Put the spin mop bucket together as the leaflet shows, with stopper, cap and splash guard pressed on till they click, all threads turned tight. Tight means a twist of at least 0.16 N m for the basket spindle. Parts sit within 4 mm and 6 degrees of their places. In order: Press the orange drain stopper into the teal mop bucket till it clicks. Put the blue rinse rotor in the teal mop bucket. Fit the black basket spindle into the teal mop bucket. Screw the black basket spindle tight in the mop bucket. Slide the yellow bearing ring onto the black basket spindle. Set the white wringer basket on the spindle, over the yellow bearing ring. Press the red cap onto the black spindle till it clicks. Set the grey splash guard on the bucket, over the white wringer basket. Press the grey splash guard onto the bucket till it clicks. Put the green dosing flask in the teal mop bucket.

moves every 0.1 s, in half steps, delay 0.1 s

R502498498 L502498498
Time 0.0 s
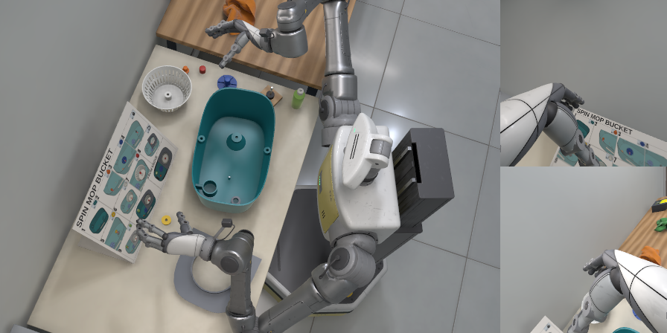C568 R506859487419548468472516595104t509490633i525612635m507613635r489613631e596860546 L472888367446546570584538539104t509510633i525388635m507387635r489387631e538947293

R502494498 L502494498
R504484498e500484500 L502484498e500488500
R504470498e500472500 L502472498e502474500
R504460498e500460500 L504460498e500464500
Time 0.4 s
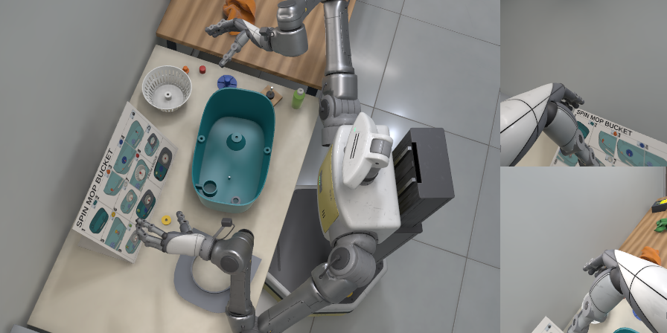C568 R506857487419548468472516595104t509490633i525612635m507613635r489613631e596859546 L472885366446546570584538539104t509510633i525388635m507387635r489387631e538946293

R502450498e502452496 L504450498e496456502
R502446498e504448496 L502446498e494452502
R504454498e502454498 L502454498e498456500
R504458498e502458500 L502458500e502460500
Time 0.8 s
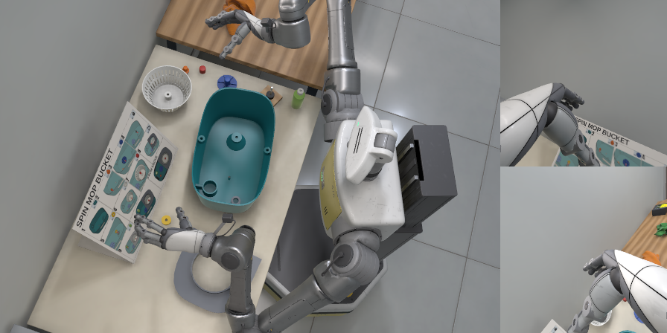C568 R506846487419548468472516595104t509490633i525612635m507613635r489613631e596850546 L472875366446547570584538539104t509510633i525388635m507387635r489387631e537936293

R502458498e500456500 L502460500e502460500
R502458498e500456500 L504458498e502462500
R502458498e500458500 L504458498e502462500
R504456498e502456498 L502456498e500460500
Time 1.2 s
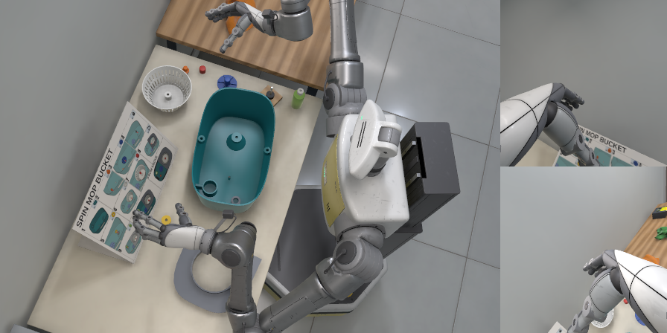C568 R506836487419548468472516595104t509490633i525612635m507613635r489613631e596838546 L472865367446547570584538539104t509510633i525388635m507387635r489387631e537924293

R504458498e502456498 L502458498e502462500
R502456498e500456498 L502458498e502460500
R502458498e500456500 L502458498e502460500
R504458498e500458500 L502460498e502462500
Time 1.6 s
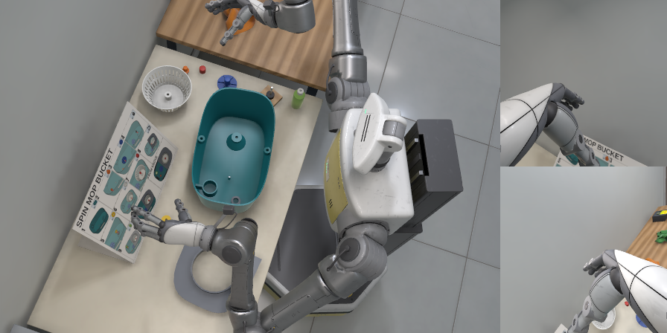C568 R506828487419548468472516595104t509490633i525612635m507613635r489613631e596831546 L472857367446547570584538539104t509510633i525388635m507387635r489387631e537918293

R504466498e500462500 L504466498e506468500
R504476498e498472502 L504478498e508478500
R502490498 L502490498
hold
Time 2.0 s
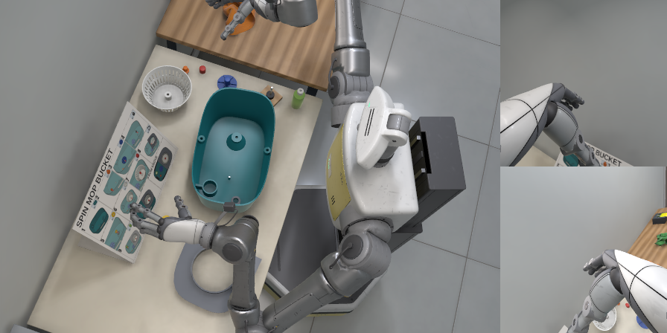C568 R507822487419548468472516595104t509490633i525612635m507613635r489613631e595824546 L472851367446547570584538539104t509510633i525388635m507387635r489387631e538910293

hold
hold
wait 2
Ri498500500m499491500r500498500
Ri496500500m498468493r499474500
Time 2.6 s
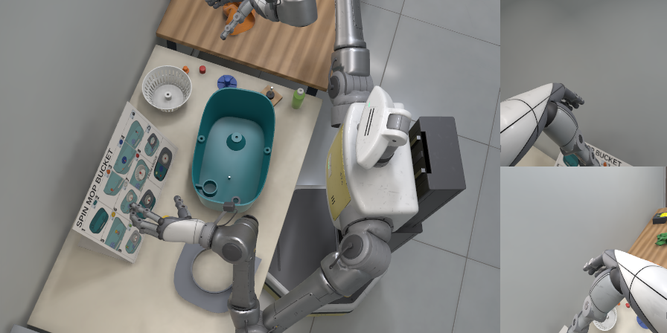C568 R506822487419548468472516595104t509490633i525612635m506612635r489613631e596824546 L472851367446547570584538539104t509510633i525388635m507387635r489387631e538910293

Ri493500500m499444471r499442481
Ri494500499m501451453r500439454
Rm504473457r502464448
Rr501489467
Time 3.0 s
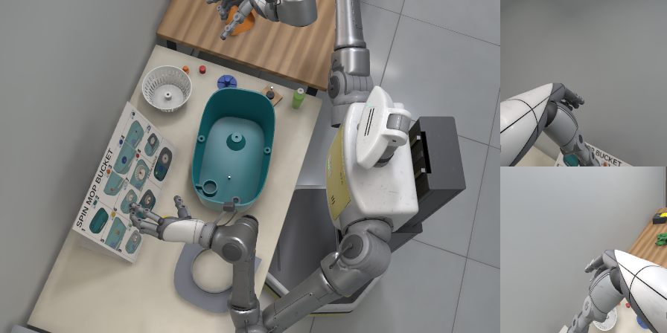C568 R506822487419548468472516595077t509490633i518610635m505555605r488553609e596824546 L472851367446547570584538539104t509510633i525388635m507387635r489387631e538910293

Rm500498492r501498488
Rm500499497r500500494
Rr500501495
Li498500500m499509500r500503500
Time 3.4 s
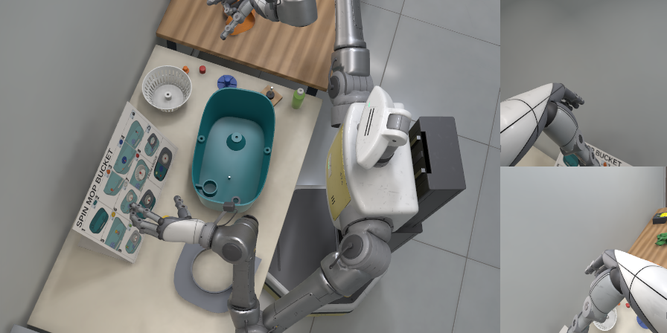C568 R506822487419548468472516595071t509490633i517608636m507547581r489543574e596824546 L472851367446547570584538539104t509510633i525388635m507387635r489387631e538910293

Li496500500m499532493r499526500
Li493500500m499556471r499558481
Li494500500m501549453r500561454
Lm503527457r501535447
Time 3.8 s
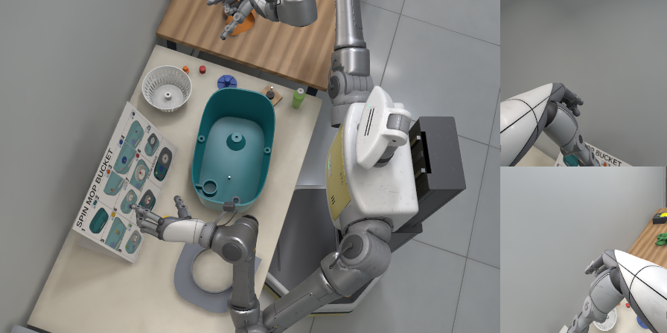C568 R506822487419548468472516595071t509490633i517608636m507547580r489543572e596824546 L472851367446547570584538539081t509510633i519388635m504438615r487436620e538910293

Lm502508477r501510467
Lm500502492r501502488
Lm500501497r501500494
hold
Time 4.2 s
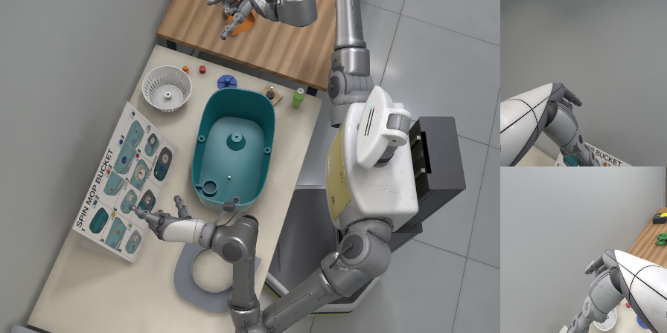C568 R506822487419548468472516595071t509490633i517608636m507547580r489543572e596824546 L472851367446547570584538539073t509510633i517388634m507453581r489457575e538910293

Lm500500499
Lr500500499
hold
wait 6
R502508488494496496500t501505501i499500500 L500510502498504498500t501495501i500508501
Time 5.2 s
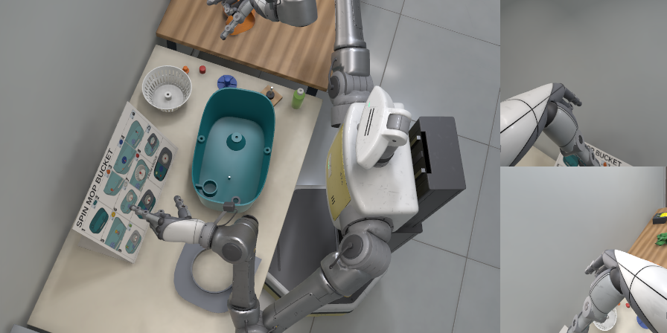C568 R506822487419548468472516595071t509490633i517608636m507547580r489543572e596824546 L472851367446547570584538539073t509510633i517388634m507453580r489457572e538910293

R498522476488490492500t501508501i499496500 L496526508496508498500t501492501i499511501
R495534462478484486500t502510501i500493500 L492548516494512496500t501490501i499512501
R495544450468478481500t502510500i500491499 L490566520492518492500t502490500i500510500
R497546440460476477500t502509500i500491500 L490584522488524490500t501491499i500510496
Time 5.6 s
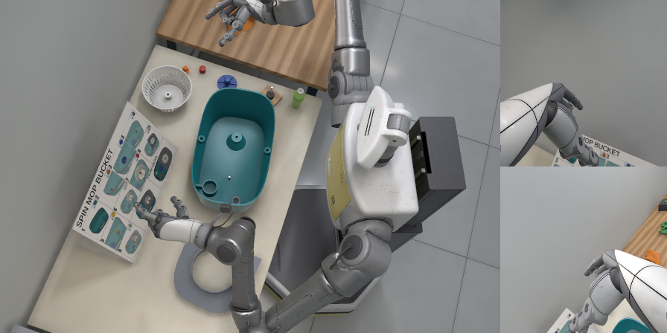C568 R505828480426550455466530589058t510500634i516601636m507547580r489543571e595824546 L470859370453551572588537532057t510500634i516401636m507453580r489457572e540913292

R499544436452476475500t502509500i500491500 L492596520484526490500t502491496i500510492
R499534436446480475500t501509500i500490500 L498600514482528490500t502491493i500510490e537504463
R499524440442484475500t502509500i500490500 L502602512480530488500t502491491i500504495
R497514446442488477500t502509500i500490500 L504604510478532488500t502491492i500504496
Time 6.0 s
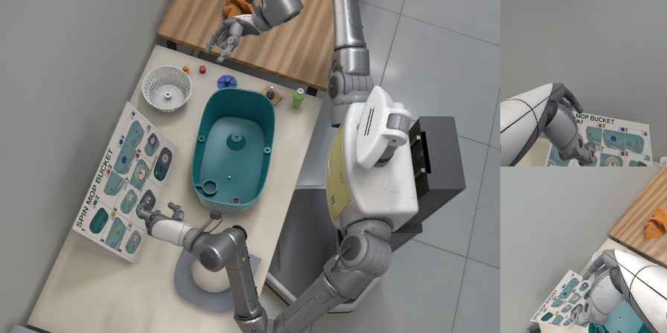C568 R505837464445537425464570561037t512513634i516587636m507547580r489543571e594828548 L470884375475565572595531506035t513485627i516416626m507453580r489457572e549916285

R493506454440492479500t501509500i500490500 L504602512478532490500t501496496i500504498
R487500462440496479500t501508500i500494500e500514504 L502602516474532492500t500499498
R483492468440498479500t501507500i500494500 L500602520472532492500t500500499
R480482472438502483500t500501499i501493499 L500600522470532495500t500498499
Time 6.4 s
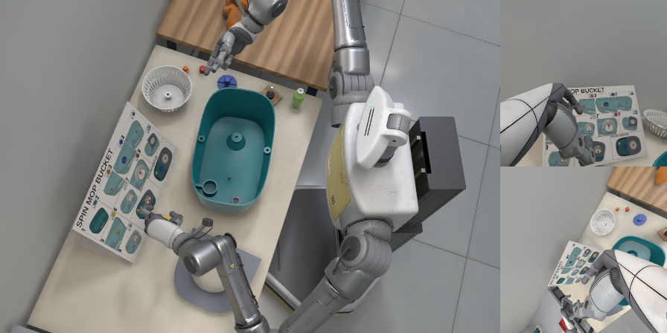C568 R502837455451509413476594523022t514523634i516577636m507547580r489543571e593831548 L471907378496578562595523477029t514482622i517420624m507453580r489457572e550912280

R476476478438504485500t501518495i503476493m500500498r500500498 L498600526468534497500t499499502i500502499
R472470486438506489500t500501500i499499500m500501500r501500500 L498600528466534497500t500493501i501508498m500500498r500500498
R466466495438510493500t499499501i499503501m500500501 L498598528464534499500t500499499i500499500m500500501r500500499
R460464505438516497500t499495502i498511503r500500501 L498590526462536503500m500500501r500500501
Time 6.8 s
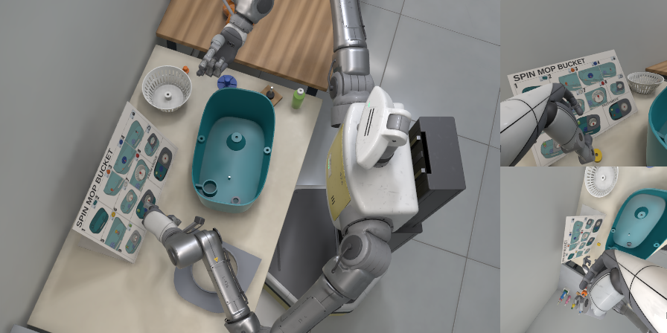C568 R495829452446474420485597479013t515529633i517569635m507547580r490543571e592835550 L471930384511591539585512449022t515477623i517424622m507453579r489456570e542907284

R456464513438520501500 L498580522464534505500t500502499r500500501
R456466523444526507500 L498572516472526504500
R457472533450534509500 L498566510480518504500
R453488547458540505500i500501500 L502548504490510504500
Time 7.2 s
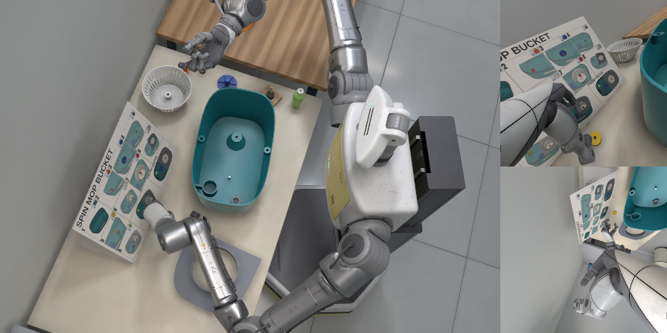C568 R483821458434444449475580445016t515528634i516573636m507547581r489543571e587846551 L470947387514598516572501431027t515479622i517419623m507453580r489457571e535905291

R447506561468544497500 L502530498496504502500
R445526567478544490500 L502514498
R447542569484542484500
R451554571490538478500
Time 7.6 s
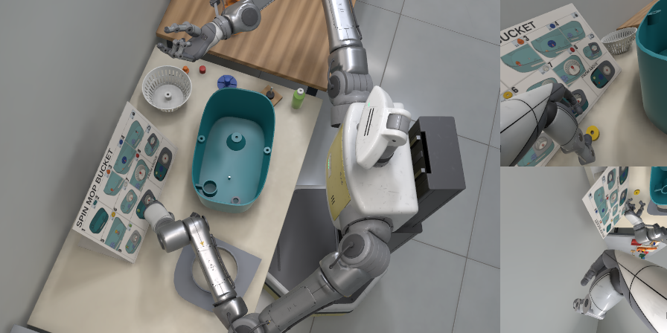C568 R470827474420442483461571441016t515528634i516574636m507547581r489543571e587840550 L470952387514598514571500430027t515479622i517419623m507453580r489457571e536907292

R457562569496536474500
R465572565500532472500
R471580559501530468500
R477586552503526464500
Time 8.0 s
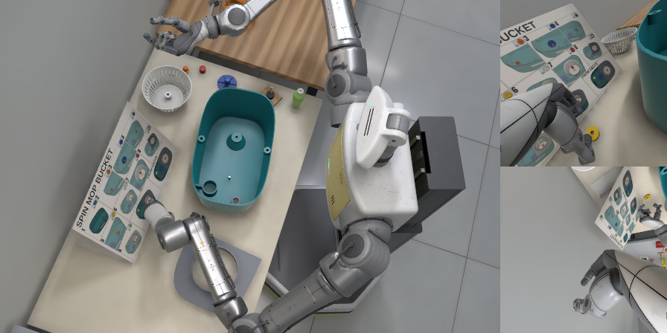C568 R461843489409459504463578449016t515528634i516574636m507547581r489543571e585836549 L470952387514598514571500430027t515479622i517419623m507453580r489457571e536907292

R483592546505522462500
R489594544505520462500
R495594540505516460500
R501596536505514458500
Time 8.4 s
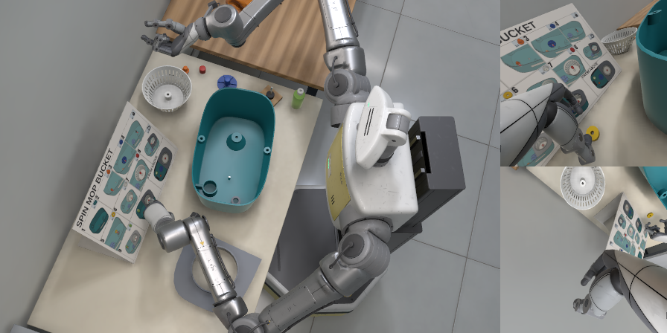C568 R457862499403482515477587456016t515528634i516574636m507547581r489543571e582837549 L470952387513598514571500430027t515479622i517419623m507453580r489457571e536907292

R505596534505512458500
R511596532501510456500
R515596530499510456500
R520594526497508456500
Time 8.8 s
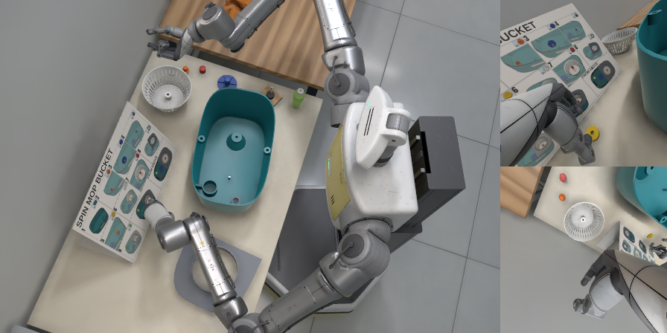C568 R458888508404517524506591459016t515528634i516574636m507547581r489543571e577840548 L470952387513598514571500430027t515479622i517419623m507453580r489457571e536907292

R526594526493508454500
R534592523491508454500
R538590521487510452500
R544588521483512450500
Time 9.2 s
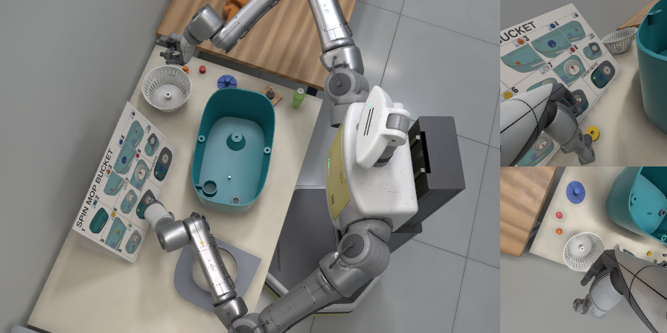C568 R464907513415545526530584454016t515528634i516574636m507547581r489543571e574841548 L470952387513598514571500430027t515479622i517419623m507453580r489457571e536907292

R550586517477514450500
R554578513471518450500
R554570509467522453500
R548558507463524455500
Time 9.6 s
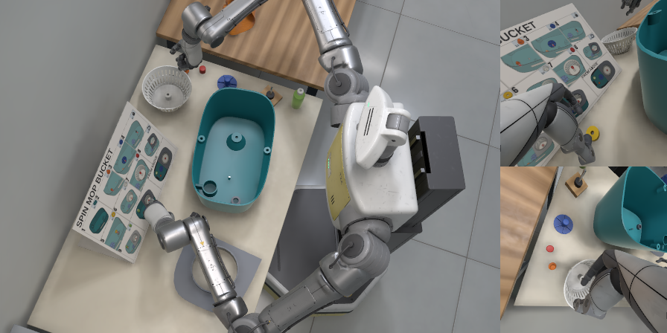C568 R476927516440577522550558435016t515528634i516574636m507547581r489543571e570845547 L470952387513598514571500430027t515479622i517419623m507453580r489457571e536907292

R540546509461526459500
R524540516459524465500
R508538526459520471500
R493540536464508483500
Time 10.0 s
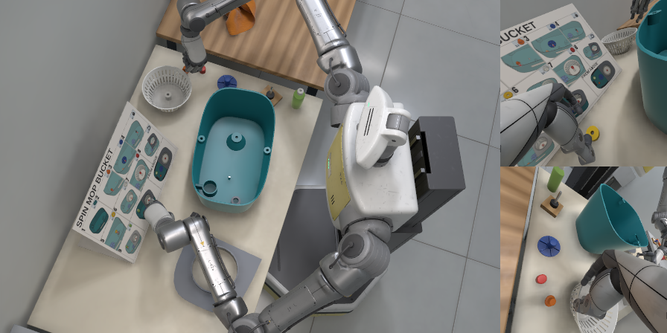C568 R484940520470595501547516413016t515528634i516574636m507547581r489543571e564853545 L470952387513598514571500430027t515479622i517419623m507453580r489457571e536907292

R481540542468498495500
R485532534478494500500
R492522522490494504500e470528485
R498510512498496502500e480510488
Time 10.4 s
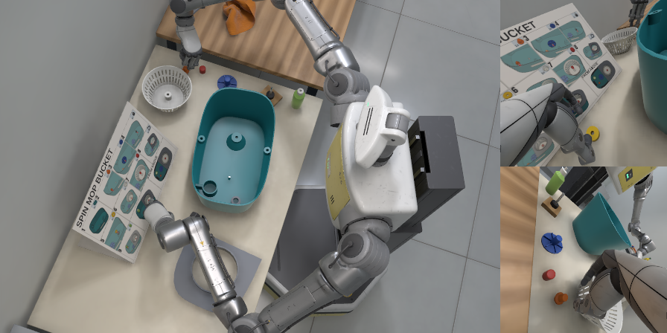C568 R481947526472595484550500413016t515528634i516574636m507547581r489543571e558862543 L470952387514598514571500430027t515479622i517419623m507453580r489457571e536907292

Re492510494
hold
hold
hold
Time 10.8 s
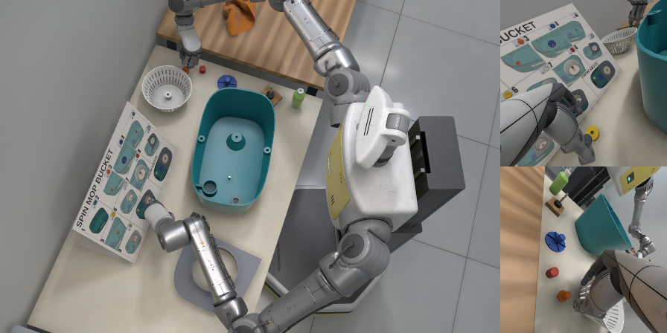C568 R481948527472594483551500414016t515528634i516574636m507547581r489543571e556864542 L470952387514598514571500430027t515479622i517419623m507453580r489457571e536907292

hold
hold
R502496496
R504494496 L504498498
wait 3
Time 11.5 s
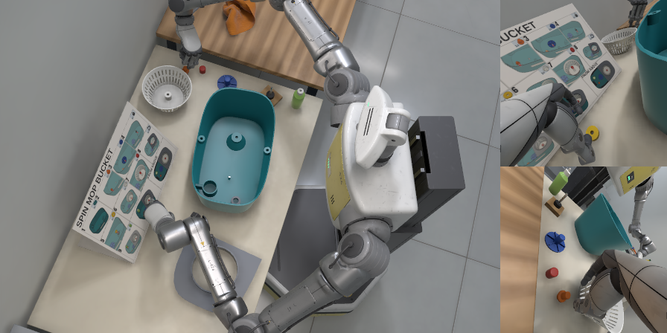C568 R481947527472594483551500414016t515528634i516574636m507547581r489543571e557863542 L470952387513598514571500430027t515479622i517419623m507453580r489457571e536907292

R500508498 L502498498
R500518498
R500528498
R500532498
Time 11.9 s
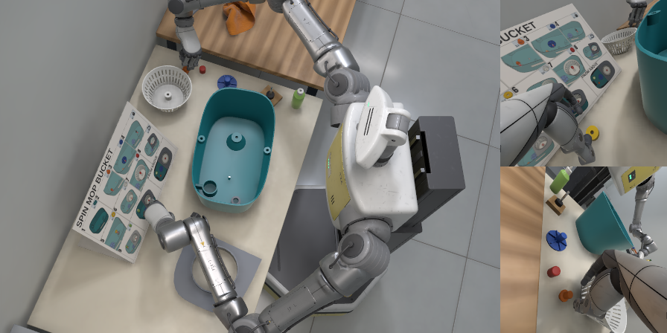C568 R480951527472594483551500414016t515528634i516574636m507547581r489543571e555866541 L470952387514598514571500430027t515479622i517419623m507453580r489457571e536907292

R502532498
R502530498500500502500e482516488
R502524498e488514490
R502516498 L502498498
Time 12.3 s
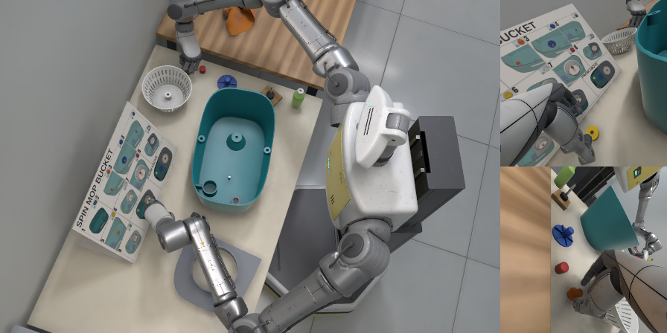C568 R480958527471594483551500414016t515528634i516574636m507547581r489543571e553869540 L470952387513598514571500430027t515479622i517419623m507453580r489457571e536907292

hold
R502498498
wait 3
R502498500
Rt500502500i500498500
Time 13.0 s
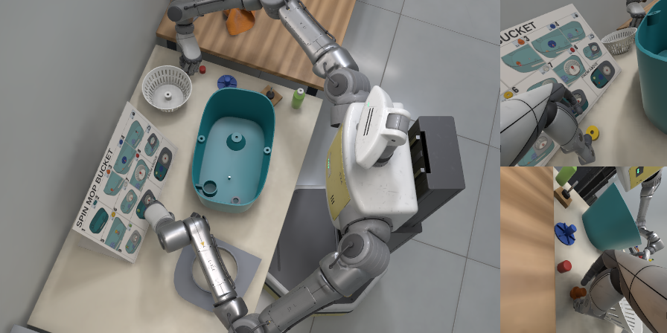C568 R480960527471594483551500414016t515528634i516574636m507547581r489543571e553870540 L470952387514598514571500430027t515479622i517419623m507453580r489457571e536907292

Rt501505500i500494500
hold
Rt500504500i500494500
Rt501503500i501494500
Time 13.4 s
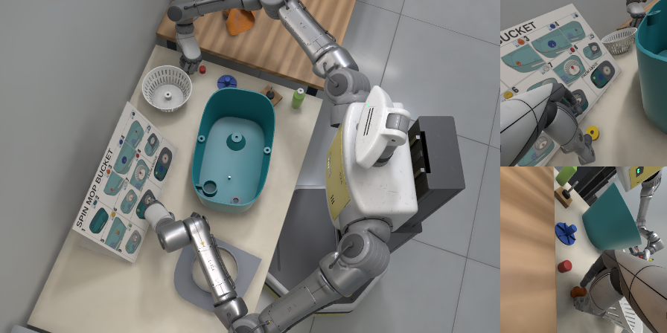C568 R480960527471594483551500414009t516532634i516568636m507547581r489543571e553870540 L470952387514598514571500430027t515479622i517419623m507453580r489457571e536907292

Rt501503500i501494500
Rt501504500i501494500
Rt500501500i500497499
Rt500507498i501492497m500500498r500500499
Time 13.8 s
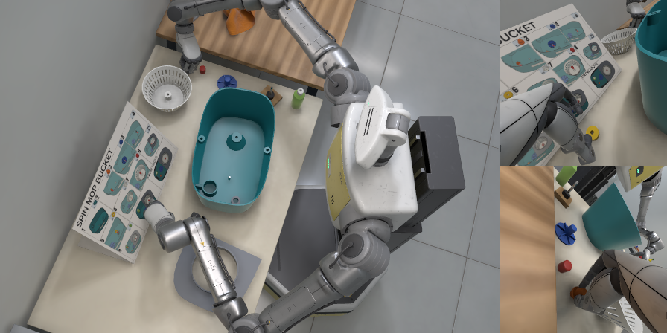C568 R480960527471594483551500414005t516534634i517563636m507547581r489543571e553870540 L470952387514598514571500430027t515479622i517419623m507453580r489457571e536907292

Rt501514496i502486495m500500496r500500497
Rt502518494i503484494r500500497
Rt502517495m500500496r500500497
Rt502518494i503483493m500500497r500500497
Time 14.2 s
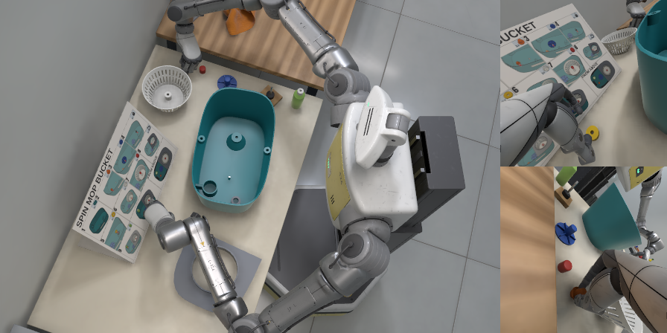C568 R480960527471594483551500414003t516535634i517562636m507547577r489543569e553870540 L470952387514598514571500430027t515479622i517419623m507453580r489457571e536907292

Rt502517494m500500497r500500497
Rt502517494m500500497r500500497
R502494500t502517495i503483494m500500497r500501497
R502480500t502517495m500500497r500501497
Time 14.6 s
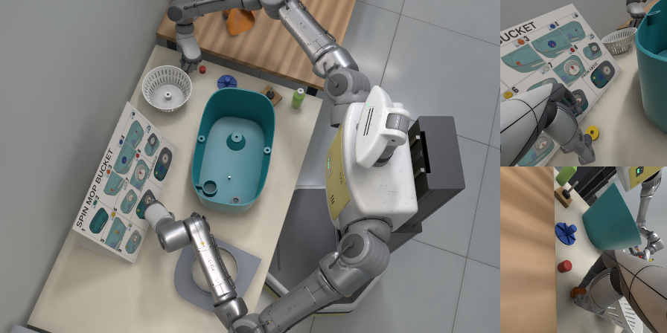C568 R480960527471594483551500414003t516535634i517561635m507547573r489543565e553870540 L470952387514598514571500430027t515479622i517419623m507453580r489457571e536907292

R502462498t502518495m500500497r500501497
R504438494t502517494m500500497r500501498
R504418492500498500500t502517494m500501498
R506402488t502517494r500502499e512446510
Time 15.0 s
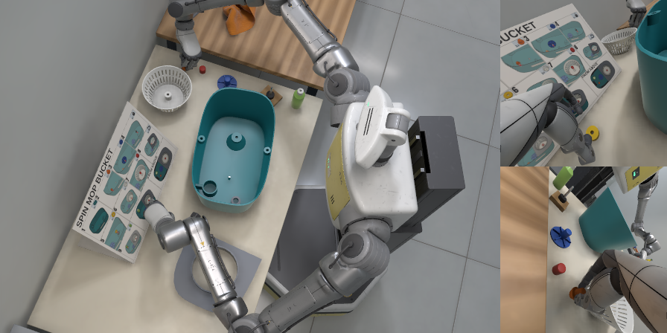C568 R480952527471594483551500414003t516536634i518562636m507547569r489545561e556866541 L470952387514598514571500430027t515479622i517419623m507453580r489457571e536907292

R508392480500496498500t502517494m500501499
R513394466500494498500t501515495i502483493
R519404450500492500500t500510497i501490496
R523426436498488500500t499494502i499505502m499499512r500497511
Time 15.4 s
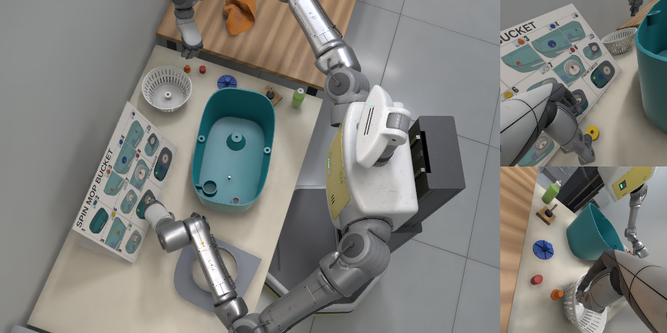C568 R482930522472594483553501415000t517543632i519554633m507548568r489547560e561853544 L470952386514598514571500430027t515479622i517419623m507453580r489457571e536907292

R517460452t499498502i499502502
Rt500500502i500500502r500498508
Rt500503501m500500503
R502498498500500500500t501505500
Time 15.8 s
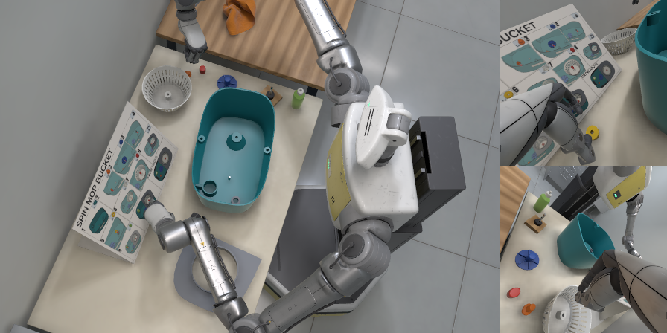C568 R485920514473594481558500418000t517541634i518557636m506547580r489543571e564849545 L470952386514598514571500430027t515479622i517419623m507453580r489457571e536907292

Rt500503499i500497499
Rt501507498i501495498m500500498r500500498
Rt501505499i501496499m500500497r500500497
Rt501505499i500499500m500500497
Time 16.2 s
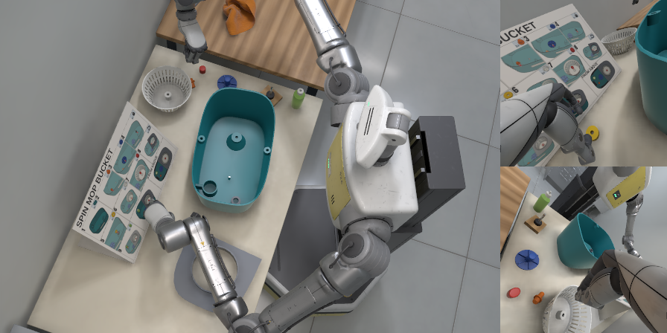C568 R485920513473594481558500418000t517541635i518554635m506547580r489543571e564848545 L470952387514598514571500430027t515479622i517419623m507453580r489457571e536907292

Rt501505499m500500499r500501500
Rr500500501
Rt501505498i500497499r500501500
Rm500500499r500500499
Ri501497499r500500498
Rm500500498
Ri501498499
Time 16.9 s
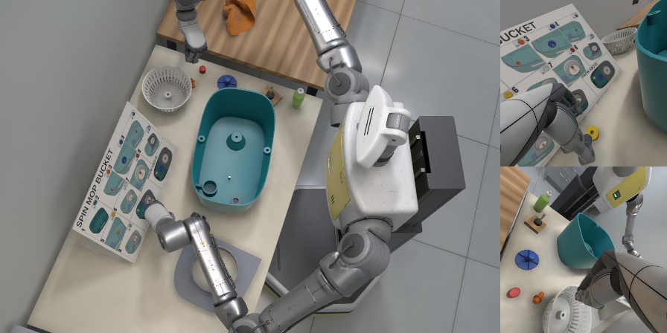C568 R485920514473594481558500418000t517541635i519553635m506547575r489544567e564848545 L470952387514598514571500430027t515479622i517419623m507453580r489457571e536907292

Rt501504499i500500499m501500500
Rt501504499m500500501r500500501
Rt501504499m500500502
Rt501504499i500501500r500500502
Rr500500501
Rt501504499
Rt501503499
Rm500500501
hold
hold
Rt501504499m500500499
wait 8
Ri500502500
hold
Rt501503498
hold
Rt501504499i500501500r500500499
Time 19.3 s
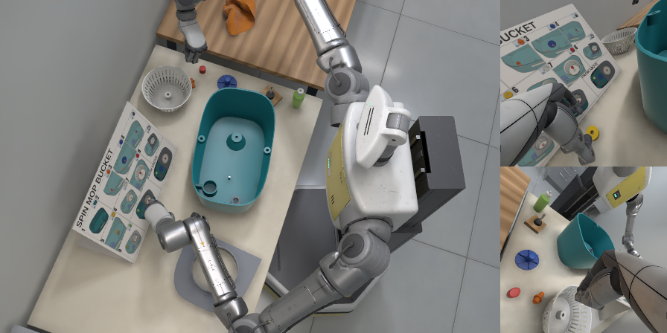C568 R485920514473594481558500418000t517540634i519553635m507547577r489544569e564848545 L470952387514598514571500430027t515479622i517419623m507453580r489457571e536907292

R502498500t501505499m500500499
R506510500502500504500t500499500i499507502
R510526500506502510500t498486500i498522503m500500502r500500502
R518546502508504518500t496477500i497531502m500500504r500500503
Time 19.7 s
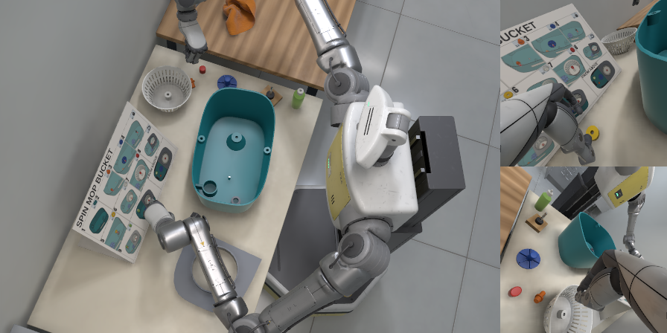C568 R485922514471594482558502418000t517540634i519557636m507547576r489544568e564849545 L470952387514598514571500430027t515479622i517419623m507453580r489457571e536907292

R524564502510506524500t497479500i499525499
R528578500508510526500t498489499i499512497
R528584498507512530500
R522576496504512528500t500500499
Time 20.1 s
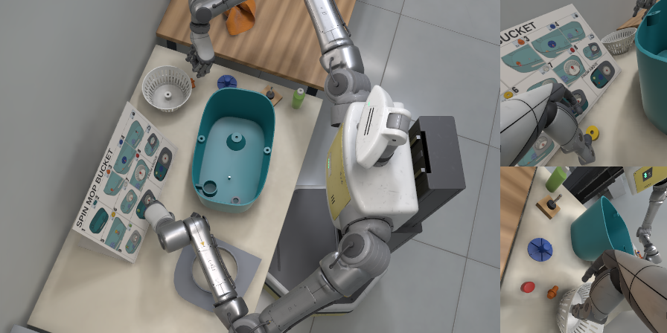C568 R490940514452587492549519415032t513517634i516584636m507547580r489544571e575849549 L470952387514598514571500430027t515479622i517419623m507453580r489457571e536907292

R516560496504512524500t500501500
R510544498502510518500i500499500
R506530498502506512500e498506500
R504522498
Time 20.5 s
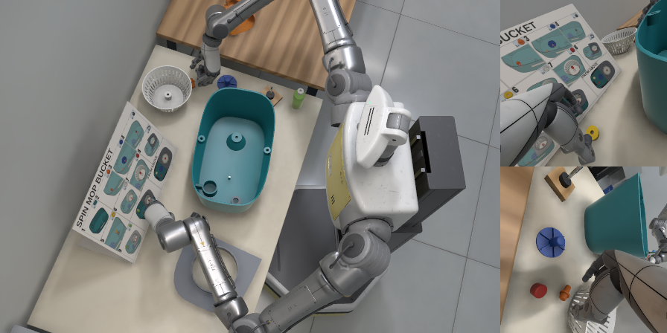C568 R491951514440580497540527413031t513518634i516584636m507547580r489544571e578850550 L470952387514598514571500430027t515479622i517419623m507453580r489457571e536907292

R504516498500500504500
R504512498t500501500i500499499
R502508498
hold
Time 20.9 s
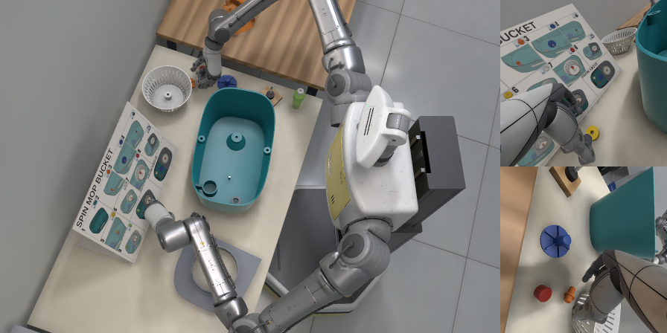C568 R491954514439579497540528412030t513518634i516583635m507547580r489544571e577851550 L470952387514598514571500430027t515479622i517419623m507453580r489457571e536907292

hold
hold
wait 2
R498504498
R494512498
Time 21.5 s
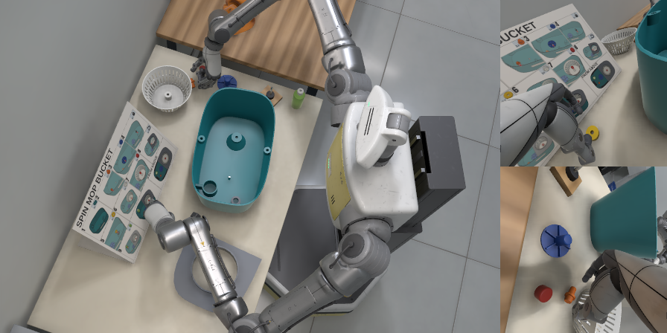C568 R491955514439579497540528412030t513519634i516583635m507547580r489544571e577852550 L470952387514598514571500430027t515479622i517419623m507453580r489457571e536907292

R492516498
R492516500
R492516498
R492516498
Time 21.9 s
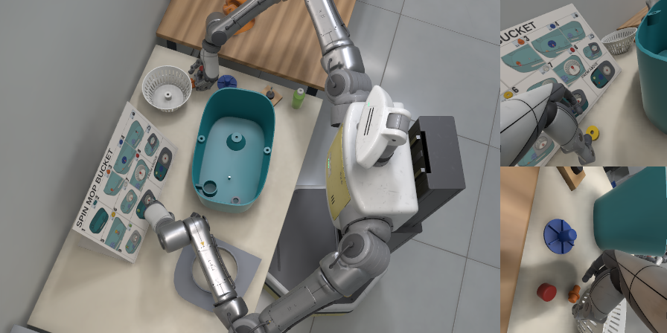C568 R489958514439579497540527412030t513519634i516583635m507547580r489544571e575855549 L470952387514598514571500430027t515479622i517419623m507453580r489457571e536907292

R492514498
R494510498
R498504500
R502500498500502500500
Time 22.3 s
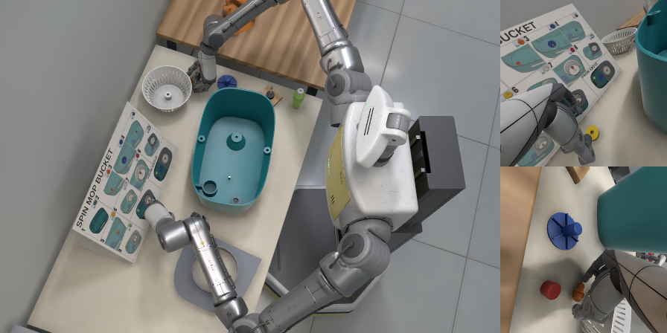C568 R487961514439579497540527412030t513519634i516582635m507547580r489544571e573859549 L470952387514598514571500430027t515479622i517419623m507453580r489457571e536907292

Ri500500501
hold
hold
Ri501502500
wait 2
R500500500498500498500t500501500i500499500
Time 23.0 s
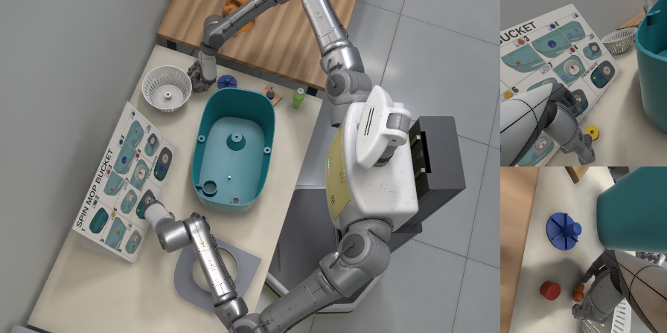C568 R487961514439579497539527412029t513519634i516582635m507547580r489544571e573859549 L470952386514598514571500430027t515479622i517419623m507453580r489457571e536907292

R498502500494500496500t501504500i500496500
hold
Rt500503500i500496500
R502500500t500503500i500496500
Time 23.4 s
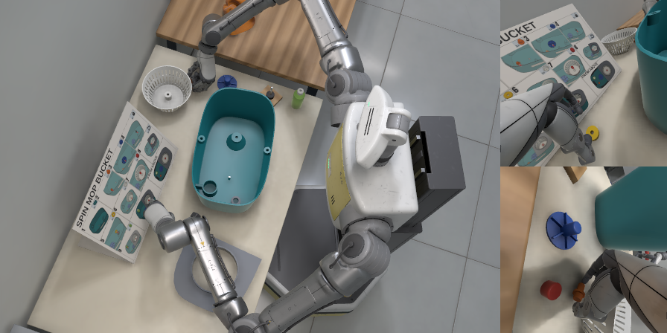C568 R487962514441580495540524411024t514523634i516579635m507547580r489544571e572860549 L470952387514598514571500430027t515479622i517419623m507453580r489457571e536907292

Ri500496500
Rt500503500i500496500
R502500498t500503500i500495500
Rt500503500i500495500
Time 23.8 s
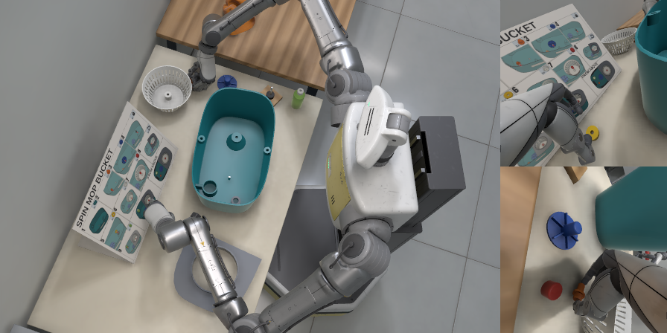C568 R487962514440580495540524411019t514526634i516574635m507547580r489544571e572860549 L470952387514598514571500430027t515479622i517419623m507453580r489457571e536907292

Rt500499500i501495500
Rt500505499i501495499m500500499
Rt501512498i502489497m500500497r500500497
Rt501518496i502485496m500500496
Rt501512498i502491498r500500497
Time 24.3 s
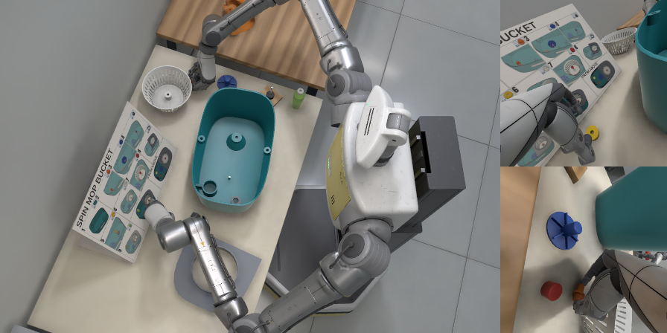C568 R487962514440580495540524411017t515526634i516572635m507547579r489544570e572860549 L470952386514598514571500430027t515479622i517419623m507453580r489457571e536907292

R502496500t501514497i502488497m500500497r500500497
R502484500t501512497i502490497m500500497r500500497
R502468498t501510498i501491498m500500497r500500497
R504452494502498500500t500506499i500495499m500500497r500501497
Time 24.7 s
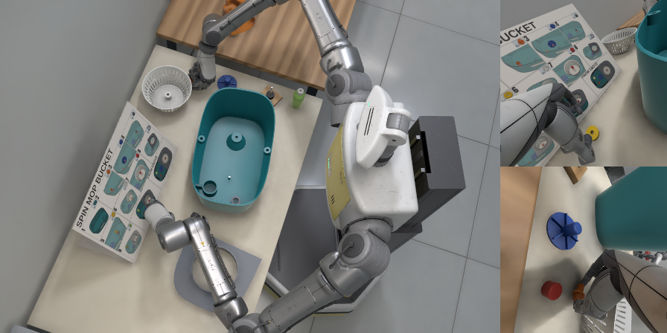C568 R487960515441580495539524411017t515527634i517572635m507547574r489544565e573858549 L470952387514598514571500430027t515479622i517419623m507453580r489457571e536907292

R510446494506498500500m500500497r500501497
R518462492510496502500m500500497
R530484487514496502500m500501497r500501498
R552502483516496502500
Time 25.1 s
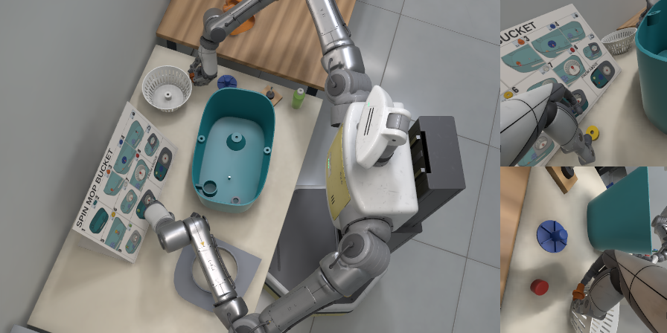C568 R490952513440580498541529414017t515527634i516573635m507547570r489545562e577851550 L470952386514598514571500430027t515479622i517419623m507453580r489457571e536907292

R576510481516494504500
R596514480514496504500
R606514478512498504500
R606512476510498502500
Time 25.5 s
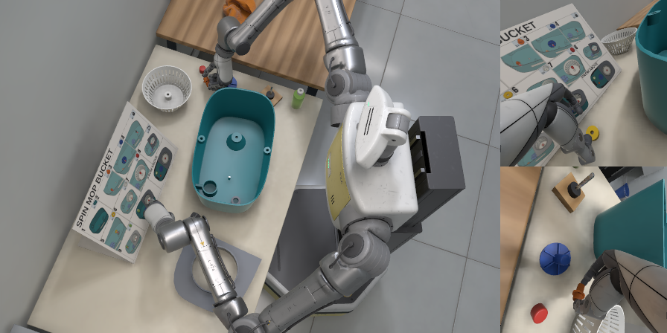C568 R504954510439579505543539418018t515527634i516573635m507548569r489546561e583846551 L470952387514598514571500430027t515479622i517419623m507453580r489457571e536907292

R598510476508496502500
R586508479506498502500
R578506479504500502500
R572506475502500502500
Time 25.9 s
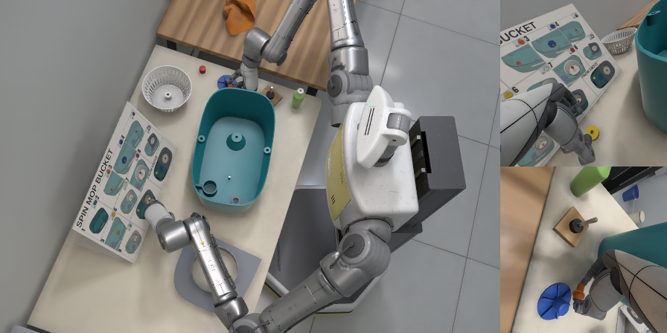C568 R525956506438578509543544422018t515527634i516573635m507548569r489546561e592840551 L470952386514598514571500430027t515479622i517419623m507453580r489457571e536907292

R566504471
R561500467498502500500
R559498461494504500500t502508498i501492498r500501500
R557496453488506498500t502510498i501490498
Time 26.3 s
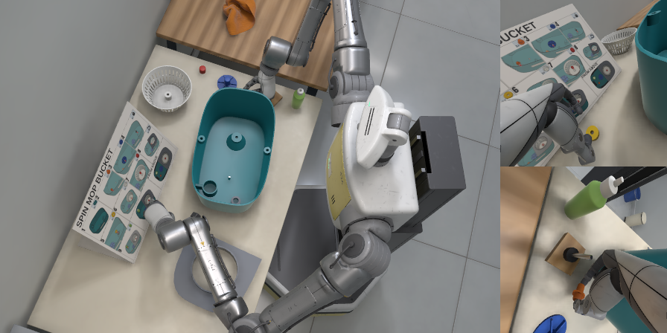C568 R541957499438578511542545421018t515527634i516573635m507548569r489546561e598838551 L470952387514598514571500430027t515479622i517419623m507453580r489457571e536907292

R555492447484508498500t502512498i501489497
R555490449484508498500t502513497i502487496m500501499r500500499
R559492453486506498500t502516496i502484495
R561492453486506498500t502516496i502485496
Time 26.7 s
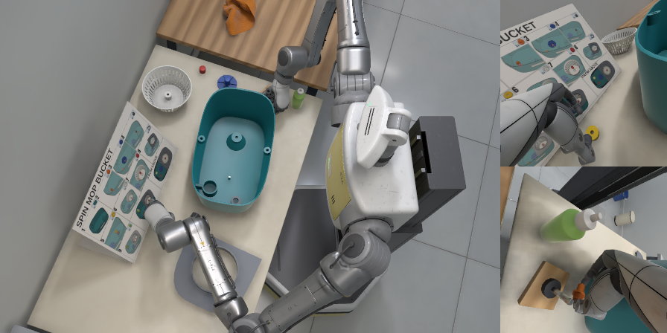C568 R553956488440579506538536415017t515527634i516572635m507549568r489547560e602841552 L470952387514598514571500430027t515479622i517419623m507453580r489457571e536907292

R563492455486506500500t502516496e540522503
R561496461488506500500t502516496e546524503
R553504469490506498500e548528503
R540510475492504498500t502513497i502487497e538530503
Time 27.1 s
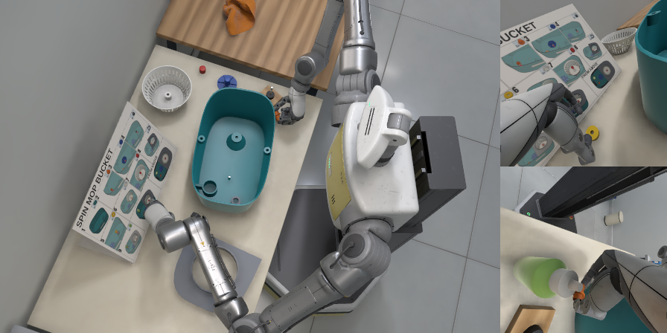C568 R564955480440580503534529410017t515527634i516572635m507549568r489546560e609844552 L470952386514598514571500430027t515479622i517419623m507453580r489457571e536907292

R526514484494502500500t501507498i501493498e524530502
R516516490t501505499i501494499e514526502
R508514494498500500500r500500501e504522500
R504510498m500499501e500514500
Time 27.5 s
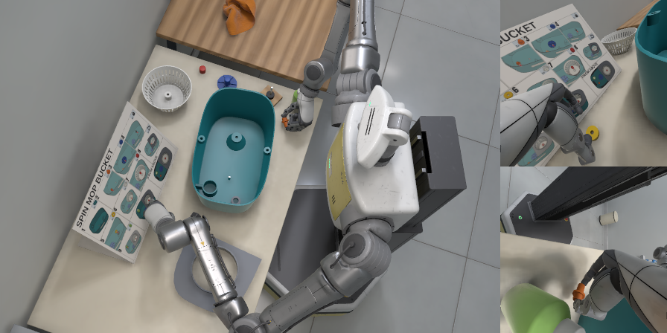C568 R570958476440580500532524408018t515527634i516573635m507549568r489546560e616851553 L470952387514598514571500430027t515479622i517419623m507453580r489457571e536907292

R502508498e498512500
hold
R502500500
hold
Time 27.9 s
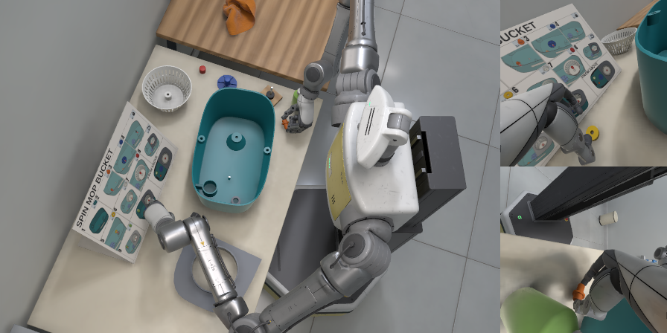C568 R571960476440580500532524408018t515526634i516573635m507548568r489547561e616853553 L470952387514598514571500430027t515479622i517419623m507453580r489457571e536907292

hold
hold
R502500498
hold
R502502498
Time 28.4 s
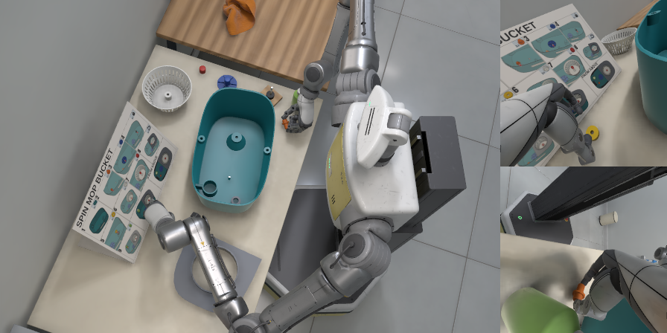C568 R571961476440580500532524408018t515526634i516573635m507548569r489547561e617853553 L470952387514598514571500430027t515479622i517419623m507453580r489457571e536907292

R502504498
hold
R502500500
R502502500
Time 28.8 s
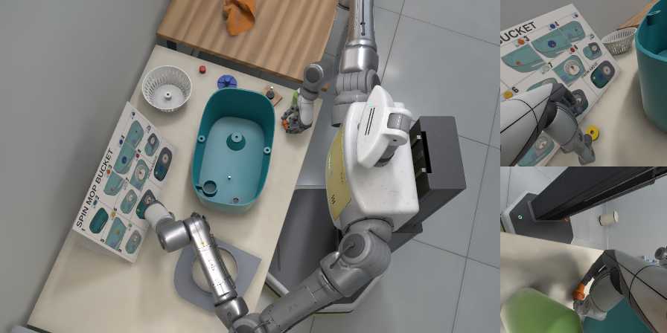C568 R571962476440580500532524408018t515526634i516573635m507548569r489547561e616854553 L470952387514598514571500430027t515479622i517419623m507453580r489457571e536907292

R502502498500502500500
hold
hold
Rt502506499i501496499
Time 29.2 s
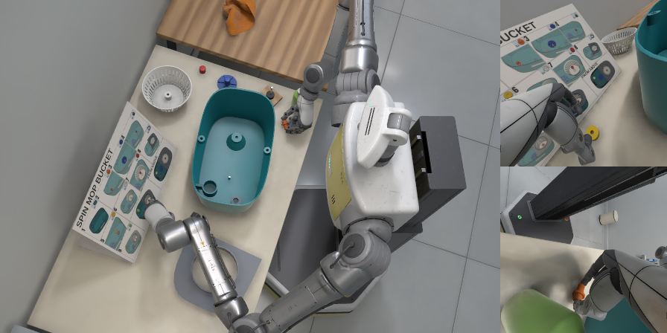C568 R571962475440580500531524408018t515526634i516572635m507548569r489547561e617855553 L470952387514598514571500430027t515479622i517419623m507453580r489457571e536907292

R502498500500498500500t500502500i500498500
R502496500t500499500i500501500
hold
R502496498t500499500i500501500
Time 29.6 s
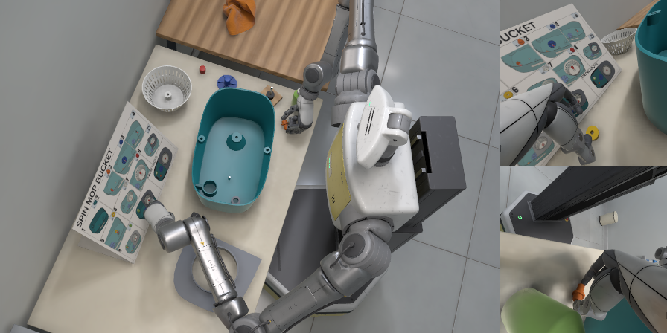C568 R571962476440580500532524408020t514525634i516574636m507548569r489547561e616855553 L470952387514598514571500430027t515479622i517419623m507453580r489457571e536907292

R504494498t500499500
R508486500t500497500i500503500
R512474500t499495500i500506500m500499503r500499503
R516464498m500499506r500499505
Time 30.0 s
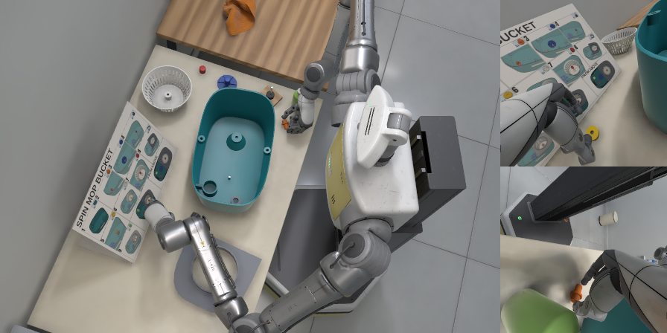C568 R572959476440580500532524408024t514522634i516577636m507548569r489546562e618851553 L470952387514598514571500430027t515479622i517419623m507453580r489457571e536907292

R518460498t500499500m500500507r500499506
R516464500m500500507r500499505
R514472500m500500505r500498505
R508484500
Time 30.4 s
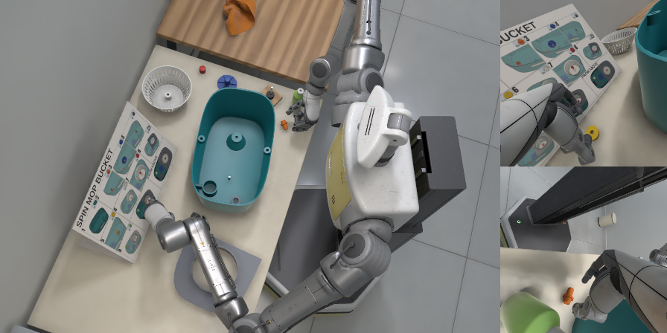C568 R575952475441580500532523408027t514521634i516580636m507547578r489544569e622843551 L470952386514598514571500430027t515479622i517419623m507453580r489457571e536907292

Rm500500502
Rr500500501
hold
hold
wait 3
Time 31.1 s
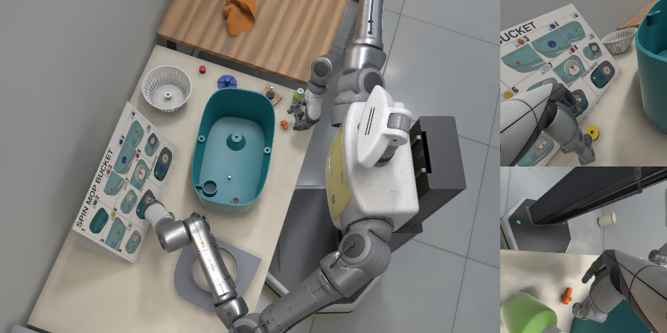C568 R575951476440580500532524408027t514521634i516580636m507547580r489543571e623843551 L470952387514598514571500430027t515479622i517419623m507453580r489457571e536907292

R502500498
hold
hold
hold
R502498500504496510500t500503500i500496500
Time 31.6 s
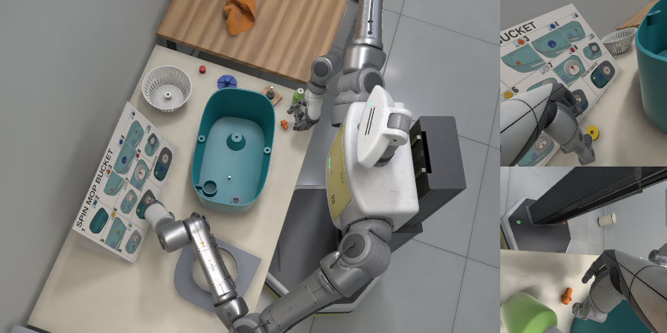C568 R575951475440580500532524408027t514521634i516580636m507547580r489543571e622843551 L470952387514598514571500430027t515479622i517419623m507453580r489457571e536907292

R500498500510492520500t501505500i500495500
R498496502518488526500
R494492506525482532500t500504499i500495499e468500503
R490488510531476537500t500499500i500499500e456496505
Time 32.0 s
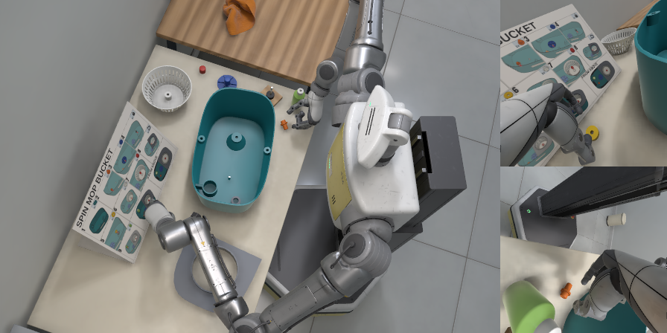C568 R574951476428570502534538414020t514525634i516576636m507547580r489543571e623844551 L470951386513598514571500430027t515479622i517419623m507453580r489457571e536907292

R488484514535474541500t500501500i500498500e462500505
R488478516537474543500t500507499i501492498m500500498r500500498e472502504
R490474518539474543500t500499500i500500499m499500500r499500500e486506502
R494472524539478543500t500498501i500503501r500500501e508506500
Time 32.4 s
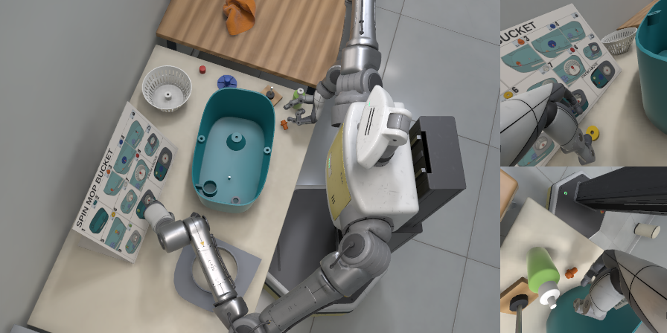C568 R570946480410543501532569435013t515529633i517570634m507547579r489543570e616844552 L470952387514598514571500430027t515479622i517419623m507453580r489457571e536907292

R501474530539484545500i499505501m500500501r500500501e524512502
R517478534535496547500e540534499
R535484531525506550500
R558494519507514548500e582568491
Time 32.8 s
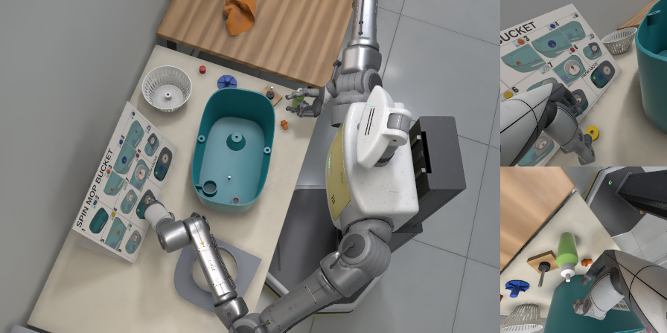C568 R571939486401510501509591459019t514526634i516575635m507547580r489543571e620848552 L470952386514598514571500430027t515479622i517419623m507453580r489457571e536907292

R580504501487520544500e592580482
R592512476467518539500e594586472
R597518458453512533500
R591520446444506527500
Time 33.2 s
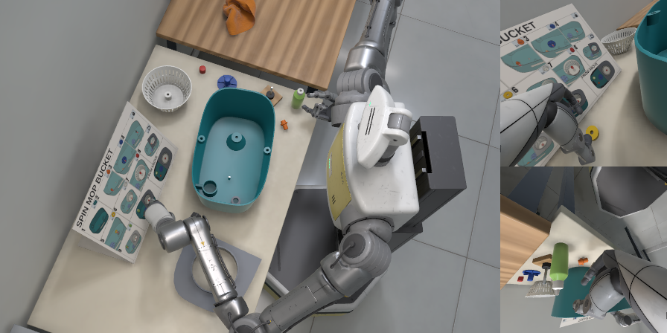C568 R592940484404478516473578444019t514526634i516575635m507547580r489543571e643868546 L470951387513598514571500430027t515479622i517419623m507453580r489457571e536907292

R581522445440498521500
R569524447438492515500
R557528449438488511500
R547536451440482505500
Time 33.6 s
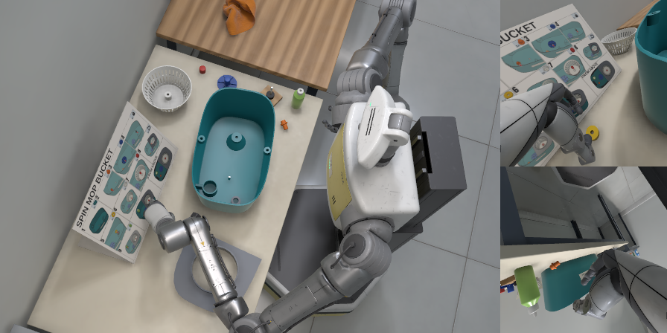C568 R607944473406475523468541415019t514526634i516575635m507547580r489543571e651883539 L470952387514598514571500430027t515479622i517419623m507453580r489457571e536907293

R537542453440478501500
R521548454442476499500
R505550454446476497500
R481540456452482493500
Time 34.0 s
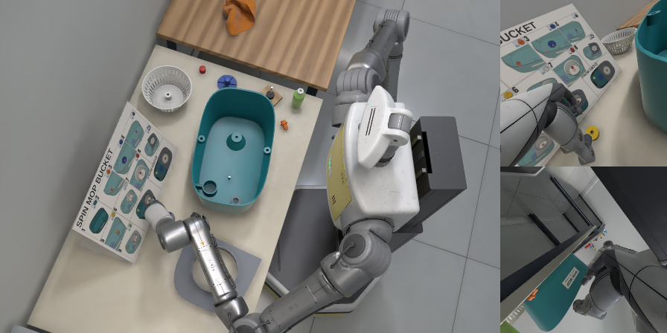C568 R613953464403482517481505402019t514526634i516575635m507547580r489543571e650894536 L470952387514598514571500430027t515479622i517419623m507453580r489457571e536907293

R455528461458494491500
R427512469468512487500
R406494478476526482500
R396478492484536478500e514508488
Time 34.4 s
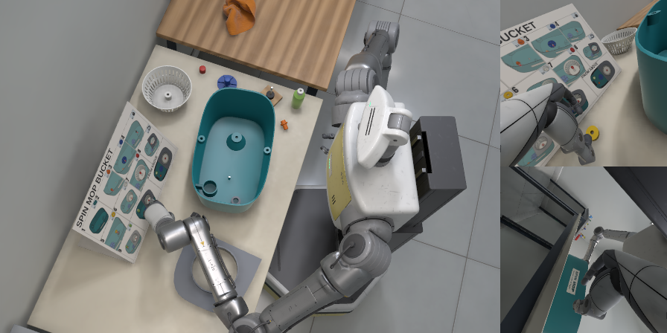C568 R598958457403497526476477406019t514526634i516575635m507547580r489543571e645906532 L470952387514598514571500430027t515479622i517419623m507453580r489457571e536907293

R396468504490544476500e530500485
R406462512494544472500
R416460511493542470500
R432468493487536470500
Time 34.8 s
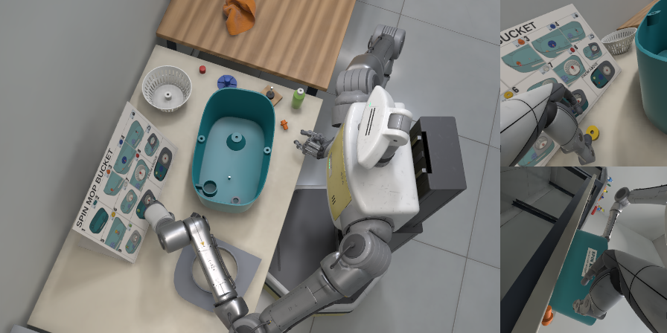C568 R577951460418518555443479421019t514526634i516575635m507547580r489543571e651908527 L470952386514598514571500430027t515479622i517419623m507453580r489457571e536907292

R448480473481532470500
R461494465482530474500
R473506468484530478500
R488518494492530482500
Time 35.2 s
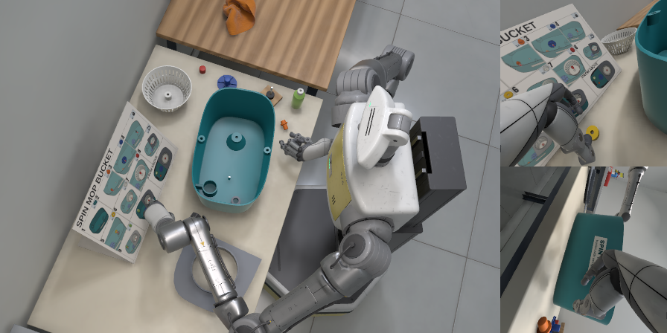C568 R568951454439540569422483440019t514526634i516575635m507547580r489543571e660920509 L470952386514598514571500430027t515479622i517419623m507453580r489457571e536907292

R502528522502526484500
R513532540508520486500
R521528544510516488500e510492498
R523524542512512490500
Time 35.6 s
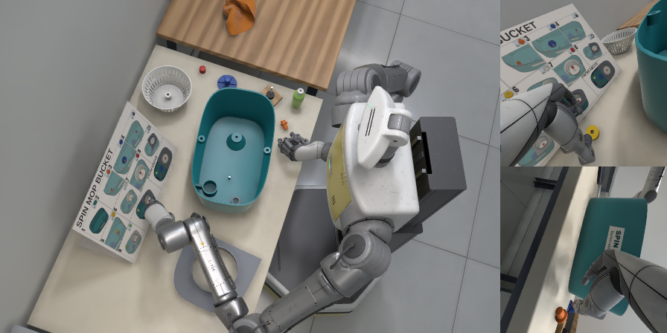C568 R571957462456542579412494454019t514526634i516575635m507547580r489543571e664921503 L470952386514598514571500430027t515479622i517419623m507453580r489457571e536907292

R521518534510508492500
R514510518506504494500
R506502506502502498500
hold
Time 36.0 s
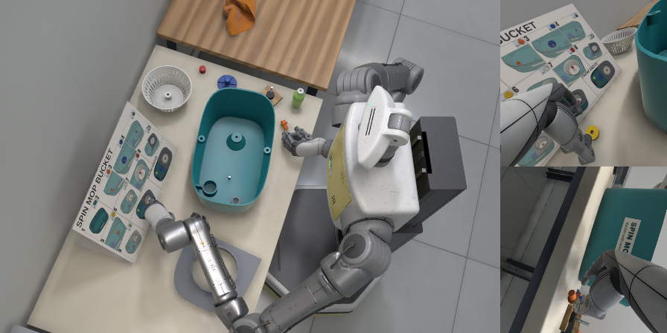C568 R574960466460540583410500457019t514526634i516575635m507547580r489543571e665919504 L470952386514598514571500430027t515479622i517419623m507453580r489457571e536907293

hold
hold
R500504504500504500500
R498510510500508500500
R494514518498508500500
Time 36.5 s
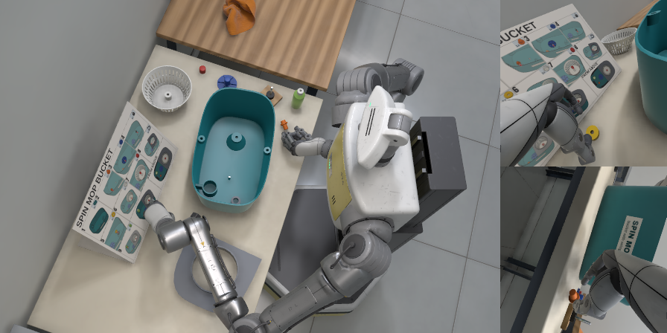C568 R573961467462540583409500459019t514526634i516575635m507547580r489543571e665920503 L470952386514598514571500430027t515479622i517419623m507453580r489457571e536907293

R492512522
R492510520
R496508516
R498504508
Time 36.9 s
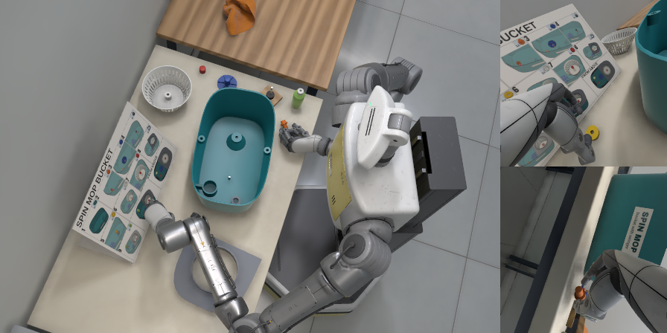C568 R572964472465541584408500461019t514526634i516575635m507547580r489543571e664920505 L470952386514598514571500430027t515479622i517419623m507453580r489457571e536907293

R500500502
hold
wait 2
R500498502502498500500
R498500504502496500500
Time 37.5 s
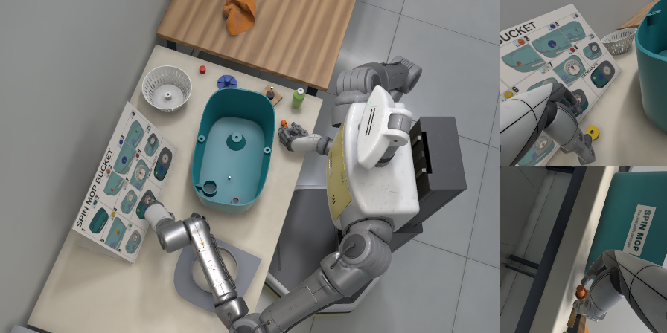C568 R571964472464541584408500461019t514526634i516575635m507547580r489543571e663919506 L470952386514598514571500430027t515479622i517419623m507453580r489457571e536907292

R496500504500494500500
R496500504500494500500
R498500502500496500500
R498500502500496500500
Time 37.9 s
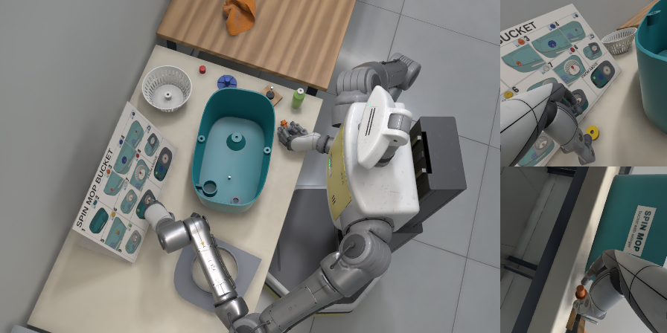C568 R570964473462541583409500458019t514526634i516575635m507547580r489543571e662918508 L470952386514598514571500430027t515479622i517419623m507453580r489457571e536907292

hold
hold
Rt501504500i500499500
R502498500t501507500i500496500
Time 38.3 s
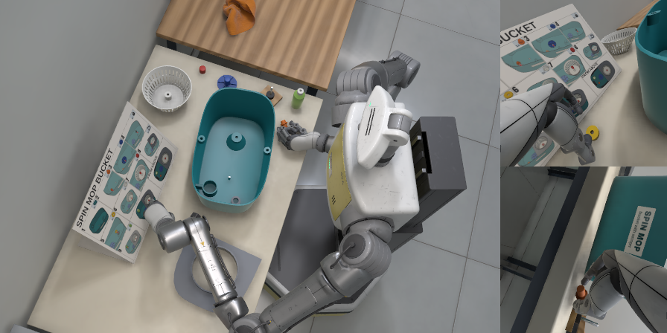C568 R570964473460541582410500456018t515527634i516575635m507547580r489543571e662918509 L470952386514598514571500430027t515479622i517419623m507453580r489457571e536907292

hold
Rt501505500i500496500
Rt501505500i500496500
Rt501505500i500496500
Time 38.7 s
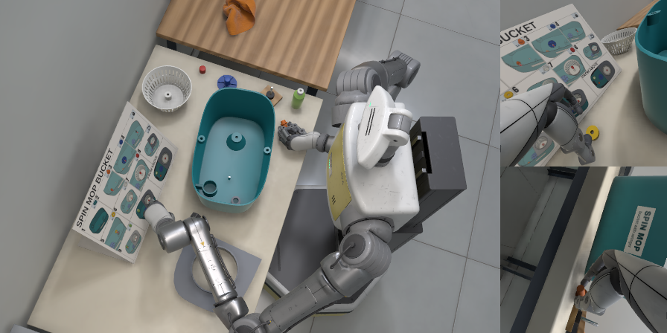C568 R570964474460541582410500456008t516534635i516570635m507547580r489543571e662918509 L470952386514598514571500430027t515479622i517419623m507453580r489457571e536907292

Rt501505500i500496500
Rt501505500i501496500
Rt500500499i500497500
Rt501506498i501494498m500500499r500500499
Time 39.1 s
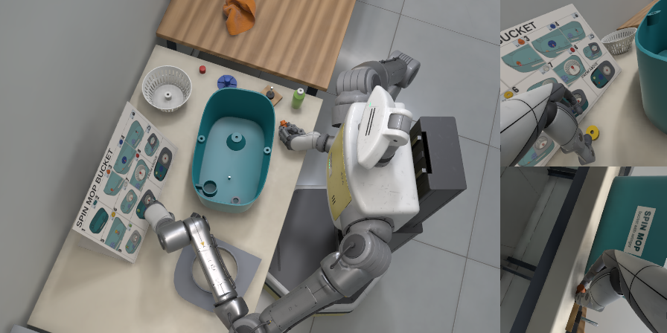C568 R570964473460541582410500456003t516538635i517567636m507547580r489543571e662918509 L470952386514598514571500430027t515479622i517419623m507453580r489457571e536907293

Rt501512496i502488496m500500497r500500497
Rt502518494i503484494m500500496r500500497
Rt501517494r500500497
Rt502517494m500500497r500500497
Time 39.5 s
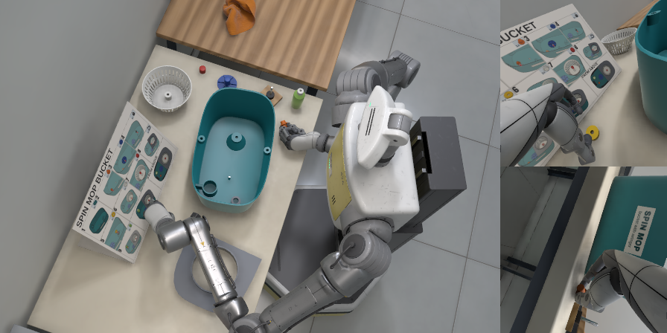C568 R570964474460541582410500456001t517539634i518565635m507547576r489543568e662918509 L470952386514598514571500430027t515479622i517419623m507453580r489457571e536907293

Rt502517494m500500497r500500497
Rt502516494m500500497r500500497
Rt502516494m500500497r500501497
Rt502516495m500500497r500501497
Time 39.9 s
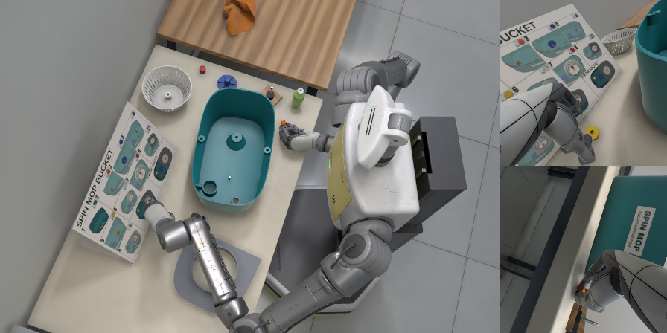C568 R570964474460541582410500456001t517539634i518565635m507547573r489544564e662918509 L470952386514598514571500430027t515479622i517419623m507453580r489457571e536907293

R500492500t502516495m500500497r500501497e496496502 L502490500e500492500
R500478500t502516495m500500497r500501498e496482502 L502478500e500480500
R502464500t502516494m500501498r500501499e498466500 L502462498e500466500
R504452500t502516494m500501498r500502499e500458500 L502452498e498456500
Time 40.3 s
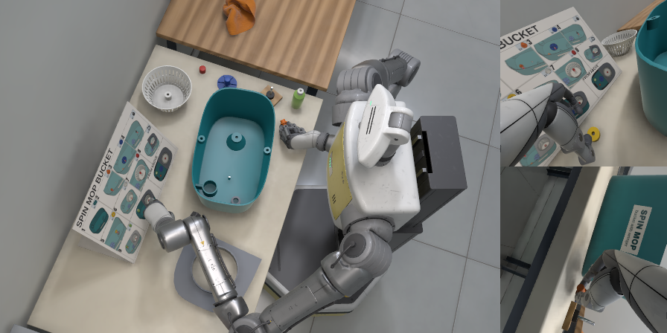C568 R570959474460541582410500456001t517539634i518565635m507548569r489545561e662914510 L470947386514598514571500430027t515479622i517419623m507453580r489457571e536902292

R502446498e502456500 L502446500e496452500
R500450500e502458498 L502448500e498454500
R502456500e500460500 L502456500e498458500
R502462500e498462500 L502464500e500462502
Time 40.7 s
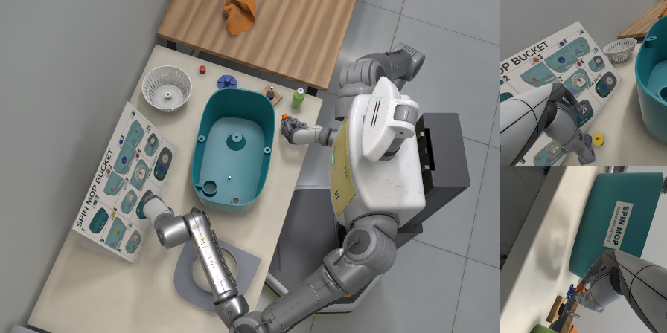C568 R570950474460541582410500456001t517539634i518566635m507548568r489547560e662906510 L470937386513598514571500430027t515479622i517419623m507453580r489457571e535895292

R502460500e498462500 L500460500e500462502
R502460500e498462498 L502460500e500462502
R502460500e500462498 L502458500e500460500
R502460500e500462498 L502458500e500460500
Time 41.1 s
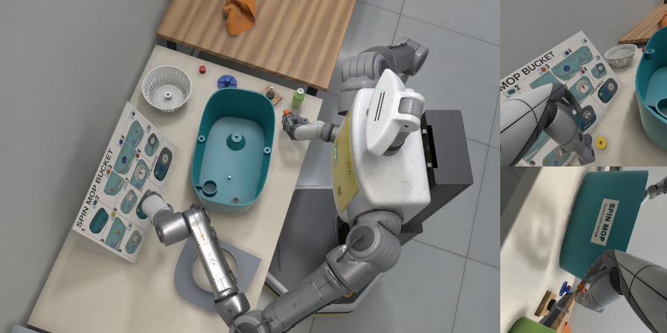C568 R570941474460541582410500456001t517539634i518566635m507548568r489547560e662898510 L470929386514598514571500430027t515479622i517419623m507453580r489457571e535886292

R502462498e498462500 L502460498e500460502
R502470498e496464498 L502470500e502464502
R502482500e496476498 L502484500e502476504
hold
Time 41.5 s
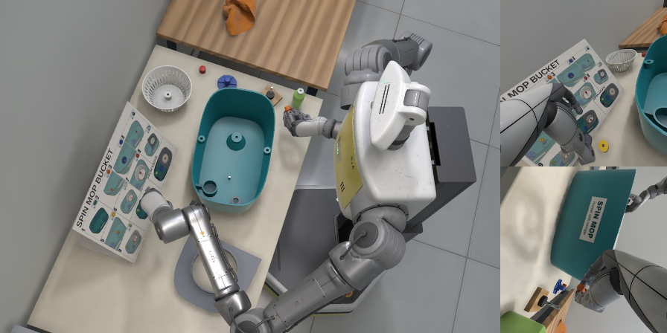C568 R570934473460541582410500456001t517539634i518566635m507548568r489547560e662888510 L470922386514598514571500430027t515479622i517419623m507453580r489457571e536877292

R500498500
hold
hold
R502498502
R504496514502496494500
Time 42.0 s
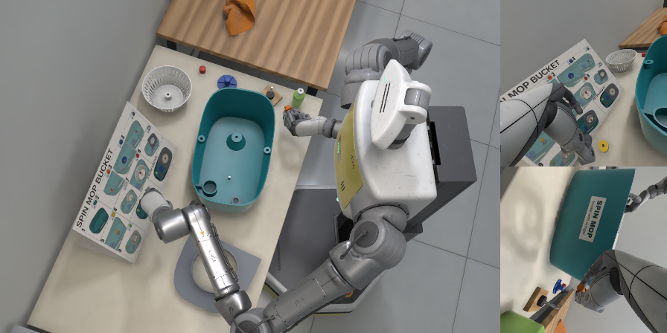C568 R570934474460541582410500456001t517539634i518566635m507548568r489547560e661888510 L470922386514598514571500430027t515479622i517419623m507453580r489457571e536877292

R505494532502490486500
R503496556502484476500
R497498576499478466500
R484498588495470458500e428376629
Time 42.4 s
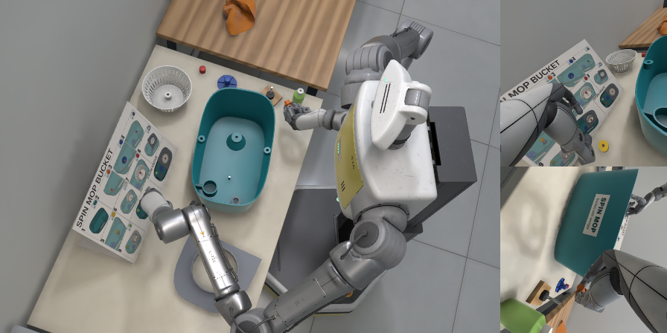C568 R570934483459545579415513448001t517539634i518566635m507548568r489547560e658874525 L470922386513598514571500430027t515479622i517419623m507453580r489457571e536877292

R470498591489466452500e388348636
R459500585487468448500e360336618 L500498500
R455500575487470446500e342332589
R453500565487472446500
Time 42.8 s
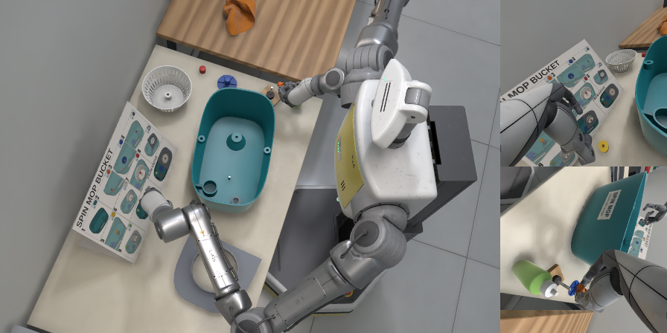C568 R562935501461566564440535428001t517539634i518566635m507548568r489547560e629840550 L470922387513598514571500430027t515479622i517419623m507453580r489457571e536877293

R453502555487474448500
R459504541489482456500
R466504529489488462500
R474506516487492468500
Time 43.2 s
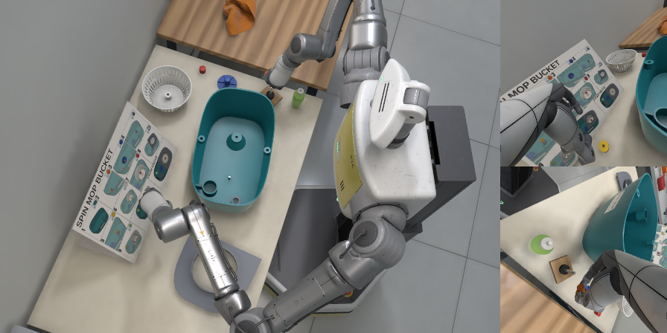C568 R553937511478582552468545416001t517540634i518566635m507548568r489547560e605820553 L470922386514598514571500430027t515479622i517419623m507453580r489457571e536877292

R476506508488496474500
R478508500488498476500
R480510496488500476500
R482510490486500474500
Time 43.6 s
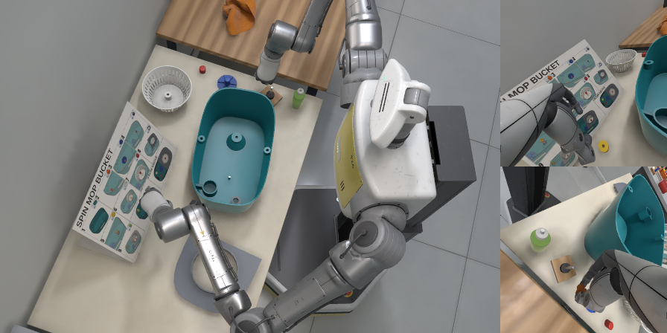C568 R548940513493590543480541411001t517540634i518566635m507548568r489547560e597820553 L470922387513598514571500430027t515479622i517419623m507453580r489457571e536877292

R482512488484502474500
R478514484480504472500
R476514484477504468500
R470516483473504462500
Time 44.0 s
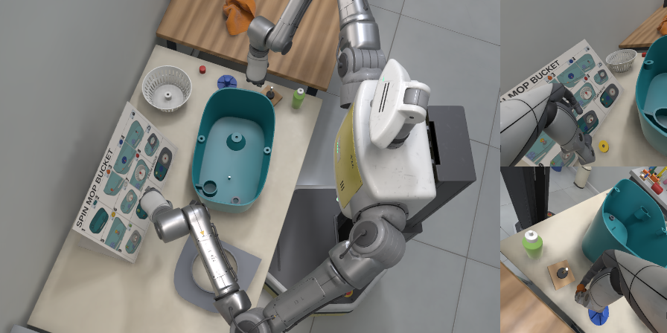C568 R543943510511594531486532406001t517540634i518566635m507548568r489547560e589827552 L470922387513598514571500430027t515479622i517419623m507453580r489457571e536877292

R464520479469504455500
R460522477467504451500
R462522479469504451500
R470522483475504456500
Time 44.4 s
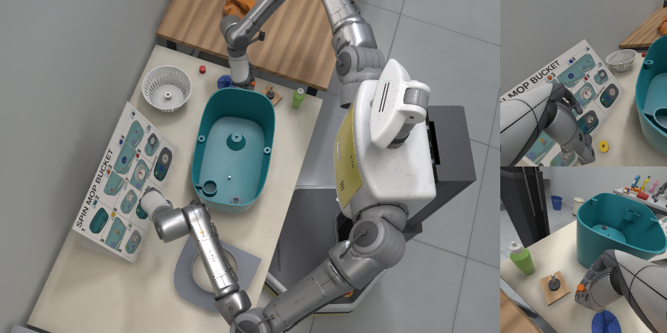C568 R536948506543590508492513401001t517540634i518566635m507548568r489547560e574846547 L470922387513598514571500430027t515479622i517419623m507453580r489457571e536877292

R480522484479504466500
R488524488488502476500
R494524494494500484500
R496520496496500492500t504516495
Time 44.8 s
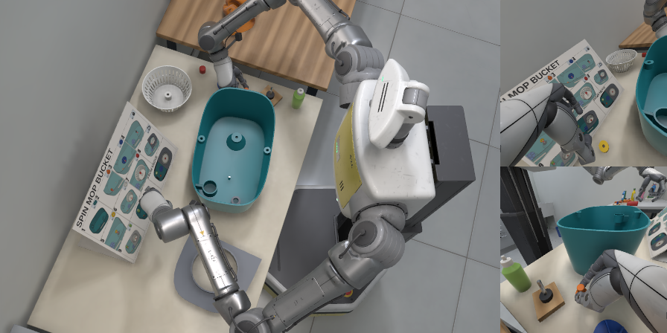C568 R532953502562578495491501400001t517540634i518566635m507548568r489547560e565860540 L470922387513598514571500430027t515479622i517419623m507453580r489457571e536877292

R500516498498500496500t505516495
R502512498t505516495
R502508498t505516494
R502504498t505516494
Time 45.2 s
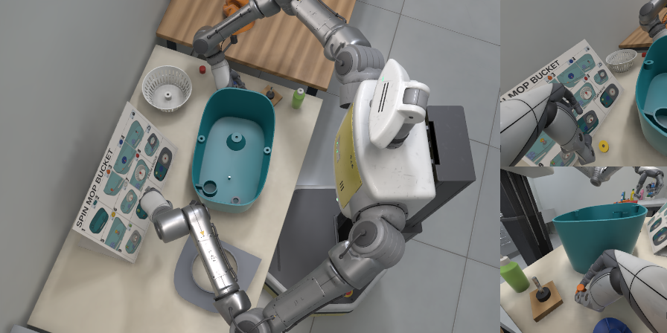C568 R532956502565576494491499400001t517540634i518566635m507548568r489547560e563863538 L470922387514598514571500430027t515479622i517419623m507453580r489457571e536877292

Rt505516494
Rt505515495
Rt505515495
Rt505515495
Rt505516495
Rt505516495
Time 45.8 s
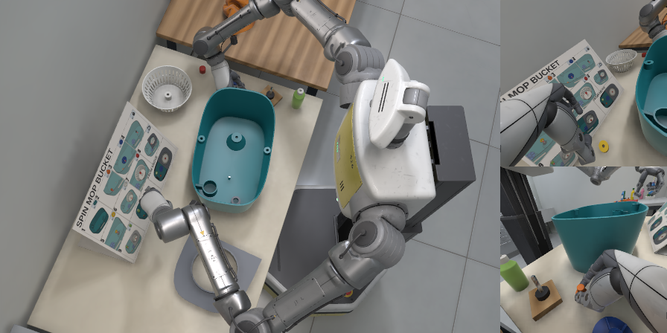C568 R532957502565576494491500400001t517540634i518566635m507548568r489547560e563863538 L470922387514598514571500430027t515479622i517419623m507453580r489457571e536877292

Rt505516494
Rt505516494
Rt505516494
R502498500498500500500t505515494
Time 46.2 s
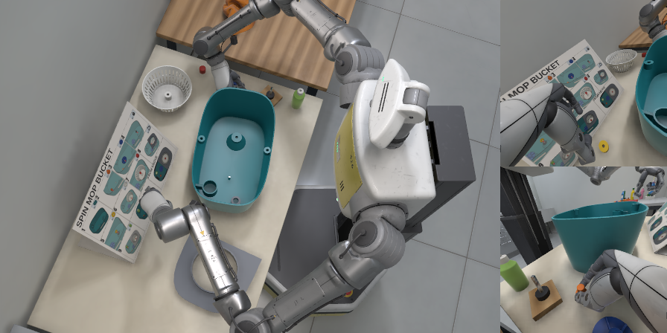C568 R532957502565576494491500400001t517540634i518566635m507548568r489547560e563863538 L470922387514598514571500430027t515479622i517419623m507453580r489457571e536877292

Rt505515495
Rt505515495
R500498498498500500500t505515495
Rt505516495
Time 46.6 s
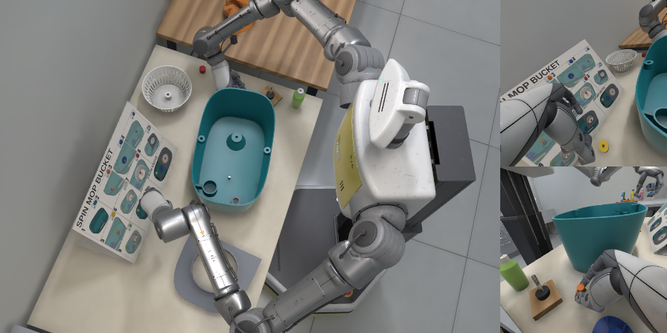C568 R532957502565576493491498400001t517540634i518566635m507548568r489547560e563864538 L470922387514598514571500430027t515479622i517419623m507453580r489457571e536877292

Rt505516495
R502498498498500498500t506516495
Rt506516494
R502498500t506516494
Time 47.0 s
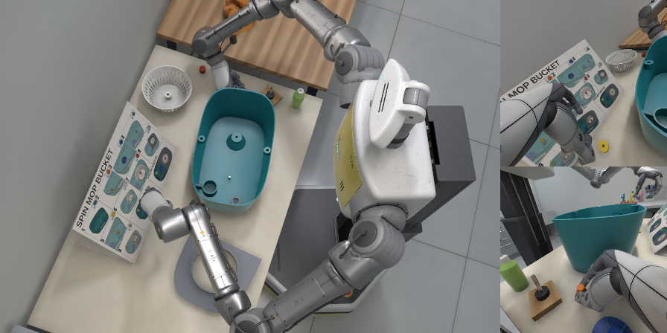C568 R532957502565575492491497400001t517540634i518566635m507548568r489547560e563864537 L470922387514598514571500430027t515479622i517419623m507453580r489457571e536877292

Rt506516494
R502498498498500500500t506515495
R502502498t506515495
R502506498t506515495
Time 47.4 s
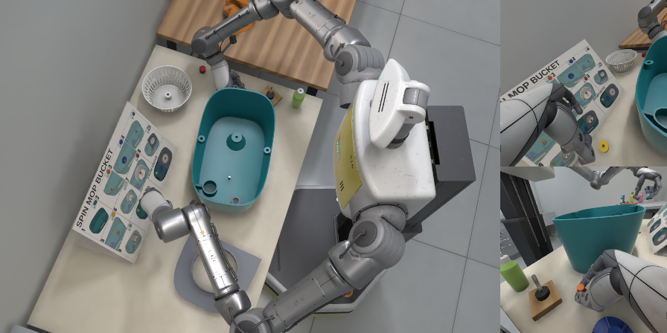C568 R532957502566575491491496400001t517540634i518566635m507548568r489547560e562865537 L470922387514598514571500430027t515479622i517419623m507453580r489457571e536877292

R502508498t506515495
R502506498t506515495
R502506498t506515495
R502506498t506515495
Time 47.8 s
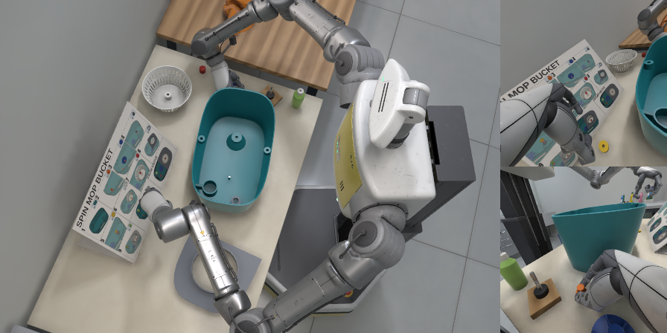C568 R531959502566575491491496400001t517540634i518566635m507548568r489547560e562866536 L470922387514598514571500430027t515479622i517419623m507453580r489457571e536877292

R502506500t506515495
R502504500t506515495
Rt506515495
Rt506515495
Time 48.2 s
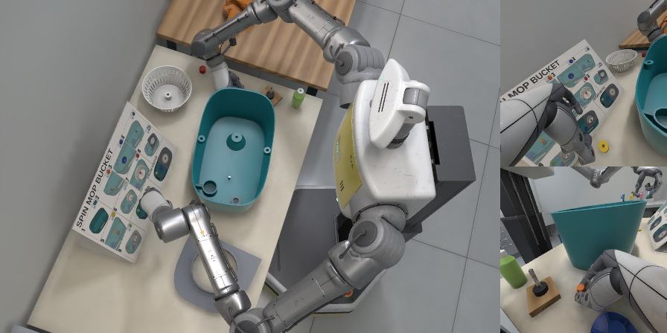C568 R532961502566575491491496400001t517540634i518566635m507548568r489547560e562868535 L470922387514598514571500430027t515479622i517419623m507453580r489457571e536877292

Rt506515495
Rt506515495
Rt505512496i501488496
Rt501504499i500496499
Rt500499500i501500500
Ri501500500
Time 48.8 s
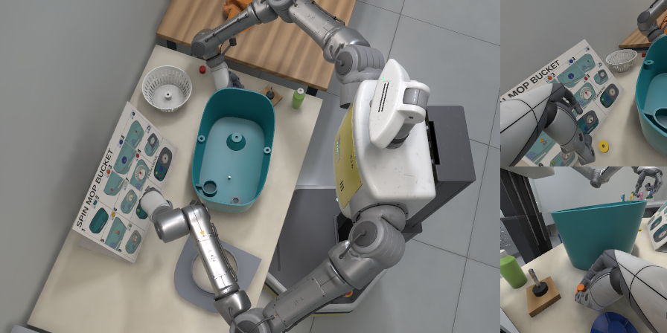C568 R532960502566575491491496400002t517539634i517566635m507548568r489547560e562868535 L470922387514598514571500430027t515479622i517419623m507453580r489457571e536877292

Rt500499500i500501500
hold
Rt500497500i500503500
Rt499491500i500507500m500499504r500499503
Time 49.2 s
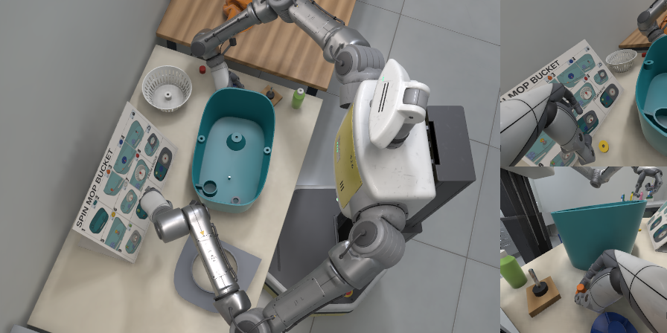C568 R532960502566575491491496400005t516538634i517568636m507548568r489547560e562868535 L470922387514598514571500430027t515479622i517419623m507453580r489457571e536877292

Rt498490500i499507500m500498507r500497506
R502498498i499504500m500498508r500497507
Ri499500500m499500507r500498507
Rm499501505
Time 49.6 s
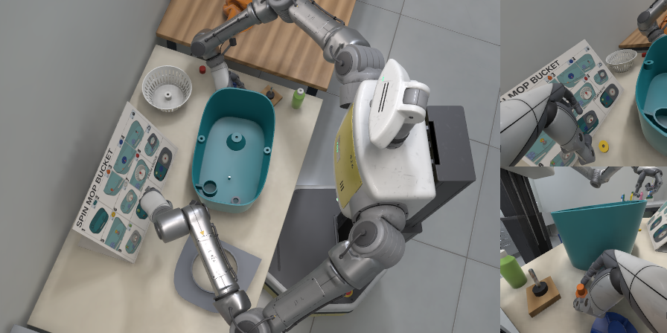C568 R532961502566575491491496400017t515528634i517575636m507546576r489544567e562868535 L470922387514598514571500430027t515479622i517419623m507453580r489457571e536877292

Rm500500502r500500503
R498490498m500501502
R492480500
R486468500
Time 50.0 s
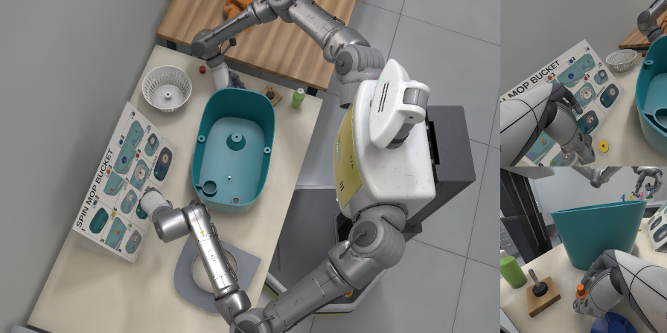C568 R531959502566575491491496400018t515527634i516575636m507547579r489543571e561867535 L470922387514598514571500430027t515479622i517419623m507453580r489457571e536877292

R484462500
R484460502
R484462500
R486470500e484484498
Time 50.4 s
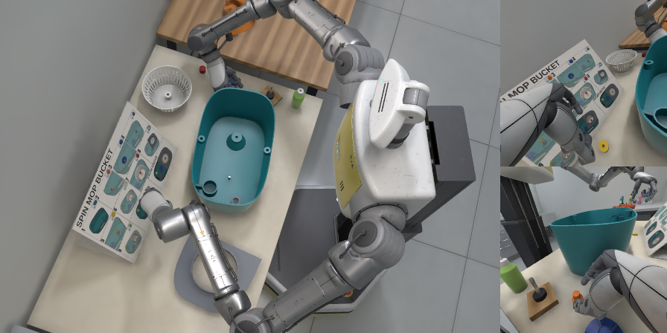C568 R527952503565575491491496400018t515527634i516575636m507547580r489543571e561863537 L470922387514598514571500430027t515479622i517419623m507453580r489457571e536877292

R492478500
hold
R500494498
hold
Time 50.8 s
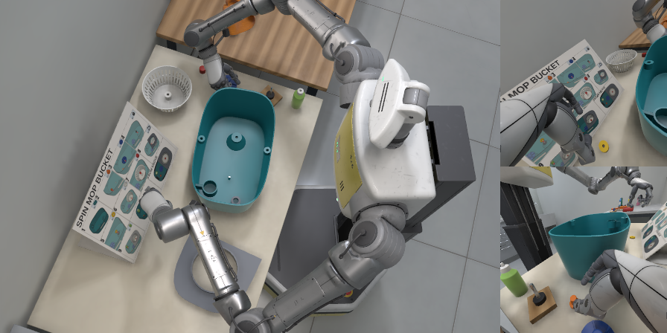C568 R525948503565575491491496400018t515527634i516575636m507547580r489543571e560860537 L470922387514598514571500430027t515479622i517419623m507453580r489457571e536876292

hold
R506494500500494506500t500501500i500499500
R510490502500488512500
R512488506500478520500
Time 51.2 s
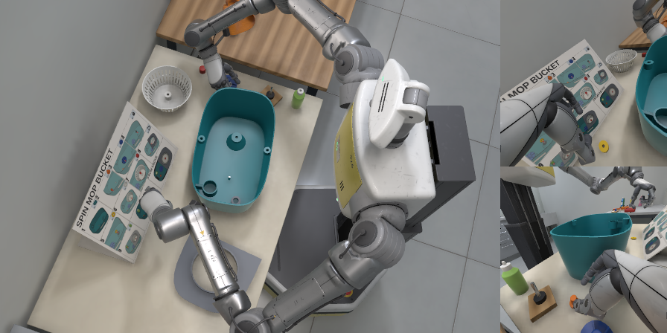C568 R526948503564577493495496400017t515527634i516575636m507547580r489543571e560860538 L470922387514598514571500430027t515479622i517419623m507453580r489457571e536876292

R510490510498468528500
R510492510497460534500
R510494512495456538500
R512494512491454540500
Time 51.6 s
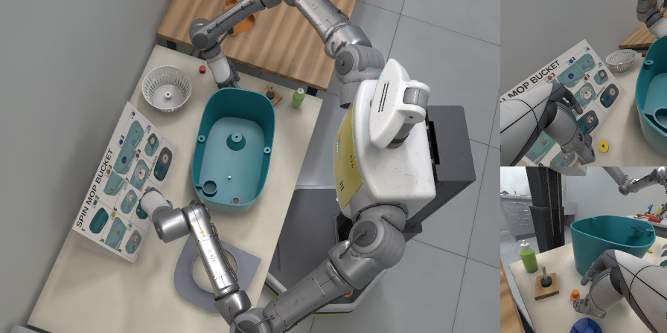C568 R527947507541591507525496403017t515528634i517574636m507547580r489543571e565854542 L470922387514598514571500430027t515479622i517419623m507453580r489457571e536876292

R512492508485452538500
R514492504483452536500
R516494500481454536500
R518494492477454534500e526480514
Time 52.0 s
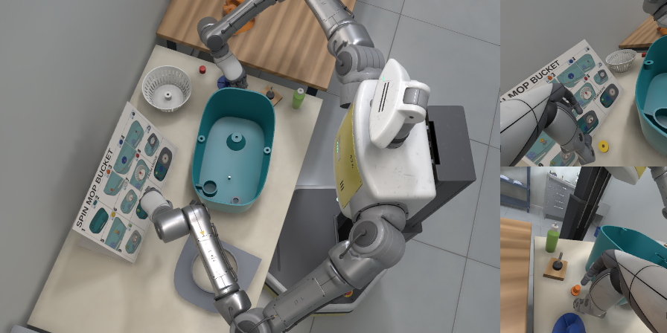C568 R528946508511599504559497419017t515528634i517574636m507547580r489543571e572848546 L470922387514598514571500430027t515479622i517419623m507453580r489457571e536876292

R518496486473454530500e520484510
R518496484470456529500
R520498482470458525500
R518498486474464520500
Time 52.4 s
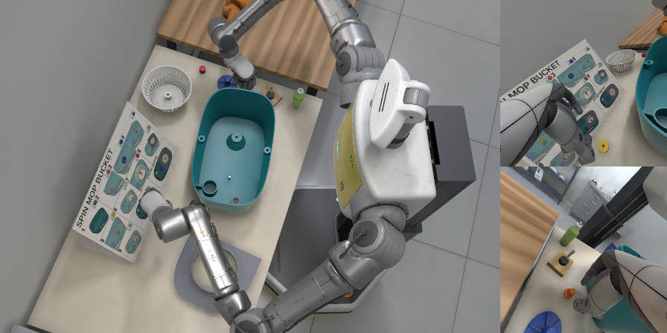C568 R530946505492599486581498441017t515528634i517574636m507547580r489543571e576846548 L470922387514598514571500430027t515479622i517419623m507453580r489457571e536876292

R516500488478472514500
R514506492486482508500
R512512496492492504500
R508508498496498502500
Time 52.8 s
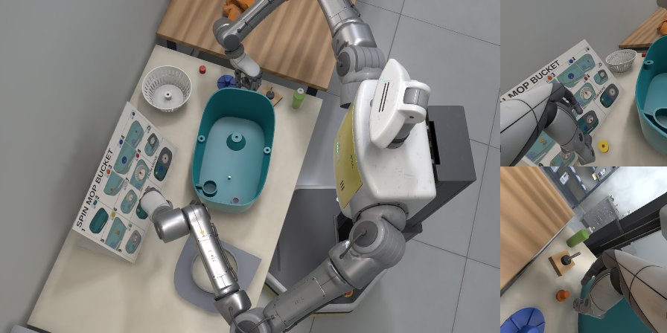C568 R533947502487594470590499457017t515528634i517574636m507547580r489543571e580846549 L470922387514598514571500430027t515479622i517419623m507453580r489457571e536876292

hold
hold
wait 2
R502508498
R502518498
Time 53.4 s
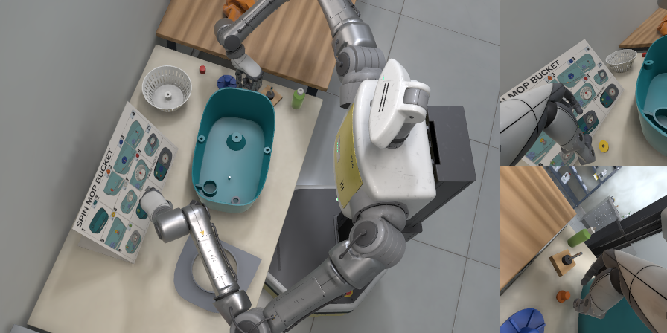C568 R534948502487594469590499457017t515528634i517574636m507547580r489543571e580847549 L470922387514598514571500430027t515479622i517419623m507453580r489457571e536876292

R502526498
R500532500
R500534500
R500528500
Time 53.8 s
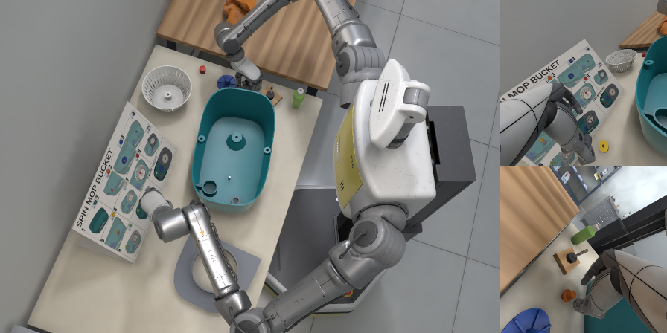C568 R534955502487594469590499457017t515528634i517574636m507547580r489543571e579853547 L470922387514598514571500430027t515479622i517419623m507453580r489457571e536876292

R502522498
R502516498
R502508498
hold
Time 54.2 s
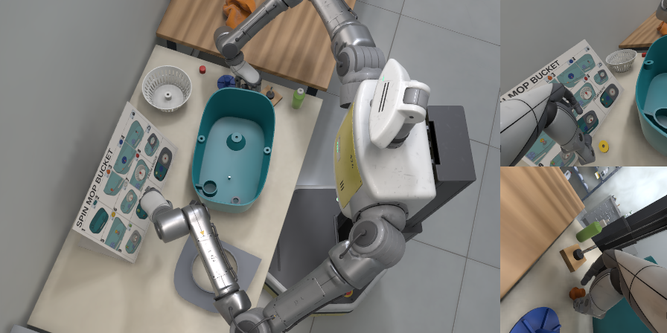C568 R533959502487594469590499457017t515528634i517574636m507547580r489543571e579856546 L470922387514598514571500430027t515479622i517419623m507453580r489457571e536876292

hold
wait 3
R500498498t500502500i499498500
Rt501505500i500494500
hold
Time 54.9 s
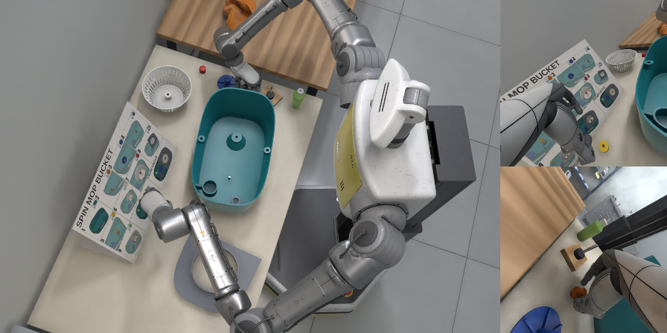C568 R533960502487594469590499457013t515530634i516572636m507547580r489543571e578856546 L470922387514598514571500430027t515479622i517419623m507453580r489457571e536876292

Rt501504500i501494500
Rt501504500i501494500
Ri500494500
Rt500504500i500494500
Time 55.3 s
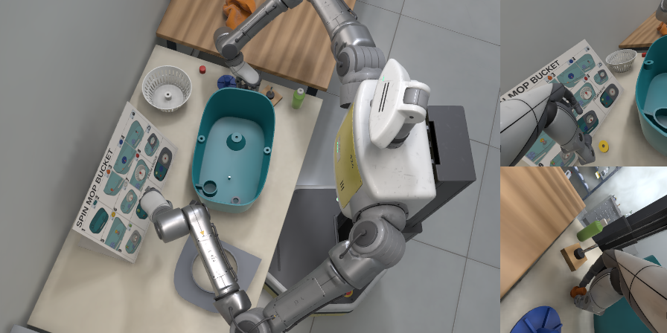C568 R533960502487594469590499457005t516535634i517565636m507547580r489543571e578856546 L470922387514598514571500430027t515479622i517419623m507453580r489457571e536876292

Rt500502500i500496499
Rt501509497i502491496m500500498r500500498
Rt501515495i502485494m500500496r500500497
Rt502518494i503484494r500500497
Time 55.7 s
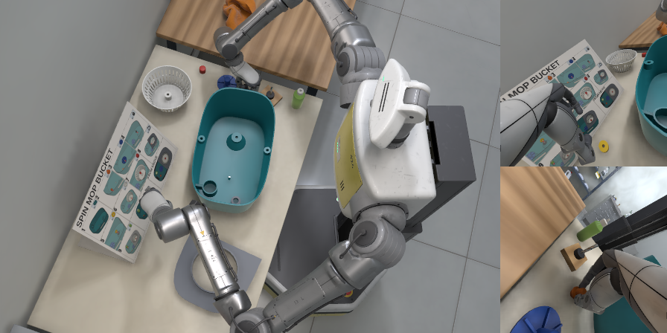C568 R533960502487594469590499457003t516536634i517563635m507548578r489543569e578856546 L470922387514598514571500430027t515479622i517419623m507453580r489457571e536876292

Rt502517494i503484494m500500497r500500497
Rt501517494m500500497r500500497
Rt501516495m500500497r500500497
Rt501516495m500500497r500501497
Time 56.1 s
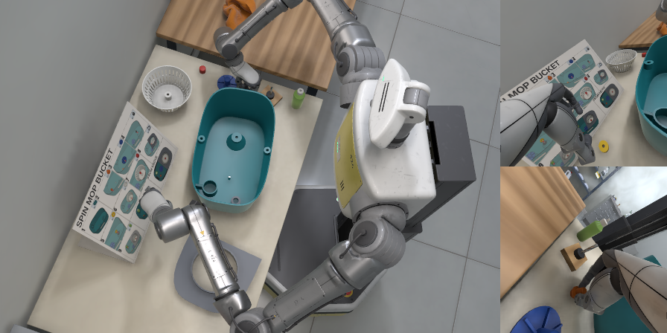C568 R533960502487594469590499457003t516537634i518563635m507548574r489543565e578856546 L470922387514598514571500430027t515479622i517419623m507453580r489457571e536876292

R502494500t501516495m500500497r500501497
R502482500t501516495m500500497r500501497
R502466498t501517495m500500497
R502444496t501517494m500500497r500501498
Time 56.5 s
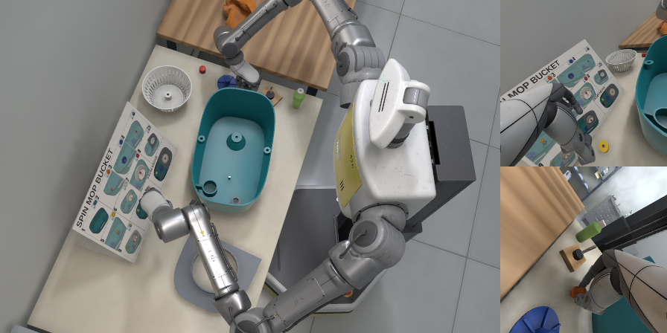C568 R533956502487594469590499457003t516536634i518563635m507548570r489545562e579853547 L470922387514598514571500430027t515479622i517419623m507453580r489457571e536876292

R502424498t501517494m500501497e500442514
R502408496t501516494r500502499
R504396492t501516495
R504392488t501516495
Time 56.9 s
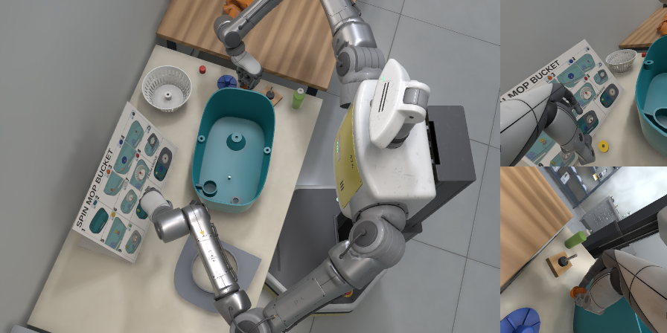C568 R533937502486594470590500457003t516537634i518563635m507549568r489547560e581838550 L470922387514598514571500430027t515479622i517419623m507453580r489457571e536877292

R504394484t501516495
R506402478496498498500t501517494
R507416468494500498500t501517494
R507438450492500498500t501517494 L502498498
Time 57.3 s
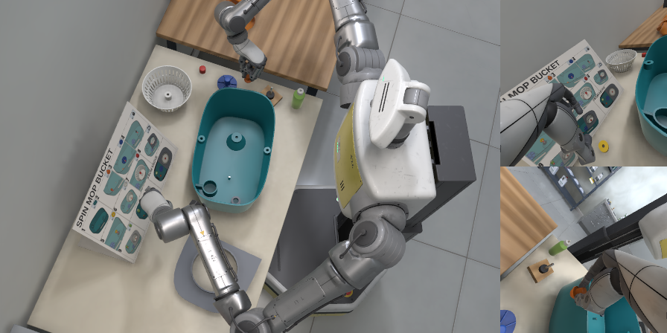C568 R534918498487594469591499458003t516537634i518563635m507549567r489547560e583827551 L470922387514598514571500430027t515479622i517419623m507453580r489457571e536876292

R507460432492500498500t501516495
R505486416490500498500t501516495
R498508406490498500500t501516495
R492528402490498500500t501517494e454574487
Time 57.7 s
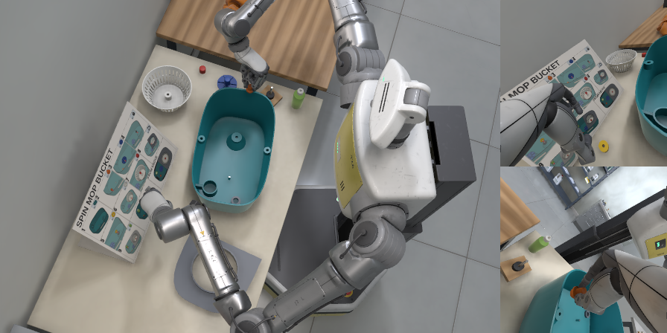C568 R535913480488592463591495458003t516536634i518563635m507549567r489547560e580829551 L470922386513598514571500430027t515479622i517419623m507453580r489457571e536876292

R490540402492498500500t501517494e446582479
R488542400496498500500t501517494
R488540398498498500500t501516495
R488538398502498500500t501516495
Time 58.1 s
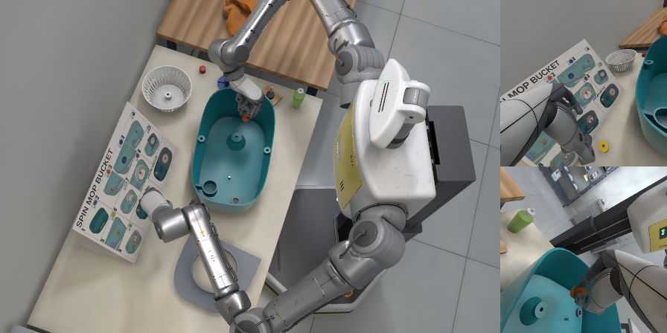C568 R532921461489591460591493460003t516537634i518563635m507549567r489547560e571843547 L470922387514598514571500430027t515479622i517419623m507453580r489457571e536877292

R486536398504498502500t501516495
R486534398504498502500t501517494
R488534398504498502500t501517494
R492538398506498502500t501517494
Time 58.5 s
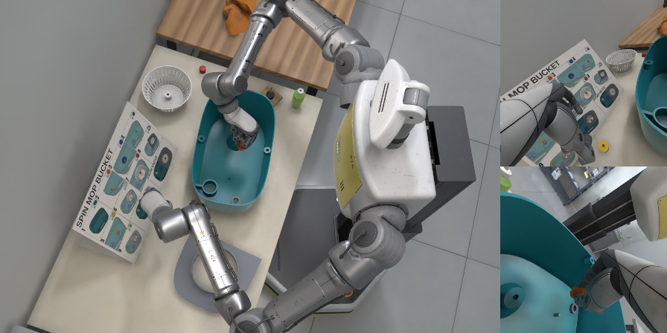C568 R528930436490592462592494462003t516537634i518563635m507549567r489547560e554865532 L470922386513598514571500430027t515479622i517419623m507453580r489457571e536876292

R494542400506498504500t501516495
R498548404506496504500t501516495
R500550410506496502500t501516494
R503548426504498502500t501517494e467542429
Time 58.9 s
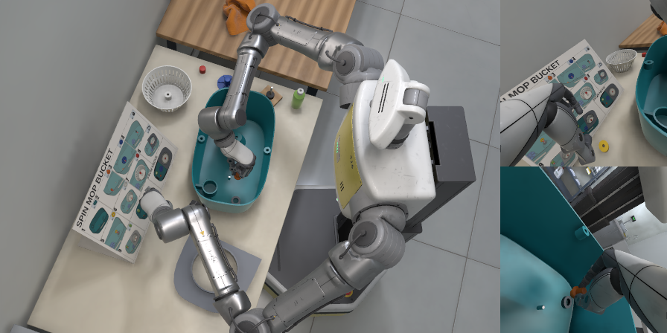C568 R527941415490594467593497464003t516536634i518563635m507549567r489547560e544879514 L470922386513598514571500430027t515479622i517419623m507453580r489457571e536876292

R503544442504498502500t501517494
R503538462t501516495
R504532478t501516495
R504524488500500502500t501516495
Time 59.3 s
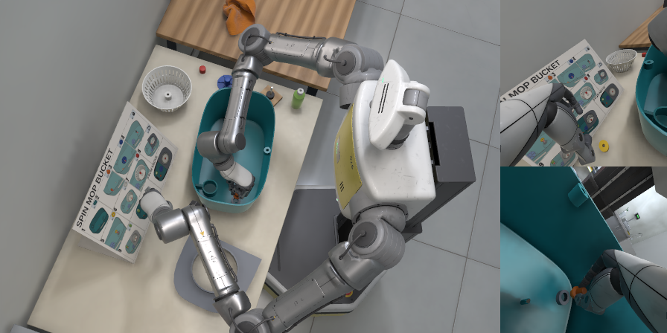C568 R527950405490594468594498465003t516536634i518563635m507549567r489547560e541885505 L470922386514598514571500430027t515479622i517419623m507453580r489457571e536876292

R504518494t501517494
R502514498t501517494
R500510500t501517494
Rt501516495
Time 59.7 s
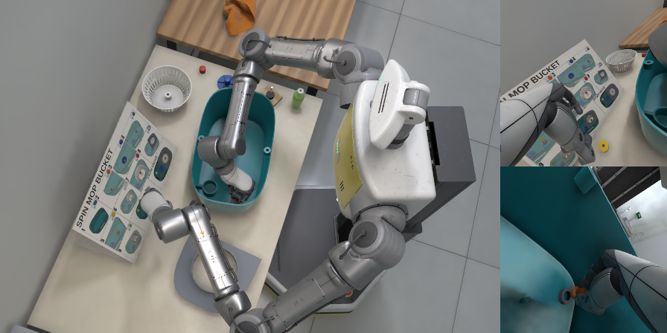C568 R527953404490594469594499465003t516537634i518563635m507549567r489547560e541887503 L470922386514598514571500430027t515479622i517419623m507453580r489457571e536876292

Rt501516495
Rt501517495
Rt501517494
Rt501517494
Rt501517494
Rt501516494
Rt501516494
Rt501516494
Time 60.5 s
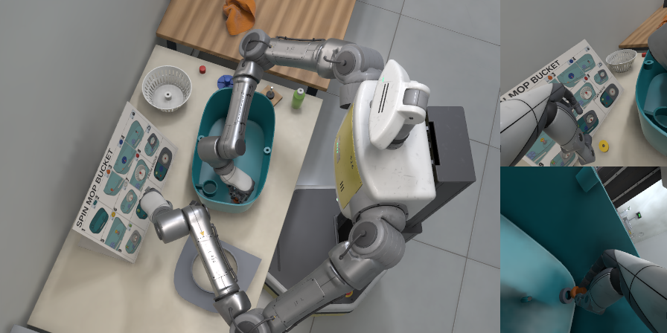C568 R527953404489594469594499465003t516537634i518563635m507549567r489547560e541887503 L470922386514598514571500430027t515479622i517419623m507453580r489457571e536876292

Rt501517495
R500500502t501517495
R498500504t501517495
R498502506t501517494
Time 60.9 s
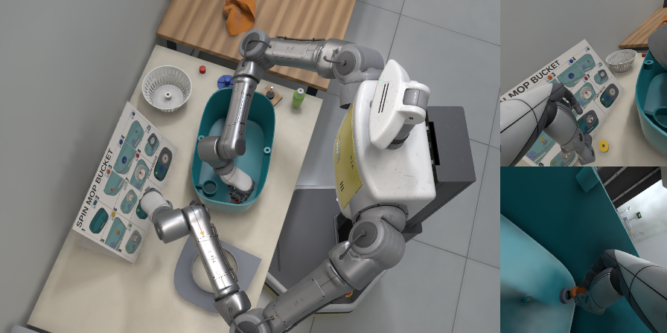C568 R527953405489594469594499465003t516537634i518563635m507549567r489547560e541887504 L470922386514598514571500430027t515479622i517419623m507453580r489457571e536876292

R498506504t502517494
R500508502t502517494
R502506500t501516494
R502504500t501516494
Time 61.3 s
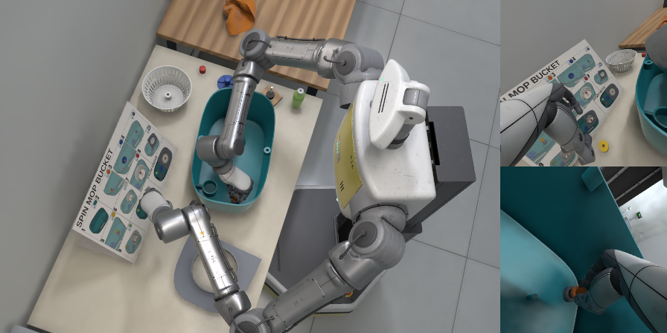C568 R526955405490594469594499465003t516537634i518563635m507549567r489547560e541887504 L470922386514598514571500430027t515479622i517419623m507453580r489457571e536876292

R502504500t501516494
R502506500t502517495
R502508500t502517495
R502508500t501516495
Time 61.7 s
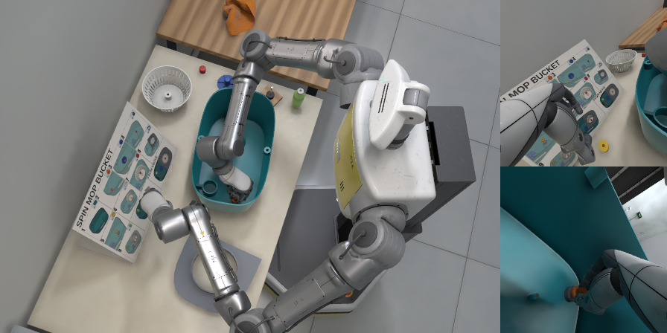C568 R527956405489594468594499465003t516537634i518563635m507549567r489547560e542888503 L470922386513598514571500430027t515479622i517419623m507453580r489457571e536876292

R502498500t501516495
Rt501516495
Rt502516494
Rt502517494
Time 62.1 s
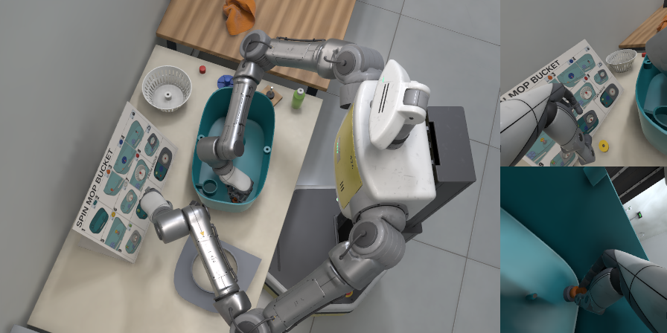C568 R527956405489594469594499465003t516537634i518563635m507549567r489547560e542888503 L470922386514598514571500430027t515479622i517419623m507453580r489457571e536877292

R502498500t502517494
Rt502516495
R502496500t502516495
R502492500t502516495
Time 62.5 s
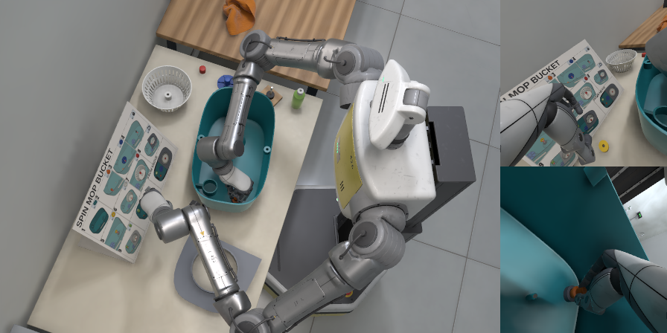C568 R527956405489594469594499465003t516537634i518563635m507549567r489547560e542888503 L470922386514598514571500430027t515479622i517419623m507453580r489457571e536876292

R502488500t502517494
R502488500t502517494
R502488500t502517494
Rt502516495
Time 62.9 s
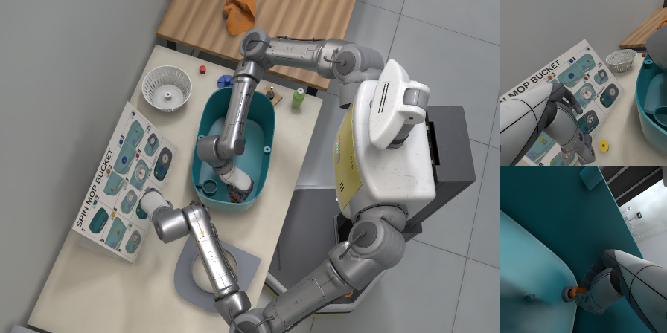C568 R527954405489594469594499465003t516537634i518563635m507549567r489547560e541887504 L470922386514598514571500430027t515479622i517419623m507453580r489457571e536876292

Rt502516495
Rt502516495
Rt502517494
Rt502517494
Rt502517494
Rt502516495
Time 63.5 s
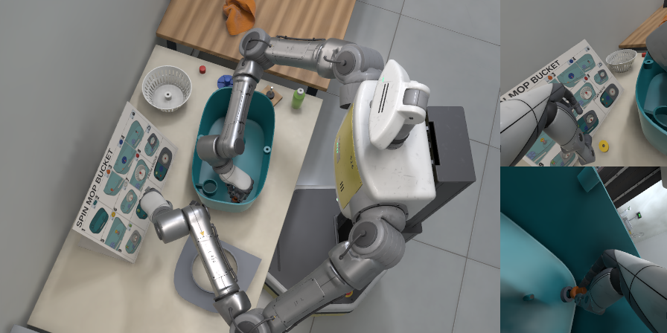C568 R527954405489594469594499465003t516537634i518563635m507549567r489547560e541887504 L470922386514598514571500430027t515479622i517419623m507453580r489457571e536876292

Rt502516495
Rt502516495
R502500500504500496500t502517494
R502502502506500494500t502517494
R502506500t502517494
R500508500t502516495
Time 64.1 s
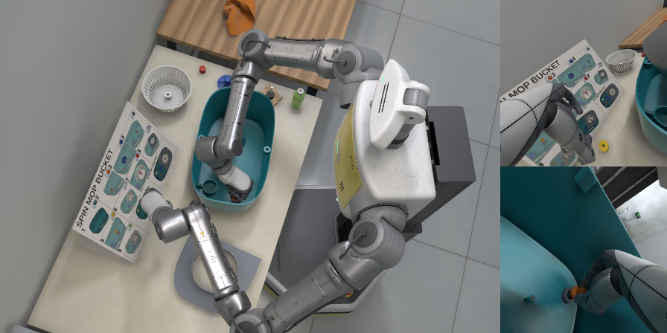C568 R527954406492595471594497465003t516537634i518563635m507549567r489547560e540886503 L470922386514598514571500430027t515479622i517419623m507453580r489457571e536876292

R502510502t502516495
R502510502t502516495
R502506500t502517494
R502504498t502517494
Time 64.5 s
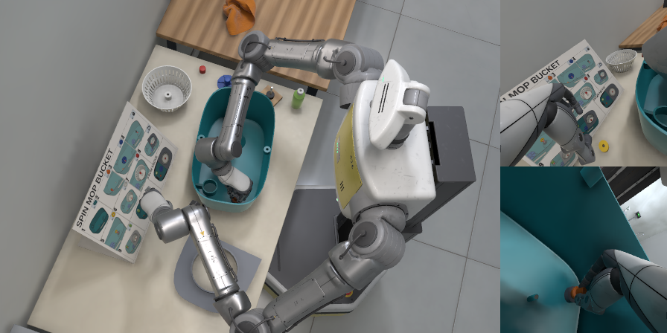C568 R527957406492595471594497465003t516537634i518563635m507549567r489547560e541887502 L470922386514598514571500430027t515479622i517419623m507453580r489457571e536876292

R502508500t502517494
R502508500t502516494
R502504500t502516495
Rt502516495
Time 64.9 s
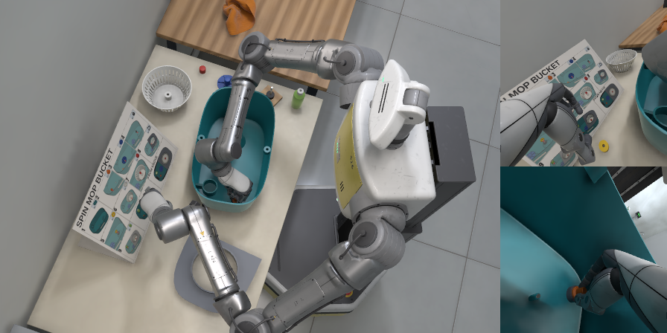C568 R527958406492595471594497465003t516537634i518563635m507549567r489547560e541888502 L470922386514598514571500430027t515479622i517419623m507453580r489457571e536876292

Rt502517495
Rt502517494
Rt502517494
Rt502517494
R502502500t502522492i503479491m500500501
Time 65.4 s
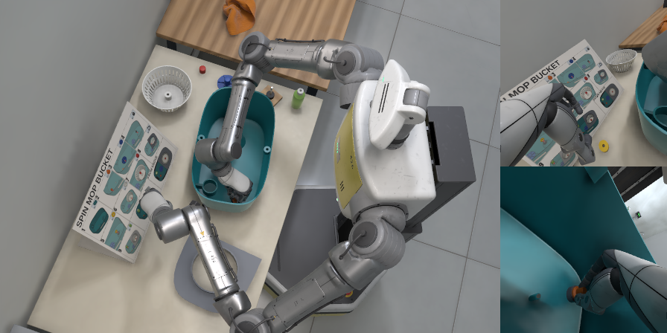C568 R527958406492595471594497465003t516537634i518563635m507549567r489547560e541888502 L470922386514598514571500430027t515479622i517419623m507453580r489457571e536876292

R502508500t504529488i505472487
R502512500t504529488i506471487
R502514500t504529487
R502516500t504529487
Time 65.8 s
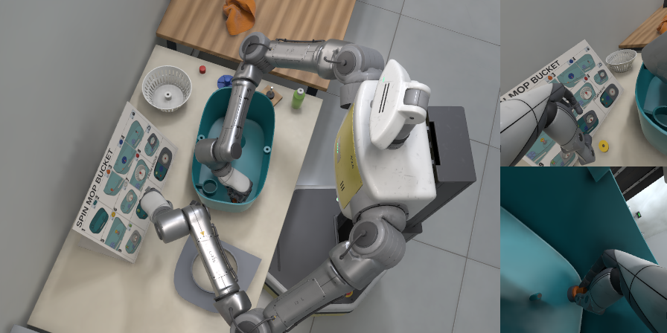C568 R527959406492595471594497465002t516537633i517562635m507549568r489547560e541888502 L470921386513598514571500430027t515479622i517419623m507453580r489457571e536876292

R502518500t503529488i506471486m500500499
Rt503528488
Rt503528488
Rt503529488
Rt503529488
Rt503529488
R502516500t503529488
R502508500t503529488
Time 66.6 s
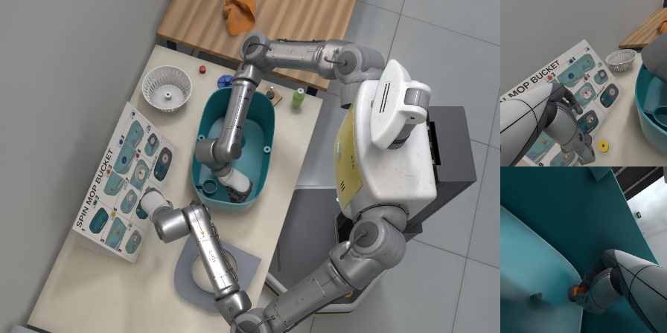C568 R527959406492595471594497465002t516537633i517562635m507549567r489547560e541888501 L470922386513598514571500430027t515479622i517419623m507453580r489457571e536876292

R502504502t502519493i504480492
Rt501505499i501495499
Rt500499500i499500500
Ri499500500
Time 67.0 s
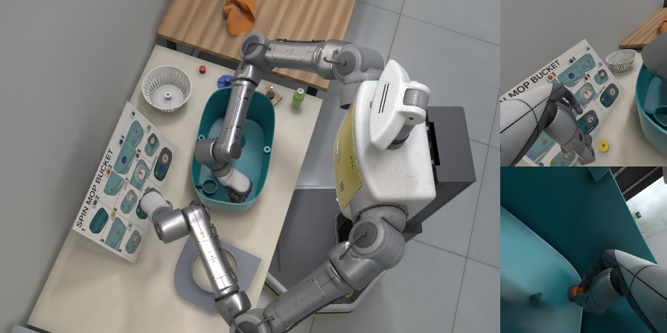C568 R527959406492595471594497465004t516536634i517564636m507549567r489547560e541888502 L470922386514598514571500430027t515479622i517419623m507453580r489457571e536876292

R502504500i500500499
Rt500499500i500501500
Rt499497500i499503500
Rt499494500i499506500m500499505r500498504
Rt499494500i499508499r500497507
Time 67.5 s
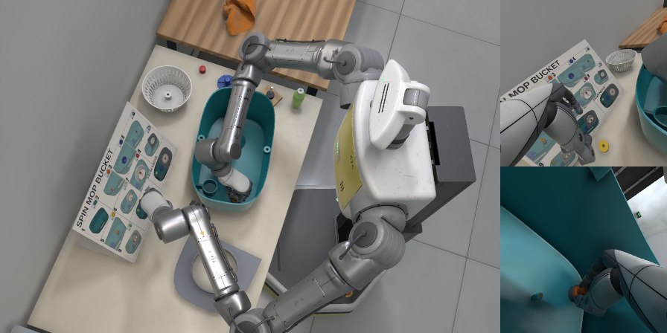C568 R527959406492595471594497465006t516534633i517565635m507549567r489547560e541888502 L470922386514598514571500430027t515479622i517419623m507453580r489457571e536876292

Rt499497501i499507500m500499508r500497507
R502494500t500500501i500502500m500500505r500499506 L502502500
R502480500t500502500i500499500m500501504r500500504 L504516504502500500500
R502462500i500498500m500500502 L504536504
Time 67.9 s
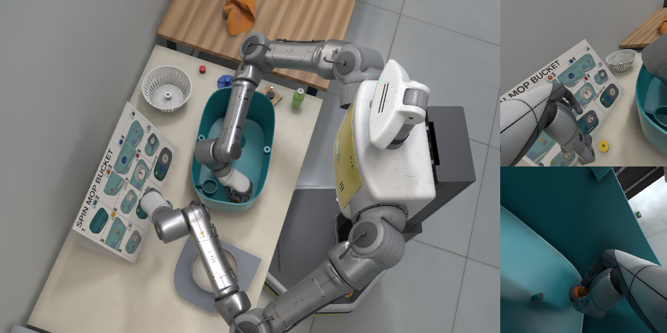C568 R527959406492595471594497465015t515529634i516573635m507547575r489543568e541888502 L470922386514598514571500430027t515479622i517419623m507453580r489457571e536877292

R502442504t500501500m500500502 L502562502504502502500
R502426516502504502500m500500502r500500501 L502580498504504502500
R503424534508510502500i500499500m500500502 L504582496500506502500
R503430556512516504500 L504574496498506500500
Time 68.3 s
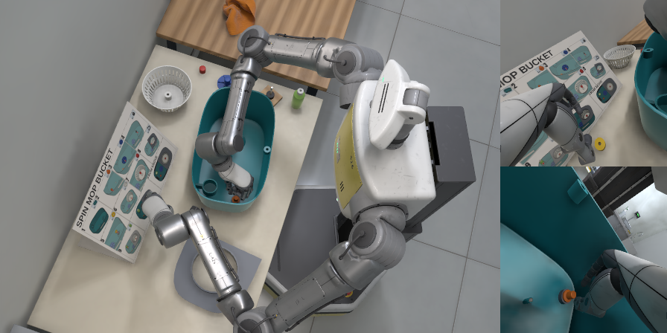C568 R527945408490596473593499463013t515531634i516572635m507548578r489544571e540881508 L470937387514598516570502428027t515479622i517419623m507453580r489456571e540884295

R501440578514522506500m499500502 L500560500496506500500
R500450592516524506500 L498544504
R494456596518524506500m500500501 L500534502
R484460596518524506500 L502526500
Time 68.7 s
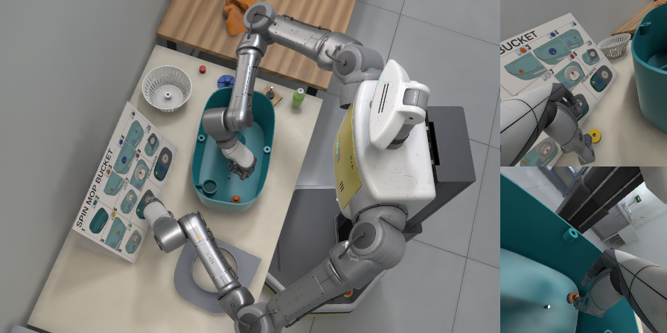C568 R526934424484597484587506451012t515531634i516571635m507547580r489544571e544872520 L470948387514598513567500426027t515479622i517419623m507453580r489456571e540886298

R478464596516522504500 L502514498
R476466596516520502500
R478468598514516500500
R482470600512514500500
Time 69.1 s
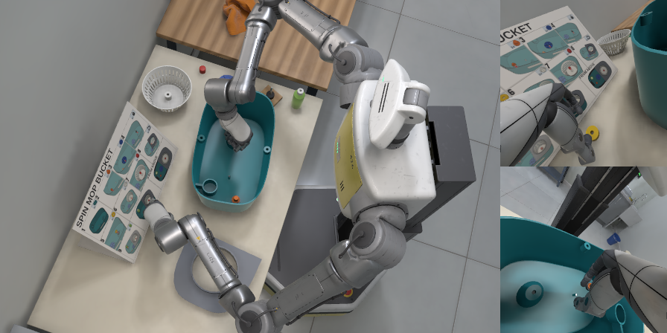C568 R522926446479598499577516438012t515531634i516571635m507547580r489544571e552858534 L470952387514598513567500426027t515479622i517419623m507453580r489456571e541888300

R490472602508512496500
R498470604506510494500
R504470604504506492500
R508474604502504490500t500497500i500503500
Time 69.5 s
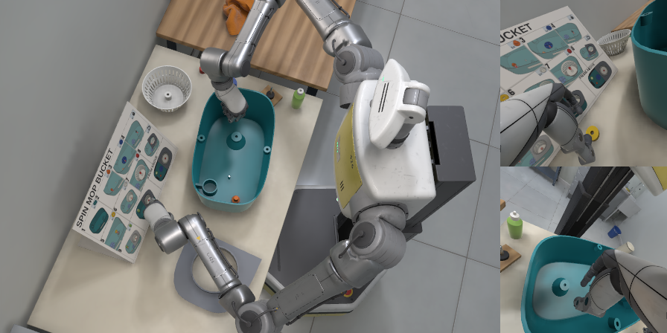C568 R519920469481598506571518432012t515531634i516571635m507547580r489544571e562843544 L470952387514598513567500426027t515479622i517419623m507453580r489456571e541888299

R508476606502502488500t499494500i500506500
R508478606500502488500i500505500
R504484604498500488500
R498492598496498488500
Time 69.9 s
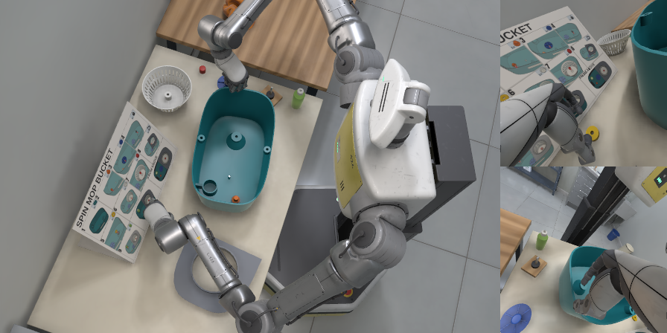C568 R521914495490599506571511430020t514525634i517576635m507547580r489544571e574828549 L470952387514598513567500426027t515479622i517419623m507453580r489456571e541888299

R491502580496496488500
R489518562498494490500
R491544544498494492500
R493570530e476548490
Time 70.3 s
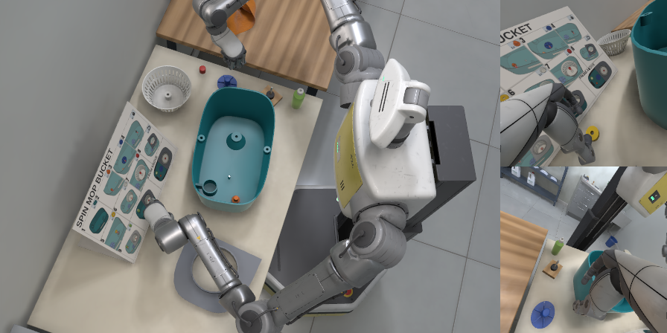C568 R519915511497600502573503432021t514525634i516577635m507547580r489544571e574829549 L470952387514598513567500426027t515479622i517419623m507453580r489456571e541888299

R496590520500498498500e472558486
R498596512500498498500
R502588504
R502570500
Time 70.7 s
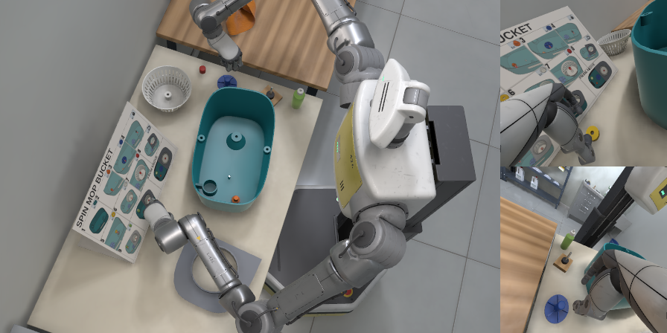C568 R518936517501600499575499433021t514525634i516577635m507547580r489544571e569843546 L470952387514598513567500426027t515479622i517419623m507453580r489456571e541888299

R502552498
R502534498
R502516496
hold
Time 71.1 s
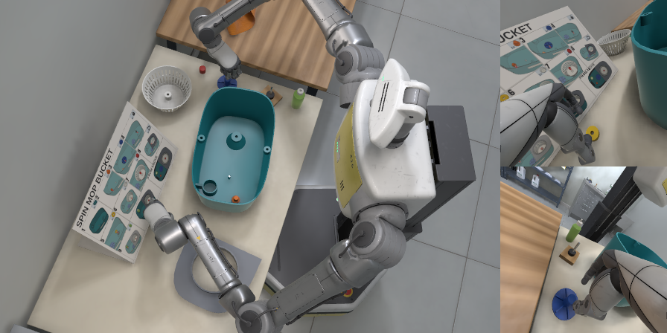C568 R518946517501600500575500433021t514525634i516577635m507547580r489544571e567849544 L470952387514598513567500426027t515479622i517419623m507453580r489456571e541888299

hold
hold
hold
R502506498
R502518496
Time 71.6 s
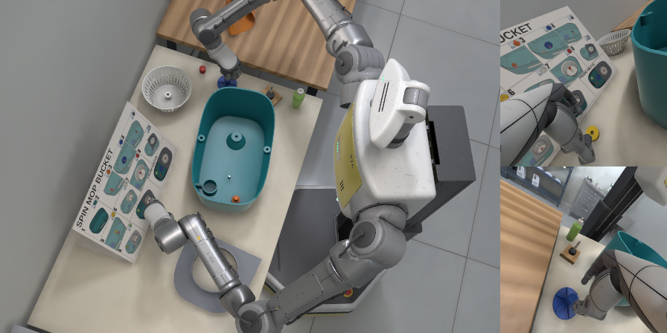C568 R518946517500600500575500434021t514525634i516577635m507547580r489544571e567850544 L470952387514598513567500426027t515479622i517419623m507453580r489456571e541888299

R502528496
R500532496
R502532496
R502530498
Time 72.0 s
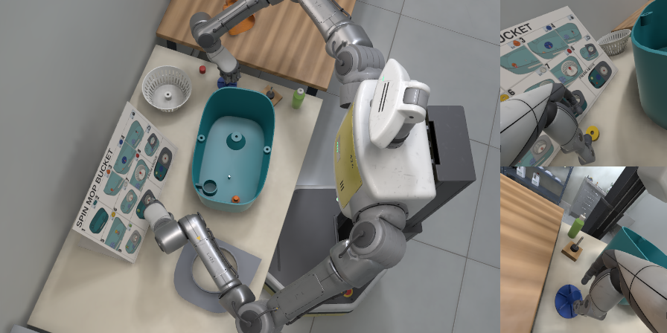C568 R518952516500600500575500433021t514525634i516577635m507547580r489544571e566854543 L470952387514598513567500426027t515479622i517419623m507453580r489456571e541888299

R502522498
R502516498
hold
R502500498
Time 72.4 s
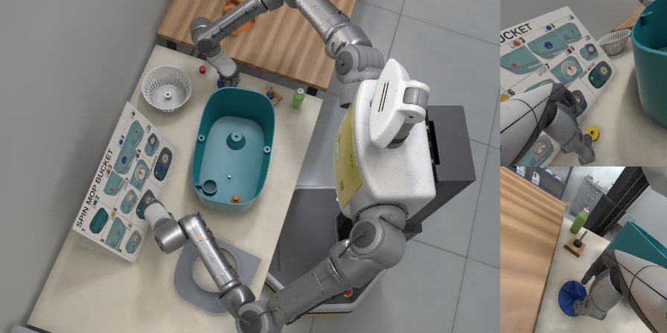C568 R518958516501600500575500433021t514525634i516577635m507547580r489544571e565858541 L470952387514598513567500426027t515479622i517419623m507453580r489456571e541888299

hold
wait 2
Rt501505500i500497500
Rt501506500i500496500
Rt501506500i500496500
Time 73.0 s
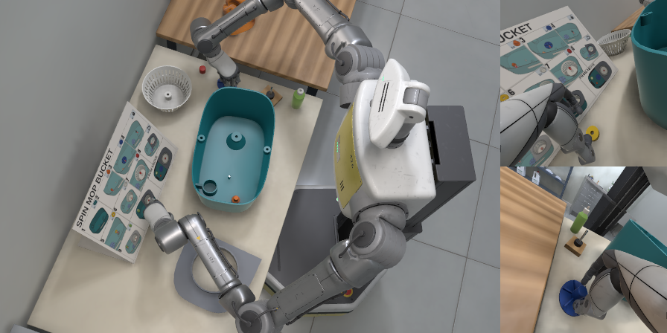C568 R518958516500600500575500434018t515527634i517575635m507547580r489544571e565858541 L470952387514598513567500426027t515479622i517419623m507453580r489456571e541888299

Rt501505500i500496500
Ri500496500
Rt501504500i500496500
Rt501504500i500496500
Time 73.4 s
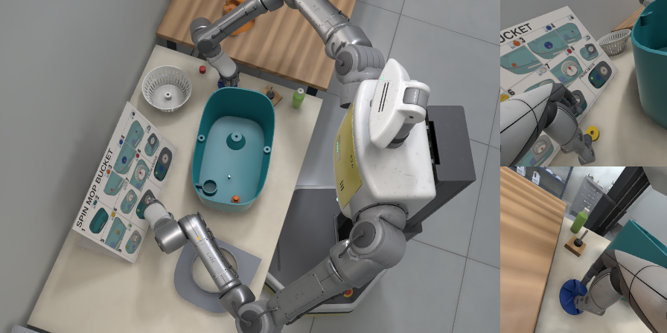C568 R518958516500600500575500434009t516534634i517570635m507547580r489544571e565858541 L470952387514598513567500426027t515479622i517419623m507453580r489456571e541888299

Rt500500499i499500500
Rt500505498i500495498m500500499r500500499
Rt501510497i502489497m500500496r500500497
Rt501514496i502486496
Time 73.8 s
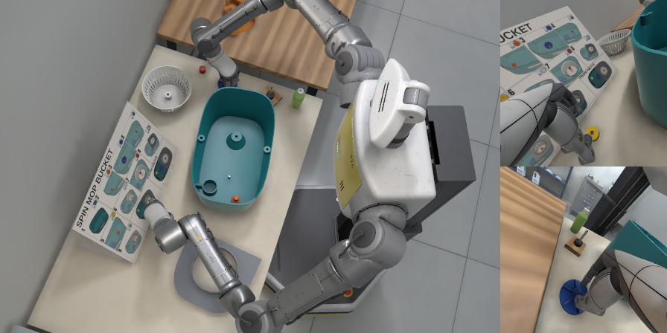C568 R518958516500600500575500434007t516535634i517568635m507547579r489544570e565858541 L470952387514598513567500426027t515479622i517419623m507453580r489456571e541888299

Rt501513496m500500497r500500497
Rt501513496m500500497r500500497
Rt501513496m500500497r500500497
Rt501513496m500500497r500500497
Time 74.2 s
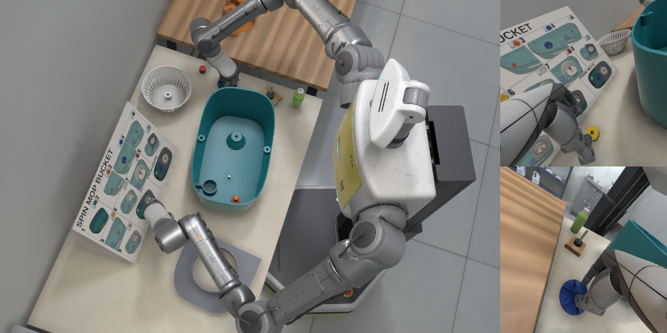C568 R518958516500600500575500434006t516535634i517568635m507548575r489544566e565858541 L470952387514598513567500426027t515479622i517419623m507453580r489456571e541888299

Rt501513496m500500497r500501497
Rt501513496m500500497r500501497
R502490498t500513496m500500497r500501497
R502474498t500513496m500500497
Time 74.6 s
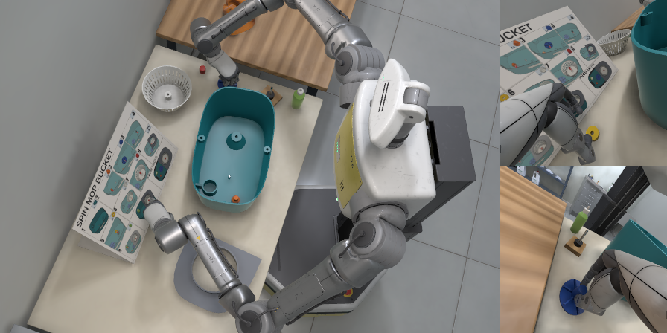C568 R518958516500600500575500434006t516535634i516568635m507548571r489545563e565858541 L470952387514598513567500426027t515479622i517419623m507453580r489456571e541888299

R502454498t500513496m500501497r500501498
R502432498t500513496r500502499e500456514
R504414496t500513496
R504400494t500513496
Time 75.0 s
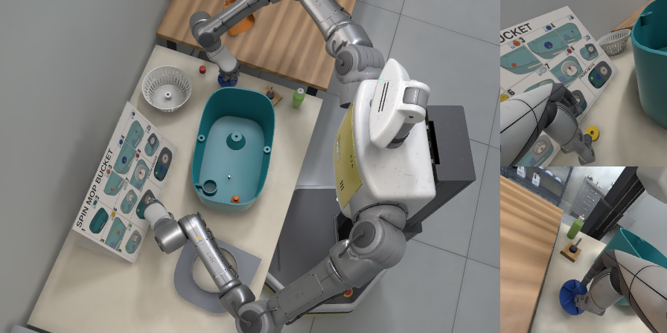C568 R517947516500600501575500434007t516535634i516568635m507549568r489547560e567851544 L470952387514598513567500426027t515479622i517419623m507453580r489456571e541888299

R502392488498502500500t500513496
R504390482498504500500t500513496
R506400472498506500500t500513496
R505416460496506500500t500513496
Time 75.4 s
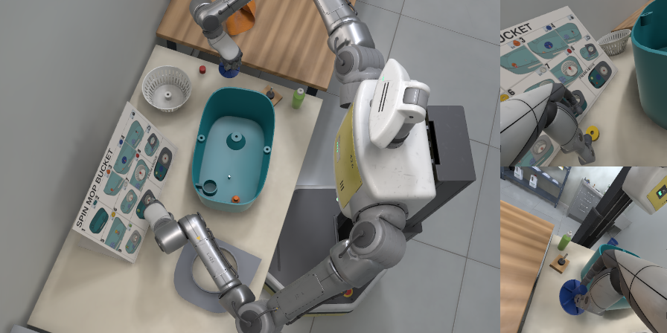C568 R518922512499600500573501432007t516535634i516568635m507549568r489547560e572834548 L470952387514598513567500426027t515479622i517419623m507453580r489456571e541888299

R505432442494510502500t500513496
R507446422492514504500t500513496e502472502
R508462406492518504500t500513496
R508480394492522504500t500513496
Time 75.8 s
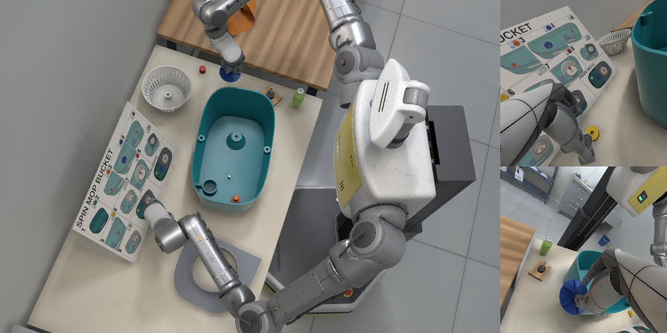C568 R519911499496600497568500426007t516535634i516568635m507549568r489547560e574828549 L470952387514598513567500426027t515479622i517419623m507453580r489456571e541888299

R508498392492522504500t500513496
R506516392492520504500t500513496
R504532392496518504500t500513496
R504542396498514502500t500513496e460562481
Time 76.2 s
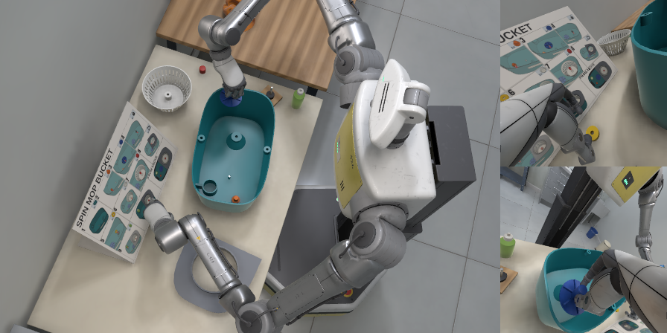C568 R520913473493600494554499416007t516535634i516568635m507549568r489547560e570834548 L470952387514598513567500426027t515479622i517419623m507453580r489456571e541888299

R504548398500512500500t500513496e452568473
R504552398500512498500t500513496e449574467
R506554400502512496500t499513496e449582459
R504558402502512496500t499513496
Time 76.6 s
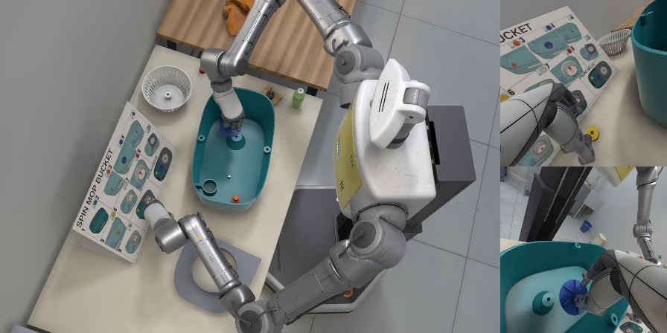C568 R521924452495600496547499412007t516535634i516568635m507549568r489547560e559849541 L470952387514598513567500426027t515479622i517419623m507453580r489456571e541888300

R502560402502514496500t499513496
R502560404504516496500t499513496
R503558414504516496500t499513496i502487496
R503556430502516498500t499513496
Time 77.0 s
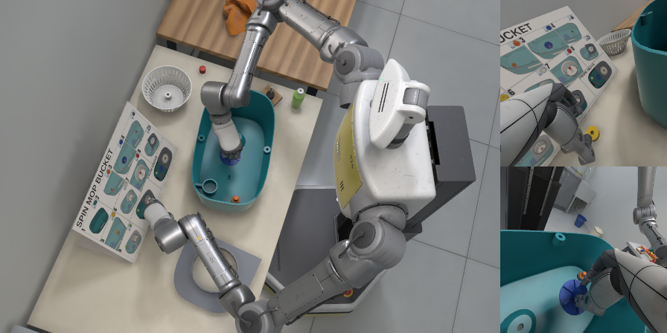C568 R521936435499600499538500408007t516535634i516568635m507549568r489547560e552863532 L470952387514598513567500426027t515479622i517419623m507453580r489456571e541888300

R503548450500514500500t499513496
R501540470500508500500t499513496
R502532484500504500500t499513496
R502524490t499513496
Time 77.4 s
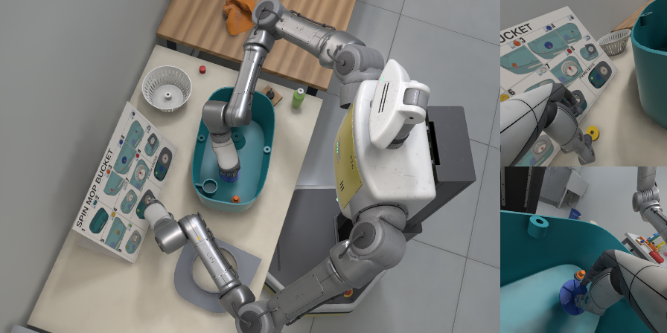C568 R521946426501600500531500405007t516535634i517568635m507549568r489547560e550875524 L470952387514598513567500426027t515479622i517419623m507453580r489456571e541888299

R502518494t499513496
R502512498t499513496
R502506498t499513496
R502502498t499513496
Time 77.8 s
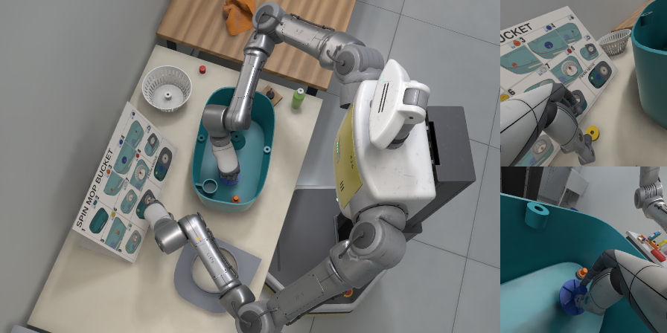C568 R521949425500600500530500405007t516535634i517568635m507549568r489547560e551877522 L470952387514598513567500426027t515479622i517419623m507453580r489456571e541888299

Rt499513496
Rt499513496
Rt499513496
Rt499513496
Rt499513496
Rt499513496
Rt499513496
R502500502t499513496
R500500504t498513496
R500502504t498513497
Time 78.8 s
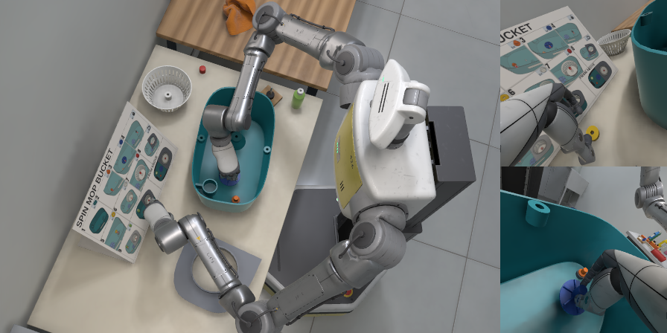C568 R520950425500600500530500405007t516535634i517568635m507549568r489547560e551878522 L470952387514598513567500426027t515479622i517419623m507453580r489456571e541888299

R502506502t498513496
R502508500t498513496
R502506498t498513496
R502504498t498512496
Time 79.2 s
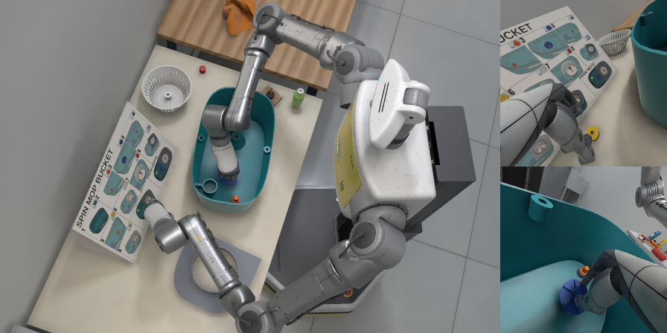C568 R520951426500600500530500405007t516535634i517568635m507549568r489547560e551878522 L470952387514598513567500426027t515479622i517419623m507453580r489456571e541888299

R502504498t498512496
R502504500t498513496
R502506500t498513496
R502510500t498513496
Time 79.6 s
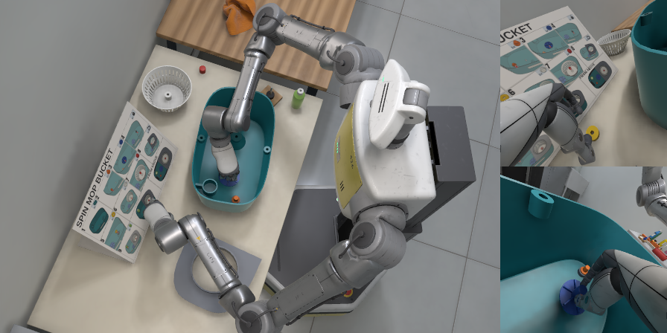C568 R520953425500600500530500405007t516535634i517568635m507549568r489547560e551879521 L470952387514598513567500426027t515479622i517419623m507453580r489456571e541888299

R502510500t498513496
R502508500t498513496
R502508498t498513496
R502510498t498513496
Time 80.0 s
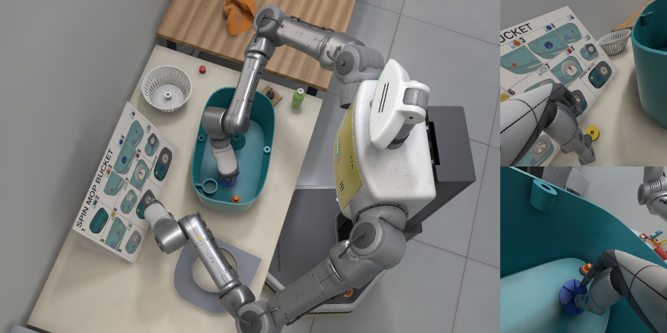C568 R520955426500600500530500405007t516535634i517568635m507549568r489547560e552880521 L470952387514598513567500426027t515479622i517419623m507453580r489456571e541888299

R502510500t498513496
R502506500t498513496
R502502498t498513496
Rt498513496
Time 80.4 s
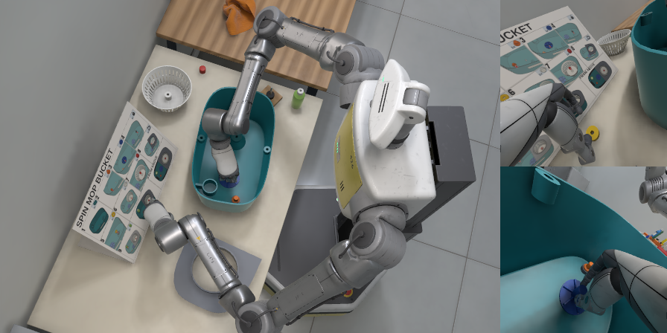C568 R520957425500600500530500405007t516535634i517568635m507549568r489547560e552881520 L470952387514598513567500426027t515479622i517419623m507453580r489456571e541888299

Rt498513496
R502498500t498513496
Rt498513496
Rt498513496
Rt499506498i501493498
Rt500499500i500499500
Ri500501500
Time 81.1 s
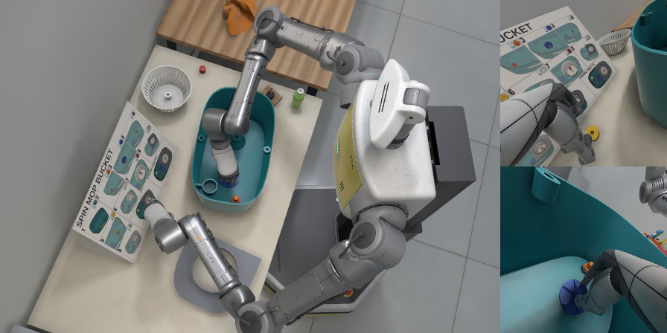C568 R520957425500600500530500405008t516534634i516568635m507549568r489547560e552881520 L470952387514598513567500426027t515479622i517419623m507453580r489456571e541888299

hold
Rt500500499i500501500
Rt500499500i500501500
Rt499496500i500504500
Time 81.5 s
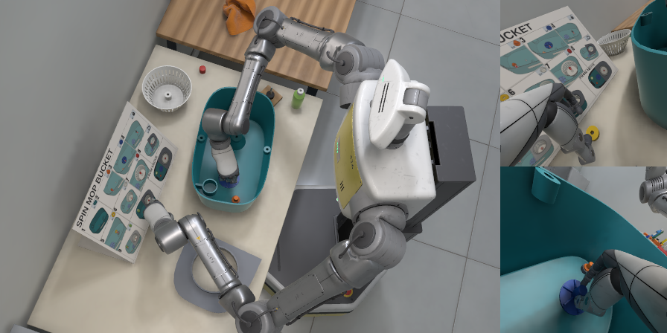C568 R520957426500600500530500405010t516533634i516570635m507549568r489547560e552881520 L470952387514598513567500426027t515479622i517419623m507453580r489456571e541888299

hold
Rt499496500i500502500m500499504r500498504
Rm500499506r500497507
R502492500m499500506r500497507
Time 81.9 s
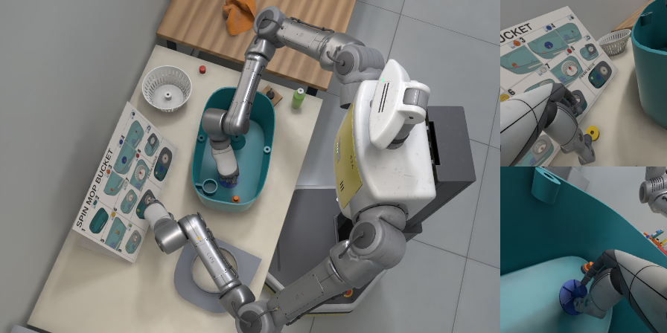C568 R520957425500600500530500405016t515529634i516573635m507548570r489546563e552881520 L470952387514598513567500426027t515479622i517419623m507453580r489456571e541888299

R502482500m499500503r500499506
R502470500m500500502
R504460502m500500502r500500502
R506458504m500500502r500500501
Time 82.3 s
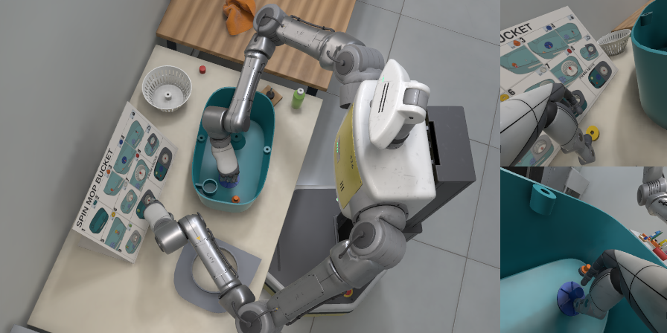C568 R520953426500600500530500405016t515528634i517573635m507548575r489544570e551879521 L470952387514598513567500426027t515479622i517419623m507453580r489456571e541888299

R508468506m500500502r500500501
R506482506m500500502
R502492502m500500502
Rm500500502
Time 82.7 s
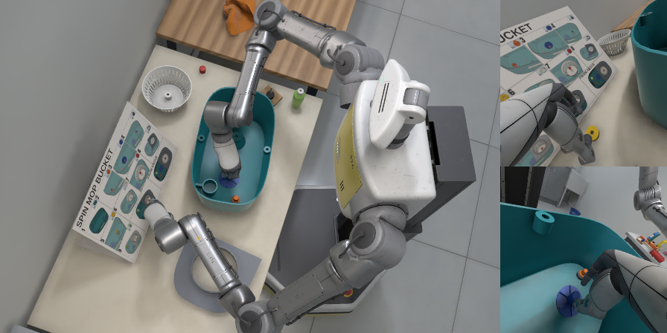C568 R521947427500600500530500405016t515528634i517573635m507547577r489544571e552876524 L470952387514598513567500426027t515479622i517419623m507453580r489456571e541888299

Rm500500502
Rm500500502
Rt500498501i500502501m500500502
Rt498491502i501512502m499501513
Rt496478502i501524502m498514536
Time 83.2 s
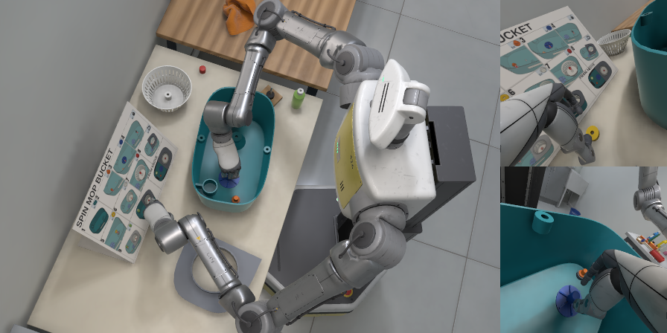C568 R521947427500600500530500405022t514525635i517578637m507547584r489544571e551876524 L470952387514598513567500426027t515479622i517419623m507453580r489456571e541888299

Rt495469499i505530499m497543549
Rt496473497i508525497m499555538
Rm502545517
Rm503526503
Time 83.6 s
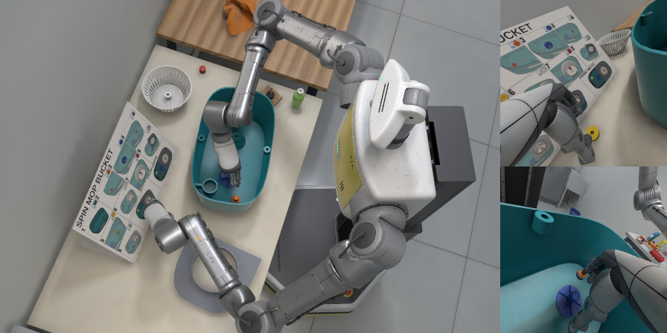C568 R521947427500600500530500405098t509492634i524611635m505601636r489544571e551876524 L470952387514598513567500426027t515479622i517419623m507453580r489456571e541888299

Rm502511499
hold
R502490500t501505500i500496500m500497499
R502474500t501508501i500492501m500492500
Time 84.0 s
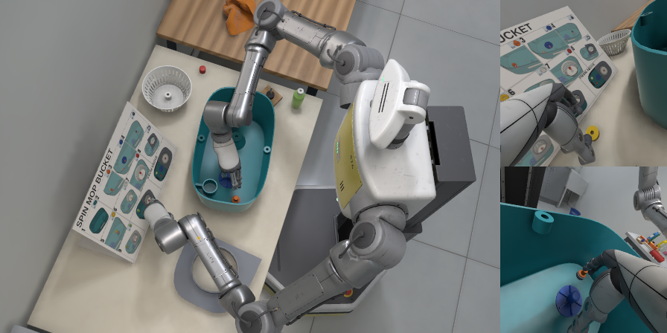C568 R521946427500600500530500405103t509492633i525611635m507611635r489544571e551875524 L470952387514598513567500426027t515479622i517419623m507453580r489456571e541888299

R504454502t502510500i500490500m500490500
R506432504t502510500i501490500m500490500
R506424512498500498500t502510500i501490500m500490500
R508432522t502510500i500490500m500490500
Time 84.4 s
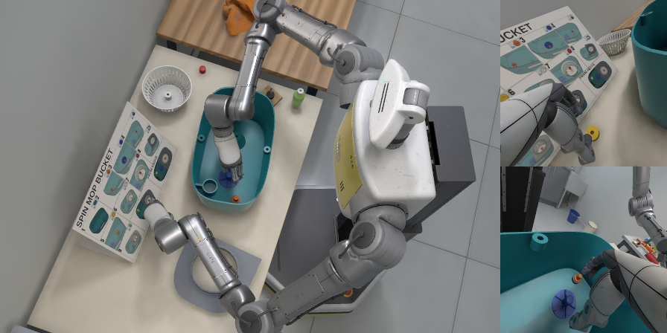C568 R522933428500600499530499405076t511505634i526597635m507598635r489544571e550868528 L470952387514598513567500426027t515479622i517419623m507453580r489456571e541888299

R517450536498498496500t502511500i500490500m500489500
R525466552498494496500t502511500i500490500m500489500
R531474567498488496500t501504500i500499500m500494500
R539472583498484496500t500503500i500498500m500499500r500500499
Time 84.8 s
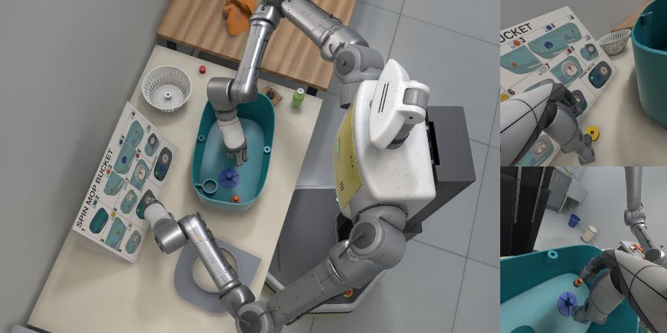C568 R526925439502600498534497406052t513518634i526586636m507585635r489544571e556857537 L470952387514598513567500426027t515479622i517419623m507453580r489456571e541888299

R546470593498480496500t500499500i500498500m500499500r500499500
R550468597500476496500t500502500i500495500m500496500
R550468597500474496500t499500500i500499500m500499500r500500501
R550470597500472496500t500507500i500497500m500498500r500501499
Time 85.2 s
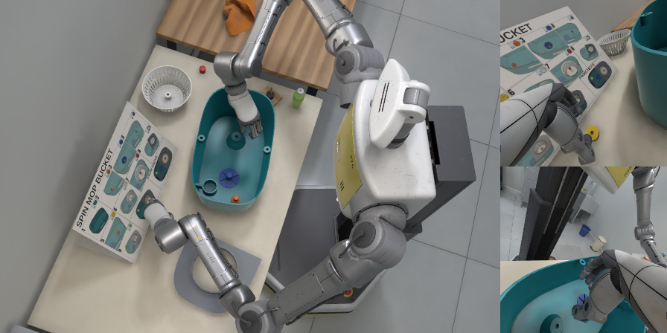C568 R535919458504600497547495412049t513518634i526583636m507583635r489543571e566844545 L470952387514598513567500426027t515479622i517419623m507453580r489456571e541888299

R550478599502470496500t500501500i500498500r500501500
R550484601502470498500t500501500m500499500
R550496601504468500500t500506499i500496499m500496499r500500499
R550510599504468502500t500501500i500499500m500499500r500499500
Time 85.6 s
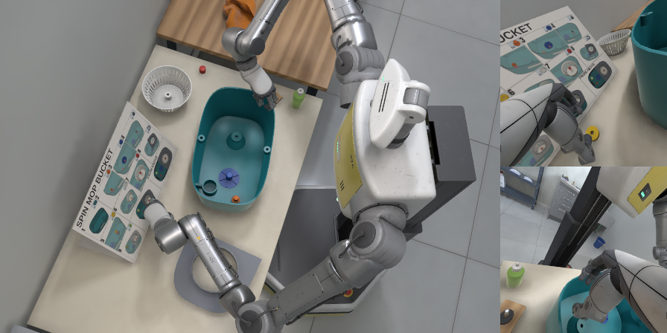C568 R546915480505600498565495424045t514521634i526581636m507582635r489544571e578827550 L470952387514598513567500426027t515479622i517419623m507453580r489456571e541888300

R546526591504470502500t500499500
R537536579504476504500r500500501
R529552562504484504500
R521572542502488502500
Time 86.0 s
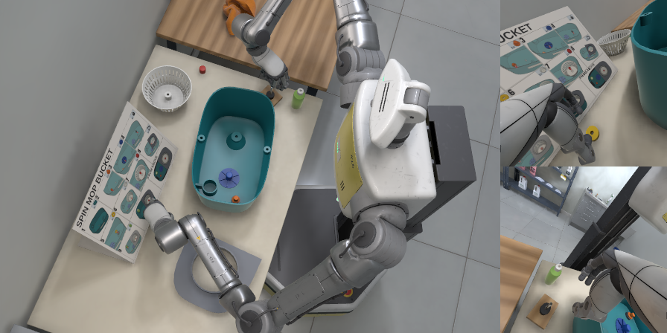C568 R555923500502600500580499439043t514521634i526580636m507581635r489543571e587820552 L470952387514598513567500426027t515479622i517419623m507453580r489456571e541888300

R514582526502492502500
R508582514e486558496
R506568504
R502546500
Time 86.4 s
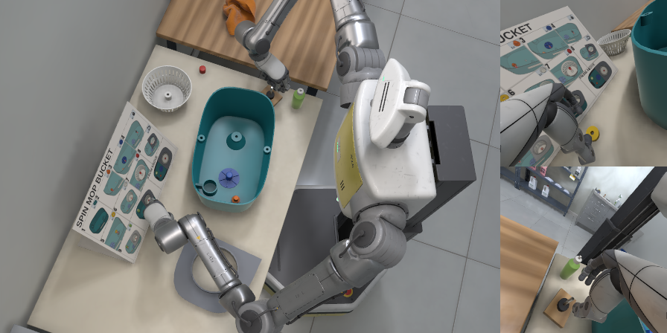C568 R557938504501600500582499442043t514521634i526580636m507581635r489543571e585829552 L470952387514598513567500426027t515479622i517419623m507453580r489456571e541888300

R502526498
hold
R504500498
hold
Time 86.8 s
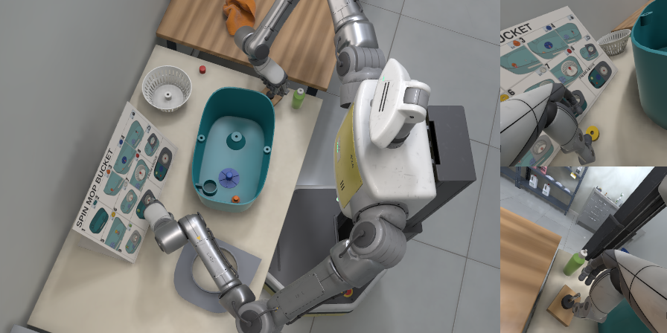C568 R557944504501600501582500442043t514521634i526580636m507581635r489543571e584834551 L470952387514598513567500426027t515479622i517419623m507453580r489456571e541888300

hold
hold
R500510498
R500524498
R500536500
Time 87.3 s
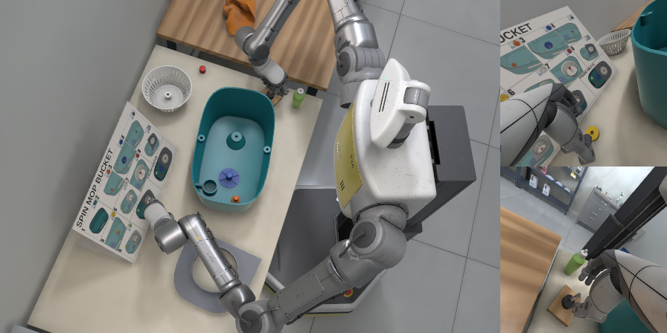C568 R557945504501600501582500442043t514521634i526580636m507581635r489543571e584835551 L470952387514598513567500426027t515479622i517419623m507453580r489456571e541888300

R500542500
R500542498
R500536498
R502528498
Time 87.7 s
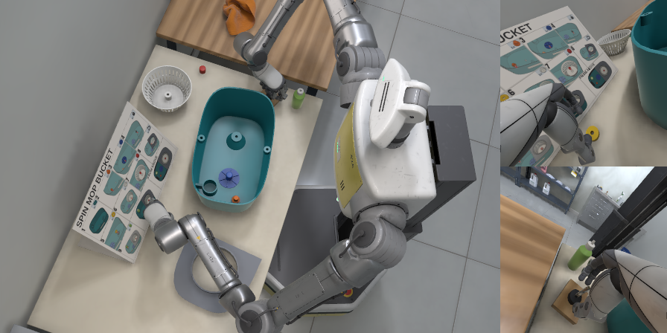C568 R556955504501600501582499442043t514521634i526580636m507581635r489543571e583844550 L470952387514598513567500426027t515479622i517419623m507453580r489456571e541888300

R502520498
R502510498
hold
hold
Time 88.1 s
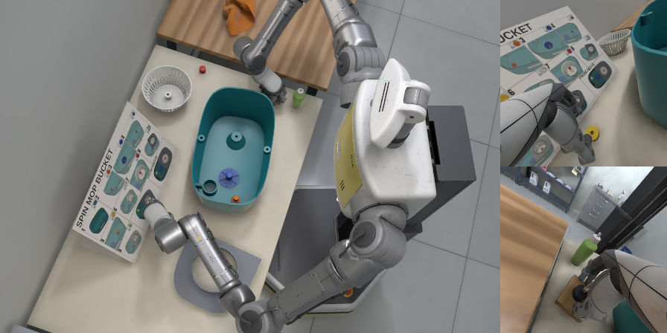C568 R556959504501600501582500442043t514521634i526580636m507581635r489543571e583847549 L470952387514598513567500426027t515479622i517419623m507453580r489456571e541888300

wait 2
Rt500503500i500496500m500497500
Rt501505500i500494500m500495500
Ri500494500
Rt501504500i500494500m500495500
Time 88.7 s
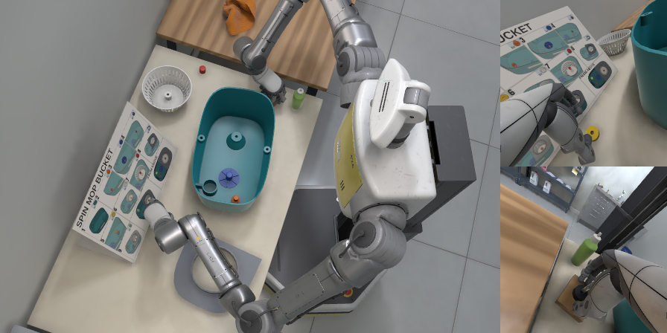C568 R556959504501600501582500442034t514525634i526575636m507576635r489543571e583847549 L470952387514598513567500426027t515479622i517419623m507453580r489456571e541888300

Ri500494500m500495500
Rt500503500i500494500m500495500
Rt500503500i500494500m500495500
Rt501503500i500494500m500495500
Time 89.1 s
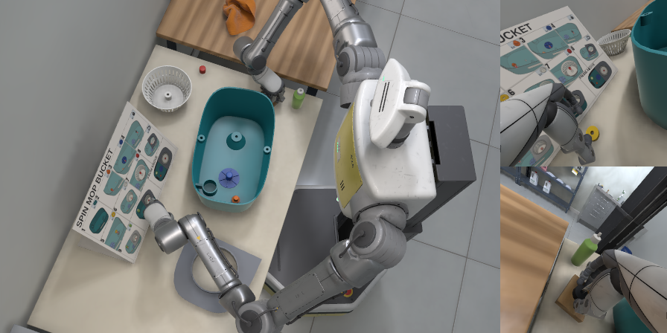C568 R556959504501600501582500442026t515528634i526569636m507571635r489543571e583847549 L470952387514598513567500426027t515479622i517419623m507453580r489456571e541888300

Rt500499500i500499499m500495500
R502500498t500503500i499497499m500499500
Rt501510498i499495498m500498498r500500498
Rt501513497m500498498r500500497
Rt501512498i499495499r500500497
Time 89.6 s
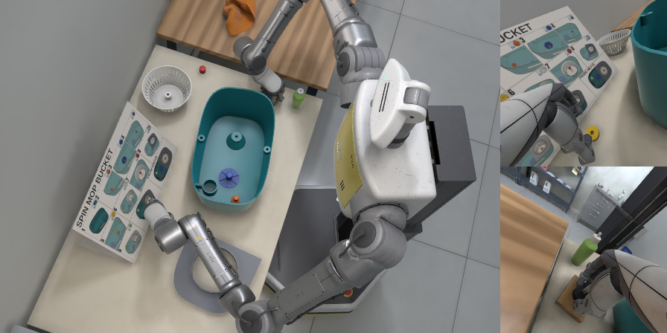C568 R556959504501600501582500442024t515527634i526566635m507568635r489544571e583847549 L470952387514598513567500426027t515479622i517419623m507453580r489456571e541888300

Rt501511498i499493499m500495499r500500497
Rt501511497i499493498r500500497
Rt501513497i499492498m500494498r500500497
Rt501514497r500501497
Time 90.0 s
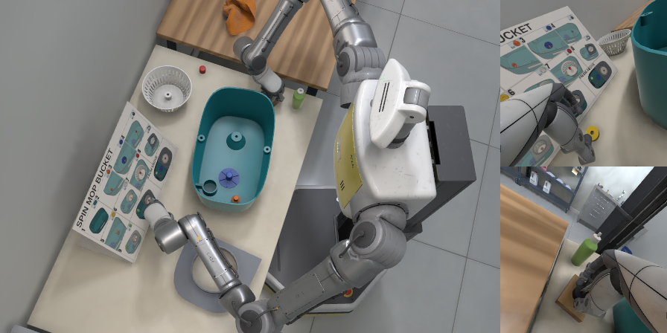C568 R556959504501600501582500442022t515529634i526566636m507568635r489544567e583847549 L470952387514598513567500426027t515479622i517419623m507453580r489456571e541888300

R502490500t501514497r500501497
R502476500t501515496i498492497r500501497
R502456498t501515496r500501497
R502436496t501515496
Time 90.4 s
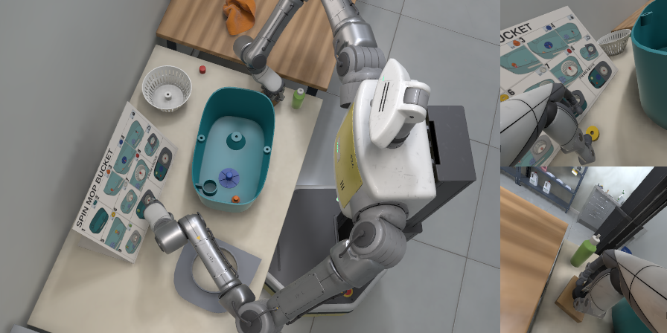C568 R556955504501600501582500442022t515529634i526566636m507568635r489545562e583843550 L470952387514598513567500426027t515479622i517419623m507453580r489456571e541888300

R500418496t501515496r500501499
R498404496t501515496r500501499
R498398494498502498500t501515496m499494497
R496402490498502496500t501515496
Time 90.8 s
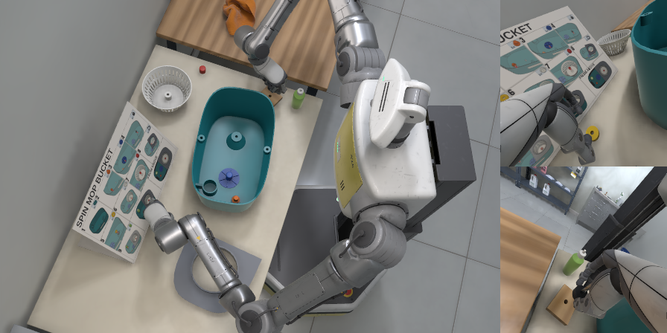C568 R556937503501600501582500442022t515529634i526566636m507568635r489546560e586827552 L470952387514598513567500426027t515479622i517419623m507453580r489456571e541888300

R490414482498504496500t501515496
R486432472496506496500t501515496m500494498
R477444458494508494500t501515496
R467448443494510490500t501515496
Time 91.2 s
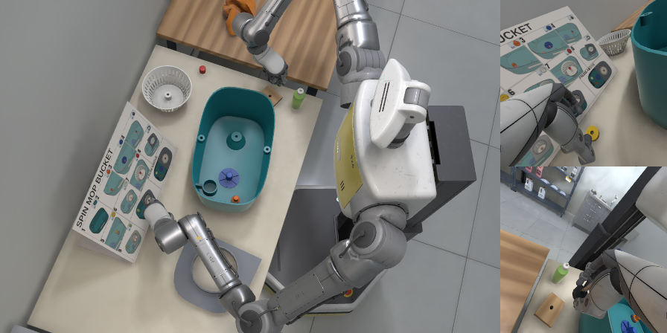C568 R553920499503600499579497439022t515529634i526566636m507568635r489546560e585819551 L470952387514598513567500426027t515479622i517419623m507453580r489456571e541888300

R461456433494512490500t501515496
R461472431494512494500t501515496
R459498429496510498500t501515496e450550489
R457526429500510500500t501515496
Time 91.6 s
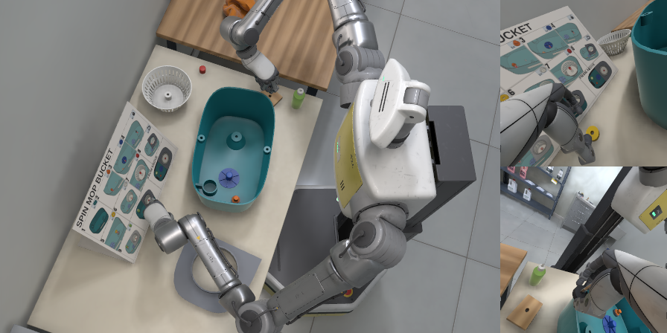C568 R545912484508600495574490433022t515529634i526566636m507568635r489546560e577827550 L470952387514598513567500426027t515479622i517419623m507453580r489456571e541888300

R455548429504510504500t501515496
R455560429504508508500t501515496
R455564433506504508500t501515496
R459564439506502508500t501515496
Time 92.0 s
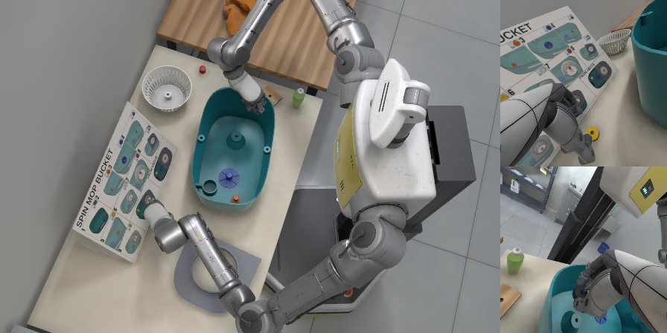C568 R534924469506600497570494429022t515529634i526566636m507568635r489546560e564845544 L470952387514598513567500426027t515479622i517419623m507453580r489456571e541888300

R465564453504502508500t501515496
R477564468504502506500t501515496
R490558482t501515496
R496546490t501515496
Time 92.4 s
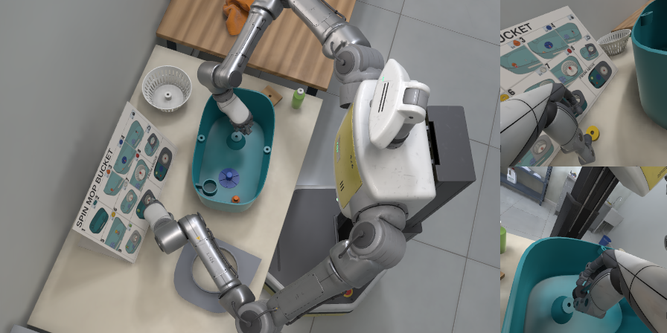C568 R527936461503600501569498428022t515529634i526566636m507568635r489546560e558856538 L470952387514598513567500426027t515479622i517419623m507453580r489456571e541888300

R500532496500500504500t501515496
R500522498t501515496
R502516498t501515496
R502512498t501515496
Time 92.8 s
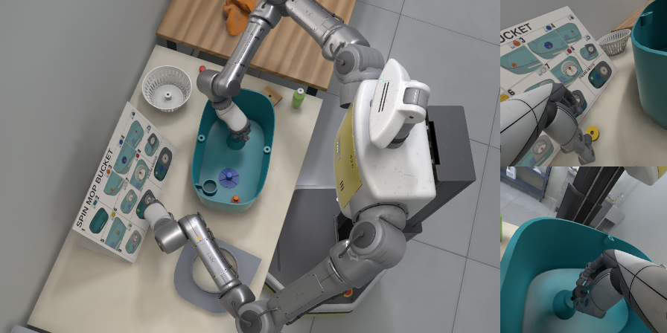C568 R526945460502600501569499428022t515529634i526566636m507568635r489546560e558862536 L470952387514598513567500426027t515479622i517419623m507453580r489456571e541888300

R502508498t501515496
Rt501515496
Rt501515496
Rt501515496
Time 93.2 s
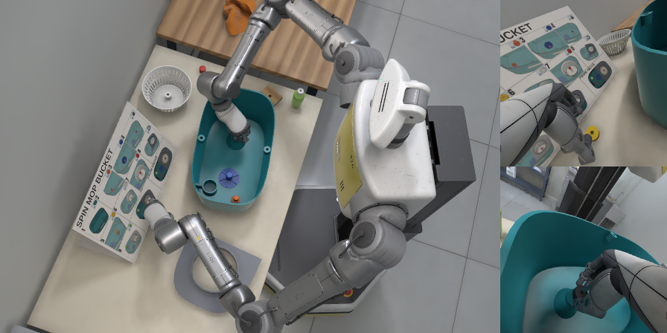C568 R526947460501600501569500428022t515529634i526566636m507568635r489546560e558863535 L470952387514598513567500426027t515479622i517419623m507453580r489456571e541888300

Rt501515496
Rt501515496
Rt501515496
Rt501515496
Rt501515496
Rt501515496
R502500498t501515496
R500504500t501515496
R502506500t501515496
R502506498t501515496
R502506498t501515496
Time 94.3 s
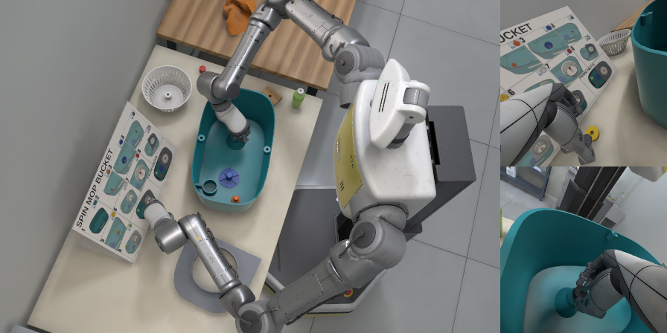C568 R526948460501600501569500428022t515529634i526566636m507568635r489546560e558863535 L470952387514598513567500426027t515479622i517419623m507453580r489456571e541888300

R502504498t501515496
R502504498t501515496
R502504500t500515496
R502504500t500515496
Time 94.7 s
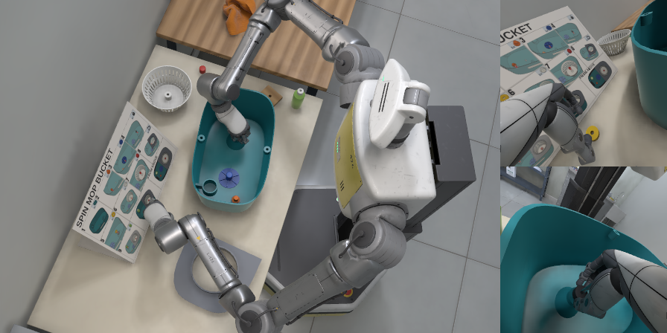C568 R526949460501600501569500428022t515529634i526566636m507568635r489546560e558864535 L470952387514598513567500426027t515479622i517419623m507453580r489456571e541888300

Rt500515496
Rt500515496
Rt500515496
Rt500515496
Rt500515496
Rt500515496
Rt500515496
R502498498500506500500t500515496e496496500
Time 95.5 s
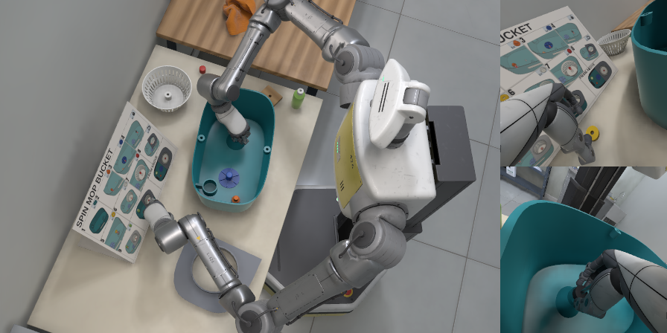C568 R526950460501600501569500428022t515529634i526566636m507568635r489546560e558865535 L470952387514598513567500426027t515479622i517419623m507453580r489456571e541888300

R502498498500514500500t500515496
R502498498500526500500t500515496
R502498498500538500500t500515496
R502498498500550500500t500515496
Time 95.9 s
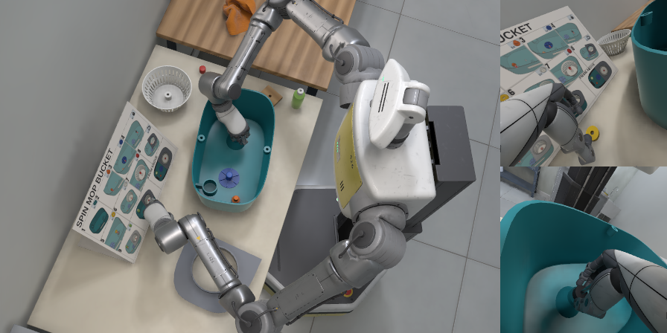C568 R526950460502600501558500418022t515529634i526566636m507568635r489546560e562863537 L470952387514598513567500426027t515479622i517419623m507453580r489456571e541888300

R502500498500558502500t500515496
R502500498500562502500t500515496
R500498498500564500500t500515496i498492498
R500498498500566500500t500515496
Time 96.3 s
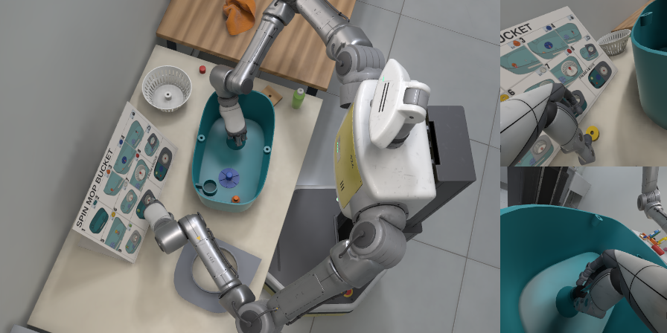C568 R526950460502600500518500402022t515529634i526566636m507568635r489546560e572862542 L470952387514598513567500426027t515479622i517419623m507453580r489456571e541888300

R502500498500566502500t500515496
R502500498500564502500t500515496
R502500498500564502500t500515496
R502500496500564502500t500515496
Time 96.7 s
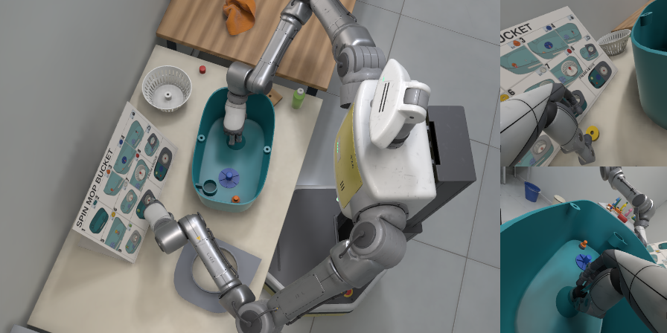C568 R526950459502600500475500403022t515529634i526566636m507568635r489546560e583866544 L470952387514598513567500426027t515479622i517419623m507453580r489456571e541888300

R500500496500564502500t500515496
R500500498502564502500t500515496e601596448
R500500498502566502500t500516496i499493498m500495498
R500500498502566502500t500516496
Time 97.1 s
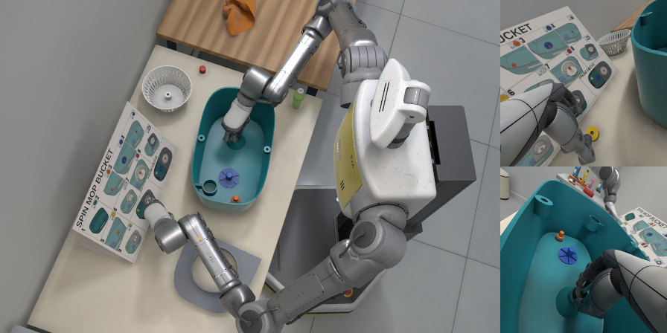C568 R526950459502600498433500426022t515529634i526566636m507568635r489546560e604882538 L470952387514598513567500426027t515479622i517419623m507453580r489456571e541888300

R502498498502566502500t500516496
R500498498502566502500t500516496
R500500498502564500500t500516496
R500500498502564500500t500516496
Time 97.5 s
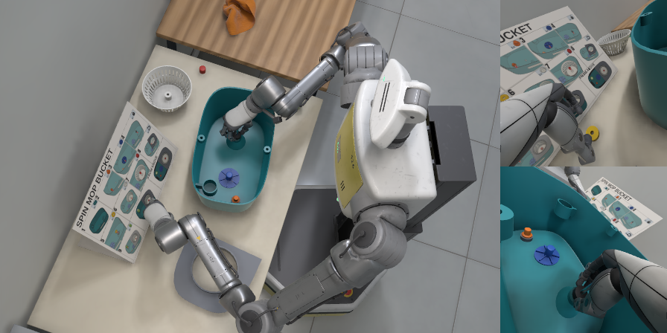C568 R526950459500600498406500467022t515529634i526566636m507568635r489546560e622901519 L470952387514598513567500426027t515479622i517419623m507453580r489456571e541888300

R500500498504564500500t500516496
R502500498504564500500t500516496
R500500498502566500500t500516496e506548384
R500500498502566500500t500516496
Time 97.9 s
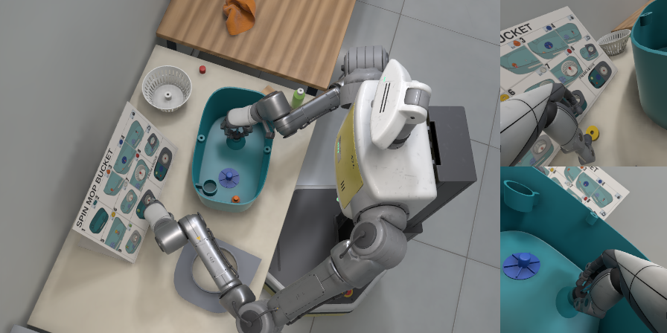C568 R525950460499600498401500514022t515529634i526566636m507568635r489546560e629914494 L470952387514598513567500426027t515479622i517419623m507453580r489456571e541888300

R500500498502564500500t500516496e486534394
R500500498502560498500t500516496e471522432
R500500498502552498500t500516496e458514473
R502500498502540498500t500516496e460510493 L502498502498502500500
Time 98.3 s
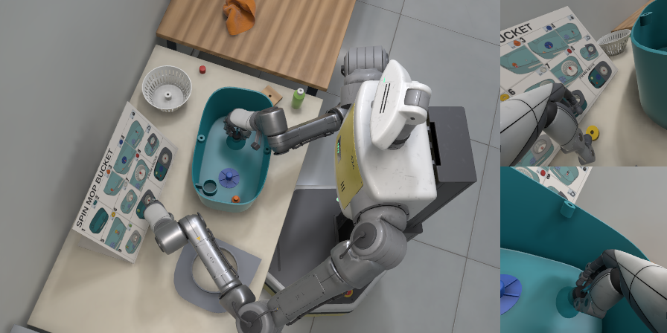C568 R525950460499600499422500562022t515529634i526566636m507568635r489546560e625921474 L470952386514598513567501426027t515479622i517419623m507453580r489456571e540887300

R502498498500528498500t500516496e468508495
R500498498500516498500t500516496 L502498500500500500500
Rt500515496
R502498498500502500500t500515496
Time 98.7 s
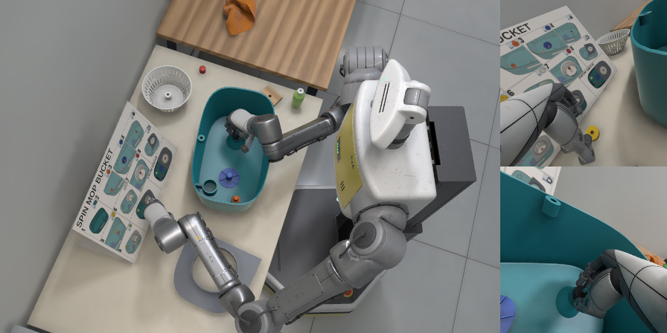C568 R525950460499600499434500575022t515529634i526566636m507568635r489546560e622922473 L470952387514598513567500425027t515479622i517419623m507453580r489456571e540887300

Rt500515496
Rt500515496
R500500498t500508498i499496499m500497499
Rt500500501i500499500m500499500
Rt500499500i500501500m500501500
Ri500501500
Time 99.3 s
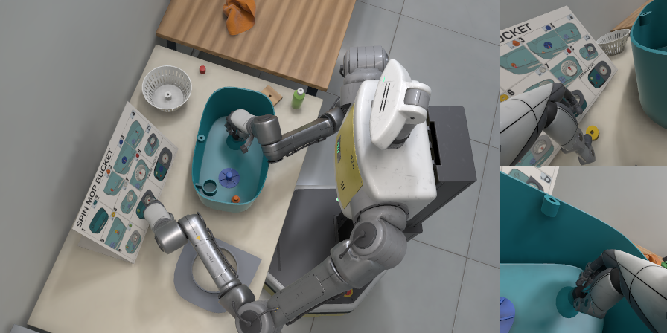C568 R525950460499600499435500576024t515527635i527567636m507569636r489546560e622922473 L470952387514598513567500425027t515479622i517419623m507453580r489456571e540887300

Rt500500499i500501500m500501500
Rt500499500i500502500m500501500
Rt499496500i500505500m500505500r500500501
Rt499493500i499511500m500509500r500498505
Rt499495500r500497507
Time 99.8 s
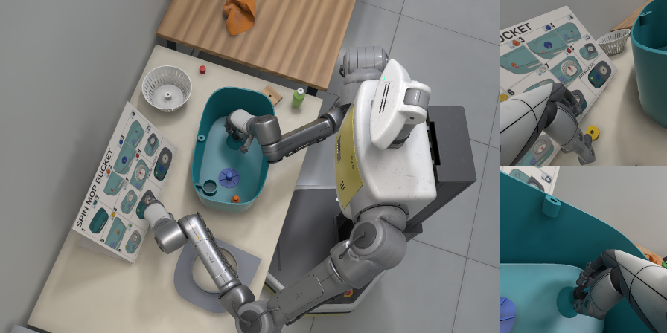C568 R525950460499600499435500576031t514525634i526571636m507573635r489546561e622922472 L470952386514598513567500425027t515479622i517419623m507453580r489456571e540887300

Rt500499500i499506499m500504500r500498507
Rr500499506
hold
R500498502496492494500t500501500r500500502
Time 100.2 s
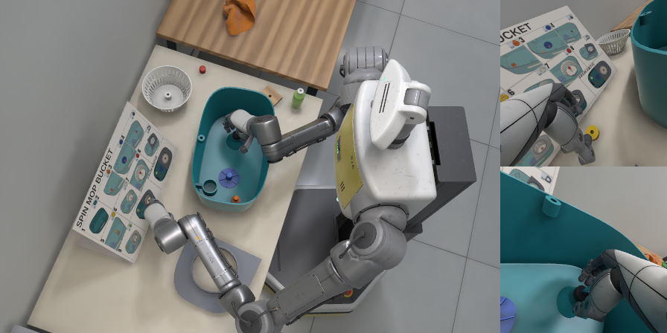C568 R525950460499600499435500576041t514522634i525579635m507579636r489543570e622922472 L470952386514598513567500425027t515479622i517419623m507453580r489456571e540887300

R498498506486478484500e477498530
R494496506480462474500
R492494504477444470500
R492496500481426468500e443482585
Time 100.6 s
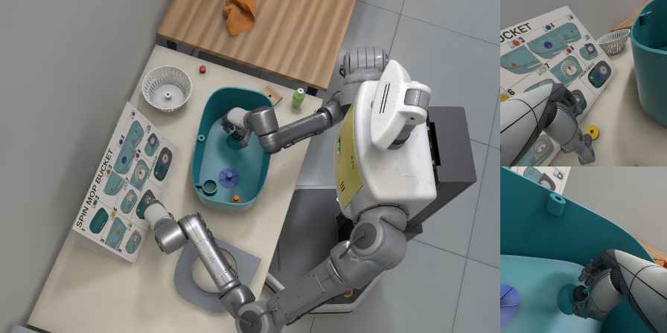C568 R525950460514598490422517560040t514523634i525579635m507579636r489543571e616921482 L470952386514598513567500425027t515479622i517419623m507453580r489456571e540887300

R490496496487408466500e424472599
R492494494494398474500
R498494490498396488500
R504498488498396496500
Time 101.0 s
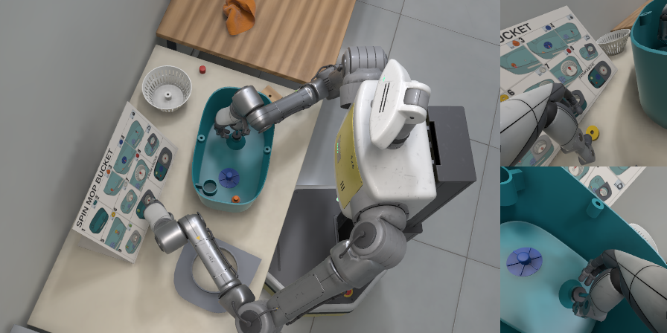C568 R524950460538593499408538505040t514523634i525579635m507579636r489543571e604916498 L470952387514598513567500425027t515479622i517419623m507453580r489456571e540887300

R508498490498394500500
R508498490498394500500
R510500492498396500500
R512500494498396500500e447450549
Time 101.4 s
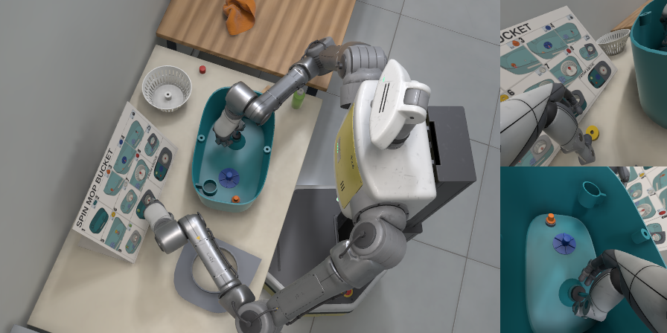C568 R525949458526592530440540431040t514523634i525579635m507579636r489543571e591903517 L470952387514598513567500425027t515479622i517419623m507453580r489456571e540887300

R512498496498396500500e445452541
R514498496500396498500e443452533
R514500498500396498500e442452527
R514500502498396498500e446454523
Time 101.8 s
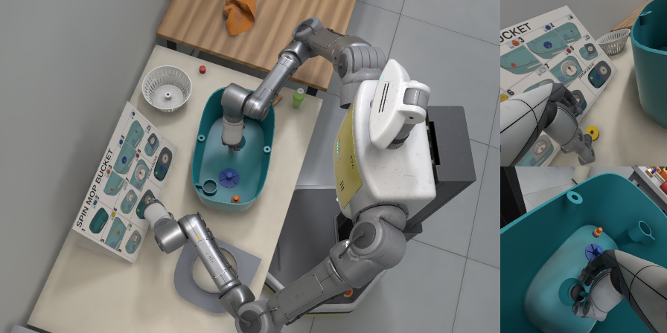C568 R526949458501592540498540408040t514523634i525579635m507579636r489543571e582895524 L470952387514598513567500425027t515479622i517419623m507453580r489456571e540887300

R512500506498394498500e448458519 L502498500
R510498506500394500500t501504500i500497500m500496500e450462513
R510498508500396500500t501505500i500495500m500494500
R508500510500396498500
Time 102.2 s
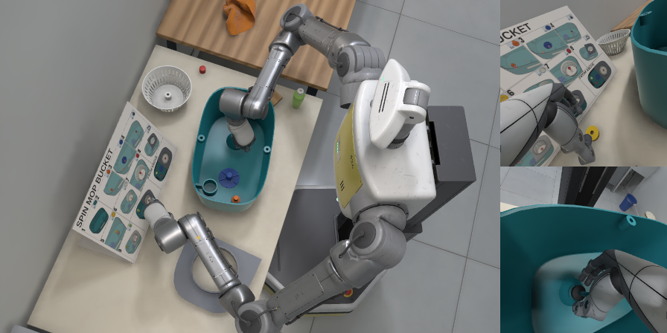C568 R527949459472592528564540434039t514524634i525578635m507578636r489543571e572886528 L470952387514598513567500425027t515479622i517419623m507453580r489456571e540887300

R506500510500396498500t500504499i500499500m500498499
R504500510500396500500t501510498i500496499m500496498r500500498
R500498512500394500500t500499500i500499500m500501500r500500501e468470503
R498498512502394500500t499497501m500501501r500500501
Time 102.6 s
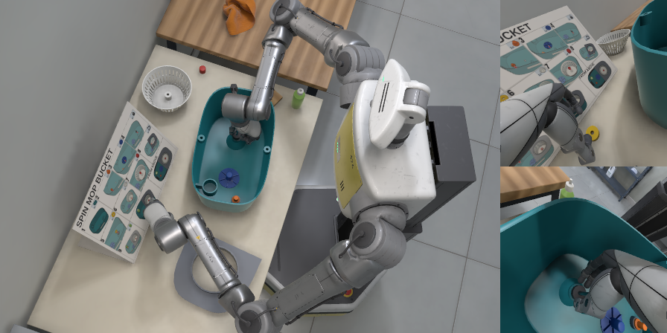C568 R527950460461592496591539509024t516532633i525573635m507572634r489543570e562876531 L470952387514598513567500425027t515479622i517419623m507453580r489456571e540887300

R496498508502396500500t499495501
R496498506500404500500t500502500i500498500m500497500
R496498504500418500500t501505500i500494500m500495500
R496498504500436500500m500495500
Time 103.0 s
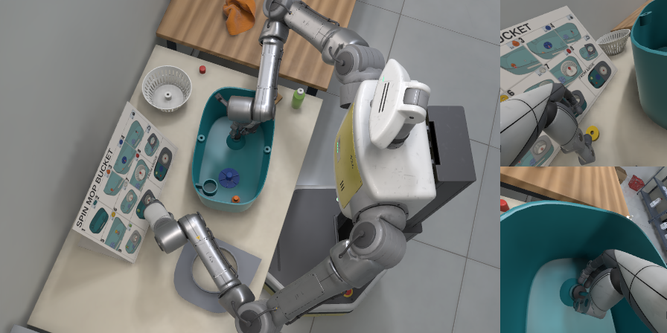C568 R527950461474592470561539569026t515529634i525572635m507572635r489543571e557869532 L470952387514598513567500425027t515479622i517419623m507453580r489456571e540887300

R498498502500454500500t501504500i500496500m500495500
R498498500500472500500t500499500i500495500m500499500
R500498500500488500500t500506498i500497499m500497498r500500499
R502500500500506500500t501514496i499494498m499493497r500500497
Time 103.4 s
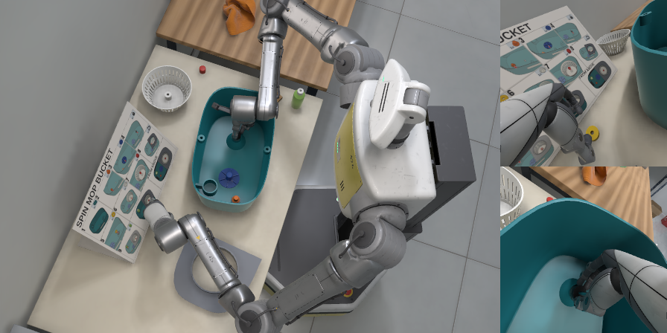C568 R526949461484592464538539584021t515531634i526568636m507569636r489543571e556867532 L470952387514598513567500425027t515479622i517419623m507453580r489456571e540887300

R504498498500526502500t502517495i499493497m499492496e508516496
R508498496500550502500t501515496m500491497r500500497
R510498494498574502500t501516495i499493497m500490496r500500497
R510498490498592502500t501516495r500500497
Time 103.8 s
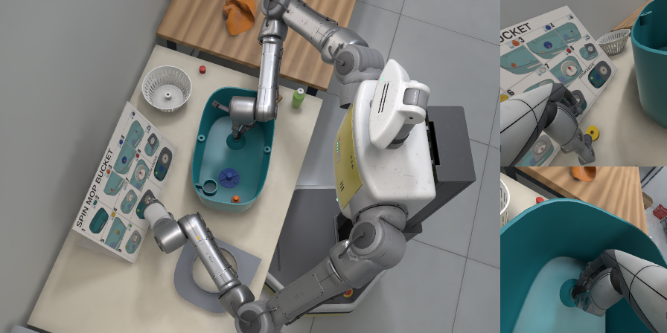C568 R527950461476592471558538572016t516535633i526566635m507569635r489543568e558871531 L470952387514598513567500425027t515479622i517419623m507453580r489456571e540887300

R508498488498602502500t501515495i498493498m499489496r500500497
R506498486498606502500t500515495r500501497
R504498486498608502500t500515495r500501497e534538493
R502498484498610504500t500514496r500501497
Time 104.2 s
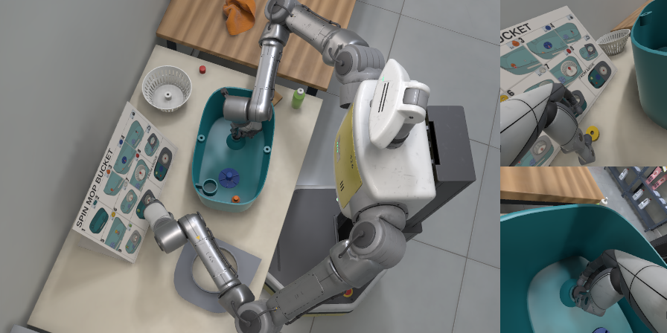C568 R527950460463593493590538520015t516536633i525566635m506569635r489544564e561876530 L470952387514598513567500425027t515479622i517419623m507453580r489456571e540887300

R500498484500610504500t500514496r500501498
R496498486500608504500t500514496r500501499
R494498486500608504500t500515496r500502499
R492498488502608504500t500515496e550544485
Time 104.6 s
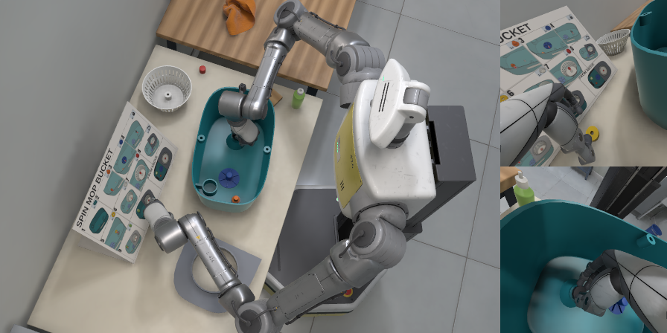C568 R527950459473593526570537439015t516535633i525566635m506568635r489545561e571885528 L470952387514598513567500425027t515479622i517419623m507453580r489456571e540887300

R490498490502610504500t500515495e554550479
R488500494504610504500t500515495e554550475
R488500496504608504500t499515495e552550471
R488498500504608504500t499515495e551550463
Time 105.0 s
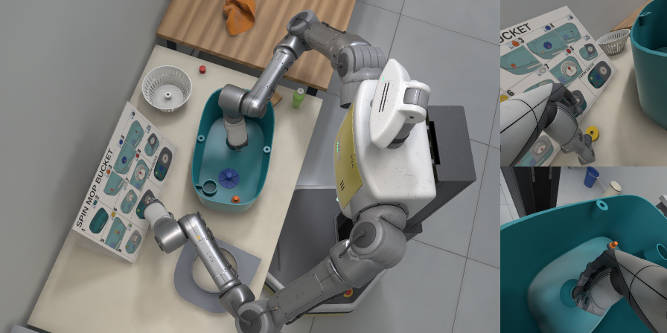C568 R526950458501593538502538407015t516535633i525566635m506568635r489547560e583895524 L470952387514598513567500425027t515479622i517419623m507453580r489456571e540887300

R488498502506608502500t499515495e551552455
R490500504506608500500t499515495m500489495e549554445
R492498508506608500500t499515495e547554439
R494498510506610500500t499515495
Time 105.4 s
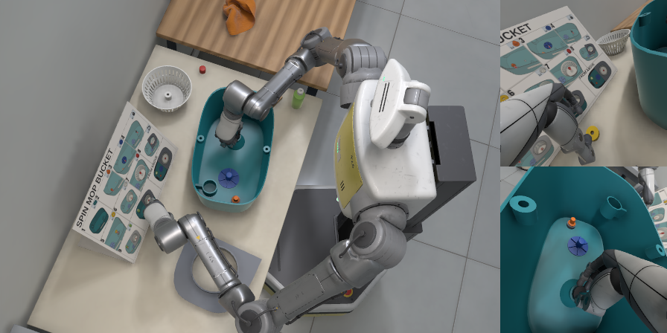C568 R524950458529593525434538435015t516535633i525565635m506569635r489547560e596907513 L470952387514598513567500425027t515479622i517419623m507453580r489456571e540887300

R496498510506610500500t499514496
R500498512506608498500t498514496
R502498512504608498500t498514496
R506498512504604496500t498514496
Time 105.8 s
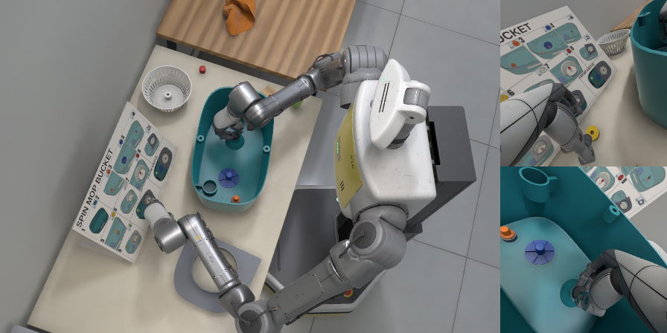C568 R524950460538592496408538506016t516536633i525566635m506569635r489547560e605917496 L470952387514598513567500425027t515479622i517419623m507453580r489456571e540887300

R508498510502598496500t498514496
R508500508502582496500t498514496
R508500504502560496500t498514495
R506498502502536496500t498514495
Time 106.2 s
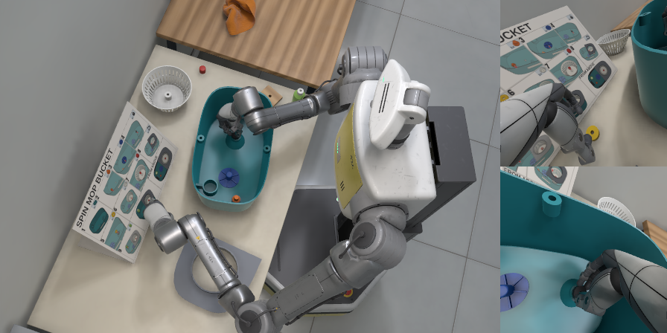C568 R524950461527592473432538562016t516536633i525566635m506569635r489547560e609922479 L470952387514598513567500425027t515479622i517419623m507453580r489456571e540887300

R506498500500514496500t497514495
Rt497513496m500488495
Rt497513496
Rt497513496
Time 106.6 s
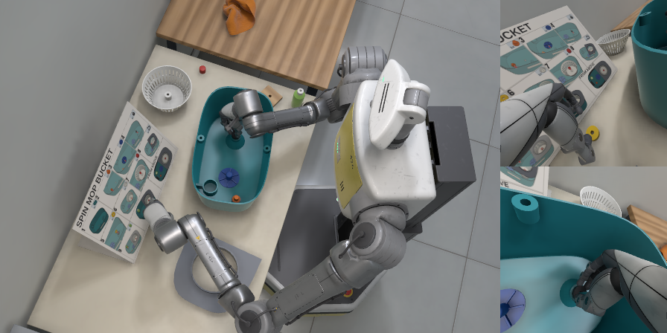C568 R524950461525593471440538570015t516536633i525566635m507569635r489547560e609923476 L470952387514598513567500425027t515479622i517419623m507453580r489456571e540887300

R504498500t498507498i499496499m500494498
R504498500496496496500t500501500i499500500m499500500
R504496500t500499500i500501500m500501500
R504498500498496496500m500501500
Rt500499500i500500499m500501500
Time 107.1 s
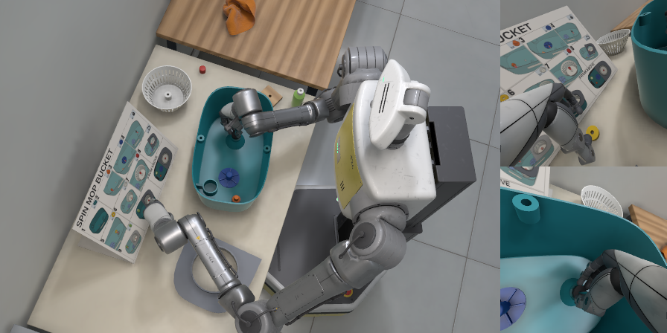C568 R524950461526592471439539569019t516534633i526569635m507571635r489547560e608923477 L470952387514598513567500425027t515479622i517419623m507453580r489456571e540887300

R502498500498494498500t500499500m500501500
R502498500500484500500t500497500i499502500m500503500
R500498498500470500500
R498498496498450500500m500501500e487488554
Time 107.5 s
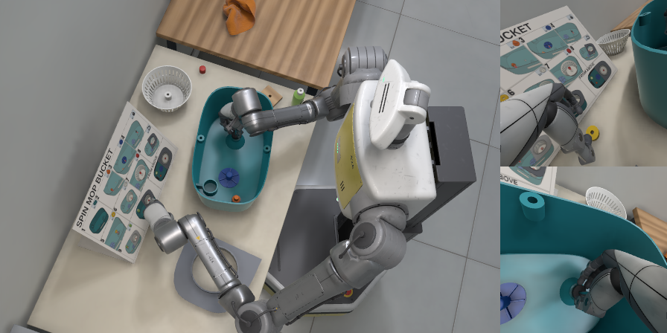C568 R525950461530592474432540561024t516532633i525571635m506573635r489547560e608922480 L470952387514598513567500425027t515479622i517419623m507453580r489456571e540887300

R496498492498426500500i500501500
R496498490498408500500t500501500
R498498488498398500500i501500500
R502498488498392502500t500499500i501501500r500498505
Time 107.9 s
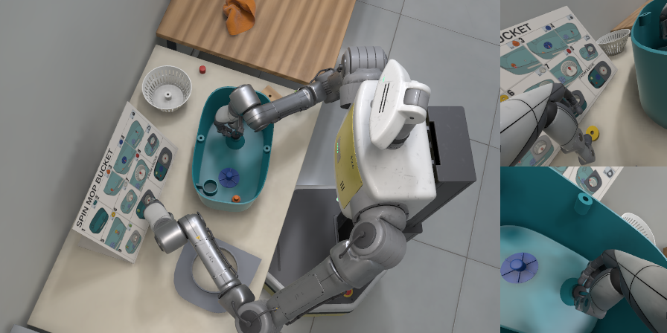C568 R524950460541591497409541508024t516532633i525571635m506573635r489547560e603917497 L470952387514598513567500425027t515479622i517419623m507453580r489456571e540887300

R504496488496390502500
R508496488496392500500t500498500i500501500
R508498488496392500500t500498501r500499503
R510498490496390500500t500498501i500501501r500499504
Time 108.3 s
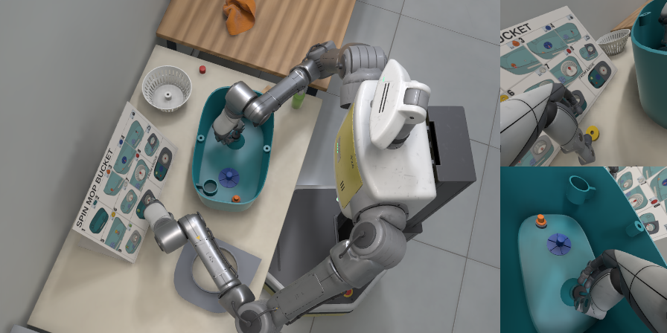C568 R524950459533591523426540446026t515530633i526572635m506573635r489545565e597909510 L470952387514598513567500425027t515479622i517419623m507453580r489456571e540887300

R512498492496390500500r500499505
R514498496496392500500t500499500
R514496498496392500500m500501500e445452535
R514496500498390500500e444456525
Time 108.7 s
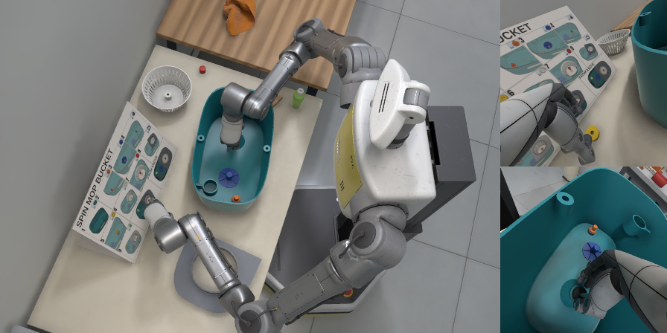C568 R526950458502592539499539408029t515528634i526573636m506573635r489543571e582895524 L470952387514598513567500425027t515479622i517419623m507453580r489456571e540888300

R514498502498390500500e444456521
R512498504498390500500e446456517
R510498506498390498500e448458513
R510498508498392498500
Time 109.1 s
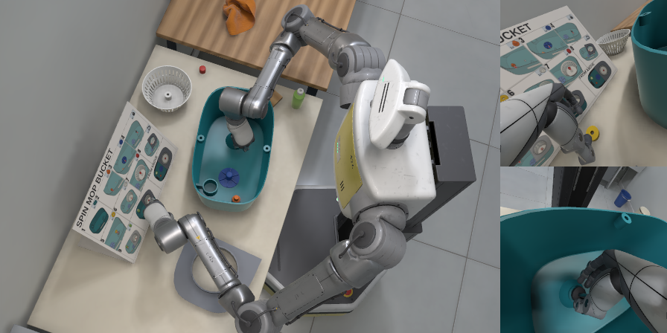C568 R527949459472592526567538436030t515528634i526573636m507574635r489543571e572886528 L470952387514598513567500425027t515479622i517419623m507453580r489456571e540887300

R508498510498392500500
R506498510498390500500
R502498510500392500500
R500498512500392500500e468470503
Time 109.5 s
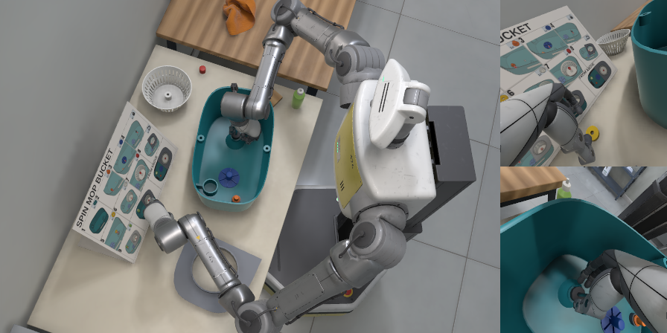C568 R527950460462592497592538506030t515528634i526573636m507574635r489543571e563877530 L470952387514598513567500425027t515479622i517419623m507453580r489456571e540887300

R498498510500392500500e474472504
R496498508500396500500t500503500i500495499m500496500r500500501e474470504
R494498506498404500500t501506500i500493499m500493500e476470504
R496498504498420500500t501509500i500494500m500495500
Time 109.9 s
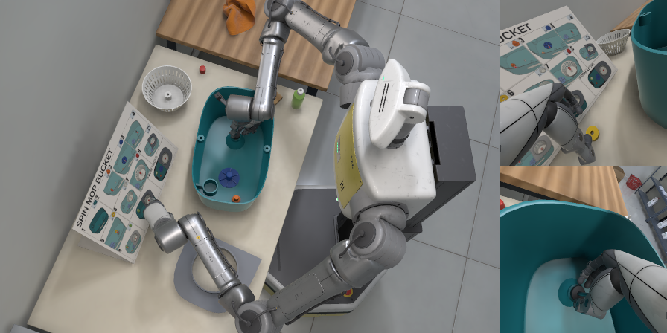C568 R527950461476592470561539569023t515530634i526569635m506570635r489543571e558870532 L470952387514598513567500425027t515479622i517419623m507453580r489456571e540887300

R498498504500440502500t500498500i500496500m500495500
R498498502500462502500t500501499i499499499m500499499
R500498500500482500500t501510497i499495498m500496498r500500498
R502498498500504500500t502519495i499492497m500494497r500500497
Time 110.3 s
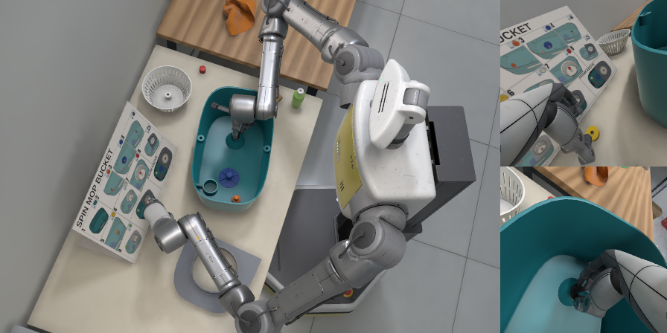C568 R526949462486592464537539585019t516532633i525568635m506567635r489544571e557867533 L470952387514598513567500425027t515479622i517419623m507453580r489456571e540887300

R504498496500528500500t501518495i499490497m500492497r500500497
R508498496500552502500t501515495m500491496r500500497
R510498494500574502500t501514495r500500497
R510498492498590500500t500514496r500500497e522532494
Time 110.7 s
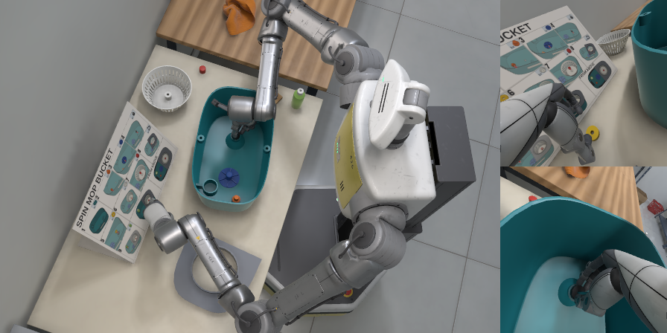C568 R527950461474593472564538567016t516535633i526567635m507567635r489544567e558871531 L470952387514598513567500425027t515479622i517419623m507453580r489456571e540887300

R508498490498602500500t500512497i498493498m499492497r500500497
R508498488500608502500t500514496i498492497m499491496r500501497
R506498488500610502500t501515495r500501497
R504498488500610502500t501515495r500501497
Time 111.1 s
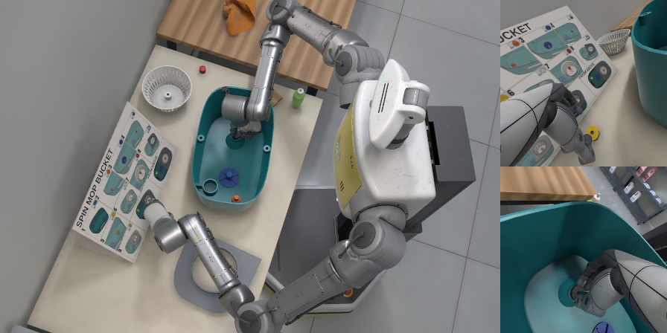C568 R527950460463593500593537501015t516535633i525566635m507566634r489544563e563878530 L470952387514598513567500425027t515479622i517419623m507453580r489456571e540887300

R502498488500608502500t500515496r500501498e540538493
R498498488500608502500t500515496i499493498r500501499e544540491
R496498488502610502500t500515496r500502499e546540489
R494498490502610502500t500515495e546540487
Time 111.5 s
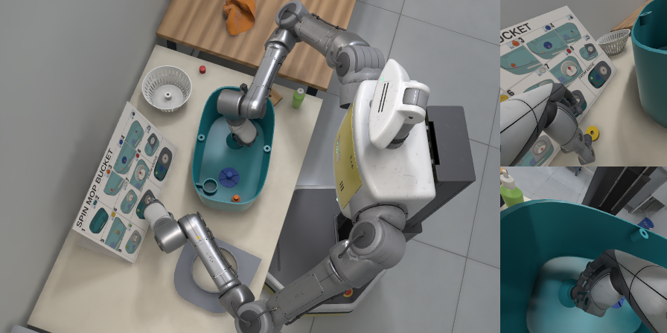C568 R527950459476593528564537432015t516535633i526566635m507566634r489546561e572886528 L470952387514598513567500425027t515479622i517419623m507453580r489456571e540887300

R492498492502610504500t500515495e550542483
R490498494504608504500t500515495e552546477
R490498496504608502500t500515495e552548471
R490498498504610502500t500515496e553550465
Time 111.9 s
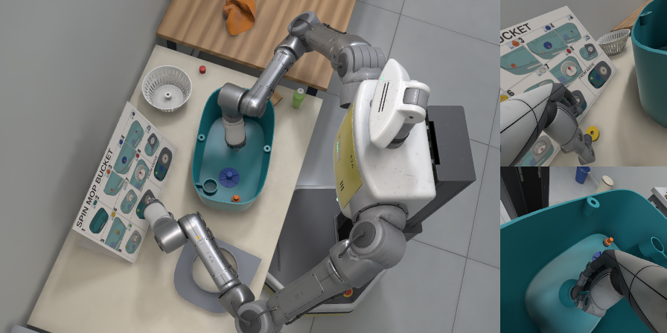C568 R525950459505593537494537407016t516534633i526566635m507566634r489547560e583895524 L470952387514598513567500425027t515479622i517419623m507453580r489456571e540887300

R492498500506610502500t500515496e551552455
R492498502506608500500t500516495e549554447
R492498504506608500500t500516495e545556439
R494498506506608500500t500516495
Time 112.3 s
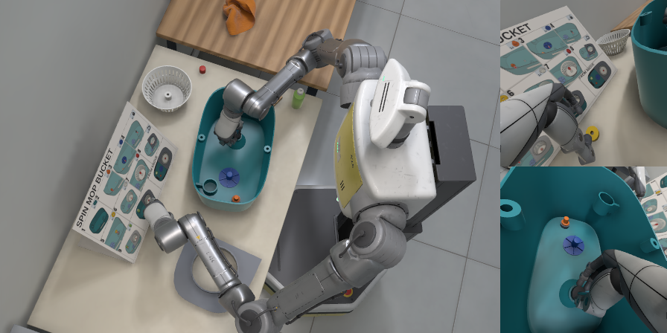C568 R525950459530592524435538435016t516534633i526565635m507567634r489547560e593903517 L470952387514598513567500425027t515479622i517419623m507453580r489456571e540887300

R496498506506610498500t500516495
R498498508506610496500t500516495
R500498508506608496500t500516495
R502500506506604496500t499516495
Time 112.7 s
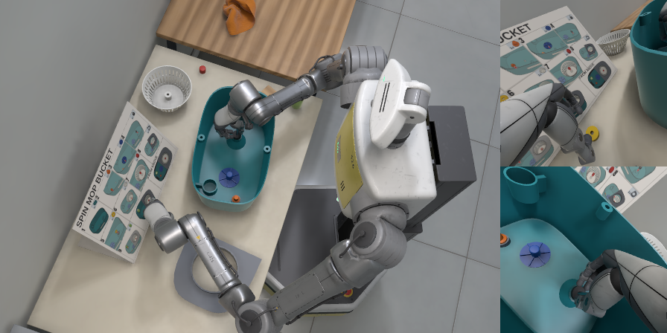C568 R524950461538592491409539514016t516534633i526565635m507567634r489547560e605916497 L470952387514598513567500425027t515479622i517419623m507453580r489456571e540887300

R504500506504598494500t499516495
R504500504504582494500t499516495
R502500502504560494500t499516495
R502500500502538496500t499516495
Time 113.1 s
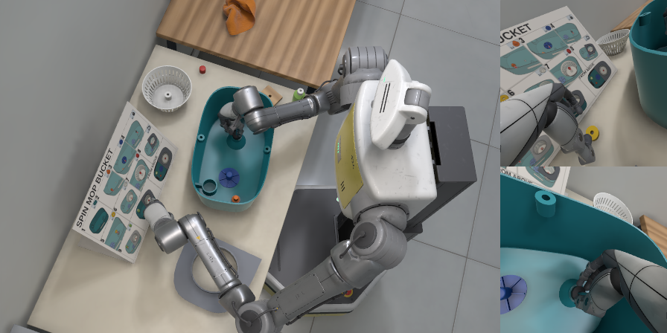C568 R525950461527592472435539565016t516534633i526565635m506567634r489547560e608922480 L470952387514598513567500425027t515479622i517419623m507453580r489456571e540887300

R500500498500516496500t499516495
Rt499515496
Rt499516496
Rt499516495
Rt499508498i499497499m500495498
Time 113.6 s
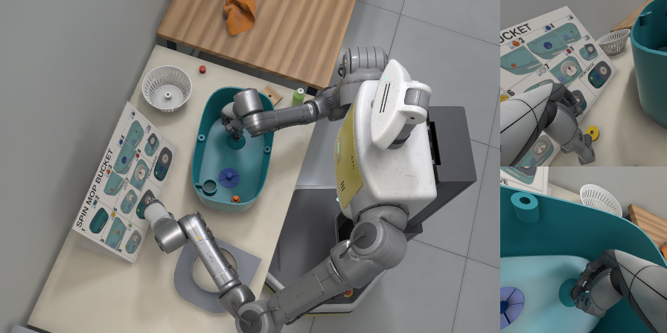C568 R525950461525592471440539570016t516534633i526566635m506567634r489547560e609923478 L470952387514598513567500425027t515479622i517419623m507453580r489456571e540887300

R496498496t500500499i500499500m500499500
R496498496496496496500t500499500i500501500m500501500
R496498496
R498498496498496498500t500501500i500501500m500501500
R498498498500496498500t500501500i500501500m500502500
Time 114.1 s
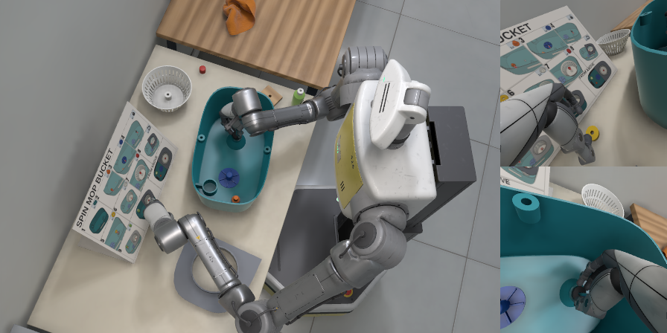C568 R525950461527591470439540569020t515531633i526567635m506568634r489547560e608923478 L470952387514598513567500425027t515479622i517419623m507453580r489456571e540887300

R498498498500486500500t500499500i500502500m500503500
R498498498500470500500i500502500m500502500
R498498496500450500500
R498498494498428500500e483478572
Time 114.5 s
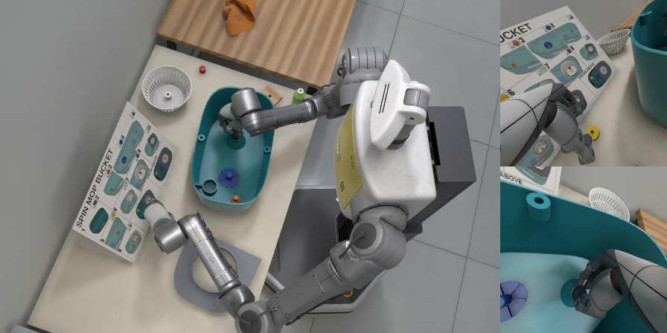C568 R524950461532591475429541558024t515530633i526569635m506571634r489547560e606921484 L470952387514598513567500425027t515479622i517419623m507453580r489456571e540887300

R498498492498410502500
R500498490496398502500
R502498488496392500500t500501499
R502496488496390500500
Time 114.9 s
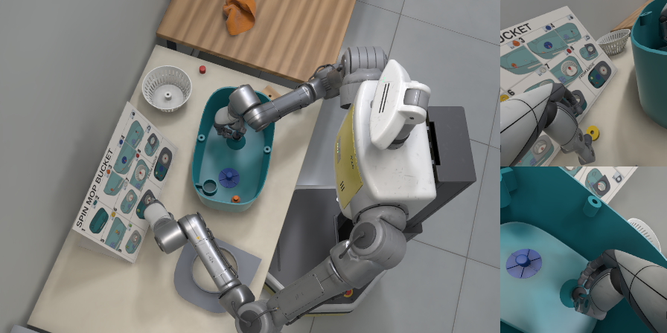C568 R524950459541591500409541499025t515529633i526569635m506571634r489547560e601914502 L470952387514598513567500425027t515479622i517419623m507453580r489456571e540887300

R504496490496390502500t500502499
R508498490496390502500
R510498492496392500500
R512498492496392500500t500502500
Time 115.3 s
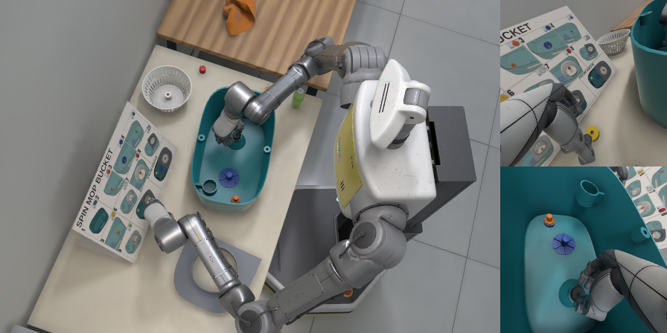C568 R524950458527592529439540431024t515530632i526569635m506571634r489547560e590903518 L470952387514598513567500425027t515479622i517419623m507453580r489456571e540887300

R512498494496390500500e445450541
R514496498496390500500e445452533
R514496500498392500500t500501501e442452527
R514498502498392500500t500499501i500502500m500501500r500499503e442454521
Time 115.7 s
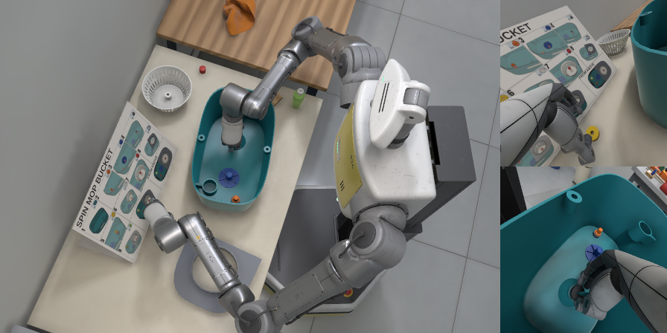C568 R525950458501592539499539408023t516531632i526569635m506571634r489547560e582894524 L470952387514598513567500425027t515479622i517419623m507453580r489456571e540887300

R512498504498390500500t500498501i500503500r500498505e446458517
R512498506498390500500m500501500r500498505e450460513
R510498508498390498500t500498501i500502501m500501501r500499505e452462509
R508498510498390498500m500502501r500499505
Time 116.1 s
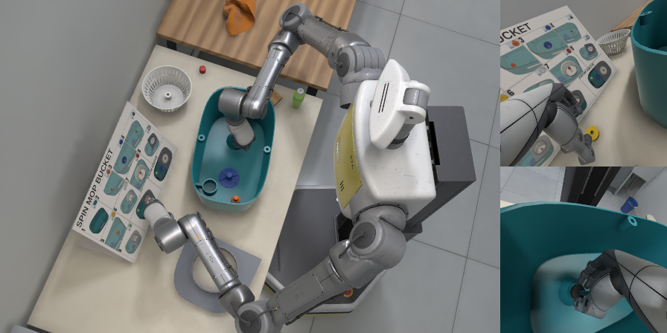C568 R527950459470592523573538444026t515530634i526572635m506572634r489545565e569883529 L470952387514598513567500425027t515479622i517419623m507453580r489456571e540887300

R506498510498392500500t500499500r500499504
R504498510498392500500t500499500r500499503
R500498512500392500500
R498498510500392502500
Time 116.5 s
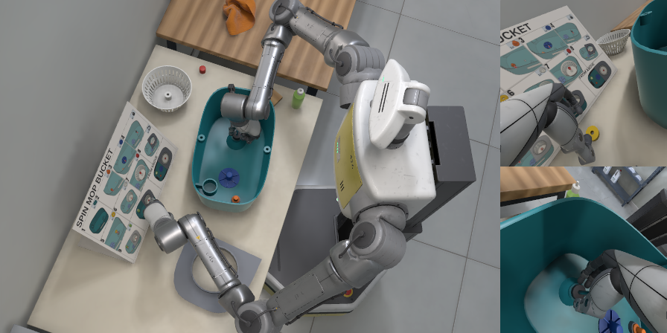C568 R527950460463592492591538515029t515528634i526573636m506574635r489543571e561875531 L470952387514598513567500425027t515479622i517419623m507453580r489456571e540887300

R496500508498396502500t501503500i500495500m500497500
R494498508498404500500t501505500i500494500m500493500e484476504
R494498506500420500500t501505500i500494500m500495500e486480502
R496498502500440500500t501504500i500499500m501500500
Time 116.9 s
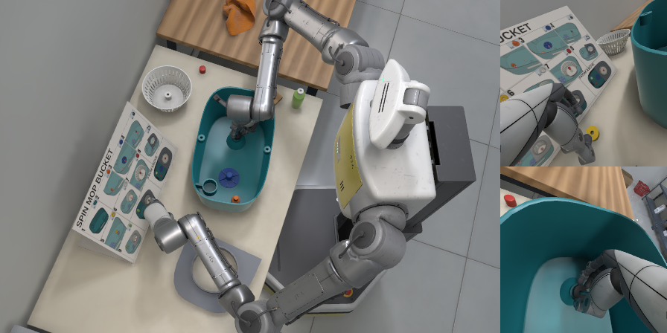C568 R526950461478592468556539573022t515531634i526569636m506570636r489543571e557869532 L470952387514598513567500425027t515479622i517419623m507453580r489456571e540887300

R498498498500462502500t500500499i500498499m500499499
R500498498500482502500t500507498i499494498m500495498r500500499
R502498498500504500500t501513496i498490497m499490497r500500497
R504498496500528500500t501517495i498489497m500488496
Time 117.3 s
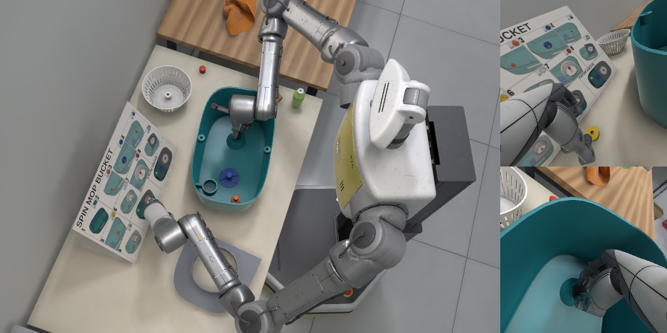C568 R526950461486592463537539584019t516534633i526567635m507570635r489543571e556867532 L470952387514598513567500425027t515479622i517419623m507453580r489456571e540887300

R508498494500552500500t501515495r500500497
R510498492500574500500t501515495r500500497
R510498488500592500500t500514496m499488495r500500497
R508498486500602500500t500514496r500500497e524538492
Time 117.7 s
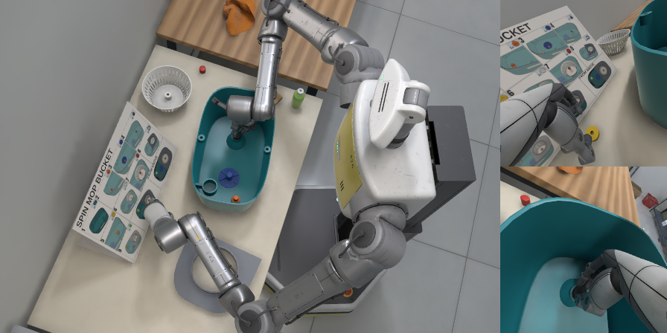C568 R527950461473593474570538561015t516536633i526565635m507570636r489543566e558872531 L470952387514598513567500425027t515479622i517419623m507453580r489456571e540887300

R506498484500608502500t500514496r500501497
R504498482500612502500t500514496r500501497
R502498482500612502500t500514496
R498498482500610502500t500514496r500501498
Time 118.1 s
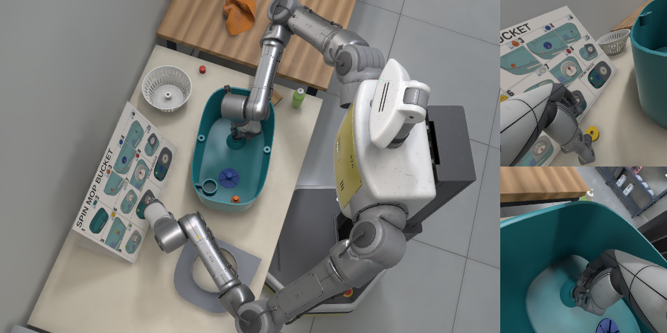C568 R527950460463593499593537501015t516536633i526565635m507570636r489544563e563878530 L470952387514598513567500425027t515479622i517419623m507453580r489456571e540887300

R496498484500610502500t500514495e542540489
R492498486500610502500t500514495r500502499e546542487
R492498488502612502500t500514495i499492497e546542485
R490498490504610502500t499511497i499494498m499489496e546544483
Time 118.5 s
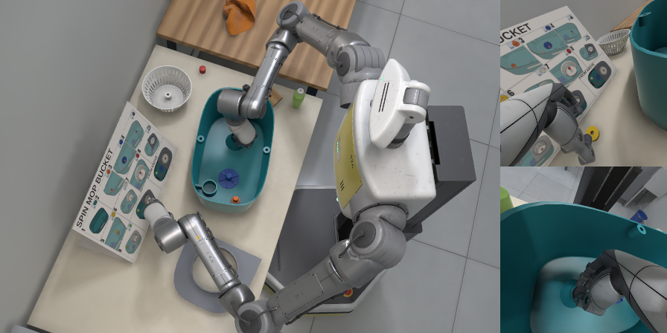C568 R526950459479593530557537426015t516536633i525565635m507569635r489546560e574888527 L470952387514598513567500425027t515479622i517419623m507453580r489456571e540887300

R490498494504608500500t499509497i499495498m499490496e550544479
R488498498504608500500t499508498i499496499e552546473
R488498500504610502500t499510497i499495498e551550467
R490498504504610502500t499512496i499494498m500489495e551550461
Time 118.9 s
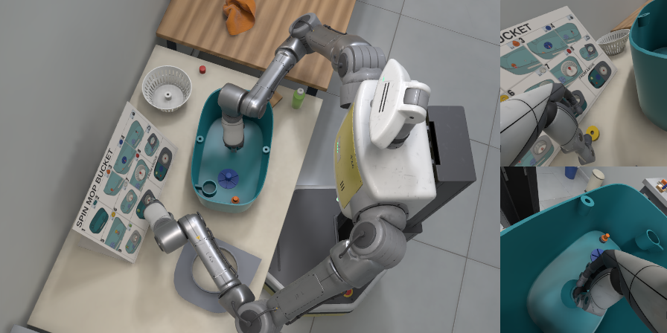C568 R525950458505593537494537407015t516536633i526564635m506569635r489547560e582895524 L470952387514598513567500425027t515479622i517419623m507453580r489456571e540887300

R492498506504608500500t499514496i499493498m500488495e549552451
R494498508506608498500t499514496m500487495e547552441
R496498510506608498500t499513496
R498500512506608498500t499513496
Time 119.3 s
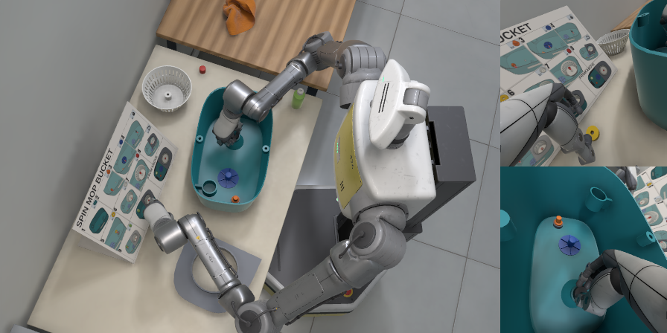C568 R524950459534592518422539450015t516537633i526564635m507570635r489547560e598909510 L470952387514598513567500425027t515479622i517419623m507453580r489456571e540887300

R502500512506608496500t499513496
R504500512506608494500t499513496m499487495
R506500510504604494500t499513496m499488496
R510500508504598494500t499513496m499487495
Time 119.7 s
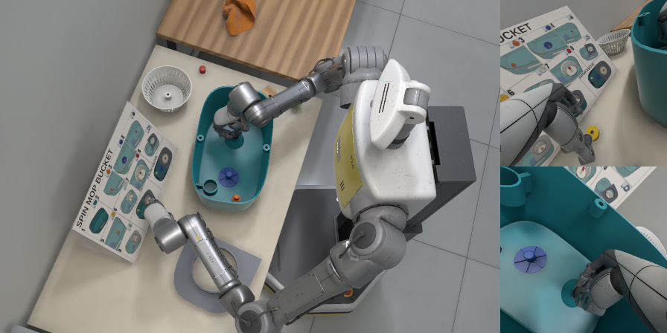C568 R523950460537592488411539524015t516536633i526564635m507570635r489547560e606918493 L470952387514598513567500425027t515479622i517419623m507453580r489456571e540887300

R510500506502582494500t499513496m500488496
R510500502502560494500t499513496m500487495
R508500500500536494500t499513495m499486494
Rt499513496m499487495
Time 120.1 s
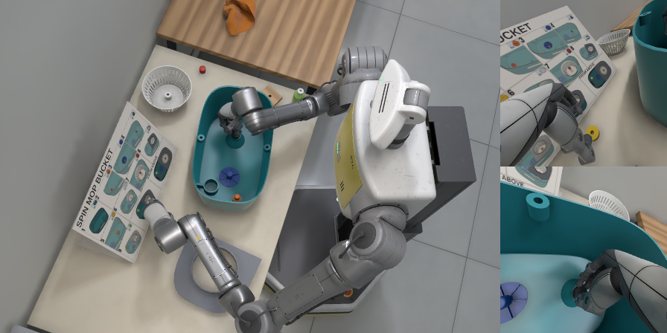C568 R524950461526592471438539568015t516536633i526564635m507570635r489547560e608922479 L470952387514598513567500425027t515479622i517419623m507453580r489456571e540887300

Rt499513496m499486495
R504498496t498513496
R504498496498498496500t498513496
Rt498513496m499486494
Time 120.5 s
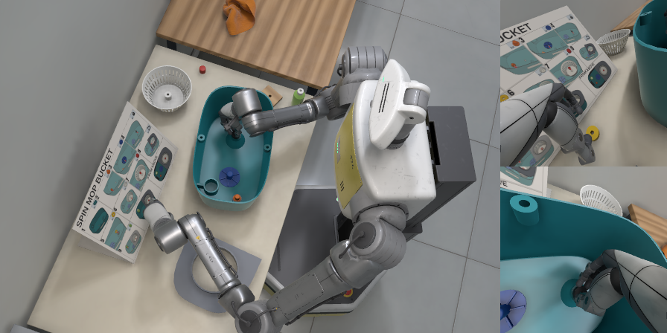C568 R524950461525592470440539570015t516536633i526564635m507570635r489547560e608922479 L470952387514598513567500425027t515479622i517419623m507453580r489456571e540887300

Rt498513496
Rt499507498i499497499m500493497
R506498496498494496500t500499500i501500500m501500500
Ri500501500m500501500
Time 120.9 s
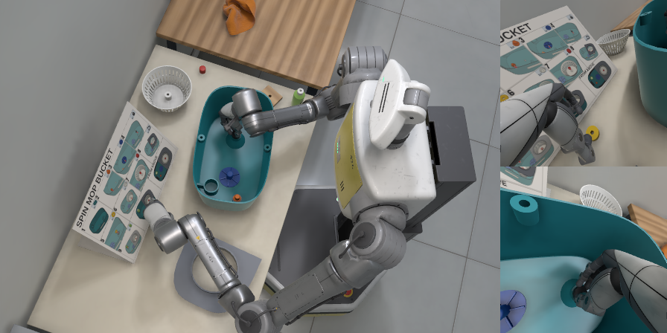C568 R524950461525592470440539570015t516536633i526565635m507570635r489547560e608922479 L470952387514598513567500425027t515479622i517419623m507453580r489456571e540887300

R504498496496494496500t500499500
R504500496496494496500t500499500i499500500m500501500
R504500496498494498500t500499500i499500500m500501500
R502500496500484498500t499496500i500503500m500504500
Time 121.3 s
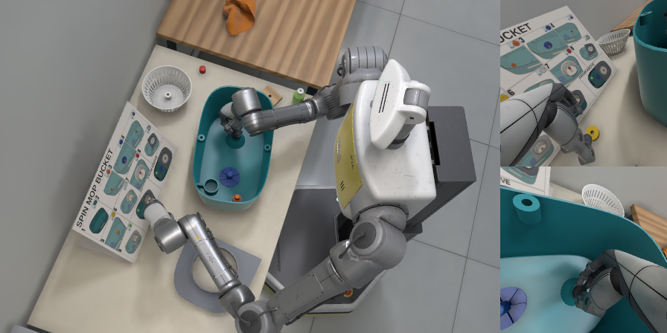C568 R524950461527591470439541568019t516534633i526567636m507572636r489547560e608922479 L470952387514598513567500425027t515479622i517419623m507453580r489456571e540887300

R502500494500468498500t499496500i500503499
R500500492498446500500t500498500m500502500
R498498490496424500500t500501500m500499500e481478574
R496498488496408500500e474468588
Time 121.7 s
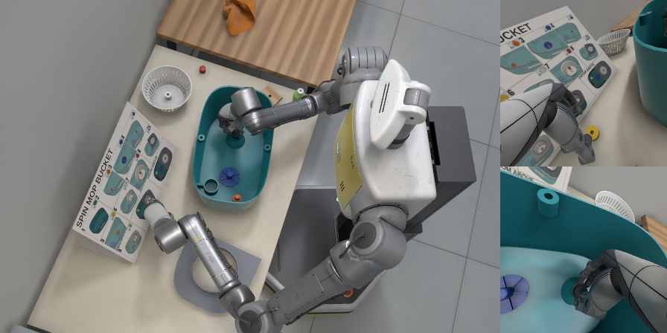C568 R525950461534591477425541553026t515531633i526570635m507575635r489547560e607921485 L470952387514598513567500425027t515479622i517419623m507453580r489456571e540887300

R498498488496396502500t500500501i500501500r500499502
R502498486496390502500t500498501i499503501r500498505
R506496486496388502500t500497501r500499506
R508496486496388502500r500499505
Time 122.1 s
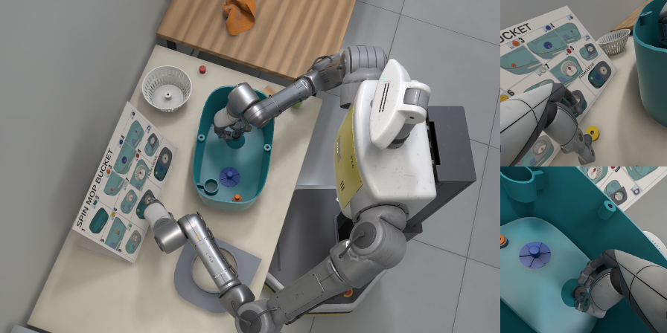C568 R524950459540591509411541478027t515530634i526572635m507574636r489545564e598910508 L470952387514598513567500425027t515479622i517419623m507453580r489456571e540887300

R508498488496388500500
R510498490496390500500
R512498494496390500500e443448549
R512498496496388500500t500501499e443450539
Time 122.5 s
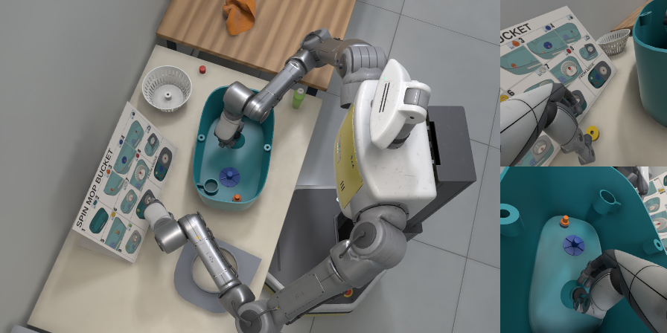C568 R525950458524592532448540424030t515528634i525573636m507574636r489544568e590901519 L470952387514598513567500425027t515479622i517419623m507453580r489456571e540887300

R512496496496388500500e439450533
R512496498496388498500e438452527
R514498500498388498500t500502500e440454519
R514498504498388500500e444456515
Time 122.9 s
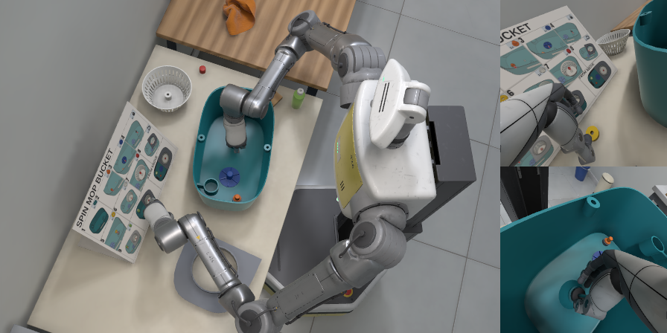C568 R526950458492592537521538410030t515527634i525573636m507574636r489544568e578891526 L470952387514598513567500425027t515479622i517419623m507453580r489456571e540888300

R512496506498388500500t500503500e448460511
R510496508498388498500e450462507
R508498508498388498500e454464505
R506500510498390500500
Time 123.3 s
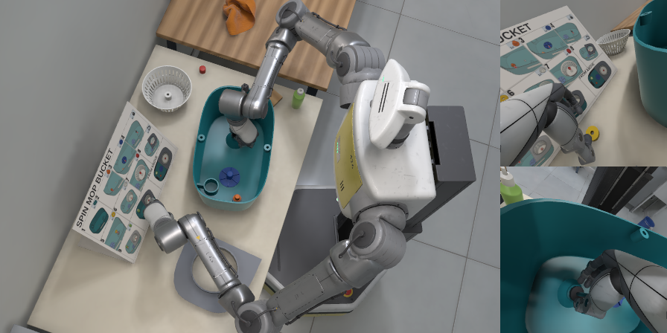C568 R527950459467593518581538455028t515529634i525573636m507574636r489544568e568882530 L470952387514598513567500425027t515479622i517419623m507453580r489456571e540887300

R504498512500390500500
R500498512500390500500
R496498510498390500500t500499500
R496498508498396500500t500502501i500496500m500496500r500499504
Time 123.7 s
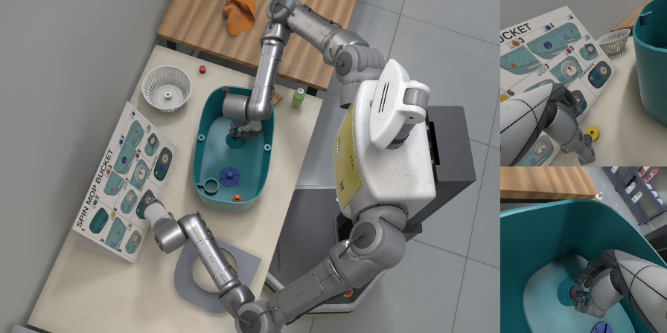C568 R527950460465592486587538530027t515530634i525573636m507574636r489544568e561874531 L470952387514598513567500425027t515479622i517419623m507453580r489456571e540887300

R496498506498402502500t500503501i500494500m500494500
R496498504498418502500t501504500i500494500m500494500e490480504
R496498502500440500500t501506500i500499500m500494500
R496498500500462500500t500504499i500495499m500498499
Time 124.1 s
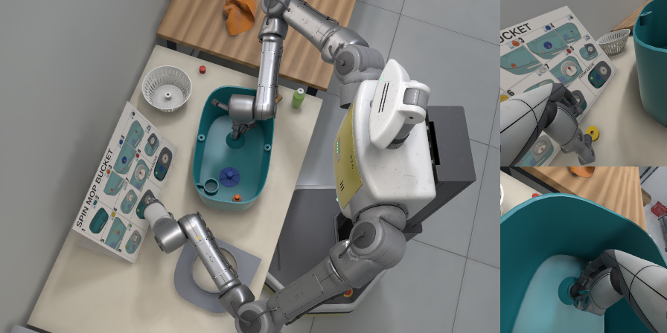C568 R527950461485592464541539582021t516533635i526571637m507568636r489543572e556867533 L470952387514598513567500425027t515479622i517419623m507453580r489456571e540887300

R498498498500482502500t501510497i499491497m500496497r500500497
R500500498500504502500t501516494i498487496m499492496
R502498496500528502500t501517494i498486496m499490496r500500497
R506498494500552500500t501515495r500500497
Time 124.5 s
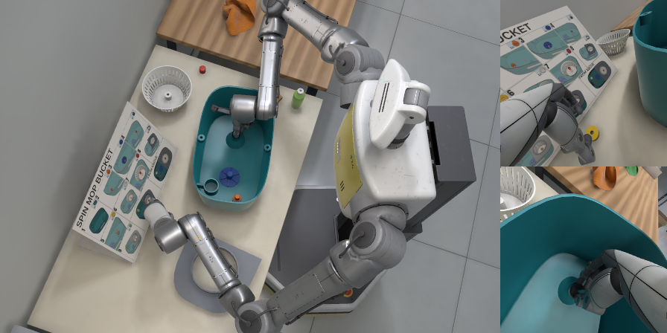C568 R527950462489592463532539587015t516537633i526570636m507568635r489543569e556867532 L470952387514598513567500425027t515479622i517419623m507453580r489456571e540887300

R508498494498576500500t500514496i498486496r500500497
R508498492498596500500t500514496r500500497
R508498490500606500500t500514496r500500497e524536494
R508498488500610500500t500515496r500501497e530538493
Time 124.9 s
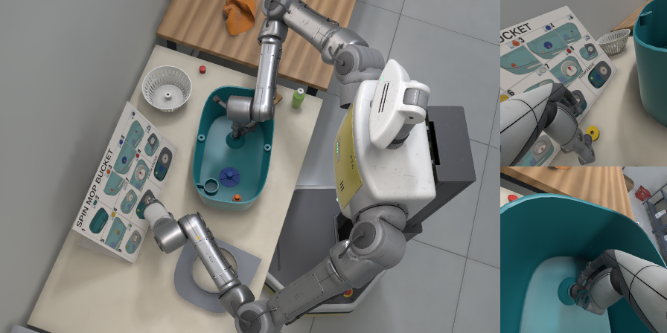C568 R527950461470593478577537552014t516537633i526569636m506566635r489543565e559873531 L470952387514598513567500425027t515479622i517419623m507453580r489456571e540888300

R506498486500612502500t500515495m500493497r500501497
R506498486500614502500t500515495
R504498486500612500500t500515495r500501498
R500498486502612500500t500515495e542538493
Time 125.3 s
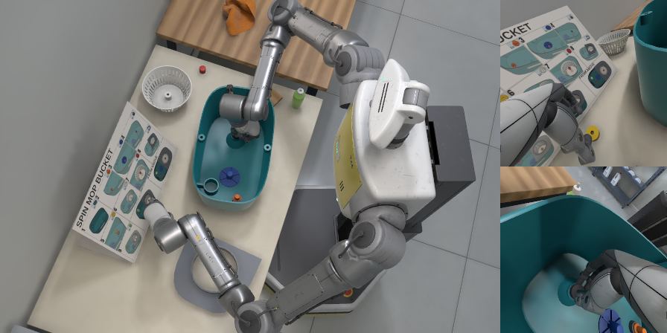C568 R527950460464593505592537487014t516537633i526569636m506565634r489544562e564879530 L470952387514598513567500425027t515479622i517419623m507453580r489456571e540887300

R498498486502612502500t499515495r500502499e546542489
R496498488502612502500t499515495e548542489
R494496488504612502500t499515495e550544485
R492496490504612502500t499515495e552546479
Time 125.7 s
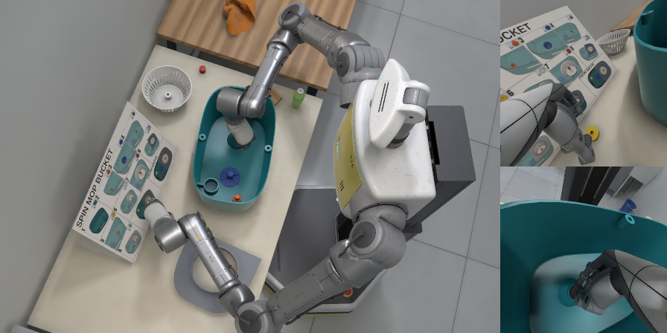C568 R526950459485593533545536418013t516537633i526568636m506565634r489547560e576889527 L470952387514598513567500425027t515479622i517419623m507453580r489456571e540887300

R490498494504612502500t499515495e554548473
R490498498504612500500t499515495e553550467
R490498500506612500500t499516495e553554459
R490498502506612500500t499516495i498489496
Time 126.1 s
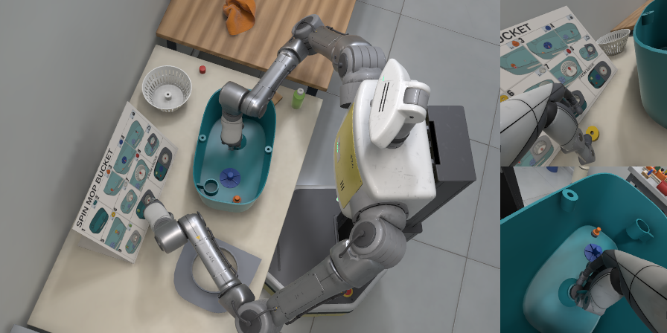C568 R525950459512593535479537410014t516536633i526568636m506565634r489547560e585896523 L470952387514598513567500425027t515479622i517419623m507453580r489456571e540887300

R492498504506612500500t499516495m501495498
R494498504506612498500t499516495
R496498506506612496500t499516495
R498498508506612496500t499516495
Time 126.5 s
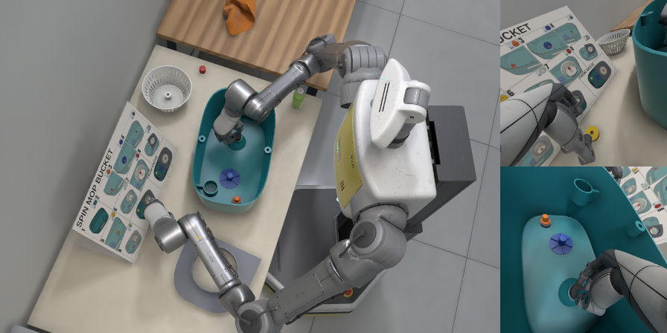C568 R524950459536592515419539455014t516536633i526567635m507565634r489547560e597907513 L470952387514598513567500425027t515479622i517419623m507453580r489456571e540887300

R500498508506612496500t498516495
R504500508506608494500t498516495
R506500506504602494500t498516495
R506500504504586494500t498516495
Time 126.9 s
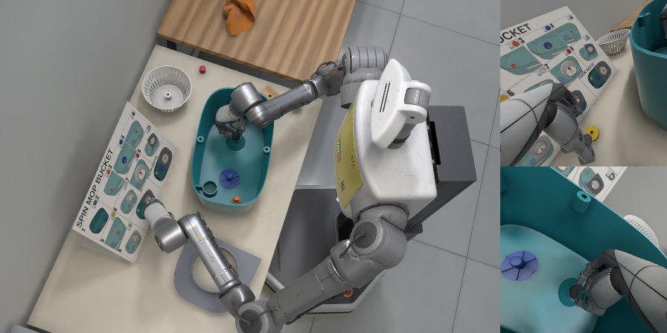C568 R524950461535592482416540538014t516536633i527567635m507565634r489547560e607919490 L470952387514598513567500425027t515479622i517419623m507453580r489456571e540887300

R504500502502564494500t498516495
R502500500502538494500t498516495
R500500500500516496500t498516495i497489496
Rt498516495
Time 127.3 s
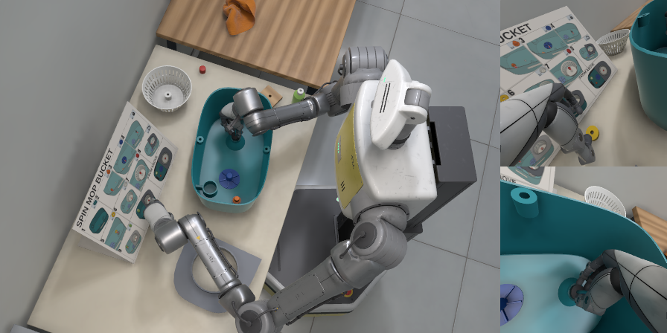C568 R525950461526592471438539568014t516536633i527568635m507566634r489547560e608922481 L470952387514598513567500425027t515479622i517419623m507453580r489456571e540887300

R500500498498502496500t498516495
Rt498515495
Rt498515495i498488496
Rt498515495
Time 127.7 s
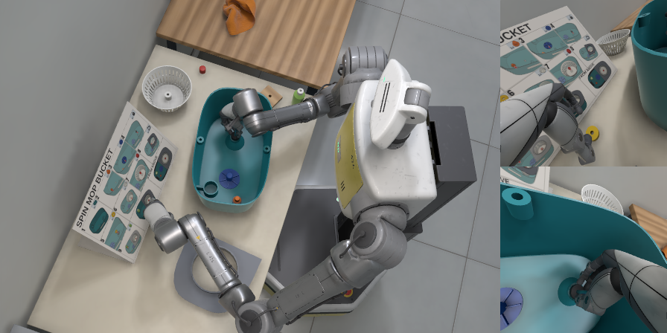C568 R525950461526592471439539569014t516537633i526568635m507565634r489547560e608922481 L470952387514598513567500425027t515479622i517419623m507453580r489456571e540887300

Rt499508498i499494498m500497499
R496500494t500500501i499500500m500500501
R494500492t500499500i500501500m500501500
R496498494498498496500
Rt500501499i500501500m500501500
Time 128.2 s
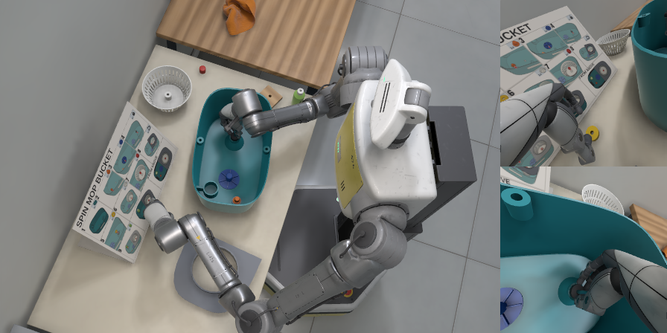C568 R524950461527592470439540569019t516533634i526570635m507567634r489547560e607922480 L470952387514598513567500425027t515479622i517419623m507453580r489456571e540887300

R500500498498498498500m500501500
R502498500498492500500t500497500i499505500m500506500
R504498502500482500500t498491500i499509500m500512500r500498505
R502498502500470498500t498488501m500510501r500497507
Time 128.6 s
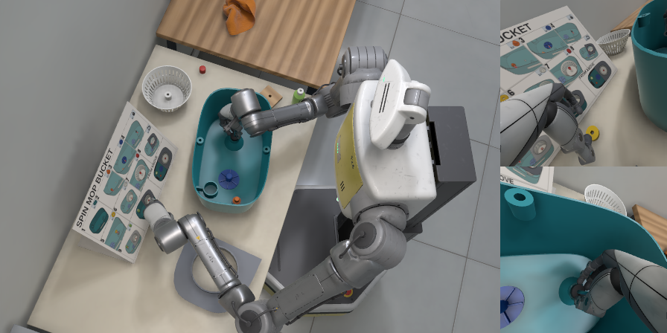C568 R524950460528591471436540565025t515531634i526574635m507571634r489547561e607922482 L470952387514598513567500425027t515479622i517419623m507453580r489456571e540887300

R500498500498454498500t499493501i500503500m500505501r500497507
R496498496498434500500t500498500r500499505
R496498492498418502500r500500504
R496498490498410502500
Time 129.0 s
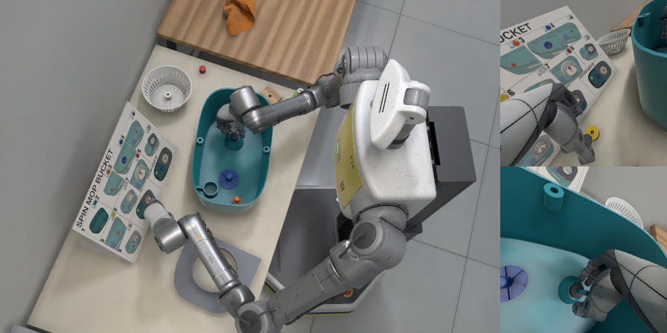C568 R524950461538591485416541534040t514523634i525579636m507579635r489543569e604918494 L470952387514598513567500425027t515479622i517419623m507453580r489456571e540887300

R498498490496408502500
R500498490494408506500
R506498490492408514500
R510500490488408518500
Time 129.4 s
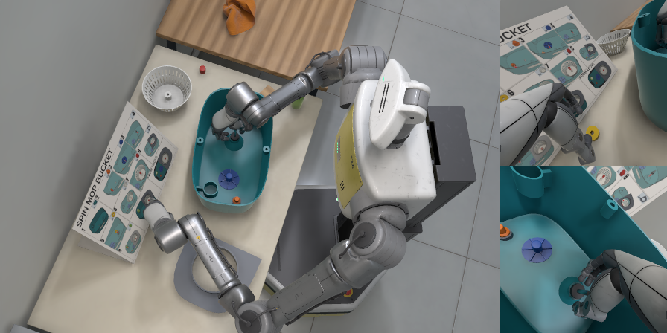C568 R523950460539592508410539479039t514523634i526579636m507579635r489543571e600911506 L470952387514598513567500425027t515479622i517419623m507453580r489456571e540887300

R512500492484408518500
R510500494482410516500
R510502496478410514500
R510502500476416510500
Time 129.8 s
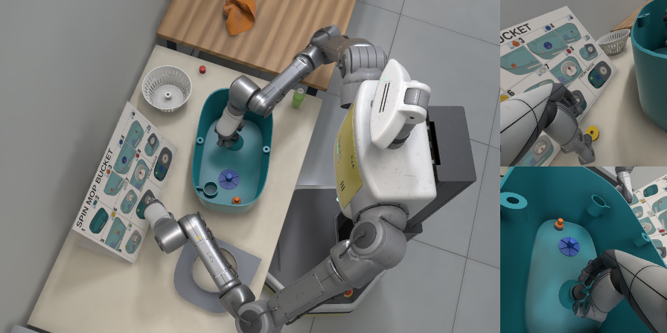C568 R524951458513597518448523417039t514523634i526579636m507579635r489543571e597896526 L470952387514598513567500425027t515479622i517419623m507453580r489456571e540887300

R510500502476428506500e465446545
R508500504476444504500
R506500504476460502500
R504500504482476500500
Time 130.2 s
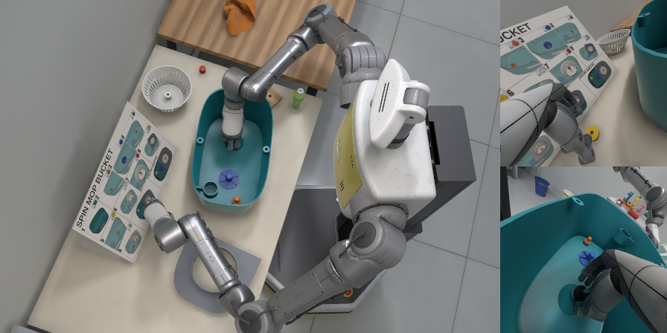C568 R525952458502600505494505400039t514523634i526579636m507579635r489543571e591886533 L470952387514598513567500425027t515479622i517419623m507453580r489456571e540887300

hold
hold
hold
R502498498500500500500
hold
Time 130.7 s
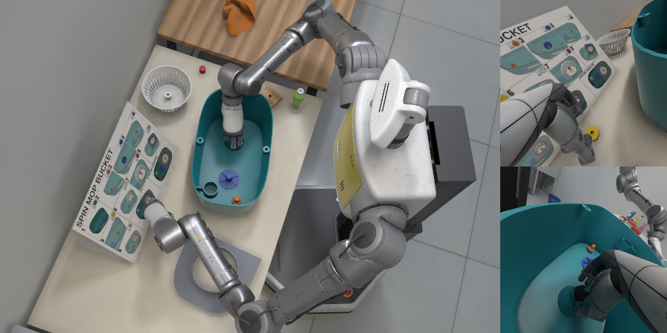C568 R525952459502600499501499400039t514523634i526579636m507579635r489543571e590885534 L470952387514598513567500425027t515479622i517419623m507453580r489456571e540887300

hold
R500500498500500502500
R498500496500500504500t500501500i500498500m500498500
R498498498t501504500i500495500m500495500
R500498498i500495500m500495500
Rt501504500i500495500m500495500
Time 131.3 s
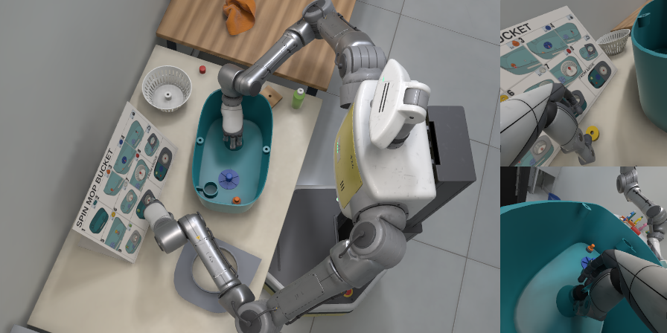C568 R524952459500600499501499400032t515526634i526574636m507574635r489543571e590886534 L470952387514598513567500425027t515479622i517419623m507453580r489456571e540887300

Rt501503500i500495500m500495500
Rt501503500i500495500m500495500
Rt500498500i500494500m500495500
Ri500494500m500495500
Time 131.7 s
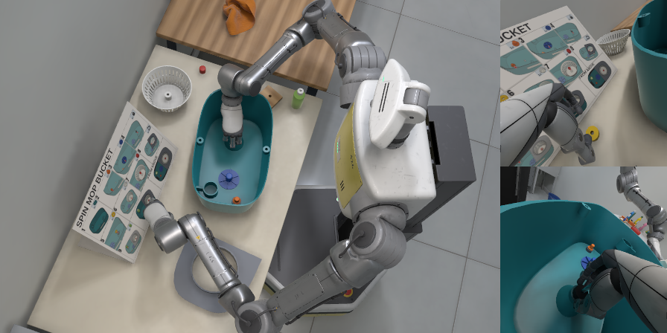C568 R524952458500600499501499400025t515527634i526568636m507569636r489543571e590886534 L470952387514598513567500425027t515479622i517419623m507453580r489456571e540887300

Rt501507499i500497499m500497499
R502498500502500500500t502522494i498490496m500491495r500500498
Rt504535487i497484493m499485492r500500497
Rt504538485i497481493m499482491r500500497
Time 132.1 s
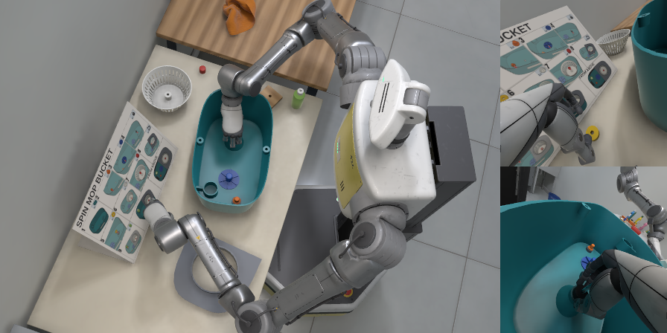C568 R524952458500600500501500400021t515529634i526567635m507567635r489544569e590886534 L470952387514598513567500425027t515479622i517419623m507453580r489456571e540887300

R502498498500502500500t504537485i497480492m499482491r500500497
R502498498500508500500t504537485r500500497
R502498498500518500500t504537485r500500497
R502498498500532502500t504537485m500482492r500500497
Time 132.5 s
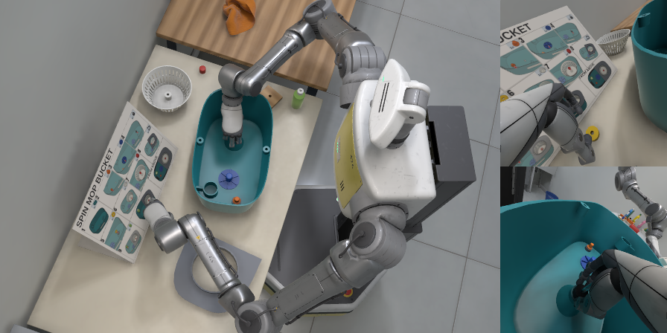C568 R524952459501600500495500400020t515530634i527566635m506566635r489544565e592886533 L470952387514598513567500425027t515479622i517419623m507453580r489456571e540887300

R502498498500544502500t504537485m500483492r500501497
R502498498500552500500t504537485r500501497
R502498498500560500500t504537484e571548461
R502498498500564500500t504537484r500501498
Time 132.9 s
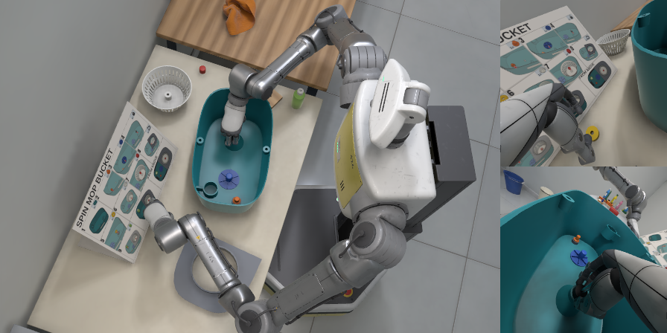C568 R524952459500600499458500409020t515530634i527566635m507566635r489545562e606893529 L470952387514598513567500425027t515479622i517419623m507453580r489456571e540887300

R502498498500564500500t504537484
R502498498502562500500t504537484r499502499
R502498498502562500500t504537485e568566401
R502498498500564500500t504537485
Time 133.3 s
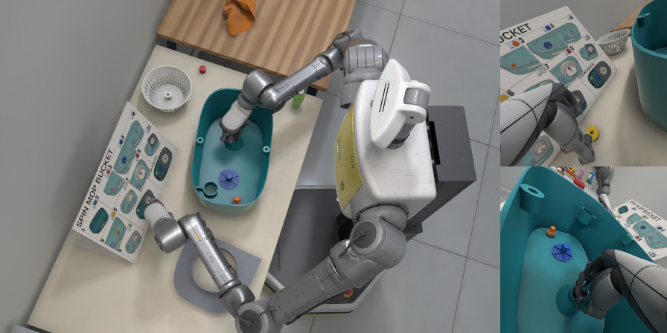C568 R524952459500600499421500438020t515530634i527566635m507566635r489547560e621906512 L470952387514598513567500425027t515479622i517419623m507453580r489456571e540887300

R502498498500564500500t504537484
R502498498502564500500t504537484
R502498498502564500500t504537485
R502498500502564500500t504537485
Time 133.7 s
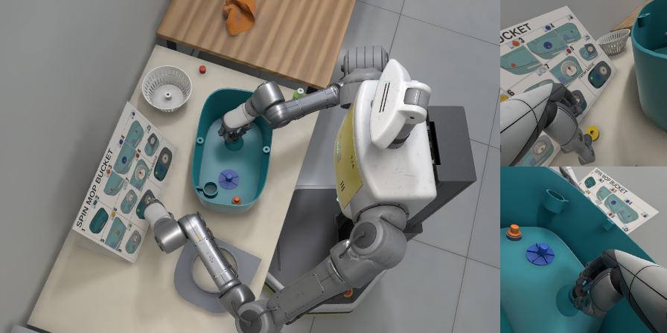C568 R524952459500600499403500476020t515530634i527566635m507566635r488547560e630914494 L470952387514598513567500425027t515479622i517419623m507453580r489456571e540887300

R502498500502562500500t504537484e506522412
R502498500502556500500t504537484e493512460
R500498500500548500500t504537484e486508482
R500498500500542500500t504537484e482506486
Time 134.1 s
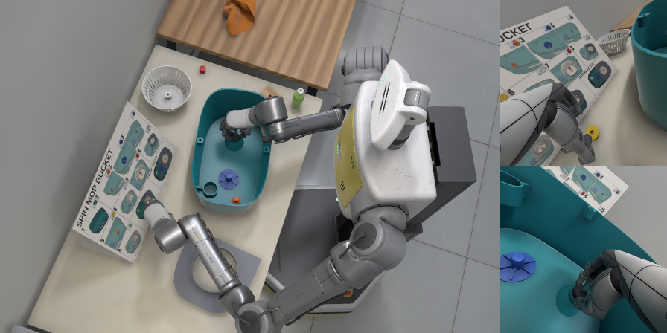C568 R524952459500600500402500519020t515530634i527566635m507567635r488547560e633919475 L470952387514598513567500425027t515479622i517419623m507453580r489456571e540887300

R500498500500536500500t504537484e480506488
R500498500500534500500t504537484e478508490
R500498498500534500500t504537484e476508490
R500498500500534500500t504537484e474508490
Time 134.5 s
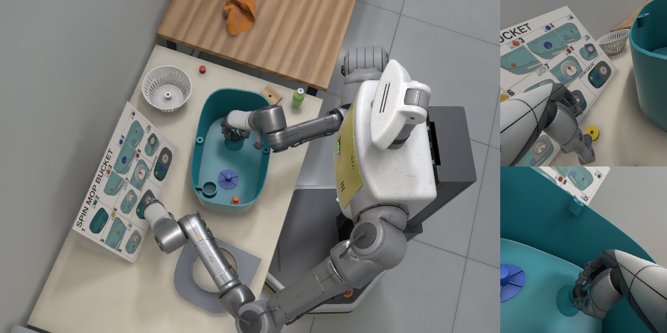C568 R524952459500600499412500547020t515530634i528565635m507567635r488547560e629921473 L470952387514598513567500425027t515479622i517419623m507453580r489456571e540887300

R502498500500534498500t504537484e472508492
R502498502500528498500t504537484i495483493e474506492
R502498502502522500500t504537485m498480491e480504492
Rt504537484
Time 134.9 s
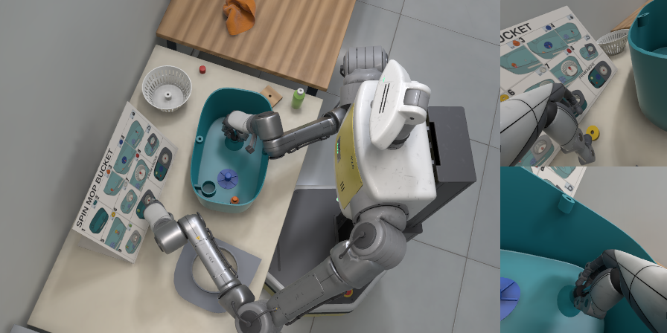C568 R524952459500600500421500562019t515530634i527564635m507568635r488547560e625922473 L470952386514598513567500425027t515479622i517419623m507453580r489456571e540887300

Rt504537484
Rt504537484
Rt504537485
Rt504537485
Rt503537484
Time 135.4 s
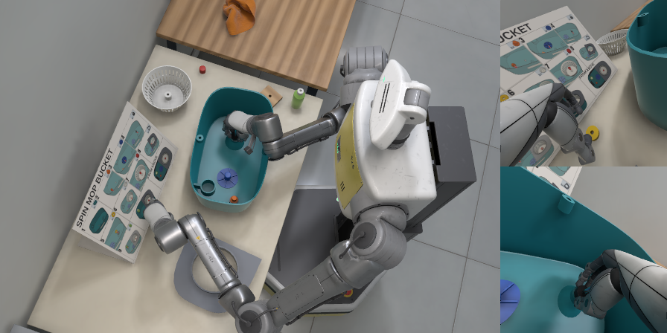C568 R524952459500600500423500564019t515530634i526563635m505568635r488547560e625922472 L470952387514598513567500425027t515479622i517419623m507453580r489456571e540887300

Rt503537484
Rt503537484
Rt503533487i497486495m500482492
Rt501516496i498494498m501491497
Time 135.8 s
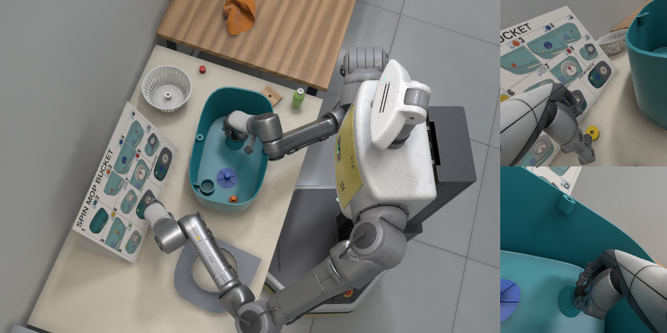C568 R524952459500600500423500564019t515530634i526563635m505568635r488547560e625922472 L470952387514598513567500425027t515479622i517419623m507453580r489456571e540887300

Rt500499500i500501500m501500500
Rm500501500
Ri500501500
Rt500500499m499500500
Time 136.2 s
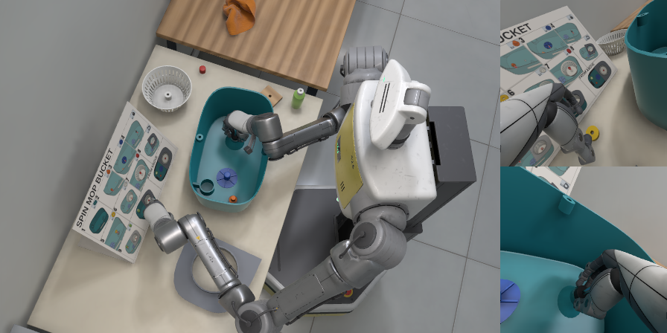C568 R524952459500600500423500564023t515528634i527565635m505570636r488547560e624922472 L470952387514598513567500425027t515479622i517419623m507453580r489456571e540887300

Rt500499500i500502500m500501500
Rt499496500i500507500m500506500r500499502
Rt499494500i499514500m501510499r500498505
Ri499511500m501507499r500499506
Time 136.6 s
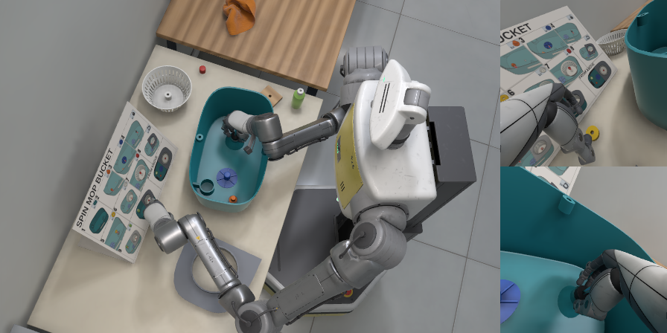C568 R524952459500600500423500564031t514525634i526570635m505574636r488546562e624922472 L470952387514598513567500425027t515479622i517419623m507453580r489456571e540887300

Rt500499500m501503500r501499506
Ri500501500m501500500r501499505
Rr500499504
hold
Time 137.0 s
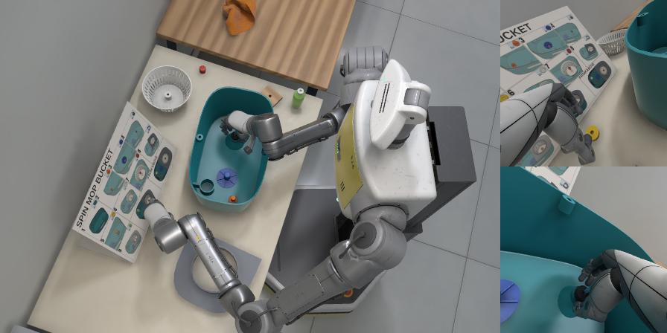C568 R524952459500600500423500564040t514523634i526579635m506579635r489544570e624922472 L470952387514598513567500425027t515479622i517419623m507453580r489456571e540887300

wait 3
R500500502
hold
hold
L502510500
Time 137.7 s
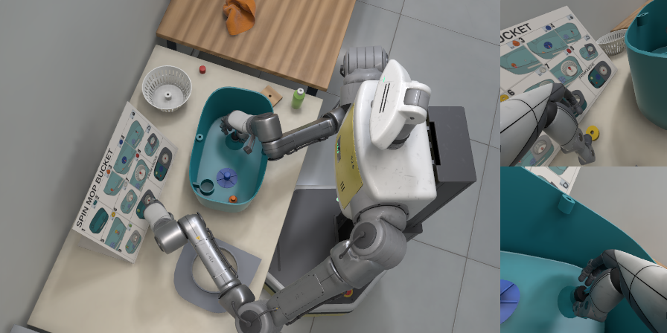C568 R524952459500600500423500564040t514523634i526579635m507579635r489544571e624922472 L470952387514598513567500425027t515479622i517419623m507453580r489456571e540887300

L502524500
L502536502
L502540502
L502540500
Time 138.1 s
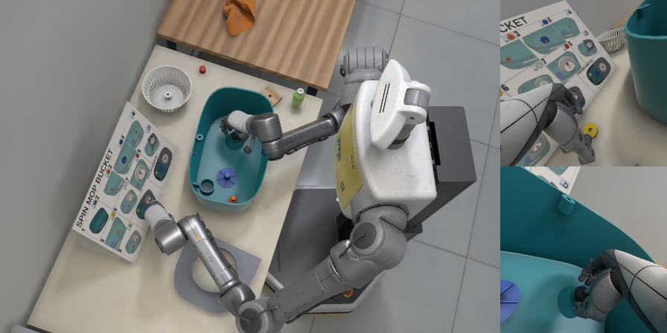C568 R524952459500600500423500564040t514523634i526579635m507579635r489544571e624922472 L470957387514598513567500425027t515479622i517419623m507453580r489456571e541889302

L502536500
L502528502
L502520500
L502510498
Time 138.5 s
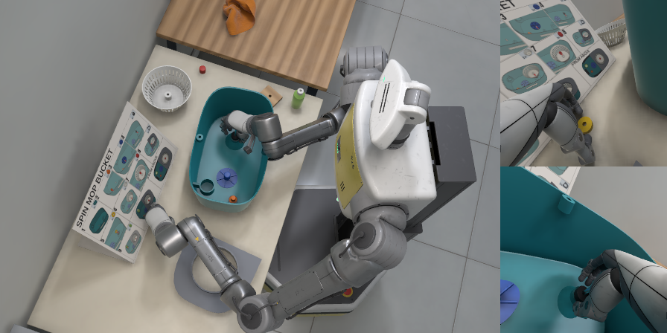C568 R524952459500600500423500564040t514523634i526579635m507579635r489544571e624922472 L470966387514598513567500425027t515479622i517419623m507453580r489456571e542892305

L502502500
hold
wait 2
Lt500496501i500503501
Lt501495501i501504501
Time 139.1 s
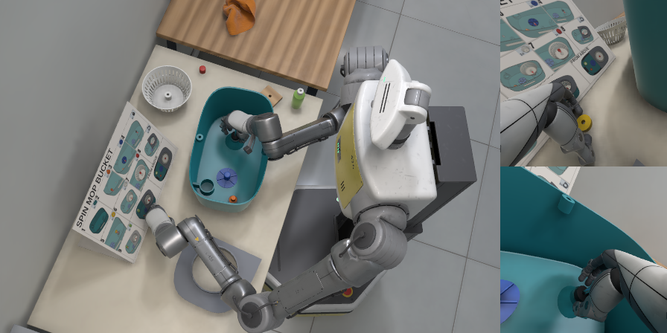C568 R524952459500600500423500564040t514523634i526579635m507579635r489544571e624922472 L470966387514598513567500425027t515479622i517419623m507453580r489456571e542892305

Lt501495500i501505500
Lt501495500i501505500
Lt501495500i500505500
Li500505500
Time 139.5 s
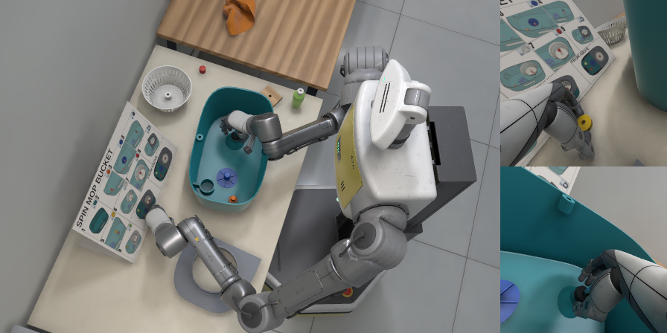C568 R524952459500600500423500564040t514523634i526579635m507579635r489544571e624922472 L470966387514598513567500425016t516472622i518426623m507453580r489456571e542892305

Lt501496500i500502500
Lt500498499i500502499m500500499
Lt500495499i501505499m500500497r500500497
Lt500494499i501507498m500500496
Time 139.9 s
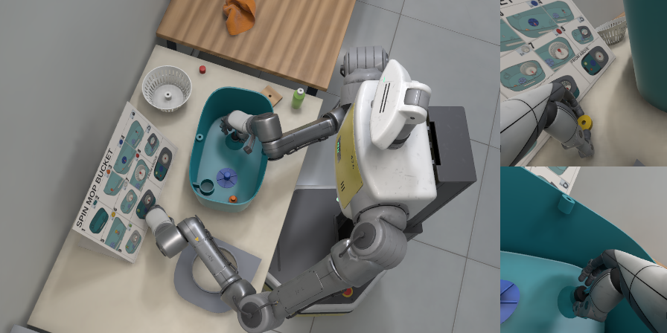C568 R524952459500600500423500564040t514523634i526579635m507579635r489544571e624922472 L470966387514598513567500425015t516471622i518427623m507453580r489456571e542892305

Lt500494499i501506498r500500497
Lt500493499i501507498m500500497r500500497
Lt500493498m500500497r500500497
Lt500494499m500500497r500500497
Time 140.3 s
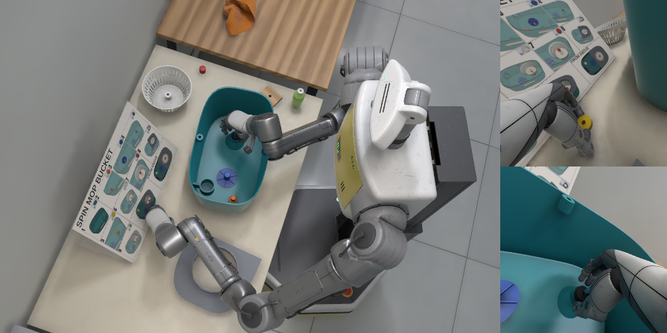C568 R524952459500600500423500564040t514523634i526579635m507579635r489544571e624922472 L470967387514598513567500425014t516470622i518428623m507453575r489456566e542892305

Lt500494499m500500497r500499497
R502490500e490500510 L502492500
R502476500e484500516 L502476500t500494499m500500497r500499497
R502456502e478502508 L502452502t500494499i501505499m500500497
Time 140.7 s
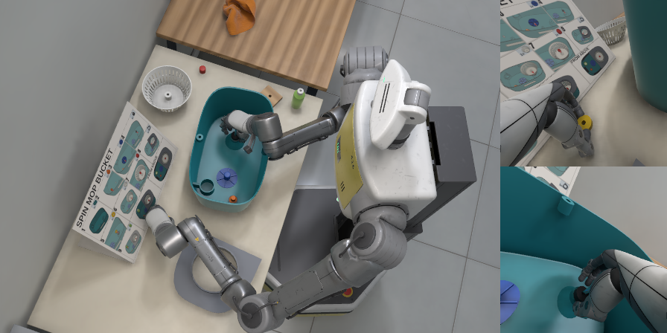C568 R524951459500600500423500564040t514523634i526579635m507579635r489544571e624922473 L470966387514598513567500425014t516471622i518428623m507453572r489455563e542892305

R502434500e472506498 L504432502t500497499i500503499m500499498r500499498
R502418500e460508493 L504412504500502500500t500497499i500503499m500499500r500499501
R500406500500498502500e448508491 L506398506500504500500t500496499m500500501
R496412498502494504500e448506497 L510392512500506500500t500495499i501505499m500500501
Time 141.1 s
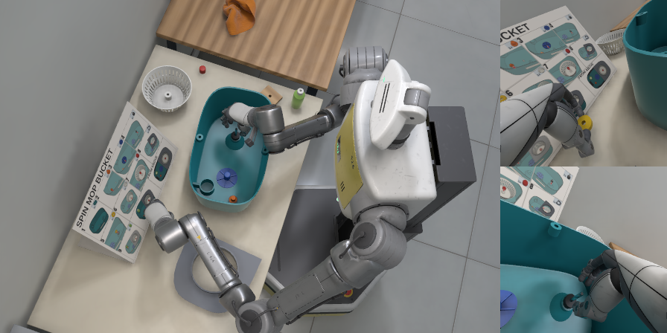C568 R524933459499600500423499564040t514523634i526579635m507579635r489544571e616923473 L470947388514598512566500425015t516471622i518428623m507452570r489454562e540886299

R492428496504488508500e456502509 L514392516500508498500t500495499i501506498
R484452496506482514500 L522402526500514498500t500494499m500499499r500500499
R478474498508476520500 L533420539498518498500t500493499i501507498m500499498r500500498
R466484505508468526500 L545438553498524498500t500493498
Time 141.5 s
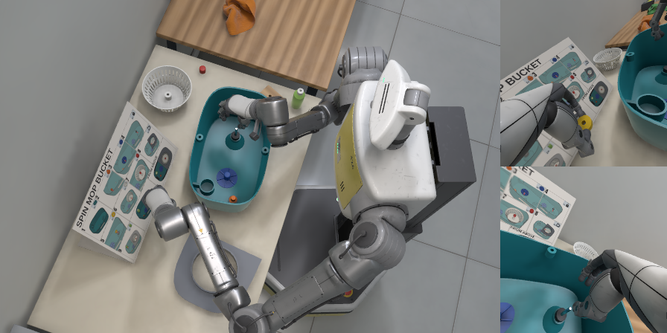C568 R520922459489599504416488553040t514523634i526579635m507579635r489544571e612923478 L475926393515598510559500419014t516470622i518428623m507451569r489454562e534877296

R452480513507458532500 L555452569498532498500t500493498r500499499e462468529
R438474523503450532500 L561462581498536498500t500493498m500500499
R427468537501448530500e498442632 L564472589498536498500t500493499
R421470551498448522500 L564484591498532498500t500493499
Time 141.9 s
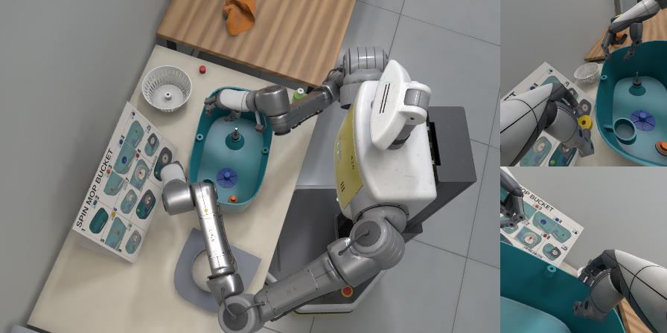C568 R505917463467594500408468521040t514523634i526579635m507579635r489544571e613914501 L488918409518598505537498407014t516470622i518428624m507451568r489453560e526872305

R419478565498448510500 L564496591498530500500t500494499i501506498
R421484575500452500500 L566506589500528500500t500495498
R425488581504456492500 L567516585502526500500t500497499i501503499m500501502r500501501
R425494581508458486500 L569520583502524500500t500497499m500501503r500501502
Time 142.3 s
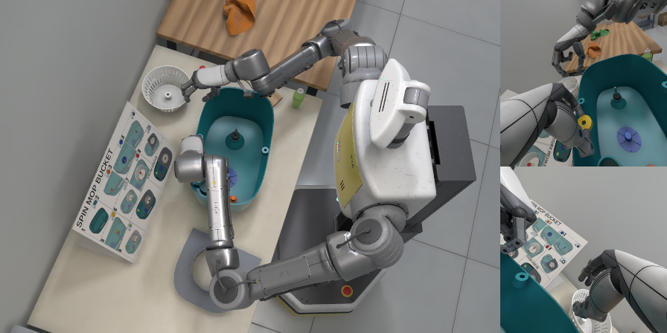C568 R490914476467594489406466490040t514523634i526579635m507579635r489544571e606898525 L500919427518598500518497402014t516470622i518428624m507451568r489453561e523873317

R425500579510460484500 L569524581502524500500t499497499m500501504r500501503
R429506575514462482500 L567528581504524498500t499496499i500504498
R435510565516464482500 L565530581504526498500t500496499
R445516553516468484500 L559528573504528500500t500496499
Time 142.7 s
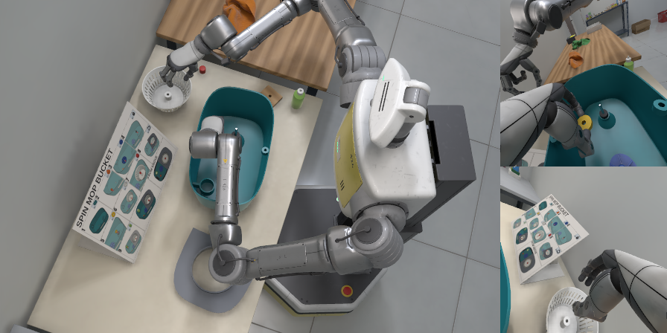C568 R473917494486599492411484456040t514523634i526579635m507579635r489544571e582859546 L516926447519598497497498400014t516471622i518428623m507453572r489454564e522877338

R459522537516472486500 L551528563504526500500t500495499i501505499m500500499
R470538521516478488500 L537528547504520500500t500494499i501506499m500499498r500500499
R478560510512484492500 L524528528502512500500t500493498i501507498m500499497r500500498
R486574502508488496500 L514524514502506500500t500493498r500499497
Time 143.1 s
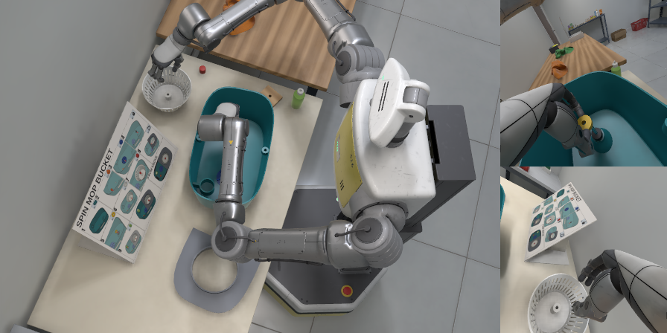C568 R467924500495600500419496442040t514523634i526579635m507579635r489544571e571853545 L524932458519598496482500402014t516471622i518428624m507452571r489454563e524878348

R494574500506494498500 L508520506502504500500t500494499i501506498m500500498
R498562500504498500500 L506516502t500496500i501504499m500500499
R502542500 L504512500t499497499i500503499m500500502r500501502
R504522498 L502506498t499497499m500501503r500501503
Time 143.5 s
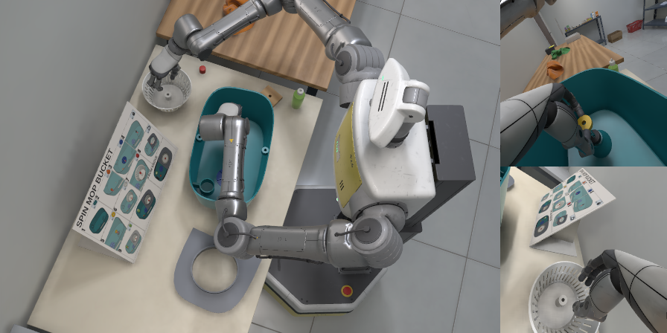C568 R465939501497600503422500438040t514523634i526579635m507579635r489544571e566862540 L525936460519598496479500402015t516471622i518428624m507452568r489454561e525880352

R502508498 Lt499497499m500501503r500501503
R502500498 Lt500496499m500500502
Lt500496499
Lt500496499m500500501r500500501
Lt500497499
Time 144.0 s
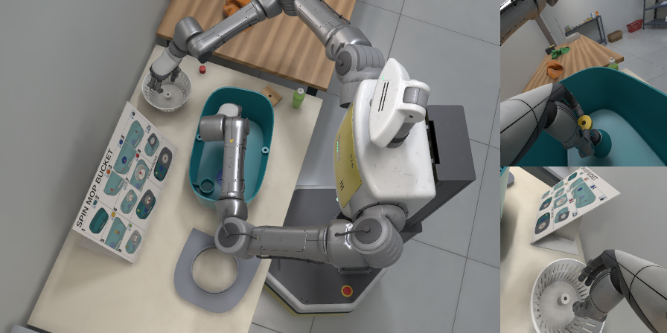C568 R465942501497600503422499438040t514523634i526579635m507579635r489544571e566864539 L525937460519598496479500402015t516471622i518428624m507452572r489455564e526881352

Lt499497499
Lt499497499
Lt499496500
Lt499496500
Lt499496499
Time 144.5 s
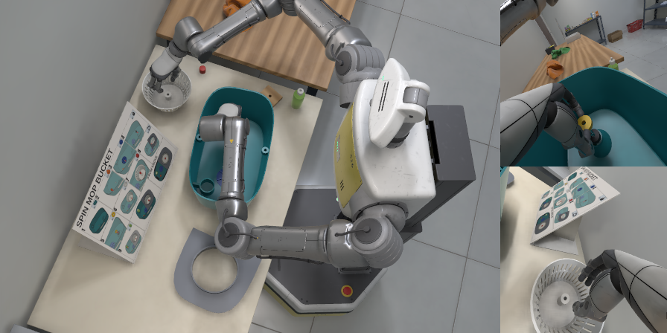C568 R465942501497600503422499438040t514523634i526579635m507579635r489544571e566864539 L525937460519598496479500402014t516471623i518428624m507452573r489455565e526881352

R502496496 Lt499496499
Lt499497499i501504499
R504496496 Lt499497499
Lt499497499
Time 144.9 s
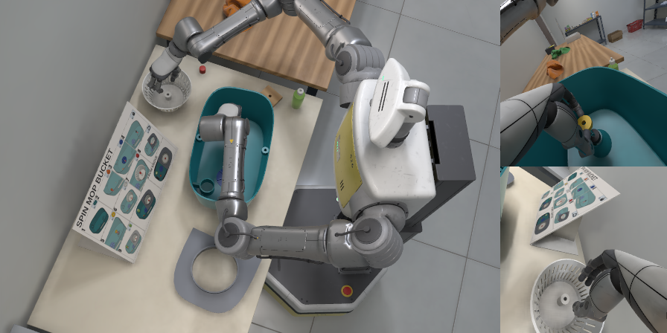C568 R465941500497600503422499438040t514523634i526579635m507579635r489544571e566864539 L525937460519598496479500402015t516471622i518428624m507452573r489455565e526881352

Lt499496499
Lt499496499i500503499
Rt499496501i499505501m500496498 Lt499496499
Rt498487502i497516502m499482487 Lt499496499
Rt496476501i495525501m499470465 Lt499496499
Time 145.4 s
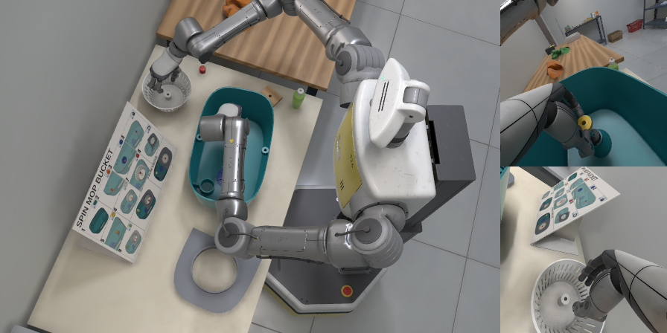C568 R465941500497600503422499438042t514520634i525582636m506575633r489544571e566864539 L525937460519598496479500402015t516471622i518428624m507452573r489455565e526881352

Rt496473498i494525498m500476456 Lt499496499
Rt497481497i494516497m501490464 Lt499496499
Rm501498485 Lt499496499
Rm501500494 Lt499496499
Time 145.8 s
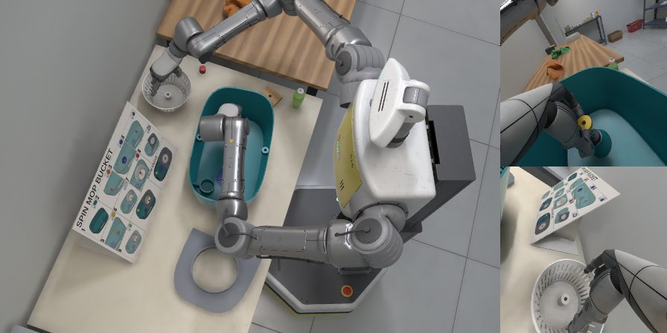C568 R465941500497600503422499438072t509492633i518611635m506547584r489544571e566864539 L525937460519598496479500402015t516471622i518428624m507452573r489455565e526881352

Rm500500497 Lt499496499
Rt501504501i500499501 Lt499496499
Rt501508501i499495501 L502500498t499496499
Rt502510501i500492501 L502502498t499496499
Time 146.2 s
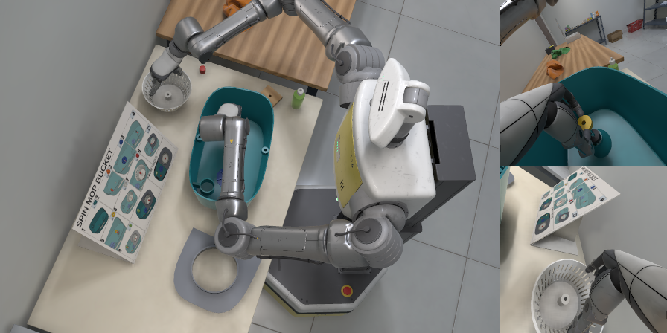C568 R465941500497600503422499438070t509493633i517611635m506547580r489544571e566864539 L525937460519598496479500402014t516471622i518428624m507452573r489455565e526881352

Rt502510500i500492500 L502504498t499497499
Rt502510500i500495499 L502506498t499497499
Rt502510500i500496498 L502506498t499496499
Rt502510500i500495499 L502504498t499496499
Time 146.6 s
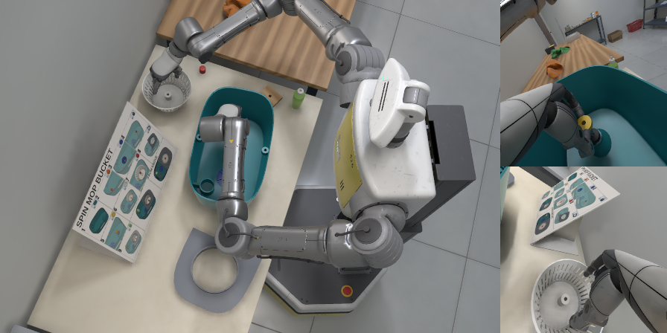C568 R465941500497600503422499438050t511506634i517598636m506547580r489544571e566864539 L525939460519598496479500402015t516471622i518428624m507452573r489455565e526881352

Rt502510500i500493500 L502504500t499496500
Rt502510500i500491500 L502504500t499496500
Rt502509500i500490500 L502506498t499497499
Rt500501500i500489500 L502508498t499496499
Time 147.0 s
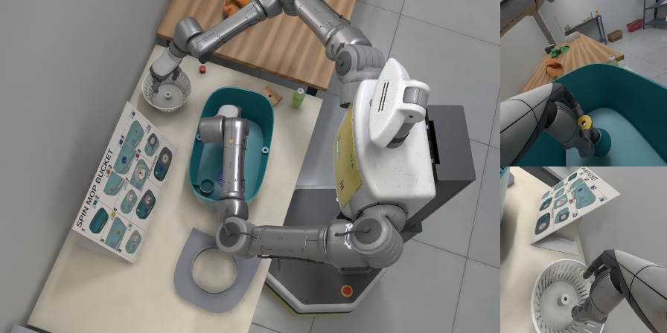C568 R465941500497600503422499438033t513519634i517589636m506547580r489544571e566864539 L525940460519598496479500402015t516471623i518428624m507452573r489455565e527882352

Rt500499500i500495500 L502508498t499496499
Rt500499500i500495500 L502508498t499496499
Rt500502500 L502508498t499496499
Rt500499500i500499500 L502510498t499496499
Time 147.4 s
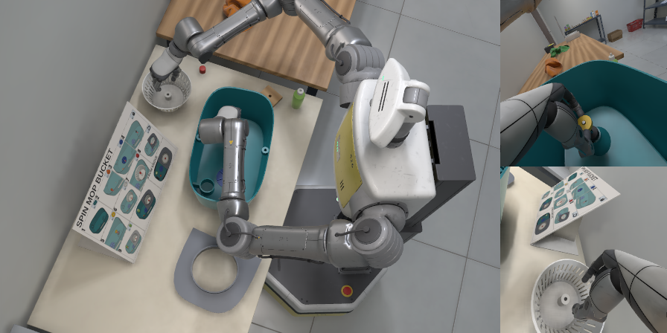C568 R465941500497600503422499438028t513520634i517581636m506547580r489544571e566864539 L525942460519598496479500402015t516471622i518428624m507452573r489455565e527883352

Rt501509498i501490498m500500499 L504510498t499496499
Rt500501500i499499500m500501500 L504508498t499496499
Rt500505499i500495499m500501500 L502508498t499496499
Rt500498501i499504501m500500501 L502510498t499497499
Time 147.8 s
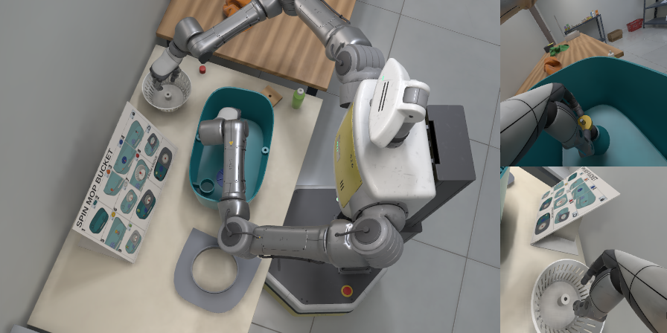C568 R465941500497600503422499438020t514525633i517575635m506547580r489544571e566864539 L525944460519598496479500402014t516471622i518428624m507452573r489455565e528884353

L502510498t499497499
L502508498t499496499
L502508498t499496499
L502508498t499496499
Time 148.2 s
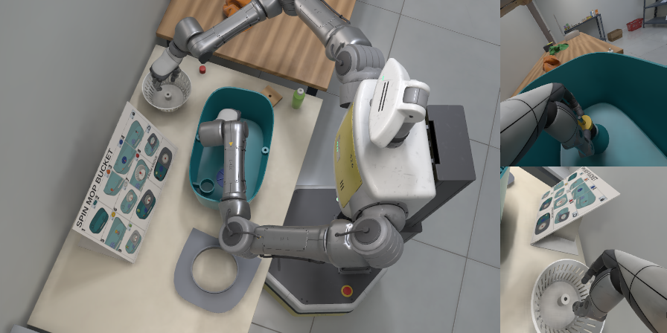C568 R465941500497600503422499438024t514523634i516579636m507547580r489544571e566864539 L525947460519598496479500402015t516471622i518428624m507452573r489455565e529885353

L502508498t499496499
L502508498t499496499
L502508498t499497499
L502508498t499497499
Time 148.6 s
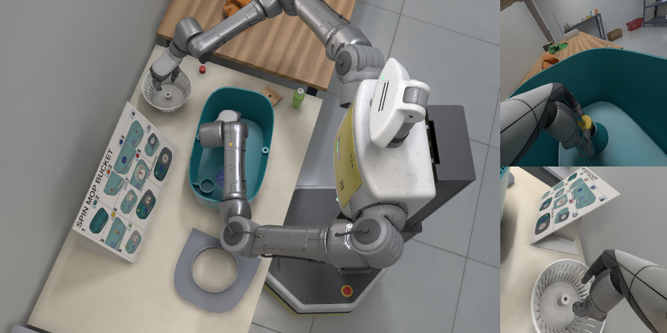C568 R465941500497600503422499438024t514523634i516579636m507547580r489544571e566864539 L525950460519598496479500402015t516471622i518428624m507452573r489455565e530886354

L502508498t499496499
L502508498t499496499
Lt499496499
L502500498t499496500
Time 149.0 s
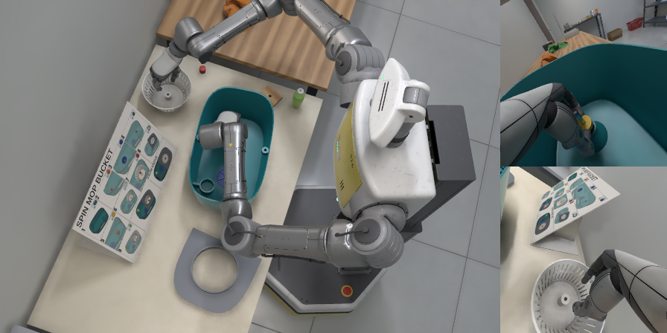C568 R465941500497600503422499438024t514523634i516579636m507547580r489544571e566864539 L525952460519598496479500402015t516471622i518428624m507452573r489455565e530886354

Lt499496500
Lt499497499
Lt499497499
Lt498499501i501501502m500501505r500501501
Lt496511510i500486511m499499525r500504514
Lt494527512i502470512m498479549r499495543
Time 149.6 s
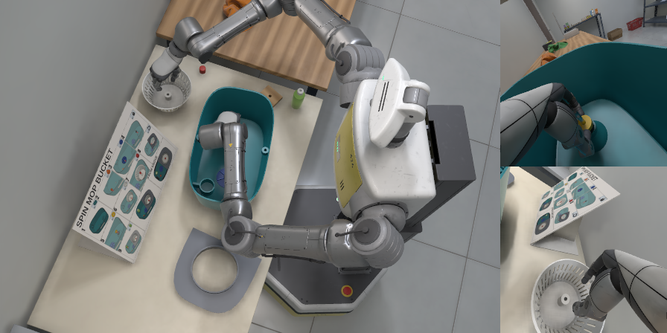C568 R465941500497600503422499438024t514523634i516579636m507547580r489544571e566864539 L525952460519598496479500402018t515474626i518424629m507455583r490457569e530886354

Lt494533508i506466507m499443553r497459562
Lt496526501i506480501m499445533r500430547
L504508496498500500500i505491499m501456518r500440518
Lt499506498i502496499m501480501
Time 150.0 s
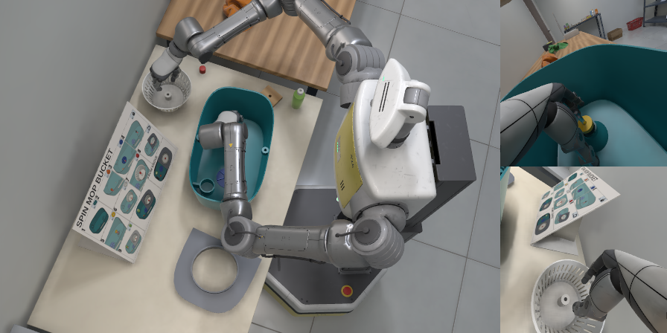C568 R465941500497600503422499438024t514523634i516579636m507547580r489544571e566864539 L525951459519598497479500402094t509507634i523390636m505403636r488404633e530886354

Li501498499m501489499r501491498
L504494498t500501500
Lr500499500
R502498498
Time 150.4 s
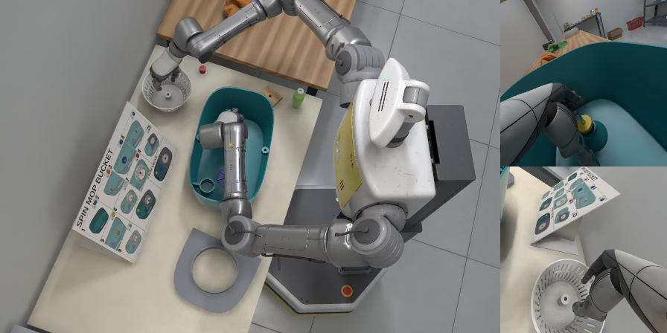C568 R465941500497600503422499438024t514523634i516579636m507547580r489544571e566864539 L525952460519598496479500402104t509511633i525388635m506388635r489387631e530886354

R502508498
R502520496
R502534496
R502544494502500500500
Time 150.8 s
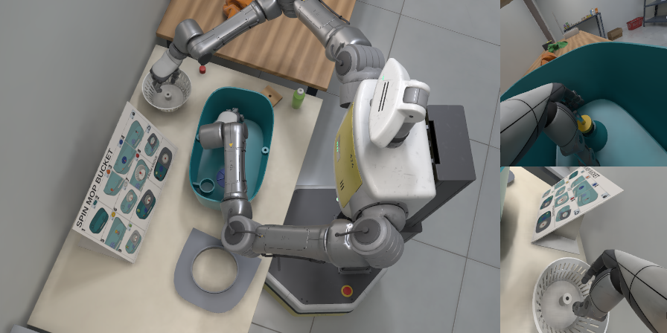C568 R465946500497600503422499438024t514523634i516579636m507547580r489544571e565866537 L525952460519598496480500402104t509510633i525388635m506388635r489387631e530886354

R502544494
R502538498
R502534498
R502528498
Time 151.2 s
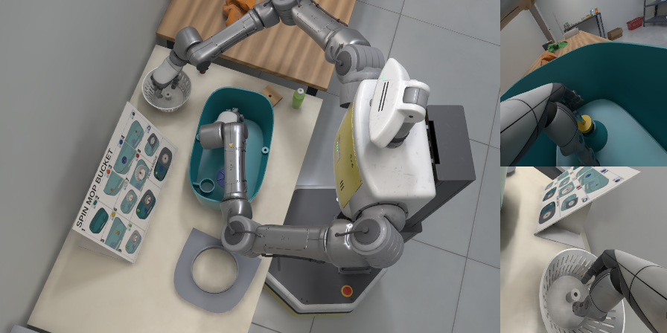C568 R465955500497600504422500438024t514523634i516579636m507547580r489544571e564872534 L525952460519598496480500402104t509510633i525388635m506388635r489387631e530886354

R502524498
R502520498
hold
hold
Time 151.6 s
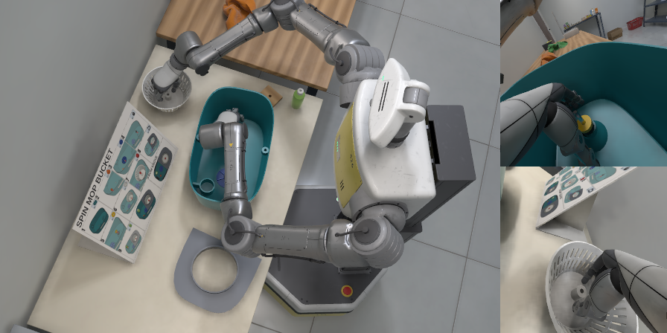C568 R465960500497600504422500438024t514523634i516579636m507547580r489544571e564874532 L525952460519598496480500402104t509510633i525388635m506388635r489387631e530886354

hold
R502498498
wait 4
R504496498t500502500i500497500
Rt501506500i500494500
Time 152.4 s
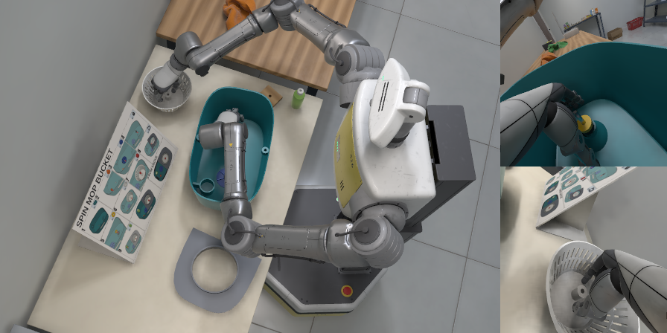C568 R465960500497600504422500438024t514523634i516579636m507547580r489544571e564874532 L525952460519598496480500402104t509510633i525388635m506388635r489387631e530886354

Ri500494500
R502498496t501505500i500493500
Rt501504500i500493499
Rt500504500i500493499
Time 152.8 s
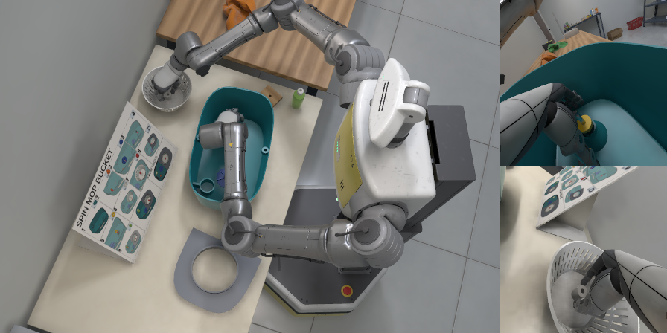C568 R465960500497600504422500438015t515529634i517572636m507547580r489544571e564874532 L525952460519598496480500402104t509510633i525388635m506388635r489387631e530886354

Rt500504500i500494500
Rt500500499i499500500
Rt500506498i501494498m500500499
Rt501513496i502488495m500500496r500500497
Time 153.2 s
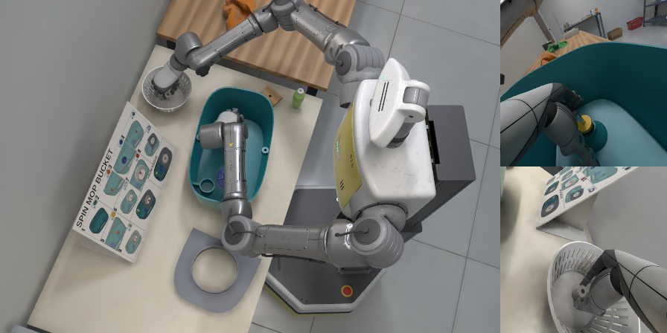C568 R465960499497600504422500438010t515530634i516567636m507547580r489544571e564874532 L525952460519598496480500402104t509510633i525388635m506388635r489387631e530886354

Rt501517495i502485494
Rt501517495i502486495m500500497r500500497
Rt501517496m500500497r500500497
Rt501516496m500500497r500500497
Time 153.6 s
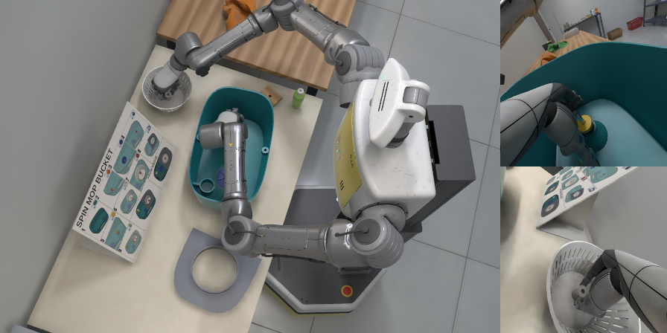C568 R465960500497600504422500438008t516532634i517565635m507547576r489544567e564874532 L525952460519598496479500402104t509510633i525388635m506388635r489387631e530886354

Rt501516495m500500497r500501497
R502494498t501516495m500500497r500501497 L502496498t500497501i500505501m500503501r500502500
R502480498t501516495m500500497r500501497 L502484498t501494501i500508501m500506501r500505500
R502462498t501515496m500500497r500501497 L502468498t501491500i500510500m500509500r500508500
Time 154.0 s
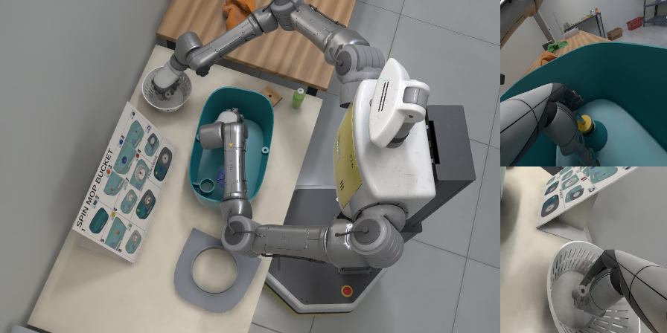C568 R465960500497600504422500438008t516533634i517566635m507547573r489545564e564874532 L525952460519598496479500402104t509509633i525389635m506388635r489387631e530886354

R504442498t501515496m500500497 L502446498t502490500i500510500m500510500r500510500
R504422500500498500500t501515496m500501497r500501499 L502426496t502491500i500510500m500510500r500510500
R504402498t501516495r500501499 L504410490t502490500i500510500m500510500r500510500
R506392494500498500500t501516495 L506408484500496498500t502490500i500510500m500511500r500510500e472462476
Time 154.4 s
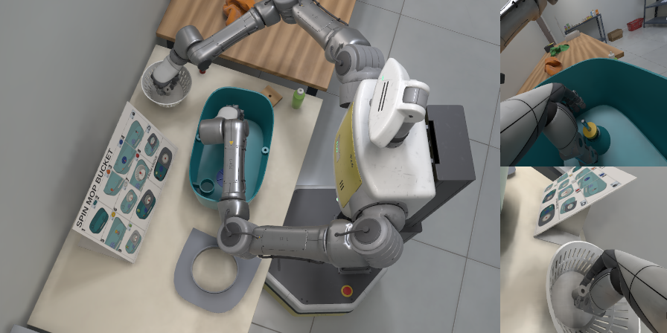C568 R465946500497600504422500437008t516532634i517566635m507548568r489546561e566865538 L525938459519598496480500402076t511496634i525405635m506402636r489401631e525881351

R510392492498494500500t501516495 L505424470502492496500t502490500i500510500m500511500r500511500
R516402488498492500500t501515495 L505448454504490494500t502490500i500510500m500511500r500511500
R522422480498488498500t501515495i503485495e502448518 L501466434504484494500t502490500i500511500m500510500r500511500
R532442471498484498500t501515496e502456514 L493478418506478494500t502491500i500511500m501510500r500510500
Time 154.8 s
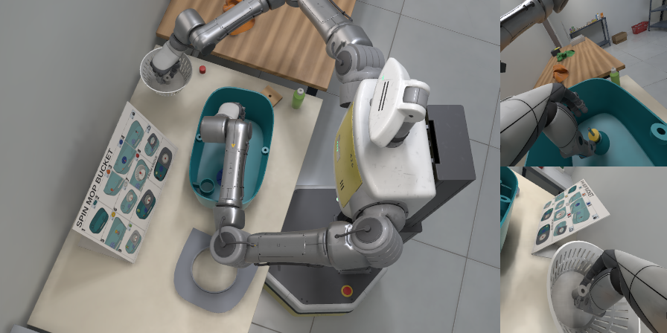C568 R467927498496600503424499435008t516533634i517566635m507549568r489547560e568855543 L526925454521598499485502401052t513484634i525417635m506415636r489413631e523878343

R549454461498476500500t501515496 L480480406506474494500t501491500i500505500m501506500r500510500
R567458451498468500500t501515496 L470480398504470496500t501492500i500504500m500506500r500505500
R581462445496464498500t501515496 L460478399504470498500t500497500m500505500r500504500
R587466440496462498500t501515496 L456480401504470498500i500501500m500501500
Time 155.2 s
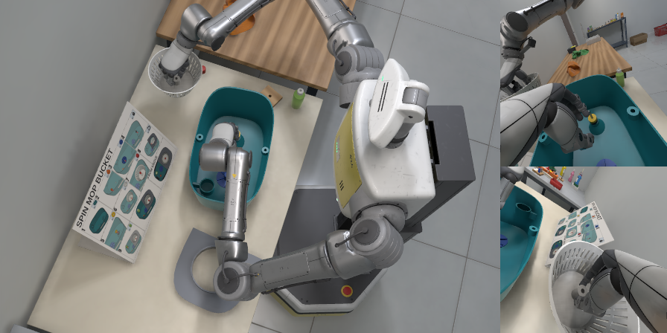C568 R479915489496600501439498421008t516533634i518566635m507549568r489547560e572844547 L520919432523597508507507401029t515472634i525427636m507426636r489425631e528881314

R591474438498460498500t501515496 L454482403504470498500t500497499i500504499m500502499
R593484436498458498500t501515495 L454484403502468500500t500499500i500501500m500501500
R593492436498456498500t501515495 L456486401500466502500i500501500m500501500
R593500436500454498500t501515496 L460488401498466504500t500496499i500502499m500502499
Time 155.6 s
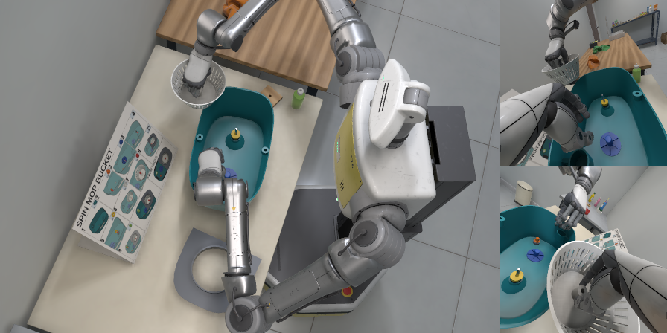C568 R498910476496600499466498406008t516533634i518566635m507549568r489547560e577838549 L510915411520597516531510405026t515471634i525429635m507428635r489427631e537880294

R593510438500454498500t501515496 L462494399496464506500t500499500i500499500m499500500
R589520440500454500500t501515496 L466502399492462508500m500499500
R577524453502458500500t501515496 L470508398488460508500
R561528465502464500500t501515496 L472514398486460508500
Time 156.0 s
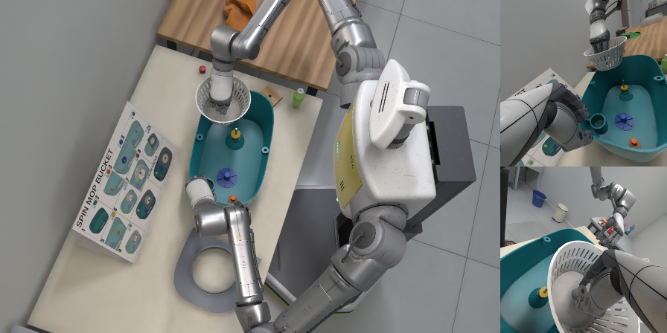C568 R517913463496600499499499400008t516533634i518566635m507549568r489547560e576842549 L501915389511598517556508417025t515470634i525429635m506428635r489427631e549880279

R542540477502474500500t501515496 L476522400484460508500
R526550488500484500500t501515495 L482530404484462506500
R516548494500492500500t501515495 L487538416484468506500
R510540496500496500500t501515495 L493546430484474504500
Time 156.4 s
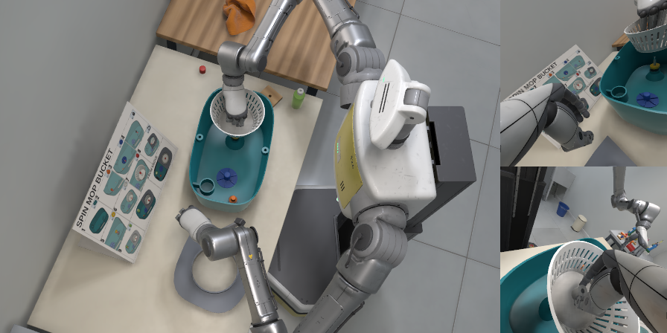C568 R525921459495600499515500401008t516533634i518566635m507549568r489547560e575848548 L496919370503599510575504434025t515470634i525428635m507428635r489427631e559881273

R504528498t502515496 L497564448488482502500
R502520500 L499582466492488502500
R502514500 L500584482494494500500
R502510498 L502574490496496500500
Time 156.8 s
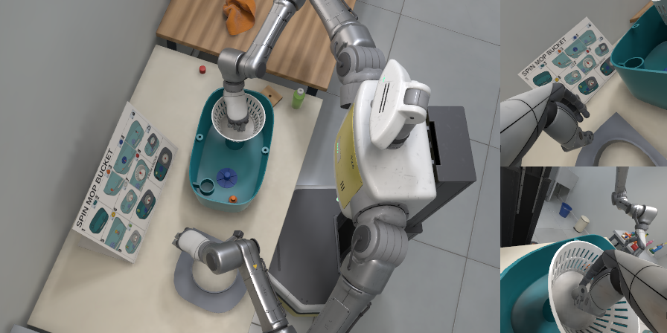C568 R526928459496600499517500401008t516533634i518566635m507549568r489547560e576853546 L494932358500600502584501446026t515470634i525428635m507428635r489427631e568886271

R502504498 L502554496
R502500500 L504536500
L502516500
hold
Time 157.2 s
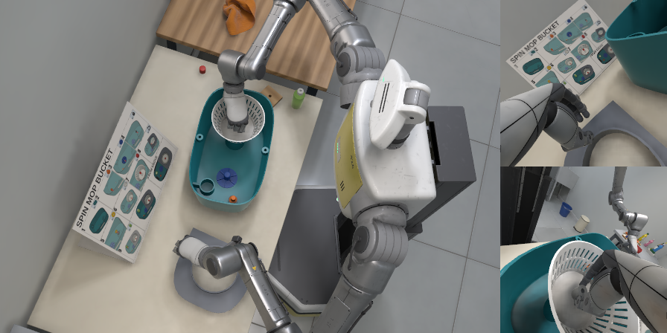C568 R526930459495600499517500401008t516533634i518566635m507549568r489547560e576854546 L494945356500600500585500447026t515470634i525428635m507428635r489427631e572892274

hold
hold
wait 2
R500500498
R498502498
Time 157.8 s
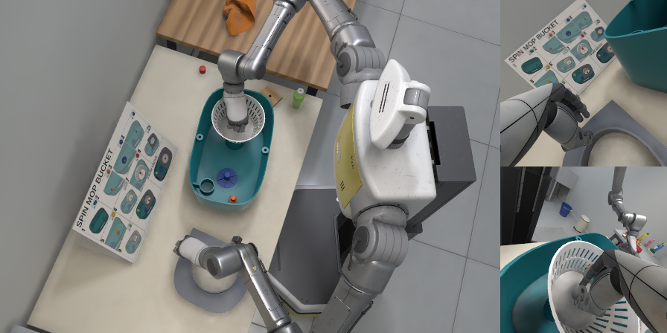C568 R526930459495600499517500401008t516533634i518566635m507549568r489547560e576854546 L494946356500600500585500447026t515470634i525428635m507428635r489427631e572892275

R500506500
R502508500
R502508500
R502508498
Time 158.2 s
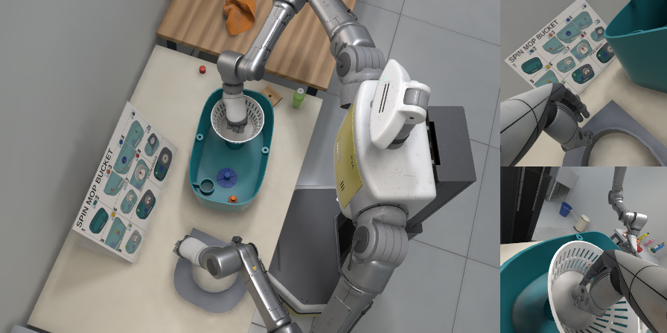C568 R525932459496600499517500401008t516533634i518566635m507549568r489547560e576855546 L494946356500600500585500447026t515470634i525428635m507428635r489427631e572892275

R502506498
R502504500
R502506500
R502508498
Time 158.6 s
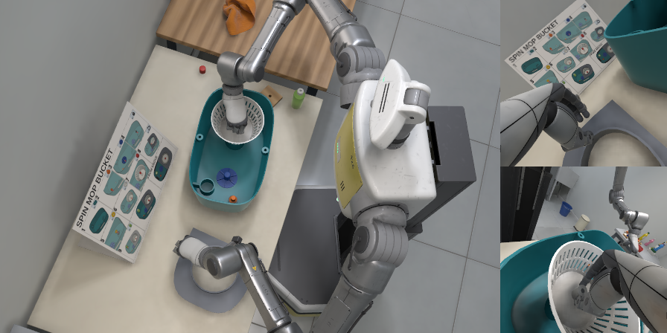C568 R525934459496600499517500401008t516533634i518566635m507549568r489547560e576856545 L494946356500600500585500447026t515470634i525428635m507428635r489427631e572892275

R502508498
R502508498
R502510498
R502510498
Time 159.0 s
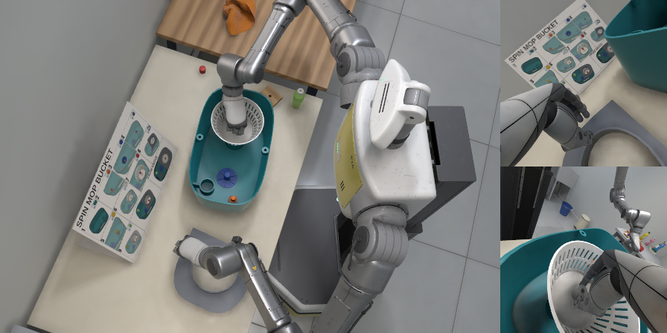C568 R525936459495600499517500401008t516533634i518566635m507549568r489547560e576858545 L494946356500600500585500447026t515470634i525428635m507428635r489427631e572892275

R502508498
R502508498
R502508498
R502508498
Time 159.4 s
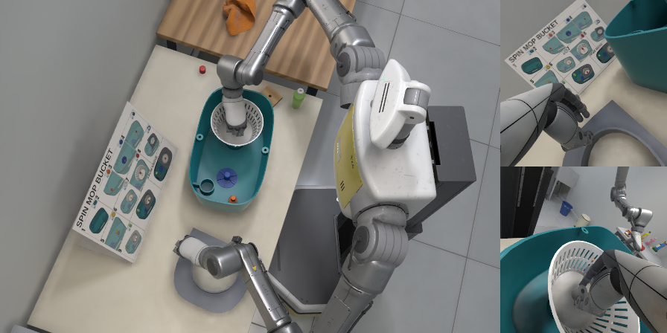C568 R525939459496600499517500401008t516532634i518566635m507549568r489547560e576860544 L494946356500600500585500447026t515470634i525428635m507428635r489427631e572892275

R502508498
R502510500t504516495i501486495
R502510500
R502508498
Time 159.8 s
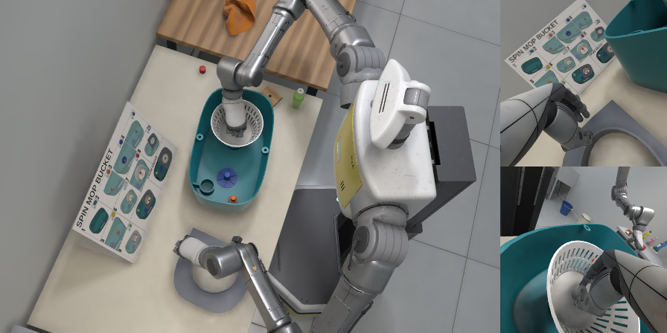C568 R525941459495600499517500401008t516533634i517566635m507548568r489547560e576861544 L494946356500600500585500447026t515470634i525428635m507428635r489427631e572892275

R502508498
R502506498
R502504498
hold
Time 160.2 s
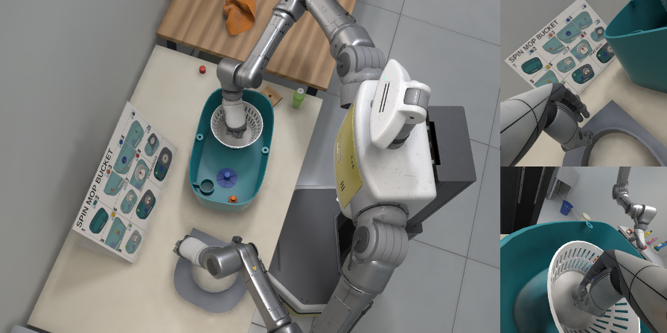C568 R525943459495600499517500401008t516533634i517566635m507548568r489547560e576862543 L494946356500600500585500447026t515470634i525428635m507428635r489427631e572892275

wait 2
Rt502508498i501493498
Rt500499500i500499500
Ri500501500
hold
Rt500500499i500501500
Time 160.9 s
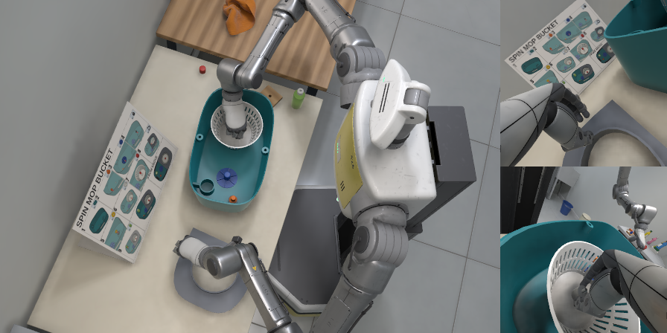C568 R525943459495600499517500401011t515530634i517567635m507548568r489547560e576862543 L494946356500600500585500447026t515470634i525428635m507428635r489427631e572892275

Rt500499500i500501500
Rt500496500i500505500m500500501r500500501
Rt499495500i499507500m500501504r500498505
Rt499497500m500500505r500499505
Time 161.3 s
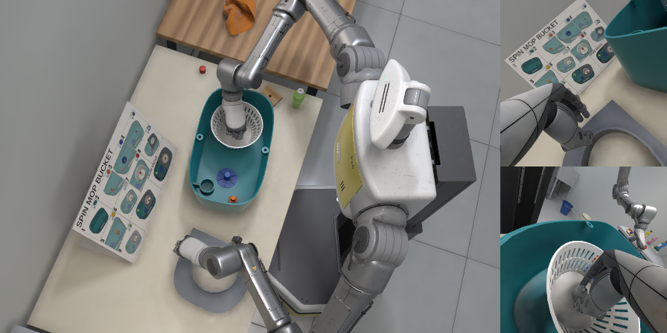C568 R525943459495600499517500401017t515527634i517572635m507549570r489546562e576862543 L494946356500600500585500447026t515470634i525428635m507428635r489427631e572892275

Ri500503500m500497506r500499506
R502490500i500501500m500498507r500499506
R502476500
R502454500m500501504r500499503
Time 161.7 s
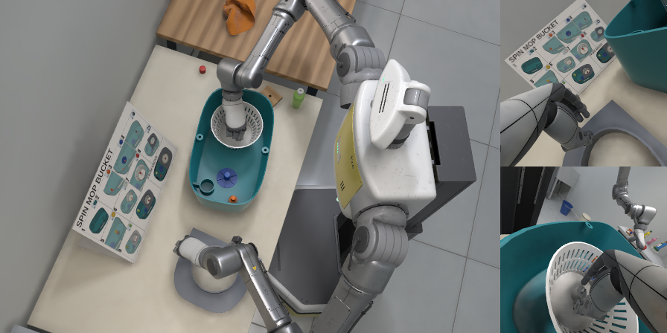C568 R525942459495600499517500401019t514526634i516575635m507546577r489544569e576862543 L494946356500600500585500447026t515470634i525428635m507428635r489427631e572892275

R500430502500498500500
R494414512502496502500
R486412526504496502500
R479424542504492502500
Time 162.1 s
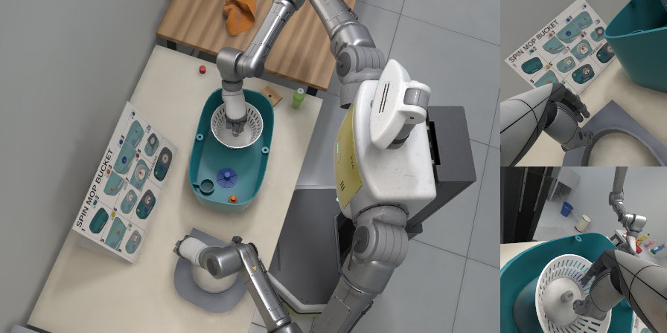C568 R523924462494600500519502402019t514526634i516575635m507547580r489544571e575848547 L494946356500600500585500447026t515470634i525428635m507428635r489427631e572892275

R467442563506486504500
R459460579508480506500
R456474591508472508500
R454486599508464508500
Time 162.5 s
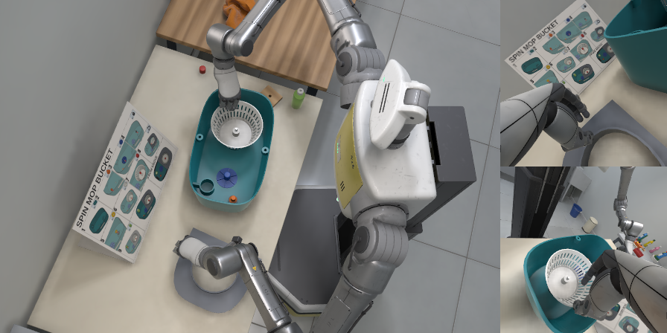C568 R515915479489599504533507406019t514526634i516575635m507547580r489544571e575837549 L494946356500600500585500447026t515470634i525428635m507428635r489427631e572892275

R452496603510458506500
R456508603508454504500
R460518603506454500500e466518487
R462528603504454496500t500497500i500503500e456528481
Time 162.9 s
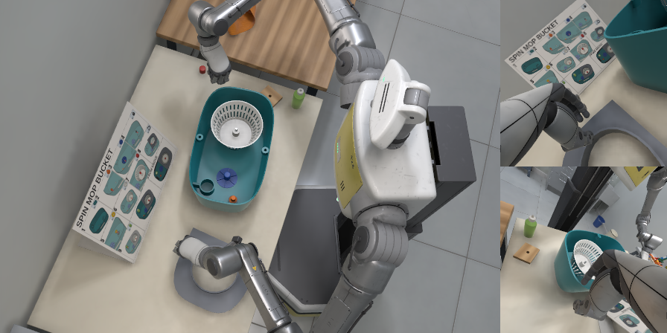C568 R506915499484599504558512420019t514526634i516575635m507547580r489544571e573837548 L494946356500600500585500447026t515470634i525428635m507428635r489427631e572892275

R466540601504452490500e446542473
R472550595504454486500
R471558583504456484500
R477566562506464484500
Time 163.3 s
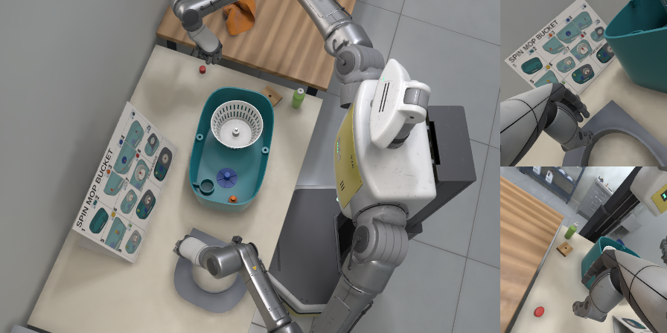C568 R498924520491600499583506444024t514523634i516578635m507547580r489544571e562845543 L494946356500600500585500447026t515470634i525428635m507428635r489427631e572892275

R485574540506476488500
R490578522506484494500
R496580512506490498500
R500570504504496498500
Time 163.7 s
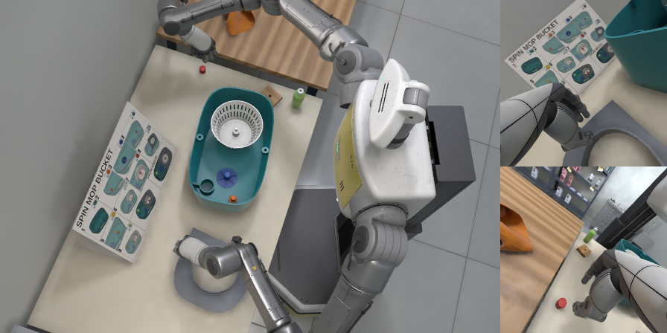C568 R495942529500600499591500459024t514523634i516578635m507547580r489544571e549859532 L494946356500600500585500447026t515470634i525428635m507428635r489427631e572892275

R502552500
R502530498
hold
hold
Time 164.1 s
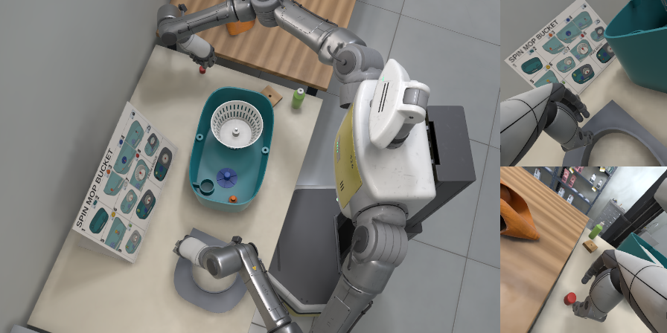C568 R495950529501600500592499460024t514523634i516578635m507547580r489544571e547863528 L494946356500600500585500447026t515470634i525428635m507428635r489427631e572892275

hold
hold
hold
R502508498
R502518498
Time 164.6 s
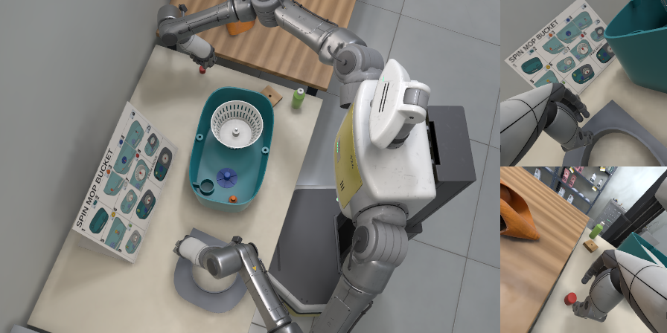C568 R495950529500600500592500460024t514523634i516578635m507547580r489544571e547864528 L494946356500600500585500447026t515470634i525428635m507428635r489427631e572892275

R504526496
R504532496
R504534498
R502528498
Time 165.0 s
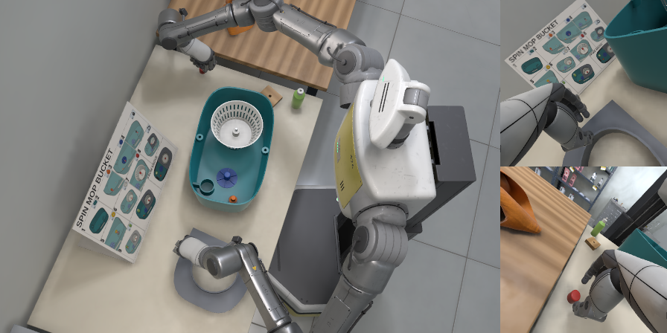C568 R495956528501600500592500460024t514523634i516578635m507547580r489544571e546867525 L494946356500600500585500447026t515470634i525428635m507428635r489427631e572892275

R502522498
R502516498
R502508498
hold
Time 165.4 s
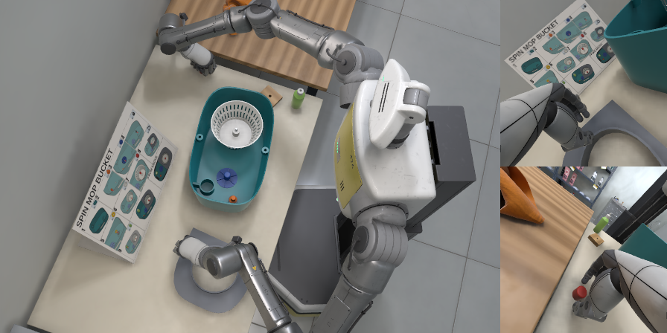C568 R495962528501600500592500460024t514523634i516578635m507547580r489544571e544871522 L494946356500600500585500447026t515470634i525428635m507428635r489427631e572892275

hold
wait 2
R504496498
Rt500502500i500499500
R504496498t501505500i500496500
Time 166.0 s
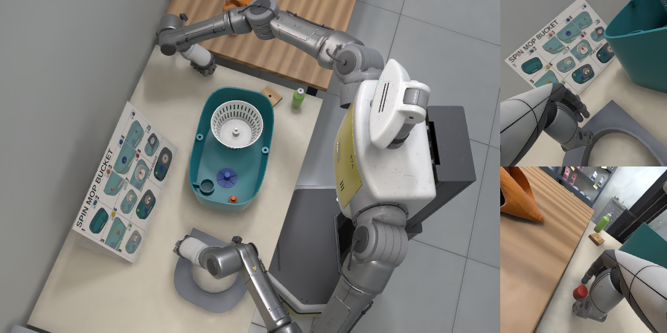C568 R495962528500600500592500460024t514523634i516578635m507547580r489544571e544871522 L494946356500600500585500447026t515470634i525428635m507428635r489427631e572892275

hold
Rt501504500i500496500
Ri500496500
Rt501503500i500496500
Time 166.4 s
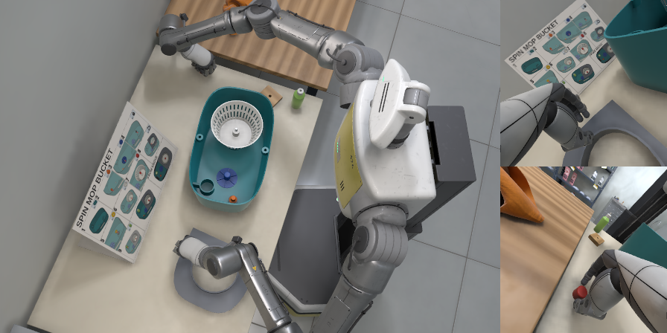C568 R495962528500600500592500460016t515528634i517574635m507547580r489544571e545871522 L494946356500600500585500447026t515470634i525428635m507428635r489427631e572892275

Ri500496500
Rt501503500i500496500
Ri500496500
Rt500503500i500495500
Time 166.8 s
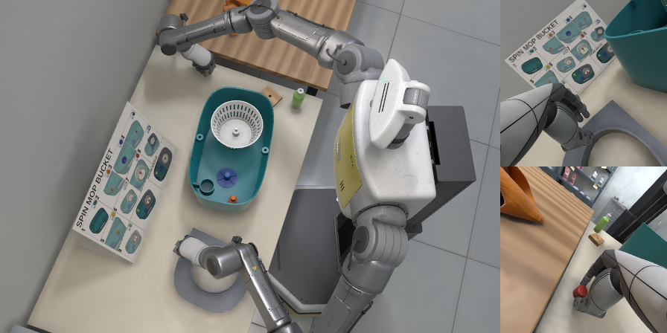C568 R495962528500600500592500460011t515531634i517569635m507547580r489544571e545871522 L494946356500600500585500447026t515470634i525428635m507428635r489427631e572892275

Rt500501500i500498499
Rt500508498i501492497m500500498r500500499
Rt501514496i502487495m500500496r500500497
Rt501516495i502485495
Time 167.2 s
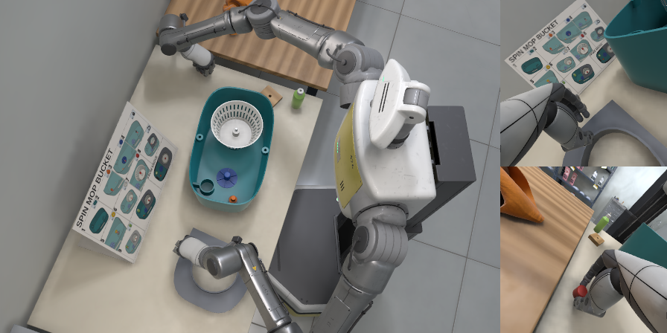C568 R495962528500600500592500460009t515532634i517567635m507547579r489544570e545871522 L494946356500600500585500447026t515470634i525428635m507428635r489427631e572892275

Rt501516495m500500497r500500497
Rt501516496m500500497r500500497
Rt501515496m500500497r500500497
Rt501515495m500500497r500501497
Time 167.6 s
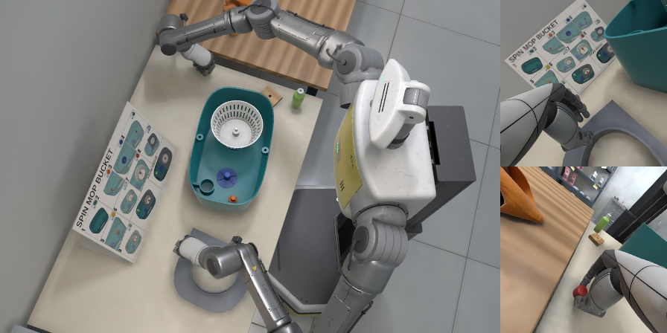C568 R495962528500600500592500460008t516533634i517567635m507548574r489544566e545871522 L494946356500600500585500447026t515470634i525428635m507428635r489427631e572892275

Rt501515495m500500497r500501497
R502494498t501515495m500500497r500501497
R502480498t501515495m500500497r500501497
R502464498t501515496m500501497e504474518
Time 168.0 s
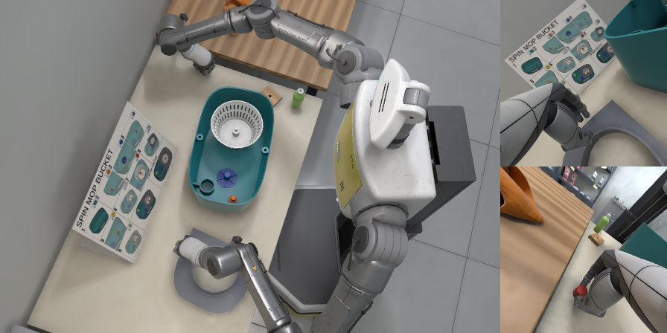C568 R495962528500600500592500460008t516533633i517567635m507548570r489545562e545870523 L494946356500600500585500447026t515470634i525428635m507428635r489427631e572892275

R504442498t501515496r500501499
R504420496t501515496
R508406488t501515495
R512402478498500502500t501515495
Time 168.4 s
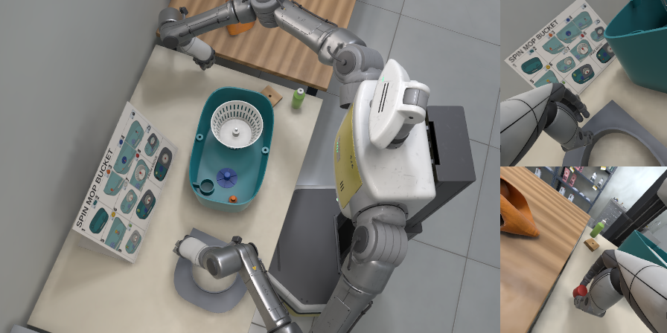C568 R496948528500600501592500460009t516533634i517567635m507549568r489546560e550860532 L494946356500600500585500447026t515470634i525428635m507428635r489427631e572892275

R519412462t501515495
R525426444t501515496
R529434427498502500500t501515496
R531434415498504502500t501515496
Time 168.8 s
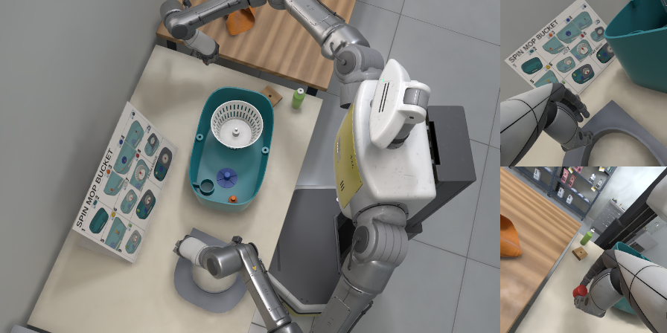C568 R500930518498600501592502460009t516533634i517567635m507549568r489546560e556851539 L494946356500600500585500447026t515470634i525428635m507428635r489427631e572892275

R532436409496506502500t501515495e510468514
R532440405496506500500t500515495
R538452401498508500500t500515495
R544466401498510498500t500515495
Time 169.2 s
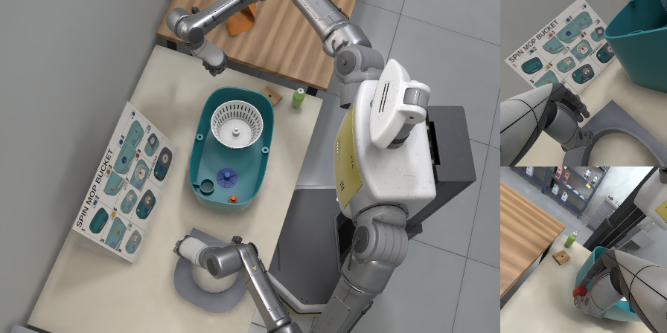C568 R506917499496600501590504457009t516533633i517567635m507549568r489546560e559845542 L494946356500600500585500447026t515470634i525428635m507428635r489427631e572892275

R552486401498510496500t500515496
R556506401498510496500t500515496
R554526403498508496500t500515496
R546538407498506498500t500515495
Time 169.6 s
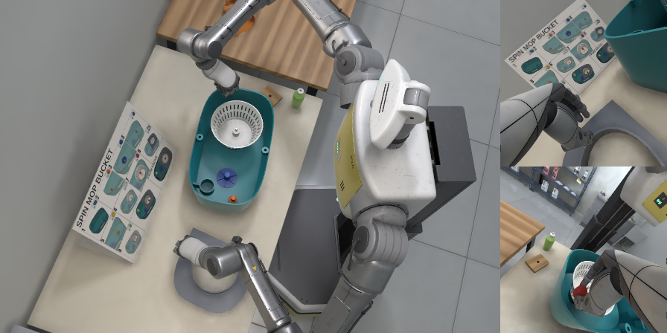C568 R517916478498600501587502450009t516533634i517567635m507549568r489546560e558849540 L494946356500600500585500447026t515470634i525428635m507428635r489427631e572892275

R537546419498506498500t500515495
R531546435t500515495
R521540456498502498500t500515495
R514534472t500515496
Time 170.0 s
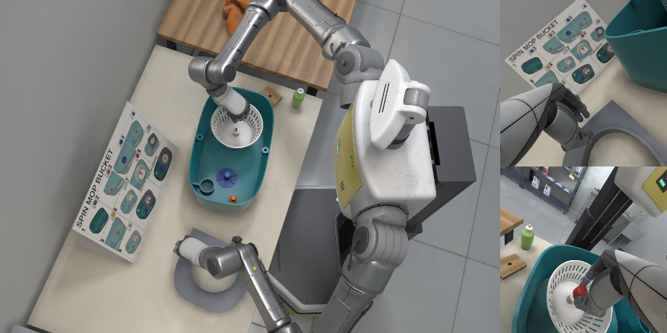C568 R525926462500600501585501448009t516533633i517567635m507549568r489546560e556859536 L494946356500600500585500447026t515470634i525428635m507428635r489427631e572892275

R508526486t500515496
R506520492t500515496
R504514498t500515495
R502508498t500515495
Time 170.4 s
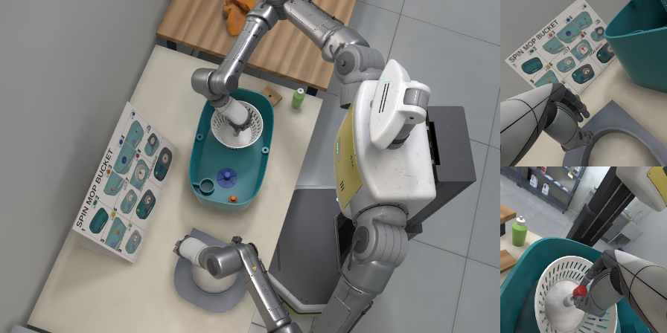C568 R526932459500600501585500447009t516533634i517567635m507549568r489546560e556863534 L494946356500600500585500447026t515470634i525428635m507428635r489427631e572892275

R502504498t500515495
Rt500515495
Rt500515496
Rt500515496
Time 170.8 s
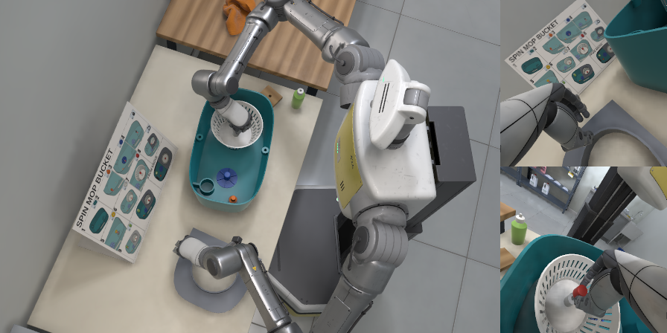C568 R526933459500600501585500447009t516533633i517567635m507549568r489546560e556864534 L494946356500600500585500447026t515470634i525428635m507428635r489427631e572892275

Rt500515496
Rt500515495
Rt500515495
Rt500515495
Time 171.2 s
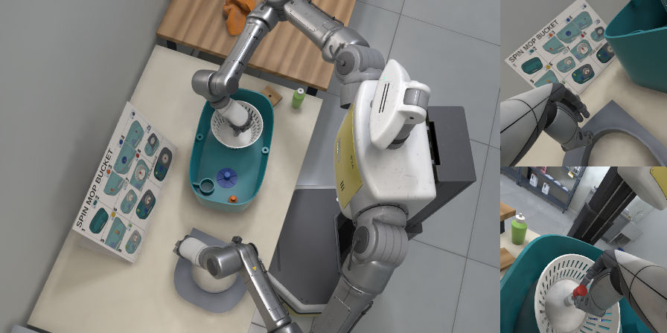C568 R526933459500600501585500447009t516533634i517567635m507549568r489546560e556864534 L494946356500600500585500447026t515470634i525428635m507428635r489427631e572892275

Rt500515495
Rt500515495
Rt500515496
R500500502t500515496
Rt500515496
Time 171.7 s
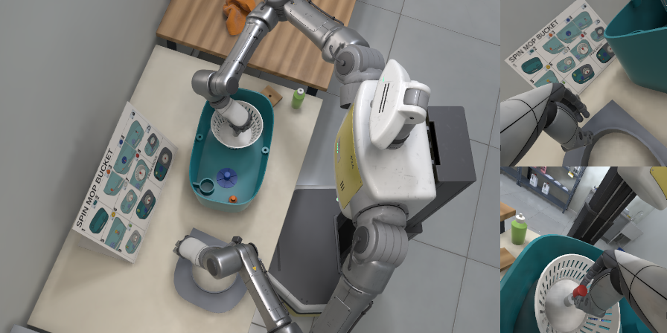C568 R526933459500600501585500447009t516533633i517567635m507549568r489546560e556864534 L494946356500600500585500447026t515470634i525428635m507428635r489427631e572892275

R502498500t500515495
Rt500516495
Rt500516495
R500500500t500515495
R498500500t500515495
R498504500t500515495
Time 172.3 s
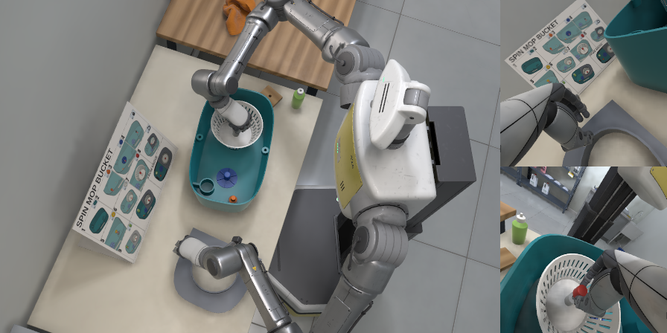C568 R525933460500600501585500447009t516533633i517567635m507549568r489546560e556864534 L494946356500600500585500447026t515470634i525428635m507428635r489427631e572892275

R500506500t500515495
R502508498t499515496
R502506498t499515496
R502504500t499515495
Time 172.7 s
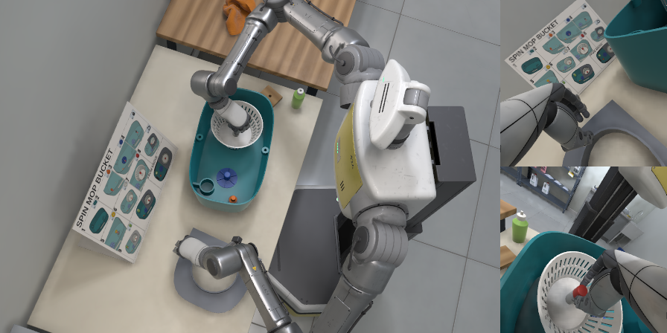C568 R525935459500600500585500447009t516533634i517567635m507549568r489546560e556865533 L494946356500600500585500447026t515470634i525428635m507428635r489427631e572892275

R502504500t499516495
R502506500t499516495
R502508500t499515495
R502506500t499515495
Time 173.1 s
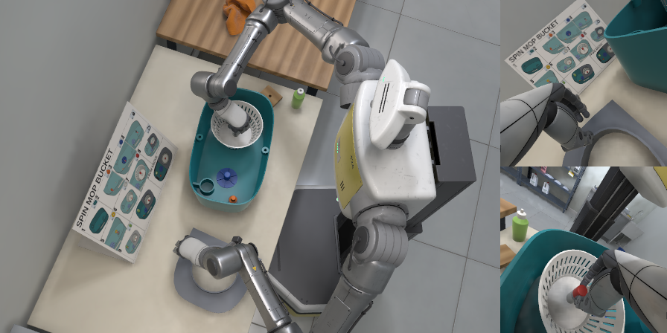C568 R525936460500600500585500447009t516533633i517567635m507549568r489546560e556866533 L494946356500600500585500447026t515470634i525428635m507428635r489427631e572892275

R502504500t499515495
Rt499515495
Rt499515495
Rt499515496
Rt499515496
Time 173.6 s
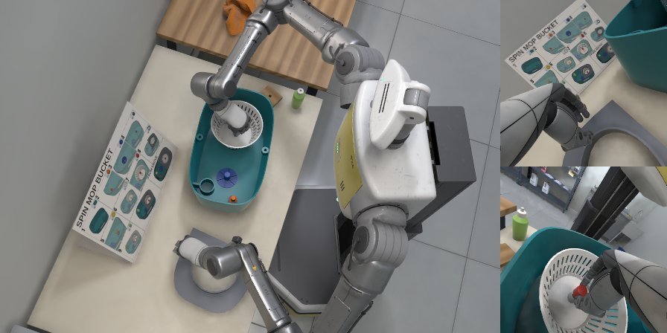C568 R525937460500600500585500447009t516533633i517567635m507549568r489546560e556866533 L494946356500600500585500447026t515470634i525428635m507428635r489427631e572892275

Rt499515495
R502502500t500524492i504478492
R502508500t501528489i505473489
R502510498t501529488i505472488
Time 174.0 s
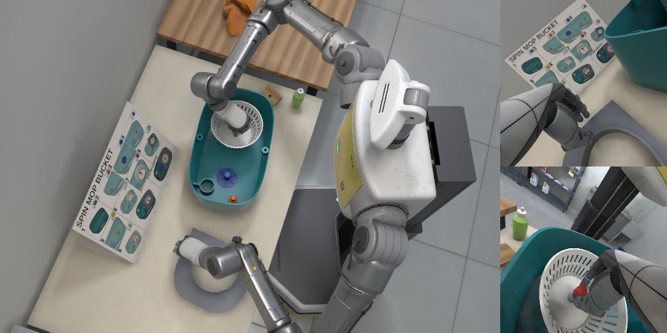C568 R525937460500600500585500447008t516534633i517567635m507549568r489546560e556866533 L494946356500600500585500447026t515470634i525428635m507428635r489427631e572892275

R502514500t501529489
R502516500t501528489
R504518500t503528489i504471487
Rt503528489
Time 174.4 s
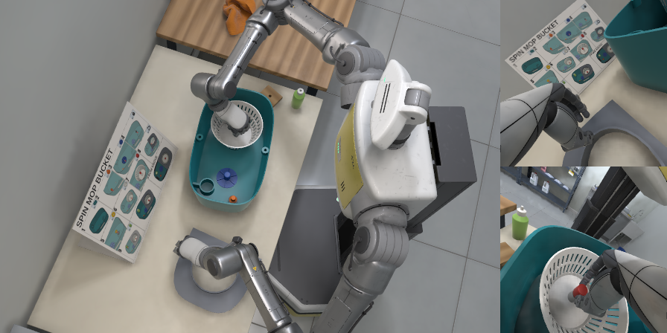C568 R525938459500600501585500447008t516534633i518567635m507549568r489546560e556867532 L494946356500600500585500447026t515470634i525428635m507428635r489427631e572892275

Rt503528490
Rt503528489
Rt503528489i504472488
Rt503528489
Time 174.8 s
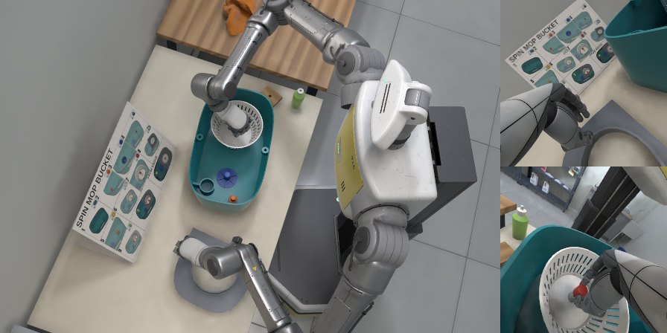C568 R525938459500600501585501447008t516534633i518566635m507549568r489546560e556867532 L494946356500600500585500447026t515470634i525428635m507428635r489427631e572892275

R502512502t503528489 L502504502500502500500
R502506502t503528489 L502514504500504500500
R502504502t501515496i501485495 L504526508500504500500
R502504502t500499500i500499500 L504536510500506502500
Ri501500500 L504538506500506502500
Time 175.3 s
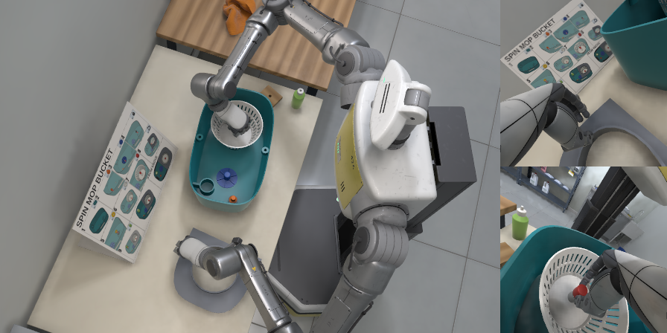C568 R525938459500600501585500447008t516534633i518567635m507549568r489546560e556866533 L494949357500600500584500446026t515470634i525428635m507428635r489427631e572893275

Ri501500500 L502536504
Rt500499500i500500499 L502530502
L502524500
Rt499495500i500504500m500500501 L502514500500500500500
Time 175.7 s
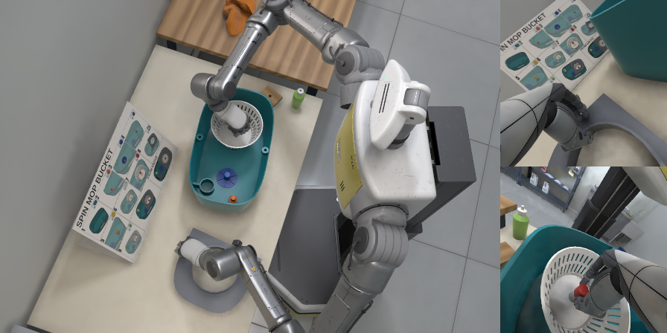C568 R525939460500600501585500447012t515531633i518569635m507549568r489546560e556867533 L495958358500600500582500443026t515470634i525428635m507428635r489427631e574897278

Ri499506500m500499506r500498505 L502506500
Ri499506501m500498508r500499506
Rt500498501i499503501m499499508r500499506
Rm499500506r500499506
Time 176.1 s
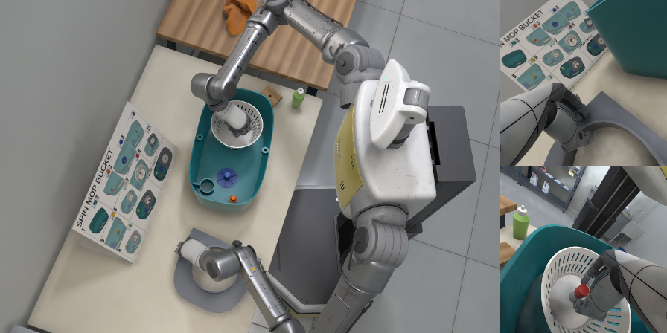C568 R525939460500600501585500447018t515527633i517576635m507547575r489545566e556867533 L495959358500600500582500443025t515470634i525429635m507428635r489427631e574897279

Rm500500502
Rm500500502
hold
Rr500500501
hold
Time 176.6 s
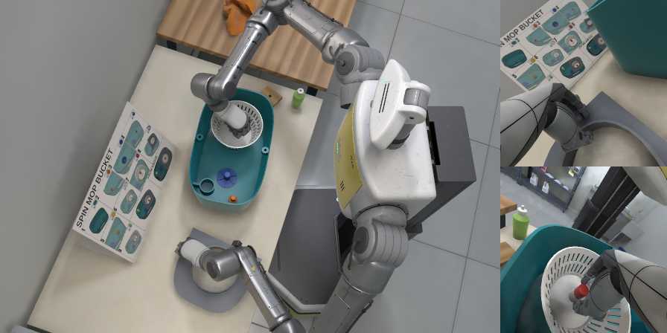C568 R525939460500600501585500447020t514526634i517576636m507547579r489544571e556867533 L495959358500600500582500443025t515470634i525429635m507428635r489427631e574897279

hold
L504500498
Lt500499500i500501500m500501500r500502500
Lt501496500i500504500m500505500r500505500
L502500498i500505500r500505500
Lt500497500i500505500m500505500r500505500
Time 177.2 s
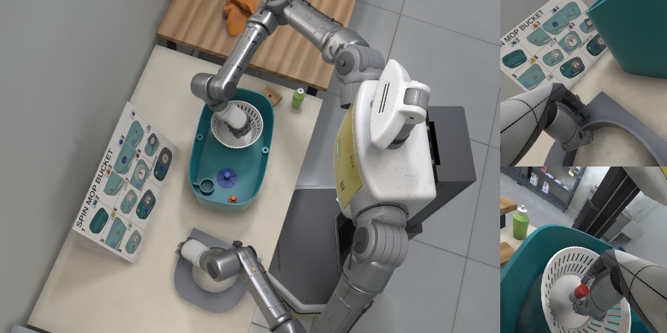C568 R525939460500600501585500447020t514526634i517576636m507547579r489544571e556867533 L495959358500600500582500443021t516468634i525430635m507431635r489431631e574897278

Lt500497500i500505500m500505500r500505500
Li500506500m500505500r500505500
Lt500497501i500506500m500505500r500505500
Lt500501500i500507499m500505500r500505500
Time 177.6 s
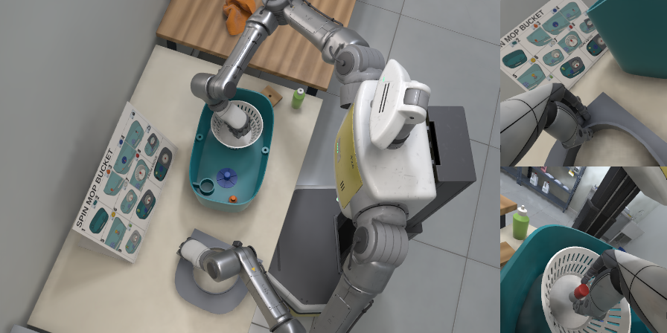C568 R525939460500600501585500447020t514526634i517576636m507547579r489544571e556867533 L495959358500600500582501443014t516466634i525434636m507437635r489436631e575897278

Li500507499m500505500r500505500
Li500506500m500505500r500505500
Li499505500m500504500
Lt502483496i498507497m500503498r500504500
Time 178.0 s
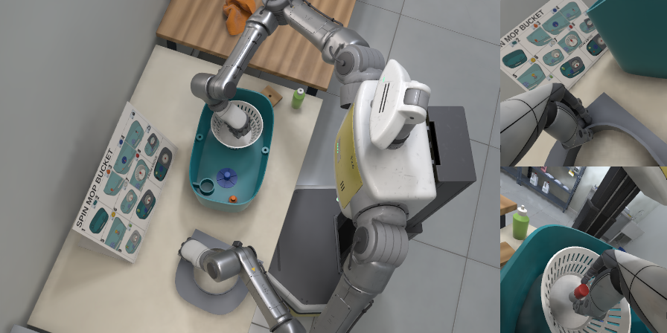C568 R525939460500600501585500447020t514526634i517576636m507547579r489544571e556867532 L495959358500600500582500443008t516468634i525443636m507444635r489443632e575897278

Lt504468488i497514492m499506496
Lt505460480i496517489m499508494
Lt504466482i496517490m499510494
Lt504467483i495519490m499512494r500502500
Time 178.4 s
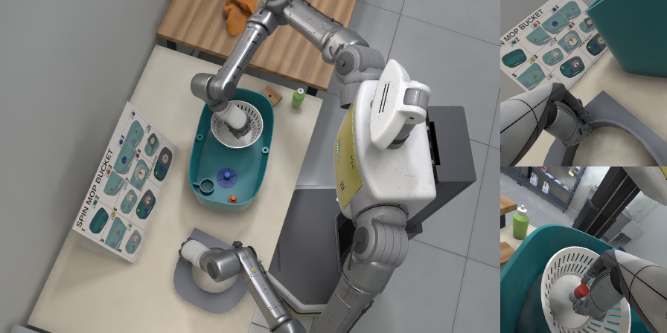C568 R525939460500600501585500447020t514526634i517576636m507547579r489544571e556867532 L495960358500600500582500443000t517458632i525446634m506445634r489446632e575897278

Lt503468484i495520490
Lt503468484
Lt503467483i496520489
L502496500t503466483i496520489
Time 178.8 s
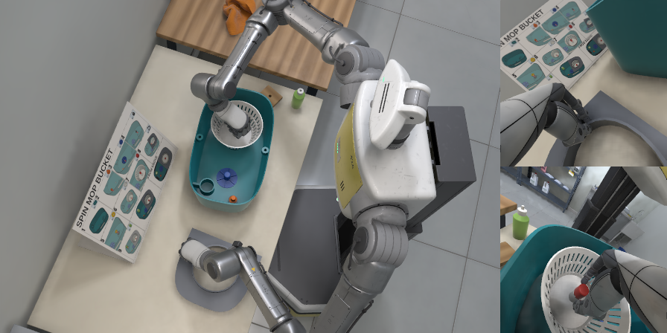C568 R525939460500600501585500447020t514526634i517576636m507547579r489544571e556867533 L495960358500600500582500443000t517458633i524446634m503446634r489449631e575897278

L502484500t503466483
L502470498t503466483
L502458498t503467483
L502452500t502466483
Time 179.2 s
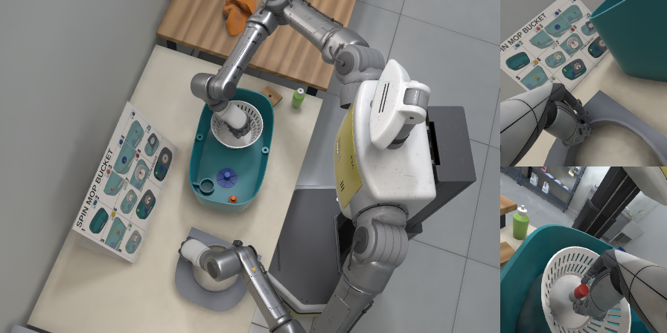C568 R525939460500600501585500447020t514526634i517576636m507547579r489544571e556867533 L495955358500600500582501443000t517459633i524446634m503446634r489449631e574896277

L502456500t502466483m503511494
L502466500t502466483
L500480500t502467483m500510494
Lt502466482m497508495
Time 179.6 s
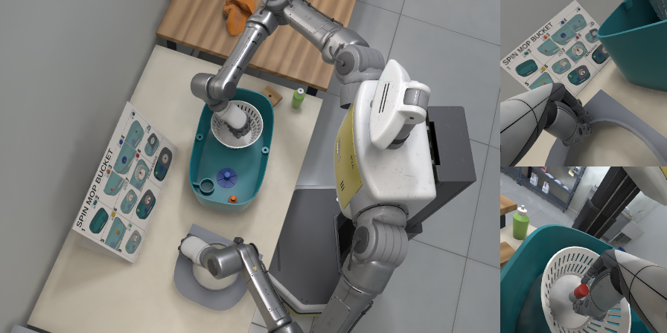C568 R525939460500600501585500447020t514526634i517576636m507547579r489544571e556867533 L495947358499600500582501443000t517459633i524446634m509446634r489449632e572893275

Lt502466483m498509495
Lt502467483m500511494
Lt501467482
Lt501467483m497509495
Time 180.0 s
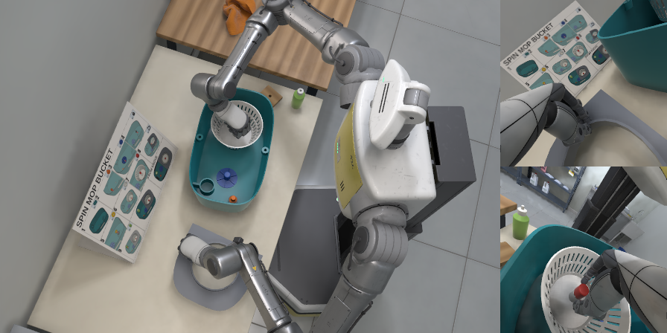C568 R525939460500600501585500447020t514526634i517576636m507547579r489544571e556867533 L495947358500600500582501443000t517459633i524446634m509446634r489448632e572892275

Lt501467482
Lt501467483m497510495
R502496500 L502496500t501467483m500511494
R502484500 L502482500t501467483
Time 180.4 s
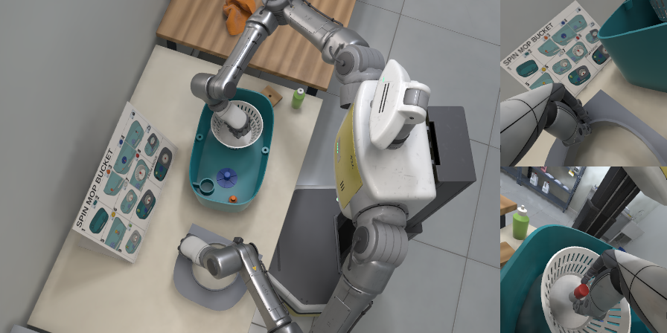C568 R525939460500600501585500447020t514526634i517576636m507547579r489544571e556867533 L495947358500600500582500443000t517458633i524446634m505445634r489448632e572892275

R500470500 L502466500500502500500t501467483e482478488
R494462502496504504500 L504444502500506500500t501467483
R484458508492506510500 L506426506500510500500t501467483
R470448519486510520500 L512418512498520498500t501467483
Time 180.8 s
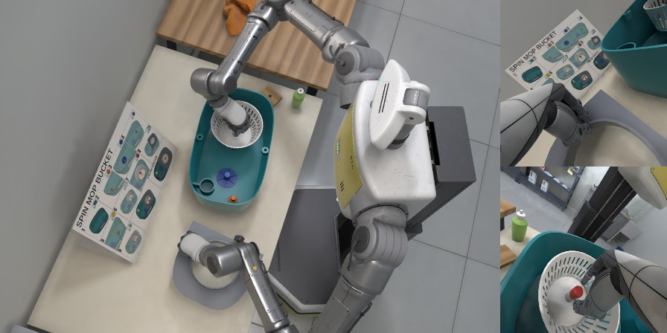C568 R523932460498600499584501446020t514526634i517576636m507547579r489544571e556864534 L495938358499600500581501441000t517458633i524446634m507445634r489448632e569888272

R457438531480516528500 L516416518500532498500t501467483
R451428541477522534500 L520426526500546500500t501467483
R449424549475524536500 L525442532500556500500t501467483
R447424553475526538500 L529452536502560500500t500467483
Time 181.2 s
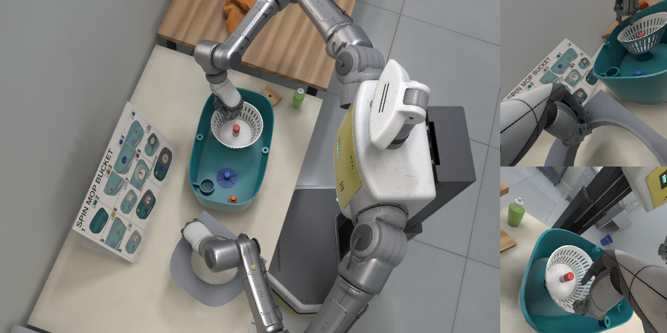C568 R511916468471595484573511433020t514526634i517576636m507547580r489544571e570849545 L499921364499600500557501418000t517458633i524446634m507445634r489448632e558872266

R443428555477528538500t500499500i500501500 L531458541502562500500t500467483
R439430551479530536500t500498500 L535462549502564498500t500467483
R433434549481532534500 L537464557502562498500t500467483
R429438547483534532500m500500501 L539468567502558500500t500467483
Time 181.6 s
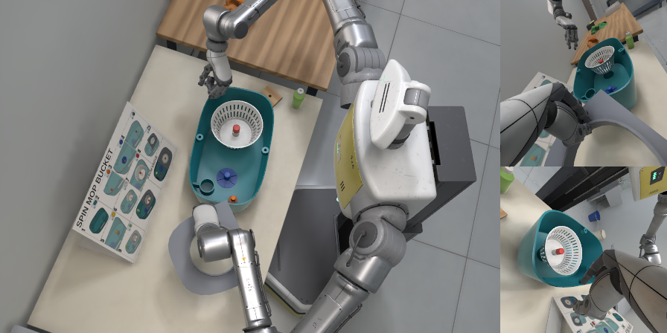C568 R498902478446582480555516418021t514524634i517577636m507547580r489544571e580838550 L505914372499600502519502402000t517458633i524446634m507445634r489448632e550862267

R427440543485534532500e526470508 L541474573504554500500t500467483
R425440537487536532500 L541478575502552498500t500467483
R426440529489536532500 L541482577502552498500t500467483
R430446523490532528500 L539482577500554498500t500467483
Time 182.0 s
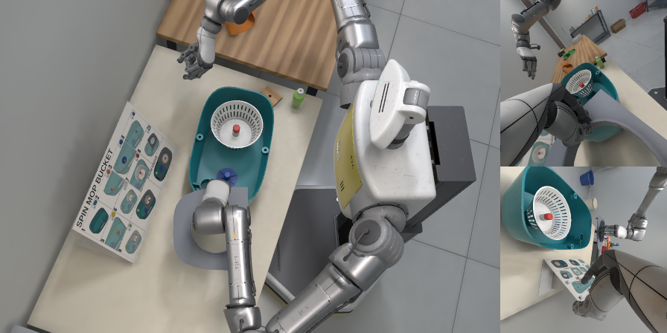C568 R478886489423563491524516404022t514524634i517577636m507547580r489544571e587830552 L515908391500600504474504403000t517458633i524446634m507445634r489448632e532857282

R440458517494526520500 L541484577500558500500t500467483
R454476513496516512500 L539486577498560500500t500467483
R470490511 L539486577498560500500t500467483
R486496506 L539486575498562502500t500467483
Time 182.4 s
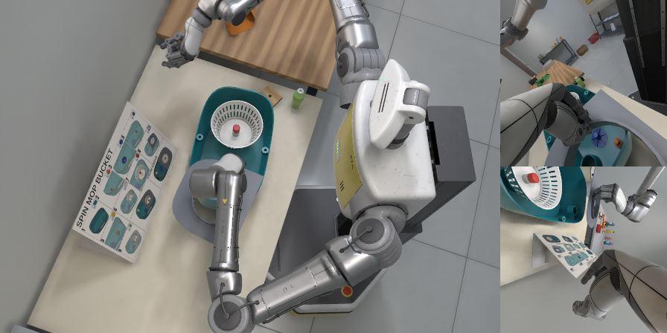C568 R468880492417555499511514402022t514524634i517577636m507547580r489544571e585831552 L522906406502600502439503421000t517458633i524446634m507445634r489448632e522855298

R500498500500502502500 L539488571498562502500t500467483
L537490571498562502500t499467483
L537490571498560504500t499467483
L537492573500560504500t499467483
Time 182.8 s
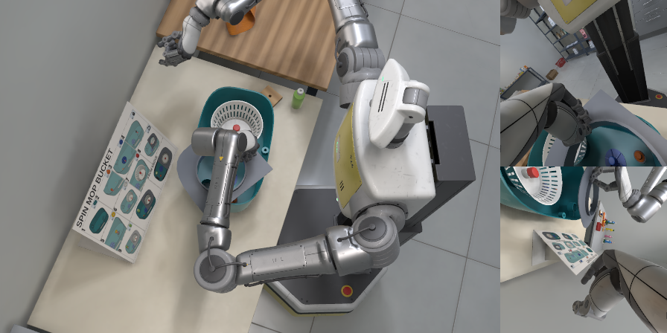C568 R467880493416554500510514401022t514524634i517577636m507547580r489544571e584832552 L531904424501600500407500462000t517458633i524446634m507445634r489448632e511852331

L537494573500562504500t499467483
L535500575500560506500t499467483
L535504575500558506500t499467483
L533510569500554506500t499467484i496519490e524474624
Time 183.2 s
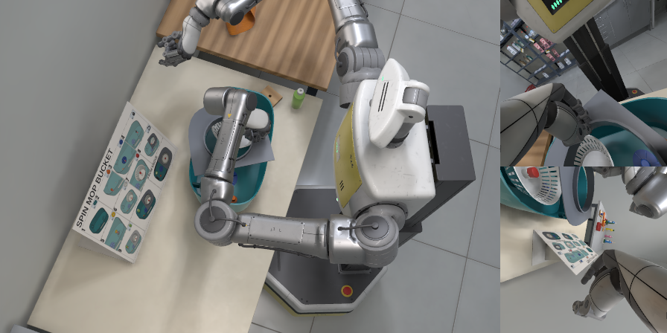C568 R467880493416554500510514401022t514524634i517577636m507547580r489544571e584832552 L537904439498600500400498502000t517458633i524446634m507445634r489448632e512850353

L529516562502546506500t499467484e524456610
L521522544502532506500t499467483e521458584
L512522526502520504500t499467483e517470558
L506520512502512502500t499467483e511478534
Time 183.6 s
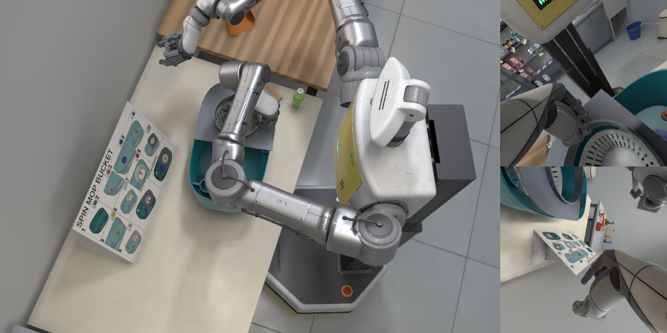C568 R467880493416554499510514401022t514524634i517577636m507547580r489544571e584832551 L543909452495600501406495534000t517459633i524446634m507445634r489448632e517842379

L504516504t499467483e506486520
L504512502t499467483e504490512
L502508500t499467483e502488508
Lt498467483
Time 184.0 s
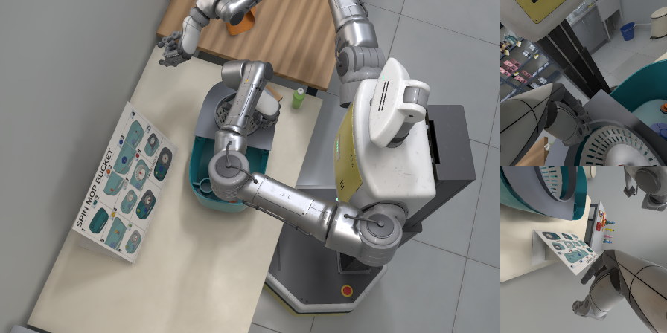C568 R467880493416554499510514401022t514524634i517577636m507547580r489544571e584832551 L543912453495600502407495536000t517459633i524446634m507445634r489448632e518839382

Lt498467483
Lt498467483
Lt498467483
Lt498467483
Lt498467483
Lt498467483
Lt498467483
Lt498467483
Lt498467483
Lt498467483
L502498498500502502500t498467483
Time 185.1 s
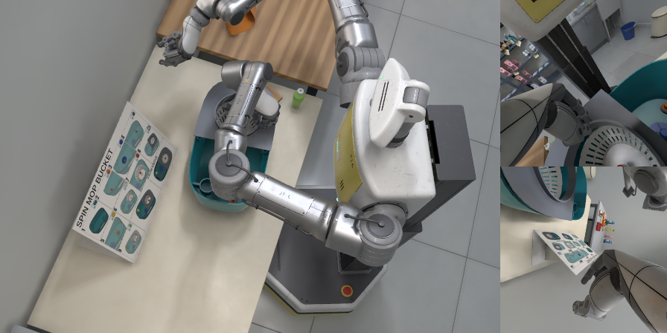C568 R467880493416554499510514401022t514524634i517577636m507547580r489544571e584832552 L543912453495600502407495536000t517459633i524446634m507445634r489448632e518838382

Lt498467483
R504496496 Lt498467483
Lt498467483
Lt498467483i496518490
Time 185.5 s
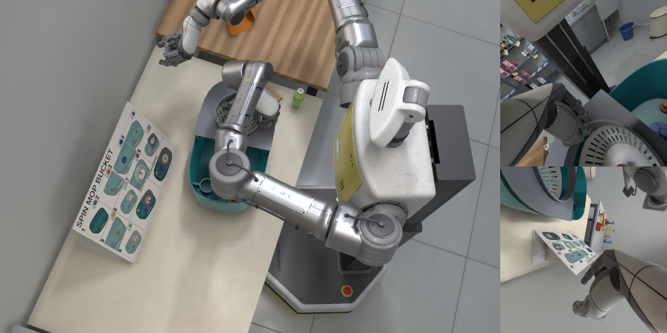C568 R467880493416554499510514401022t514524634i517577636m507547580r489544571e584832552 L543913453495600502407495537000t517459633i524446634m507445634r489448632e518838382

R502498496 Lt498467483
Lt497467483
L502500496502498502500t497467483
L504502496t497467483
L504504496502498502500t497467483
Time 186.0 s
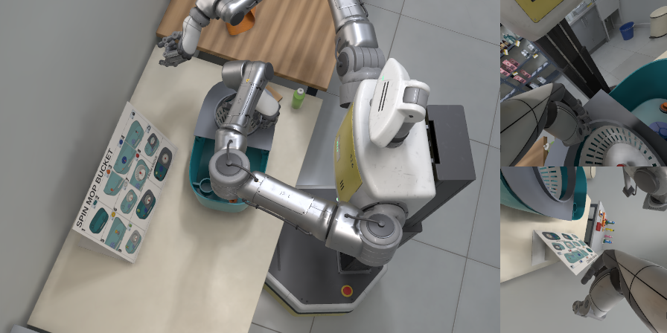C568 R467880493416554499510514401022t514524634i517577636m507547580r489544571e584832551 L543913453494600502407494536000t517459633i524446634m507445634r489448632e518838381

L502506498502498502500t497467483
L502506498502498502500t497467483
L504506496502498502500t497467483
Lt497467483
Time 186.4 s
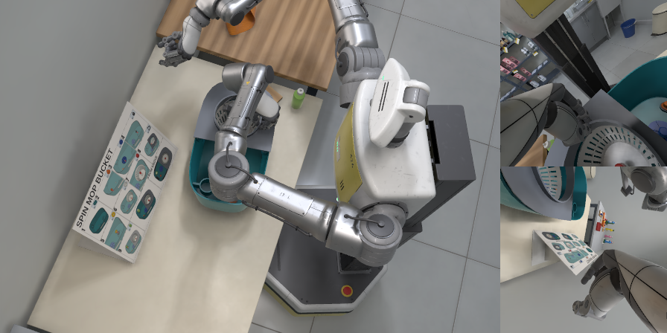C568 R467880493416554499510514401022t514524634i517577636m507547580r489544571e584832551 L543915453493600503406493534000t517459633i524446634m507445634r489448632e517839380

L502500498t497467483
Lt497467483
Lt497467483
Lt497467483
Lt497467483m499511493
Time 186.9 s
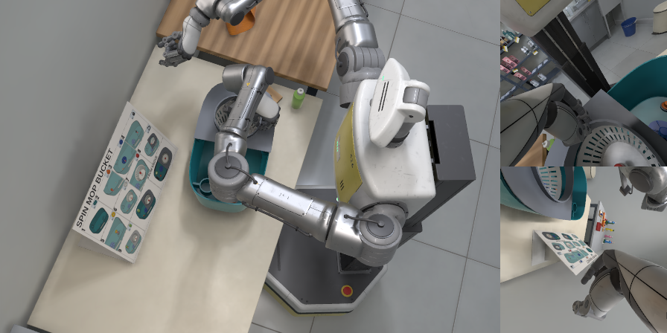C568 R467880493416554499510514401022t514524634i517577636m507547580r489544571e584832551 L543915453493600503406492534000t517459633i524446634m507445634r489448632e517840380

Lt497467483
Lt497467483m498510494
Lt497467483m497509495
Lt497467483m497510495
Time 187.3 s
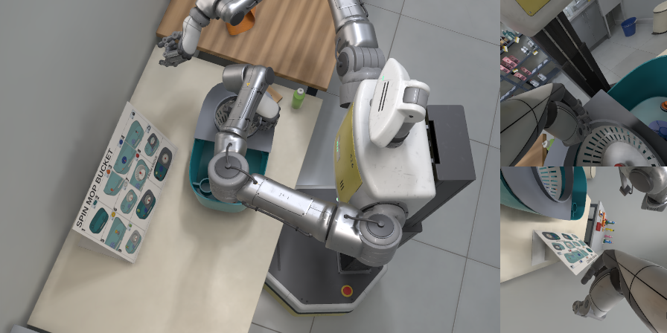C568 R467880493416554499510514401022t514524634i517577636m507547580r489544571e584832551 L543915453493600503406492534000t517459633i524446634m507446634r489448632e517840380

L502500498t497467483m498511494
L502502498502502500500t496467483
L504506498t496467483m500512493
L502506498500500502500t496467483
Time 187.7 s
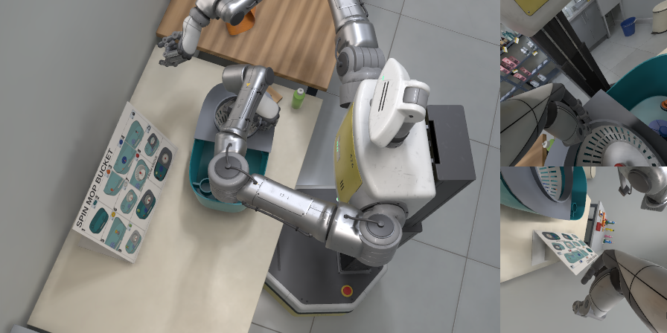C568 R467880493416554499510514401022t514524634i517577636m507547580r489544571e584832551 L543916453494600504407492535000t517459633i524446634m507446634r489448632e518840380

L502506498t496467483
L502504498t496467483m497509495
L504502498t496467483
L502504498t496467483m498510494
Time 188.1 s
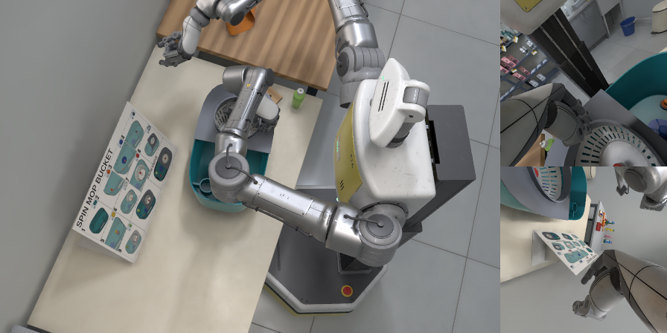C568 R467880493416554499510514401022t514524634i517577636m507547580r489544571e584832551 L543918453493600504407492535000t517459633i524446634m507445634r489448632e518841381

L502506498t496467483m499512493
L502508498t496467483m499511494
L502508498t496467483i496517491m497510495
L502506498t496467483m497509495
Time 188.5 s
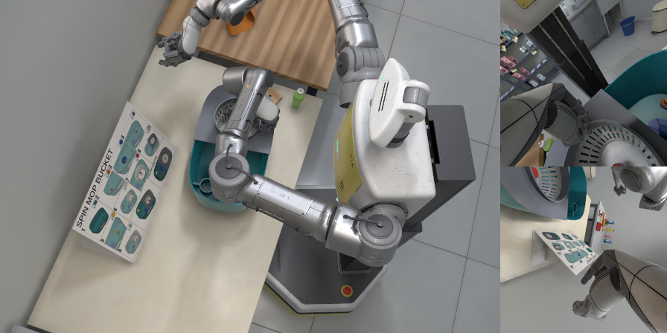C568 R467880493416554499510514401022t514524634i517577636m507547580r489544571e584832551 L543919453493600504407492535000t517459633i524447634m509446634r489448632e518842381

Lt496467483m497510494
Lt496467483m498511493
Lt496467483m498511494
L502502498t496467483m500512493
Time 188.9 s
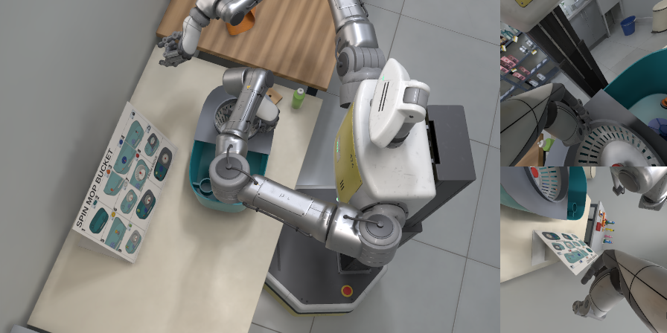C568 R467880493416554499510514401022t514524634i517577636m507547580r489544571e584832551 L543920453493600504406492534000t517459633i525447634m504446634r489448632e518843381

Lt496467483m502513492
L502498498t496467483m501512493
Lt496467483
Lt496467482m502513492
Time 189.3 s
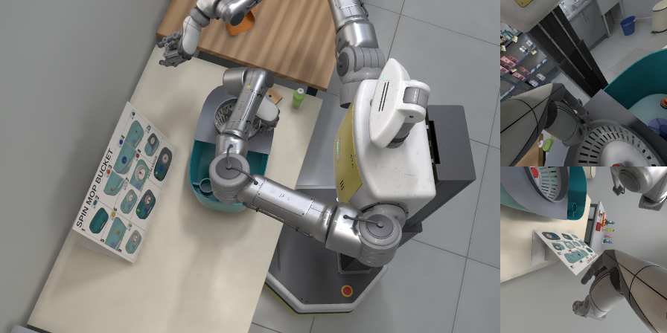C568 R467880493416554499510514401022t514524634i517577636m507547580r489544571e584832551 L543920453493600504407492535000t517459633i525447634m503446634r489449632e518843381

Lt496467483
Lt495467483
Lt495467483m500511494
Lt497473488i496513494m500509496
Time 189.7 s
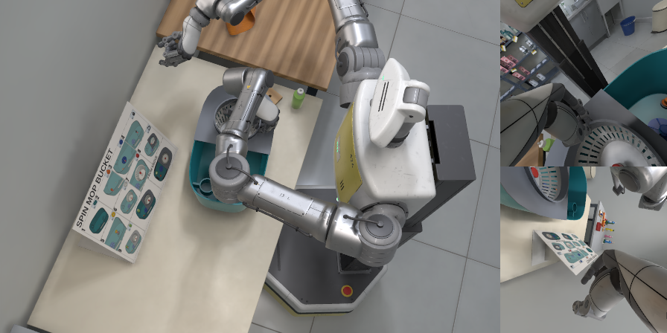C568 R467880493416554499510514401022t514524634i517577636m507547580r489544571e584832551 L543920453493600504407492535000t517459633i525447634m506446634r489448632e518843381

Lt498489496i498505498m499503498
Lt500501500i501500500m498500500
Li501500500m498499500r500499500
Li501499500r500498500
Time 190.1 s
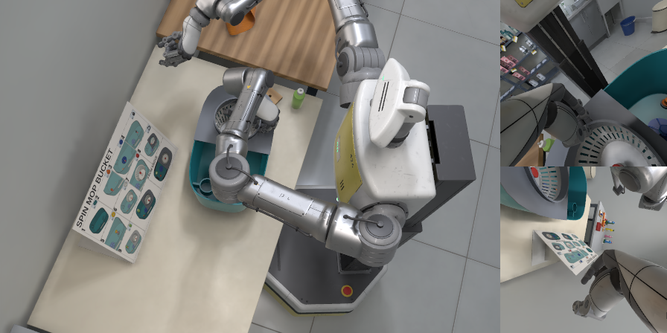C568 R467880493416554499510514401022t514524634i517577636m507547580r489544571e584832551 L543920453493600504407492535000t517462633i526446634m507445634r489448632e518843381

Lt500500499i500498500m499499500r500498500
Lt500501500i500497500m500497500r500497500
Lt499505500i500490500m500491500r500493500
Lt499505501i500488501m500491501r500490500
Lt499503501i499487501r500490500
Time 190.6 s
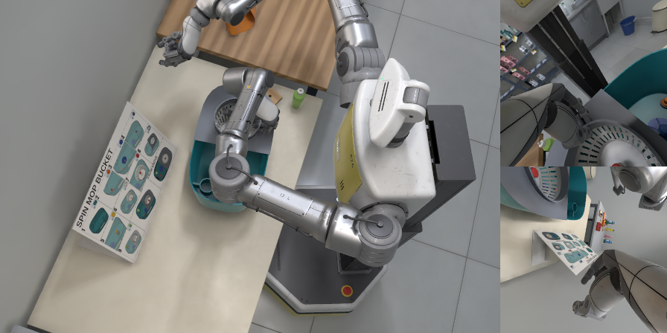C568 R467880493416554499510514401022t514524634i517577636m507547580r489544571e584832551 L543920453493600504407492535009t516465633i525440633m506438634r489442631e518843381

Lt500500501i499490502m501497501r500493500
L504494498t500498500i499492502m501497501
L504486498
L502484498t500499500i500498501
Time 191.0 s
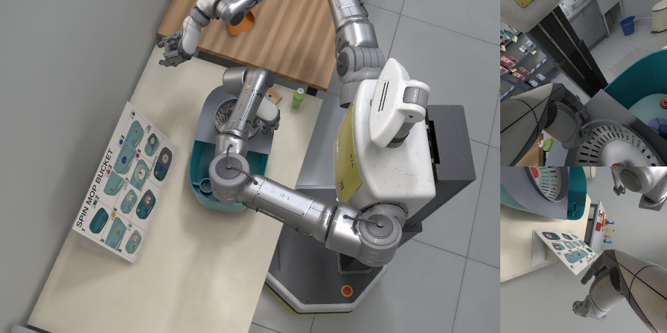C568 R467880493416554499510514401022t514524634i517577636m507547580r489544571e584832551 L543919453493600504407492535018t516465634i524429635m507434635r489433631e518842381

L502484498i501504500
L502488498i501506500m500501500
hold
hold
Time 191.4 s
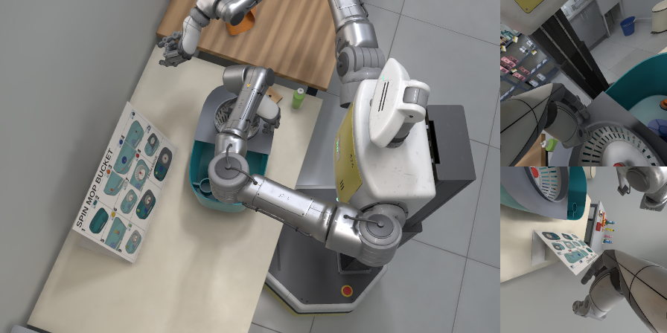C568 R467880493416554499510514401022t514524634i517577636m507547580r489544571e584832551 L543916453493600504407492535016t516465634i525432636m507433635r489433631e518841380

hold
Lt500502500i500497500m500499500
Lt497516502i501478500m500488501r500496501
Lt493543499i501450493m500462498r500482501
Lt491561487i500442484m500445490r500448493
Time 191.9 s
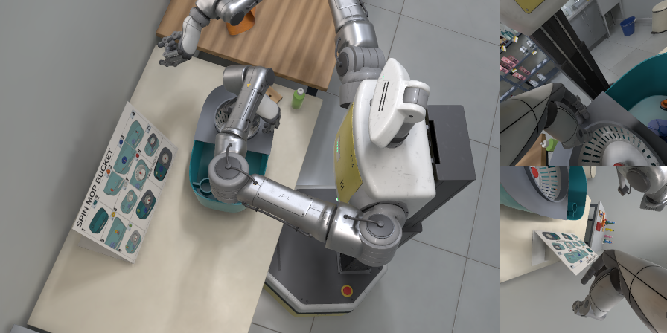C568 R467880493416554499510514401022t514524634i517577636m507547580r489544571e584832551 L543916453493600504407492535025t515470635i525426636m507430636r489432632e518841380

Lt493553480i498455480m500441477r500436481
Lt497532482i499474484r500449476
Li500487490r500475483
Lm499495495
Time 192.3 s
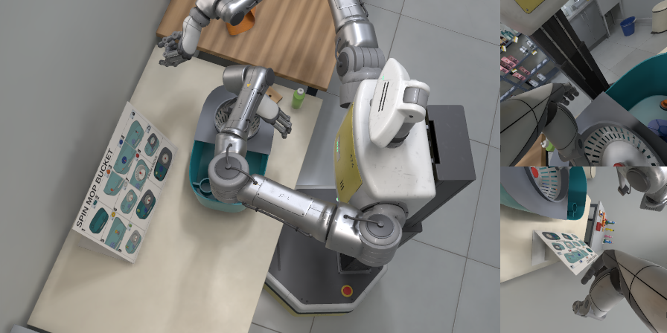C568 R467880493416554499510514401022t514524634i517577636m507547580r489544571e584832551 L543916453493600504407492535104t507527625i525364617m507363617r489366616e518841380

Lt500503496
Lm500499499
L498498498500498498500
L488500500500492498500
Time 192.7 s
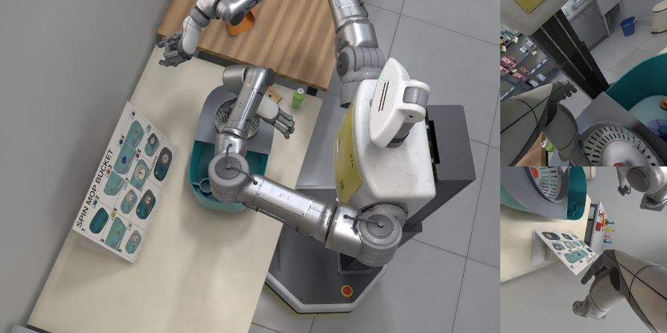C568 R467880493416554499510514401022t514524634i517577636m507547580r489544571e584832551 L543916453493600504407492535104t506539615i525358612m506358612r489357609e518841380

L476500504500482498500
L462502509498472498500
L452502511498468496500
L448502511500466496500
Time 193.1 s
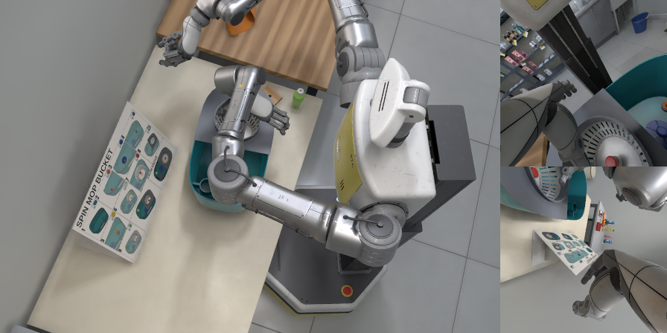C568 R467880493416554499510514401022t514524634i517577636m507547580r489544571e584832551 L536917454495600501402495519104t506539615i525358612m507357612r489357609e517843379

L450504511500466496500e500504500
L458512507498472498500
L470518505500480500500
L488522502
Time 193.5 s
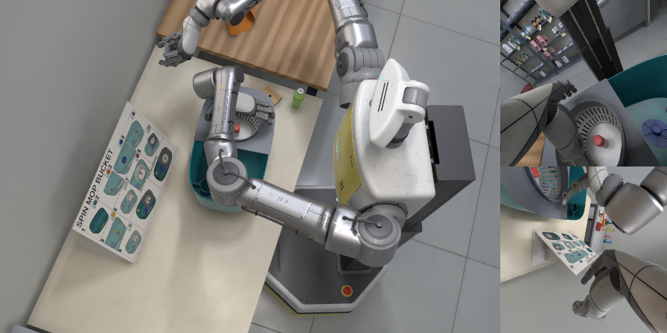C568 R467880493416554499510514401022t514524634i517577636m507547580r489544571e584833552 L526919457498600499400498498104t506539615i525358612m507357612r489357609e517844378

L500522498
L504518498500500500500
L504512498
L502506498
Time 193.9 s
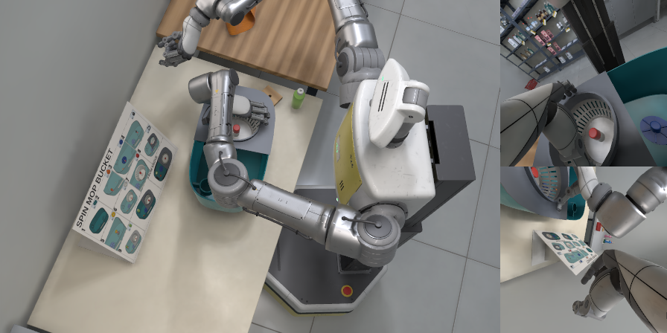C568 R467880493416554499510514401022t514524634i517577636m507547580r489544571e584832552 L525924457498600499400498494104t506539615i525358612m507357612r489357609e519848379

hold
hold
hold
L502504498
L502510498t500500499
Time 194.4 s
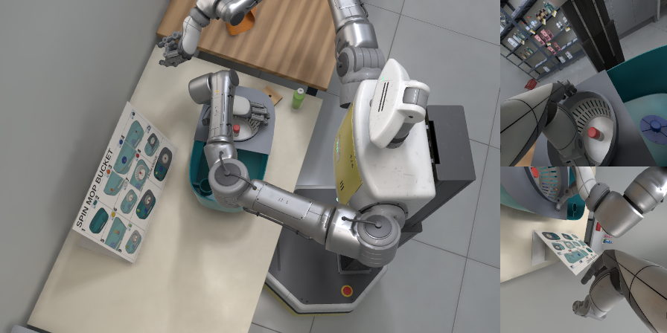C568 R467880493416554499510514401022t514524634i517577636m507547580r489544571e584833551 L525924457497600500400497494104t506539615i525358612m507357612r489357609e519848379

L504514498
L504518496
L504520496
L504522498
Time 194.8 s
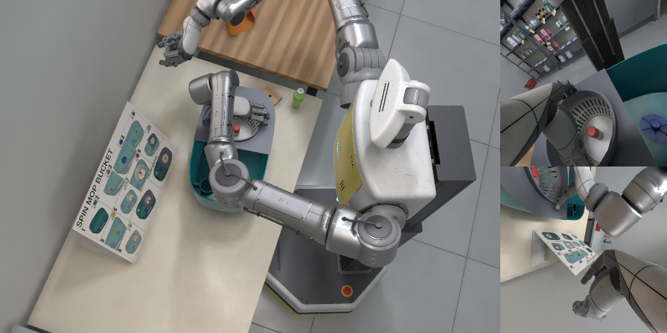C568 R467880492416554499510514401022t514524634i517577636m507547580r489544571e584833551 L524925457497600500400497494104t506540614i525358612m507357610r489357609e519849379

L504522498m500501502
Lm499501503
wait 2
L504514496i499500500m499502503
R504498500 L504504496t500499500m499502504
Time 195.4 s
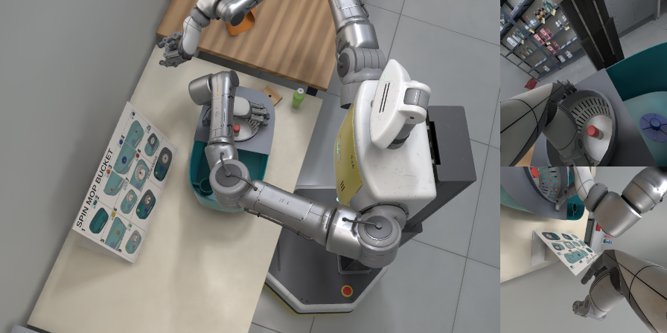C568 R467880492416554499510514401022t514524634i517577636m507547580r489544571e584833551 L524926457497600500400497494104t506540614i525358611m507357611r489357609e519849379

R516498500502502494500 L502492498
R532496499506506488500 L502480496500498498500
R554500501510510480500 L498472482502494498500m500501500
R574506501510512472500 L491472464506488498500t500501499i501500500m500499498e477486450
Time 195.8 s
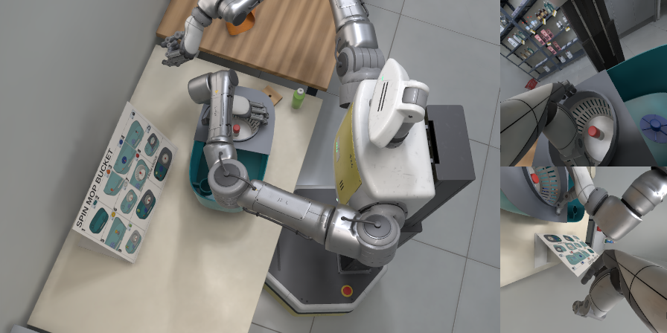C568 R471881494420560503508516402022t514524634i517577636m507547580r489544571e587825552 L524923457498600500400498493104t506538616i524358611m506358614r489357609e517847376

R586514501509514462500 L483476440512476496500t500502499e466492407
R594524500509514454500 L477480418518466494500e464502365
R596530498509514450500 L480486400524460496500e473512328
R596534500507514448500 L488490388526456496500e491514312
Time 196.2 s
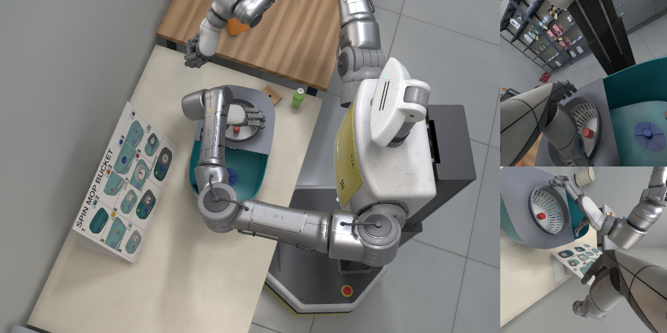C568 R491886495442580516503521402022t514524634i517577636m507547580r489544571e591812551 L520918444499599510404502473104t506539615i525358611m506357612r489357609e510846347

R596536502503514446500 L498492384526454498500e513516308
R596538502501514446500 L504494386528456500500e533514313
R596540502499514444500 L506496386528456504500
R594542504495512442500 L504498386528456506500
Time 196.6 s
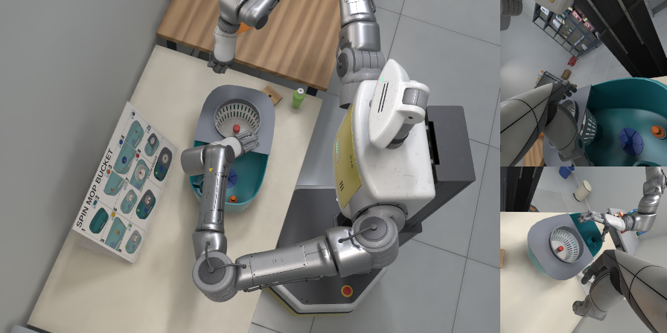C568 R513895496478595522501523403022t514524634i517577636m507547580r489544571e591810551 L518916420492595529418511443104t506539615i525358611m506357612r489357609e516848305

R592544504491512440500 L504500386528458510500
R590548506487512440500 L502502386528460512500
R590550506485512440500 L498502388528460514500
R590552506485510440500 L494504388526460518500
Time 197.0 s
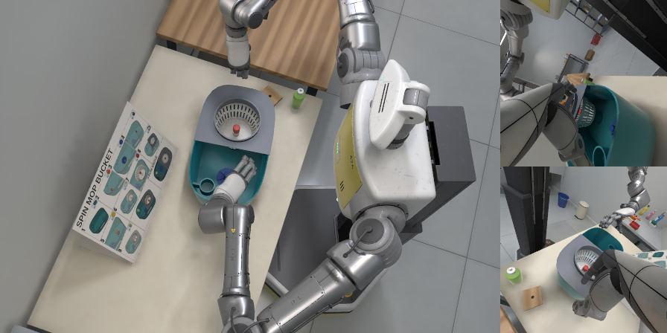C568 R532904497516597516501516401022t514524634i517577636m507547580r489544571e590815551 L518916398477588542436519425104t506539615i525358611m506357612r489357609e533851279

R590552508483510442500 L494502390524462520500
R588554508481510446500 L492502390522464522500
R584564505485508460500 L492500390520468524500
R578570501492504476500 L492496394518472522500
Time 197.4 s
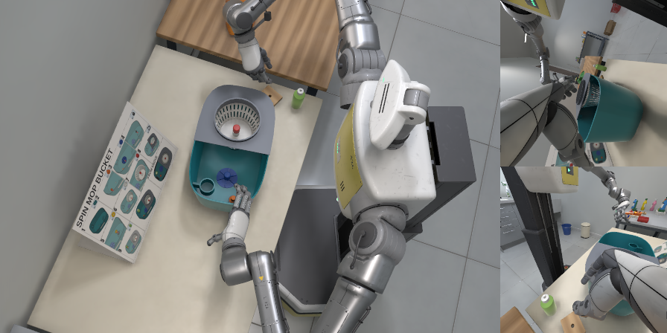C568 R552915499556583502497504400022t514524634i517577636m507547580r489544571e590828552 L516915375453575547457527414104t506539615i525358611m506357612r489357609e562853256

R568566499496502488500 L492496406512478518500
R554556497 L491498420506484514500
R538540497 L493500440504492508500
R524526498500500500500 L495500460
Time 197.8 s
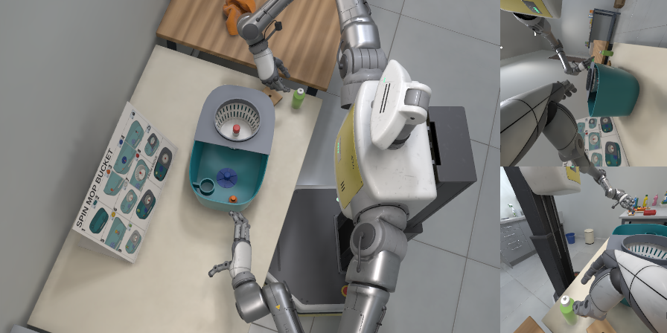C568 R569930498565576497495500400022t514524634i517577636m507547580r489544571e594837553 L514913353436562545468532411104t506539615i525358611m506357612r489357609e576838247

R512512498 L498502480
L500502494
hold
hold
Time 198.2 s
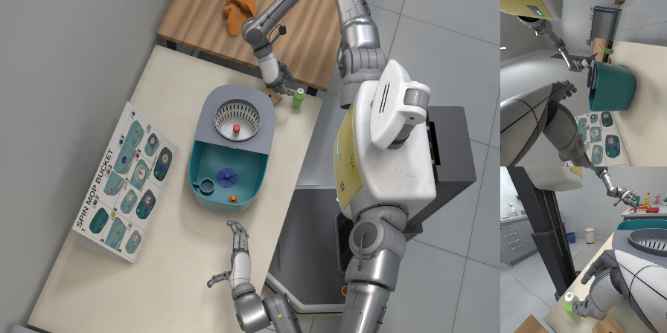C568 R571932498565576497495500400022t514524634i517577636m507547580r489544571e594838553 L513913349435562545468532411104t506539615i525358611m506357612r489357609e576835247

hold
hold
R502500500 L502498500500498500500
L500500502
R502500500
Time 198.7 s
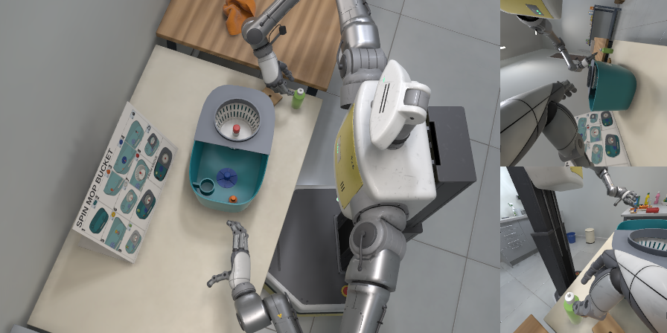C568 R571932498565576497495500400022t514524634i517577636m507547580r489544571e594838553 L513914349435562544469532410104t506539615i525358611m506357612r489357609e576836247

hold
hold
R508506500
R516512498
R522520498
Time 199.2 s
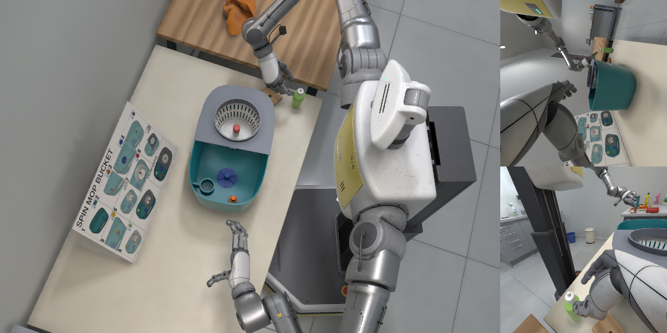C568 R572933498565576497495500400022t514524634i517577636m507547580r489544571e595839553 L513914349435562544469532410104t506539615i525358611m506357612r489357609e576836247

R526526498
R528526498
R524522498
R518518498
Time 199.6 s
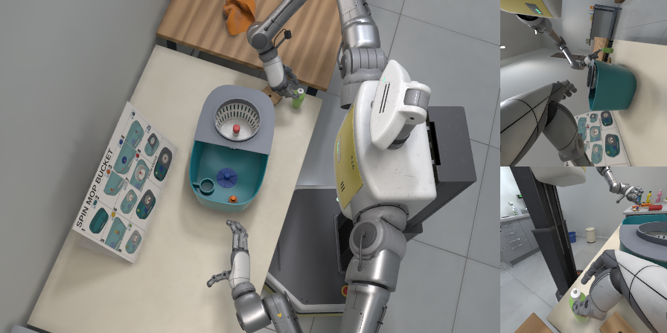C568 R576938498565576497495500400022t514524634i517577636m507547580r489544571e596841552 L513914349435562544469532410104t506539615i525358611m506357612r489357609e576836247

R514514498
R510506500
hold
hold
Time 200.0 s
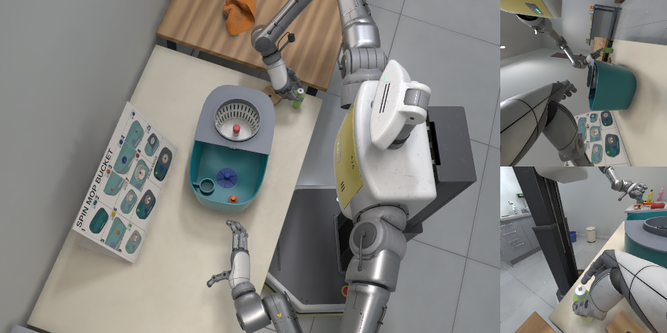C568 R579941498565576497495500400022t514524634i517577636m507547580r489544571e597843552 L513914349435562544469532410104t506539615i525358611m506357612r489357609e576836247

hold
R500500500
hold
hold
hold
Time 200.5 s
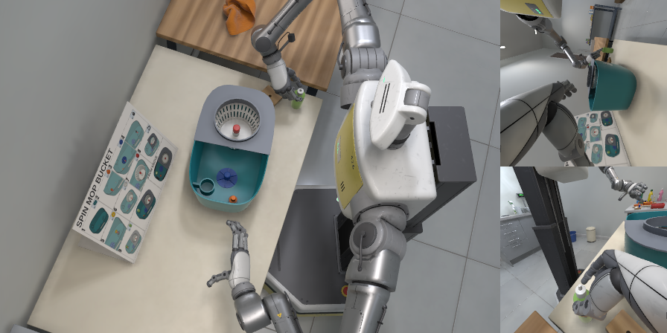C568 R579942498565576497495500400022t514524634i517577636m507547580r489544571e597843552 L513914349435562544469532410104t506539615i525358611m506357612r489357609e576836247

R502498498
R500498496t500503500i499497500
Rt501506500i499494500
Ri500493500
Rt501505500i501493500
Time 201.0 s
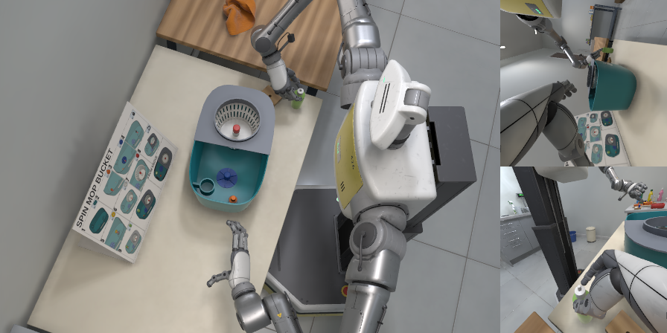C568 R579941497565576497495500400014t515529634i516572636m507547580r489544571e597843552 L513914349435562544469532410104t506539615i525358611m506357612r489357609e576836247

Rt501504500i501493500
Rt500504500i500493500
Rt501504500i500493500
Rt500505499i500494498m500500499r500500499
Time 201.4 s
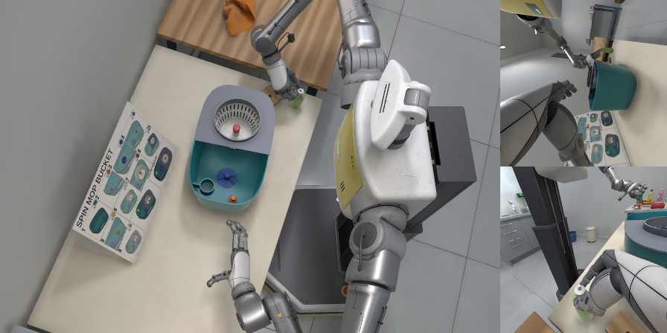C568 R579941497565576497495500400009t515531635i517566637m507547580r489544571e597843552 L513914349435562544469532410104t506539615i525358611m506357612r489357609e576836247

Rt501511497i502490496m500500497r500500497
Rt501516495i502486494m500500496
Rt501515495r500500497
Rt501516495i502485495m500500497r500500497
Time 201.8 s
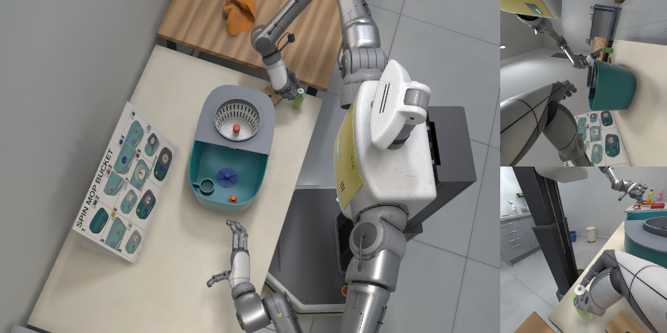C568 R579942497565576497495500400007t516533634i517565635m507547577r489544568e597843552 L513914349435562544469532410104t506539615i525358611m506357612r489357609e576836247

Rt501516495m500500497r500500497
Rt501515496m500500497r500501497
Rt501515496i503484495m500500497r500501497
R502496500t501515496m500500497r500501497
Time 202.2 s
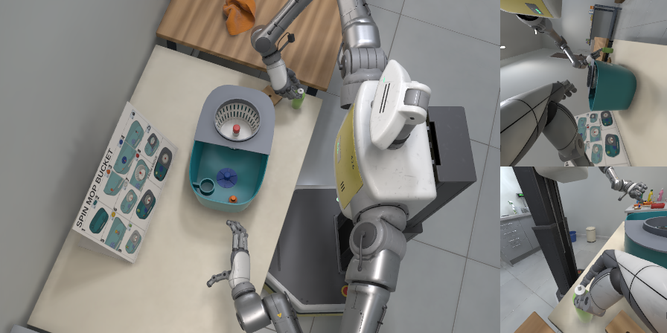C568 R579942497565576497495500400007t516533634i517565636m507547574r489544565e597843552 L513914349435562544469532410104t506539615i525358611m506357612r489357609e576836247

R502484500t501515496m500500497r500501497
R502468500t501515496i502485495m500500497
R502446498t501516496m500500497r500501498
R502426496t501516496m500501498r500501499
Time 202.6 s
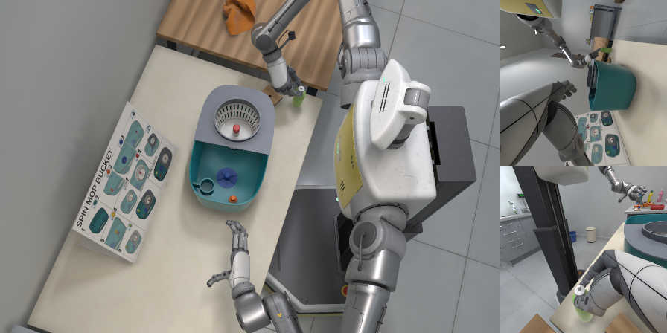C568 R579937497565576497495500400008t516532634i517565636m507547570r489546561e597840553 L513914350435562544469532410104t506539615i525358611m506357612r489357609e576836247

R500410492498500498500t501516496m500501498
R498402486496500496500t501515496m500501499
R492406476494500496500t501515496
R485418462492502494500t501515496
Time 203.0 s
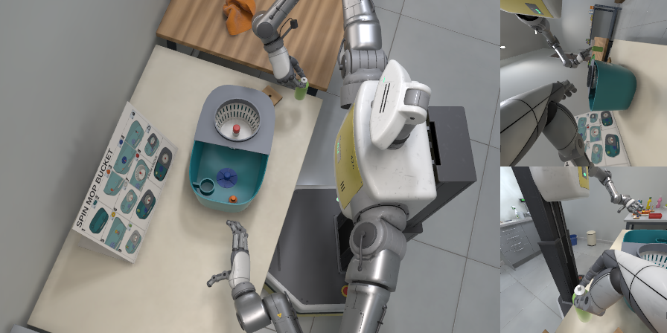C568 R577915494566575496495498400008t516532634i517565636m507549568r489546560e596819553 L513914349435562544469532410104t506539615i525358611m506357612r489357609e576836247

R475436446488504492500t501516495
R467448433484504492500t501516495
R461452423482504494500t501515496e478544502
R459454417484506496500t501515496e472546500
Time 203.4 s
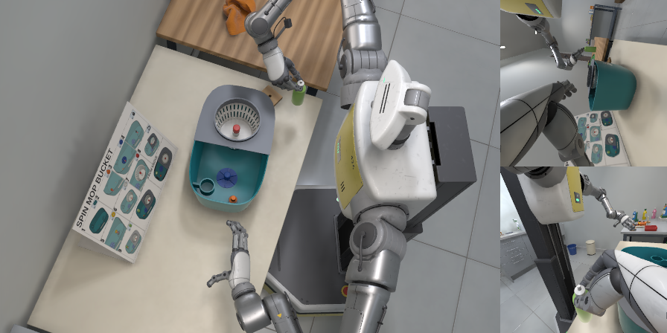C568 R571904482568572488493490401008t516533634i517565636m507549568r489546560e594820552 L513914349435562544469532410104t506539615i525358611m506357612r489357609e576836247

R457454415486508498500t501515496e466550501
R451456415486508500500t501515496
R447462415488508502500t501515496
R445470415492508504500t501516496
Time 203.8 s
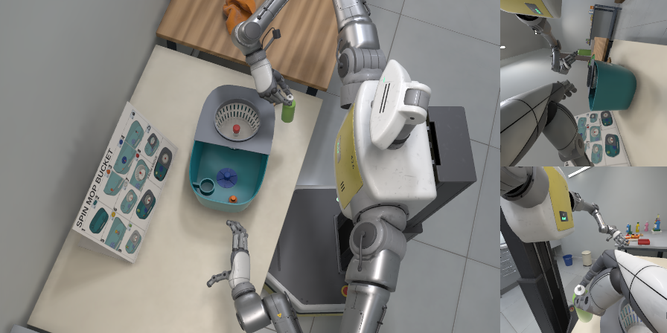C568 R561894464568570478489481403008t516532634i517565636m507549568r489546560e587830552 L513914349435562544469532410104t506539615i525358611m506357612r489357609e576836247

R439480415496506508500t501516495
R435488415498506510500t501516495
R433496415502506510500t501515495
R431500417506506512500t501515496e413546457
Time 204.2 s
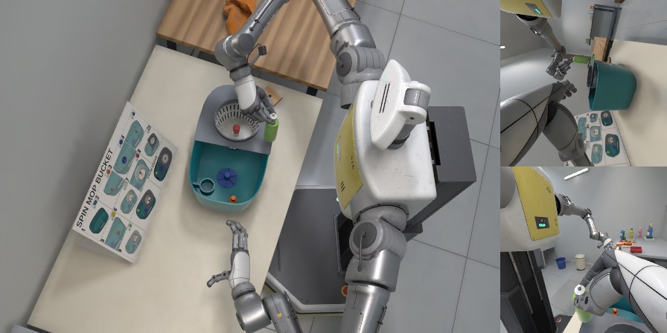C568 R545890443563573475487479403008t516533634i517565636m507549568r489546560e570848546 L513914349435562544469532410104t506539615i525358611m506357612r489357609e576836247

R429506417508506514500t501515496
R429510419510506514500t501515496
R429512419512504514500t501516495
R429514421514504516500t501516495
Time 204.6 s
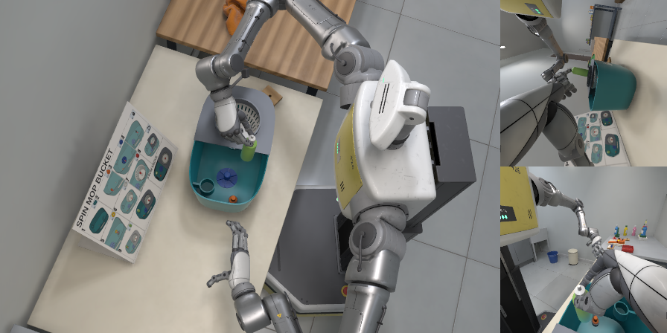C568 R531892428557579479486484402008t516532634i517565636m507549568r489546560e555854537 L513914349435562544469532410104t506539615i525358611m506357612r489357609e576836247

R429518423514504516500t501516496
R431520427514504516500t501515496
R439522437514504514500t501515496
R451526451514502510500t501516496
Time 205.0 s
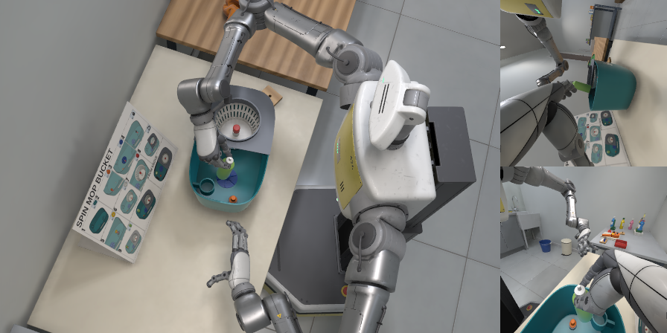C568 R514897411548587488485495401008t516533634i517565636m507549568r489546560e534859518 L513914349435562544469532410104t506539615i525358611m506357612r489357609e576836247

R467528469510502508500t501516495
R480528482506502506500t501516495
R490522492t501515496
R498518498500500504500t501515496
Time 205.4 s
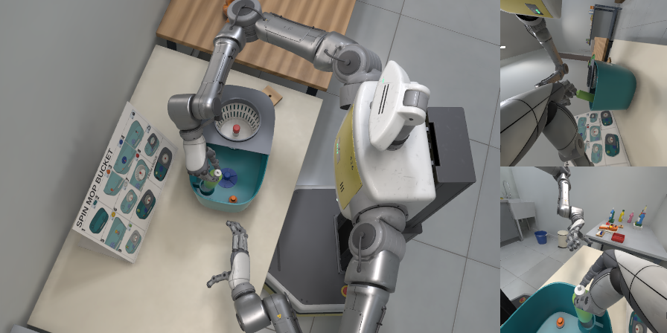C568 R508903406546589493485500401008t516533634i517565636m507549568r489546560e529861512 L513914349435562544469532410104t506539615i525358611m506357612r489357609e576836247

R500514500t501515496
R502510500t501516495
R502504500t501516495
Rt501515496
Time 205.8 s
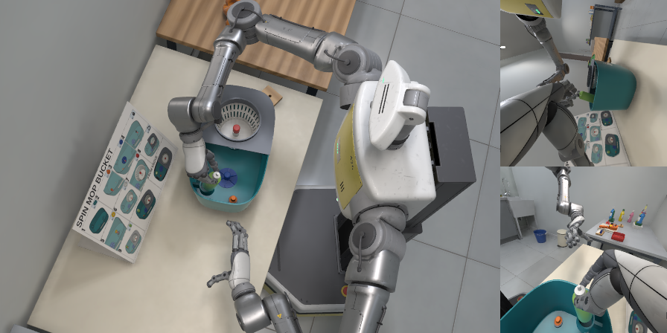C568 R508906406545589493485500401008t516533634i517565636m507549568r489546560e529862511 L513914349435562544469532410104t506539615i525358611m506357612r489357609e576836247

Rt501515496
Rt501515496
Rt501515496
Rt501516495
Rt501516495
Rt501516495
Rt501515496
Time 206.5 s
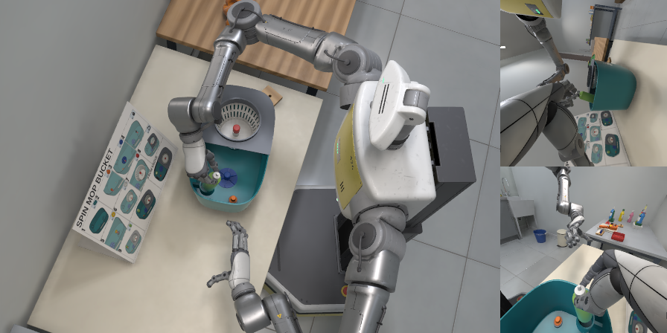C568 R508906406545589493485500401008t516533634i517565636m507549568r489546560e529862511 L513914349435562544469532410104t506539615i525358611m506357612r489357609e576836247

Rt501515496
Rt501515496
R502498504t501515496
Rt501516495
Rt501516495
Rt501516495
Rt501515496
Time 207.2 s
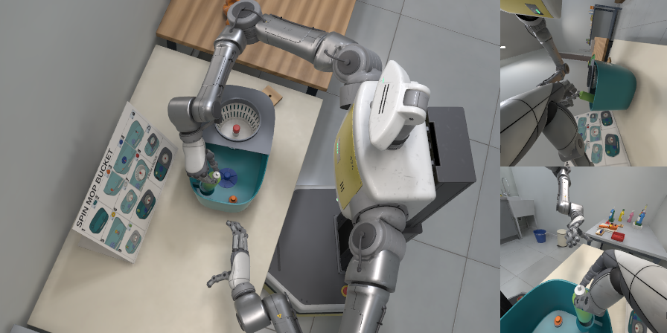C568 R508906406545589493485500401008t516533634i517565636m507549568r489546560e529862512 L513914349435562544469532410104t506539615i525358611m506357612r489357609e576836247

R500500502t501515496
R494502504502500504500t501515496
R494504504t501516496
R498508502502500504500t501516495
R502508502t501516495
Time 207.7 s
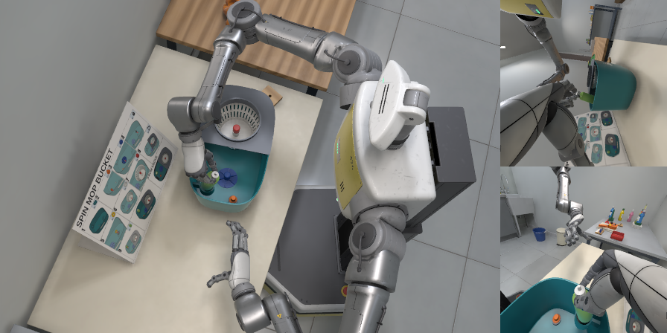C568 R506907406543590494485501401008t516533634i517565636m507549568r489546560e529862511 L513914349435562544469532410104t506539615i525358611m506357612r489357609e576836247

R506504502t501515495
R506502500500500498500t501515496
R504502500t501515496
R498502502498500494500t501515496
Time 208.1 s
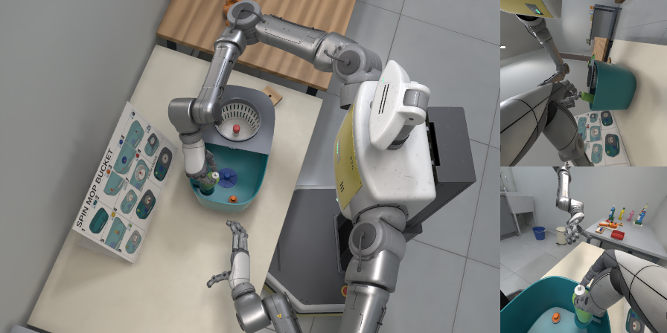C568 R507908406543590494485501401008t516533634i517565636m507549568r489546560e529863511 L513914349435562544469532410104t506539615i525358611m506357612r489357609e576836247

R492502504498500486500t501516495
R484502504498500482500t501516495
R480502504496502480500t501516495
R480504504496502478500t500515496
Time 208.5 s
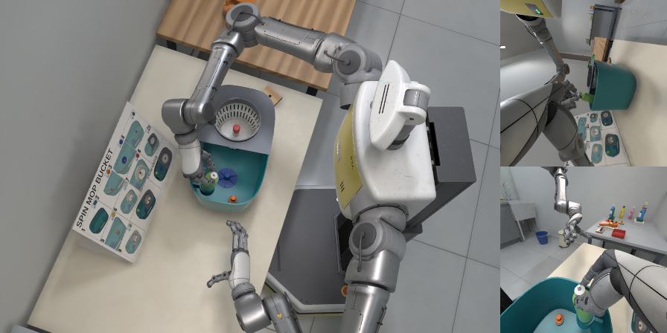C568 R505909407552585493485501401008t516533634i517565636m507549568r489546560e528864508 L513914349435562544469532410104t506539615i525358611m506357612r489357609e576836247

R480508506498500480500t500515496
R486506504498500486500t500515496
R494500502t501516495
Rt501516495
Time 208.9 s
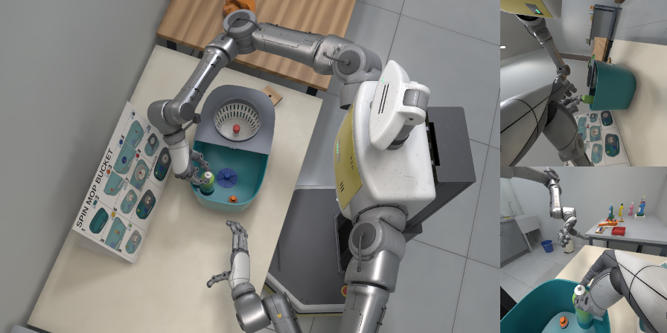C568 R501910407563577491484501401008t516532634i517565636m507549568r489546560e527866505 L513914349435562544469532410104t506539615i525358611m506357612r489357609e576836247

Rt501516495
Rt500515496
R502502502500498500500t500515496
R502506502t500515496e494496494
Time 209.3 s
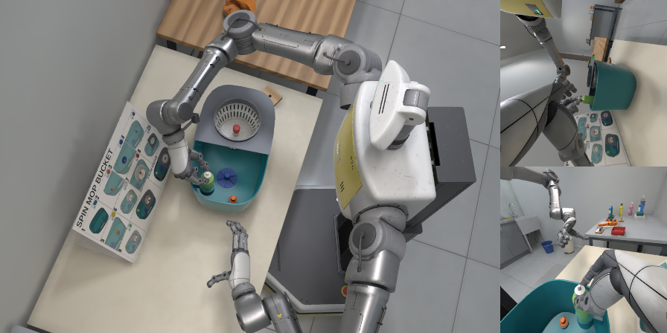C568 R501910407563577491484501401008t516533634i517565636m507549568r489546560e526866505 L513914349435562544469532410104t506539615i525358611m506357612r489357609e576836247

R500508502t501516495
R500510502t501516495
R504510502t501516495
R504510502t500515496
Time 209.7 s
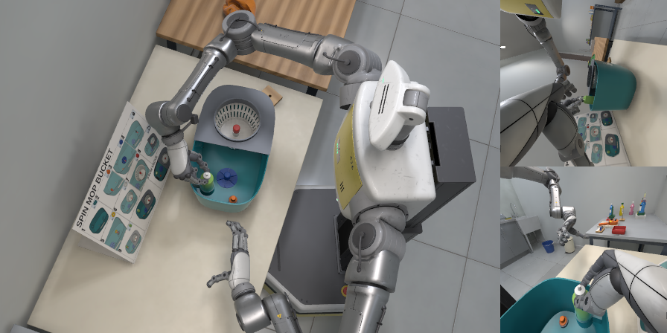C568 R501912407563577491485501401008t516533634i517565636m507549568r489546560e526866504 L513914349435562544469532410104t506539615i525358611m506357612r489357609e576836247

R502510502t500515496
R502508500t500515496
R502506500t500516495
R502506502t501516495
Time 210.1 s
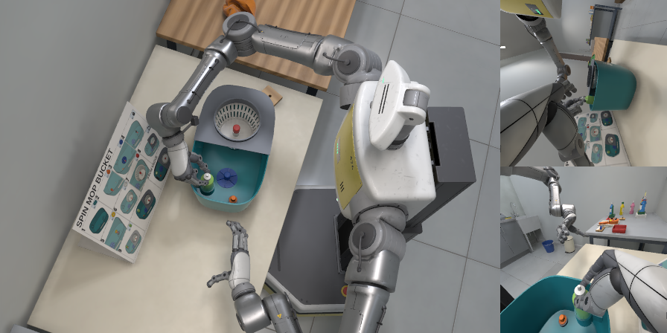C568 R501914407563577491485501401008t516532634i517565636m507549568r489546560e526867504 L513914349435562544469532410104t506539615i525358611m506357612r489357609e576836247

R502504502t500516495
R502502502t500515496
R502502502t500515496
Rt500515496
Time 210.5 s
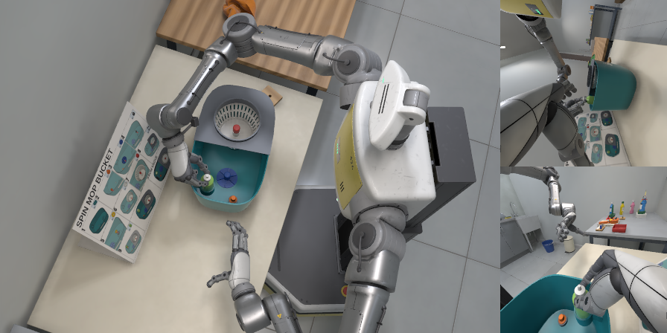C568 R501915407563577491485501401008t516533634i517565636m507549568r489546560e527868503 L513914349435562544469532410104t506539615i525358611m506357612r489357609e576836247

Rt500516495
Rt500516495
Rt500516495
Rt500509498i501492498
Rt500501500i500499500
Rt500499500i500501500
Rt500499500
hold
Rt500499500i500501500
Rt499496499i499504499
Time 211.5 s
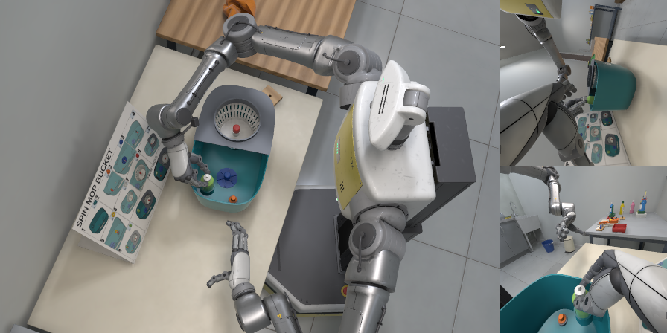C568 R501916407563577491485501401011t515530634i517567636m507549568r489546560e527868503 L513914349435562544469532410104t506539615i525358611m506357612r489357609e576836247

Rt499492499i499509499m500499505r500498505
Rt499495500i499507500m500499504r500497507
Rt500499500m500499508r500498507
R502492502t500502500m500500505r500499505
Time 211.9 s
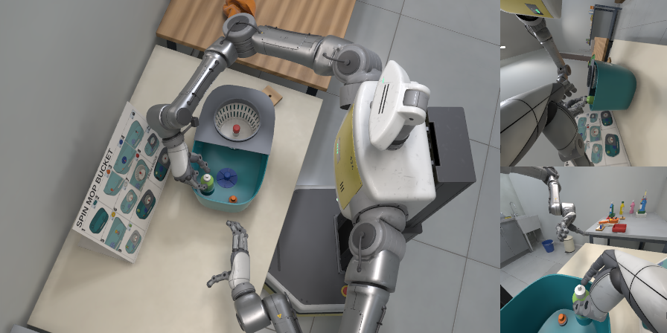C568 R501916407563577491485501401021t514524634i516575636m507547573r489544567e527868503 L513914349435562544469532410104t506539615i525358611m506357612r489357609e576836247

R502478502m500501504r500500504
R502468502500500502500m500500502
R504466502498500504500m499500502
R506470506496500512500m499500502
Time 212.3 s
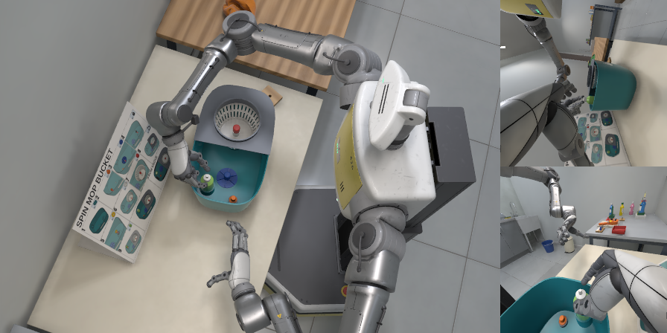C568 R501910407562578491485500401019t515526634i516576636m507547577r489544571e526865505 L513914349435562544469532410104t506539615i525358611m506357612r489357609e576836247

R508482510492500524500m500500502
R512488514489500536500m500500502
R516490518485500546500
R520488520481500552500
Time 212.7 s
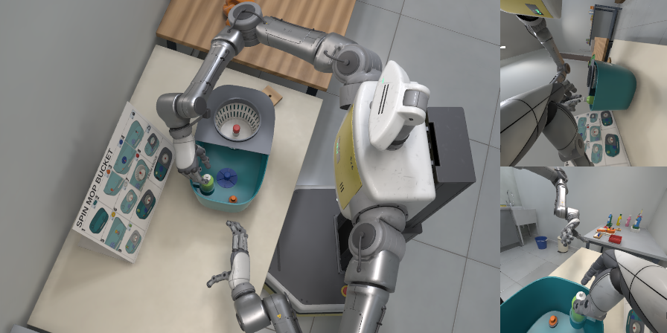C568 R502908409540591484486489402019t515526634i516576636m507547580r489544571e533865514 L513914349435562544469532410104t506539615i525358611m506357612r489357609e576836247

R520488520477500556500
R518488518477502556500
R520488514475502554500
R518490512473500554500
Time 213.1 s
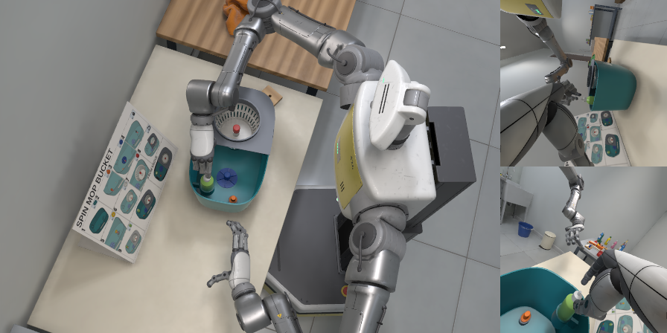C568 R504905412499595468495468405019t515526634i516576636m507547580r489544571e549868527 L513914349435562544469532410104t506539615i525358611m506357612r489357609e576836247

R516494510473500554500
R514494508471502555500
R514496508471502553500
R514498512473500548500
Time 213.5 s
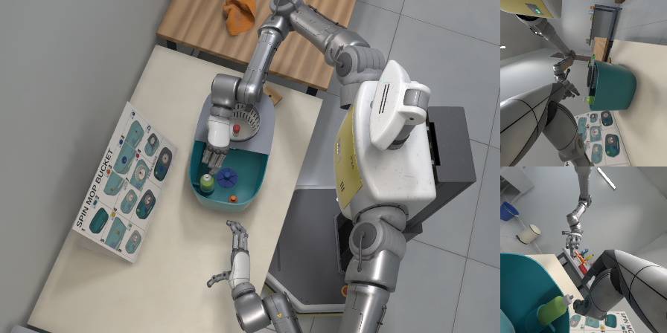C568 R506902413463578450511450414019t515526634i516576636m507547580r489544571e567876533 L513914349435562544469532410104t506539615i525358611m506357612r489357609e576836247

R514500514475500540500
R510502514481500530500
R508502512488500516500
R506500510496502506500
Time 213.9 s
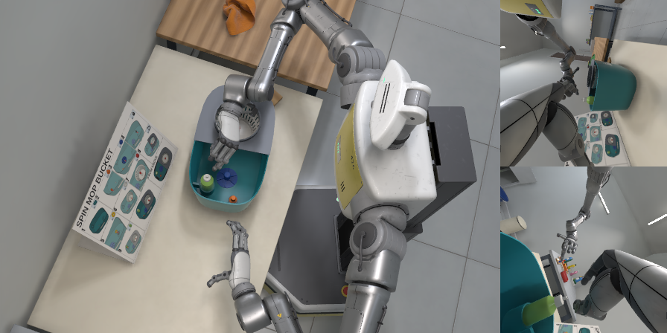C568 R507902415448561440524443421019t515526634i516576636m507547580r489544571e572872538 L513914349435562544469532410104t506539615i525358611m506357612r489357609e576836247

hold
R504498502500500500500
hold
hold
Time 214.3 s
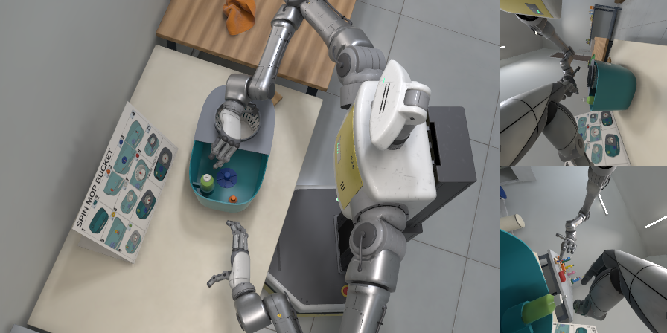C568 R508902417446559440524443422019t515526634i516576636m507547580r489544571e572867540 L513914349435562544469532410104t506539615i525358611m506357612r489357609e576836247

hold
hold
hold
R504498498
hold
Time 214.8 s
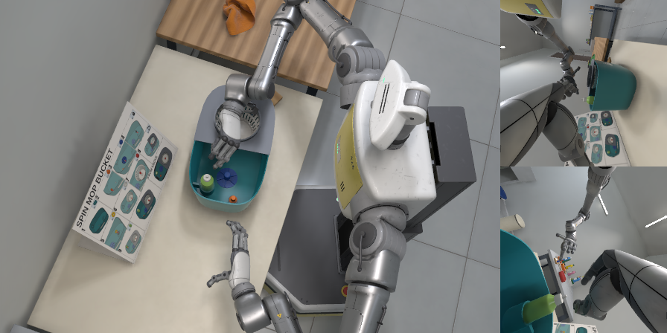C568 R508902416446559440524443422019t515526634i516576636m507547580r489544571e572868540 L513914349435562544469532410104t506539615i525358611m506357612r489357609e576836247

R502498498
hold
hold
R502492508t500499500i500501499
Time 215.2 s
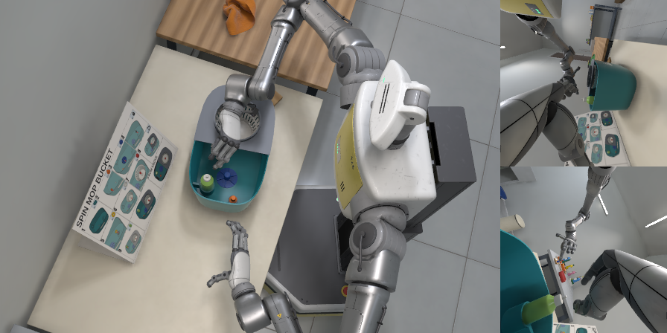C568 R508902416446559440524443422019t515526634i516576636m507547580r489544571e572869539 L513914349435562544469532410104t506539615i525358611m506357612r489357609e576836247

R502486518t499495500i500504499e456412519
R501478530t499492500i500508500e442370523
R495470540t498490500i500510500
R499462544t499491500i500509500
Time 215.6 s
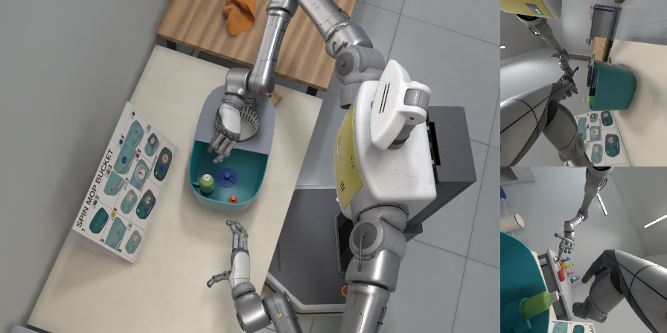C568 R507898421446559440524443422028t514520634i516582635m507547580r489544571e566853543 L513914349435562544469532410104t506539615i525358611m506357612r489357609e576836247

R501462546i500505500
R499464544
R497470540
R499478530
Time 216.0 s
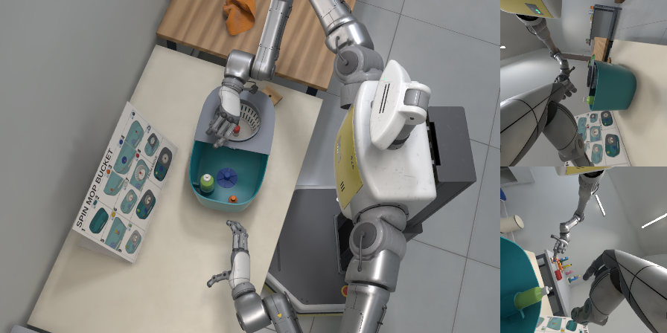C568 R506890432446560440524443422039t512513634i516589635m507547580r489544571e567831547 L513914349435562544469532410104t506539615i525358611m506357612r489357609e576836247

R500484518
R500490508
hold
hold
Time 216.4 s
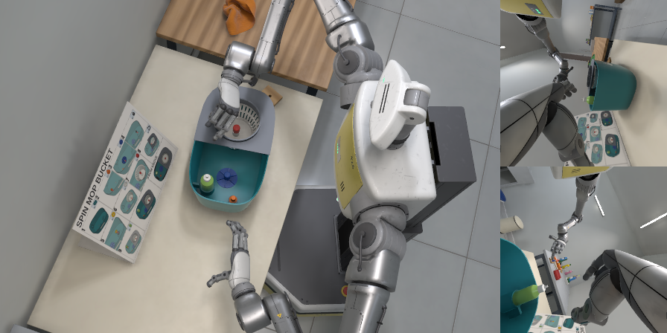C568 R506888435446559440524443422039t512513634i516589635m507547580r489544571e568827547 L513914349435562544469532410104t506539615i525358611m506357612r489357609e576836247

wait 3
R502500502
hold
R502500500
hold
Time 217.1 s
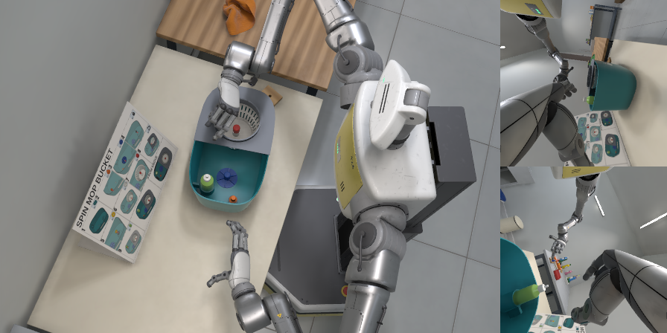C568 R506888435446559440524443422039t512513634i516589635m507547580r489544571e568827547 L513914349435562544469532410104t506539615i525358611m506357612r489357609e576836247

hold
hold
hold
hold
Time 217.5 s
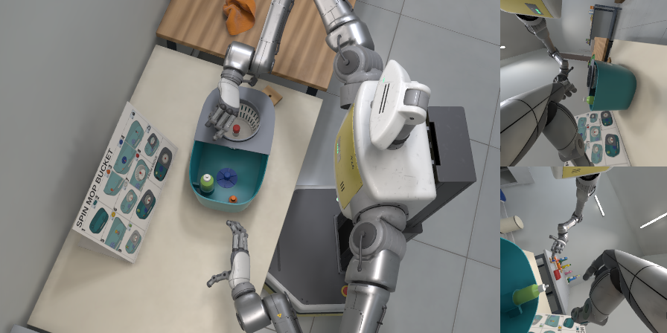C568 R506888435446559440524443422039t512513634i516589635m507547580r489544571e568828547 L513914349435562544469532410104t506539615i525358611m506357612r489357609e576836247

hold
hold
hold
hold
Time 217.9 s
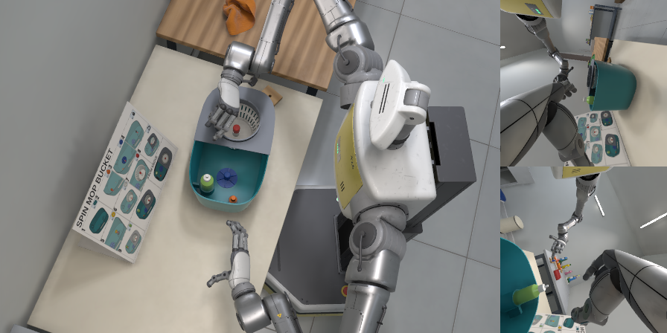C568 R506888435446559440524443422039t512513634i516589635m507547580r489544571e568828547 L513914349435562544469532410104t506539615i525358611m506357612r489357609e576836247

done
